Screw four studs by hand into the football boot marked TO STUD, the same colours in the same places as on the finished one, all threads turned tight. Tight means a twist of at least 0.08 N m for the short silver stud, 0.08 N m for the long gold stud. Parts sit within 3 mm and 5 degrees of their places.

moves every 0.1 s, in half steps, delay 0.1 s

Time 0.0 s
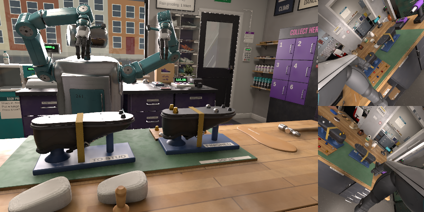C513 R416501490500600500508500400096t515488623i521606624m504606625e342468512 L505499508500600500492500600096t515512623i521394624m504394625e520493588

hold
B503498500
B510492500
B520483500
B530475500
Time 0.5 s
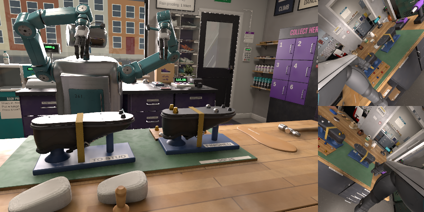C513 R415501488500600500508500400096t515488623i521606624m504606625e341468510 L503499505500600500492500600096t515512623i521394624m504394625e519493586

B538469500
B544465500
B547462499
B548460499
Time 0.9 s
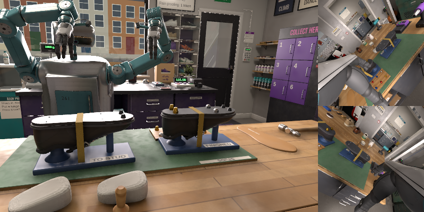C513 R402501469500600500508500400096t515488623i521606624m504606625e330468493 L490499487500600500492500600096t515512623i521394624m504394625e507494569

B548461500
B545464500
B540468500
B533473500
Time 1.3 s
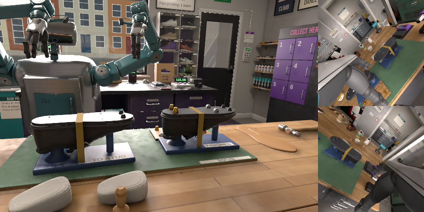C513 R386501447500600500508500400096t515488623i521606624m504606625e314468471 L475499464500600500492500600096t515512623i521394624m504394625e492493547

B525480500
B515487500
hold
hold
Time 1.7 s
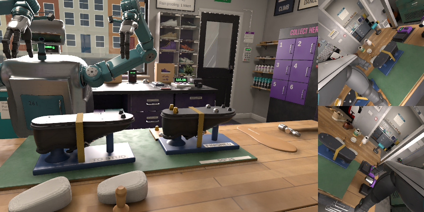C513 R379501437500600500508500400096t515488623i521606624m504606625e306468459 L468499454500600500492500600096t515512623i521394624m504394625e483493535

hold
hold
hold
hold
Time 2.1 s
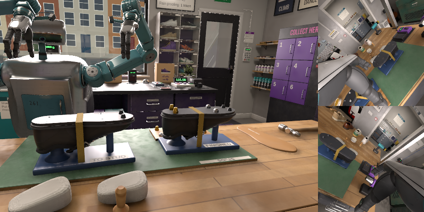C513 R380501438500600500508500400096t515488623i521606624m504606625e306468459 L468499455500600500492500600096t515512623i521394624m504394625e484493535

hold
hold
Li499500500m500508500
Li497500500m500530494
Li495500500m501553474
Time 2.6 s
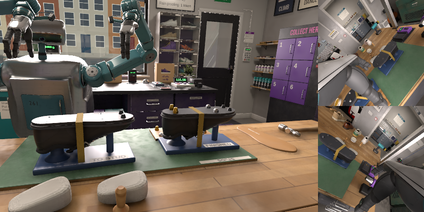C513 R380501438500600500508500400096t515488623i521606624m504606625e306468459 L468499455500600500492500600096t515512623i521394624m504399625e483493535

Li495500500m502551453
Lm501529457
Lm501509476
Lm501501492
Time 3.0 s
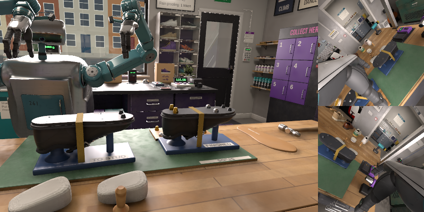C513 R380501438500600500508500400096t515488623i521606624m504606625e306468459 L468499455500600500492500600072t515512623i515395624m506456578e483493535

hold
hold
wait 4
L506510499t500495502i500511502
L512522496t500489501i500516500
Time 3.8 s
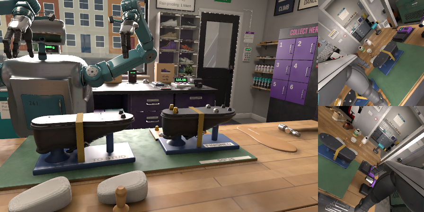C513 R380501438500600500508500400096t515488623i521606624m504606625e306468459 L468499455500600500492500600072t515512623i515395624m506456574e483493535

L523538491t500488501i500515496
L532554487t500488500i500512489
L541570484500502500500i501512484
L545582481500506500500i501511488e522572495
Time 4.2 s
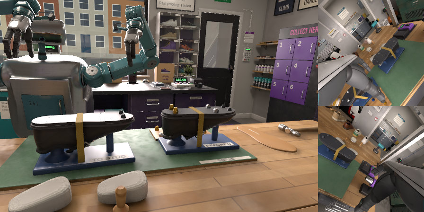C513 R380501438500600500508500400096t515488623i521606624m504606625e306468459 L474508453500600500492500600046t515497627i515417617m506456574e487501533

L549590479501512498500t500500497i501510493e505540522
L552592478501514498500t500496493i501509498
L556594479500516500500t501489485i501505499
L559596478500516500500t500489484i500505500
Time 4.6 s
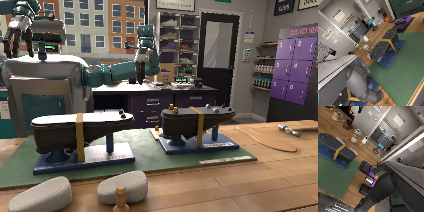C513 R380501438500600500508500400096t515488623i521606624m504606625e306468459 L484527448500600500501500600035t516493621i517430608m506456574e490512535

L560594477500514500500t500490488i500504500
L560590477500514500500t500491495
L558590476501516498500t501490498i500501500
L556588479499516497500t500499499i500502499
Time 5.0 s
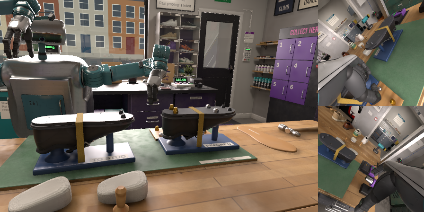C513 R380501438500600500508500400096t515488623i521606624m504606625e306468459 L497547443499600500512500599019t516479606i517434608m507456574e490514536

L541580484498516499500t501494498i502509496m500500498
L528568489498516499500t501499500i500500501m500501500
L513552494501512498500t501497501
L506536499501508498500t500499501i499495502m500500501
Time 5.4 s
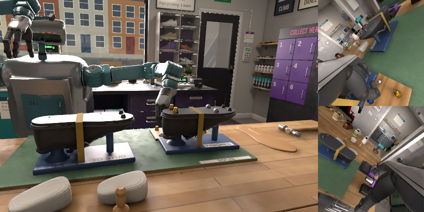C513 R380501438500600500508500400096t515488623i521606624m504606625e306468459 L505563440500600500524500597012t517474606i518437607m507457574e492518531

L500518500
L500504500500502500500t500499500
hold
hold
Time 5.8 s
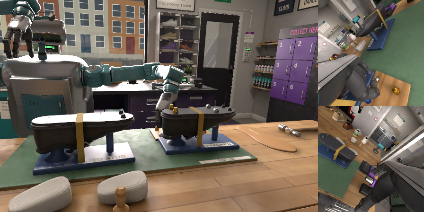C513 R380501438500600500508500400096t515488623i521606624m504606625e306468459 L505566440500600500527500596012t517472606i518434608m507456574e492518530

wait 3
L500512493
L499522487
L500524486
L501522491
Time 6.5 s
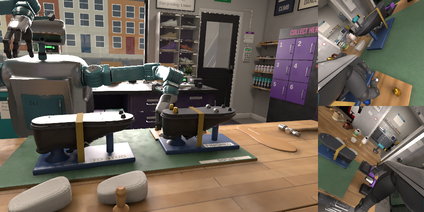C513 R380501438500600500508500400096t515488623i521606624m504606625e306468459 L505568438500600500527500596012t517472606i518434608m507456574e492519528

L500524496
L500526500
L500520500
L500512500
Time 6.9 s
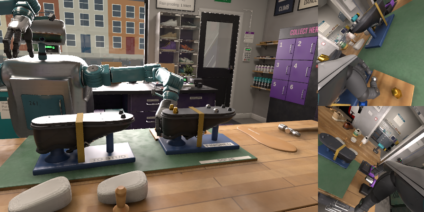C513 R380501438500600500508500400096t515488623i521606624m504606625e306468459 L505573437500600500527500596012t517472606i518434608m507456574e492520527

hold
hold
Lt500497500i500502501
Lt500495500i500504501
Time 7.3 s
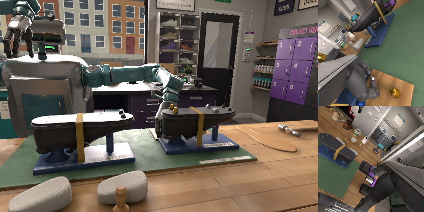C513 R380501438500600500508500400096t515488623i521606624m504606625e306468459 L505574437500600500527500596011t517472606i518435607m507456574e492520527

hold
Li500505500
Lt500502500i500505500
Li500505500
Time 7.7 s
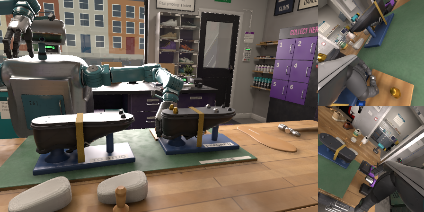C513 R380501438500600500508500400096t515488623i521606624m504606625e306468459 L505574437500600500527500596006t517468606i518439608m507456574e492520527

Li500505500
Li500505500
Li500505500
Li501505500
Lt500499500i500501499
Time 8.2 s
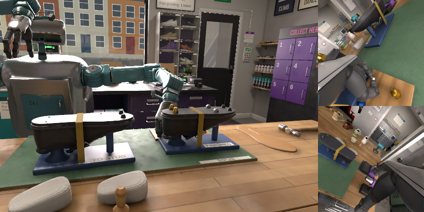C513 R379501438500600500508500400096t515488623i521606624m504606625e306468459 L505574437500600499527501596006t517471607i518443609m507456574e492520527

Lt501497499i501503498m500500499
Lt501496498i501504497m500500497
hold
Lt500497498m500500497
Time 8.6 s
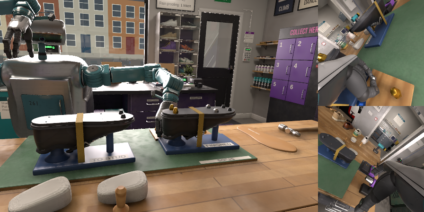C513 R380501438500600500508500400096t515488623i521606624m504606625e306468459 L505574437500600500527500596005t518469607i519443608m507456572e492520527

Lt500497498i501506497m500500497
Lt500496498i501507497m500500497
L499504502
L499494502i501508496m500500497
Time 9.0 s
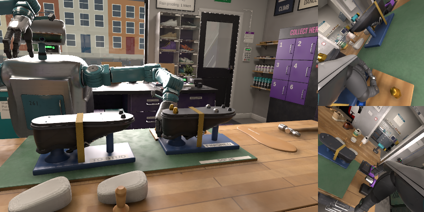C513 R380501438500600500508500400096t515488623i521606624m504606625e306468459 L505574437500600500527500596004t518468607i518442609m507456569e492520527

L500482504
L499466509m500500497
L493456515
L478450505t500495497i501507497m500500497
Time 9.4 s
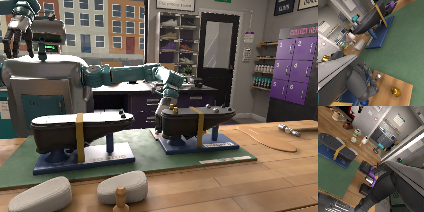C513 R380501438500600500508500400096t515488623i521606624m504606625e306468459 L505569439500600500527500596000t518466606i519447606m507456565e492519528

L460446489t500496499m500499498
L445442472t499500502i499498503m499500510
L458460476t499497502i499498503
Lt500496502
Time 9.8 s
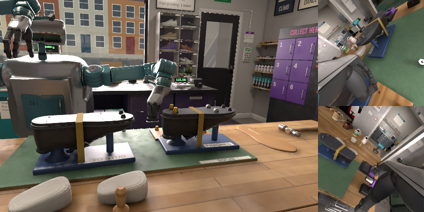C513 R380501438500600500508500400096t515488623i521606624m504606625e306468459 L496558436500600500527500596000t518464606i519449607m506457569e492518528

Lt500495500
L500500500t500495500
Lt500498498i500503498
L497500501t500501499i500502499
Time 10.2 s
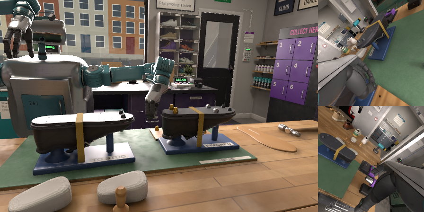C513 R380501438500600500508500400096t515488623i521606624m504606625e306468459 L495557435500600500527500596000t517459607i519447609m506457574e492519527

L495502504t500507501i499495499
L490504505t500511501i498487500
L483504508t500513500i498485500
L476506511
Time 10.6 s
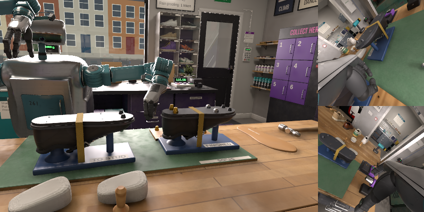C513 R380501438500600500508500400096t515488623i521606624m504606625e306468459 L494558436500600500527500596005t517468607i518440608m506456574e492518528

L471506512
L466508516502504501500
L459510519505508508500
L455512521509516515500
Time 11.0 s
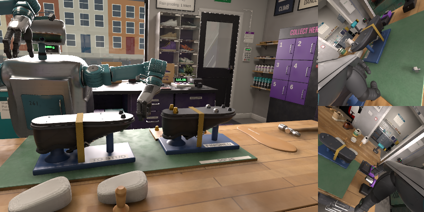C513 R380501438500600500508500400096t515488623i521606624m504606625e306468459 L487559439499600501528499596015t517474606i517432608m506456574e491516531

L451512521513524520500
L448512522515528521500
L448514522515528524500
L454514520515528524500
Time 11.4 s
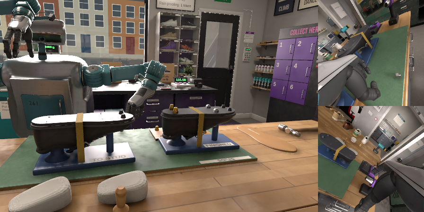C513 R380501438500600500508500400096t515488623i521606624m504606625e306468459 L476562444487598511545496589015t517474606i517432608m506456574e492517530

L460516517517528525500
L468518513517528525500
L475518510515528524500
L482520505517528522500
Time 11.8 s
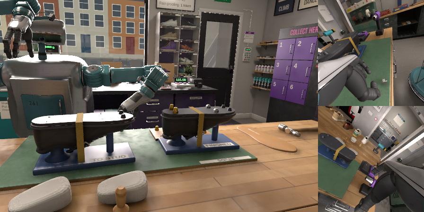C513 R380501438500600500508500400096t515488623i521606624m504606625e306468459 L468565448473592527563496578015t517474606i517432608m506456574e493521524

L492522502517528522500
L499522497515526521500
L501518498511520516500
L498510499508512510500
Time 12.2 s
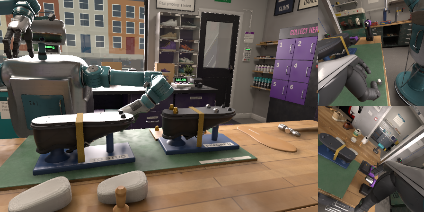C513 R380501438500600500508500400096t515488623i521606624m504606625e306468459 L466569449466584542577499564015t517474606i517432608m506456574e493528513

hold
hold
hold
hold
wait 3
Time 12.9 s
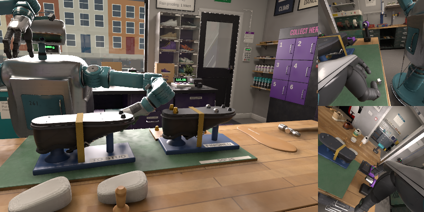C513 R380501438500600500508500400096t515488623i521606624m504606625e306468459 L466570449465582546579500561015t517474606i517432608m506456574e493531509

L498512506500496500500
L494524513500494500500
L490528515500494500500
L490524512
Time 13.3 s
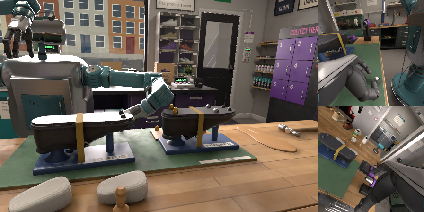C513 R380501438500600500508500400096t515488623i521606624m504606625e306468459 L465573451464582545577500563015t517474606i517432608m506456574e493530511

L491518511
L495512508
L498506503
hold
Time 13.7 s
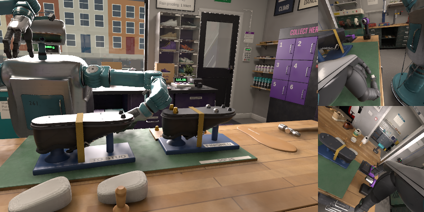C513 R380501438500600500508500400096t515488623i521606624m504606625e306468459 L463576453463582544577500564015t517474606i517432608m506456574e493529514

hold
L500500500t500497500i500503500
Lt500495500i501505500
Li501505500
Lt500497500i501505500
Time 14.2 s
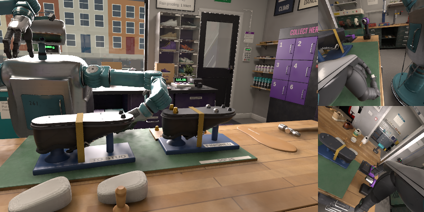C513 R380501438500600500508500400096t515488623i521606624m504606625e306468459 L463576453463582544577500564012t517472606i517434608m506456574e493529514

Lt500498500i500505500
Lt500498500i500505500
Lt500498500i500505500
Lt500501500i500501499
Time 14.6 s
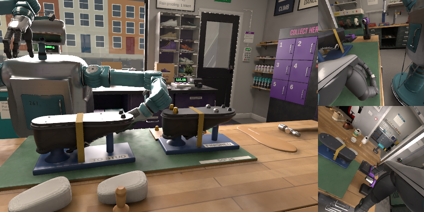C513 R380501438500600500508500400096t515488623i521606624m504606625e306468459 L463576453463582544577500564005t517469607i518440609m506456574e493529514

Lt501499499i501503498m500500499
Lt501498498i501503497m500500497
Lt500496498i500504498
Lt500496498i501505498m500500497
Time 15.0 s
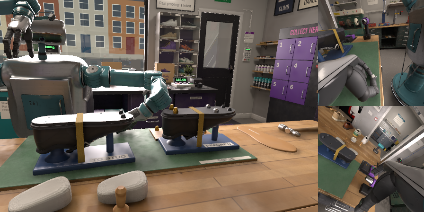C513 R380501438500600500508500400096t515488623i521606624m504606625e306468459 L463576453463582544577500564005t518469606i518441608m506456572e493529514

Lt500496498m500500497
Lt499495497i501506497m500500497
Lt500495497i501507497m500500497
hold
L500498500m500500497
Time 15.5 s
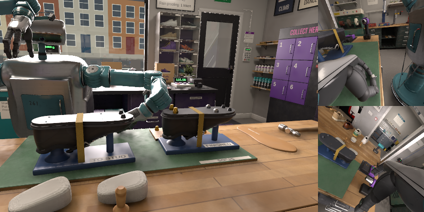C513 R380501438500600500508500400096t515488623i521606624m504606625e306468459 L463576453463582544577500564005t518468607i518440608m506456568e493529514

L500492500
L500484500m501500497
L500478500
L499472497
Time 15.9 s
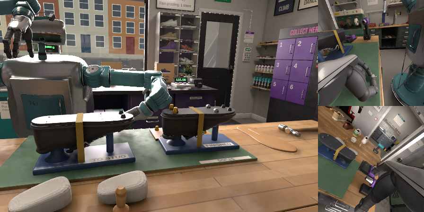C513 R380501438500600500508500400096t515488623i521606624m504606625e306468459 L463575453463582544577500564005t518468606i518440609m506456565e493528514

L497468493498500499500m500499499
L494464484493500496500
L492460476488500490500
L489458469480500483500
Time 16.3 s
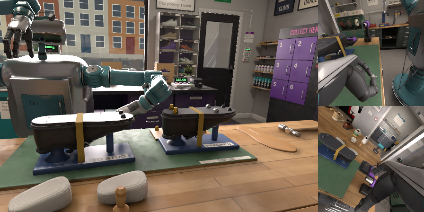C513 R380501438500600500508500400096t515488623i521606624m504606625e306468459 L463568451465583542577500564005t518468606i518440609m507455563e493528514

L488458464473500478500
L485458460470500476500
L484460459470500476500
L485460457470500476500
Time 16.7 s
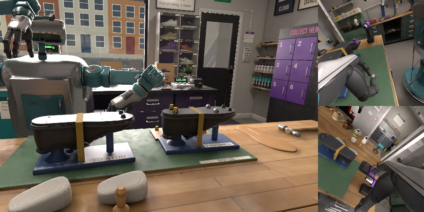C513 R380501438500600500508500400096t515488623i521606624m504606625e306468459 L461560443478594527577500564005t518468606i518440609m507455563e493527513

L485460457470500476500
L485460457470500476500
L484462459470500476500
L482462458470500476500
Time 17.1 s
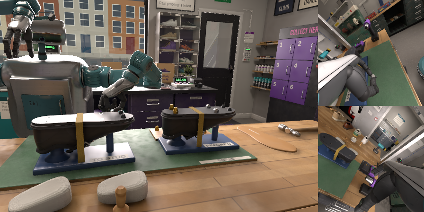C513 R380501438500600500508500400096t515488623i521606624m504606625e306468459 L458551433495600506577500564005t518468606i518440609m507455563e493527509

L485462457468500475500
L485462457470500473500
L484464459471500474500e496494473
L484466461470500476500
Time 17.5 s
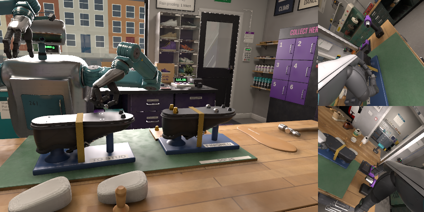C513 R380501438500600500508500400096t515488623i521606624m504606625e306468459 L455543423514598484577500564005t518468606i518440609m507455563e492528503

L487470465470500476500
L487476468470500476500
L488480471470500476500
L489486476468500475500
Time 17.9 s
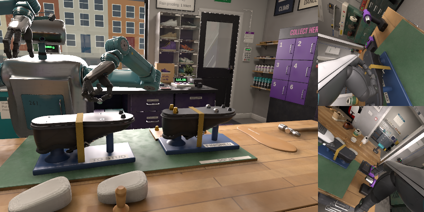C513 R380501438500600500508500400096t515488623i521606624m504606625e306468459 L453536415530588464577500564005t518468606i518440609m507455563e491527499

L490492482470500473500
L495504490471500474500
L496512495472500477500
L497514501477502480500
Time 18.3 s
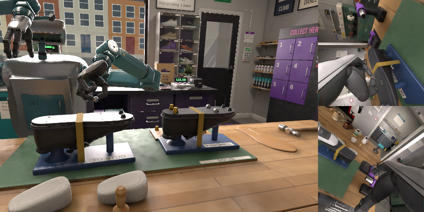C513 R380501438500600500508500400096t515488623i521606624m504606625e306468459 L452534410545571446577500564005t518468606i518440609m507455563e491527499

L496512502483502486500
L499508502491500492500t499496498i501508496
L500504500497500498500
hold
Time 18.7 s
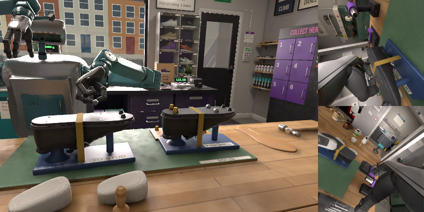C513 R380501438500600500508500400096t515488623i521606624m504606625e306468459 L451536410552558437577500564005t518468606i518440609m507455563e492528504

Lt499498498i501506496
Lt500499499i501504498m500500501
Lm500500502
hold
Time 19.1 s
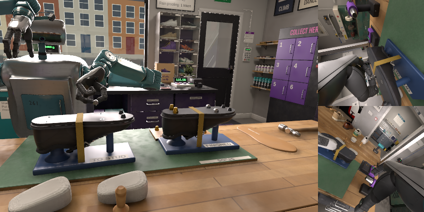C513 R380501438500600500508500400096t515488623i521606624m504606625e306468459 L451536410552558437577500564005t517468607i518440608m507455563e492528504

Lm500501502
hold
hold
L514506485497500501500
L526512471494500501500
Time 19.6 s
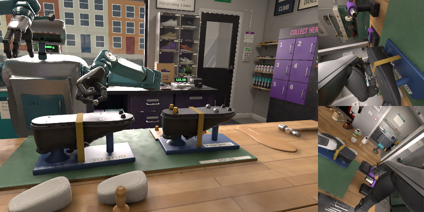C513 R380501438500600500508500400096t515488623i521606624m504606625e306468459 L452536409552558437577501564005t517468607i518440608m507456566e492528504

L528516468
L522514473
L514512483
L507510493
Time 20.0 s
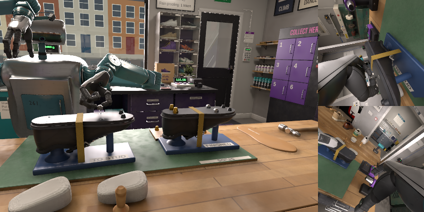C513 R380501438500600500508500400096t515488623i521606624m504606625e306468459 L457539403551557436577502564005t517468607i518440608m507456566e492529504

L502506497
hold
L500500500
hold
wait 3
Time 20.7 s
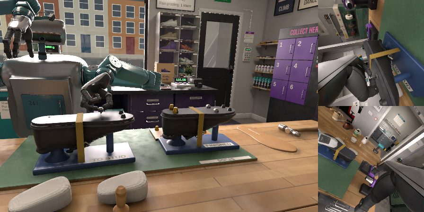C513 R380501438500600500508500400096t515488623i521606624m504606625e306468459 L457540402551557436577502564005t517468607i518440608m507456566e492529504

L500502500
L500504500
L500506500
hold
L500502500
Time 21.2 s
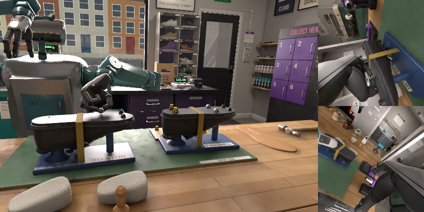C513 R380501438500600500508500400096t515488623i521606624m504606625e306468459 L457541402551557436577502564005t518468607i518441608m507456566e492529504

Lm500500501
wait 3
Lt500499499i500502499
Lt500501500i500501500
Li500499500
Lt500502500i500498500
Lt500503500i500497500
Lt500503500i500496500
Lt500504500i499494500m500500503
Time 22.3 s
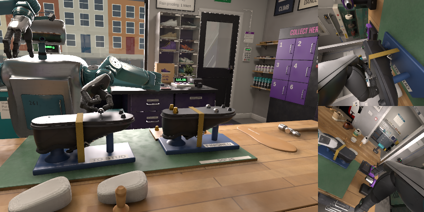C513 R380501438500600500508500400096t515488623i521606624m504606625e306468459 L457541402551557436577502564008t517470607i518439608m507456567e492529504

Lt500502500m500500505
Lm500500505
Li500499499m499500504
hold
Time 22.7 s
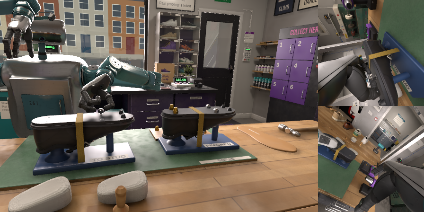C513 R380501438500600500508500400096t515488623i521606624m504606625e306468459 L457541402551557436577502564014t518474607i517433608m507456571e492529504

hold
Lm500500501
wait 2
L498500499504496505500
L498498499509492513500
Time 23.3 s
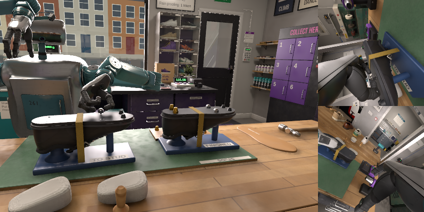C513 R380501438500600500508500400096t515488623i521606624m504606625e306468459 L457541402551557436577502564014t518474607i517433607m506457574e492529504

L498496499514488519500
L501496498518486524500
L501498498519484526500
L499498497519484526500
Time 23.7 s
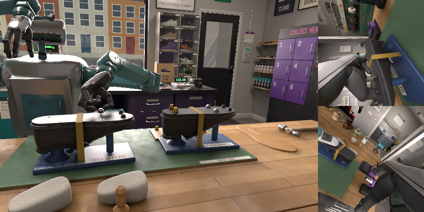C513 R380501438500600500508500400096t515488623i521606624m504606625e306468459 L457541403547571447570506571014t518473607i517433607m506457574e491530500

L499500497519484526500
L502500497519484526500
L502500497521484527500
L502500497521484527500
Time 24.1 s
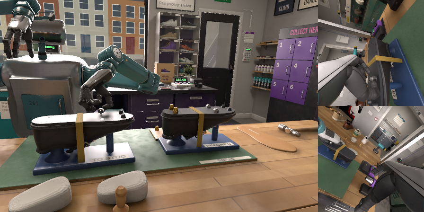C513 R380501438500600500508500400096t515488623i521606624m504606625e306468459 L457542403537585464560508580014t518473607i517433607m506457574e490530494

L502500497519484526500
L502502497519484526500
L504502498519484526500
L504502498519484526500e493492481
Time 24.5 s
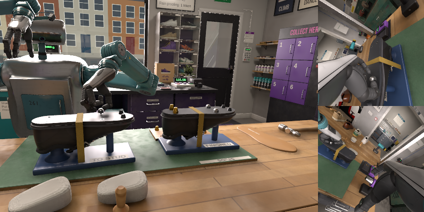C513 R380501438500600500508500400096t515488623i521606624m504606625e306468459 L457542403522596481549506587014t518473607i517433607m506457574e488530489

L504502498519484526500
L502502497519484526500
L502502497516488520500
L503502499512492515500
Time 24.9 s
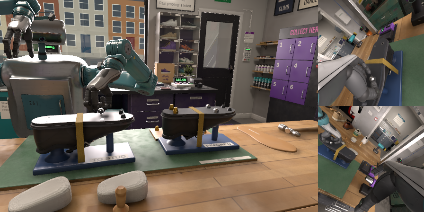C513 R380501438500600500508500400096t515488623i521606624m504606625e306468459 L457543403505600496537502593014t518473607i517433607m506457574e487530485

hold
L500500500502498504500
L500500500500498500500
Lt500495499i500505500
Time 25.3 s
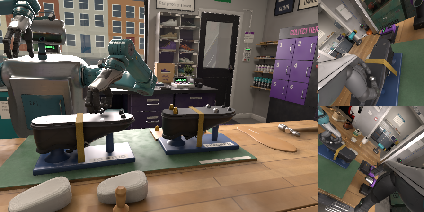C513 R380501438500600500508500400096t515488623i521606624m504606625e306468459 L457543403500600500535500594014t518473607i517433607m506457574e486530484

hold
Li500505500
Lt500502500i501505500
Li501505500
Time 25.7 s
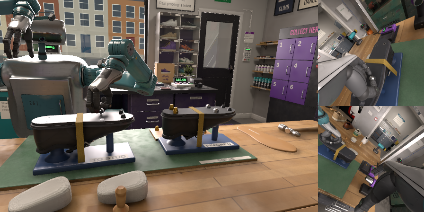C513 R380501438500600500508500400096t515488623i521606624m504606625e306468459 L457543403500600500534500594008t518470606i518438608m506457574e486530484

Li501505500
Li500505500
Li500505500
Lt500499499i500501499
Lt500497499i500502498m500500499
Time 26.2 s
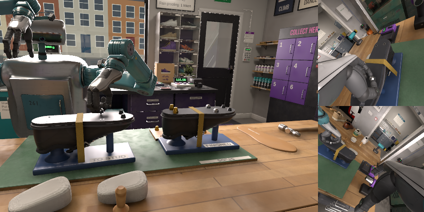C513 R380501438500600500508500400096t515488623i521606624m504606625e306468459 L457543403500600500535500594007t517472606i518444609m506457574e486530484

Lt500495498i501504497m500500497
Lt500495498
Lt500495498i501506497m500500497
Lm500500497
Lm500500497
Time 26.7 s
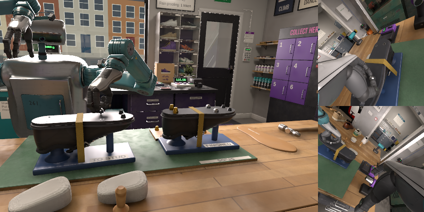C513 R380501438500600500508500400096t515488623i521606624m504606625e306468459 L457543403500600500535500594004t518469606i518442608m506456570e486530484

Lm500500497
hold
Lt501496498i501502498m500500502
Lt500502500i500496500m500500504
Li500495500m500500505
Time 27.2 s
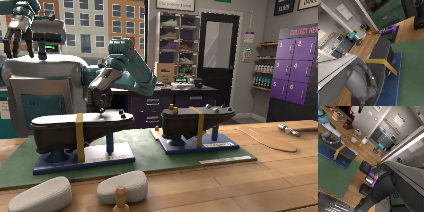C513 R380501438500600500508500400096t515488623i521606624m504606625e306468459 L457543403500600500535500594004t518468607i518442609m506457568e486530484

Lt500503500
Lt501501500i499498500m500499503
hold
Li500501500
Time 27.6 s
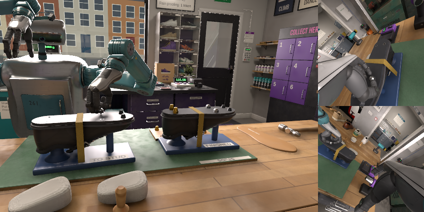C513 R380501438500600500508500400096t515488623i521606624m504606625e306468459 L457543403500600500535500594009t518471606i518437609m506456574e486530484

Lt501497499i501504499m500500502
Lt500494498i501509498
Lt500491498i501511497
Lt498492498i501508498
hold
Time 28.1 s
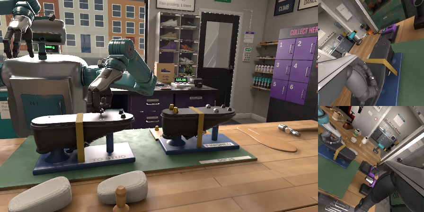C513 R380501438500600500508500400096t515488623i521606624m504606625e306468459 L457543403500600500535500594005t519469606i518442608m506456575e486530484

Lt498492497i502507497
Lt498492496
Lt497491496i503508496m500500501
Lt496491496
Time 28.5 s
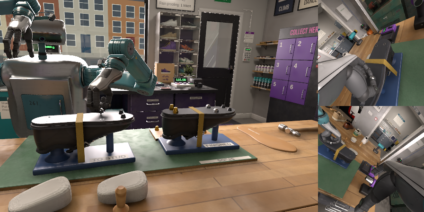C513 R380501438500600500508500400096t515488623i521606624m504606625e306468459 L457543403500600500534500594004t517468607i519442609m506456575e486530484

Lt496490496i502509496
Li501509496
L500504496t498490496i500509496
Lt496498499i502501499
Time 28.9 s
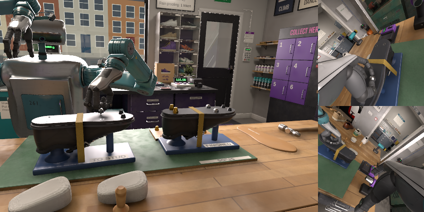C513 R380501438500600500508500400096t515488623i521606624m504606625e306468459 L457542403500600500535500594003t512468607i525443609m506456576e486530484

Lt495500499i503498499
Lt496501499i503496500
Lt500502499i500495500
Lt506503500i495495500
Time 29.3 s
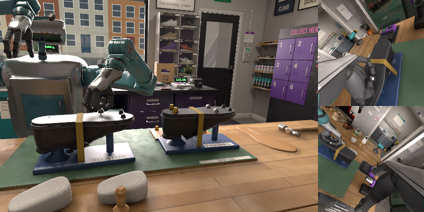C513 R380501438500600500508500400096t515488623i521606624m504606625e306468459 L457543403500600500535500594003t507467607i528443608m506456576e486530484

Lt511503500i491496500
Lt511502500i491497500
Lt508499500i495501500
Lt503495499i499506499
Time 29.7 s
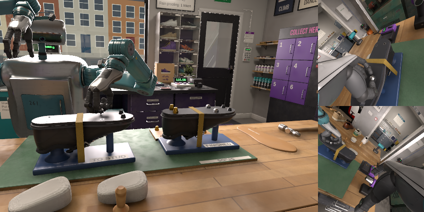C513 R380501438500600500508500400096t515488623i521606624m504606625e306468459 L457543403500600500535500594009t516471606i520437608m506456576e486530484

Lt501492498i501510498
Lt498491497i501510497
hold
hold
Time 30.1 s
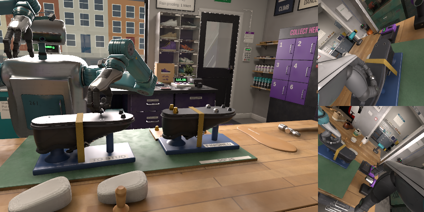C513 R380501438500600500508500400096t515488623i521606624m504606625e306468459 L457543403500600500535500594005t518469607i518443608m506456576e486530484

Lt498491497i502507497
Lt497491496i503507496
Lt497491496
Lt497490496i502508496
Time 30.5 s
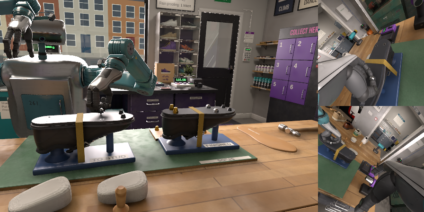C513 R380501438500600500508500400096t515488623i521606624m504606625e306468459 L457543403500600500535500594004t516468607i520443609m506456576e486530484

Li501509496
Lt498489496i501509496
Lt496497499i503502500
Lt495499499i503499500
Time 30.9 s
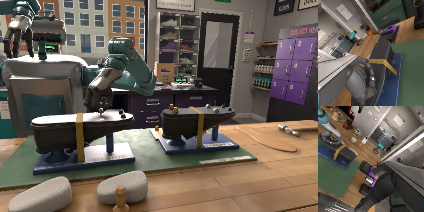C513 R380501438500600500508500400096t515488623i521606624m504606625e306468459 L457542403500600500535500594003t512468608i525444609m506456576e486530484

Lt495500499i503496500
Lt498501499i502496500
Lt504503500i497495500
Lt509503500i492495500
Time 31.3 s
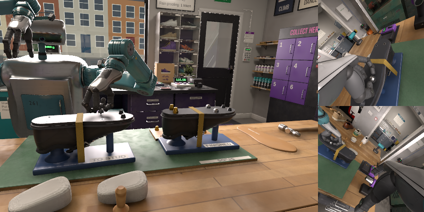C513 R380501438500600500508500400096t515488623i521606624m504606625e306468459 L457543403500600500535500594003t506468607i528442609m506456576e486530484

Lt511503500i490497500
Lt509500499i493500499
Lt505497499i497505499
Lt502493498i501509498
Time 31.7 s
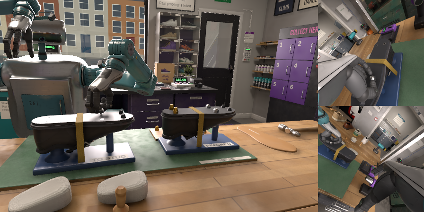C513 R380501438500600500508500400096t515488623i521606624m504606625e306468459 L457543403500600500535500594009t517471607i519438609m506456576e486530484

Lt501491497i502510497
Lt499491497
hold
Lt498491497
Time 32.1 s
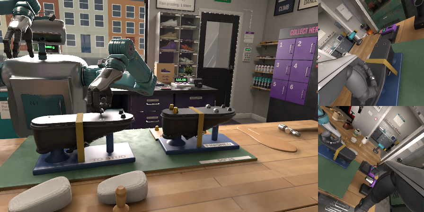C513 R380501438500600500508500400096t515488623i521606624m504606625e306468459 L457543403500600500534500594005t518470607i519443608m506456576e486530484

Li502507497
Lt498491496
Lt498490496i503508496
Lt498490496
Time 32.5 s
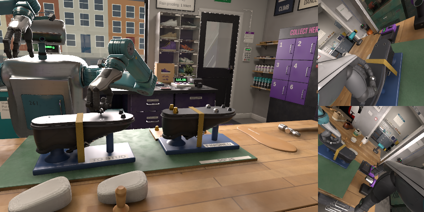C513 R380501438500600500508500400096t515488623i521606624m504606625e306468459 L457543403500600500534500594004t515468607i521443609m506456576e486530484

Lt498490496i501509496
Lt499489496
Lt496498499i502500500
Lt496501499i503496500
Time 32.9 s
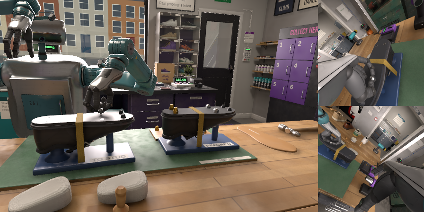C513 R380501438500600500508500400096t515488623i521606624m504606625e306468459 L457543403500600500535500594001t510467608i526446608m506456576e486530484

hold
Lt502503499i499495500
Lt508503500i494495500
Lt511503500i490496500
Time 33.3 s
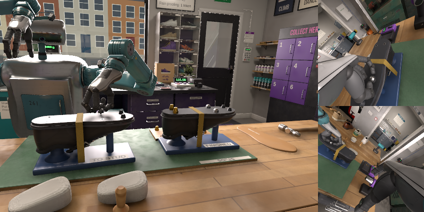C513 R380501438500600500508500400096t515488623i521606624m504606625e306468459 L457543403500600500535500594004t507468606i528441608m506456576e486530484

Lt510501500i492498500
Lt506498499i495502499
Lt503494499i499507499
Lt501491498i501510498
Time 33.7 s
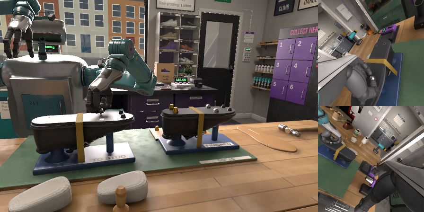C513 R380501438500600500508500400096t515488623i521606624m504606625e306468459 L457543403500600500535500594008t518471606i518438608m506456576e486530484

Lt499491498i501509498
hold
Lt499491496i502507496
Lt499491496
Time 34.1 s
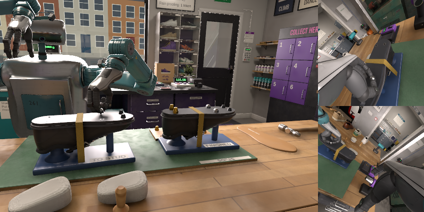C513 R380501438500600500508500400096t515488623i521606624m504606625e306468459 L457543403500600500534500594005t517469608i518442609m506456576e486530484

Lt498491496i503508496
Lt498490496
Li502508496
Lt499490497i501508497
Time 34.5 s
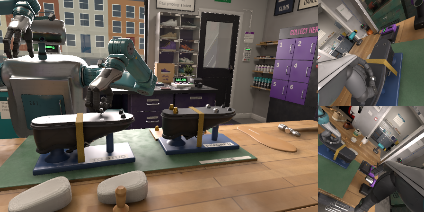C513 R380501438500600500508500400096t515488623i521606624m504606625e306468459 L457543403500600500535500594003t513468607i521443609m506456576e486530484

hold
Lt496497499i503501500
Lt496500499i504498500
Lt496501499i504497500
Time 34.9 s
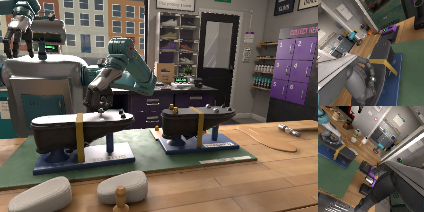C513 R380501438500600500508500400096t515488623i521606624m504606625e306468459 L457542403500600500535500594002t510467608i525445609m506456576e486530484

Lt500502499i502496500
Lt505503500i496495500
Lt510503500i491495500
Lt511502500i490497500
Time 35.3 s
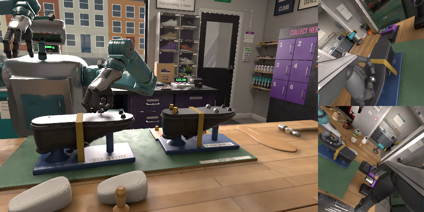C513 R380501438500600500508500400096t515488623i521606624m504606625e306468459 L457543403500600500535500594005t508469606i527440609m506456576e486530484

Lt508500499i494501499
Lt504496499i498506499
Lt501492498i501509498
Lt500490498i501509498
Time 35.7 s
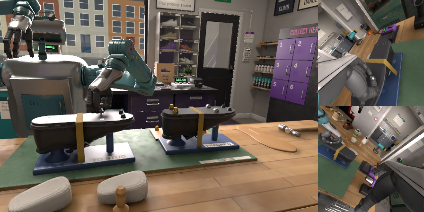C513 R380501438500600500508500400096t515488623i521606624m504606625e306468459 L457543403500600500535500594008t519471606i518440608m506456576e486530484

Lt499491497i502508497
Lt498491497
hold
Lt498491496
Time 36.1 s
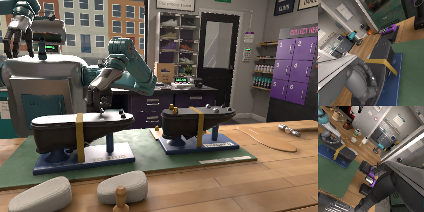C513 R380501438500600500508500400096t515488623i521606624m504606625e306468459 L457543403500600500534500594005t517469607i519441609m506456576e486530484

Lt498490496i502509495
Lt498490496i503509496
Lt498489496i502509496
hold
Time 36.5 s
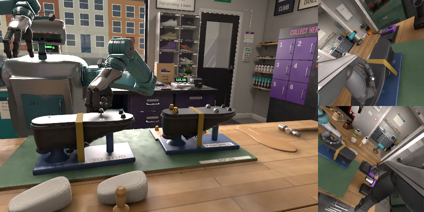C513 R380501438500600500508500400096t515488623i521606624m504606625e306468459 L457543403500600500535500594003t512468607i523443609m506456576e486530484

Li499508496
Lt497499500i504500500
Lt496501500i504497500
Li502495500
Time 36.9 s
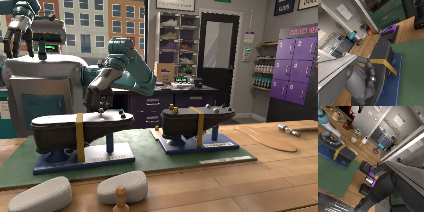C513 R380501438500600500508500400096t515488623i521606624m504606625e306468459 L457543403500600500535500594000t509466607i527446609m506456576e486530484

Lt502503500i498494500
L500502500t508503500i493495500
Lt512503499i490496500
Li492499499
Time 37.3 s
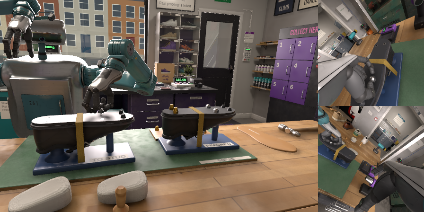C513 R380501438500600500508500400096t515488623i521606624m504606625e306468459 L457543403500600500535500594007t510469607i525439609m506456576e486530484

Lt506498499i497504499
Lt502494498i500508498
Lt501490498i501510498
Lt499491498i501508498
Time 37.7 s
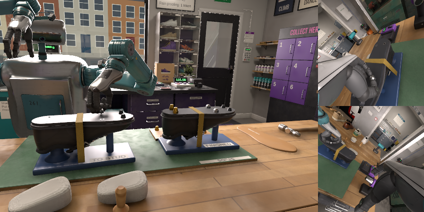C513 R380501438500600500508500400096t515488623i521606624m504606625e306468459 L457543403500600500534500594007t518470606i518441608m506456576e486530484

Li501508497
Lt498491496i502508496
Lt498491496i503508496
Lt497490496
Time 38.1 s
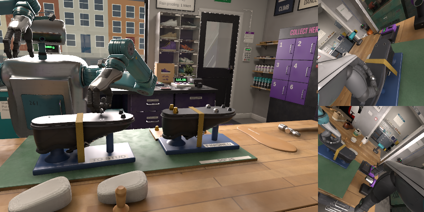C513 R380501438500600500508500400096t515488623i521606624m504606625e306468459 L457543403500600500534500594005t517469607i518441609m506456576e486530484

Li503509496
Lt499489496i502509496
Lt500489496i501509496
Lt501490497
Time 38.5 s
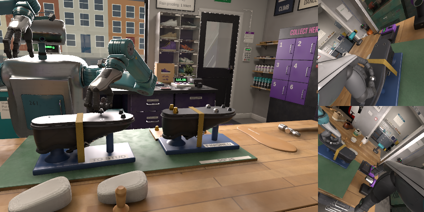C513 R380501438500600500508500400096t515488623i521606624m504606625e306468459 L457543403500600500535500594003t511468607i524444609m506456576e486530484

Lt498498500i502500500
Lt497501500i503497500
Li503496500
Lt500502499i500495500
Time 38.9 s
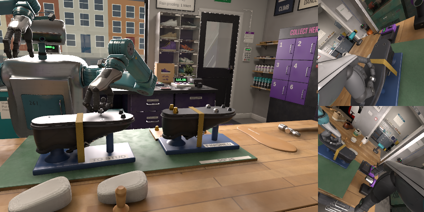C513 R380501438500600500508500400096t515488623i521606624m504606625e306468459 L457543403500600500535500594001t508467607i527445609m506456576e486530484

Lt506503500i495495500
Lt510503500i490496500
Lt511502500i491497500
Lt507499499i495501499
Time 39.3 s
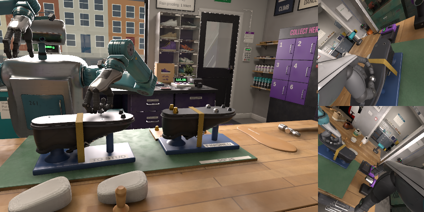C513 R380501438500600500508500400096t515488623i521606624m504606625e306468459 L457543403500600500535500594008t512470607i523438609m506456576e486530484

Lt503495498i499506498
Lt501492498i501510498
Lt499491498i501510498
hold
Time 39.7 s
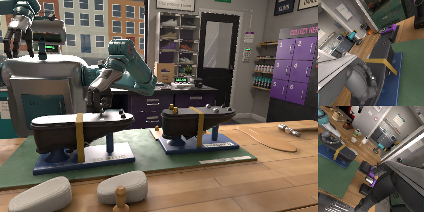C513 R380501438500600500508500400096t515488623i521606624m504606625e306468459 L457543403500600500535500594006t518470606i518441608m506456576e486530484

Lt499491497i502507497
Lt498491496
Li503508496
Lt497490496
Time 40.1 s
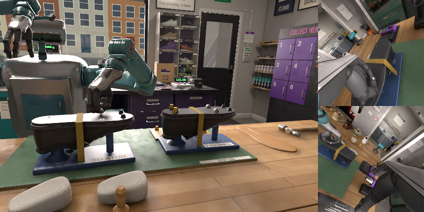C513 R380501438500600500508500400096t515488623i521606624m504606625e306468459 L457543403500600499534500594005t517469608i519442609m506456576e486530484

Lt497489496i502509496
hold
Lt499489496i500509496
Lt498497499i503502499
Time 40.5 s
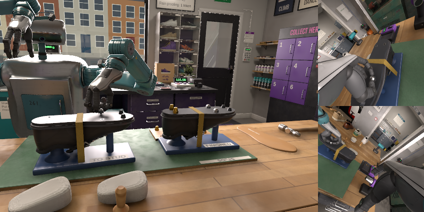C513 R380501438500600500508500400096t515488623i521606624m504606625e306468459 L457543403500600500535500594004t511468608i524443610m506456576e486530484

Lt497499499i504500499
Lt497500499i504497500
Lt499501499i502496500
Lt504502500i497495500
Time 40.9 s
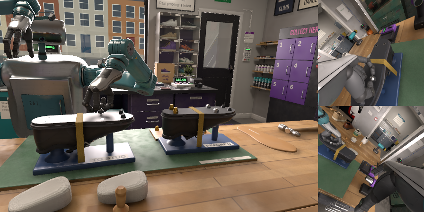C513 R380501438500600500508500400096t515488623i521606624m504606625e306468459 L457543403500600500535500594002t508467607i528444609m506456576e486530484

Lt509503500i492495500
Lt511503500i490497500
Lt509501500i493500500
Lt504497499i497504499
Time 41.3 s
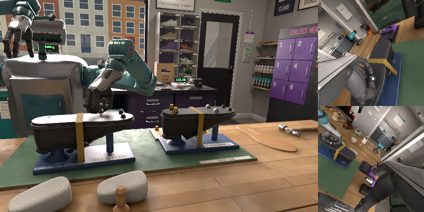C513 R380501438500600500508500400096t515488623i521606624m504606625e306468459 L457543403500600500535500594009t515470607i521438609m506456576e486530484

Lt501493498i500509498
Lt500491497i501510497
Lt499492497
hold
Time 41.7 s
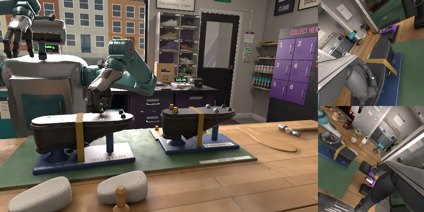C513 R380501438500600500508500400096t515488623i521606624m504606625e306468459 L457543403500600500535500594005t518469607i518442609m506456576e486530484

Lt498492497i502507497
Lt497491497i503508496
Lt496491497
Li502508496
Lt497490496i502509496
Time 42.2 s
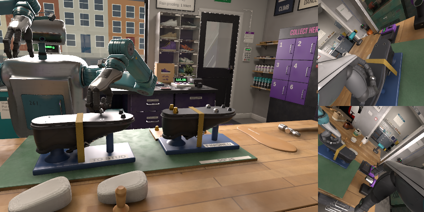C513 R380501438500600500508500400096t515488623i521606624m504606625e306468459 L457543403500600500535500594004t516468608i521442609m506456576e486530484

Lt498489496
Lt498489496
Lt496498499i502500500
Lt496500499i503496500
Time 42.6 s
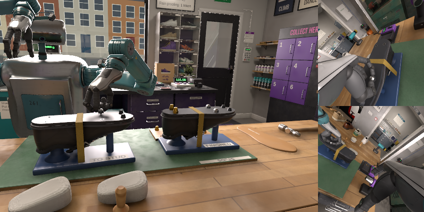C513 R380501438500600500508500400096t515488623i521606624m504606625e306468459 L457543403500600500535500594001t510467608i526445609m506456576e486530484

Lt497501499
Lt501502499i499495500
Lt507503500i494495500
Lt511503500i490496500
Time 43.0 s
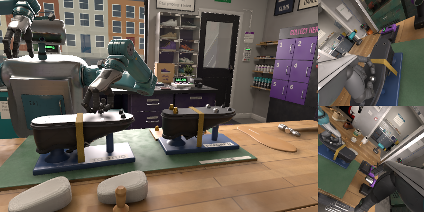C513 R380501438500600500508500400096t515488623i521606624m504606625e306468459 L457543403500600500535500594004t507468606i528441609m506456576e486530484

Lt511502500i492498500
Lt507498499i496502499
Lt503494498i499507498
Lt501491497i501510497
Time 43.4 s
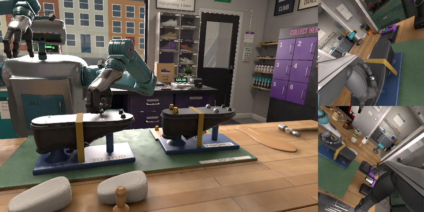C513 R380501438500600500508500400096t515488623i521606624m504606625e306468459 L457543403500600500535500594009t518471607i519438609m506456576e486530484

Lt499491497i501509497
Lt498491497
hold
Lt498491497i502507497
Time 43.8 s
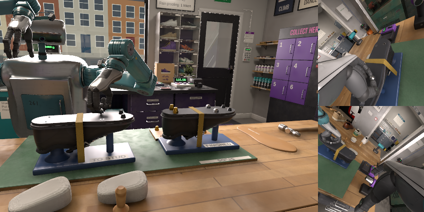C513 R380501438500600500508500400096t515488623i521606624m504606625e306468459 L457543403500600500535500594005t517469607i518442608m506456576e486530484

Lt498491496i503508496
Lt498490496
Lt498490496i502508497
hold
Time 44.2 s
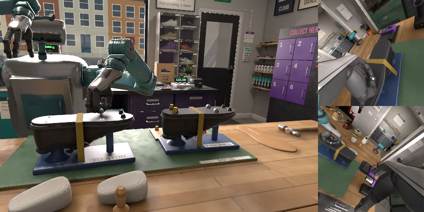C513 R380501438500600500508500400096t515488623i521606624m504606625e306468459 L457543403500600500535500594004t514468607i521443609m506456576e486530484

Lt499489496i501509496
Lt496497499i504502500
Lt495500499i504498500
Lt496501499i503496500
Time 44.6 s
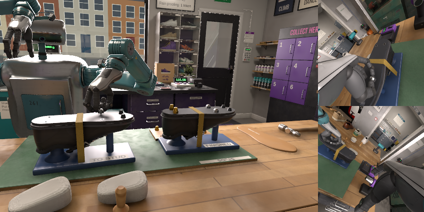C513 R380501438500600500508500400096t515488623i521606624m504606625e306468459 L457543403500600500534500594001t510467608i526446609m506456576e486530484

Lt500502499i501495500
Lt505502500i496495500
Lt510503500i491495500
Lt510502500i490497500
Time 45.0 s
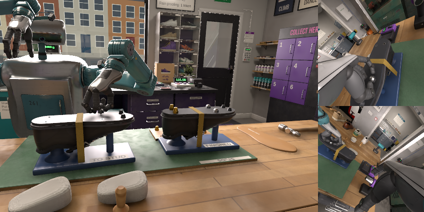C513 R380501438500600500508500400096t515488623i521606624m504606625e306468459 L457543403500600500535500594005t509469607i527440609m506456576e486530484

Lt508500499i494501499
Lt504496499i498506499
Lt502492498i501509498
Lt501491497i502509497
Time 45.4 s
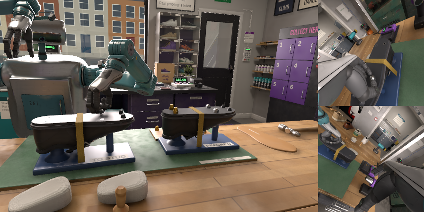C513 R380501438500600500508500400096t515488623i521606624m504606625e306468459 L457543403500600500535500594008t518470606i518439608m506456576e486530484

Lt499491497i501508497
Lt498491497
Li502508497
Lt498491496i503508496
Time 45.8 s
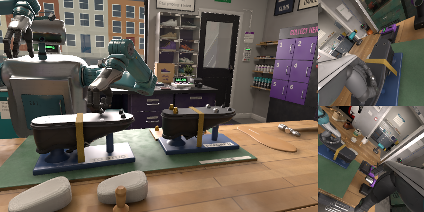C513 R380501438500600500508500400096t515488623i521606624m504606625e306468459 L457543403500600500535500594005t517469607i518442609m506456576e486530484

Lt498490496
Lt498490496i502508496
Lt499490496i502508496
Lt500490497i501508497
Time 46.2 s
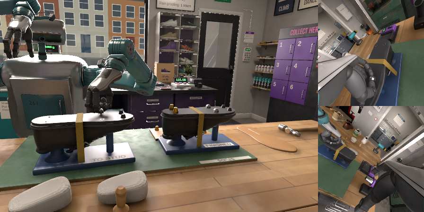C513 R380501438500600500508500400096t515488623i521606624m504606625e306468459 L457543403500600500535500594003t512468607i522443609m506456576e486530484

Li499508497
Lt496499499i502499500
Lt496501499i503496500
Lt498502499
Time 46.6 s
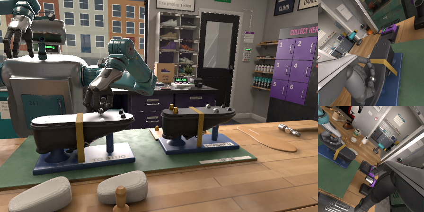C513 R380501438500600500508500400096t515488623i521606624m504606625e306468459 L457543403500600500535500594001t509467607i526446609m506456576e486530484

Lt503503500i499495500
Lt508503500i493495500
Lt511502500i490496500
Lt509501500
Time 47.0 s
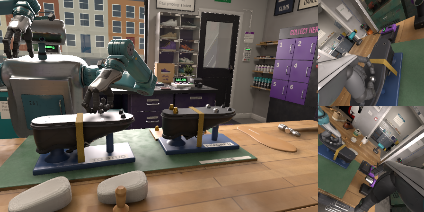C513 R380501438500600500508500400096t515488623i521606624m504606625e306468459 L457543403500600500535500594007t510470606i526440609m506456576e486530484

Lt505498499i496503499
Lt503494498i500508498
Lt501491497i501510497
Lt499491498i501509498
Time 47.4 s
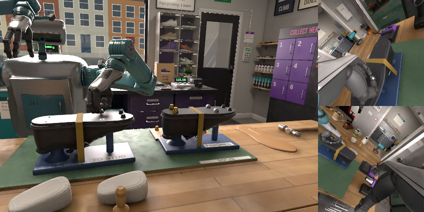C513 R380501438500600500508500400096t515488623i521606624m504606625e306468459 L457543403500600500534500594006t518470606i518441608m506456576e486530484

L498502499i501508497
Lt498491497i502508497
Li503508496
Lt498490496
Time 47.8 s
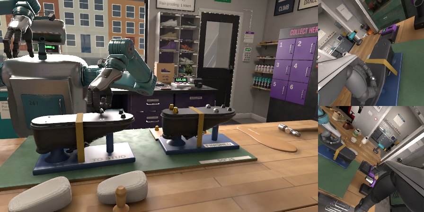C513 R380501438500600500508500400096t515488623i521606624m504606625e306468459 L457543403500600500534500594005t516469608i518442609m506456576e486530484

Lt498490496i502509496
Lt499490496i502509496
Lt500490496
Lt501490497
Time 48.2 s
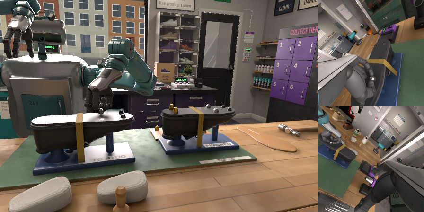C513 R380501438500600500508500400096t515488623i521606624m504606625e306468459 L457543403500600500535500594002t511468607i523444609m506456576e486530484

Lt498498500i502500500
Lt496501500i503497500
Li503496500
Lt500502499i500495500
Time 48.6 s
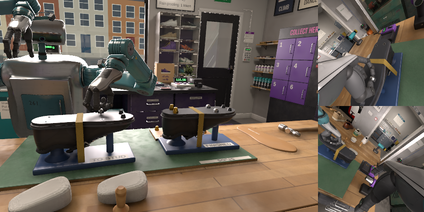C513 R380501438500600500508500400096t515488623i521606624m504606625e306468459 L457543403500600500535500594001t508466607i527445609m506456576e486530484

Lt506503499i495495500
Lt511503500i491496500
Lt511502500i491497500
Lt507499500i495501500
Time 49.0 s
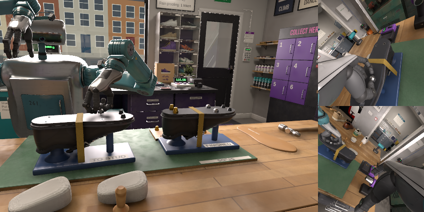C513 R380501438500600500508500400096t515488623i521606624m504606625e306468459 L457543403500600500535500594008t512470606i523438609m506456576e486530484

Lt503495499i499506499
Lt501492498i501510498
Lt499491497i501510497
hold
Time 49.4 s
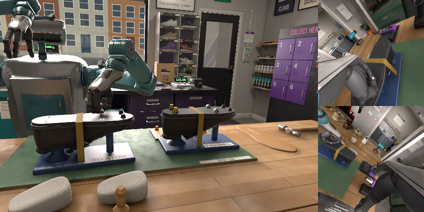C513 R380501438500600500508500400096t515488623i521606624m504606625e306468459 L457543403500600500534500594006t518470607i519441609m506456576e486530484

Lt499491497i502508496
Lt499491497
Lt498491496i503509495
Lt498490496i503509496
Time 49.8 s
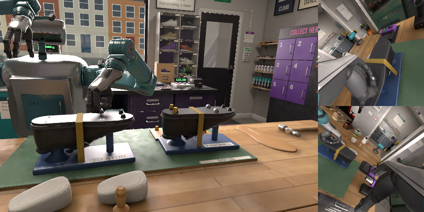C513 R380501438500600500508500400096t515488623i521606624m504606625e306468459 L457543403500600500534500594005t516469608i519441610m506456576e486530484

Lt497490496
Lt499489497i501510496
Lt500490497
Lt498498500i502501500
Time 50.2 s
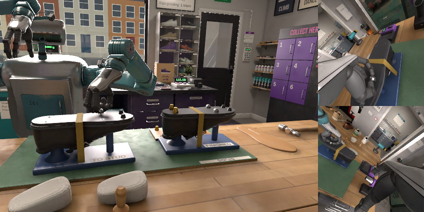C513 R380501438500600500508500400096t515488623i521606624m504606625e306468459 L457543403500600500535500594001t510467607i525445609m506456576e486530484

Lt498500499i503498499
Lt497502499i503496499
L501504498t499502500i502496500
Lt504503500i497495500
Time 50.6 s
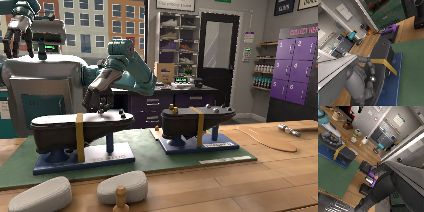C513 R380501438500600500508500400096t515488623i521606624m504606625e306468459 L457543403500600500535500594003t507467606i528443608m506456576e486530484

Lt509503500i492495500
Lt511503500i490497500
Lt508500500i493500500
Lt504497499i497504499
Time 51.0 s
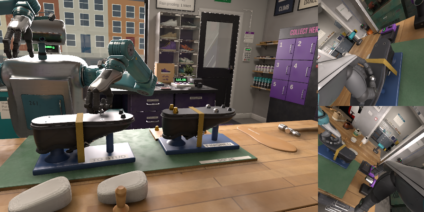C513 R380501438500600500508500400096t515488623i521606624m504606625e306468459 L457543403500600500534500594009t516471607i520437609m506456576e486530484

Lt502493498i501509498
Lt501491497i501510497
Lt499492498
Lt499491497i501508497
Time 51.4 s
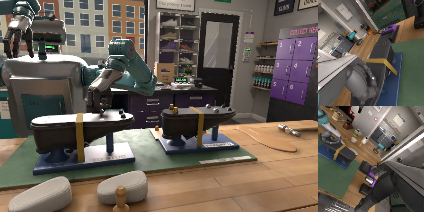C513 R380501438500600500508500400096t515488623i521606624m504606625e306468459 L457543403500600500535500594006t518470607i518442609m506456576e486530484

Lt498491497i502508497
Lt498491496i503508496
Lt497491496i503509496
Lt498490496i503509496
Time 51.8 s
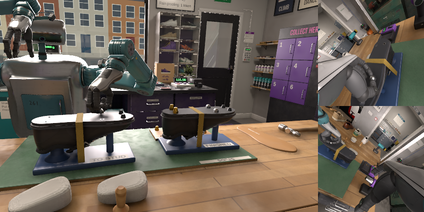C513 R380501438500600500508500400096t515488623i521606624m504606625e306468459 L457543403500600500534500594005t515469608i520441610m506456576e486530484

Lt498489496i502510496
hold
Lt501490497
Lt498499500i502500500
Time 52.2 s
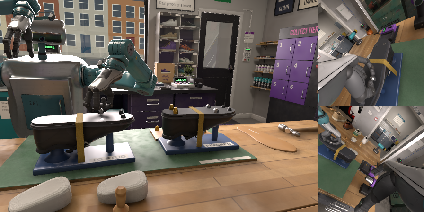C513 R380501438500600500508500400096t515488623i521606624m504606625e306468459 L457543403500600500535500594001t509467607i526445609m506456576e486530484

Lt497501500i503497500
Lt498502499i503496499
Lt502503499i499495499
Lt507503500i494495500
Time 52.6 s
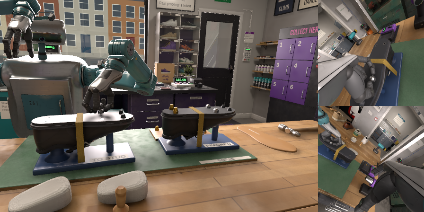C513 R380501438500600500508500400096t515488623i521606624m504606625e306468459 L457543403500600500535500594003t507468606i529442608m506456576e486530484

Lt511503500i490496500
Lt510501500
Lt506499499i496502499
Lt502495499i499507499
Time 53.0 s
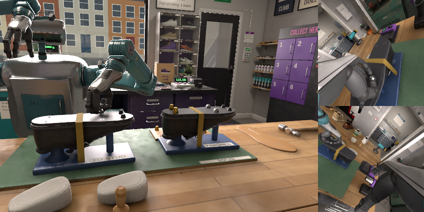C513 R380501438500600500508500400096t515488623i521606624m504606625e306468459 L457543403500600500534500594009t518471606i519438608m506456576e486530484

Lt501491498i501510498
Lt499491498i501509498
Li501508497
Lt498491497
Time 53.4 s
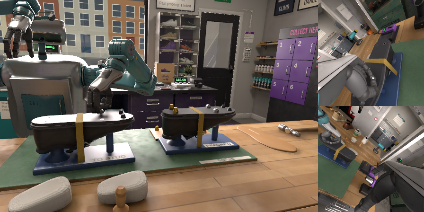C513 R380501438500600500508500400096t515488623i521606624m504606625e306468459 L457543403500600500535500594005t518469607i518442609m506456576e486530484

Li503508496
Lt497491496
Lt497490496i503509495
Lt497490496i502510495
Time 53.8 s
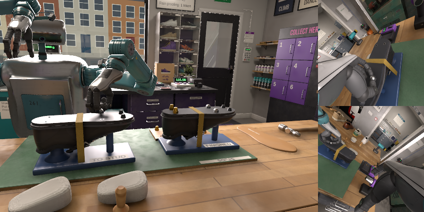C513 R380501438500600500508500400096t515488623i521606624m504606625e306468459 L457543403500600500534500594005t515469608i521441610m506456576e486530484

Lt498489496
hold
Lt499498500i502501500
Lt498501500i503498500
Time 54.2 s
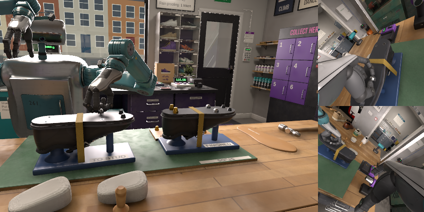C513 R380501438500600500508500400096t515488623i521606624m504606625e306468459 L457543403500600500535500594001t509466607i526445609m506456576e486530484

Lt497502500i503497500
Lt500502500i501496500
Lt505503500i496495500
Lt510503500i491495500
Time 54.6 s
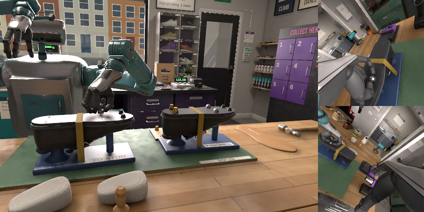C513 R380501438500600500508500400096t515488623i521606624m504606625e306468459 L457543403500600500535500594005t507468607i528441609m506456576e486530484

Lt511502500i490497500
Lt507500499i494501499
Lt503496499i498506499
Lt501492498i501509498
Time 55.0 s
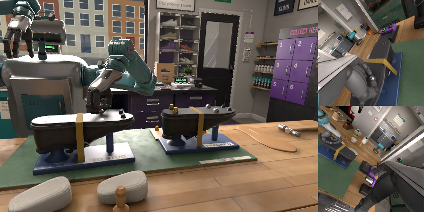C513 R380501438500600500508500400096t515488623i521606624m504606625e306468459 L457543403500600500535500594008t518471606i518438609m506456576e486530484

Lt501491497i502509497
Lt499492497i501508497
L498502499t498492497
Li502508496
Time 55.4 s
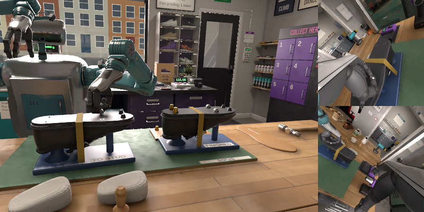C513 R380501438500600500508500400096t515488623i521606624m504606625e306468459 L457543403500600500535500594005t518469607i518442609m506456576e486530484

Lt497491497
Lt496491497i503509496
Lt496490496i502509496
Lt497489496i502510496
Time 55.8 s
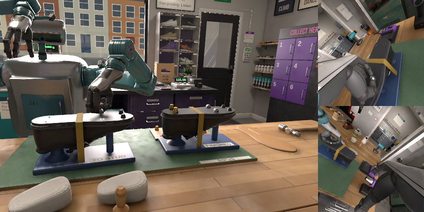C513 R380501438500600500508500400096t515488623i521606624m504606625e306468459 L457543403500600500534500594005t514468608i521441610m506456576e486530484

hold
hold
Lt498499499i503500499
Lt497501499i504497499
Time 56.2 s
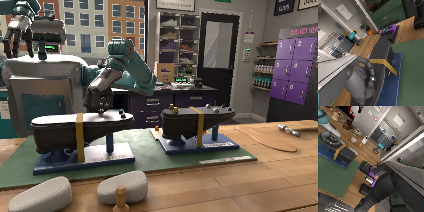C513 R380501438500600500508500400096t515488623i521606624m504606625e306468459 L457543403500600500535500594001t509467607i525445609m506456576e486530484

hold
Lt502502500i498495500
Lt508503500i493495500
Lt512503500i490496500
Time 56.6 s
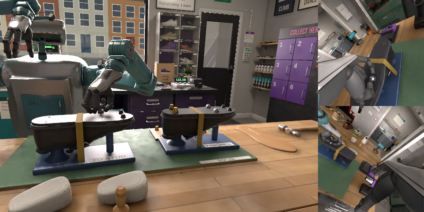C513 R380501438500600500508500400096t515488623i521606624m504606625e306468459 L457544403500600500535500594005t508469606i527440609m506456576e486530484

Lt510501500i493499500
Lt505498499i496503499
Lt502494498i500508498
Lt501491498i501510498
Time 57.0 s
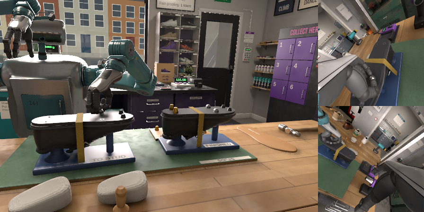C513 R380501438500600500508500400096t515488623i521606624m504606625e306468459 L457543403500600500534500594007t518470606i518439608m506456576e486530484

Lt499492498i501508498
hold
Lt498492497i502507496
Lt497491497i503508496
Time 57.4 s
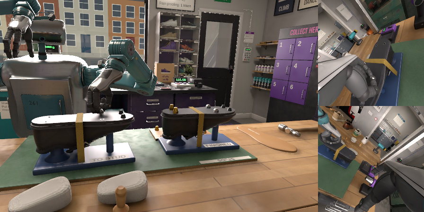C513 R380501438500600500508500400096t515488623i521606624m504606625e306468459 L457543403500600500535500594005t518469607i518442609m506456576e486530484

Lt496491496
Lt496490496i502509496
Lt497490496
Lt498489496i501510496
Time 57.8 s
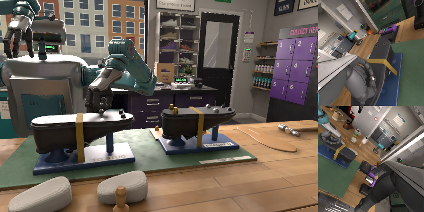C513 R380501438500600500508500400096t515488623i521606624m504606625e306468459 L457543403500600499534500594004t514468608i523442610m506456576e486530484

Lt499489496
Lt497497499i503502499
Lt497500499i503498499
Lt497501499i502496499
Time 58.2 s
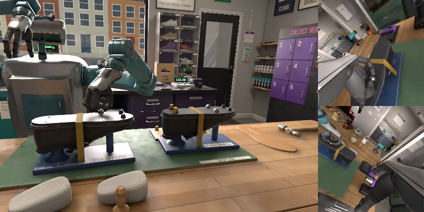C513 R380501438500600500508500400096t515488623i521606624m504606625e306468459 L457543403500600500535500594001t508467607i527445609m506456576e486530484

Lt500502499i500495500
Lt506503500i495495500
Lt511503500i491496500
Lt511502500i491497500
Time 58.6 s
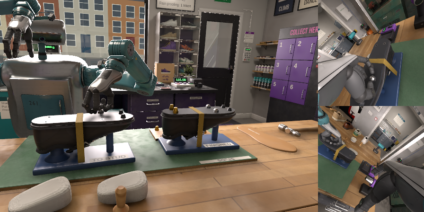C513 R380501438500600500508500400096t515488623i521606624m504606625e306468459 L457543403500600500535500594007t510469606i525439608m506456576e486530484

Lt507499500i495501500
Lt503495499i499506499
Lt501492498i501510498
Lt499492497i501510497
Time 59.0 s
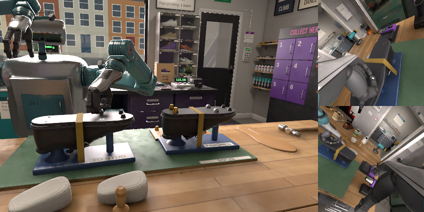C513 R380501438500600500508500400096t515488623i521606624m504606625e306468459 L457543403500600500534500594005t519469606i519442608m506456576e486530484

hold
Lt498492497
Lt497491497i502507496
Li503508496
Lt496491496
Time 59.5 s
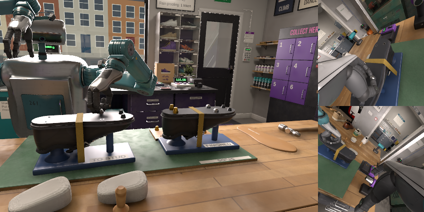C513 R380501438500600500508500400096t515488623i521606624m504606625e306468459 L457543403500600500535500594004t518468607i518442609m506456576e486530484

Lt496490496i503509496
Li502510496
Lt498489496
Lt497497499i502503499
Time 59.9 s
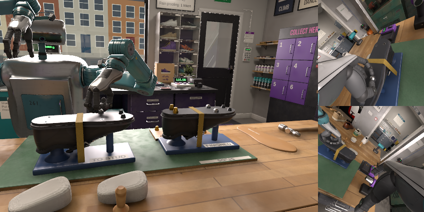C513 R380501438500600500508500400096t515488623i521606624m504606625e306468459 L457543403500600500534500594003t512468608i525443609m506456576e486530484

Lt497499499i502499499
Lt497501499i503497500
Lt499501499i502496500
Lt504503500i497495500
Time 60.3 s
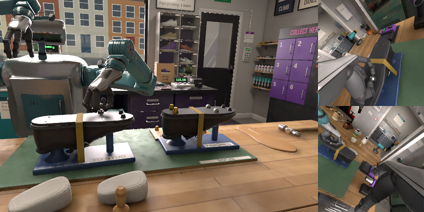C513 R380501438500600500508500400096t515488623i521606624m504606625e306468459 L457543403500600500535500594003t507467606i528443609m506456576e486530484

Lt509503500i492495500
Lt511503500i490496500
Lt508500500i493500500
Lt504497499i497505499
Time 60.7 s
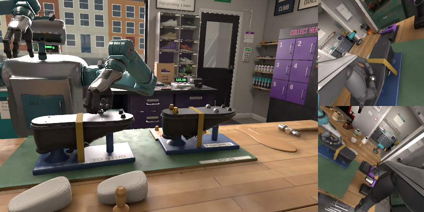C513 R380501438500600500508500400096t515488623i521606624m504606625e306468459 L457543403500600500535500594009t515471606i521437609m506456576e486530484

Lt501493499i500509498
Lt501491498i501510497
Lt499492498
hold
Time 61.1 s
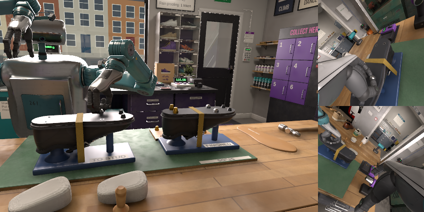C513 R380501438500600500508500400096t515488623i521606624m504606625e306468459 L457543403500600500535500594005t518469607i518442609m506456576e486530484

Lt498492497i502508496
Lt497492497i503508496
Lt496491497
Li503509496
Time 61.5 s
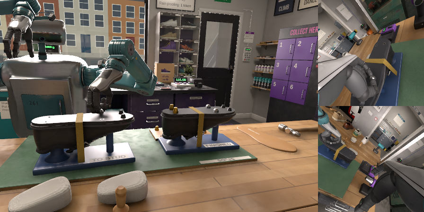C513 R380501438500600500508500400096t515488623i521606624m504606625e306468459 L457543403500600500534500594004t517468607i519442609m506456576e486530484

Lt497490496
Lt498489496i501509496
Lt499489496
Lt496498499i503500500
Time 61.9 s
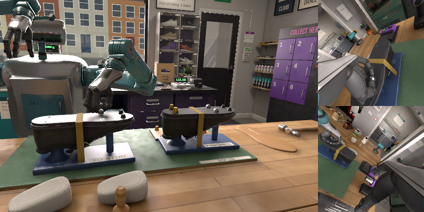C513 R380501438500600500508500400096t515488623i521606624m504606625e306468459 L457543403500600500535500594003t512468608i525444609m506456576e486530484

Lt495500499i503497500
Lt496501499i502496500
Lt501502499i499495500
Lt507503500i494495500
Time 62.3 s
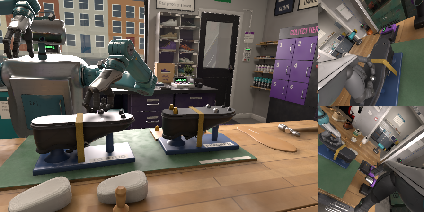C513 R380501438500600500508500400096t515488623i521606624m504606625e306468459 L457543403500600500535500594003t507467607i528443609m506456576e486530484

Lt511503500i490496500
Lt511502500
Lt507499499i496502499
Lt502494498i499507498
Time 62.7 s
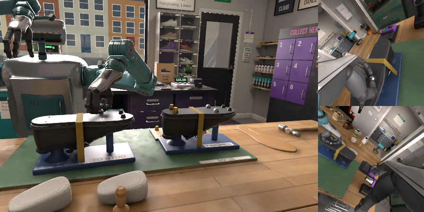C513 R380501438500600500508500400096t515488623i521606624m504606625e306468459 L457543403500600500535500594009t517471607i519438609m506456576e486530484

Lt500491498i501510497
Lt498491498i501509497
hold
Lt498492497i502507497
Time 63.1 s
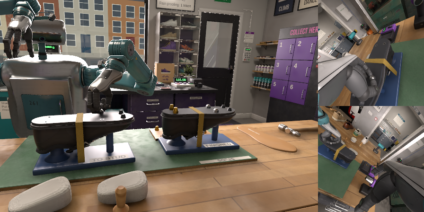C513 R380501438500600500508500400096t515488623i521606624m504606625e306468459 L457543403500600500535500594005t518469607i518442608m506456576e486530484

Lt498492496
Lt497491496i503508496
Lt497491496i503508496
Lt496490496i502509496
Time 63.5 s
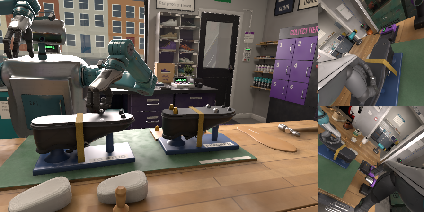C513 R380501438500600500508500400096t515488623i521606624m504606625e306468459 L457543403500600500534500594004t516468607i520442609m506456576e486530484

hold
Li499509496
Lt496497499i502502499
Lt495500499i503499500
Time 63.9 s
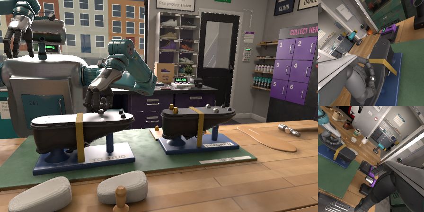C513 R380501438500600500508500400096t515488623i521606624m504606625e306468459 L457543403500600500535500594002t511467608i525444609m506456576e486530484

Lt495501499i503496500
Lt499502499i501495500
L500502500t505503500i496495500
Lt510503500i491496500
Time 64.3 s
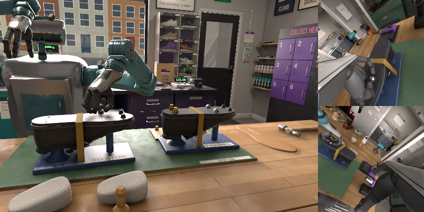C513 R380501438500600500508500400096t515488623i521606624m504606625e306468459 L457544403500600500535500594005t507469606i528441609m506456576e486530484

Lt511502500i490497500
Lt508500499i494500499
Lt504496499i499505499
Lt501492498i501509498
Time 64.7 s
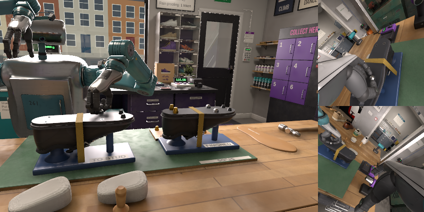C513 R380501438500600500508500400096t515488623i521606624m504606625e306468459 L457544403500600500535500594009t518471606i518438609m506456576e486530484

Lt500491498i501510498
Lt498492498
Lt498492497i501507497
Li502507496
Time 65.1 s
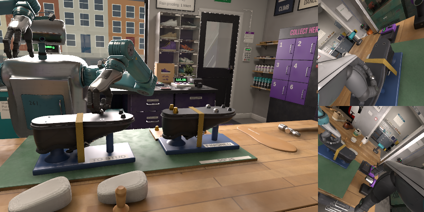C513 R380501438500600500508500400096t515488623i521606624m504606625e306468459 L457543403500600500534500594005t518469607i518442609m506456576e486530484

Lt498491496i503507496
Lt497491496i503508496
Lt497490496i503508496
Lt497490496i502509496
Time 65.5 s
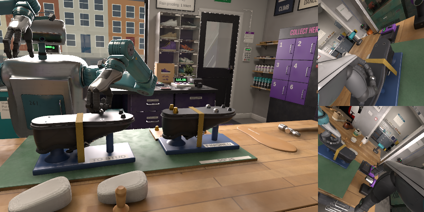C513 R380501438500600500508500400096t515488623i521606624m504606625e306468459 L457543403500600500534500594004t516468607i521442609m506456576e486530484

hold
Lt499490496
Lt496499499i502499500
Lt495501499i502496500
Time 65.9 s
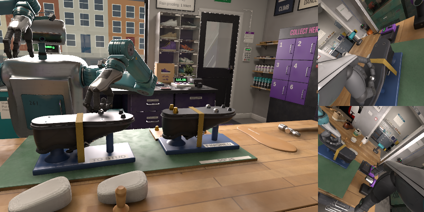C513 R380501438500600500508500400096t515488623i521606624m504606625e306468459 L457543403500600500535500594001t510467607i527445609m506456576e486530484

Lt497501499
Lt502502500i498495500
Lt508503500i493495500
Lt511503500i490496500
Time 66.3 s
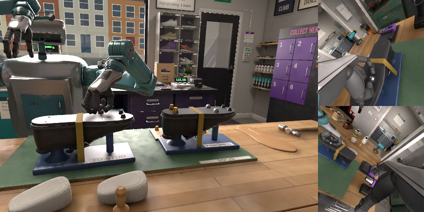C513 R380501438500600500508500400096t515488623i521606624m504606625e306468459 L457544403500600500535500594004t507468606i528441609m506456576e486530484

Lt510501500i493499500
Lt506498499i497503499
Lt502494498i500508498
Lt500491497i501510497
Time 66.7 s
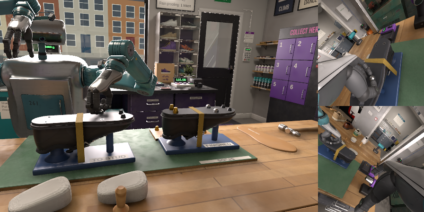C513 R380501438500600500508500400096t515488623i521606624m504606625e306468459 L457544403500600500535500594007t519470606i519439608m506456576e486530484

Lt499492498
Lt498492497i501507497
hold
Lt498491497i502507497
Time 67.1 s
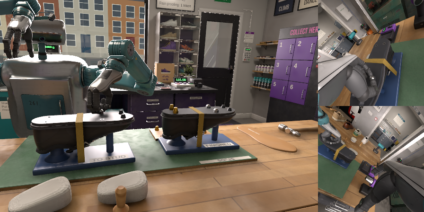C513 R380501438500600500508500400096t515488623i521606624m504606625e306468459 L457543403500600500535500594004t517469607i519442609m506456576e486530484

Lt497491496i503508496
Lt497491496
Lt497490496i502508496
Li501509496
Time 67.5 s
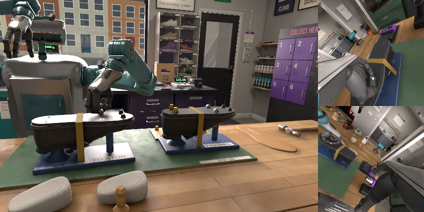C513 R380501438500600500508500400096t515488623i521606624m504606625e306468459 L457543403500600500535500594003t515468607i522443609m506456576e486530484

Lt498489496
Lt496498499i502501500
Lt496500499i503497500
Li503496500
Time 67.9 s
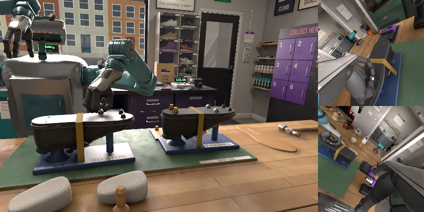C513 R380501438500600500508500400096t515488623i521606624m504606625e306468459 L457543403500600500535500594001t509467607i526445609m506456576e486530484

Lt500502499i500495500
Lt506503500i495495500
Lt510503500i490496500
Lt511502500i491497500
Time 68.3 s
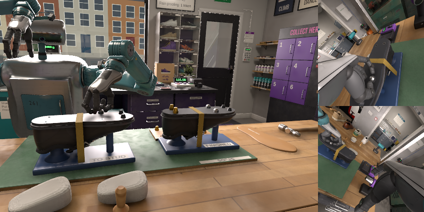C513 R380501438500600500508500400096t515488623i521606624m504606625e306468459 L457544403500600500535500594006t509469606i527440609m506456576e486530484

Lt507499499i495502499
Lt503495499i499506499
Lt501492498i501510498
Lt499491498i501509498
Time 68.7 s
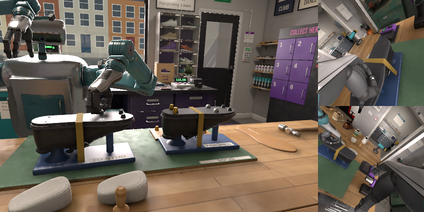C513 R380501438500600500508500400096t515488623i521606624m504606625e306468459 L457544403500600500534500594006t519470606i518441608m506456576e486530484

Li501508497
Lt498492497
Lt498491496i502507496
Li503508496
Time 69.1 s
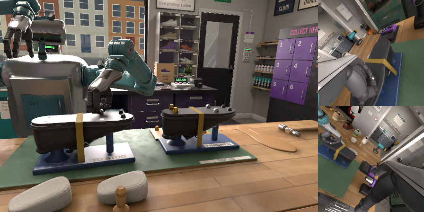C513 R380501438500600500508500400096t515488623i521606624m504606625e306468459 L457543403500600500535500594004t517469607i518442609m506456576e486530484

Lt498491496
Lt498490496i503508496
Lt498490496i502509496
hold
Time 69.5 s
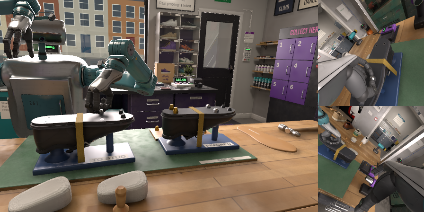C513 R380501438500600500508500400096t515488623i521606624m504606625e306468459 L457543403500600500535500594003t514468607i523443609m506456576e486530484

Lt496497499i501501500
Lt496500499i502498500
Lt496501499i503496500
Lt499502499i502496500
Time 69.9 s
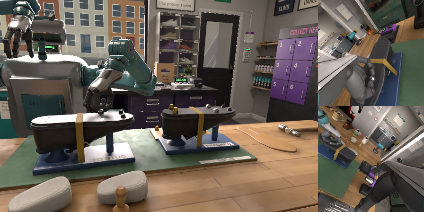C513 R380501438500600500508500400096t515488623i521606624m504606625e306468459 L457543403500600500535500594001t508467607i527445609m506456576e486530484

Lt504503500i497495500
Lt509503500i492495500
Lt511502500i490496500
Lt508500500i493500500
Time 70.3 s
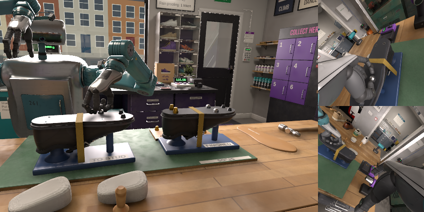C513 R380501438500600500508500400096t515488623i521606624m504606625e306468459 L457544403500600500535500594007t511470606i525439609m506456576e486530484

Lt505497499i497505499
Lt501493498i500509498
Lt500491497i501510497
Lt499491497
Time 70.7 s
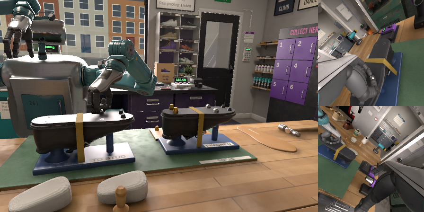C513 R380501438500600500508500400096t515488623i521606624m504606625e306468459 L457544403500600500534500594006t519470606i518441608m506456576e486530484

Lt499491497
Lt498491497i502508497
Li503508496
Lt498491496
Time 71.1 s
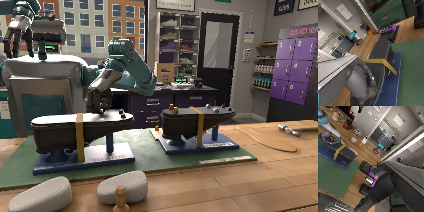C513 R380501438500600500508500400096t515488623i521606624m504606625e306468459 L457543403500600500535500594005t516469607i518442609m506456576e486530484

Lt498490496i502508496
Li501508497
Lt499490497i501509497
hold
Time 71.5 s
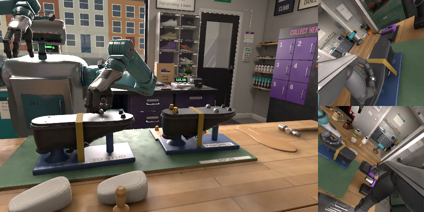C513 R380501438500600500508500400096t515488623i521606624m504606625e306468459 L457543403500600500534500594003t512467607i523443609m506456576e486530484

Lt496498499i503500499
Lt496500499i504497500
Lt497501499
Lt502503499i500495500
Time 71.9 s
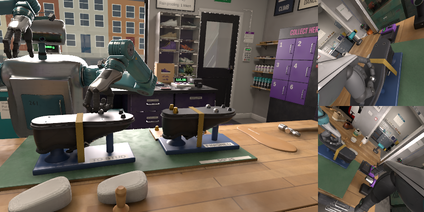C513 R380501438500600500508500400096t515488623i521606624m504606625e306468459 L457544403500600500535500594001t508466607i527444609m506456576e486530484

Lt507503500i494495500
Lt511503500i490496500
Lt509502500i491498500
Lt506499499i495502499
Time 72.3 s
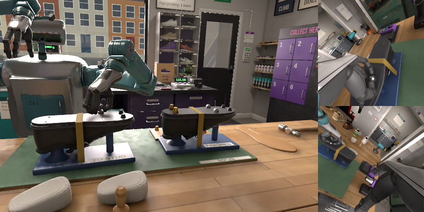C513 R380501438500600500508500400096t515488623i521606624m504606625e306468459 L457544403500600500535500594008t513470607i523438609m506456576e486530484

Lt502495499i499507498
Lt501491498i502510497
Lt499491498i502509497
hold
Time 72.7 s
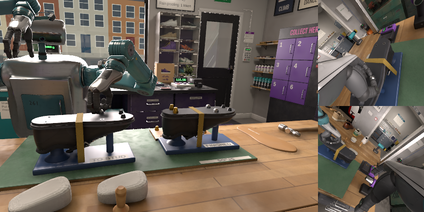C513 R380501438500600500508500400096t515488623i521606624m504606625e306468459 L457543403500600500534500594006t518470607i518441608m506456576e486530484

Lt498491497
Li502508496
Lt498491496
Lt498490496i502508496
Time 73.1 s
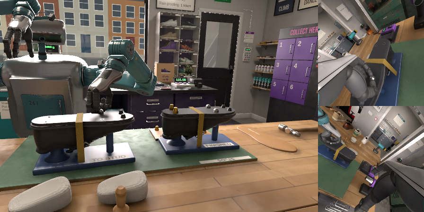C513 R380501438500600500508500400096t515488623i521606624m504606625e306468459 L457543403500600500535500594004t515469607i520442609m506456576e486530484

Li502508496
Lt499490497i501508497
Li500508497
Lt497498500i502501500
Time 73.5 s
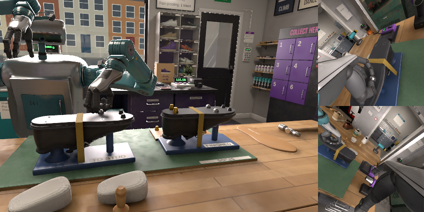C513 R380501438500600500508500400096t515488623i521606624m504606625e306468459 L457543403500600500534500594002t511467607i525444609m506456576e486530484

Lt496500499i503498500
Lt496502499i503496500
Lt500502499i501495500
Lt505503500i496495500
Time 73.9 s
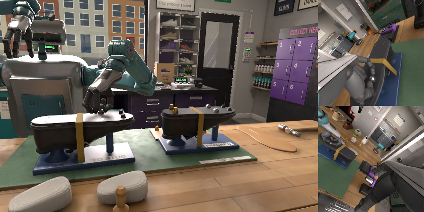C513 R380501438500600500508500400096t515488623i521606624m504606625e306468459 L457544403500600500535500594002t507467607i528443609m506456576e486530484

Lt510503500i491495500
Lt511503500i490497500
Lt508500499i494501499
Lt504496499i498506499
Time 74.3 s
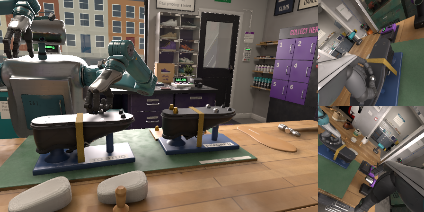C513 R380501438500600500508500400096t515488623i521606624m504606625e306468459 L457544403500600500534500594009t515471606i520437609m506456576e486530484

Lt501492498i501509497
Lt500491498i501509498
Lt499491497i502508497
Lt498491497
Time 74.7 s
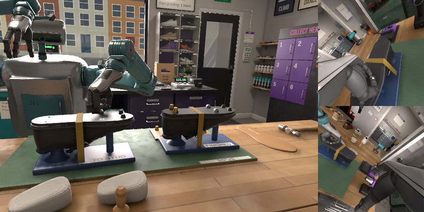C513 R380501438500600500508500400096t515488623i521606624m504606625e306468459 L457543403500600500534500594006t518470607i518441609m506456576e486530484

Li502508496
Lt498491496i502508496
Lt498491496i502509496
Lt498490496i502509496
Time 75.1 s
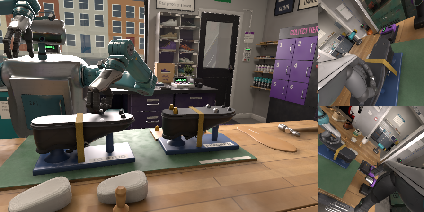C513 R380501438500600500508500400096t515488623i521606624m504606625e306468459 L457543403500600500535500594004t515468607i520442609m506456576e486530484

hold
Lt499490497i500508496
Li499508496
Lt496499499i504500499
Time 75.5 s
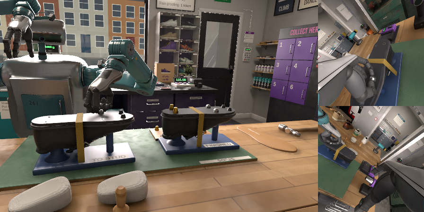C513 R380501438500600500508500400096t515488623i521606624m504606625e306468459 L457543403500600500535500594002t511467607i524444609m506456576e486530484

Lt495501499i504497500
Lt497502499
Lt503503500i499495500
L500500500t509503500i493495500
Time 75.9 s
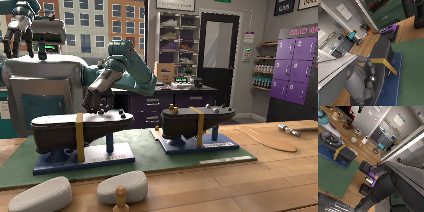C513 R380501438500600500508500400096t515488623i521606624m504606625e306468459 L457544403500600500535500594003t506467606i528442609m506456576e486530484

Lt512503500i490496500
Lt509501500i492499500
Lt505498499i496503499
Lt502494498i500508498
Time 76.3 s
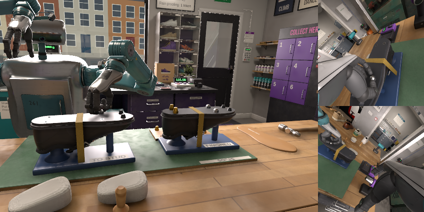C513 R380501438500600500508500400096t515488623i521606624m504606625e306468459 L457544403500600500534500594009t517471606i519438609m506456576e486530484

Lt500491497i501510497
Lt499491498
Lt498491497i501508497
Lt498491497i502508497
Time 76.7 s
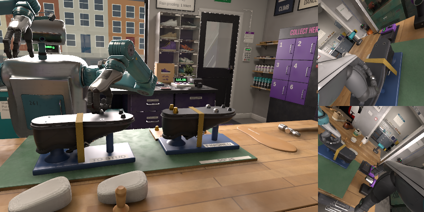C513 R380501438500600500508500400096t515488623i521606624m504606625e306468459 L457543403500600500534500594006t518470607i518441609m506456576e486530484

Lt498491496i503508496
Lt498491496i503509496
Lt498490496i502509496
Li502509496
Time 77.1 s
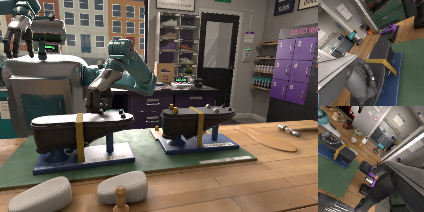C513 R380501438500600500508500400096t515488623i521606624m504606625e306468459 L457543403500600500535500594004t514468607i521442609m506456576e486530484

Lt500490497
Lt500490497
Lt497498499i502500500
Lt496501499i503497500
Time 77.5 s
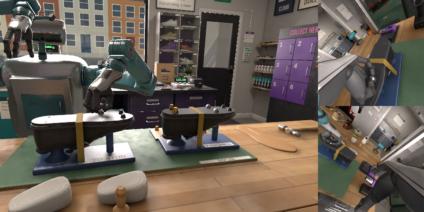C513 R380501438500600500508500400096t515488623i521606624m504606625e306468459 L457543403500600500534500594001t510467607i526445609m506456576e486530484

Li503496500
Lt500502500i500495500
Lt506503500i495495500
Lt510503500i490496500
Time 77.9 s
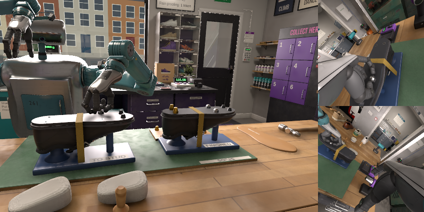C513 R380501438500600500508500400096t515488623i521606624m504606625e306468459 L457544403500600500535500594004t507468606i529442608m506456576e486530484

Lt511502500i491497500
Lt507499500i495501500
Lt504495499i499506499
Lt501492498i501510498
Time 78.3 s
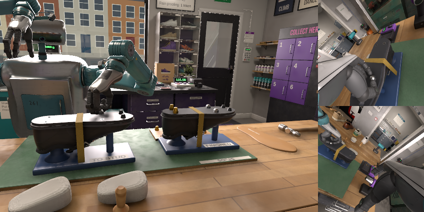C513 R380501438500600500508500400096t515488623i521606624m504606625e306468459 L457544403500600500535500594009t518471607i518438609m506456576e486530484

L498502499t499491497i501510497
hold
Lt498491497
Li502508496
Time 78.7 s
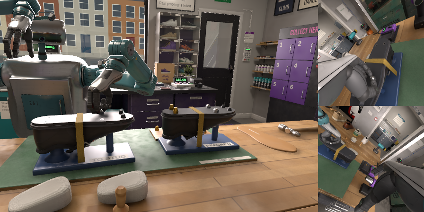C513 R380501438500600500508500400096t515488623i521606624m504606625e306468459 L457543403500600500534500594006t518470607i518442609m506456576e486530484

Lt497491496i503509496
Lt497490496i504509496
Lt497489496
Lt497489496i501509496
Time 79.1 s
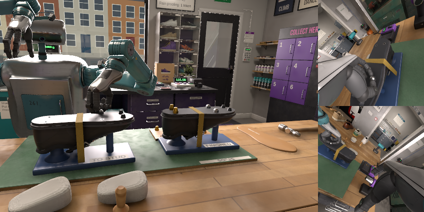C513 R380501438500600500508500400096t515488623i521606624m504606625e306468459 L457543403500600500534500594005t515469608i521442609m506456576e486530484

Li500509496
Lt499490497
Lt498494498i500503498
Lt494499499i502497500
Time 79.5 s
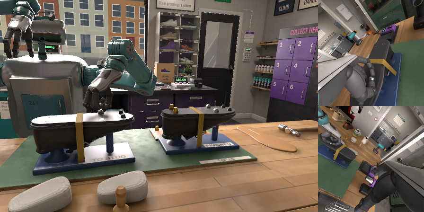C513 R379501438500600500508500400096t515488623i521606624m504606625e306468459 L456543403500600500535500594001t513468608i526446608m506456576e486530484

Lt493500499i503495501
Lt496501499i502494501
Lt502503499i497494500
Lt508503500i492495500
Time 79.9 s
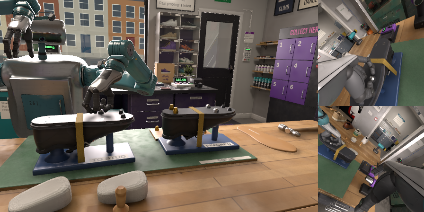C513 R380501438500600500508500400096t515488623i521606624m504606625e306468459 L457544403500600500534500594003t507468607i528442609m506456576e486530484

Lt510502500i491497500
Lt499499500i501501500
Lt501500500i500499500m500500499
Lt502501500i497497499m500500498
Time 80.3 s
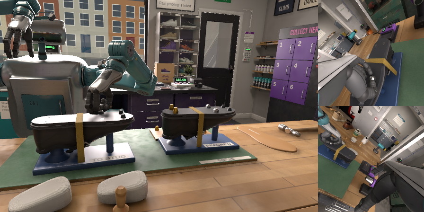C513 R380501438500600500508500400096t515488623i521606624m504606625e306468459 L457544403500600500535500594008t515470607i521438609m506456576e486530484

Lt505499500i495498499
L501502498
L503504499t503499500i499502500
Lt500500499i500505500
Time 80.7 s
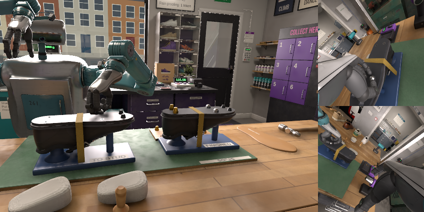C513 R380501438500600500508500400096t515488623i521606624m504606625e306468459 L457544403500600500535500594009t518470607i518436608m506456574e486530484

L501504498502500501500i500505500
Lt499500500i500505500
L500500500i501505500
Li501505500
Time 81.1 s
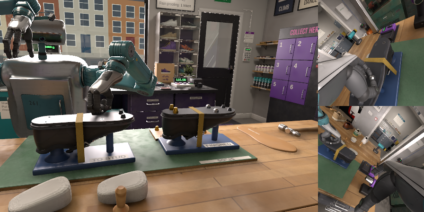C513 R380501438500600500508500400096t515488623i521606624m504606625e306468459 L457544403500600500535500594007t518470606i518441608m506456574e486530484

Lt500495498i501504497
Lt501489495i502509493m500500497
Lt501484492i502513490
Li503515490m500500497
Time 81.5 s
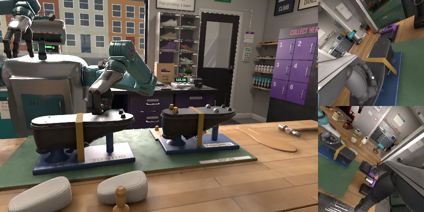C513 R380501438500600500508500400096t515488623i521606624m504606625e306468459 L457544403500600500534500594005t519469607i519442609m506456573e486530484

Lt501484491i502517488m500500497
Lm500500497
Li503517489m500500497
Lm500500497
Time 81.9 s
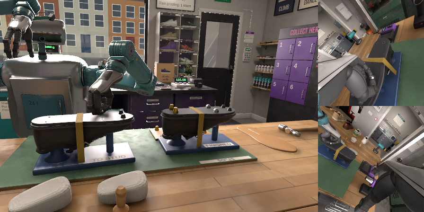C513 R380501438500600500508500400096t515488623i521606624m504606625e306468459 L457544403500600501535500594004t517468607i518442609m506456569e486530484

L499500497500510500500
L498502496500524500500m500500497
L498502496500534500500
L498502496500536500500m500500497
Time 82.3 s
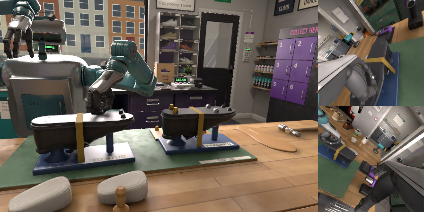C513 R380501438500600500508500400096t515488623i521606624m504606625e306468459 L457544403500600501544500590004t519468607i519441609m506456565e486530484

L498502496500536500500
L497502498499536502500
L497502498499530502500
L497502498500520500500
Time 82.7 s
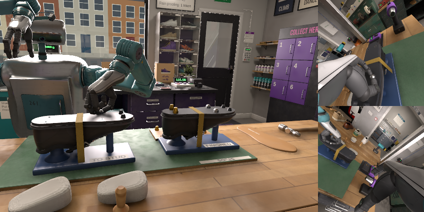C513 R380501438500600500508500400096t515488623i521606624m504606625e306468459 L457544402499600500566500575005t521468607i519441609m506456563e484531480

L497502498501514498500
L496502500500514500500
L496502500500514500500
L496502500500514500500
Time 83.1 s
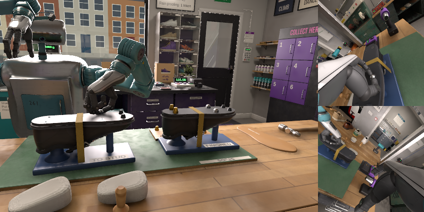C513 R380501438500600500508500400096t515488623i521606624m504606625e306468459 L457544402500600500572500569005t522468607i519441609m506456563e483531478

L496502500500510500500
hold
L500500500500500500500
hold
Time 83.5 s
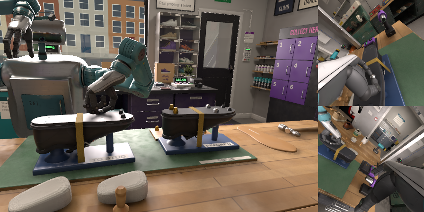C513 R380501438500600500508500400096t515488623i521606624m504606625e306468459 L457544402500600500575500566005t523468607i519441609m506456563e482531477

Lt495484491i503518488m500499499
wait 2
Lt497486492i503515489
Lt498494497i501507496
Lt501500500i501500500
Lt501502500i501499500
Lt500503500i500498500
Lt500503501i500497500
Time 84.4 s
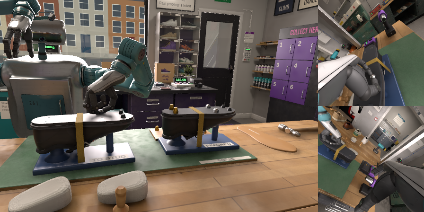C513 R380501438500600500508500400096t515488623i521606624m504606625e306468459 L457544402500600500575500567006t523469607i519440610m506455562e482531477

Lt499505500i499495500m500500501
Lt497504500i499494499m500501505
Lt496501499m500501506
Lt496498499i499499498m500500506
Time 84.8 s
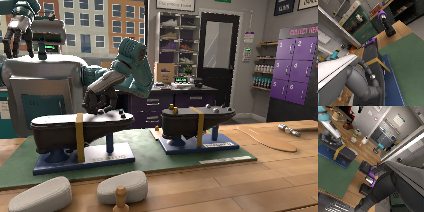C513 R380501438500600500508500400096t515488623i521606624m504606625e306468459 L457544402500600500575500566014t522474607i518435609m506455564e482531477

Li500500499m500500506
Lm500500505
Lm500501504
hold
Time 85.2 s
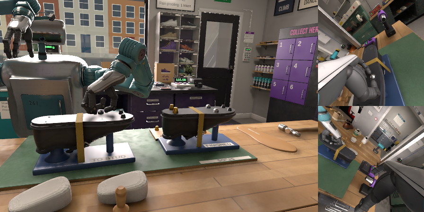C513 R380501438500600500508500400096t515488623i521606624m504606625e306468459 L457544402500600500575500566012t518472606i518434608m506456572e482531477

hold
L500490500
L500476500
L502458501
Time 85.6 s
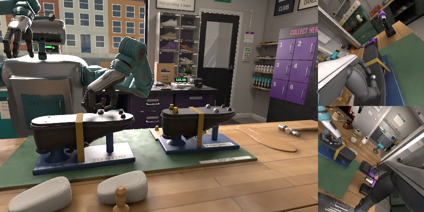C513 R380501438500600500508500400096t515488623i521606624m504606625e306468459 L457543402500600500575500566012t518472606i518434608m506457574e482530477

L504452505500498500500
L517462518500492500500
L533480533500484500500
L551504549500472500500
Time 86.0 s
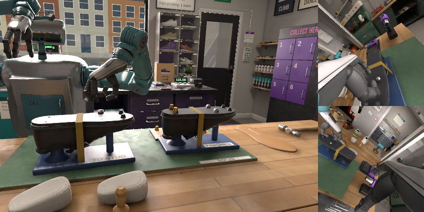C513 R380501438500600500508500400096t515488623i521606624m504606625e306468459 L460534405500600500572500569012t518472606i518434608m506457574e482527476

L564522560500464500500
L575530565500460500500
L581532566500460500500
L584530565500460500500
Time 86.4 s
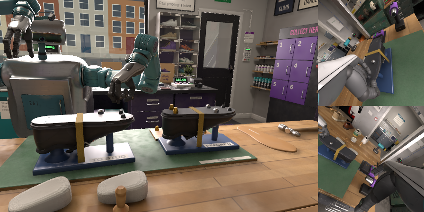C513 R380501438500600500508500400096t515488623i521606624m504606625e306468459 L474539417500600499552500586012t518472606i518434608m506457574e490528494

L588526563502460501500
L589526562502460501500
L590526560500460500500
L590524560500460500500e492470583
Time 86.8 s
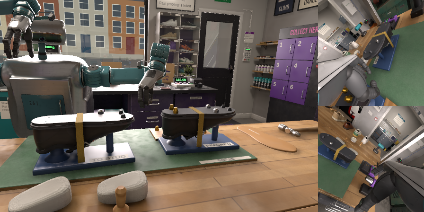C513 R380501438500600500508500400096t515488623i521606624m504606625e306468459 L493545430500600500524500597012t518472606i518434608m506457574e493523516

L590524560500460500500e488472571
L590524560501460498500e486478562
L590524560501462498500e485480552
L590522560500460500500
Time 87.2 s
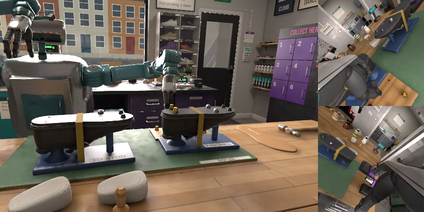C513 R380501438500600500508500400096t515488623i521606624m504606625e306468459 L512550443500600500495500600012t518472606i518434608m506457574e491517532

L592524561500460500500
L592524561501460498500
L588526559501460498500
L583526556501460498500
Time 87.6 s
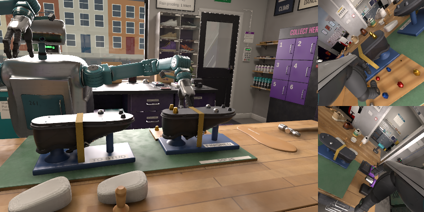C513 R380501438500600500508500400096t515488623i521606624m504606625e306468459 L531555456500600500466500594012t518472606i518434608m506457574e489514540

L576528548501460498500
L556534536501460498500
L534538522500462500500
L514536511498468499500
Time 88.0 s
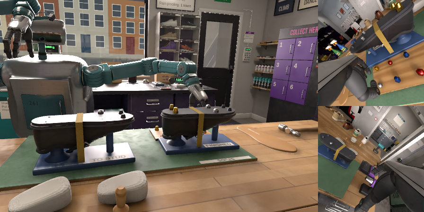C513 R380501438500600500508500400096t515488623i521606624m504606625e306468459 L545562465500600500441499580012t518472606i518434608m506457574e488512541

L503528502499476497500
L498516499501488498500
hold
L500502500500500500500
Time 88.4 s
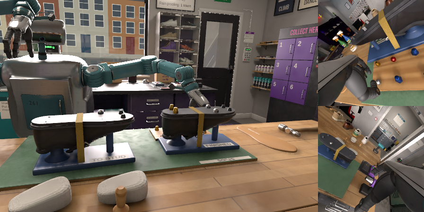C513 R380501438500600500508500400096t515488623i521606624m504606625e306468459 L546566466500600500430500571012t518472606i518434608m506457574e487511542

L500500500
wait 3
L502518501
L502534501
L500540500
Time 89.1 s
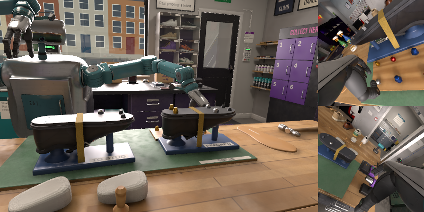C513 R380501438500600500508500400096t515488623i521606624m504606625e306468459 L546568466500600500430500571012t518472606i518434608m506457574e488511542

L499532502
L500520500
L500510500
hold
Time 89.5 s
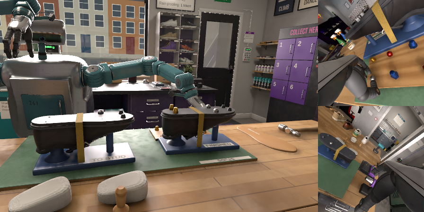C513 R380501438500600500508500400096t515488623i521606624m504606625e306468459 L546575466500600500430500571012t518472606i518434608m506457574e488512541

hold
L500500500t500498500i500503500
Lt500495500i500505500
hold
Li501505500
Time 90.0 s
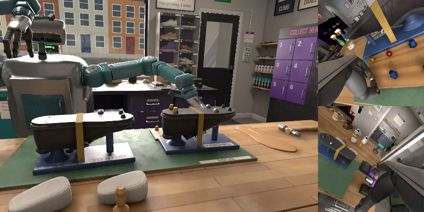C513 R380501438500600500508500400096t515488623i521606624m504606625e306468459 L546575466500600500430500571009t518470606i518436608m506457574e488512541

Lt500503500i501505500
Li501505500
Lt500501499i500500499
Lt500497499i500501498m500500499
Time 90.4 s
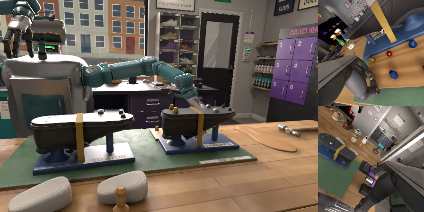C513 R380501438500600500508500400096t515488623i521606624m504606625e306468459 L546575466500600500430500571006t518471606i519442608m506457574e488512541

Lt500494498i500503498m500500497
hold
Lt500495498i501506498m500500497
Lm500500497
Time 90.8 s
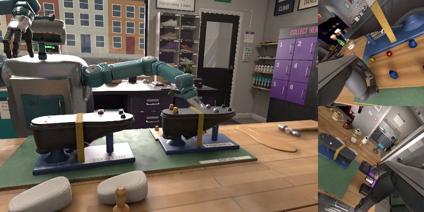C513 R380501438500600500508500400096t515488623i521606624m504606625e306468459 L546575466500600500430500571004t518468606i518441608m507457571e488512541

Lm500500497
Lm500500497
hold
L500500500i501507496m500500497
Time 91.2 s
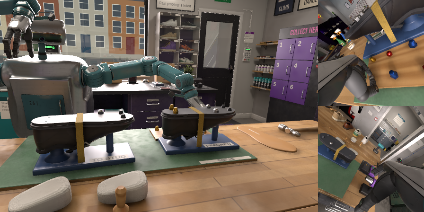C513 R380501438500600500508500400096t515488623i521606624m504606625e306468459 L546575466500600500430500571004t518467606i518441608m507457567e488512541

L500490500
L498478499
L492462495m500499498
L481450488
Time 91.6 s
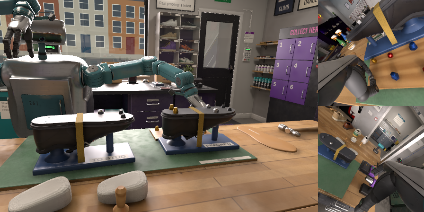C513 R380501438500600500508500400096t515488623i521606624m504606625e306468459 L546572465500600500430500571004t518467606i518441608m507457565e488511541

L462446471500504500500
L440448457500512500500
L425450447500518500500
L418452443500522500500
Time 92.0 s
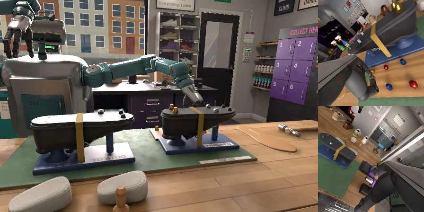C513 R380501438500600500508500400096t515488623i521606624m504606625e306468459 L534559457501600500435501576004t518467606i518441608m507456563e487508541

L416452442501526503500e509510482
L418452443501526503500e512516474
L416454442500526500500
L416456442500526500500
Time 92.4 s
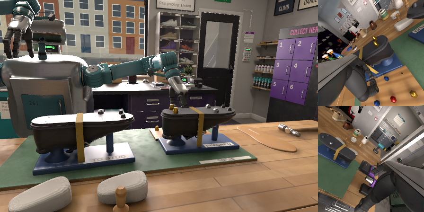C513 R380501438500600500508500400096t515488623i521606624m504606625e306468459 L519550447500600500448500586004t518467606i518441608m507456563e488510538

L419452441499526502500
L419452441499526502500
L417454440500526500500
L417456440500526500500
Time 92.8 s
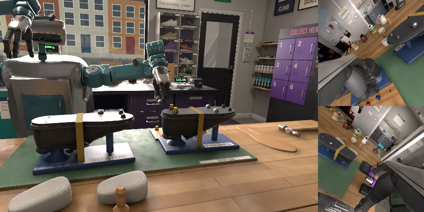C513 R380501438500600500508500400096t515488623i521606624m504606625e306468459 L501540434501600500466500594004t518467606i518441608m507456563e492515528

L420462435502526501500e501574372
L423470427502526501500e485556364
L424480418500526500500
L430492413500526500500
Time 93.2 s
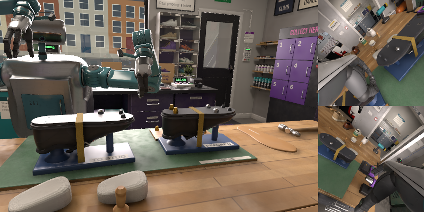C513 R380501438500600500508500400096t515488623i521606624m504606625e306468459 L482532418500600500486500599004t518467606i518441608m507456563e490531495

L434496410500526500500
L435498409500526500500
L439502414498526499500
L446506421498526499500
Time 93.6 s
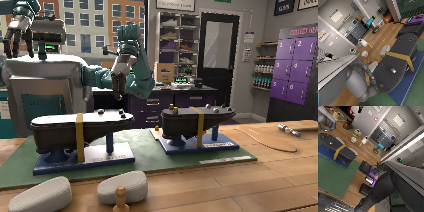C513 R380501438500600500508500400096t515488623i521606624m504606625e306468459 L470532401500600501503499600004t518467606i518441608m507456563e483531479

L459512438498524499500
L470518457498524499500
L485522479497520501500
L494524494499514502500
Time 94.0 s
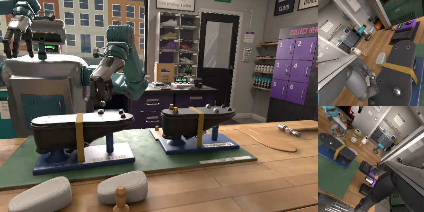C513 R380501438500600500508500400096t515488623i521606624m504606625e306468459 L462535389501600500521500598004t518467606i518441608m507456563e475531468

L500516500499508502500
hold
L502500501
hold
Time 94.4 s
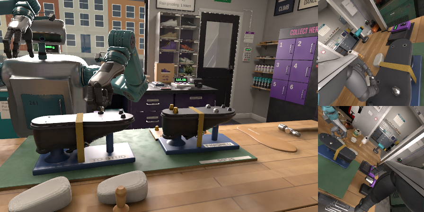C513 R380501438500600500508500400096t515488623i521606624m504606625e306468459 L461537389500600500526500596004t518467606i518441608m507456563e475533468

hold
hold
hold
L500510500t498496498m500499499
L502520501
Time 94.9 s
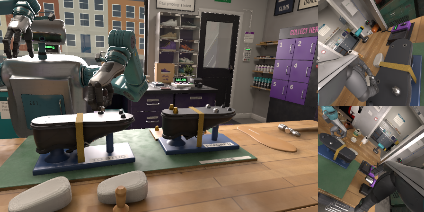C513 R380501438500600500508500400096t515488623i521606624m504606625e306468459 L462537389500600500526500596004t518467606i518441608m507456563e475533468

L502522501
L500518500
L500512500
L500510500
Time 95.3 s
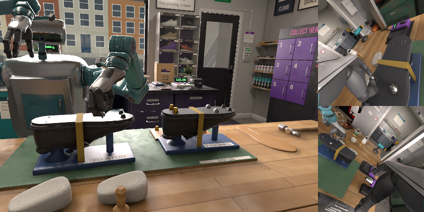C513 R380501438500600500508500400096t515488623i521606624m504606625e306468459 L462542389500600500526500597005t517467607i518441608m507455563e476535469

L500506500
L500504500i502508496
L500504500501500498500
hold
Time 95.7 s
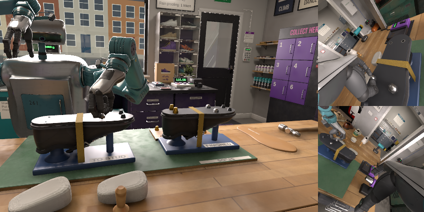C513 R380501438500600500508500400096t515488623i521606624m504606625e306468459 L462542389500600499526501597004t517467606i519441608m507455563e476536470

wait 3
Lt501496498i501502498m500500501
Lt500502500i500496500m500500502
Li500495500m500500503
Lt501503500i499496500
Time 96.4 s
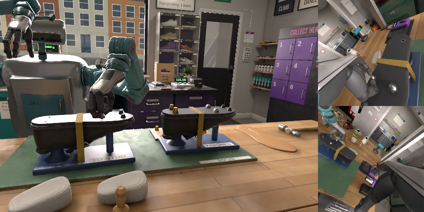C513 R380501438500600500508500400096t515488623i521606624m504606625e306468459 L462543389500600500526500597006t517468606i519439608m507455564e476536470

Lt502502500i498498500m500500502
Lt503501500m500500502
Lt502499500i499501500
Lt501497500i501504500m500500502
Lt499493499i501508499
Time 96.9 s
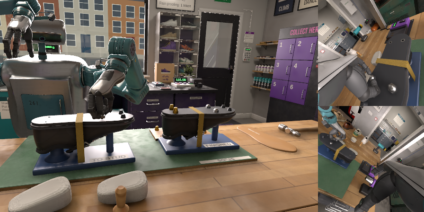C513 R380501438500600500508500400096t515488623i521606624m504606625e306468459 L462543389500600500526500597009t520470606i518436608m507455567e476536470

Lt500491498i502510498
Lt498492498
Li501508496
Lt497492497i501508496
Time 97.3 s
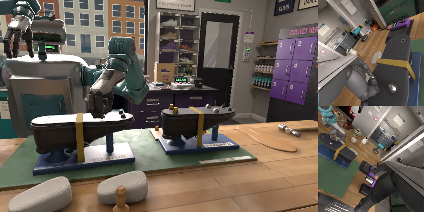C513 R380501438500600500508500400096t515488623i521606624m504606625e306468459 L462543390500600500526500597004t519467607i519440609m507455568e476536470

Lt496492496i502508495m500500501
Li503509496
Lt496491497i504509496
Lt496490497
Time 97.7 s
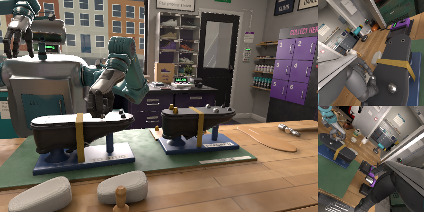C513 R380501438500600500508500400096t515488623i521606624m504606625e306468459 L462542390500600500526500597005t516467607i521440609m507455569e476536470

Li501510495
Lt499489496
Lt497498499i502502499
Lt496500499i503499499
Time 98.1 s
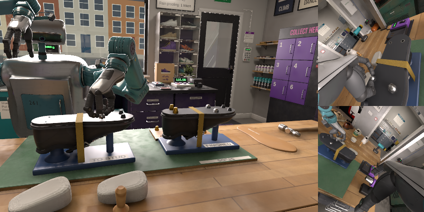C513 R380501438500600500508500400096t515488623i521606624m504606625e306468459 L462542390500600500526500597002t510466607i526442609m507455569e476536470

Lt497501499i503498499
L501504498t501502500i500496500
Lt507503500i495495500
Lt510503500i490496500
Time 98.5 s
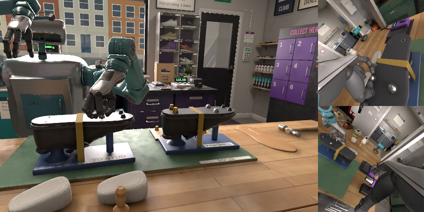C513 R380501438500600500508500400096t515488623i521606624m504606625e306468459 L462543389500600500526500597005t508467606i528440608m507455569e476536470

Lt510502500i491497500
Lt506499499i495502499
Lt503496499i499506499
Lt501492498i501510498
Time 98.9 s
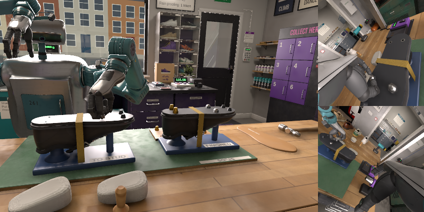C513 R380501438500600500508500400096t515488623i521606624m504606625e306468459 L462543389500600500526500597008t519469606i518437608m507455569e476536470

Lt499492498i502509498
hold
Lt498492497
Lt497492497i501508496
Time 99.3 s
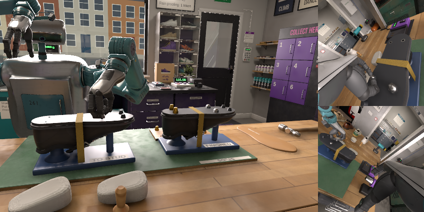C513 R380501438500600500508500400096t515488623i521606624m504606625e306468459 L462543389500600500526500597004t519467607i519441609m507455569e476536470

Lt497492497i502508496
Lt496491497
Li502509496
Lt497490496i502509496
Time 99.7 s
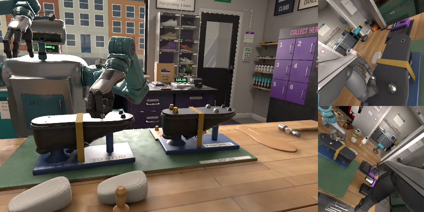C513 R380501438500600500508500400096t515488623i521606624m504606625e306468459 L462542390500600500526500597004t516467607i522441609m507455569e476536470

Lt498490496
Lt496497499i503503499
Lt495500499i502499499
Lt495501499i503497499
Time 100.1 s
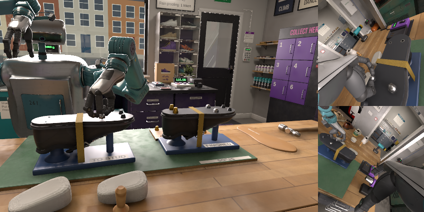C513 R380501438500600500508500400096t515488623i521606624m504606625e306468459 L462542390500600500526500597002t510466607i527443609m507455569e476536470

Lt498501499i501496500
Lt504502500i497495500
Lt510503500i492496500
Lt511503500i490497500
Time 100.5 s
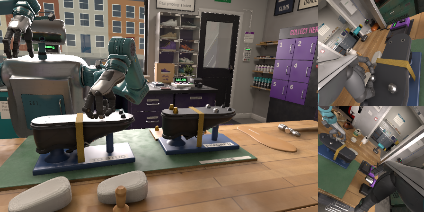C513 R380501438500600500508500400096t515488623i521606624m504606625e306468459 L462543389500600500526500597006t510467606i526438608m507455569e476536470

Lt508501500i493500500
Lt504497499i497504499
Lt501493498i500509498
Lt500491497i501510497
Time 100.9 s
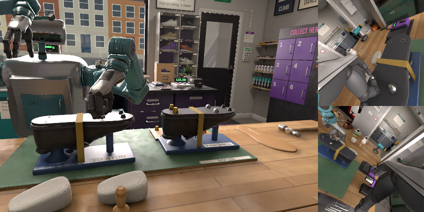C513 R380501438500600500508500400096t515488623i521606624m504606625e306468459 L462543389500600500526500597007t519469606i518439608m507455569e476536470

Lt498492498i501508498
Lt498492497
Lt498492497i502507497
Lt498492496i503507496
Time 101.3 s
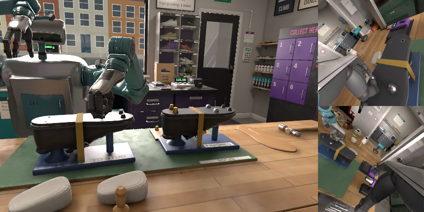C513 R380501438500600500508500400096t515488623i521606624m504606625e306468459 L462543389500600500526500597004t518468607i518441609m507455569e476536470

Lt497491496i503508496
Lt497491496i503508496
Lt497490496
Li501509496
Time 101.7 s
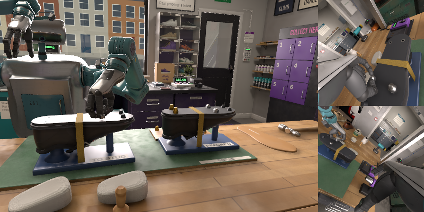C513 R380501438500600500508500400096t515488623i521606624m504606625e306468459 L462543390500600500526500597004t515467607i523442609m507455569e476536470

hold
Lt496498499i502501499
Lt495500499i503498499
L501504498t496501499i502496499
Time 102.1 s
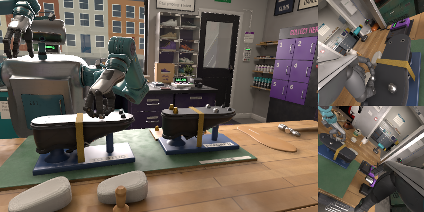C513 R380501438500600500508500400096t515488623i521606624m504606625e306468459 L462543390500600500526500597002t510466607i527443608m507455569e476536470

Lt501502500i499495501
Lt507503500i493495501
Lt511503500i490496500
Lt510502500i492499500
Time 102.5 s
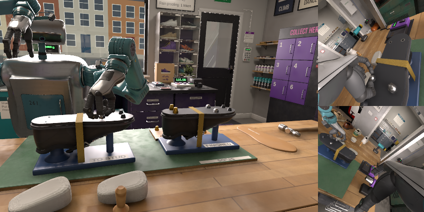C513 R380501438500600500508500400096t515488623i521606624m504606625e306468459 L462543389500600500526500597008t514469606i522437609m507455569e476536470

Lt506499499i496503499
Lt502495498i499507498
Lt500491498i501510498
Lt499492498i502508498
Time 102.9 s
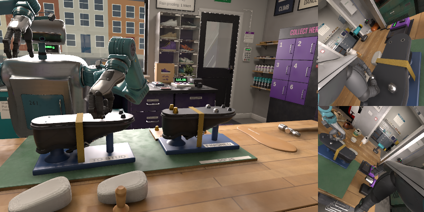C513 R380501438500600500508500400096t515488623i521606624m504606625e306468459 L462543389500600500526500597005t519468606i518440608m507455569e476536470

hold
Lt499492497i502507497
Lt498492496
Lt498491496i502508496
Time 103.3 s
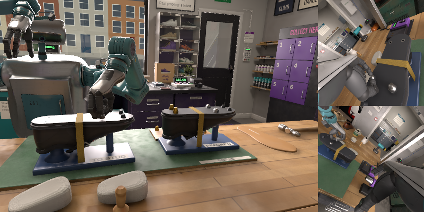C513 R380501438500600500508500400096t515488623i521606624m504606625e306468459 L462543389500600500526500597004t517467607i520441609m507455569e476536470

Lt497491496i502508496
Li502509496
Lt498490497i501509496
Lt498490497
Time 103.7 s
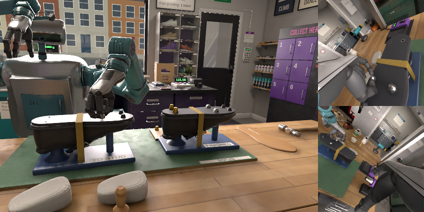C513 R380501438500600500508500400096t515488623i521606624m504606625e306468459 L462543390500600500526500597003t514467607i524442609m507455569e476536470

Lt496498499i502502499
Lt495501499i503499499
Li504497499
Lt500502500i501496500
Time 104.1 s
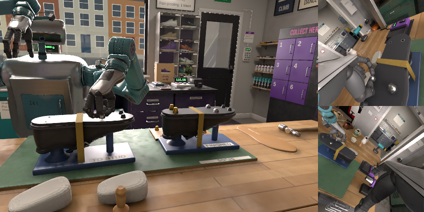C513 R380501438500600500508500400096t515488623i521606624m504606625e306468459 L462543389500600500526500597002t508466606i527443608m507455569e476536470

Lt506503500i496495500
Lt510503500i491496500
Lt511503500i490497500
Lt507500500i494500500
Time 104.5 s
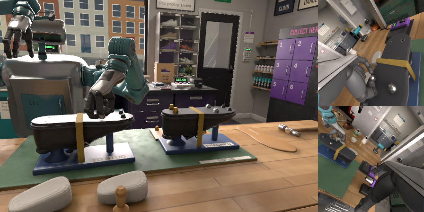C513 R380501438500600500508500400096t515488623i521606624m504606625e306468459 L462543389500600500526500597008t515469606i522437608m507455569e476536470

Lt503496499i498505499
Lt501492498i501509498
Lt500491498i501510498
Lt498492497
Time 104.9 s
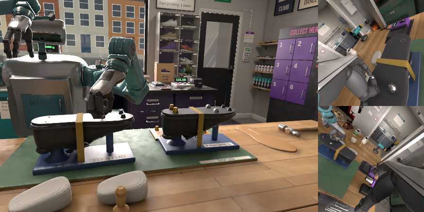C513 R380501438500600500508500400096t515488623i521606624m504606625e306468459 L462543389500600500526500597006t520468607i518440608m507455569e476536470

hold
Lt497491496i502508496
Li503508496
Lt498490496i504508496
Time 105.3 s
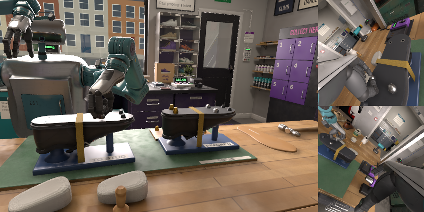C513 R380501438500600500508500400096t515488623i521606624m504606625e306468459 L462543389500600500526500597005t516468607i519441609m507455569e476536470

Lt498490496
Li501508497
Lt499490497i500508497
Li500509497
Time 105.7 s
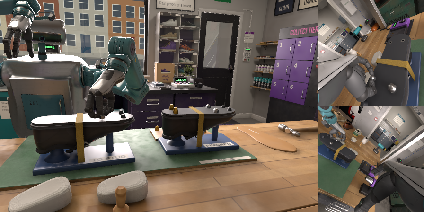C513 R380501438500600500508500400096t515488623i521606624m504606625e306468459 L462543390500600500526500597003t513466607i524442609m507455569e476536470

Lt496499499i503500499
Lt495501499i503497499
Lt498502499i502496500
Lt503503500i498495501
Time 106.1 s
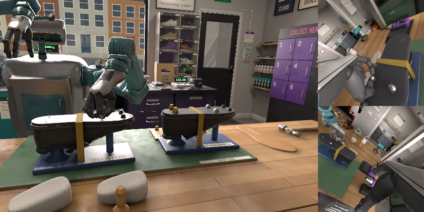C513 R380501438500600500508500400096t515488623i521606624m504606625e306468459 L462543389500600500526500597002t508466606i528442608m507455569e476536470

Lt508503500i493495500
Lt511503500i490496500
Lt509501500i493499500
Lt505498499i496504499
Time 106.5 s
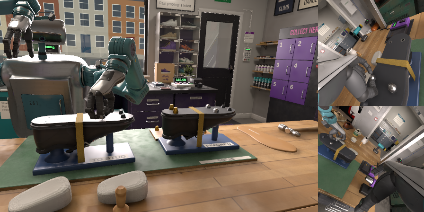C513 R380501438500600500508500400096t515488623i521606624m504606625e306468459 L462543389500600500526500597009t517469606i520436608m507455569e476536470

Lt502494498i500508498
Lt500491497i501510497
Lt498492498
Li501508497
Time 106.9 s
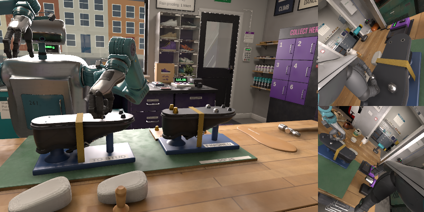C513 R380501438500600500508500400096t515488623i521606624m504606625e306468459 L462543389500600500526500597006t519468607i518440608m507455569e476536470

Lt498491497i502508497
Lt498491496i503508496
Lt498491496
Lt498491496i503508496
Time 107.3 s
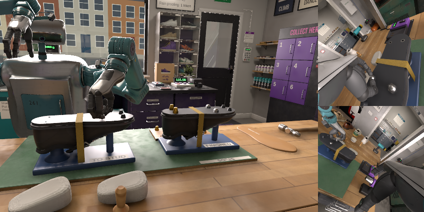C513 R380501438500600500508500400096t515488623i521606624m504606625e306468459 L462543389500600500526500597004t515467607i520441608m507455569e476536470

Lt498490497
Li501509497
Lt499490496
Lt496499499i502501499
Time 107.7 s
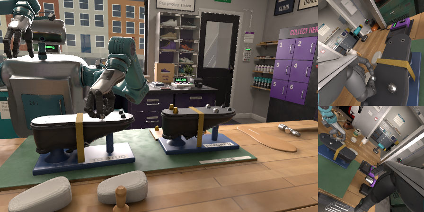C513 R380501438500600500508500400096t515488623i521606624m504606625e306468459 L462543390500600500526500597002t512466608i525442609m507455569e476536470

Lt496501499i504498499
Li503497499
L500502500t501503499i500496500
Lt506503499i494495500
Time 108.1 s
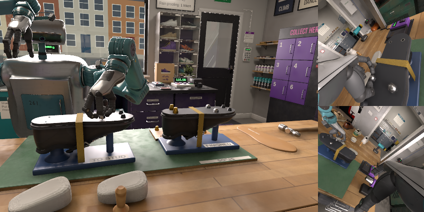C513 R380501438500600500508500400096t515488623i521606624m504606625e306468459 L462543389500600500526500597003t508466607i529441608m507455569e476536470

Lt510503500i490496500
Lt510502500i491497500
Lt506499500i495502500
Lt503495499i499506499
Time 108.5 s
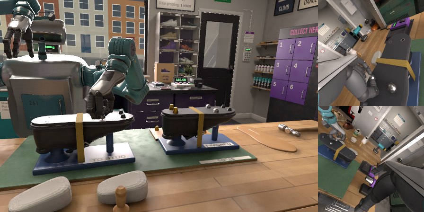C513 R380501438500600500508500400096t515488623i521606624m504606625e306468459 L462543389500600500526500597009t518470606i518436608m507455569e476536470

Lt500492498i501510498
Lt499492498i502509497
hold
Lt499492497
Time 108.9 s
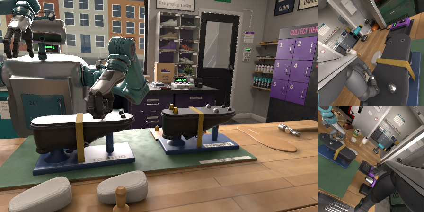C513 R380501438500600500508500400096t515488623i521606624m504606625e306468459 L462543390500600500526500597006t518468607i518440609m507455569e476536470

Lt498492496i502508496
Lt498491496
Lt498491496i503509496
Lt498490497
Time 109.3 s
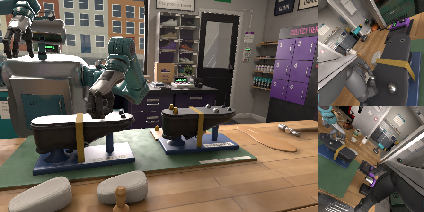C513 R380501438500600500508500400096t515488623i521606624m504606625e306468459 L462543390500600500526500597004t515467607i521441608m507455569e476536470

Li502509497
Lt499490497
Lt497498500i502502500
Lt496500499i502499499
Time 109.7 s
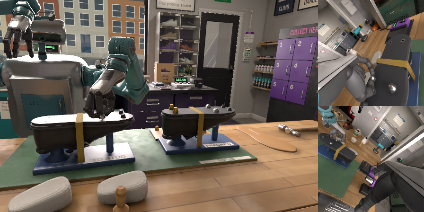C513 R380501438500600500508500400096t515488623i521606624m504606625e306468459 L462543390500600500526500597001t510465607i526444609m507455569e476536470

Lt496502499i503497499
Lt499503500i501496500
Lt505503500i497495500
Lt510503500i492495500
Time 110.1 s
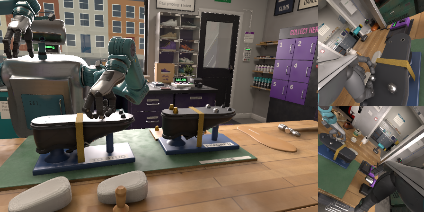C513 R380501438500600500508500400096t515488623i521606624m504606625e306468459 L462543389500600500526500597004t507467606i528440608m507455569e476536470

Lt511502500i490496500
Li493500500
Lt504497499i497504499
Lt501493498i500509498
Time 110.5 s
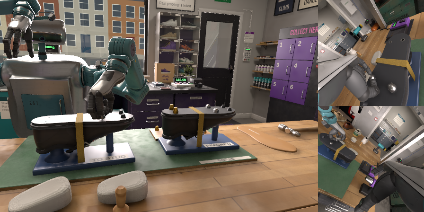C513 R380501438500600500508500400096t515488623i521606624m504606625e306468459 L462543389500600500526500597009t519470607i518437608m507455569e476536470

Lt500491497i501510497
Lt498492498
Lt498492497
Lt498491497i502508497
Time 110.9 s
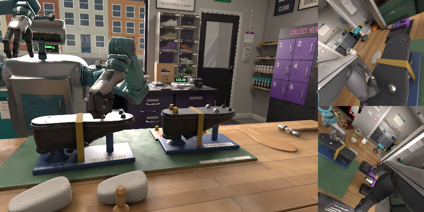C513 R380501438500600500508500400096t515488623i521606624m504606625e306468459 L462543390500600500526500597005t518468607i518440608m507455569e476536470

Lt498491496i503508496
Lt498491496
Lt498490496i503508496
Li502509497
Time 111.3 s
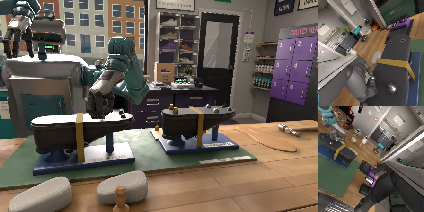C513 R380501438500600500508500400096t515488623i521606624m504606625e306468459 L462543389500600500526500597004t514467607i521441608m507455569e476536470

Lt499490497
hold
Lt496499499i502500499
Lt496501499i504498499
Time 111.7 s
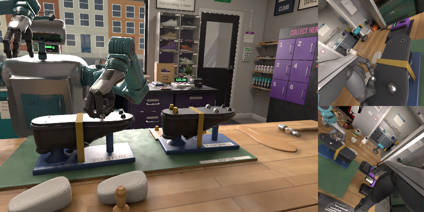C513 R380501438500600500508500400096t515488623i521606624m504606625e306468459 L462543390500600500526500597002t511466608i525443609m507455569e476536470

Lt497502499i504497499
Lt502503499i500495500
Lt507503500i493495501
Lt511503500i490496500
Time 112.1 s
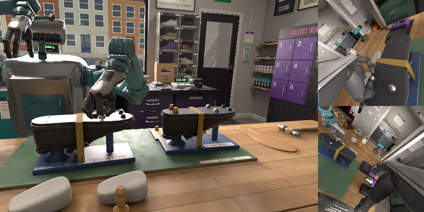C513 R380501438500600500508500400096t515488623i521606624m504606625e306468459 L462543389500600500526500597005t509467606i528439608m507455569e476536470

Lt509502500i491499500
Lt506499499i496503499
Lt502494499i499507499
Lt500491498i501510498
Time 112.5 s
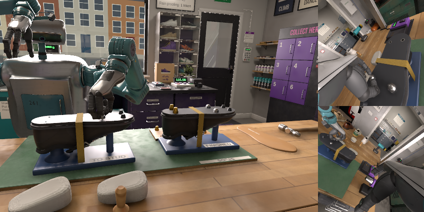C513 R380501438500600500508500400096t515488623i521606624m504606625e306468459 L462543389500600500526500597007t519469606i518438608m507455569e476536470

Lt498492498i501509497
Lt498492497
Li502508496
Lt498491497i503508496
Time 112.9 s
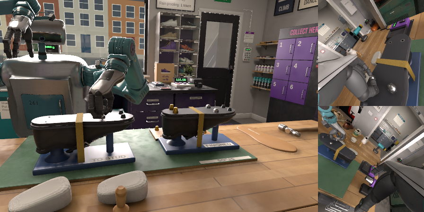C513 R380501438500600500508500400096t515488623i521606624m504606625e306468459 L462543390500600500526500597005t517468607i518440609m507455569e476536470

Lt498491496
Lt498490496i503509496
Lt498490496
Lt499490497i501509496
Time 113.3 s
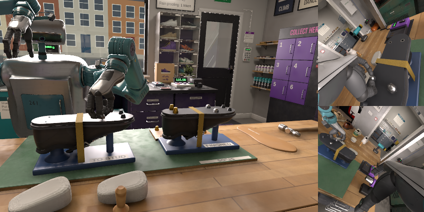C513 R380501438500600500508500400096t515488623i521606624m504606625e306468459 L462543390501600500526500597003t514467607i523442609m507455569e476536470

Lt499490497
Lt497498500i503502500
L501504498t496501499i503499499
Lt496502499i503497499
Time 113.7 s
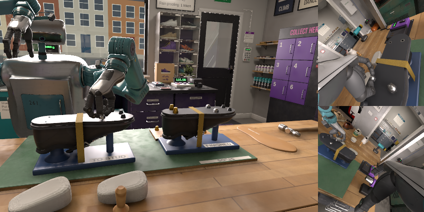C513 R380501438500600500508500400096t515488623i521606624m504606625e306468459 L462543390501600500526500597001t510465607i526444609m507455569e476536470

Lt500503500i501495500
Lt505503500i496495500
Lt510503500i491496500
Lt511502500i491497500
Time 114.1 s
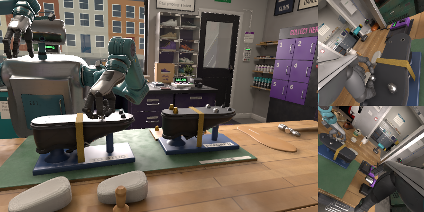C513 R380501438500600500508500400096t515488623i521606624m504606625e306468459 L462543389500600500526500597007t511468606i526438608m507455569e476536470

Lt507500500i494501500
Lt503496499i498505499
Lt501492498i501509498
Lt500491497i501510497
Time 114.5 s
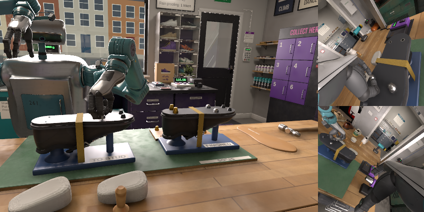C513 R380501438500600500508500400096t515488623i521606624m504606625e306468459 L462543389500600500526500597006t519469606i518439608m507455569e476536470

Lt498492497
Li501508497
Lt498491496i503508496
Lt498491496
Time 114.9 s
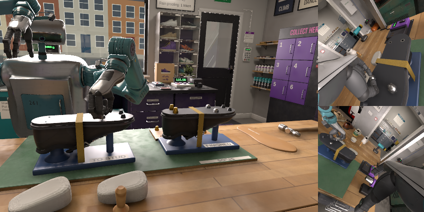C513 R380501438500600500508500400096t515488623i521606624m504606625e306468459 L462543389500600500526500597006t517468607i518440609m507455569e476536470

Lt497490496i503509496
hold
Lt499490497i502509497
Lt500490497
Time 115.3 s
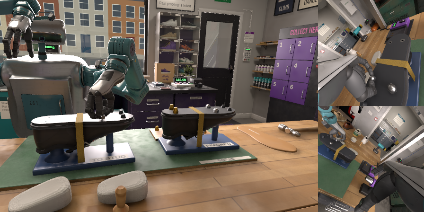C513 R380501438500600500508500400096t515488623i521606624m504606625e306468459 L462543389500600500526500597003t513467607i523442608m507455569e476536470

hold
Lt497500499i502499499
Lt496501499i503497499
Lt497502499i502496500
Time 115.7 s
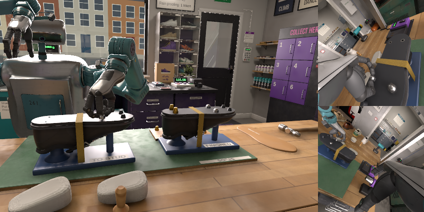C513 R380501438500600500508500400096t515488623i521606624m504606625e306468459 L462543390500600500526500597001t510465607i527444608m507455569e476536470

Lt502503500i498495501
Lt508503500i492495500
Lt511503500i489496500
Lt509501500i492499500
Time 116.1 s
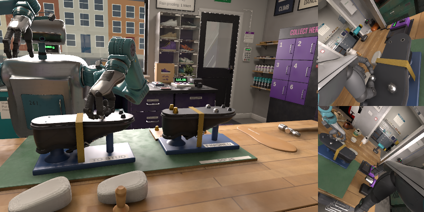C513 R380501438500600500508500400096t515488623i521606624m504606625e306468459 L462543389500600500526500597008t515469606i521437608m507455569e476536470

Lt505498499i497503499
Lt502494498i501508498
Lt501491497i502510497
Lt498492498i501509498
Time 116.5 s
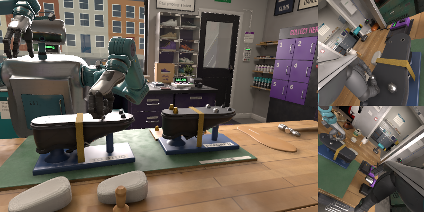C513 R380501438500600500508500400096t515488623i521606624m504606625e306468459 L462543389500600500526500597006t519468606i518440608m507455569e476536470

Li501508497
Lt498491497
Lt498491496i503508496
Lt498491496
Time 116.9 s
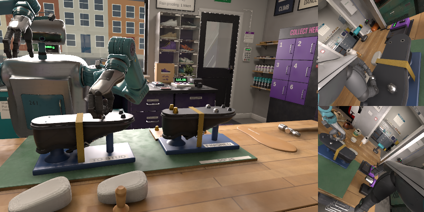C513 R380501438500600500508500400096t515488623i521606624m504606625e306468459 L462543390500600500526500597005t517468607i518440609m507455569e476536470

Lt498490496i503509496
Lt498490496i502509496
Lt499490497
hold
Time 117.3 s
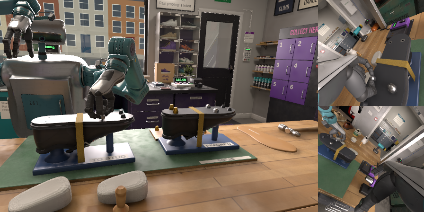C513 R380501438500600500508500400096t515488623i521606624m504606625e306468459 L462543389500600500526500597003t512466607i524442608m507455569e476536470

Lt497498500i502501500
Lt496501499i504498499
hold
Lt500503499i500495500
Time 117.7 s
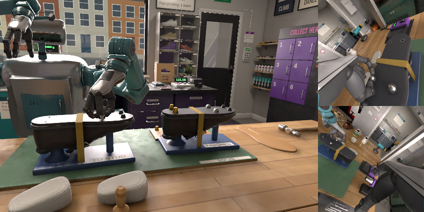C513 R380501438500600500508500400096t515488623i521606624m504606625e306468459 L462543389500600500526500597002t508465606i528442608m507455569e476536470

L500500500t506503500i494495500
Lt510503500i490496500
Lt511502500i491498500
Lt507500500i495501500
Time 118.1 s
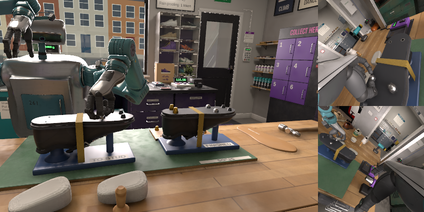C513 R380501438500600500508500400096t515488623i521606624m504606625e306468459 L462543389500600500526500597008t515469606i521437608m507455569e476536470

Lt503496499i499506499
Lt500492498i501510498
Lt499491498i502510498
Lt498492497i501508497
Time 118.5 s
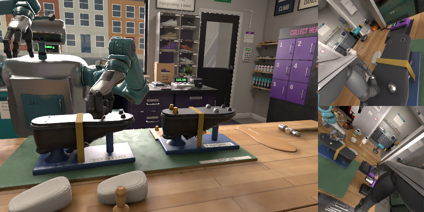C513 R380501438500600500508500400096t515488623i521606624m504606625e306468459 L462543389500600500526500597006t519469607i518440608m507455569e476536470

Lt498491497i502508496
Lt498491496
Lt498491496i503508496
Lt498490496i503509496
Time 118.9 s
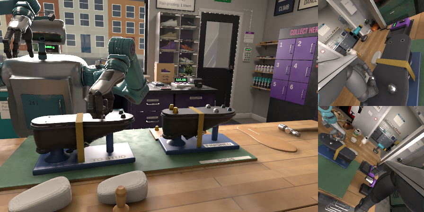C513 R380501438500600500508500400096t515488623i521606624m504606625e306468459 L462543389500600500526500597005t516468607i519441609m507455569e476536470

Lt498490496i503509496
Lt499490497
Lt500490497i500508496
Lt498498500i502501500
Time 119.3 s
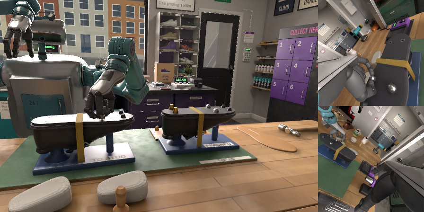C513 R380501438500600500508500400096t515488623i521606624m504606625e306468459 L462543390500600500526500597002t512466607i525443609m507455569e476536470

Lt496500500i503499500
Lt496502500i503497500
Lt498502500i501496500
Lt504503499i497495499
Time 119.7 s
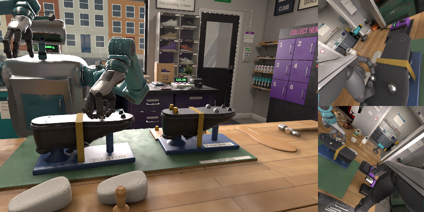C513 R380501438500600500508500400096t515488623i521606624m504606625e306468459 L462543389500600500526500597003t507466607i529441609m507455569e476536470

Lt509503499i491496499
Lt511503500i490497500
Lt508501500i493500500
Lt504497499i498504499
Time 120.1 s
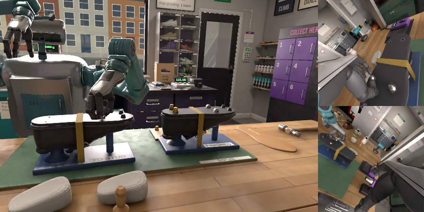C513 R380501438500600500508500400096t515488623i521606624m504606625e306468459 L462543389500600500526500597009t517470606i519437608m507455569e476536470

Lt502493498i501509498
Lt500491498i501510498
Lt498492498i501508498
Lt498491497
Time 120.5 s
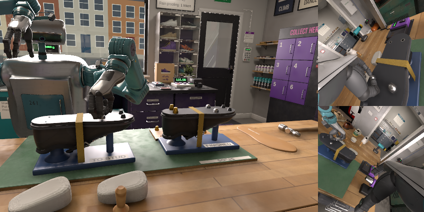C513 R380501438500600500508500400096t515488623i521606624m504606625e306468459 L462543389500600500526500597006t519469607i518440608m507455569e476536470

Lt498491496i502508496
Lt498491496i503508496
Lt497490496i503509496
Li503509496
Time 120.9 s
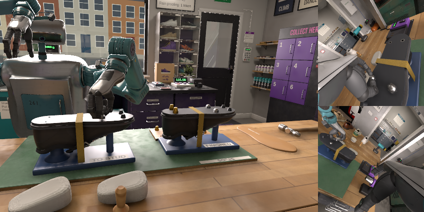C513 R380501438500600500508500400096t515488623i521606624m504606625e306468459 L462543389500600500526500597005t516468607i520440609m507455569e476536470

Lt498490496i502509496
Lt500490497
Li499508497
Lt497499500i502500500
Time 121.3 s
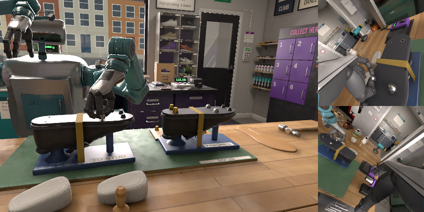C513 R380501438500600500508500400096t515488623i521606624m504606625e306468459 L462543390500600500526500597002t511466607i525443608m507455569e476536470

Lt496501499i504498499
Li503497499
Lt501503499i499495500
Lt507503500i494495501
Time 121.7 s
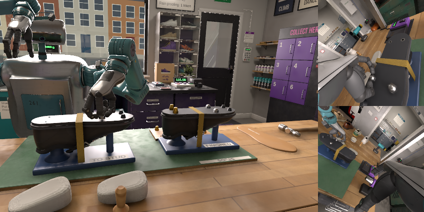C513 R380501438500600500508500400096t515488623i521606624m504606625e306468459 L462543389500600500526500597003t507466606i528441608m507455569e476536470

Lt511503500i490496500
Lt510502500
Lt506499499i496502499
Lt502495499i499507499
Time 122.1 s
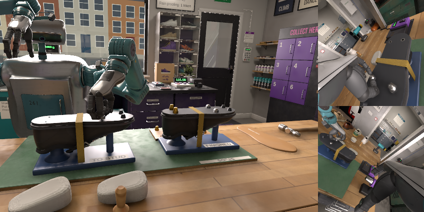C513 R380501438500600500508500400096t515488623i521606624m504606625e306468459 L462543389500600500526500597009t519470606i519436608m507455569e476536470

Lt500491498i501510498
Lt498492498i501509498
hold
Lt498491497i502508496
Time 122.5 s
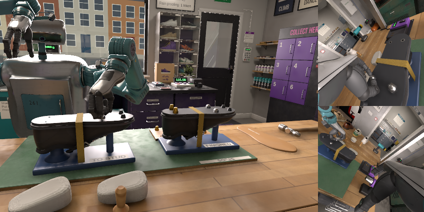C513 R380501438500600500508500400096t515488623i521606624m504606625e306468459 L462543389500600500526500597006t518468607i518440609m507455569e476536470

Lt498491497i503508496
Lt497491496i503509496
Lt497490496i503509496
Lt498490496
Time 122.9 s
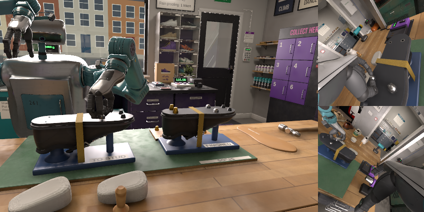C513 R380501438500600500508500400096t515488623i521606624m504606625e306468459 L462543390500600500526500597005t515467607i521441609m507455569e476536470

Lt499490497i501509496
Lt500490497
Lt497498500i502501500
Lt496501499i503499499
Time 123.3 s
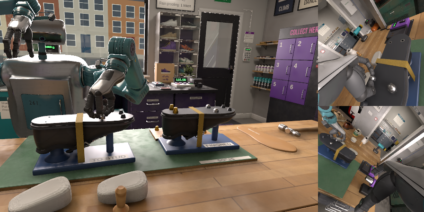C513 R380501438500600500508500400096t515488623i521606624m504606625e306468459 L462543390500600500526500597001t511465607i526443609m507455569e476536470

Lt496502499i504497499
Lt500503500i501496500
Lt505503500i496495500
Lt510503500i491496500
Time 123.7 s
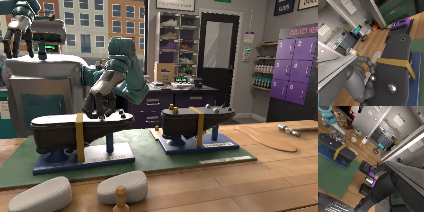C513 R380501438500600500508500400096t515488623i521606624m504606625e306468459 L462543389500600500526500597005t508467606i528440608m507455569e476536470

Lt511502500i491497500
Lt508500500i494500500
Lt503496499i498505499
Lt501492498i501509498
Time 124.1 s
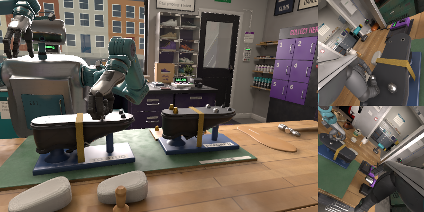C513 R380501438500600500508500400096t515488623i521606624m504606625e306468459 L462543389500600500526500597007t519469606i518438608m507455569e476536470

Lt500491497i501510497
Lt498492497
hold
Lt497491496i502508496
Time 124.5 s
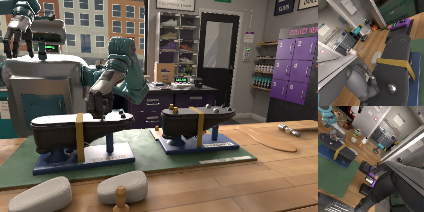C513 R380501438500600500508500400096t515488623i521606624m504606625e306468459 L462543389500600500526500597006t519468607i518440609m507455569e476536470

Li503509496
Lt497490496i504509496
Lt497490496
Lt498489497i502509496
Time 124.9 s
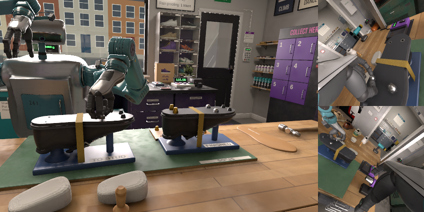C513 R380501438500600500508500400096t515488623i521606624m504606625e306468459 L462543389500600500526500597004t514467607i522441609m507455569e476536470

Li500509496
Lt501490497
L501504498t497500499i502500499
Lt496502499i504497499
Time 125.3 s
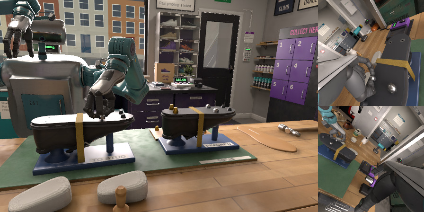C513 R380501438500600500508500400096t515488623i521606624m504606625e306468459 L462543390500600500526500597001t510465607i526443609m507455569e476536470

Lt498502499i503496499
Lt503503500i498495500
Lt508503500i492495500
Lt511503500i489497500
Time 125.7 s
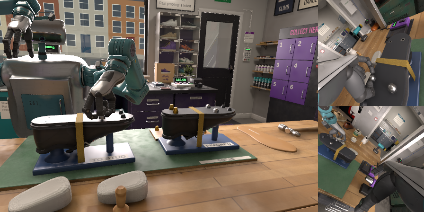C513 R380501438500600500508500400096t515488623i521606624m504606625e306468459 L462544389500600500526500597005t510467606i527439608m507455569e476536470

Lt509501500
Lt505498500i497504500
Lt501494499i500508499
Lt500491498i501510498
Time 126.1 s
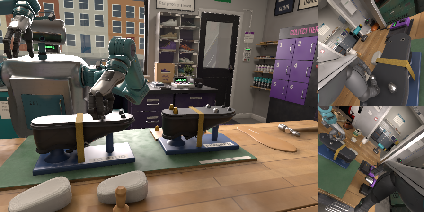C513 R380501438500600500508500400096t515488623i521606624m504606625e306468459 L462543389500600500526500597007t519469606i518438608m507455569e476536470

Lt499492497i502509497
Lt498492497
hold
Lt497491496i502508496
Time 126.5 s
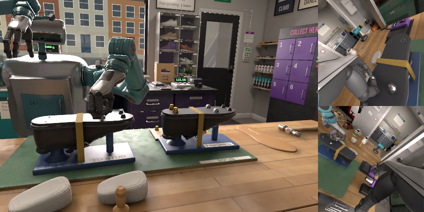C513 R380501438500600500508500400096t515488623i521606624m504606625e306468459 L462543389500600500526500597006t518468607i519440609m507455569e476536470

Li503509496
Lt498490496
Lt498490497i502509496
Lt499490497
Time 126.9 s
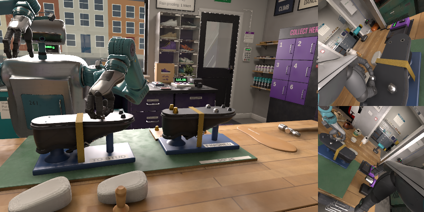C513 R380501438500600500508500400096t515488623i521606624m504606625e306468459 L462543389500600500526500597003t513467607i523442609m507455569e476536470

Li500508496
Lt497499500i502501500
Lt496501500i503498500
Lt497502500i503497500
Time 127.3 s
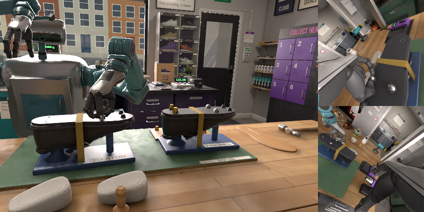C513 R380501438500600500508500400096t515488623i521606624m504606625e306468459 L462543390500600500526500597001t509465607i527444609m507455569e476536470

Lt501503500i500495500
Lt507503499i495495499
Lt510503500i490496500
L500500500t510502500i491497500
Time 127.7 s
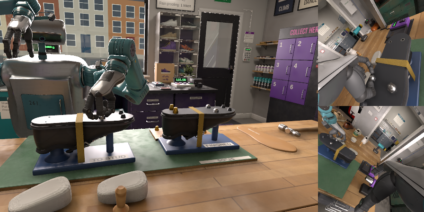C513 R380501438500600500508500400096t515488623i521606624m504606625e306468459 L462544389500600500526500597007t512468606i525438608m507455569e476536470

Lt506500500i495501500
Lt503495499i499506499
Lt501492497i501510497
Lt499491497i501510497
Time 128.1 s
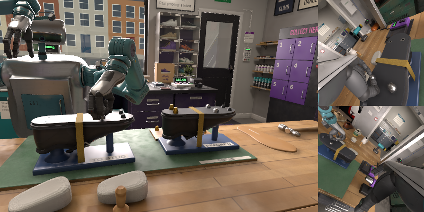C513 R380501438500600500508500400096t515488623i521606624m504606625e306468459 L462543389500600500526500597006t519468607i518439608m507455569e476536470

hold
Lt498491497i502508497
Lt498491496
Lt497491496i503509496
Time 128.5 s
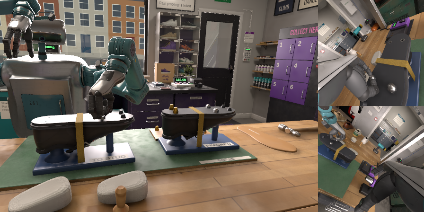C513 R380501438500600500508500400096t515488623i521606624m504606625e306468459 L462543390500600500526500597005t517468607i519440609m507455569e476536470

Lt497490496i503509496
Li503509496
Lt499490496i502509496
Lt500490497
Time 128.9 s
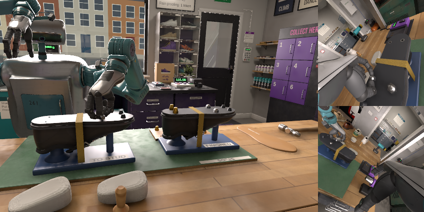C513 R380501438500600500508500400096t515488623i521606624m504606625e306468459 L462543389500600500526500597003t512466607i524442609m507455569e476536470

Lt498498500i502501500
Lt496500500i502499500
Lt496502499i503497499
Lt498502500i501496500
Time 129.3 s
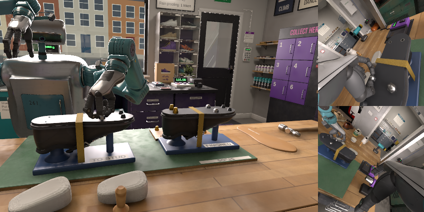C513 R380501438500600500508500400096t515488623i521606624m504606625e306468459 L462543389500600500526500597001t508465607i527443608m507455569e476536470

Lt504503500i497495500
Lt510503500i492495500
Lt511503500i490497500
Lt508501500i493500500
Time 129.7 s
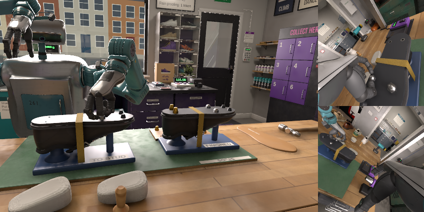C513 R380501438500600500508500400096t515488623i521606624m504606625e306468459 L462544389500600500526500597008t514469607i523437608m507455569e476536470

Lt504497499i497504499
Lt501493498i500509498
Lt500491497i501510497
Lt499492497
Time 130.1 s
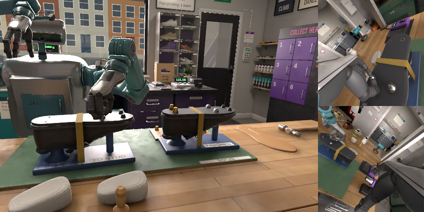C513 R380501438500600500508500400096t515488623i521606624m504606625e306468459 L462543389500600500526500597006t519468607i518440608m507455569e476536470

Lt498492497
Li502508496
Lt497491496i503509496
Lt497490496i504509496
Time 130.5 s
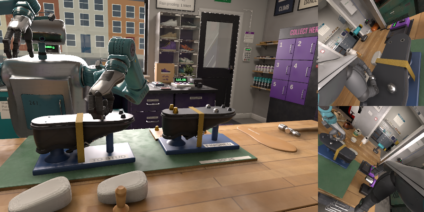C513 R380501438500600500508500400096t515488623i521606624m504606625e306468459 L462543389500600500526500597006t517468607i518440609m507455569e476536470

Lt497490496
Lt499490496i502509496
Lt500490497
hold
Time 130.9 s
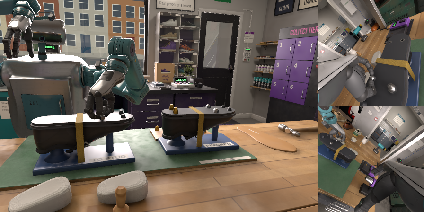C513 R380501438500600500508500400096t515488623i521606624m504606625e306468459 L462543389501600500526500597002t512466607i525443608m507455569e476536470

Lt497499500i502500500
Lt496501500i503497500
Lt497502500
Lt502503499i499495500
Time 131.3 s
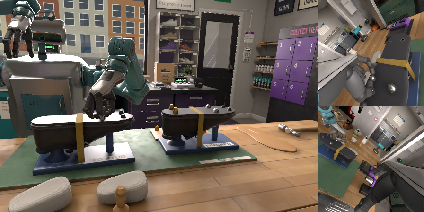C513 R380501438500600500508500400096t515488623i521606624m504606625e306468459 L462544389501600500526500597002t508465607i528442608m507455569e476536470

Lt507503499i493495500
Lt511503500i490496500
Lt510502500i492499500
Lt506499499i496503499
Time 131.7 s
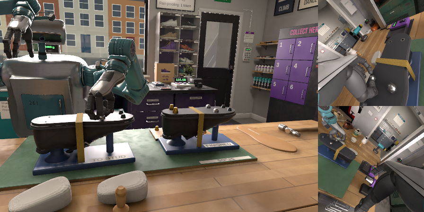C513 R380501438500600500508500400096t515488623i521606624m504606625e306468459 L462544389500600500526500597008t516469606i520436608m507455569e476536470

Lt502495498i500507498
Lt500491498i501510497
Lt498491498
Li501508497
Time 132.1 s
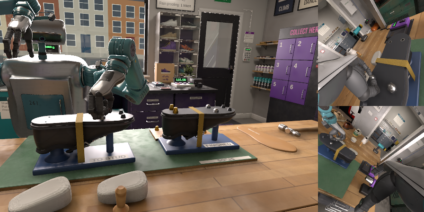C513 R380501438500600500508500400096t515488623i521606624m504606625e306468459 L462543389500600500526500597006t519468606i518440608m507455569e476536470

Lt498491497
Lt498491496i503509496
Lt497491496
Lt497490496i503509496
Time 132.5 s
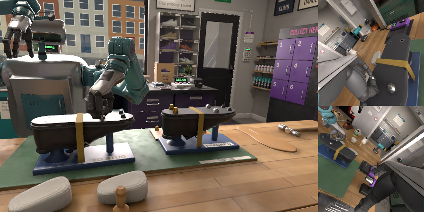C513 R380501438500600500508500400096t515488623i521606624m504606625e306468459 L462543390500600500526500597005t517468607i520440609m507455569e476536470

Lt497490496i502509496
Lt499490496
Lt500490497i501508496
Lt497498500i503501500
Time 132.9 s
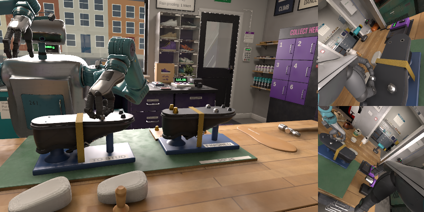C513 R380501438500600500508500400096t515488623i521606624m504606625e306468459 L462543390500600500526500597002t512466607i524442609m507455569e476536470

Lt496501500i504499500
L501504498t496502499i503497500
Lt499503500i500496500
Lt505503500i495495500
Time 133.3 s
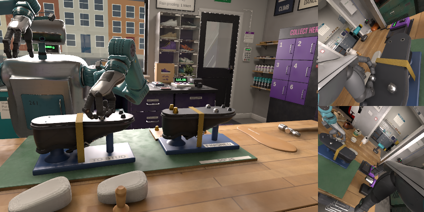C513 R380501438500600500508500400096t515488623i521606624m504606625e306468459 L462544389500600500526500597003t507467606i529441608m507455569e476536470

Lt510503500i491495500
Lt511502500i491497500
Lt507500499i494501499
Lt503496499i498506499
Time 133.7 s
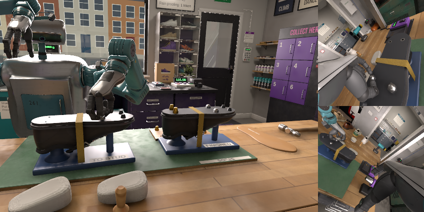C513 R380501438500600500508500400096t515488623i521606624m504606625e306468459 L462544389500600500526500597009t518470607i519436608m507455569e476536470

Lt501492498i501509498
Lt500491498i501509498
Lt498492497i501508497
hold
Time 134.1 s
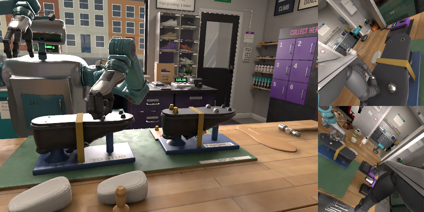C513 R380501438500600500508500400096t515488623i521606624m504606625e306468459 L462543389500600500526500597006t519468607i518440609m507455569e476536470

Lt498491496i503508496
Lt497491497i503509496
Lt497490497i503509496
Li502509496
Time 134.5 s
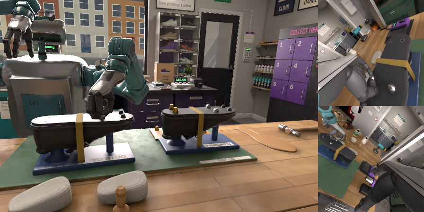C513 R380501438500600500508500400096t515488623i521606624m504606625e306468459 L462543389500600500526500597005t515468607i521441609m507455569e476536470

Lt499490496
Li501509496
Lt500490496
Lt497500500i503500500
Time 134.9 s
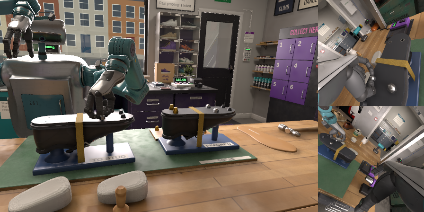C513 R380501438500600500508500400096t515488623i521606624m504606625e306468459 L462543390501600500526500597001t511466607i526443609m507455569e476536470

Lt496502500i503497500
Lt498502500i502495500
Lt503503500i498495500
Lt508503500i492495500
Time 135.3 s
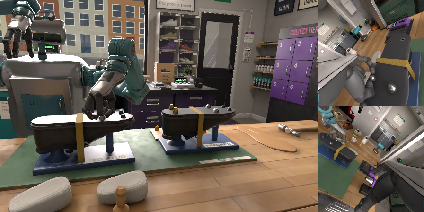C513 R380501438500600500508500400096t515488623i521606624m504606625e306468459 L462544389500600500526500597004t508467607i529440608m507455569e476536470

Lt511503500i489497500
hold
Lt505498499i497503499
Lt501494498i500508498
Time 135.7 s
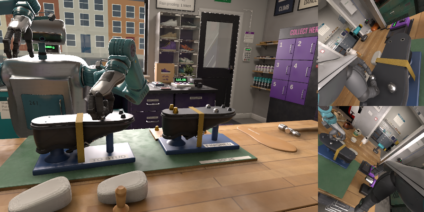C513 R380501438500600500508500400096t515488623i521606624m504606625e306468459 L462544389500600500526500597009t519470607i518437608m507455569e476536470

Lt500491497i501510497
Lt498492497i501508497
hold
Lt498491497i502508497
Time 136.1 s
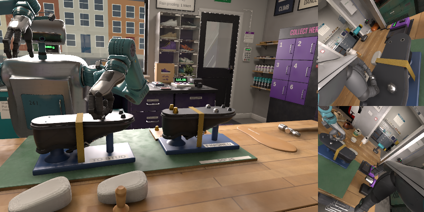C513 R380501438500600500508500400096t515488623i521606624m504606625e306468459 L462543389500600500526500597006t518468607i518440608m507455569e476536470

Lt498491497i503508497
hold
Lt499490496i503508496
Lt499490496
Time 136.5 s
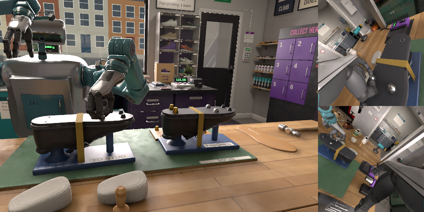C513 R380501438500600500508500400096t515488623i521606624m504606625e306468459 L462543389500600500526500597004t514467607i521442608m507455569e476536470

Lt499490496i501508496
Li499509497
Lt496498499i502501500
Lt495501499i503498500
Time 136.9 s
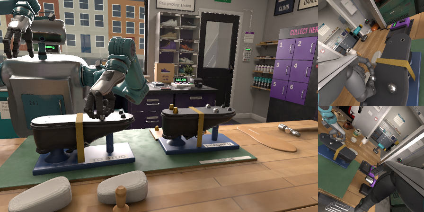C513 R380501438500600500508500400096t515488623i521606624m504606625e306468459 L462543389500600500526500597002t511466607i526443609m507455569e476536470

Li504497499
L500502500t500503500i500495500
Lt507503500i495495500
Lt511503500i490496500
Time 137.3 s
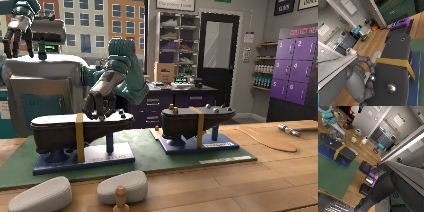C513 R380501438500600500508500400096t515488623i521606624m504606625e306468459 L462544389500600500526500597005t508467606i528439608m507455569e476536470

Lt511502500i491498500
Lt506499500i495502500
Lt502495499i499506499
Lt500492498i501510498
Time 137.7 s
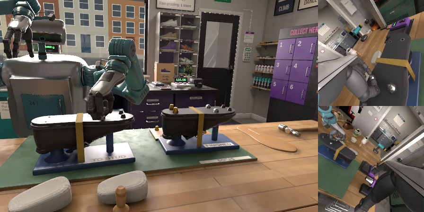C513 R380501438500600500508500400096t515488623i521606624m504606625e306468459 L462544389500600500526500597008t519469606i518438608m507455569e476536470

Lt498492497i501509497
hold
Li502508496
Lt498491496
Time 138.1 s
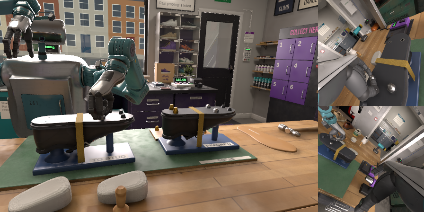C513 R380501438500600500508500400096t515488623i521606624m504606625e306468459 L462543389500600500526500597006t518468607i518440609m507455569e476536470

Lt497491496i503509496
Lt497490496i503509496
Li503509496
Lt499490497
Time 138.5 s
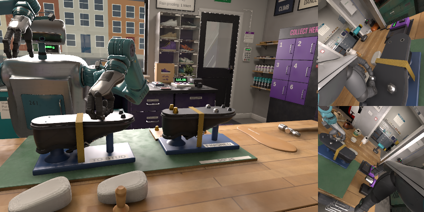C513 R380501438500600500508500400096t515488623i521606624m504606625e306468459 L462544389500600500526500597003t513467607i522442608m507455569e476536470

Lt500490497i500508497
Lt497498500i502502500
Lt496500499i503499499
Lt496502499i504497499
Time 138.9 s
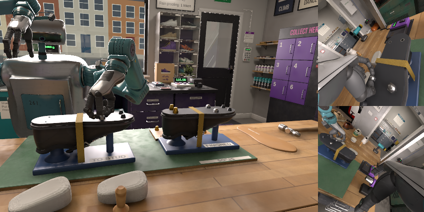C513 R380501438500600500508500400096t515488623i521606624m504606625e306468459 L462543390500600500526500597001t510465607i526443609m507455569e476536470

Lt498502500i501496500
Lt504503500i497495500
Lt509503500i491496500
Lt511503500i490497500
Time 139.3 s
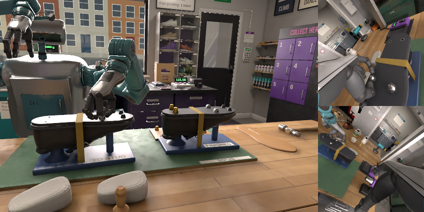C513 R380501438500600500508500400096t515488623i521606624m504606625e306468459 L462544389500600500526500597006t510468606i526438608m507455569e476536470

Lt508501500i493500500
Lt504497499i498504499
Lt501493498i500509498
Lt500491497i501510497
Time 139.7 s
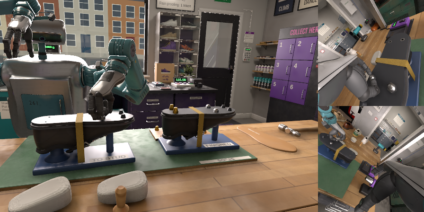C513 R380501438500600500508500400096t515488623i521606624m504606625e306468459 L462544389500600500526500597007t519469606i518439608m507455569e476536470

Lt498492498
hold
Li502508497
Lt498491496i503509496
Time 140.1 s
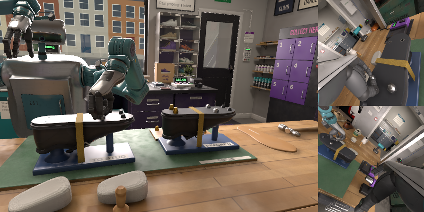C513 R380501438500600500508500400096t515488623i521606624m504606625e306468459 L462543390500600500526500597005t518468607i518440609m507455569e476536470

Lt497491496i504509496
Lt497490496i503509496
Lt498490496i502509496
Lt499490497
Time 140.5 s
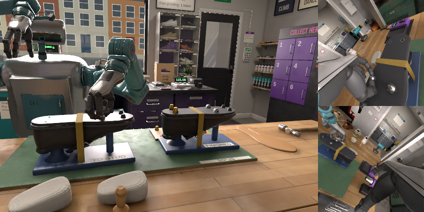C513 R380501438500600500508500400096t515488623i521606624m504606625e306468459 L462543389500600500526500597003t512466607i523442609m507455569e476536470

Li499508497
Lt497499500i502500500
Lt496502499i503498499
Lt497502499i503496499
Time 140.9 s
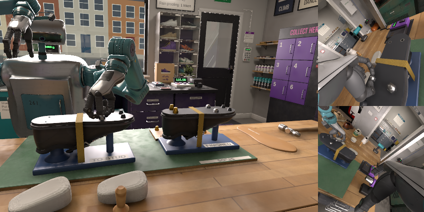C513 R380501438500600500508500400096t515488623i521606624m504606625e306468459 L462544389501600500526500597001t509465607i527443608m507455569e476536470

Lt502503500i499495500
L500500500t508503500i494495500
Lt511503500i490496500
Lt510502500i492499500
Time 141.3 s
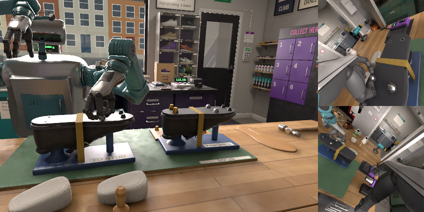C513 R380501438500600500508500400096t515488623i521606624m504606625e306468459 L462544389500600500526500597007t513468606i524437608m507455569e476536470

Lt505499500i495503500
Lt502495499i499507499
Lt500491497i501510497
Lt499491497i502509497
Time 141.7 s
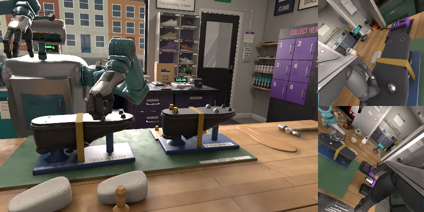C513 R380501438500600500508500400096t515488623i521606624m504606625e306468459 L462544389500600500526500597006t519469607i518440608m507455569e476536470

Lt498492497
Lt498491497
Lt498491496i502508496
Lt498491496i503509496
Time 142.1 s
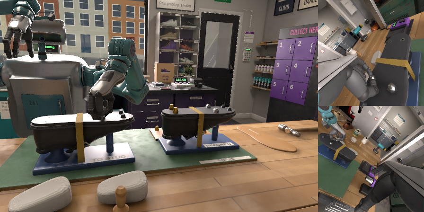C513 R380501438500600500508500400096t515488623i521606624m504606625e306468459 L462544389500600500526500597005t517468607i519440609m507455569e476536470

Lt498490496
Lt498490496i502509496
Lt499490497
Li500508496
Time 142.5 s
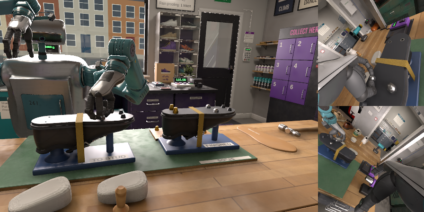C513 R380501438500600500508500400096t515488623i521606624m504606625e306468459 L462544389500600500526500597002t512466607i524442609m507455569e476536470

Lt498498500i502501500
Lt496501499i503499499
Lt496502499i503497499
Lt499503500i500496500
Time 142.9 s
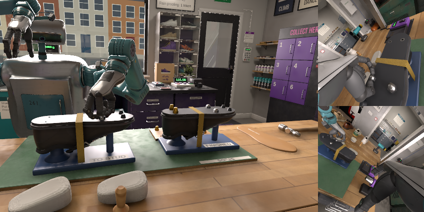C513 R380501438500600500508500400096t515488623i521606624m504606625e306468459 L462544389501600500526500597001t508465607i528443608m507455569e476536470

Lt505503500i495495500
Lt510503500i491495500
Lt511502500i491497500
Lt507500500i494501500
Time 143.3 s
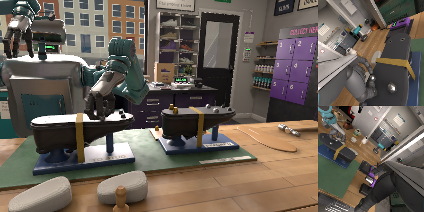C513 R380501438500600500508500400096t515488623i521606624m504606625e306468459 L462544389500600500526500597008t515469606i522437608m507455569e476536470

Lt503496499i498506499
Lt501492498i501509498
Lt501491497i502509497
Lt499492497
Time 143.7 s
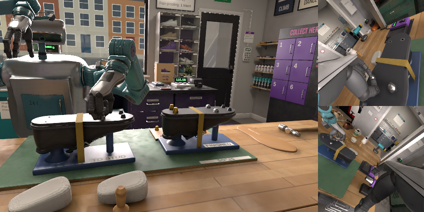C513 R380501438500600500508500400096t515488623i521606624m504606625e306468459 L462544389500600500526500597006t519468607i518440608m507455569e476536470

Lt498492497i501508497
Li502509497
Lt497491496
Lt497490496i503509496
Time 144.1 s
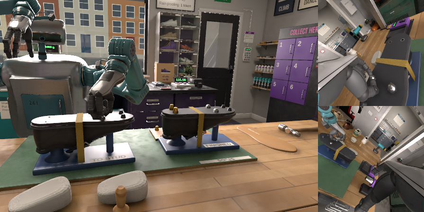C513 R380501438500600500508500400096t515488623i521606624m504606625e306468459 L462543389500600500526500597005t517468607i520440609m507455569e476536470

hold
Lt498489496i502509496
Lt498489496i501509496
hold
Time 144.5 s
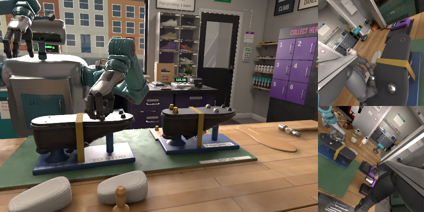C513 R380501438500600500508500400096t515488623i521606624m504606625e306468459 L462543389500600500526500597004t514467607i525442609m507455569e476536470

Lt498493497i499505497
Lt496499499i502499499
Lt494501499i503496500
Lt496501499i502495500
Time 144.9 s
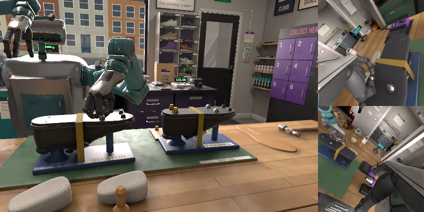C513 R380501438500600500508500400096t515488623i521606624m504606625e306468459 L461543390501600500526500597002t511466607i527444608m507455569e477536470

Lt501502500i498495501
Lt507503500i494496500
Lt509503500i492497500
Lt499500500i501500500
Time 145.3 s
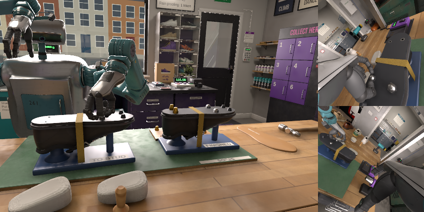C513 R380501438500600500508500400096t515488623i521606624m504606625e306468459 L462544389500600500526500597007t512469606i524438608m507455569e476536470

Lt499500500i500499500m500501503
Lt502502500i496498500m500501504
Lt506502500i493498499m500501504
Lt504500500i495500499
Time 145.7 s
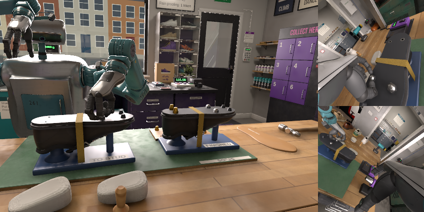C513 R380501438500600500508500400096t515488623i521606624m504606625e306468459 L462544389500600500526500597009t515470606i521436608m507456572e476536470

L500502500t502499500
L500504500499500502500t500495500i500505500
Lt500495500
Lt500498500i500505500
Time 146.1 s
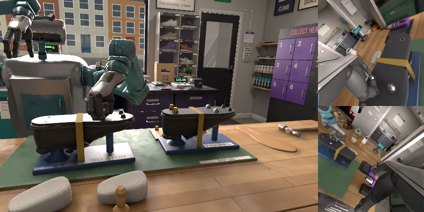C513 R380501438500600500508500400096t515488623i521606624m504606625e306468459 L462544389500600500526501597006t517468607i518438608m507456574e477537470

Lt500502500i500505500
Lt501499498i501503498
Lt501491495i502508495m500500498
Lt502484492i503512492m500500497
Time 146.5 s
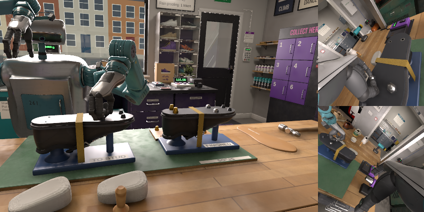C513 R380501438500600500508500400096t515488623i521606624m504606625e306468459 L462544389500600500526501597005t518469606i518441608m507456574e477537470

Lt502484492i503514492m500500497
Lt501483491i501516491m500500497
Lm500500497
Li503516490m500500497
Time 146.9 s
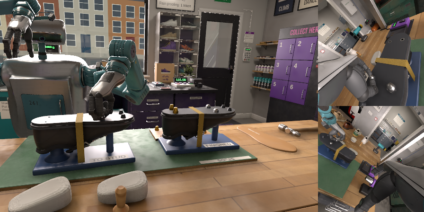C513 R380501438500600500508500400096t515488623i521606624m504606625e306468459 L462544389500600499526501597004t517467606i519441608m507456570e477537470

Lm500500497
hold
L497502501500508500500i501516490m500500497
L498502499500522500500
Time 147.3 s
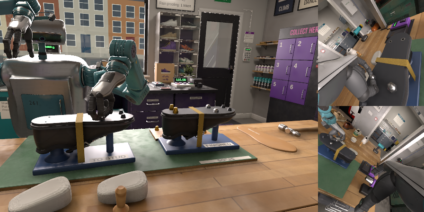C513 R380501438500600500508500400096t515488623i521606624m504606625e306468459 L462544389500600499526501596003t518467606i520441608m507456566e477537470

L498502499500532500500
L498502499500534500500m500499498
L498502499500534500500
L498502499500536500500
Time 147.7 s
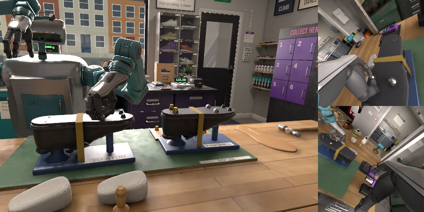C513 R380501438500600500508500400096t515488623i521606624m504606625e306468459 L462544389499600499546501589004t519467607i519441608m507455564e476536469

L498502499501536498500
L497502498501536498500
L500500500500488500500
hold
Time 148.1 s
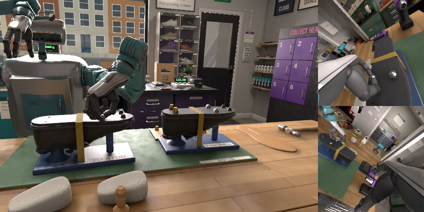C513 R380501438500600500508500400096t515488623i521606624m504606625e306468459 L462544389500600500564500577005t522468607i519441609m507455563e473533465

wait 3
Lt499491496i501509495
Lt500501500i500501500
Li500499500
Lt500502500i500498500
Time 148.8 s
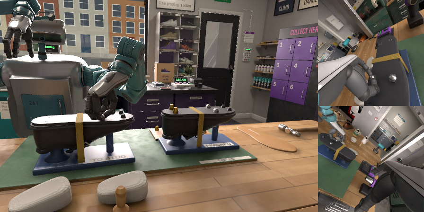C513 R380501438500600500508500400096t515488623i521606624m504606625e306468459 L462544389500600500554501584006t520469607i519441609m507455563e474535467

Lt500503500i500497500
Lt500503500i500497500
Lt499504500i500494500m500501504
Lt498501499i499496499m500501506
Lm500500506
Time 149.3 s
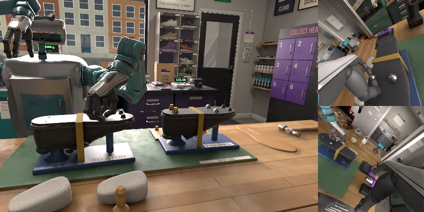C513 R380501438500600500508500400096t515488623i521606624m504606625e306468459 L462544389500600500555500584011t520472607i519436609m507455564e474534467

Lm500500506
Lt499500500m500500505
Lm500501504
hold
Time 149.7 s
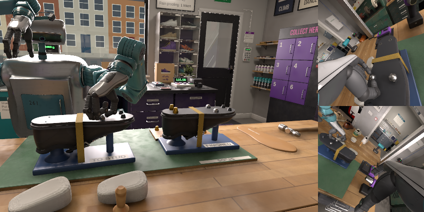C513 R380501438500600500508500400096t515488623i521606624m504606625e306468459 L462544389500600500555500584012t518472606i518434608m507456572e474534467

hold
L500490500
L499476502
L501460503
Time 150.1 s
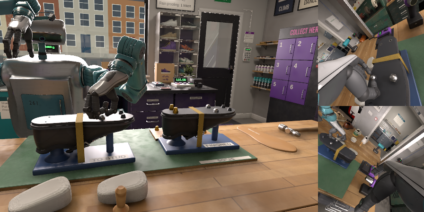C513 R380501438500600500508500400096t515488623i521606624m504606625e306468459 L462542389500600500555501584012t518472606i518434608m507457574e474534467

L506448506500498500500
L522454521500492500500
L539468539500486500500
L558486558500478500500
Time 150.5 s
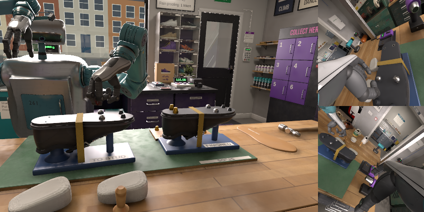C513 R379501438500600500508500400096t515488623i521606624m504606625e306468459 L465533392500600500551501586012t518472606i518434608m507457574e474529466

L569502570500470500500
L576510577500466500500
L577512580502466501500
L577510580502468501500
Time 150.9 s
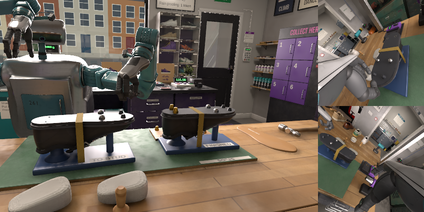C513 R380501438500600500508500400096t515488623i521606624m504606625e306468459 L480534407500600499531501595012t518472606i518434608m507457574e484532480

L578512578500468500500
L578512578500468500500e532476613
L577512580502466501500
L577512580502466501500
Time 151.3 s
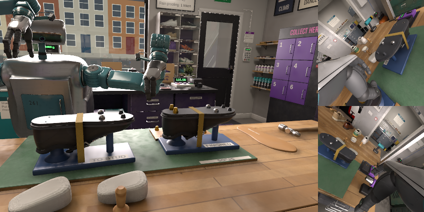C513 R380501438500600500508500400096t515488623i521606624m504606625e306468459 L496536424500600499508501600012t518472606i518434608m507457574e492531502

L575510579500468500500
L578510578500468500500
L582514576500466500500
L586526567500466500500
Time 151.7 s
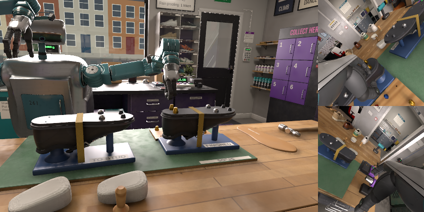C513 R379501438500600500508500400096t515488623i521606624m504606625e306468459 L513539440500600500484500599012t518472606i518434608m507457574e491512528

L589538554500466500500
L588550540500466500500
L590558527501466498500
L587564520501466498500
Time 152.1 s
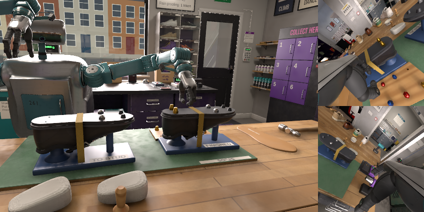C513 R380501438500600500508500400096t515488623i521606624m504606625e306468459 L531547451499600499460500591012t518472606i518434608m507457574e489508536

L580566516501468498500
L559564512501468498500
L537558505501468498500
L516546501501472498500
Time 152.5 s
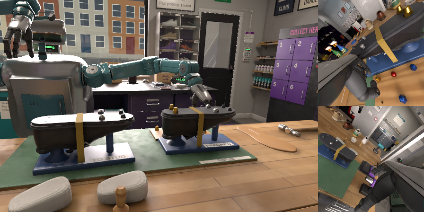C513 R380501438500600500508500400096t515488623i521606624m504606625e306468459 L546561454499600500439500579012t518472606i518434608m507457574e490511532

L504532500498480499500
L500516500498490499500
hold
hold
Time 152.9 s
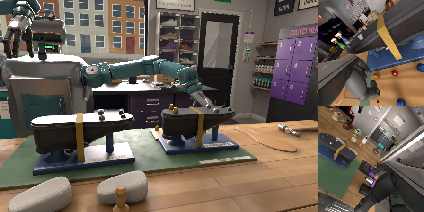C513 R380501438500600500508500400096t515488623i521606624m504606625e306468459 L548566454500600499430501571012t518472606i518434608m507457574e490511531

hold
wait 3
L506510490
L515520481
L515522481
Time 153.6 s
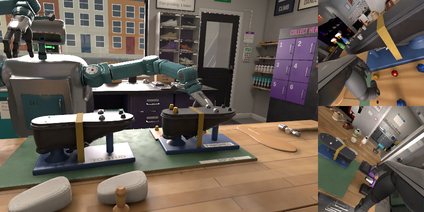C513 R380501438500600500508500400096t515488623i521606624m504606625e306468459 L548567453500600499430501571012t518472606i518434608m507457574e491511530

L509518487
L504514493
L502516497
L501514498
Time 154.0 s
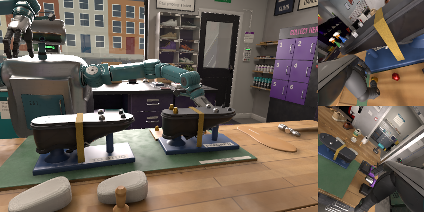C513 R380501438500600500508500400096t515488623i521606624m504606625e306468459 L550571450500600499430500571012t518472606i518434608m507457574e492515527

L500508500
hold
hold
Lt500497500i500503500
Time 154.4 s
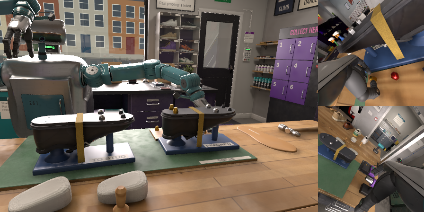C513 R380501438500600500508500400096t515488623i521606624m504606625e306468459 L550573450500600499430501571012t518472606i518434608m507457574e492516526

Lt500495500i500505500
Li500505500
Lt500497500i501505500
Li501505500
Lt500498500i501505500
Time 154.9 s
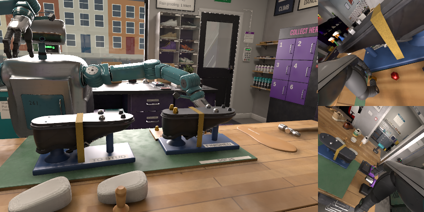C513 R380501438500600500508500400096t515488623i521606624m504606625e306468459 L550573450500600499430501571005t518468606i518439608m507457574e492516526

Lt500498500i500505500
Lt500501499i500501499
Lt500498498i500503498m500500499
Lt501496497i501504496m500500497
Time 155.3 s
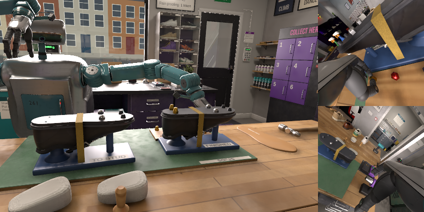C513 R380501438500600500508500400096t515488623i521606624m504606625e306468459 L550573450500600499430501571003t517467607i518443609m507457574e492516526

Lt501495498i501505497
Lt500494498i501507497m500500497
Lm500500497
Lm500500497
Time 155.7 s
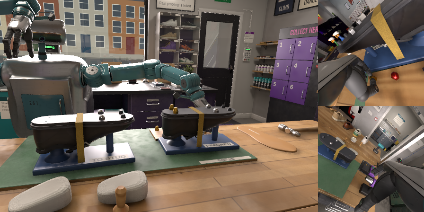C513 R380501438500600500508500400096t515488623i521606624m504606625e306468459 L550573450500600499430501571002t518467606i518442608m507457571e492516526

Lm500500497
L500500500
L500492500m500500497
L498480503
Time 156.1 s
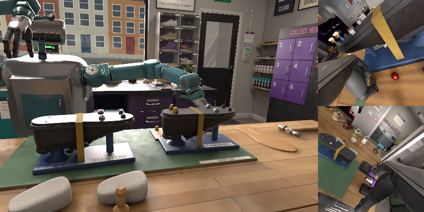C513 R380501438500600500508500400096t515488623i521606624m504606625e306468459 L550573450500600499430501571002t518467607i518443609m507457567e492516526

L488472511
L476470518m500499498
L459470512500504500500
L440470497502510501500
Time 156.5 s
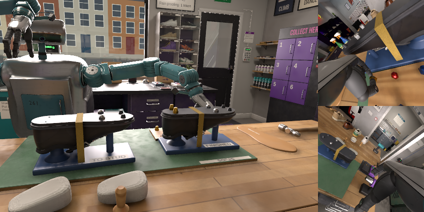C513 R380501438500600500508500400096t515488623i521606624m504606625e306468459 L548568452500600499430501571002t517467607i518443609m507456565e491512530

L423470484502516501500
L410468473500522500500
L403466469500524500500
L402466468501524503500
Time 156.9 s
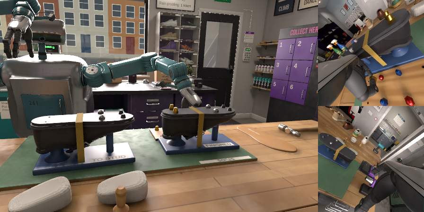C513 R380501438500600500508500400096t515488623i521606624m504606625e306468459 L532561449501600500438501578002t517467607i518443609m507456563e488506535

L402464468501524503500e498500506
L402464468499524502500
L402466468500524500500
L402466468502524501500
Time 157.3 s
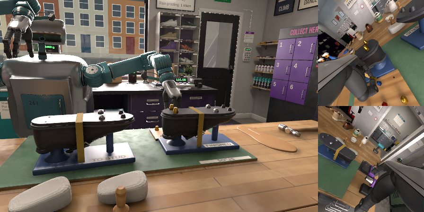C513 R380501438500600500508500400096t515488623i521606624m504606625e306468459 L511554443500600499452501588002t517467607i518443609m507456563e488505536

L402466468501524503500
L402466468499524502500
L401466465500524500500
L404468465500524500500
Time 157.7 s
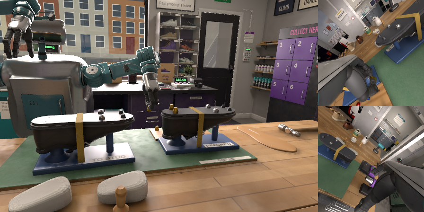C513 R380501438500600500508500400096t515488623i521606624m504606625e306468459 L490546436500600500469500595002t517467607i518443609m507456563e489507532

L423476468501520503500e522588417
L444482469501514503500e516622396
L451486469499512502500e498610387
L445486460500516500500
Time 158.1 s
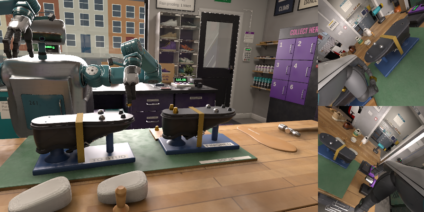C513 R380501438500600500508500400096t515488623i521606624m504606625e306468459 L474541430499600500482500598002t517467607i518443609m507456563e493524515

L435486442500520500500
L426484427501522498500
L424486418501524498500
L427486418500524500500
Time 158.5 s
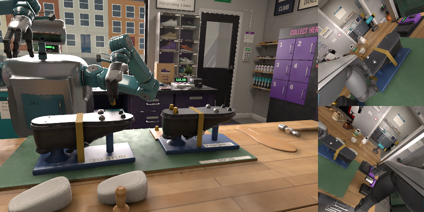C513 R380501438500600500508500400096t515488623i521606624m504606625e306468459 L461538418499600500496500600002t517467607i518443609m507456563e488537489

L429488419498524499500
L428488419498524499500
L430488417499524502500
L430490420499524502500
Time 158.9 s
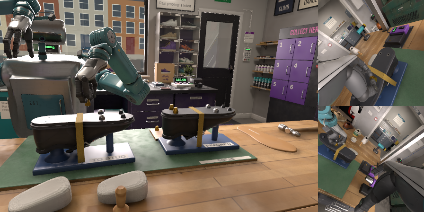C513 R380501438500600500508500400096t515488623i521606624m504606625e306468459 L445535401500600500514500599002t517467607i518443609m507456563e476536469

L434490425497522501500
L443494433498522499500
L455500448498524499500
L470506465497522501500
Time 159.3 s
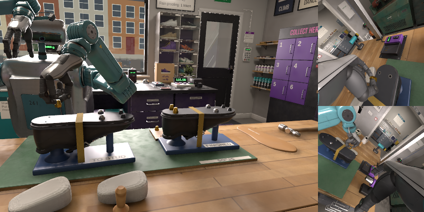C513 R380501438500600500508500400096t515488623i521606624m504606625e306468459 L431533385500600501530499595002t517467607i518443609m507456563e462532456

L487514482497516501500
L497514493499510502500
L501510498
hold
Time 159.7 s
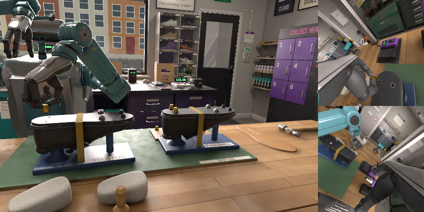C513 R380501438500600500508500400096t515488623i521606624m504606625e306468459 L427535380500600500542500591002t517467607i518443609m507456563e459531453

L500500500498500499500
hold
hold
hold
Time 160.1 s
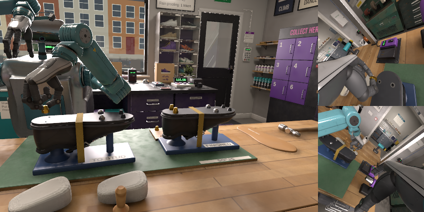C513 R380501438500600500508500400096t515488623i521606624m504606625e306468459 L427536380500600500543500591002t517467607i518443609m507456563e459532453

hold
L500512500
L497522501
L498522499
L500516500
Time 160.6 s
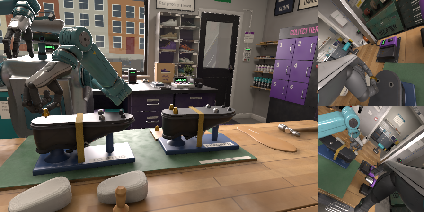C513 R380501438500600500508500400096t515488623i521606624m504606625e306468459 L427538380500600499543500591002t517467607i518443609m507456563e459533454

L500512500
L500508500
L500506500
L500506500t500493497i501507497m500499499
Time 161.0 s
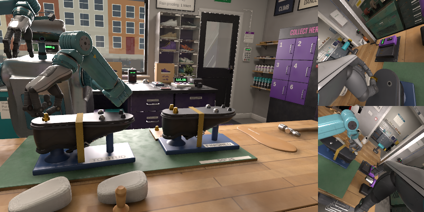C513 R380501438500600500508500400096t515488623i521606624m504606625e306468459 L427540380500600499542500591002t517467607i518444608m507456563e460535454

hold
hold
hold
hold
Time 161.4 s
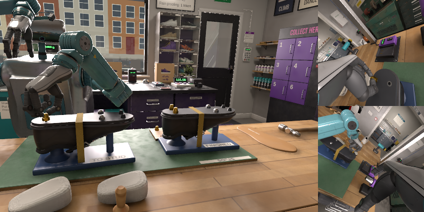C513 R380501438500600500508500400096t515488623i521606624m504606625e306468459 L427540380500600499542501591002t517467607i518444608m507455563e460535454

hold
Lt501497498i501502498m500500501
Lt500502500i500496500m500500502
Li500495500m500500503
Lt500502500
Lt501501500i499498500m500500502
Lm500500502
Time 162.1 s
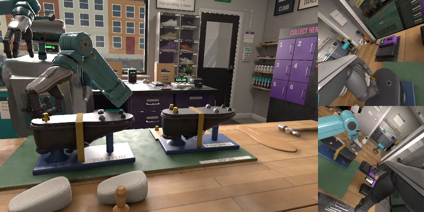C513 R380501438500600500508500400096t515488623i521606624m504606625e306468459 L427541380500600500542500591006t517468607i518439608m507455565e460536454

Li500501500
Lt501497499i501504499m500500502
Lt500494498i501508498
Lt500491498i501510498
Lt498492498i501508498
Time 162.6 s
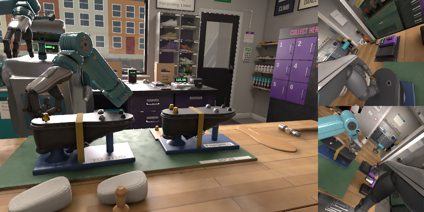C513 R380501438500600500508500400096t515488623i521606624m504606625e306468459 L427541380500600500543500591003t518467607i518443608m507455568e460536454

hold
Lt498491496i502508496m500500501
hold
Lt498491496i503509496
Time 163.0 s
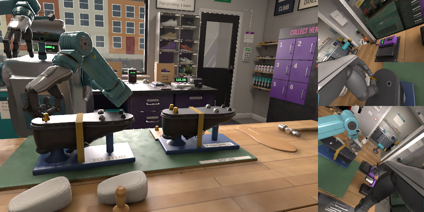C513 R380501438500600500508500400096t515488623i521606624m504606625e306468459 L427541380500600499543501591002t516467608i519443609m507455569e460535454

Lt498490496
Lt498490496
Lt499489496i500509496
hold
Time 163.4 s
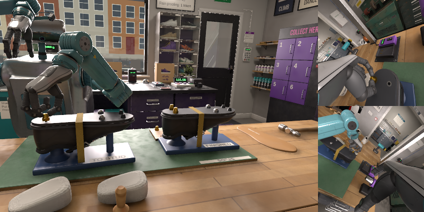C513 R380501438500600500508500400096t515488623i521606624m504606625e306468459 L427541380500600499543501591001t512466608i523445609m507455569e460535454

Lt497498499i502501499
Lt496501499i503498500
Lt496501499
Lt500502499i501496500
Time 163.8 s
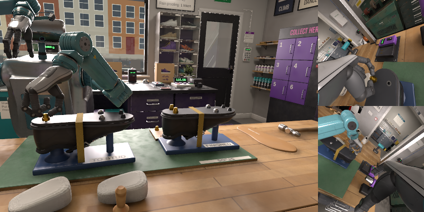C513 R380501438500600500508500400096t515488623i521606624m504606625e306468459 L427541380500600500542500591000t508465607i527445609m507455569e460536454

Lt505503500i496495500
Lt509503500i492496500
Lt509502500i491497500
Lt506499499i495501499
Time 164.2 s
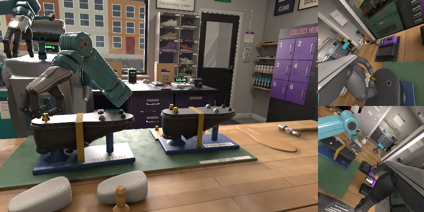C513 R380501438500600500508500400096t515488623i521606624m504606625e306468459 L427541380500600500542500591006t514468607i522440609m507455569e460536454

Lt503496498i499506498
Lt501492498i501510497
Lt499492498i501509497
Li501508497
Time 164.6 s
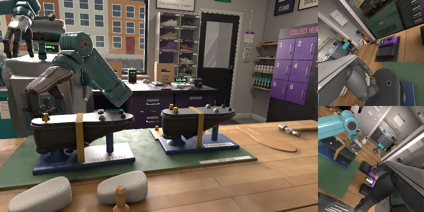C513 R380501438500600500508500400096t515488623i521606624m504606625e306468459 L427541380500600499543501591003t518467607i519443608m507455569e460536454

Lt499492497
Lt498491496i502508496
Li503509496
Lt497491496
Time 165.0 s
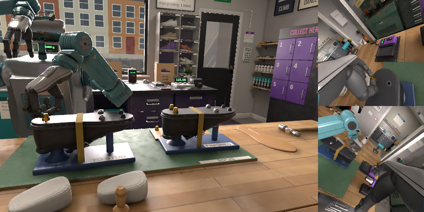C513 R380501438500600500508500400096t515488623i521606624m504606625e306468459 L427541380500600499542500591002t517466608i519443609m507455569e460535454

Lt498490496i502509496
Lt498490496i500509496
Lt499489496i499509496
Lt497497499i502502499
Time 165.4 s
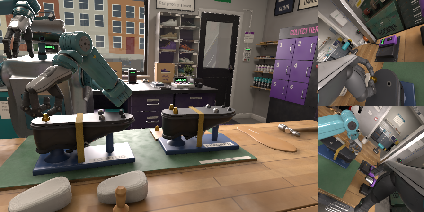C513 R380501438500600500508500400096t515488623i521606624m504606625e306468459 L427541380500600499543501591001t512466608i524445609m507455569e460535454

Lt496499499i503500499
Lt496501499i504498499
Lt498502499i502497500
Lt503503499i497495500
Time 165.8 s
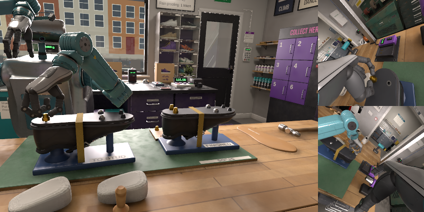C513 R380501438500600500508500400096t515488623i521606624m504606625e306468459 L427541380500600500542500591001t507465607i528444608m507455569e460536454

Lt508503500i493495500
Lt510503500i491496500
Lt508501500i494500500
Lt504497499i498504499
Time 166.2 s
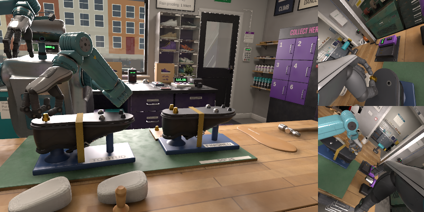C513 R380501438500600500508500400096t515488623i521606624m504606625e306468459 L427541380500600500542500591007t516469607i520439608m507455569e460536454

Lt501493499i500509498
Lt500491498i501510497
Lt498492498
hold
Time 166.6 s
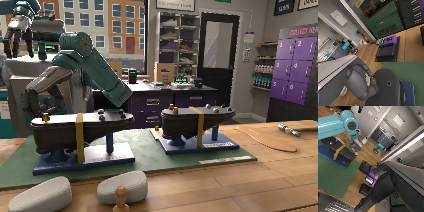C513 R380501438500600500508500400096t515488623i521606624m504606625e306468459 L427541380500600499543501591003t518467607i518443609m507455569e460536454

Li502508496
Lt498492496
Lt498491496i503509496
Lt497490496
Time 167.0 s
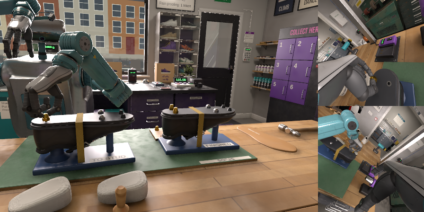C513 R380501438500600500508500400096t515488623i521606624m504606625e306468459 L427541380500600499543501591002t516466608i519443609m507455569e460535454

Li502509496
Lt499490496i500509496
Lt500490496
Lt497498499i502501499
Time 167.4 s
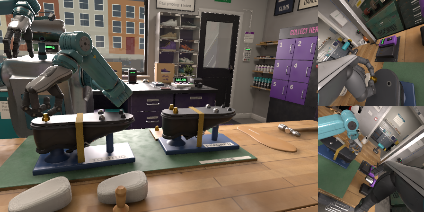C513 R380501438500600500508500400096t515488623i521606624m504606625e306468459 L427541380500600499543501591000t511465608i525445609m507455569e460535454

Lt495501499i503498499
hold
Lt501502499i500495500
Lt506503500i495495501
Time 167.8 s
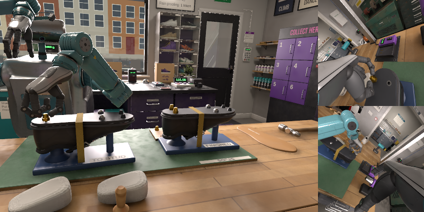C513 R380501438500600500508500400096t515488623i521606624m504606625e306468459 L427541380500600500542500591001t507466607i527444608m507455569e460536454

Lt510503500i492496500
Lt509502500i492498500
Lt506499499i496502499
Lt502495498i499507498
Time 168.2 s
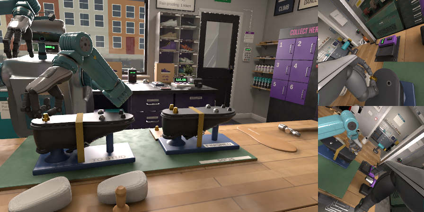C513 R380501438500600500508500400096t515488623i521606624m504606625e306468459 L427541380500600500542500591006t517469607i519439608m507455569e460536454

Lt500491498i501510498
Lt498492498i501509498
L500502500
Li502508496
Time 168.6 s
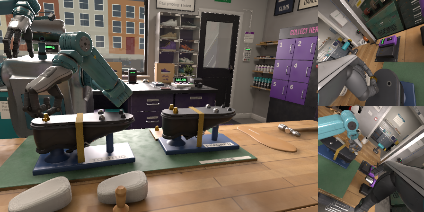C513 R380501438500600500508500400096t515488623i521606624m504606625e306468459 L427541380500600499543501591003t518467608i518443609m507455569e460536454

Lt498491496
Li503508495
Lt497490496
Li502509496
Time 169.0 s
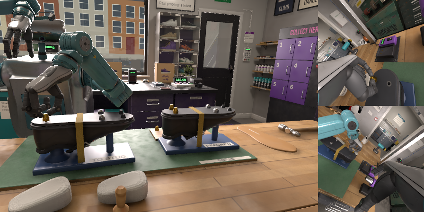C513 R380501438500600500508500400096t515488623i521606624m504606625e306468459 L427541380500600499542501591002t515466608i521444609m507455569e460535454

Li500509496
Lt500490496i499509496
Lt497498499i501502499
Lt496500499i503499499
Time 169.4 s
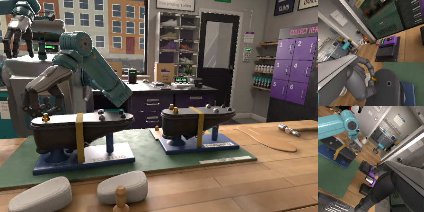C513 R380501438500600500508500400096t515488623i521606624m504606625e306468459 L427541380500600499543501591000t511465608i525446609m507455569e460536454

Lt495501500i503497500
Lt499502499i502496500
Lt504503500i497495501
Lt509503500i492496500
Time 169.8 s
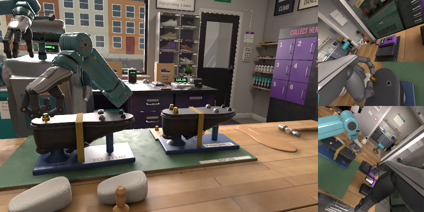C513 R380501438500600500508500400096t515488623i521606624m504606625e306468459 L427541380500600500542500591002t508466607i528443608m507455569e460536454

Lt510502500i491497500
Lt506500499i494500499
Lt503496499i498505499
Lt501493498i501509498
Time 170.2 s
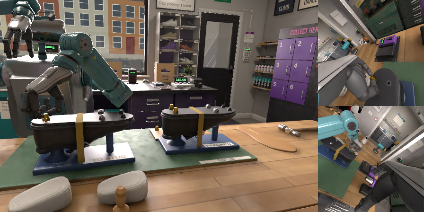C513 R380501438500600500508500400096t515488623i521606624m504606625e306468459 L427541380500600500542500591006t518468606i518440608m507455569e460536454

Lt501491498i502510497
Lt499492498
hold
Lt498492497
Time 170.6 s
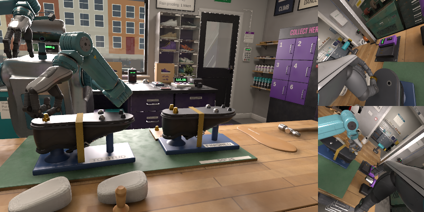C513 R380501438500600500508500400096t515488623i521606624m504606625e306468459 L427541380500600499542501591003t518467608i519443609m507455569e460536454

Lt498492496i502509495
Lt497491496
hold
Lt499490497i501509496
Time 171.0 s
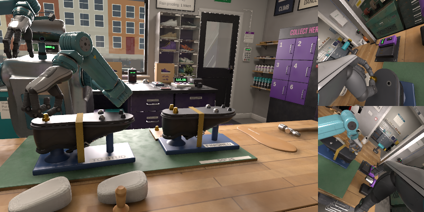C513 R380501438500600500508500400096t515488623i521606624m504606625e306468459 L427541380500600499543501591002t514466608i521443609m507455569e460536454

hold
Lt500490496i500509496
Lt496499499i503501499
Lt495501499i503498499
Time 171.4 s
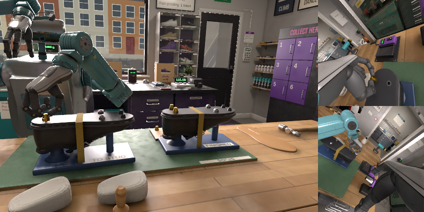C513 R380501438500600500508500400096t515488623i521606624m504606625e306468459 L427541380500600499542501591000t511465608i526446609m507455569e460536454

Lt497502499
Lt502503499i499495500
Lt507503500i494495500
Lt510503500i491496500
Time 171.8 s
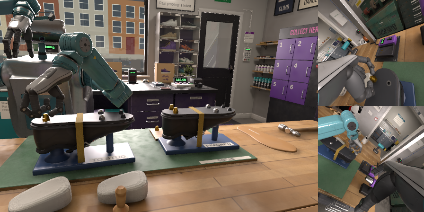C513 R380501438500600500508500400096t515488623i521606624m504606625e306468459 L427541380500600500542500591003t509467606i527442608m507455569e460536454

Lt508501500i493499500
Lt504498499i496503499
Lt502494498i500508498
Lt501491498i501510498
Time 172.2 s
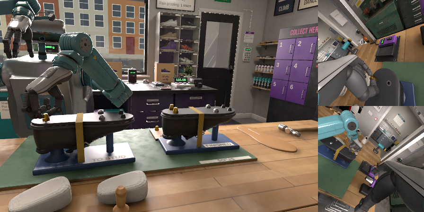C513 R380501438500600500508500400096t515488623i521606624m504606625e306468459 L427541380500600500542500591004t518468606i518441608m507455569e460536454

Lt499492498i501508498
Li501508497
Lt498492497i502508496
Lt498491496
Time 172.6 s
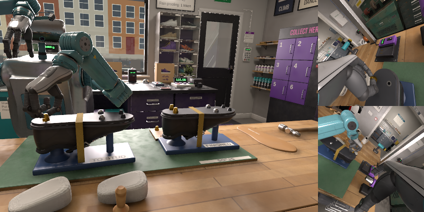C513 R380501438500600500508500400096t515488623i521606624m504606625e306468459 L427541380500600499542501591003t517467608i518443609m507455569e460536454

Lt498491496i503509496
Lt498491496
Lt499490496i502509496
Lt499490496i500509496
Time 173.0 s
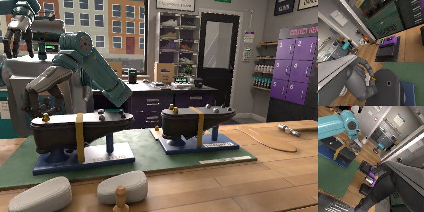C513 R380501438500600500508500400096t515488623i521606624m504606625e306468459 L427541380500600499542501591001t514466608i522444609m507455569e460536454

hold
Lt497498499i502501499
Lt495501499i503498499
Li503497499
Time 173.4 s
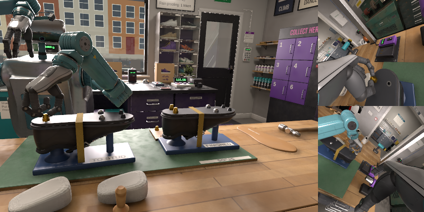C513 R380501438500600500508500400096t515488623i521606624m504606625e306468459 L427541380500600500542500591000t509465607i526446608m507455569e460536454

Lt500502499i501496500
Lt506503499i496495500
L500500500t510503500i492496500
Lt509502500i491497500
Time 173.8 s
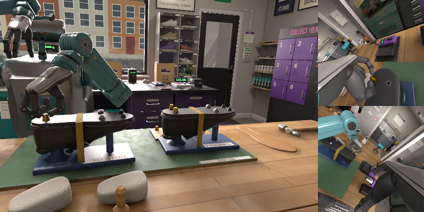C513 R380501438500600500508500400096t515488623i521606624m504606625e306468459 L427541380500600500542500591004t511467606i525441608m507455569e460536454

Lt506499500i495501500
Lt502496499i499506499
Lt501492498i501510498
Lt498492498i501509497
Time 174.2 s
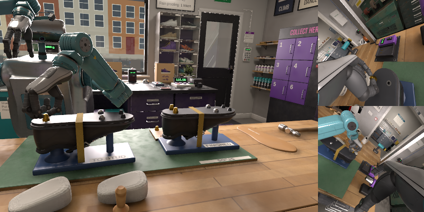C513 R380501438500600500508500400096t515488623i521606624m504606625e306468459 L427541380500600500542500591003t518467606i519443608m507455569e460536454

Li501508497
hold
Lt498491496i502508496
Li503509496
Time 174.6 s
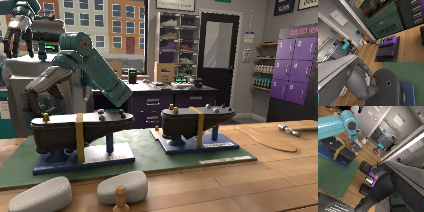C513 R380501438500600500508500400096t515488623i521606624m504606625e306468459 L427541380500600499543500591003t517467608i518443609m507455569e460536454

Lt498491496
Lt499490496i502509496
Lt498490496
Lt499489496i499509496
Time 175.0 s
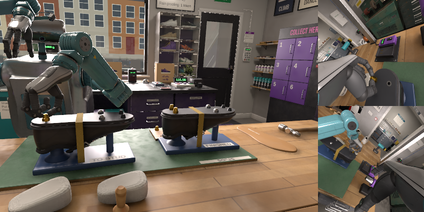C513 R380501438500600500508500400096t515488623i521606624m504606625e306468459 L427541380500600499542501591001t513466608i523445609m507455569e460536454

Lt497497499i502502499
Lt496500499i503500499
Lt495501499i503497499
Lt498502499
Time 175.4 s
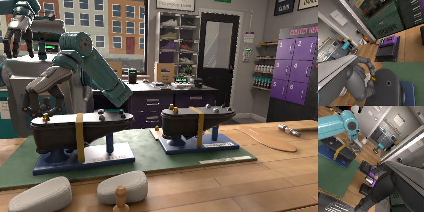C513 R380501438500600500508500400096t515488623i521606624m504606625e306468459 L427541380500600500542500591000t508465607i526446608m507455569e460536454

Lt504502499i498495500
Lt508503500i493495500
Lt510503500i491496500
Lt507501500i493500500
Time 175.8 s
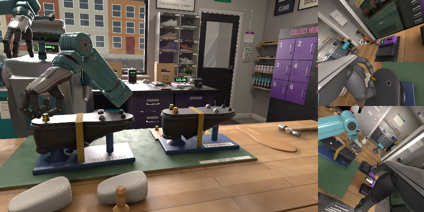C513 R380501438500600500508500400096t515488623i521606624m504606625e306468459 L427541380500600500542500591005t513468607i523440608m507455569e460536454

Lt504497499i497505499
Lt501493498i500509498
Lt501491498i502510498
Lt499492498i501508498
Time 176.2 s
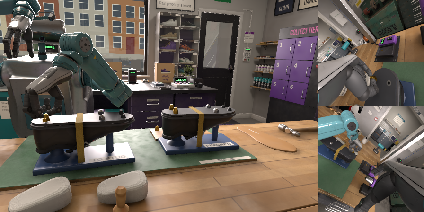C513 R380501438500600500508500400096t515488623i521606624m504606625e306468459 L427541380500600499542500591003t518467607i518443608m507455569e460536454

Li502508496
Lt498492496
Lt498491496
Lt498491496i502509496
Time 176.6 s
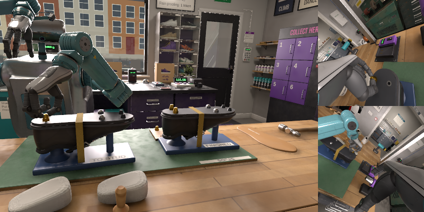C513 R380501438500600500508500400096t515488623i521606624m504606625e306468459 L427541380500600499542501591002t516467608i519443609m507455569e460536454

Lt498490496
Li502509496
Lt499489496
Li499509496
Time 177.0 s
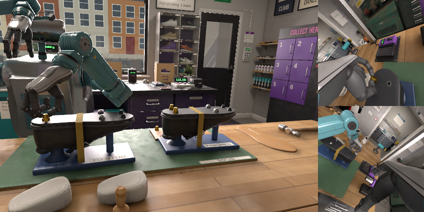C513 R380501438500600500508500400096t515488623i521606624m504606625e306468459 L427541380500600499542501591001t512466608i524445609m507455569e460536454

Lt497499499i502500499
Lt496501499i503497500
hold
Lt501502500i500495500
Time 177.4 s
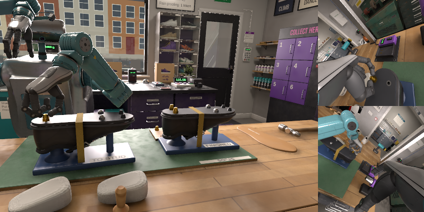C513 R380501438500600500508500400096t515488623i521606624m504606625e306468459 L427541380500600500542500591000t508465607i527445608m507455569e460536454

Lt506503500i494496500
Lt510503500i491496500
Lt509502500i492498500
Lt505499499i496502499
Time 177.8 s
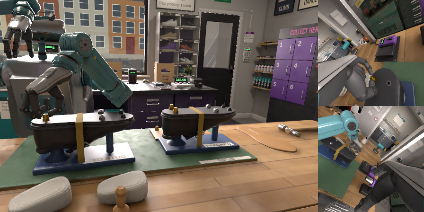C513 R380501438500600500508500400096t515488623i521606624m504606625e306468459 L427541380500600500542500591006t515468607i521439609m507455569e460536454

Lt502495498i500507498
Lt500492497i501510497
Lt499492498i501509497
hold
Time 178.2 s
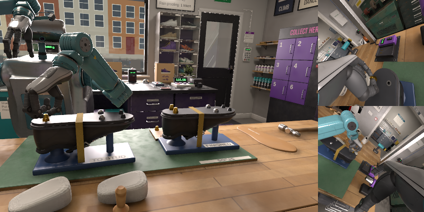C513 R380501438500600500508500400096t515488623i521606624m504606625e306468459 L427541380500600499543501591003t518467607i518443608m507455569e460536454

Lt499491497
Lt498491496i502508496
Li503508496
Lt498490496i503509496
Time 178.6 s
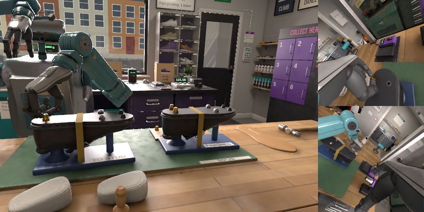C513 R380501438500600500508500400096t515488623i521606624m504606625e306468459 L427541380500600499542500591002t516467608i519443609m507455569e460536454

Lt498490496
L500504500i500509496
Lt499489496
Lt496497499i502502499
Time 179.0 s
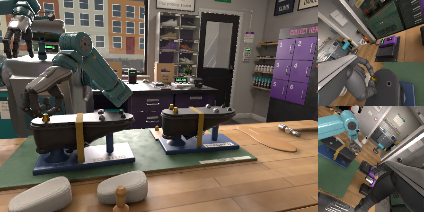C513 R380501438500600500508500400096t515488623i521606624m504606625e306468459 L427541380500600499542501591001t512466608i524445609m507455569e460536454

Lt495500499i503499499
Li504498500
Lt499502499i501496500
Lt505503500i497495500
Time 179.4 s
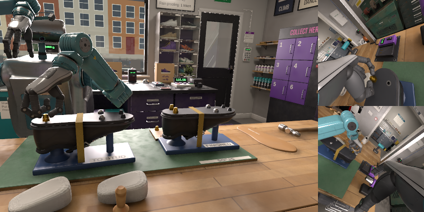C513 R380501438500600500508500400096t515488623i521606624m504606625e306468459 L427542380500600500542500591001t507465607i527444608m507455569e460536454

Lt509503500i493495500
Lt510503500i492497500
Lt506500500i494501500
Lt503496499i498505499
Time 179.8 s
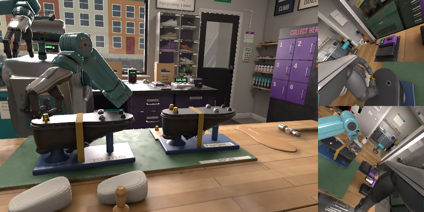C513 R380501438500600500508500400096t515488623i521606624m504606625e306468459 L427542380500600500542500591007t517469607i520439608m507455569e460536454

Lt501492498i501509498
Lt501491497i502509497
Lt499492497i501508497
Lt498492497
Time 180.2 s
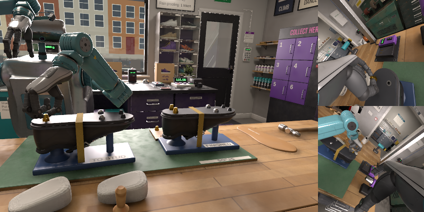C513 R380501438500600500508500400096t515488623i521606624m504606625e306468459 L427541380500600499542501591003t518467607i519443609m507455569e460536454

Li501508496
Lt498491496i502509496
Lt498491496
Lt498490496i502509496
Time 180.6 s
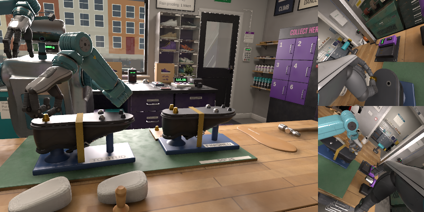C513 R380501438500600500508500400096t515488623i521606624m504606625e306468459 L427541380500600499543501591002t515467608i520443609m507455569e460536454

Li502509496
Lt499489496
Li499509496
Lt496499499i502500500
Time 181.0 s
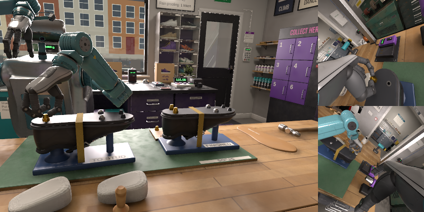C513 R380501438500600500508500400096t515488623i521606624m504606625e306468459 L427541380500600499543501591000t511465608i525446609m507455569e460536454

Lt496501499i503497500
hold
Lt502503500i499495500
L500500500t507503500i494495500
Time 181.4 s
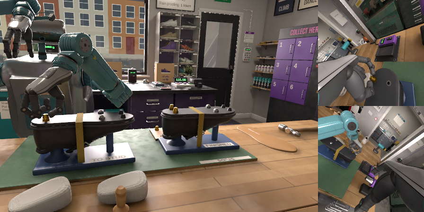C513 R380501438500600500508500400096t515488623i521606624m504606625e306468459 L427542380500600500542500591001t507466607i528444609m507455569e460536454

Lt510503500i491496500
Lt508501499i493499499
Lt504498499i496503499
Lt502494498i500508498
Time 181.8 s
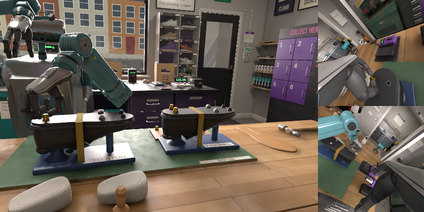C513 R380501438500600500508500400096t515488623i521606624m504606625e306468459 L427542380500600500542500591006t517468607i519440608m507455569e460536454

Lt501491498i501510498
Lt499492498i501508498
Li501508497
Lt498491496i502508496
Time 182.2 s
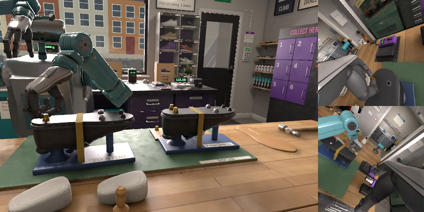C513 R380501438500600500508500400096t515488623i521606624m504606625e306468459 L427541380500600499543501591003t517467608i518443609m507455569e460536454

hold
Lt498491496i503508496
Lt498490496i503509496
Lt498490496
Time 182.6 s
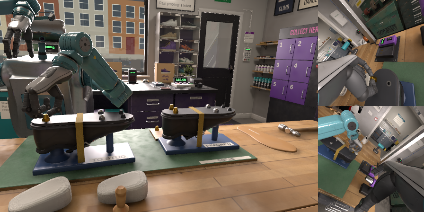C513 R380501438500600500508500400096t515488623i521606624m504606625e306468459 L427541380500600499542501591002t515466608i521444609m507455569e460536454

Lt499489496i500509496
hold
Lt497498499i501501499
Lt496501499i502498500
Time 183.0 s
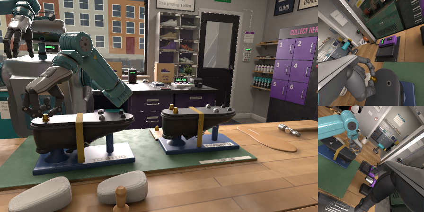C513 R380501438500600500508500400096t515488623i521606624m504606625e306468459 L427541380500600499542501591000t510465608i526446609m507455569e460536454

Li502497500
Lt500502499i500495500
Lt506503500i496495500
Lt510503500i492496500
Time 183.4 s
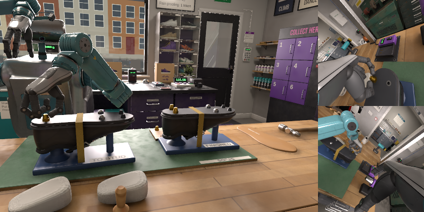C513 R380501438500600500508500400096t515488623i521606624m504606625e306468459 L427542380500600500542500591002t508466607i527443609m507455569e460536454

Lt510502500i492497500
Lt506499499i495501499
Lt502496498i499506498
Lt500492498i501510497
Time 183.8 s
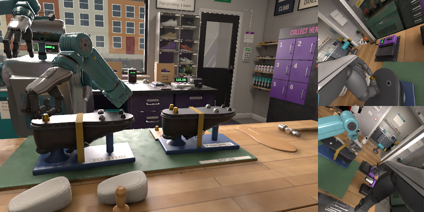C513 R380501438500600500508500400096t515488623i521606624m504606625e306468459 L427542380500600500542500591005t518468606i518440608m507455569e460536454

Lt498492498i501509497
Li501508497
Lt498492497
Lt498491496i502508496
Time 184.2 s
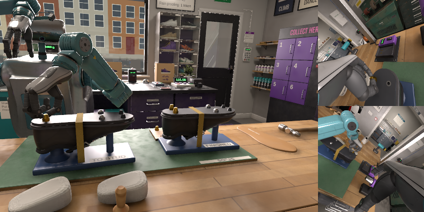C513 R380501438500600500508500400096t515488623i521606624m504606625e306468459 L427541380500600499543500591003t517467608i518443609m507455569e460536454

Li503509496
Lt498491496
Lt498490496i502509496
Li500509496
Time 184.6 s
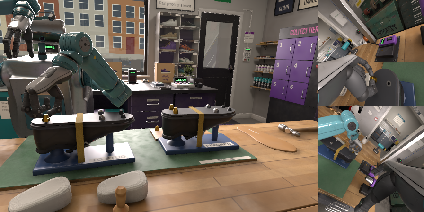C513 R380501438500600500508500400096t515488623i521606624m504606625e306468459 L427541380500600499542501591002t514466608i522444609m507455569e460536454

Lt499489496
Lt497497499i502502499
Lt496499499i503500499
Lt495501499i503497500
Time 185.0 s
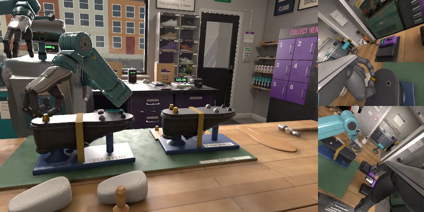C513 R380501438500600500508500400096t515488623i521606624m504606625e306468459 L427541380500600499543500591000t510465608i525446609m507455569e460536454

Lt498502499i502496500
Lt503503500i498495500
Lt508503500i493496500
L500500500t510502500i491497500
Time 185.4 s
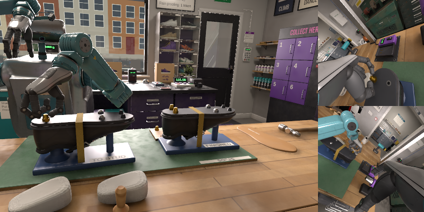C513 R380501438500600500508500400096t515488623i521606624m504606625e306468459 L427542380500600500542500591004t509467607i526441608m507455569e460536454

Li494500500
Lt504497499i498504499
Lt501493498i500508498
Lt501491497i501510497
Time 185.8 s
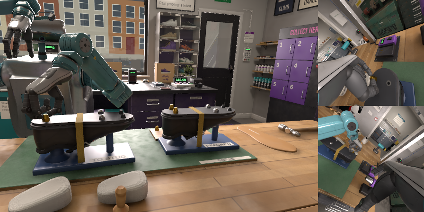C513 R380501438500600500508500400096t515488623i521606624m504606625e306468459 L427542380500600500542500591004t518468607i519442608m507455569e460536454

Lt499492497
hold
Lt498491496i502508496
hold
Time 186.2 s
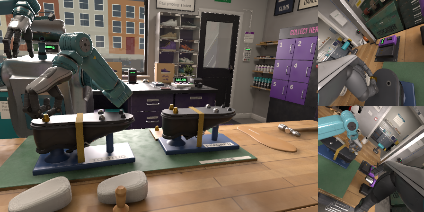C513 R380501438500600500508500400096t515488623i521606624m504606625e306468459 L427541380500600499543501591003t517467608i518443609m507455569e460536454

Lt498491496i503509496
Lt497490496
hold
Lt499489496i499509496
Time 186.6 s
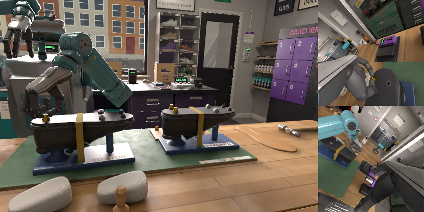C513 R380501438500600500508500400096t515488623i521606624m504606625e306468459 L427541380500600499543501591001t513466608i523445609m507455569e460536454

hold
Lt497498499i503501499
Lt496501499i504498499
hold
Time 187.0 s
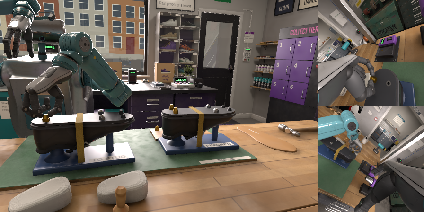C513 R380501438500600500508500400096t515488623i521606624m504606625e306468459 L427541380500600500542500591000t510465608i526446609m507455569e460536454

Lt501502499i500496500
Lt506503500i495495500
Lt509503500i491496500
Lt508502500i492498500
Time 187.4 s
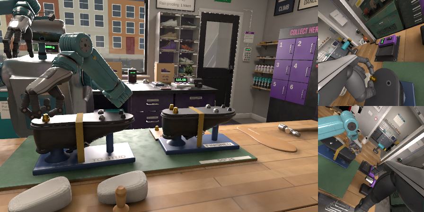C513 R380501438500600500508500400096t515488623i521606624m504606625e306468459 L427542380500600500542500591005t512468607i524440608m507455569e460536454

Lt505499499i496502499
Lt502495499i499507499
Lt501491498i501510498
Lt499492498i501509498
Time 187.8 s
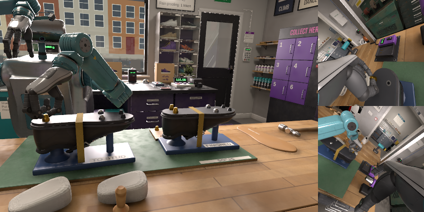C513 R380501438500600500508500400096t515488623i521606624m504606625e306468459 L427542380500600500542500591003t518467606i518443608m507455569e460536454

hold
Li502508496
Lt498491496
Li503508495
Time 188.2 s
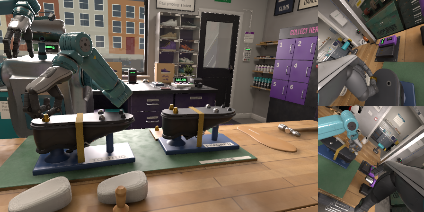C513 R380501438500600500508500400096t515488623i521606624m504606625e306468459 L427541380500600499542501591002t517467608i519443609m507455569e460536454

Lt497490496i502509495
hold
Lt499490496i500509496
Li500509496
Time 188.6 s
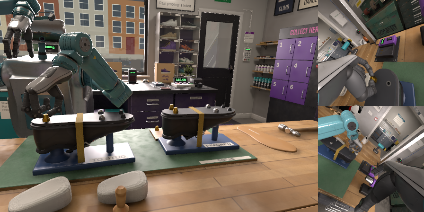C513 R380501438500600500508500400096t515488623i521606624m504606625e306468459 L427541380500600499543501591001t513466608i522444609m507455569e460536454

Lt496497499i503503499
Lt495500499i504499499
Lt495501499i503497499
Lt499502499i501496500
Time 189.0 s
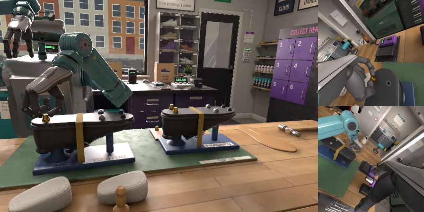C513 R380501438500600500508500400096t515488623i521606624m504606625e306468459 L427542380500600500542500591000t508465607i526445608m507455569e460536454

Lt505503500i497496500
Lt509503500i493496500
L500500500t510502500i492497500
Lt506500500i494500500
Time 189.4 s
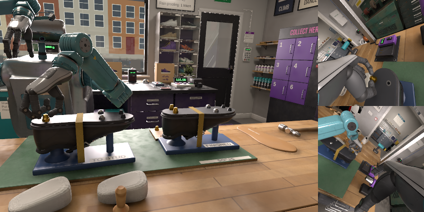C513 R380501438500600500508500400096t515488623i521606624m504606625e306468459 L427542380500600500542500591006t514468607i522440608m507455569e460536454

Lt503496499i498505499
Lt501492498i501509498
Lt501491497i502510497
Lt499492497i501508497
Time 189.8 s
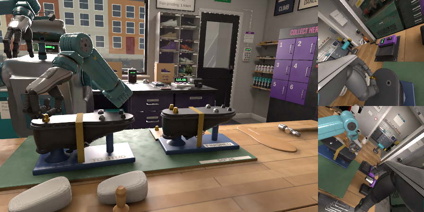C513 R380501438500600500508500400096t515488623i521606624m504606625e306468459 L427542380500600499542501591003t518467607i519443609m507455569e460536454

hold
Lt498492496i502508496
Lt498491496
Lt497491496i502509496
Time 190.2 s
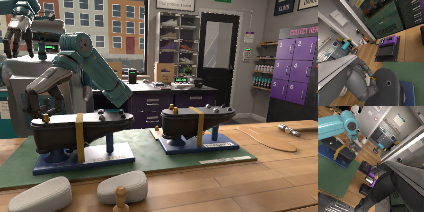C513 R380501438500600500508500400096t515488623i521606624m504606625e306468459 L427541380500600499542501591003t517467608i520443609m507455569e460536454

Lt498490496i501509496
Lt499490496
Lt500489496i500509496
hold
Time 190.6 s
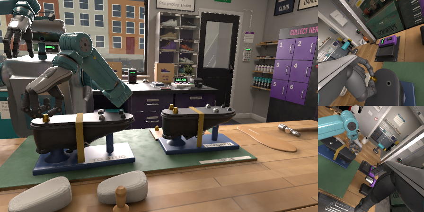C513 R380501438500600500508500400096t515488623i521606624m504606625e306468459 L427541380500600499543501591001t512466608i523445609m507455569e460536454

Lt496499499i503501499
Lt495501499i503498499
Lt497501499i503497499
Lt502502499i499495500
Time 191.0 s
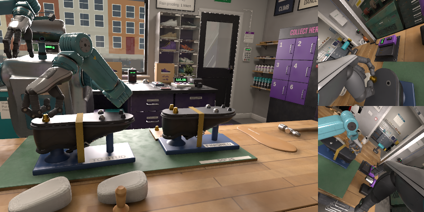C513 R380501438500600500508500400096t515488623i521606624m504606625e306468459 L427542380500600500542500591000t507465607i527445608m507455569e460536454

Lt507503500i494495501
Lt510503500i491496500
L500500500t508502500i493499500
Lt505498499i497503499
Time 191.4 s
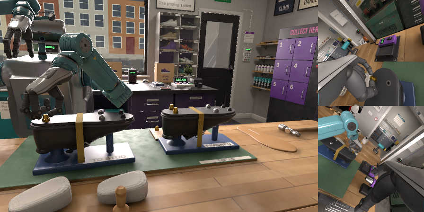C513 R380501438500600500508500400096t515488623i521606624m504606625e306468459 L427542380500600500542500591006t517469607i519439608m507455569e460536454

Lt502494498i500508498
Lt501491498i501510497
Lt499492498
Li501508497
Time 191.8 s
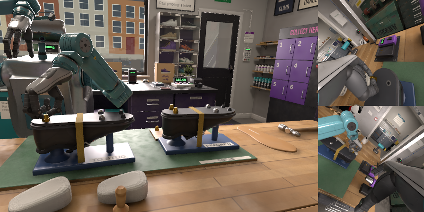C513 R380501438500600500508500400096t515488623i521606624m504606625e306468459 L427542380500600499543501591003t518467607i518443608m507455569e460536454

Lt498492497i502508496
hold
Lt497491496i503509496
hold
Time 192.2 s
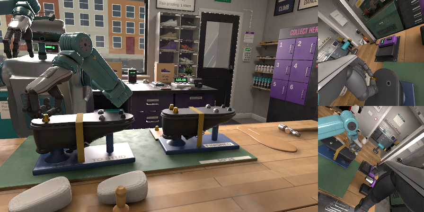C513 R380501438500600500508500400096t515488623i521606624m504606625e306468459 L427541380500600499543501591002t516466608i519443609m507455569e460536454

Lt498490496i502509496
Lt499490496i500509496
hold
Lt497498499i502501499
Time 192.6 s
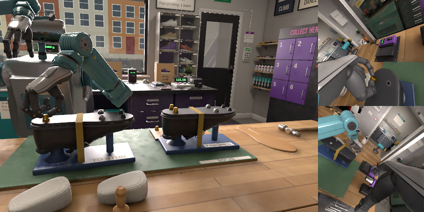C513 R380501438500600500508500400096t515488623i521606624m504606625e306468459 L427541380500600499543501591001t512466608i524445609m507455569e460536454

Lt495500499i503499499
Lt496501499i504497499
Lt500502499i501496500
Lt505503500i496495500
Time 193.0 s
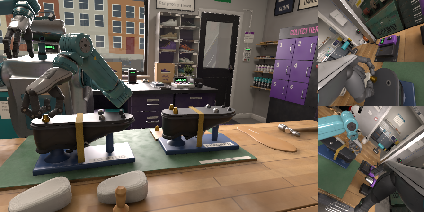C513 R380501438500600500508500400096t515488623i521606624m504606625e306468459 L427542380500600500542500591001t507466607i528444608m507455569e460536454

Lt509503500i492496500
Lt509502500i492497500
Lt506499500i495501500
Lt503496499i499506499
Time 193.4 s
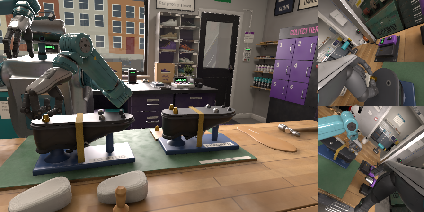C513 R380501438500600500508500400096t515488623i521606624m504606625e306468459 L427542380500600500542500591006t517469607i519439608m507455569e460536454

Lt501492498i501510498
Lt499492497i501510497
hold
hold
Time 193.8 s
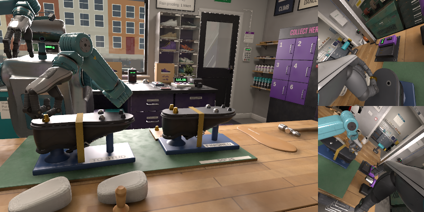C513 R380501438500600500508500400096t515488623i521606624m504606625e306468459 L427542380500600499543501590003t518467607i518443609m507455569e460536454

Lt498491496i502508496
Li503508496
Lt497490496i503509496
Lt498490496i502509496
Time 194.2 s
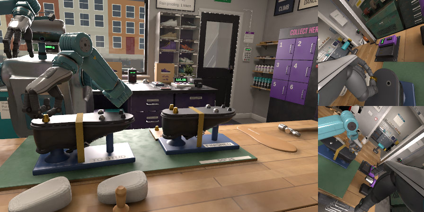C513 R380501438500600500508500400096t515488623i521606624m504606625e306468459 L427541380500600499542501591002t515467608i521443609m507455569e460536454

Lt499490496
Lt499489496i499509496
Lt497497499i502502499
Lt496499499i503500499
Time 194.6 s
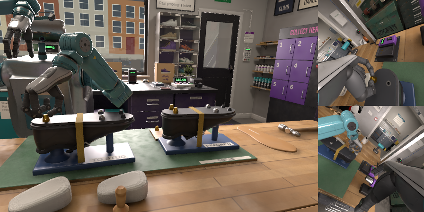C513 R380501438500600500508500400096t515488623i521606624m504606625e306468459 L427541380500600499543501591000t511465608i524445609m507455569e460536454

Lt496501499i504497499
Lt498502499i502496500
Lt503503499i498495500
Lt508503500i493496500
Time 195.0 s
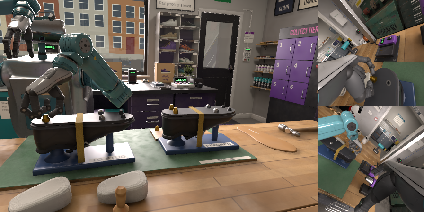C513 R380501438500600500508500400096t515488623i521606624m504606625e306468459 L427542380500600500542500591002t507466607i528443608m507455569e460536454

L500500500t510502500i491497500
Li493500500
Lt504497499i497504499
Lt501493498i500509498
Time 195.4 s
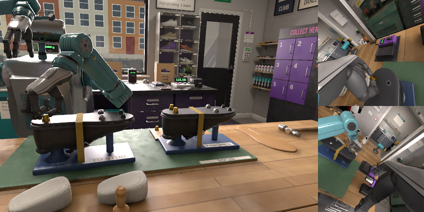C513 R380501438500600500508500400096t515488623i521606624m504606625e306468459 L427542380500600500542500591006t518468607i518440608m507455569e460536454

Lt501491498i502510498
Lt499492498i502508497
hold
Lt498492497i501508496
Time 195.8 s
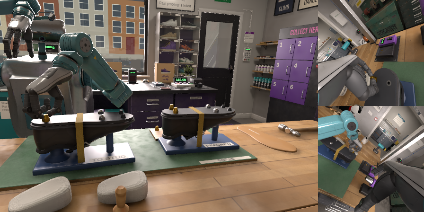C513 R380501438500600500508500400096t515488623i521606624m504606625e306468459 L427541380500600499542501591003t518467608i519443609m507455569e460536454

Li501509496
Lt498491496i502509496
Lt497490496
hold
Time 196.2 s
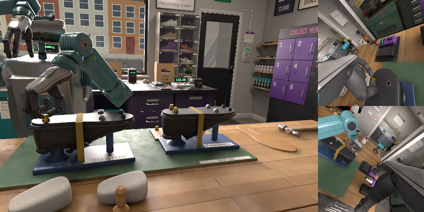C513 R380501438500600500508500400096t515488623i521606624m504606625e306468459 L427541380500600499542501591002t515466608i522444609m507455569e460536454

Lt499490496i500509496
Lt500490496
Lt497498499i503501499
Lt496501499i503497499
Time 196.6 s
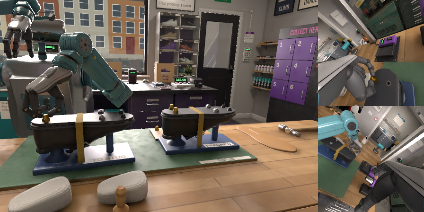C513 R380501438500600500508500400096t515488623i521606624m504606625e306468459 L427541380500600499543501591000t510465608i526446609m507455569e460536454

hold
Lt501502499i500495500
Lt506503500i495495500
Lt509503500i491496500
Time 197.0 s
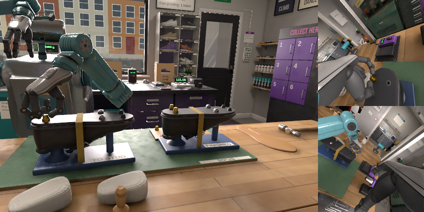C513 R380501438500600500508500400096t515488623i521606624m504606625e306468459 L427542380500600500542500591003t509466607i527442608m507455569e460536454

Lt509502500i492498500
Lt505499499i495502499
Lt502495499i499507499
Lt500492498i501510498
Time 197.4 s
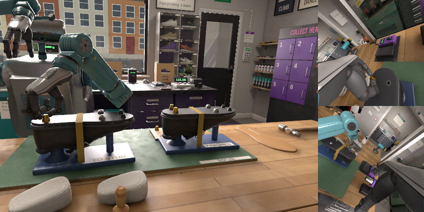C513 R380501438500600500508500400096t515488623i521606624m504606625e306468459 L427542380500600500542500591005t518468606i518440608m507455569e460536454

Lt499492498i502509498
hold
Lt499492497i502508496
Lt498491496
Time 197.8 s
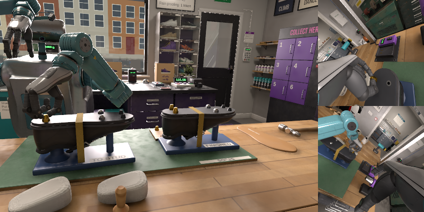C513 R380501438500600500508500400096t515488623i521606624m504606625e306468459 L427541380500600499542501591002t517467608i520443609m507455569e460536454

hold
Lt498491496i501509496
Lt499490496i502509496
Lt499490496
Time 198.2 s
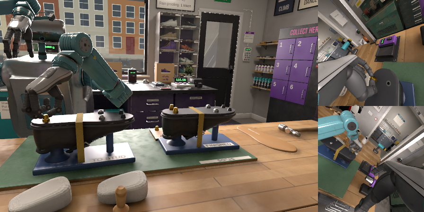C513 R380501438500600500508500400096t515488623i521606624m504606625e306468459 L427541380500600499542501591002t514466608i521444609m507455569e460536454

Li500509496
Lt497498499i502502499
Lt496500499i503499499
Lt495501499i503497500
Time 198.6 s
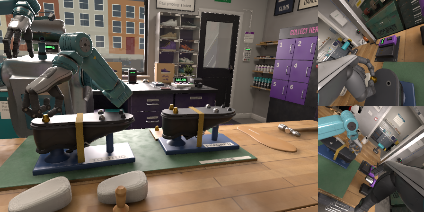C513 R380501438500600500508500400096t515488623i521606624m504606625e306468459 L427541380500600499543501591000t510465608i526446609m507455569e460536454

Lt498502499i501496500
Lt504503500i497495500
Lt509503500i492496500
Lt510502500i491497500
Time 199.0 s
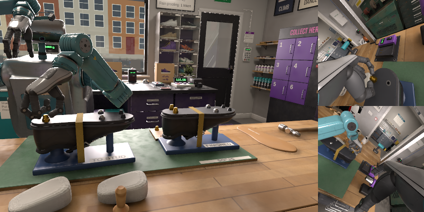C513 R380501438500600500508500400096t515488623i521606624m504606625e306468459 L427542380500600500542500591004t510467607i526441608m507455569e460536454

Lt507500500i494500500
Lt503496499i498505499
Lt501493498i501509498
Lt501491497i502510497
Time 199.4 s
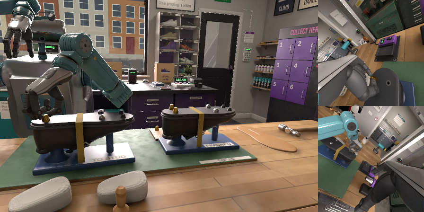C513 R380501438500600500508500400096t515488623i521606624m504606625e306468459 L427542380500600500542500591004t518467607i518442608m507455569e460536454

Lt499492497
Lt498492497
hold
Lt498491496
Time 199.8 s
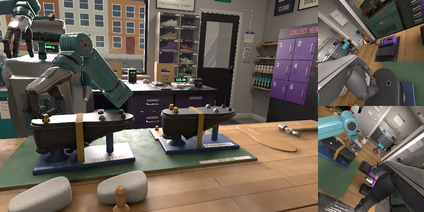C513 R380501438500600500508500400096t515488623i521606624m504606625e306468459 L427542380500600499542500591003t517467608i519443609m507455569e460536454

Lt498491496i502509496
Lt498490496i503509496
hold
Lt499489496i500509496
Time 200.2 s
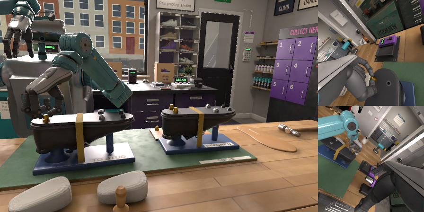C513 R380501438500600500508500400096t515488623i521606624m504606625e306468459 L427542380500600499542501591001t513466608i523445609m507455569e460536454

hold
Lt497499499i502500499
Lt496501499i503497499
L501504498
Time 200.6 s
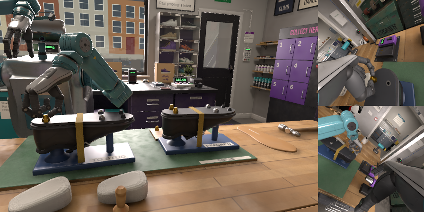C513 R380501438500600500508500400096t515488623i521606624m504606625e306468459 L427542380500600500542500591000t510465608i526446608m507455569e460536454

Lt502503499i499495500
Lt507503500i494495501
Lt510503500i491496500
Lt508501500i493499500
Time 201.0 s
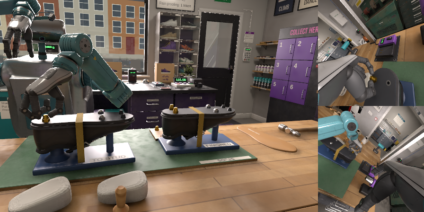C513 R380501438500600500508500400096t515488623i521606624m504606625e306468459 L427542380500600500542500591005t512468607i524440609m507455569e460536454

Lt504498499i496504499
Lt502494498i500508498
Lt500491497i501510497
Lt499492498
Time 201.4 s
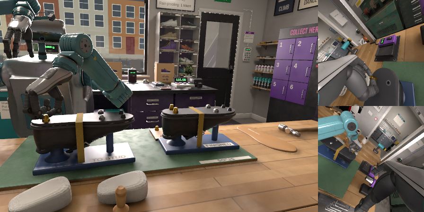C513 R380501438500600500508500400096t515488623i521606624m504606625e306468459 L427542380500600500542500591003t518467607i518443608m507455569e460536454

hold
Lt499492497i502508496
Lt498491496
Li503509496
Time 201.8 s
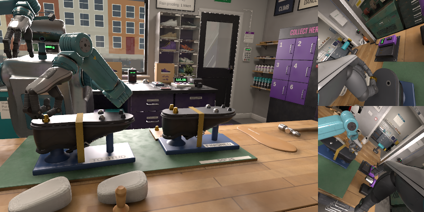C513 R380501438500600500508500400096t515488623i521606624m504606625e306468459 L427542380500600499542500591002t517467608i519443609m507455569e460536454

Lt498490496
Lt498490496
Li500509496
Lt500489496
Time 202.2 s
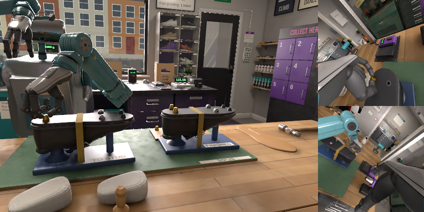C513 R380501438500600500508500400096t515488623i521606624m504606625e306468459 L427542380500600499543501591001t513466608i523444609m507455569e460536454

Lt497498499i503502499
Lt495500499i503498499
Lt496501499i503497500
Lt500502499i501496500
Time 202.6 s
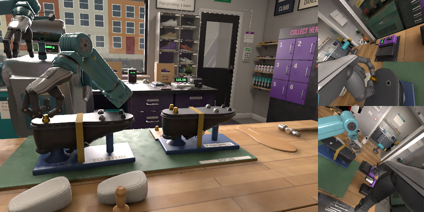C513 R380501438500600500508500400096t515488623i521606624m504606625e306468459 L427542380500600500542500591000t508465607i527445608m507455569e460536454

Lt506503500i496496500
Lt510503500i492496500
L500500500t509502500i491497500
Lt506500500i495501500
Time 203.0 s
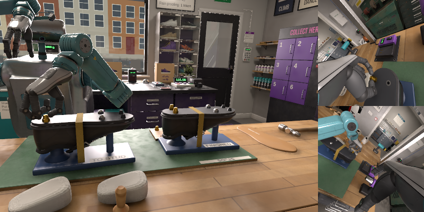C513 R380501438500600500508500400096t515488623i521606624m504606625e306468459 L427542380500600500542500591006t515468607i522440608m507455569e460536454

Lt502496499i498506499
Lt501492498i501510498
Lt499492498i502509497
hold
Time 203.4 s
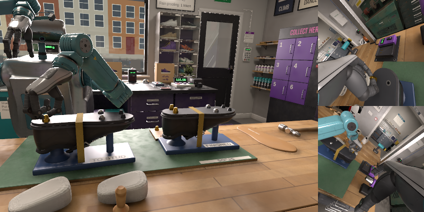C513 R380501438500600500508500400096t515488623i521606624m504606625e306468459 L427542380500600499542501591003t518467607i518443609m507455569e460536455

Lt498492497
Lt498491496i501508496
Lt498491496i502509496
Lt498491496
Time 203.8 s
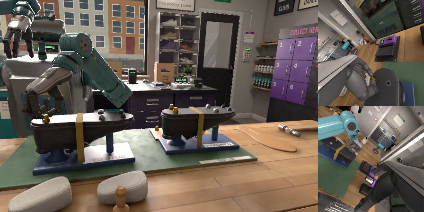C513 R380501438500600500508500400096t515488623i521606624m504606625e306468459 L427542380500600499542500591002t516466608i520443609m507455569e460536454

Lt498490496
Li500509496
Lt500490496
Lt497497499i502502499
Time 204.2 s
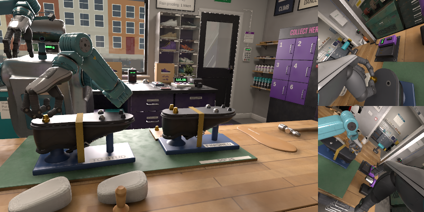C513 R380501438500600500508500400096t515488623i521606624m504606625e306468459 L427542380500600499542501591001t512466608i524445609m507455569e460536454

Lt496499499i502499499
Lt496501499i503497500
Lt498502499i502496500
Lt503503500i498496500
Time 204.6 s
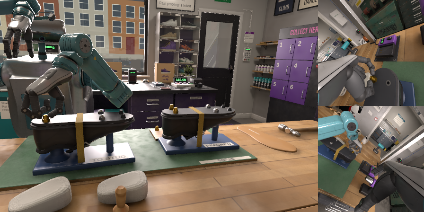C513 R380501438500600500508500400096t515488623i521606624m504606625e306468459 L427542380500600500542500591001t507465607i528444609m507455569e460536454

Lt508503500i493496500
L500500500t510503500i491497500
Lt507501500i493499500
Lt504497499i497504499
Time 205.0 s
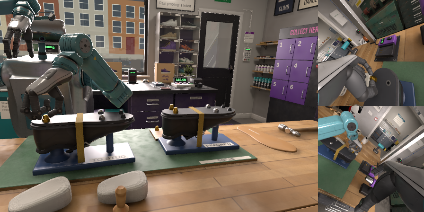C513 R380501438500600500508500400096t515488623i521606624m504606625e306468459 L427542380500600500542500591006t516469607i520439609m507455569e460536454

Lt501493498i500508498
Lt501491497i502510497
Lt499492497
hold
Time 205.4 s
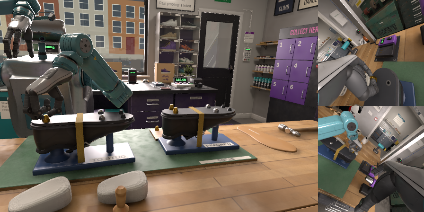C513 R380501438500600500508500400096t515488623i521606624m504606625e306468459 L427542380500600499542501591003t518467607i519443609m507455569e460536455

Lt498492497i501508496
Lt498491496i502508496
Lt497491496i502509496
Lt498490496
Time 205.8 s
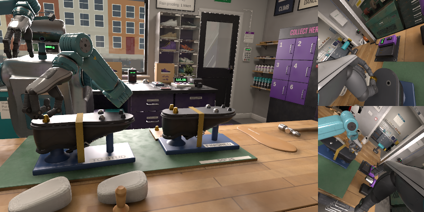C513 R380501438500600500508500400096t515488623i521606624m504606625e306468459 L427542380500600499542501591002t516466608i521443609m507455569e460536454

Lt498490496i500509496
Li500509496
Lt499489496
Lt495498499i503501499
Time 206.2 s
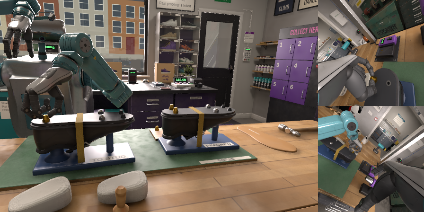C513 R380501438500600500508500400096t515488623i521606624m504606625e306468459 L427542380500600499542501591001t513466608i524445609m507455569e460536454

Lt493500499i503498499
Lt495501499i503497500
Lt501502499i500496500
Lt507503499i495495500
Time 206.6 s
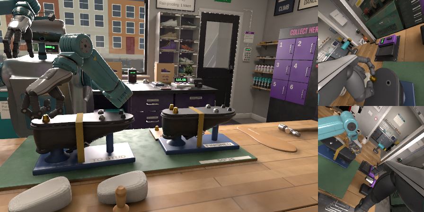C513 R380501438500600500508500400096t515488623i521606624m504606625e306468459 L427542380500600500542500591001t507466607i528444608m507455569e460536455

Lt510503500i492496500
Lt508502500i492498500
Lt505499500i496502500
Lt502495499i499507498
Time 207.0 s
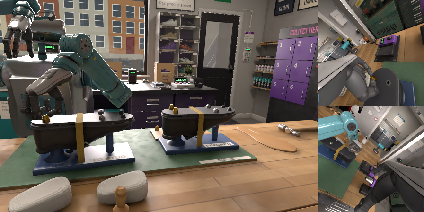C513 R380501438500600500508500400096t515488623i521606624m504606625e306468459 L427542380500600500542500591006t517468607i519439608m507455569e460536455

Lt501491498i501510497
Lt499492498i501509497
Lt499492497
Lt498492496i502508496
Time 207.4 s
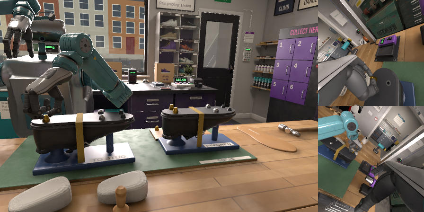C513 R380501438500600500508500400096t515488623i521606624m504606625e306468459 L427542380500600499543501591003t518467608i518443609m507455569e460536455

hold
Lt497491496i503509496
hold
Lt497490497i502509496
Lt497490496
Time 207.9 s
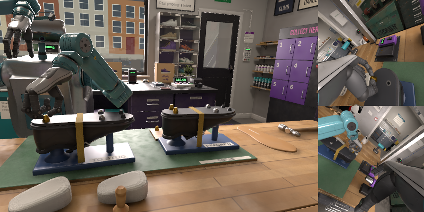C513 R380501438500600500508500400096t515488623i521606624m504606625e306468459 L427542380500600499542501591002t516466608i522444609m507455569e460536454

Lt497489496i499509495
Lt499492497i499507496
Lt497496498i501503498
Lt494500499i503497500
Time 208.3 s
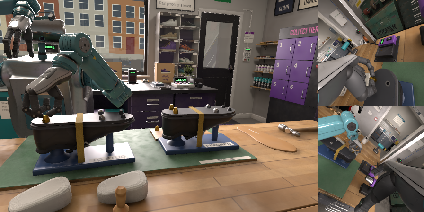C513 R379501438500600500508500400096t515488623i521606624m504606625e306468459 L426542381500600499543500590000t513465608i525448608m507455569e460536454

Lt493501499i503495501
Lt497502499i501494501
Lt504503499i497495500
Lt508503500i493496500
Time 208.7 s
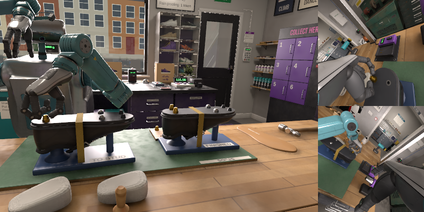C513 R380501438500600500508500400096t515488623i521606624m504606625e306468459 L427542380500600500542500591002t508466607i527442609m507455569e460536454

Lt508502500i492497500
Lt499500500i501500500m500500501
Lt501501500i499498500m500501504
Lt503501500i497498499m499501504
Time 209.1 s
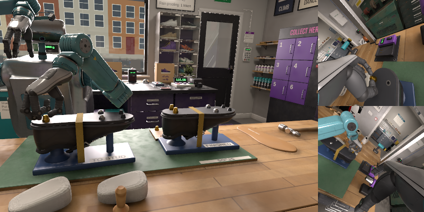C513 R380501438500600500508500400096t515488623i521606624m504606625e306468459 L427542380500600500542500591006t514468607i522439609m507455570e460536454

Lm499501504
L500502500t502503500i497496499
hold
L500504500
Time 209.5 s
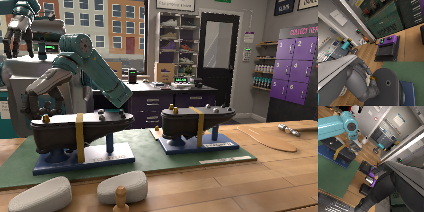C513 R380501438500600500508500400096t515488623i521606624m504606625e306468459 L427542380500600500543500591009t517470606i518435608m506456574e460536455

L500508500502500501500
L500510500t500501500
L500510500
hold
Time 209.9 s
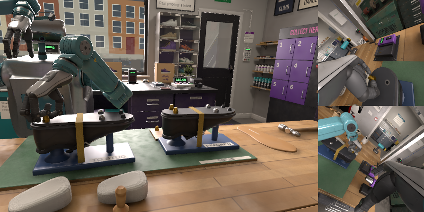C513 R380501438500600500508500400096t515488623i521606624m504606625e306468459 L427544380500600500543500591012t517472606i518434607m506456574e460537455

hold
Lt500498500i500502500
Lt500495500i500505500
hold
Li500505500
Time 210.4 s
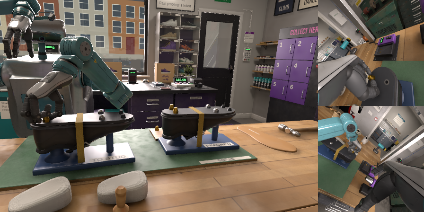C513 R380501438500600500508500400096t515488623i521606624m504606625e306468459 L427544380500600500543500591008t517470607i518437608m506456574e460537455

Lt500502500i501505500
Li501505500
Li500503500
Lt501494497i501504497m500500499
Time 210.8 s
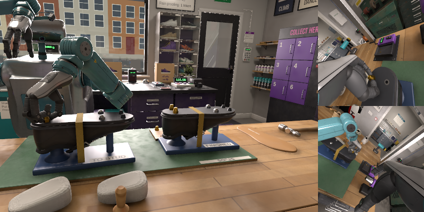C513 R380501438500600500508500400096t515488623i521606624m504606625e306468459 L427544380500600500542500591007t517471607i519441608m506456574e460537455

Lt501487495i502510494m500500497
Lt501485493i502512492
Li502513492m500500497
Lt502484492i504515491m500500497
Lt502485491i503515490m500500497
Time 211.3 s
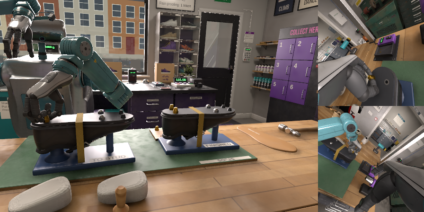C513 R380501438500600500508500400096t515488623i521606624m504606625e306468459 L427544380500600500542500591004t518468607i519441608m506456571e460537455

Lt502483491i502517490m500500497
L501502498m500500497
L501502498500502500500
L501502498500512500500t503483490m500500497
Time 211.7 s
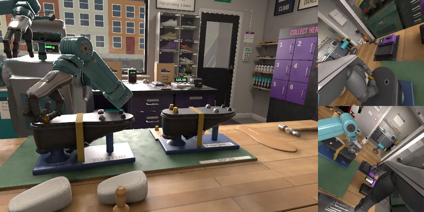C513 R380501438500600500508500400096t515488623i521606624m504606625e306468459 L427544380500600500543500590004t517468607i518441608m506456567e460537455

L501502498500524500500
L501502498500530500500
L499502497500532500500i504517489m500499498
L498502499500532500500
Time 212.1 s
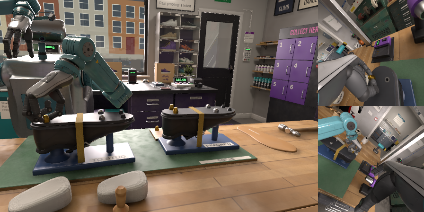C513 R380501438500600500508500400096t515488623i521606624m504606625e306468459 L427544380500600500555500584004t518468607i518441609m506456564e459536454

L500504500500532500500
L500504500500526500500
L500502500500518500500
L500504500500512500500
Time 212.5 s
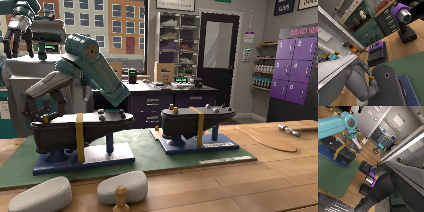C513 R380501438500600500508500400096t515488623i521606624m504606625e306468459 L427544380500600500571500570005t520468607i518441609m506455563e457534453

L500504500500512500500
L500504500500512500500
L500504500500512500500
L500504500500512500500
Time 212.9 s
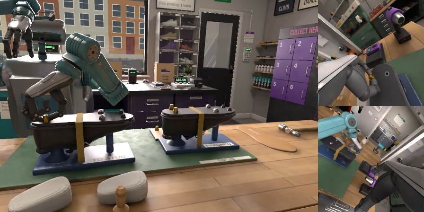C513 R380501438500600500508500400096t515488623i521606624m504606625e306468459 L427544380499600500577500564005t521468607i518441609m506455563e456533452

L499504502500512500500
L499504502500512500500
L499504502501512498500
L500500500500496500500t496482490
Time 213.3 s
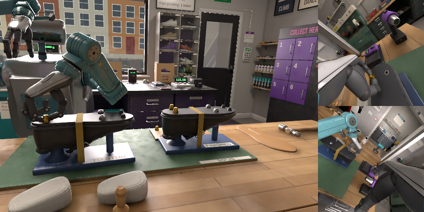C513 R380501438500600500508500400096t515488623i521606624m504606625e306468459 L427544380499600500582501558005t522468607i518441609m506455563e455532451

hold
hold
hold
hold
Lt497490495i502511494
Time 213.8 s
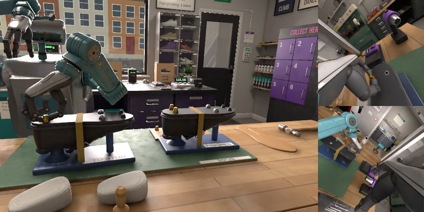C513 R380501438500600500508500400096t515488623i521606624m504606625e306468459 L427544380499600500580501560005t522469608i518441609m506455563e455533451

Lt500499500i500501500
Lt500501500i500499500
Lt500502500i500498500
Lt500503500i500497500
Lt500503500i500497500
Lt498504500i499494499m500501504
Lt497501499m500500506
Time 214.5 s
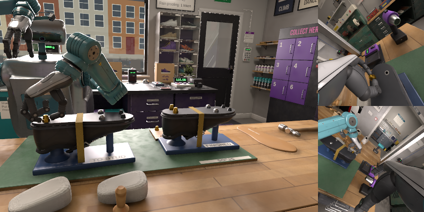C513 R380501438500600500508500400096t515488623i521606624m504606625e306468459 L427544380499600500580501559011t522472607i518437609m506455563e455533451

Lt497500499m500500506
Lt498499499i500500499m500500506
Lm500501505
Lm500501504
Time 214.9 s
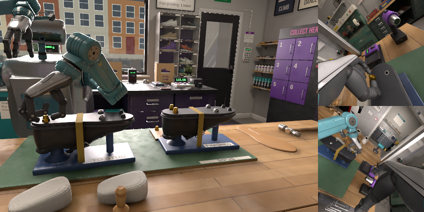C513 R380501438500600500508500400096t515488623i521606624m504606625e306468459 L427544380499600500580501559013t518473606i517434608m506456571e455533451

Lm500500502
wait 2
L500490500t499500500m500500501
L500478500
L502460501
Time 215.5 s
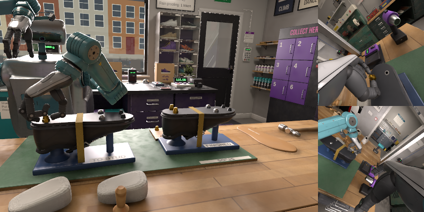C513 R380501438500600500508500400096t515488623i521606624m504606625e306468459 L427543380499600500580501559012t518473606i517434608m506457574e455532451

L504452505
L517456518500496500500
L532470532500494500500
L550488551500488500500
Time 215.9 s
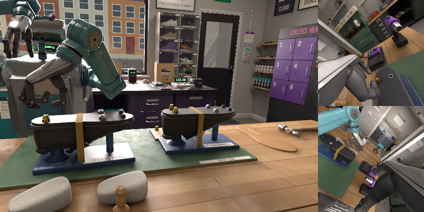C513 R379501438500600500508500400096t515488623i521606624m504606625e306468459 L428534381499600500580501560012t517473606i517434608m506457574e455527451

L562504563500486500500
L570512573500484500500
L573516575502484501500
L575516576502484501500e575516583
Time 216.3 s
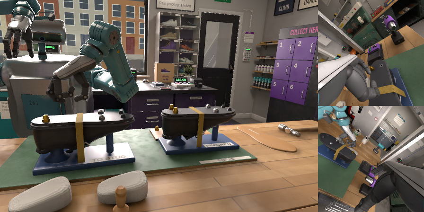C513 R380501438500600500508500400096t515488623i521606624m504606625e306468459 L441534394500600499574501568012t517473606i517434608m506457574e468533460

L575518576503484499500e574506592
L575518576503484499500
L573520575502484501500
L574524573502484501500
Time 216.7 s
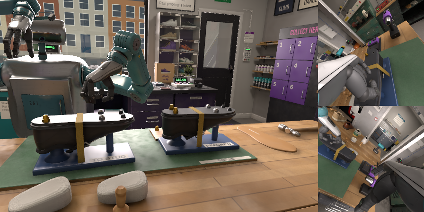C513 R380501438500600500508500400096t515488623i521606624m504606625e306468459 L456538410500600500565500576012t517473606i517434608m506457574e482536479

L574528573500484500500
L568532567500486500500
L563532561502486501500e527430629
L558532558503488499500e511380635
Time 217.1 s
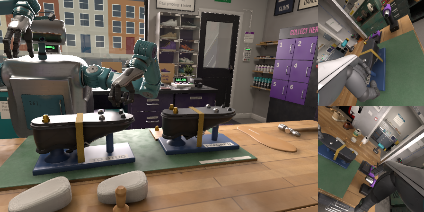C513 R380501438500600500508500400096t515488623i521606624m504606625e306468459 L472543425500600499556501583012t517473606i517434608m506457574e492535502

L561532560501486498500e492372621
L566534564500484500500
L575536569499482502500
L573540568500482500500
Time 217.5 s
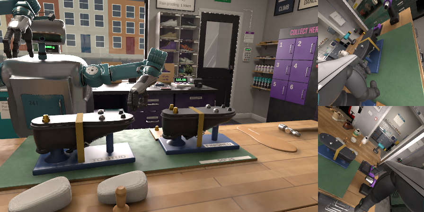C513 R379501438500600500508500400096t515488623i521606624m504606625e306468459 L485550437500600500547500588012t517473606i517434608m506457574e491511527

L566540564500484500500
L552542552500484500500
L537544535501484498500
L519542519501486498500
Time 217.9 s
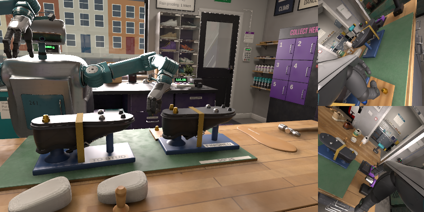C513 R380501438500600500508500400096t515488623i521606624m504606625e306468459 L498559451499600499535501594012t517473606i517434608m506457574e487505539

L507534507500488500500
L502522501500492500500
L500510500
hold
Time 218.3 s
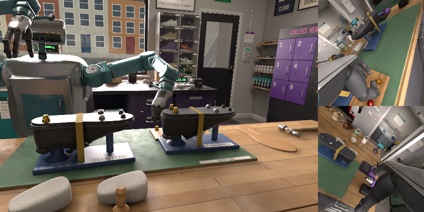C513 R380501438500600500508500400096t515488623i521606624m504606625e306468459 L501566453500600499527501596012t517473606i517434608m506457574e486505541

hold
hold
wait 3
L498514499
L498526499
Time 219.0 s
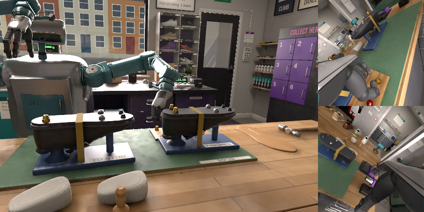C513 R380501438500600500508500400096t515488623i521606624m504606625e306468459 L501567453500600500527500596012t517473606i517434608m506457574e486505541

L498530499
L500524500
L500516500
hold
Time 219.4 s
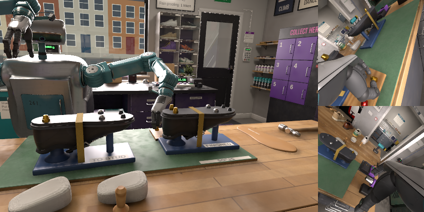C513 R380501438500600500508500400096t515488623i521606624m504606625e306468459 L501572453500600500527500596012t517473606i517434608m506457574e487506540

L500502500
L500502500t500497500i500503500
Lt501495500i501505500
hold
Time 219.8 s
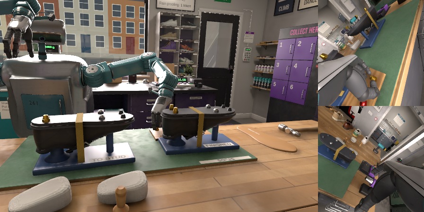C513 R380501438500600500508500400096t515488623i521606624m504606625e306468459 L501573453500600500527500596010t517471606i518435608m506457574e487507540

Lt500497500i500505500
Li500505500
Lt500498500i501505500
Lt500498500i501505500
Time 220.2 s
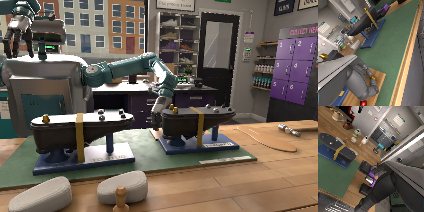C513 R380501438500600500508500400096t515488623i521606624m504606625e306468459 L501573453500600500527500596003t517467606i518441608m506457574e487507540

Lt500501500i500503500
L500500500t500499499i500502499m500500499
Lt500496497i500503497m500500497
Lt501494497i501504497
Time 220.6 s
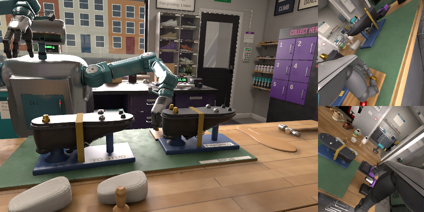C513 R380501438500600500508500400096t515488623i521606624m504606625e306468459 L501573453500600500527500596002t518467607i518443608m506457574e487507540

Li501505497m500500497
Li501507497m500500497
Lt500495498m500500497
Lm500500497
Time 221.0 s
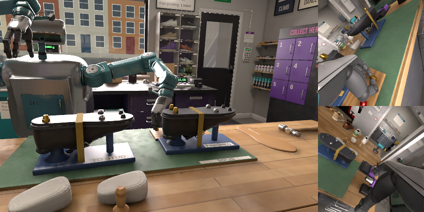C513 R380501438500600500508500400096t515488623i521606624m504606625e306468459 L501573453500600500527500596002t518466606i518442608m506457570e487507540

L500498500t500497499i501504498m500500497
L500490500t500498499m500500497
L498480499m500499498
L493466496m500499500
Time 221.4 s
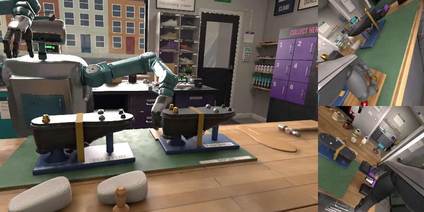C513 R380501438500600500508500400096t515488623i521606624m504606625e306468459 L501571453500600500527500596002t518467607i519443609m506457566e487506540

L486454489
L467452474
L448456459500502500500
L431460449500506500500
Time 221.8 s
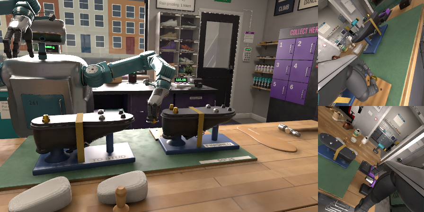C513 R380501438500600500508500400096t515488623i521606624m504606625e306468459 L496562449500600500527500596002t518467607i519443609m506456566e486504540

L423462442500508500500
L420464439500508500500e515508450
L423466442499506502500e516516446
L439474454499504502500
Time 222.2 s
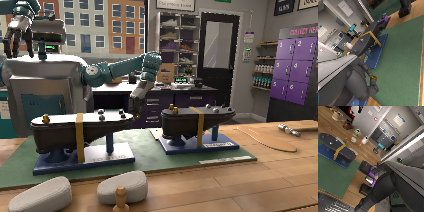C513 R380501438500600500508500400096t515488623i521606624m504606625e306468459 L480554437501600500532500595002t518467607i519443608m506456566e489505532

L457480468500504500500
L467484474500504500500
L467486477499504502500e516574456
L468486475e515634431
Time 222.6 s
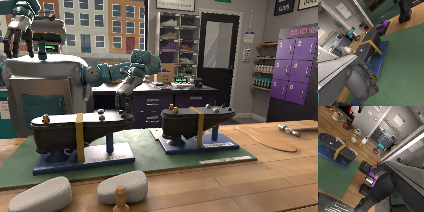C513 R380501438500600500508500400096t515488623i521606624m504606625e306468459 L470550430500600501535499594002t518467607i519443608m506456566e492510523

L459480467499504502500e500648396
L449476458500504500500t500497498e483606382
L434470451499506497500t500496498i501505497m500500499
L427466446499506497500m500500498
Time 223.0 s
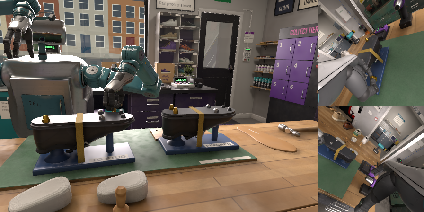C513 R380501438500600500508500400096t515488623i521606624m504606625e306468459 L461546423499600500537500593002t518467607i519443608m506456566e492536504

L422466440500508500500m500500497
L422468433500508500500
L421470431500508500500
L423472432498506499500
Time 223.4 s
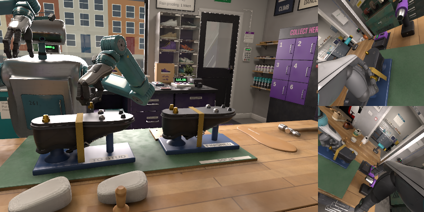C513 R380501438500600500508500400096t515488623i521606624m504606625e306468459 L445539410500600500542500591002t518467607i519443608m506456563e483539480

L427476432498506499500t500495498i501506497m500499499
L433480434500508500500t500495497
L441486441499508502500i501507496
L453492455497506501500
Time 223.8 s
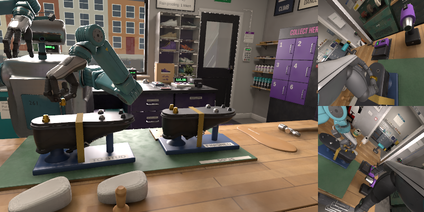C513 R380501438500600500508500400096t515488623i521606624m504606625e306468459 L429534396500600501547499588003t518467607i519443608m506455562e470535462

L467500470497506501500
L484510485498506499500
L494516494
hold
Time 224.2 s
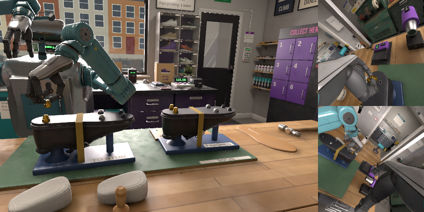C513 R380501438500600500508500400096t515488623i521606624m504606625e306468459 L423535390500600500551500586003t518467607i518443608m506455562e463533456

hold
hold
hold
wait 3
L500512500
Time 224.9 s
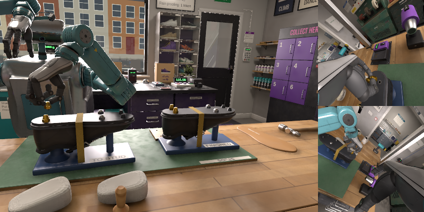C513 R380501438500600500508500400096t515488623i521606624m504606625e306468459 L423535390500600500551500586003t518467607i518443608m506455562e463534457

L502522501
L502524501
L500518500
L500512500
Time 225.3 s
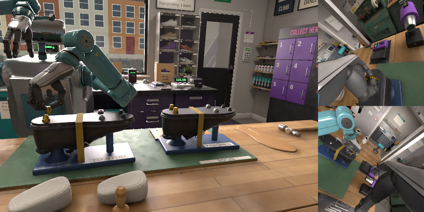C513 R380501438500600500508500400096t515488623i521606624m504606625e306468459 L424539390500600500551500586003t518467607i518443608m506455562e464536458

L500508500
L500506500
L500504500
L500502500
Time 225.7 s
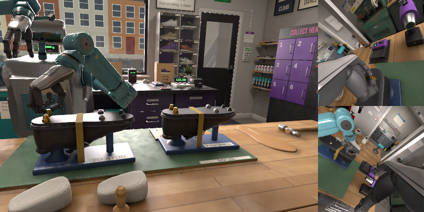C513 R380501438500600500508500400096t515488623i521606624m504606625e306468459 L424541390500600500551500586003t518467607i518443608m506455562e464538458

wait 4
Lt501496498i501502498m500500501
Lt500502500i500496500m500500502
L500502500i500495500m500500503
Lt500502500
Lt501501500i499498500m500500502
Lm500501502
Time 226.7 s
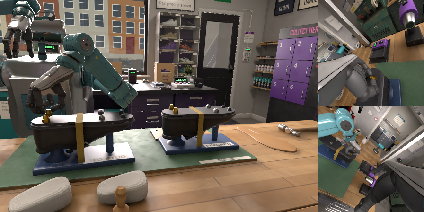C513 R380501438500600500508500400096t515488623i521606624m504606625e306468459 L424541390500600500551500586007t518468606i519438608m506455565e465538458

Li499501500
Lt501497499i501504499m500500502
Lt500494498i501508498
Lt500491498i502510498
Lt498492498i501508498
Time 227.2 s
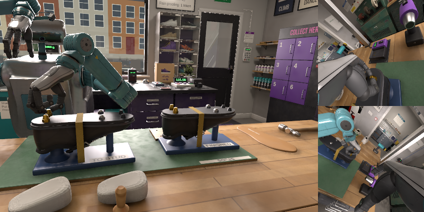C513 R380501438500600500508500400096t515488623i521606624m504606625e306468459 L424541390500600500551500586003t519467606i518442607m506455568e465538458

hold
Li502508496m500500501
Lt498492496
Lt498492496i503508496
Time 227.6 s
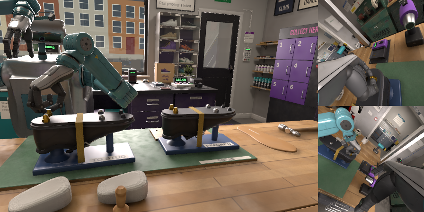C513 R380501438500600500508500400096t515488623i521606624m504606625e306468459 L423541390500600500551500586002t517466607i519443609m506455568e465538458

Lt498491496i502508496
Lt498490496i501508496
Lt498490496i500509496
hold
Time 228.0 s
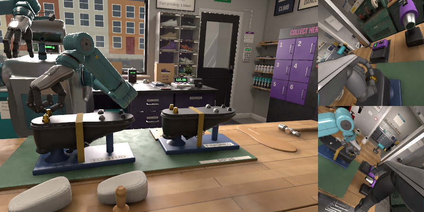C513 R380501438500600500508500400096t515488623i521606624m504606625e306468459 L423541390500600500551500586001t514466607i524444609m506455569e465538458

Lt496498499i502501499
Lt496501499i503498500
Lt496501499i503497500
Lt500502499i500496500
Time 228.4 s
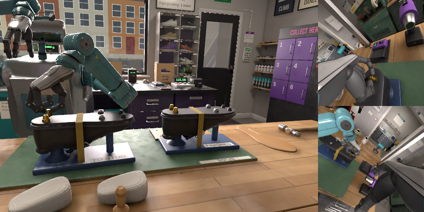C513 R380501438500600500508500400096t515488623i521606624m504606625e306468459 L424541390500600500551500586000t509465607i527444608m506455569e465538458

L500500500t505503500i495495500
Lt510503500i491496500
Lt510503500i492497500
Lt506500500i495501500
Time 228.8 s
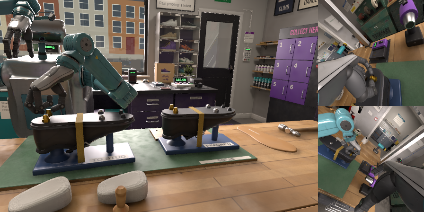C513 R380501438500600500508500400096t515488623i521606624m504606625e306468459 L424541390500600500551500586006t515468606i521439608m506455569e465538458

Lt502496499i499506498
Lt500492498i501510497
Lt498492498i501510497
hold
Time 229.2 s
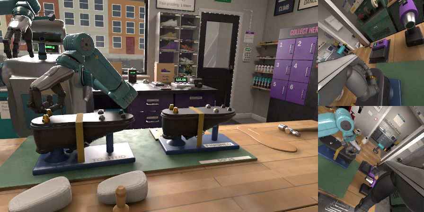C513 R380501438500600500508500400096t515488623i521606624m504606625e306468459 L424541390500600500551500586003t519467606i519442608m506455569e465538458

Lt498492497
Li502507496
Lt498491496i503508496
Lt497491496
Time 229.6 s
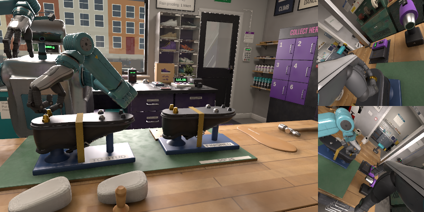C513 R380501438500600500508500400096t515488623i521606624m504606625e306468459 L423541390500600500551500586002t517466607i520443609m506455569e465538458

Lt497491496i502508496
Lt498490496i501509496
Lt499490496
Lt497498499i502502499
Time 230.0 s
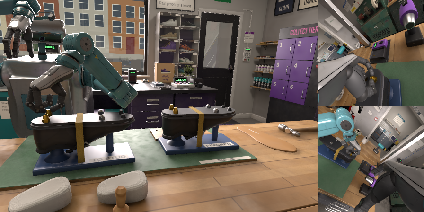C513 R380501438500600500508500400096t515488623i521606624m504606625e306468459 L423541390500600500551500586001t512465607i525445608m506455569e465538458

Lt496500499i502499500
Lt496501499i503497500
Lt499502499i502496500
Lt503503500i497495500
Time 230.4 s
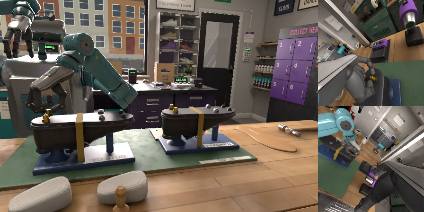C513 R380501438500600500508500400096t515488623i521606624m504606625e306468459 L424541390500600500551500586001t508465606i528443608m506455569e465538458

Lt508503500i492496500
Lt510503500i490497500
Lt508501500i494500500
Lt504497499i498504499
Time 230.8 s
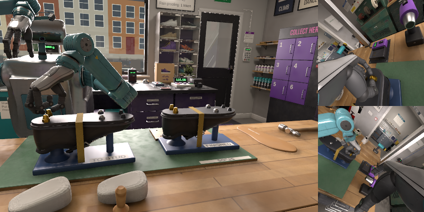C513 R380501438500600500508500400096t515488623i521606624m504606625e306468459 L424541390500600500551500586007t517469606i519439608m506455569e465538458

Lt501493499i501509498
Lt500491498i501510497
Lt498493498
Lt498492497
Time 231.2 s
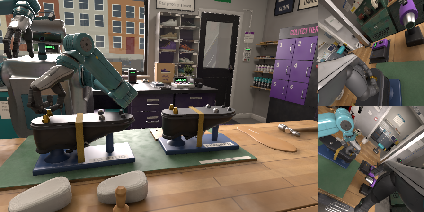C513 R380501438500600500508500400096t515488623i521606624m504606625e306468459 L424541390500600500551500586003t519467607i518443608m506455569e465538458

Li502508496
Lt498492497i503508496
Lt497492496
Lt497491496
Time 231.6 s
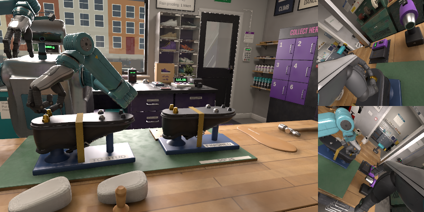C513 R380501438500600500508500400096t515488623i521606624m504606625e306468459 L424541390500600500551500586002t517466607i521443609m506455569e465538458

Li501509496
Lt499490496
Lt500490496
Lt496499499i502500499
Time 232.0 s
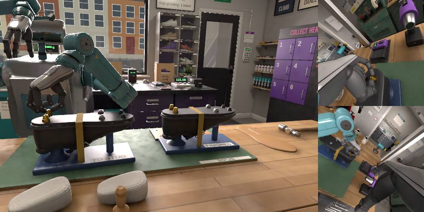C513 R380501438500600500508500400096t515488623i521606624m504606625e306468459 L423541390500600500551500586000t512465607i525445609m506455569e465538458

Lt495501499i504498499
Li503497499
Lt501503500i500496500
Lt506503500i494495500
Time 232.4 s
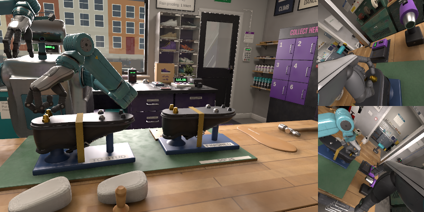C513 R380501438500600500508500400096t515488623i521606624m504606625e306468459 L424541390500600500551500586002t508466606i528443608m506455569e465538458

Lt510503500i491496500
Lt509501500i492498500
Lt506499500i496503500
Lt502495499i499507499
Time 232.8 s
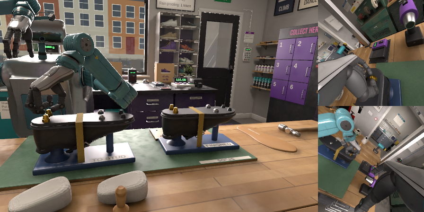C513 R380501438500600500508500400096t515488623i521606624m504606625e306468459 L424541390500600500551500586007t518468606i519438608m506455569e465538458

Lt500492498i501510498
Lt498492497i501509497
hold
Li502507496
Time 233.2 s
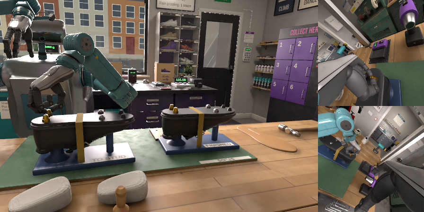C513 R380501438500600500508500400096t515488623i521606624m504606625e306468459 L424541390500600500551500586003t519467607i518443608m506455569e465538458

Lt498492496
Lt497491496i503508496
hold
Lt497490496i502509496
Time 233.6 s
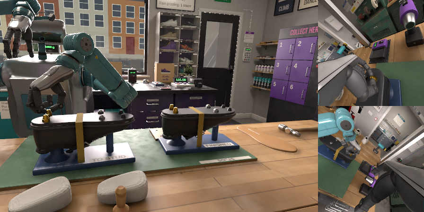C513 R380501438500600500508500400096t515488623i521606624m504606625e306468459 L423541390500600500551500586002t516466607i521443609m506455569e465538458

hold
hold
Lt497498500i502501500
Lt495500500i503499500
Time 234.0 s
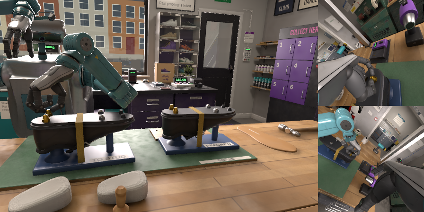C513 R380501438500600500508500400096t515488623i521606624m504606625e306468459 L423541390500600500551500586001t512465607i525445608m506455569e465538458

Lt495501499i503497500
Lt499502499i501496500
L500500500t505503500i497495500
Lt509503500i492496500
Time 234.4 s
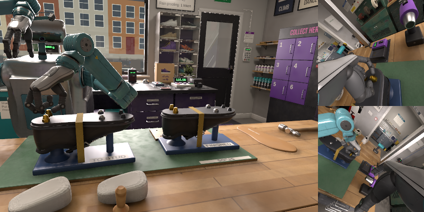C513 R380501438500600500508500400096t515488623i521606624m504606625e306468459 L424541390500600500551500586003t508466606i527442608m506455569e465538458

Lt510502500i491497500
Lt507500499i494501499
Lt503496499i498506499
Lt501493498i501510498
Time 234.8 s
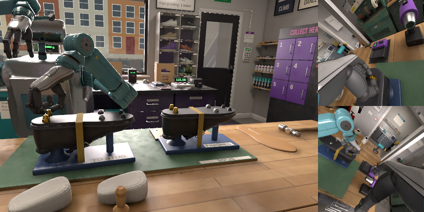C513 R380501438500600500508500400096t515488623i521606624m504606625e306468459 L424541390500600500551500586006t519468606i518439608m506455569e465538458

Lt500492498i502509497
Lt498493498i501508497
hold
Lt498492497i502508496
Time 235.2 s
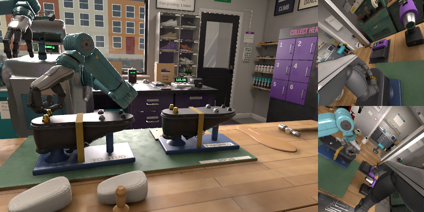C513 R380501438500600500508500400096t515488623i521606624m504606625e306468459 L424541390500600500551500586002t519466607i518443609m506455569e465538458

Lt498492496
Lt497491496
Lt497491496i502509495
Li502509496
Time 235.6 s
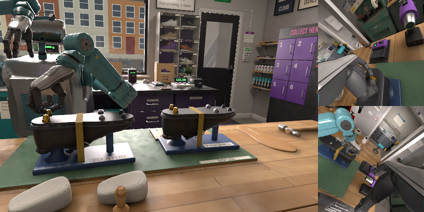C513 R380501438500600500508500400096t515488623i521606624m504606625e306468459 L423541390500600500551500586002t516466607i521443609m506455569e465538458

Lt499490497
hold
Lt495499499i502500499
Lt495501499i504498499
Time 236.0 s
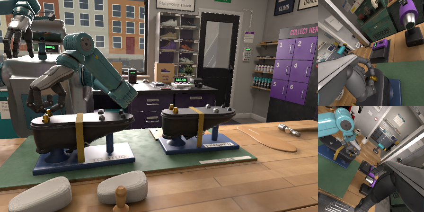C513 R380501438500600500508500400096t515488623i521606624m504606625e306468459 L424541390500600500551500586000t512465608i525444609m506455569e465538458

Lt497502499i503497499
Lt502503500i499495500
Lt507503500i493495500
Lt510503500i490497500
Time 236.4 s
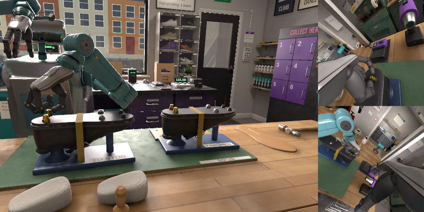C513 R380501438500600500508500400096t515488623i521606624m504606625e306468459 L424541390500600500551500586004t510467607i527441608m506455569e465538458

Lt508501500
Lt505498499i497504499
Lt501494498i500508498
Lt500491497i501510497
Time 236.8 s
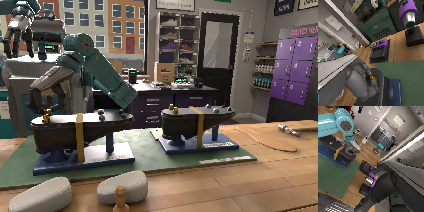C513 R380501438500600500508500400096t515488623i521606624m504606625e306468459 L424541390500600500551500586005t519467606i518441608m506455569e465538458

Lt498493498i501508498
hold
Lt498492497i502508497
Lt498492496
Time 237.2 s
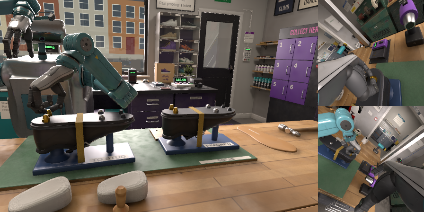C513 R380501438500600500508500400096t515488623i521606624m504606625e306468459 L423541390500600500551500586002t518466607i518443609m506455569e465538458

Lt497491496i503508496
Lt497491496
Lt498490496
Lt499490496i500508496
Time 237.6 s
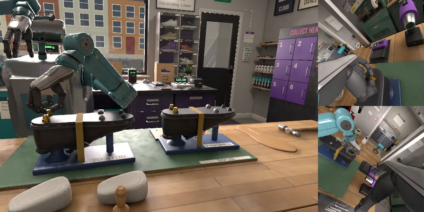C513 R380501438500600500508500400096t515488623i521606624m504606625e306468459 L423541390500600500551500586001t514466607i522444609m506455569e465538458

hold
Lt496498499i503502499
Lt495501499i504499499
Li504498499
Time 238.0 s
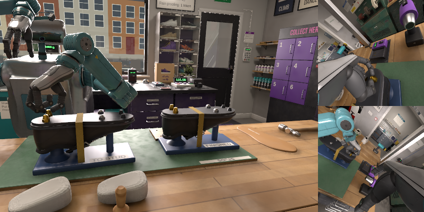C513 R380501438500600500508500400096t515488623i521606624m504606625e306468459 L423541390500600500551500586000t511465607i525445608m506455569e465538458

Lt500502499i501496500
L500500500t505503500i495495501
Lt509503500i491496500
Lt509502500i491497500
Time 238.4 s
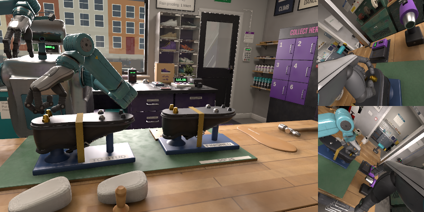C513 R380501438500600500508500400096t515488623i521606624m504606625e306468459 L424541390500600500551500586005t512467606i525440608m506455569e465538458

Lt506499499i495501499
Lt503496499i499506499
Lt501492498i501510498
Lt499492498i502510497
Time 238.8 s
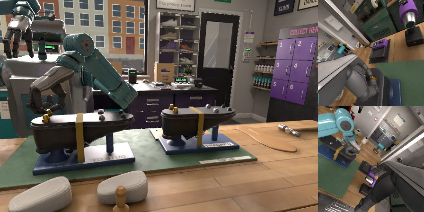C513 R380501438500600500508500400096t515488623i521606624m504606625e306468459 L424541390500600500551500586003t519467606i518442607m506455569e465538458

hold
Lt498493497
Lt498492497
Lt497492497i502508496
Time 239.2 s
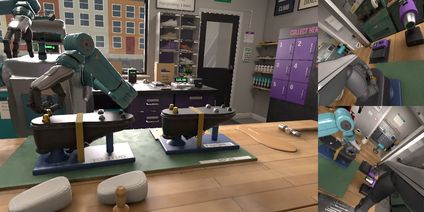C513 R380501438500600500508500400096t515488623i521606624m504606625e306468459 L424541390500600500551500586002t518466607i519443609m506455569e465538458

Lt497491497
Li502509496
Lt499491497i502509496
Lt499490496
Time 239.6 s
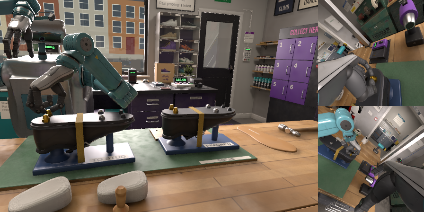C513 R380501438500600500508500400096t515488623i521606624m504606625e306468459 L424541390500600500551500586001t514466607i523443609m506455569e465538458

Lt496498499i502502499
Lt496500499i502499499
Lt496501499i503497499
Lt498502499i501496500
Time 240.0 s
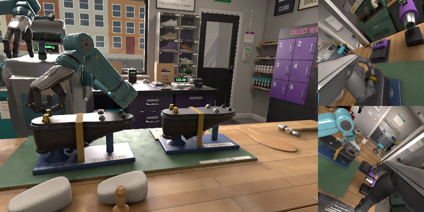C513 R380501438500600500508500400096t515488623i521606624m504606625e306468459 L424541390500600500551500586000t509465607i527445608m506455569e465538458

Lt503503500i497495501
Lt508503500i492496500
Lt511503500i491497500
Lt508501500i494500500
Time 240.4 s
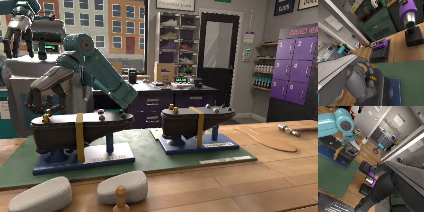C513 R380501438500600500508500400096t515488623i521606624m504606625e306468459 L424541390500600500551500586006t514468606i522439608m506455569e465538458

Lt504497499i498504499
Lt501493499i501509498
Lt500491498i501510497
Lt498493498
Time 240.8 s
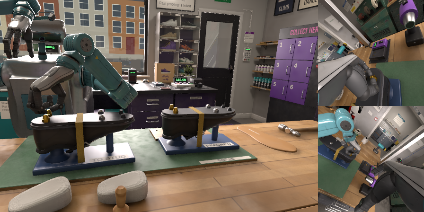C513 R380501438500600500508500400096t515488623i521606624m504606625e306468459 L424541390500600500551500586003t519467606i519442608m506455569e465538458

Lt498493497
Lt498492496i502508496
Lt497492496
Li503508496
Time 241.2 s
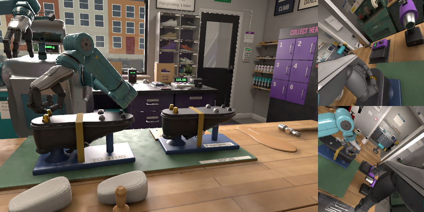C513 R380501438500600500508500400096t515488623i521606624m504606625e306468459 L423541390500600500551500586002t518466607i519443609m506455569e465538458

Lt497491496
Lt498490496i502509496
Lt498490497
hold
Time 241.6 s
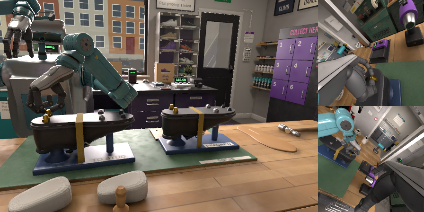C513 R380501438500600500508500400096t515488623i521606624m504606625e306468459 L423541390500600500551500586001t514466607i524444609m506455569e465538458

Lt496499499i502501499
Lt495501499i504498499
hold
L500502500t501503499i500495500
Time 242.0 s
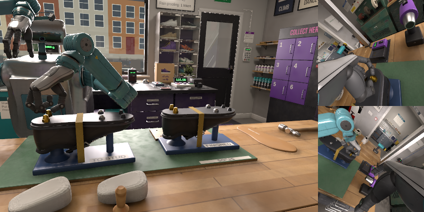C513 R380501438500600500508500400096t515488623i521606624m504606625e306468459 L424541390500600500551500586001t508465607i527444608m506455569e465538458

Lt507503500i494495501
Lt510503500i490496500
Lt509501500i492499500
Lt505499499i496503499
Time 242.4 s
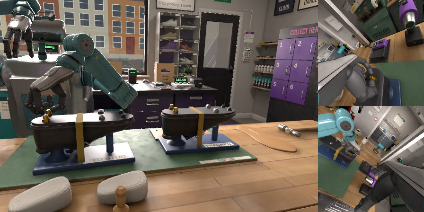C513 R380501438500600500508500400096t515488623i521606624m504606625e306468459 L424542390500600500551500586007t517468606i519438608m506455569e465538458

Lt502495499i500507499
Lt500492498i501510497
Lt498492498
Li501508497
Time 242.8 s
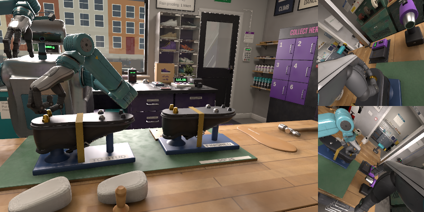C513 R380501438500600500508500400096t515488623i521606624m504606625e306468459 L424541390500600500551500586003t519467606i518442608m506455569e465538458

Li502508496
Lt498492497
Li503508496
Lt498491497
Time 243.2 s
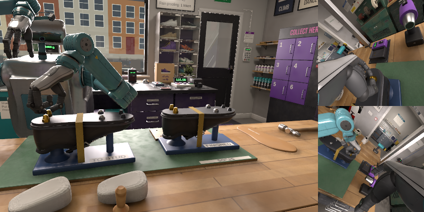C513 R380501438500600500508500400096t515488623i521606624m504606625e306468459 L423541390500600500551500586002t516466607i520443609m506455569e465538458

Lt498491497i502509496
Li501509496
Lt498490496
Lt496498499i502502499
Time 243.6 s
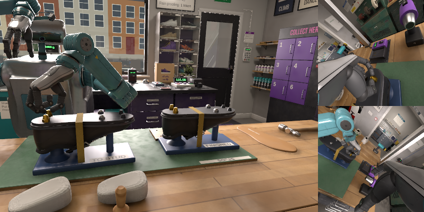C513 R380501438500600500508500400096t515488623i521606624m504606625e306468459 L423541390500600500551500586000t513465607i525444609m506455569e465538458

Lt496501499i503499499
Lt496502499i503497499
Lt499502500i501496500
Lt504503500i496495500
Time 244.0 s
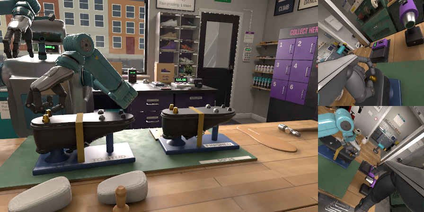C513 R380501438500600500508500400096t515488623i521606624m504606625e306468459 L424542390500600500551500586002t508466606i528443608m506455569e465538458

L500500500t509503500i492496500
Lt510502500i491497500
Lt507500500i494500500
Lt503496499i498505499
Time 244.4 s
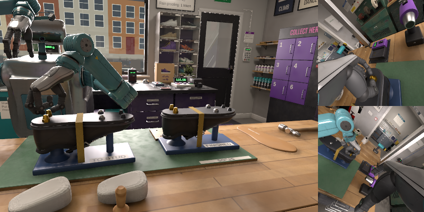C513 R380501438500600500508500400096t515488623i521606624m504606625e306468459 L424542390500600500551500586007t517469607i519438608m506455569e465538458

Lt501493498i501509498
Lt500491497i501510497
Lt498492497i501508497
hold
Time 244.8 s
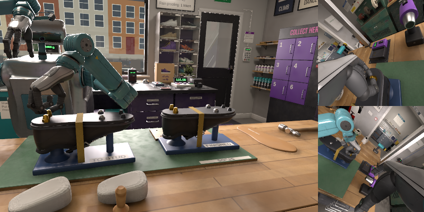C513 R380501438500600500508500400096t515488623i521606624m504606625e306468459 L424541390500600500551500586003t519467607i518443608m506455569e465538458

Lt498492496i502508496
Lt498492496i503508496
Lt497491496
Li502508496
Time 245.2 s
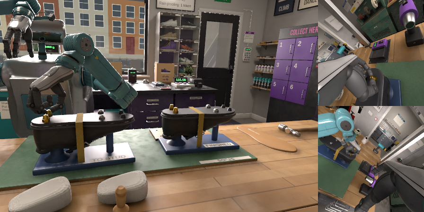C513 R380501438500600500508500400096t515488623i521606624m504606625e306468459 L424541390500600500551500586002t516466607i521443608m506455569e465538458

Lt498490496i501509496
hold
Lt500490496
Lt496499499i502500500
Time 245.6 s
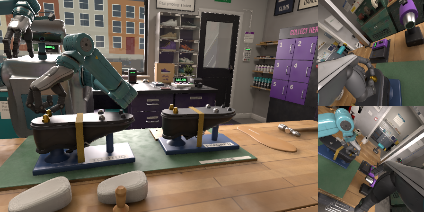C513 R380501438500600500508500400096t515488623i521606624m504606625e306468459 L423541390500600500551500586000t512465607i525445608m506455569e465538458

Lt495501499i503497500
Lt497502499
Lt503503500i499495500
Lt508503500i493495500
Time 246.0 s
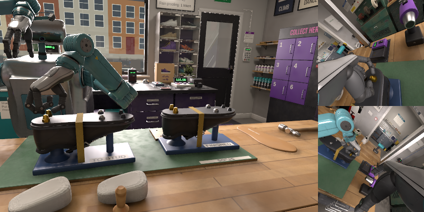C513 R380501438500600500508500400096t515488623i521606624m504606625e306468459 L424542390500600500551500586002t508466606i528443608m506455569e465538458

Lt510503500i490496500
Lt508501500i493499500
Lt504498499i497504499
Lt501494499i500508498
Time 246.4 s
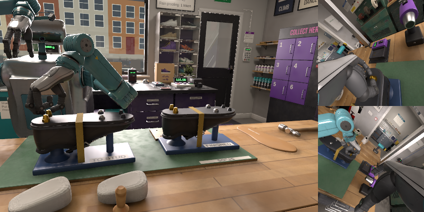C513 R380501438500600500508500400096t515488623i521606624m504606625e306468459 L424542390500600500551500586006t519468606i518439608m506455569e465538458

Lt500491498i501510497
Lt499492498
hold
Lt498492497i502508497
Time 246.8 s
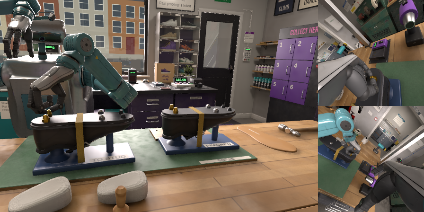C513 R380501438500600500508500400096t515488623i521606624m504606625e306468459 L424541390500600500551500586002t518466607i518443608m506455569e465538458

Li503508496
Lt497492496
Lt497491496i502508496
Li501509496
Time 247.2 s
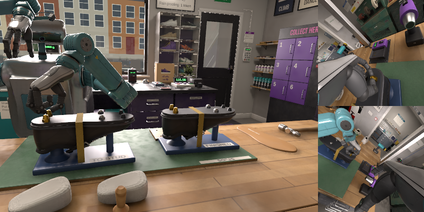C513 R380501438500600500508500400096t515488623i521606624m504606625e306468459 L424541390500600500551500586002t516466607i522443609m506455569e465538458

Lt498490496
hold
Lt497499499i502501499
Lt496501499i503498499
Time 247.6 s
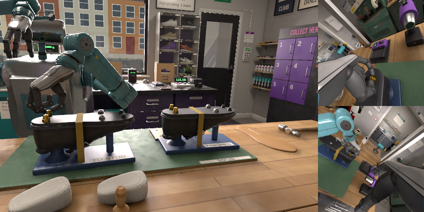C513 R380501438500600500508500400096t515488623i521606624m504606625e306468459 L423541390500600500551500586000t511465607i525445609m506455569e465538458

Li503497499
Lt500502500i500495501
Lt505503500i495495501
Lt509503500i491496500
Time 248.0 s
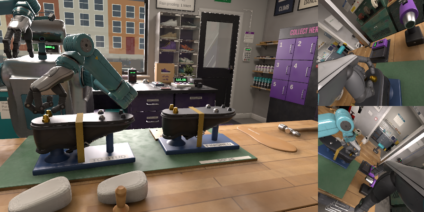C513 R380501438500600500508500400096t515488623i521606624m504606625e306468459 L424542390500600500551500586003t509466607i527441608m506455569e465538458

Lt510502500i492498500
Lt506500499i495502499
Lt503496499i499506499
Lt500492498i501510498
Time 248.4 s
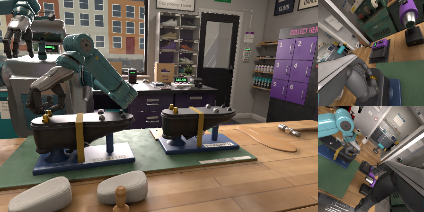C513 R380501438500600500508500400096t515488623i521606624m504606625e306468459 L424542390500600500551500586004t519467606i518441608m506455569e465538458

Lt499492498i502509497
Lt498493498
Lt498492497
Lt498492497
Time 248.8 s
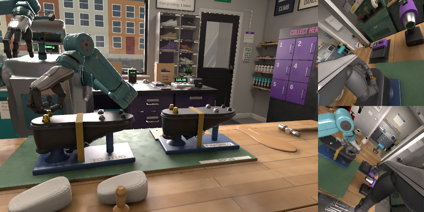C513 R380501438500600500508500400096t515488623i521606624m504606625e306468459 L424541390500600500551500586002t518466607i519443609m506455569e465538458

Lt498492497i502508496
Lt497492497
Lt497491497i502509496
Li501509496
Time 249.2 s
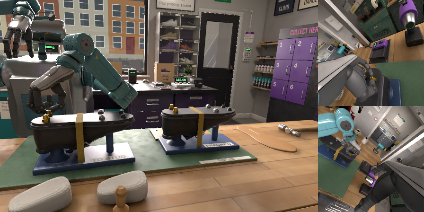C513 R380501438500600500508500400096t515488623i521606624m504606625e306468459 L423541390500600500551500586001t515466607i522443609m506455569e465538458

Lt499490496
Lt497498499i502502499
Lt496500499i503499499
Lt495501499i503497499
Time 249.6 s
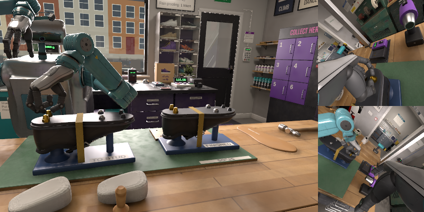C513 R380501438500600500508500400096t515488623i521606624m504606625e306468459 L423541390500600500551500586000t511465607i526445609m506455569e465538458

Lt498502500i502496500
Lt503503500i497496500
Lt509503500i493496500
Lt511503500i491497500
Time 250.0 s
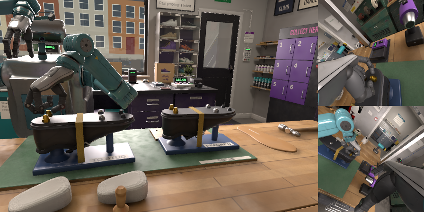C513 R380501438500600500508500400096t515488623i521606624m504606625e306468459 L424542390500600500551500586004t510467607i526441608m506455569e465538458

Lt508501500i494500500
Lt503497499i497504499
Lt501493498i500509498
Lt500491497i501510497
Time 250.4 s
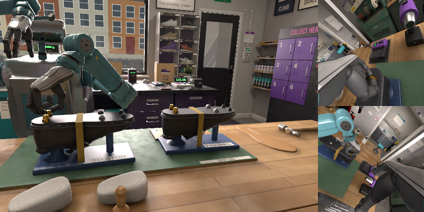C513 R380501438500600500508500400096t515488623i521606624m504606625e306468459 L424542390500600500551500586004t519467606i518441608m506455569e465538458

Lt498493498
L500502500
Lt498492496i502507496
Lt498492496i503508496
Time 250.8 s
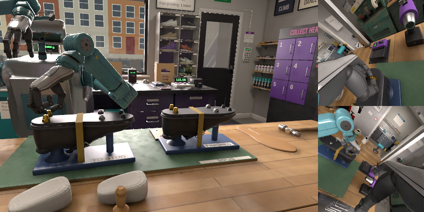C513 R380501438500600500508500400096t515488623i521606624m504606625e306468459 L423541390500600500551500586002t518466607i518443608m506455569e465538458

Lt497491496
hold
Lt498491496i501508496
Lt499490497i501509497
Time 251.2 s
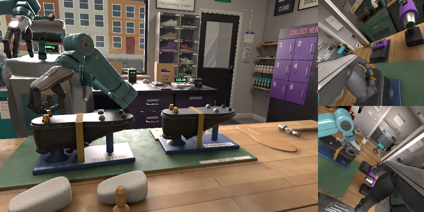C513 R380501438500600500508500400096t515488623i521606624m504606625e306468459 L423541390500600500551500586001t515466607i522443608m506455569e465538458

hold
Lt496499500i502500500
Lt495501499i502497500
Lt496502499i502496500
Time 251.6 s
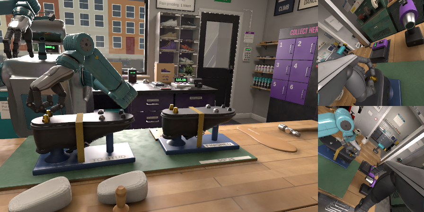C513 R380501438500600500508500400096t515488623i521606624m504606625e306468459 L423541390500600500551500586000t510464607i527446608m506455569e465538458

Lt501503499i499495500
Lt507503500i494495500
Lt511503500i491496500
Lt509502500i492499500
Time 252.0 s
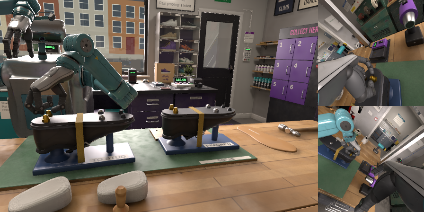C513 R380501438500600500508500400096t515488623i521606624m504606625e306468459 L424542390500600500551500586006t514468607i522439609m506455569e465538458

Lt505499499i496502499
Lt502495499i500507498
Lt500491498i501510497
Lt498492498i501509497
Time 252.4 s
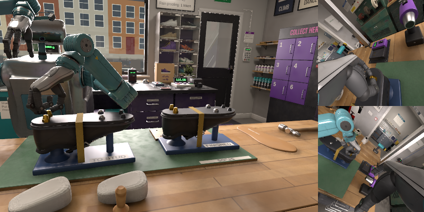C513 R380501438500600500508500400096t515488623i521606624m504606625e306468459 L424542390500600500551500586003t519467606i519442607m506455569e465538458

hold
hold
Lt498492496i502508496
Lt498492496i503508496
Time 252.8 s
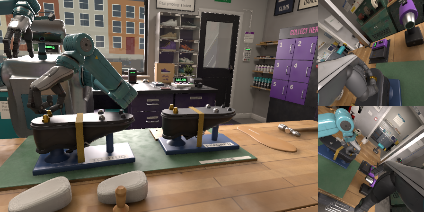C513 R380501438500600500508500400096t515488623i521606624m504606625e306468459 L423541390500600500551500586002t517466607i518443609m506455569e465538458

Lt497491496
Li502509496
Lt498490496i501509496
hold
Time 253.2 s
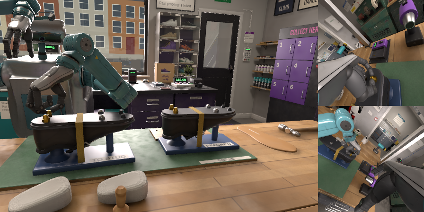C513 R380501438500600500508500400096t515488623i521606624m504606625e306468459 L423541390500600500551500586001t513466607i524444608m506455569e465538458

Lt496498500i502502500
Lt496501500i503498500
Lt495501499i503497500
Lt499502499i501496500
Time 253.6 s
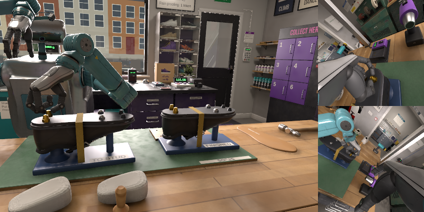C513 R380501438500600500508500400096t515488623i521606624m504606625e306468459 L424542390500600500551500586000t509465607i527444608m506455569e465538458

L500500500t504503500i496495500
Lt509503500i492496500
Lt510502500i491497500
Lt507500499i494501499
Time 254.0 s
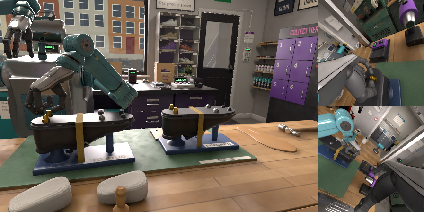C513 R380501438500600500508500400096t515488623i521606624m504606625e306468459 L424542390500600500551500586006t514468607i522439608m506455569e465538458

Lt503496499i498505499
Lt501493498i501509498
Lt501492498i502510497
Lt499493498
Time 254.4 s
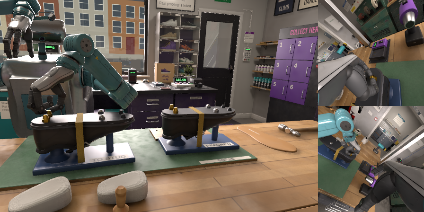C513 R380501438500600500508500400096t515488623i521606624m504606625e306468459 L424542390500600500551500586003t519467606i518442608m506455569e465538458

Lt498492497
hold
Lt498492497i502508496
Lt498492497
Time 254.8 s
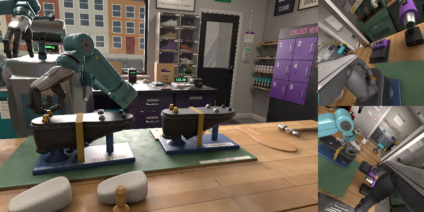C513 R380501438500600500508500400096t515488623i521606624m504606625e306468459 L424541390500600500551500586002t517466607i519443609m506455569e465538458

Lt497491496i502509496
hold
Lt499490496i501509496
Lt500490496
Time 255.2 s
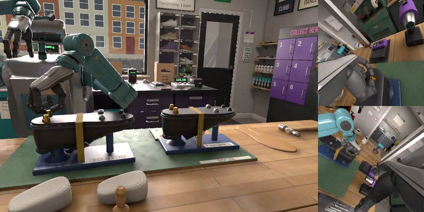C513 R380501438500600500508500400096t515488623i521606624m504606625e306468459 L423541390500600500551500586001t513465607i523444609m506455569e465538458

Lt496499499i503500499
Lt495501499i503497499
Lt497502500i502496500
Lt502503500i498495500
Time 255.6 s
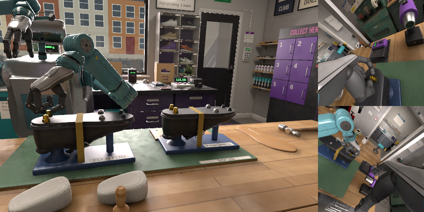C513 R380501438500600500508500400096t515488623i521606624m504606625e306468459 L424542390500600500551500586001t508465606i528444608m506455569e465538458

Lt508503500i494496500
Lt511503500i491497500
Lt509501500i493499500
Lt504498499i496503499
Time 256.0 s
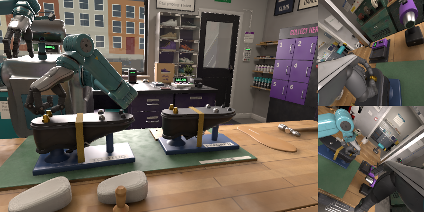C513 R380501438500600500508500400096t515488623i521606624m504606625e306468459 L424542390500600500551500586006t517468607i520439608m506455569e465538458

Lt501494498i500508498
Lt500492498i501510498
Lt498492498i501508498
hold
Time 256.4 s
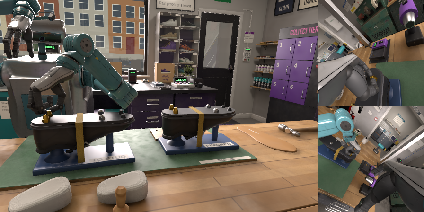C513 R380501438500600500508500400096t515488623i521606624m504606625e306468459 L424542390500600500551500586003t519467607i518443608m506455569e465538458

Li502507496
Lt498492496
Lt497492496i503508496
Lt497491496
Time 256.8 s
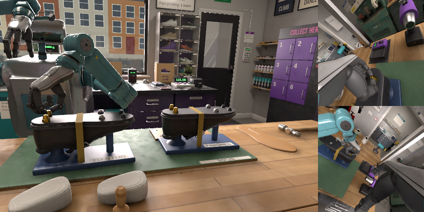C513 R380501438500600500508500400096t515488623i521606624m504606625e306468459 L423541390500600500551500586002t517466607i520443609m506455569e465538458

Li502509496
Lt499490496
Lt500490496
Lt497498499i502501500
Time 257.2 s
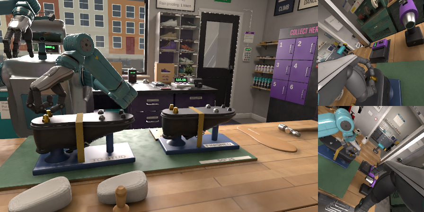C513 R380501438500600500508500400096t515488623i521606624m504606625e306468459 L423541390500600500551500586001t513465608i525445608m506455569e465538458

Lt495501499i503498500
Li503497500
Lt499502500i500495500
L500500500t505503500i495495500
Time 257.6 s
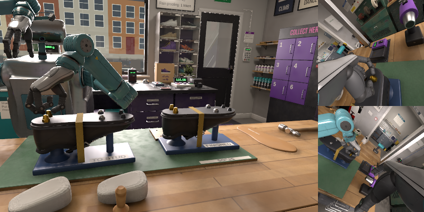C513 R380501438500600500508500400096t515488623i521606624m504606625e306468459 L424542390500600500551500586002t508466607i528443608m506455569e465538458

Lt510503500i492496500
Lt510502500i492498500
Lt506499499i495502499
Lt502496498i498506498
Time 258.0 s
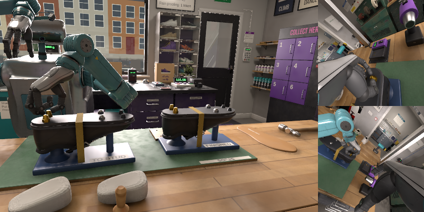C513 R380501438500600500508500400096t515488623i521606624m504606625e306468459 L424542390500600500551500586007t518469607i519438608m506455569e465538458

Lt501492498i501510498
Lt499492498i502509497
hold
Lt498492497
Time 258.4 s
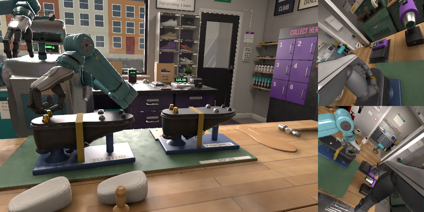C513 R380501438500600500508500400096t515488623i521606624m504606625e306468459 L424542390500600500551500586002t519466607i519443608m506455569e465538458

hold
Lt497492496i502508496
hold
Lt497491496i502509496
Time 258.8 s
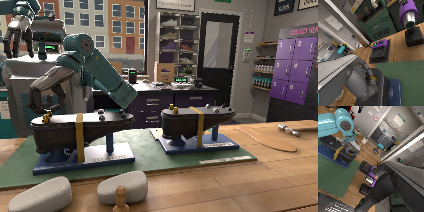C513 R380501438500600500508500400096t515488623i521606624m504606625e306468459 L424541390500600500551500586002t516466607i521443609m506455569e465538458

Li501509496
Lt499490497
Lt496498500i502502500
Lt496500500i503499500
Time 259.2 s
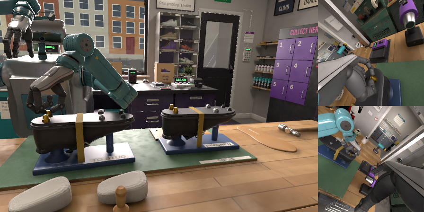C513 R380501438500600500508500400096t515488623i521606624m504606625e306468459 L424541390500600500551500586000t512465607i525445609m506455569e465538458

Lt495501499i503497499
Lt498502499i502496500
Lt503503499i497495500
Lt509503500i493496500
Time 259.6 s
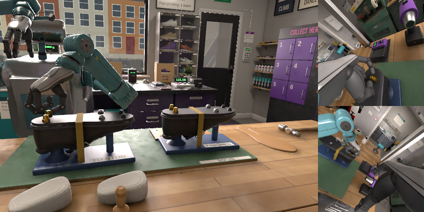C513 R380501438500600500508500400096t515488623i521606624m504606625e306468459 L424542390500600500551500586002t508466606i528442608m506455569e465538458

Lt511503500i491497500
Lt508501500i494500500
Lt503497499i497504499
Lt501493499i500509498
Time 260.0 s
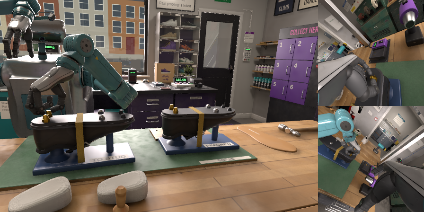C513 R380501438500600500508500400096t515488623i521606624m504606625e306468459 L424542390500600500551500586007t519469606i519439608m506455569e465538458

Lt500491498i501510497
Lt498493498
Lt498493497
Li502508496
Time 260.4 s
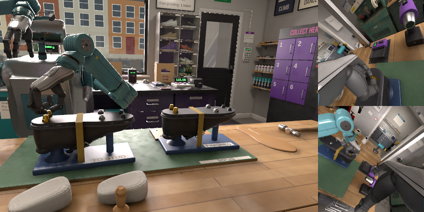C513 R380501438500600500508500400096t515488623i521606624m504606625e306468459 L424542390500600500551500586002t519466607i518443609m506455569e465538458

Lt497492496
Li503508496
Lt497491496
Li502509496
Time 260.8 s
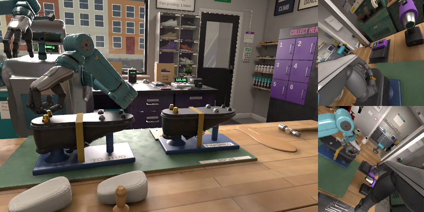C513 R380501438500600500508500400096t515488623i521606624m504606625e306468459 L423542390500600500551500586002t515466607i521443609m506455569e465538458

Lt499490497
Lt499490497
Lt495499500i502500500
Lt495501499i504498499
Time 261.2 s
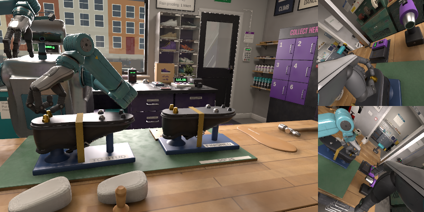C513 R380501438500600500508500400096t515488623i521606624m504606625e306468459 L423541390500600500551500586000t512465607i525445609m506455569e465538458

Li503497499
Lt501503499i500496500
Lt506503500i494495501
Lt510503500i491496500
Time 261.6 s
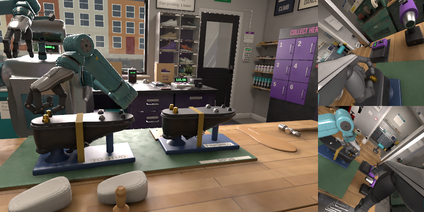C513 R380501438500600500508500400096t515488623i521606624m504606625e306468459 L424542390500600500551500586003t509467606i527441608m506455569e465538458

Lt509502500i492498500
Lt506499499i496503499
Lt502495498i499507498
Lt500491498i501510497
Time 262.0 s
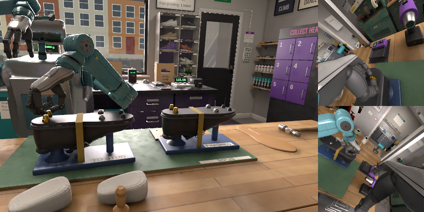C513 R380501438500600500508500400096t515488623i521606624m504606625e306468459 L424542390500600500551500586005t519468606i518440608m506455569e465538458

Lt498492498i501509497
L500502500
Lt498493497i502508496
Lt498492497
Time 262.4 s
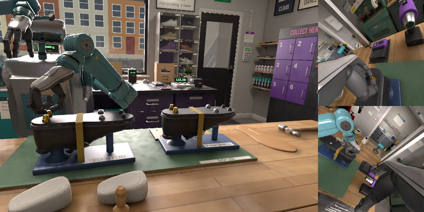C513 R380501438500600500508500400096t515488623i521606624m504606625e306468459 L424542390500600500551500586002t518466607i518443608m506455569e465538458

Lt497492497i503508496
Lt497491497
L501504498t498491497i502509496
Lt498491497
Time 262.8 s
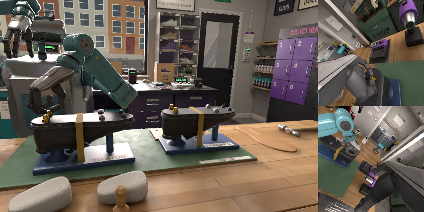C513 R380501438500600500508500400096t515488623i521606624m504606625e306468459 L423541390500600500551500586001t515465607i522443609m506455569e465538458

Li500509496
Lt496498499i502502499
Lt496501500i503499500
Lt496502500i503497500
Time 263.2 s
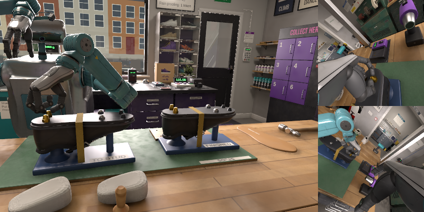C513 R380501438500600500508500400096t515488623i521606624m504606625e306468459 L423541390500600500551500586000t510465607i526445608m506455569e465538458

Lt499502500i501496500
Lt504503500i496495500
Lt509503499i492495500
Lt510502499i491497500
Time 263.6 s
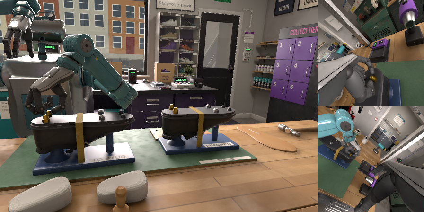C513 R380501438500600500508500400096t515488623i521606624m504606625e306468459 L424542390500600500551500586004t511467607i525440608m506455569e465538458

Lt507500499i494501499
Lt503496499i498506498
Lt501493499i501509498
Lt500492498i501509498
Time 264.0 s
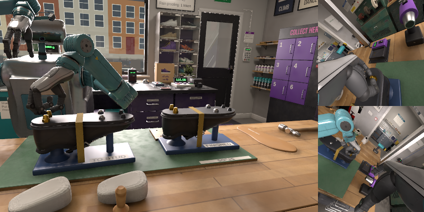C513 R380501438500600500508500400096t515488623i521606624m504606625e306468459 L424542390500600500551500586003t519467606i518442607m506455569e465538458

Lt498493498i501508498
hold
Lt498492496i502508496
Lt498492496i503508496
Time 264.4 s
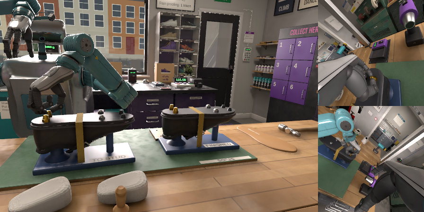C513 R380501438500600500508500400096t515488623i521606624m504606625e306468459 L423542390500600500551500586002t517466607i518443609m506455569e465538458

Lt498491496
Lt497491496i502508496
Lt498490496i501508496
Li500509496
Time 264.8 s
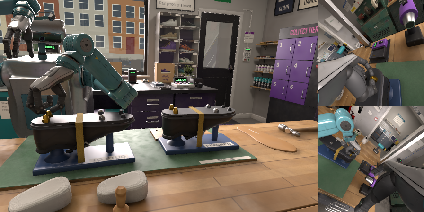C513 R380501438500600500508500400096t515488623i521606624m504606625e306468459 L423542390500600500551500586001t514466607i523444609m506455569e465538458

hold
Lt496500500i502500500
Lt495501500i503497500
Lt497502499i502496500
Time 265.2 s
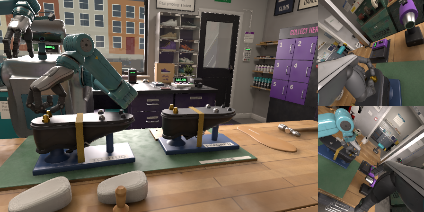C513 R380501438500600500508500400096t515488623i521606624m504606625e306468459 L423542390500600500551500586000t510465607i526446608m506455569e465538458

Lt502503499i498495500
Lt508503500i494495500
Lt511503500i491496500
Lt508501500i493499500
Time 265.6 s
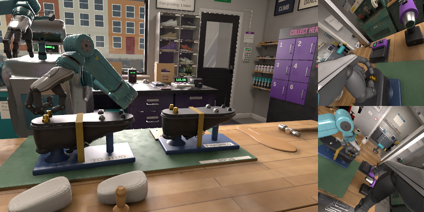C513 R380501438500600500508500400096t515488623i521606624m504606625e306468459 L424542390500600500551500586006t513468606i524439608m506455569e465538458

Lt504498499i496503499
Lt501494499i500508498
Lt500491498i501510497
Lt499493498
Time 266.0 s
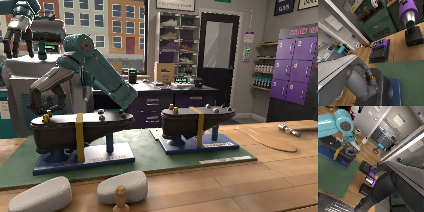C513 R380501438500600500508500400096t515488623i521606624m504606625e306468459 L424542390500600500551500586003t519467606i518442608m506455569e465538458

Lt498493497i501508497
Li502508497
Lt498492496
Lt497491496i503508496
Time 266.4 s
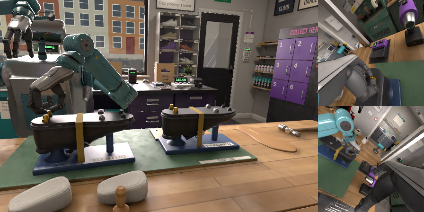C513 R380501438500600500508500400096t515488623i521606624m504606625e306468459 L423542390500600500551500586002t518466607i519443609m506455569e465538458

hold
Lt497490496i502508496
Li501509496
hold
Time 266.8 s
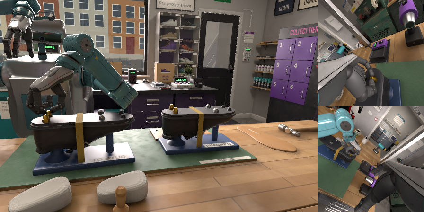C513 R380501438500600500508500400096t515488623i521606624m504606625e306468459 L423542390500600500551500586001t513465607i524444608m506455569e465538458

Lt497499500i502501500
Lt496501500i502497500
Li502496500
Lt500502499i500495500
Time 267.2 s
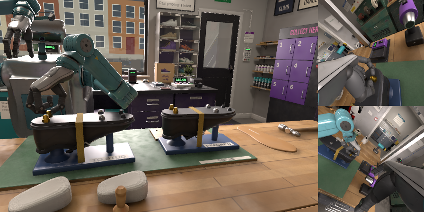C513 R380501438500600500508500400096t515488623i521606624m504606625e306468459 L424542390500600500551500586000t509465607i527444608m506455569e465538458

L500500500t505503499i495495500
Lt509503500i491496500
Lt510503500i492498500
Lt506500500i495502500
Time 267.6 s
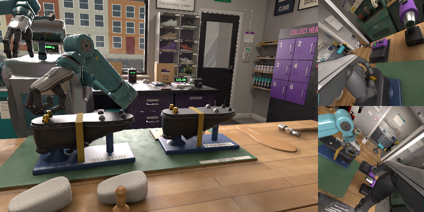C513 R380501438500600500508500400096t515488623i521606624m504606625e306468459 L424542390500600500551500586006t515468606i521439608m506455569e465538458

Lt503496499i499506499
Lt501492498i501510497
Lt499492498i502509497
hold
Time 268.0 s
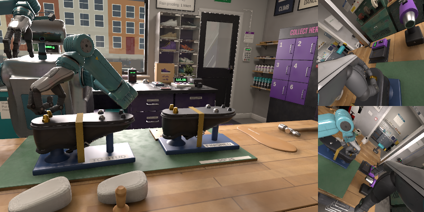C513 R380501438500600500508500400096t515488623i521606624m504606625e306468459 L424542390500600500551500586003t519467607i518443608m506455569e465538458

Lt498492497
Lt497492497i501508496
Li502508496
Lt497491496
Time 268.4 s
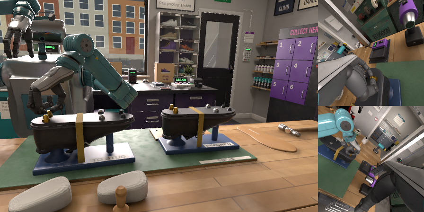C513 R380501438500600500508500400096t515488623i521606624m504606625e306468459 L423542390500600500551500586002t517466607i519443609m506455569e465538458

Lt498491496i502509495
Lt499491496
Lt499490496i500509496
Lt496498499i502502499
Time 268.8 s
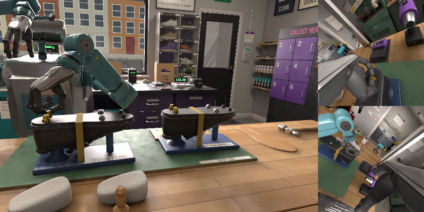C513 R380501438500600500508500400096t515488623i521606624m504606625e306468459 L424542390500600500551500586001t514465607i524444609m506455569e465538458

Lt495500499i503499499
Lt494501499i503497500
Lt498502499i502496500
Lt503503500i497495500
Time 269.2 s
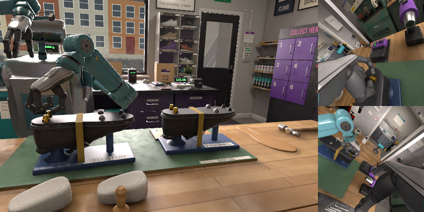C513 R380501438500600500508500400096t515488623i521606624m504606625e306468459 L424542390500600500551500586001t508466607i528443608m506455569e465538458

Lt508503500i492496500
Lt510502500i490497500
Lt508500500i494500500
Lt504497499i498504499
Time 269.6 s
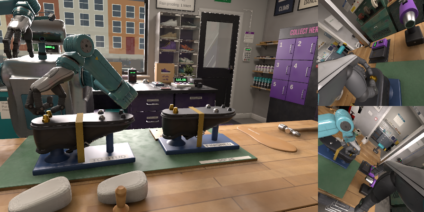C513 R380501438500600500508500400096t515488623i521606624m504606625e306468459 L424542390500600500551500586007t517469606i519439608m506455569e465538458

Lt501493498i501509498
Lt500492497i501510497
Lt498493498
L500502500t498492497
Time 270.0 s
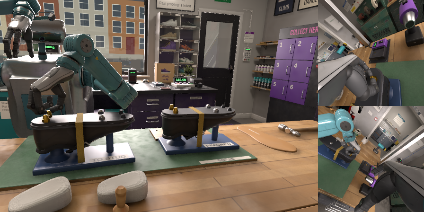C513 R380501438500600500508500400096t515488623i521606624m504606625e306468459 L424542390500600500551500586003t519467607i518443608m506455569e465538458

Lt498492497i502507497
Lt497492496
Li503508496
Lt496491496
Li502509496
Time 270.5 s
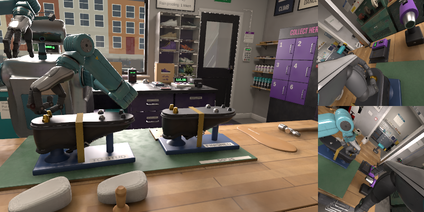C513 R380501438500600500508500400096t515488623i521606624m504606625e306468459 L424542390500600500550500586002t517466607i520443609m506455569e465538458

Lt497490497
Li499509496
Lt498493497i499505497
Lt495498499i501501499
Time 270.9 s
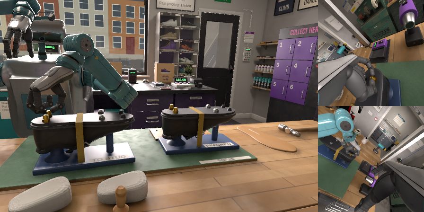C513 R380501438500600500508500400096t515488623i521606624m504606625e306468459 L423542390500600500551500586000t514465608i525445608m506455569e465538458

Lt493501499i503497500
hold
Lt501503499i499495500
Lt506503500i494495500
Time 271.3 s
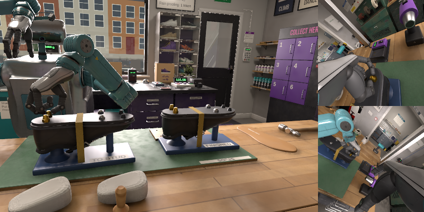C513 R380501438500600500508500400096t515488623i521606624m504606625e306468459 L424542390500600500551500586001t508465607i528443608m506455569e465538458

Lt509503500i491496500
Lt499500500i501500500
Lt499500500i501500500m500501502
Lt502501500i497498500m500501505
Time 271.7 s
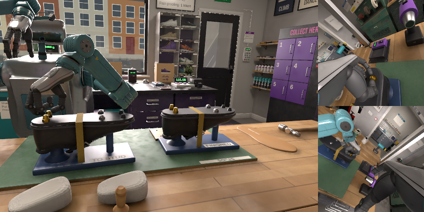C513 R380501438500600500508500400096t515488623i521606624m504606625e306468459 L424542390500600500551500586006t515468607i522439608m506455569e465538458

Lt505502500i493497500
Lt504504500i495496499
L500502500500496500500
L500502500500490500500
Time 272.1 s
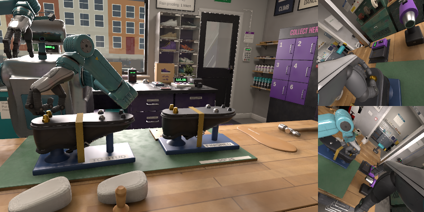C513 R380501438500600500508500400096t515488623i521606624m504606625e306468459 L424542390500600500551500586009t517470606i518436608m506456574e465538458

L500506500500480500500
L499508502500472500500
L499510502500468500500
L500508500499474502500
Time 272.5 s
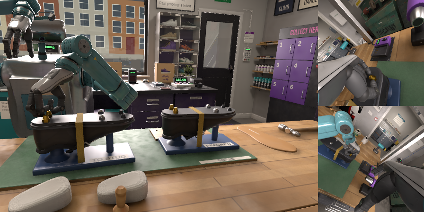C513 R380501438500600500508500400096t515488623i521606624m504606625e306468459 L424543390500600500539500592011t517472606i518434607m506456574e465539459

L500504500499486502500
hold
hold
Lt500496500i500504500
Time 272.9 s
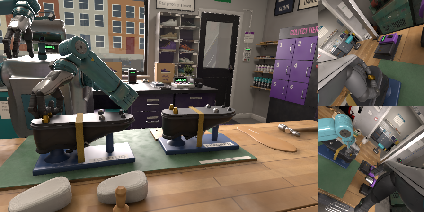C513 R380501438500600500508500400096t515488623i521606624m504606625e306468459 L424544390499600499527501596011t517472606i518434607m506456574e465540459

Lt500495500
Li500505500
Lt500502500i500505500
Li500505500
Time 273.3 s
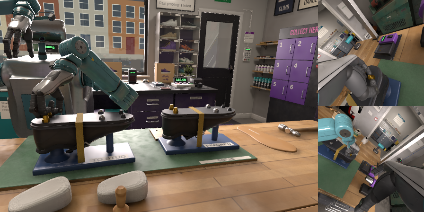C513 R380501438500600500508500400096t515488623i521606624m504606625e306468459 L424544390500600499527501596006t517469607i518439608m506456574e465540459

Li500505500
Lt501495498i501504498
Lt501488495i502509494m500500497
Lt502483492i503513491
Li503514491m500500497
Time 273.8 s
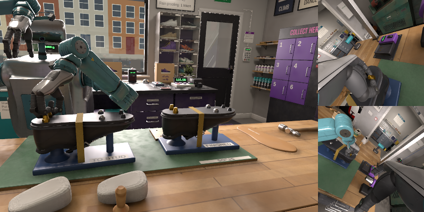C513 R380501438500600500508500400096t515488623i521606624m504606625e306468459 L424544390500600499527501596005t518469606i518442608m506456573e465540459

Lt502483491i504517490m500500497
Lm500500497
Lm500500497
hold
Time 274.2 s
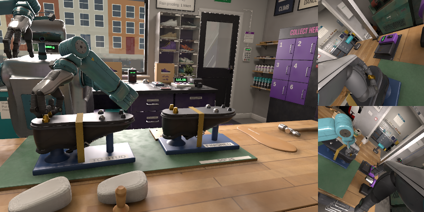C513 R380501438500600500508500400096t515488623i521606624m504606625e306468459 L424544390499600499527501596004t518468607i518441608m506456569e465540459

Li504517489m500500497
L500502500500504500500
L500502500500516500500
L500502500500528500500m500499497
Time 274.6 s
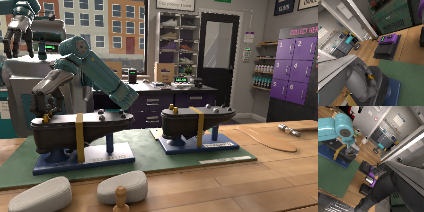C513 R380501438500600500508500400096t515488623i521606624m504606625e306468459 L424544390499600500530501596004t518468607i518441609m507456565e465540459

L498502499500532500500
L498502499500534500500
L498502499500534500500
L498502499500530500500
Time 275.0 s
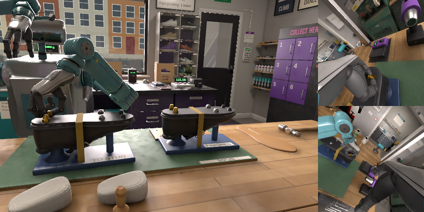C513 R380501438500600500508500400096t515488623i521606624m504606625e306468459 L424544390499600500551500586005t519468607i518441609m507455563e465540459

L500502500500522500500
L500502500500516500500
L500502500500514500500
L500502500500512500500
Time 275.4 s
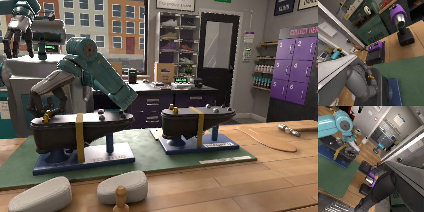C513 R380501438500600500508500400096t515488623i521606624m504606625e306468459 L424544390499600500563500578005t519468607i518441609m507455563e464539458

L500502500500512500500
L500502500498512499500
L500500500500498500500
hold
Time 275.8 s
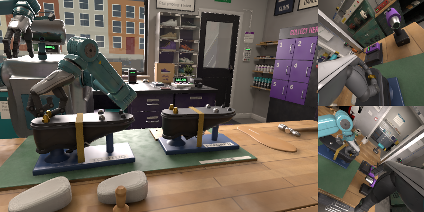C513 R380501438500600500508500400096t515488623i521606624m504606625e306468459 L424544390500600500568501573005t520468607i518441609m507455563e464539458

hold
L500500500500500500500
Lt499483490
Lt499488494i503512493
Lt500497499i501503499
Lt500501500i499500500
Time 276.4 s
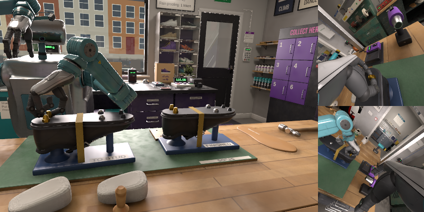C513 R380501438500600500508500400096t515488623i521606624m504606625e306468459 L424544390499600500565500576005t520468607i519441609m507455563e464539458

Lt499502500i498499500
Lt500503500i499498499
Lt500503501i500497500
Lt499505500i499492499m500501503
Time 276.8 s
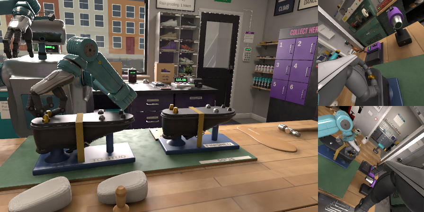C513 R380501438500600500508500400096t515488623i521606624m504606625e306468459 L423544390499600500565500576008t520470607i518440609m507455563e464539458

Lt498502499i499494499m500501507
Lt498500499i499497499m500502507
Lm500501507
Li500501500m500500505
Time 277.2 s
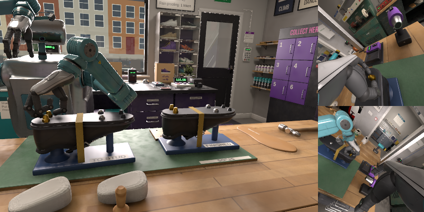C513 R380501438500600500508500400096t515488623i521606624m504606625e306468459 L424544390499600500565500576013t518473607i517433608m507457570e464539458

hold
hold
L500488500
L500474500m500500501
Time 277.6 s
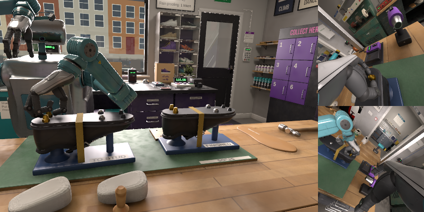C513 R380501438500600500508500400096t515488623i521606624m504606625e306468459 L424544390499600500565500576012t518473607i517434608m507457573e464539458

L499454502
L498438506t499503500i499497500
L498426529t499509501i499491500
L496426554t498513503i498487502e519460512
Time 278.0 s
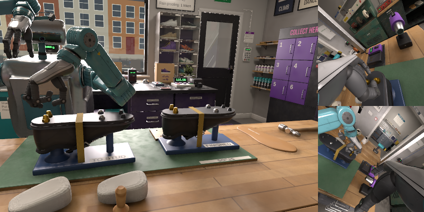C513 R380501438500600500508500400096t515488623i521606624m504606625e306468459 L423535391499600500565500576013t518473607i517433608m507457574e463534456

L495434578t498511502i498489502e540456530
L492448590i499494502e546458539
L493460586e544464542
L493468571e532472535
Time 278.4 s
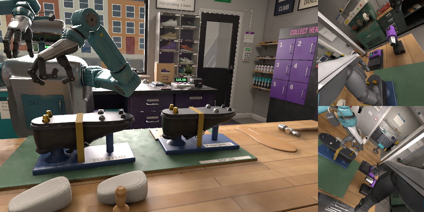C513 R380501438500600500508500400096t515488623i521606624m504606625e306468459 L422521405500600500565501576032t515486609i515420610m507457574e469525461

L497478550
L497486531
L499494516
hold
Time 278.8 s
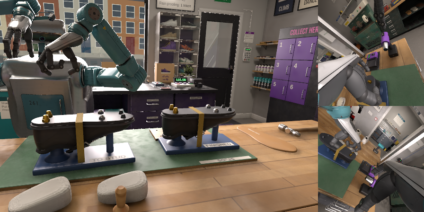C513 R380501438500600500508500400096t515488623i521606624m504606625e306468459 L421516417499600500565501576033t515486609i515420610m507457574e474521466

L500500500
hold
hold
hold
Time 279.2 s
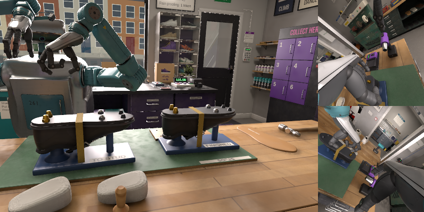C513 R380501438500600500508500400096t515488623i521606624m504606625e306468459 L421516418499600500565500576033t515486609i515420610m507457574e474521466

hold
hold
hold
hold
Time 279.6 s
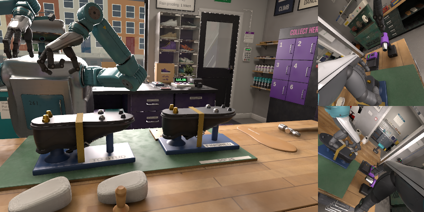C513 R380501438500600500508500400096t515488623i521606624m504606625e306468459 L421516418499600500565500576033t515486609i515420610m507457574e474521466

hold
hold
hold
hold
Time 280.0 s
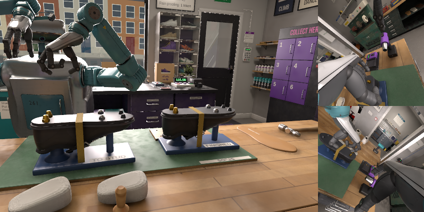C513 R380501438500600500508500400096t515488623i521606624m504606625e306468459 L421516418499600500565500576033t515486609i515420610m507457574e474521466

done
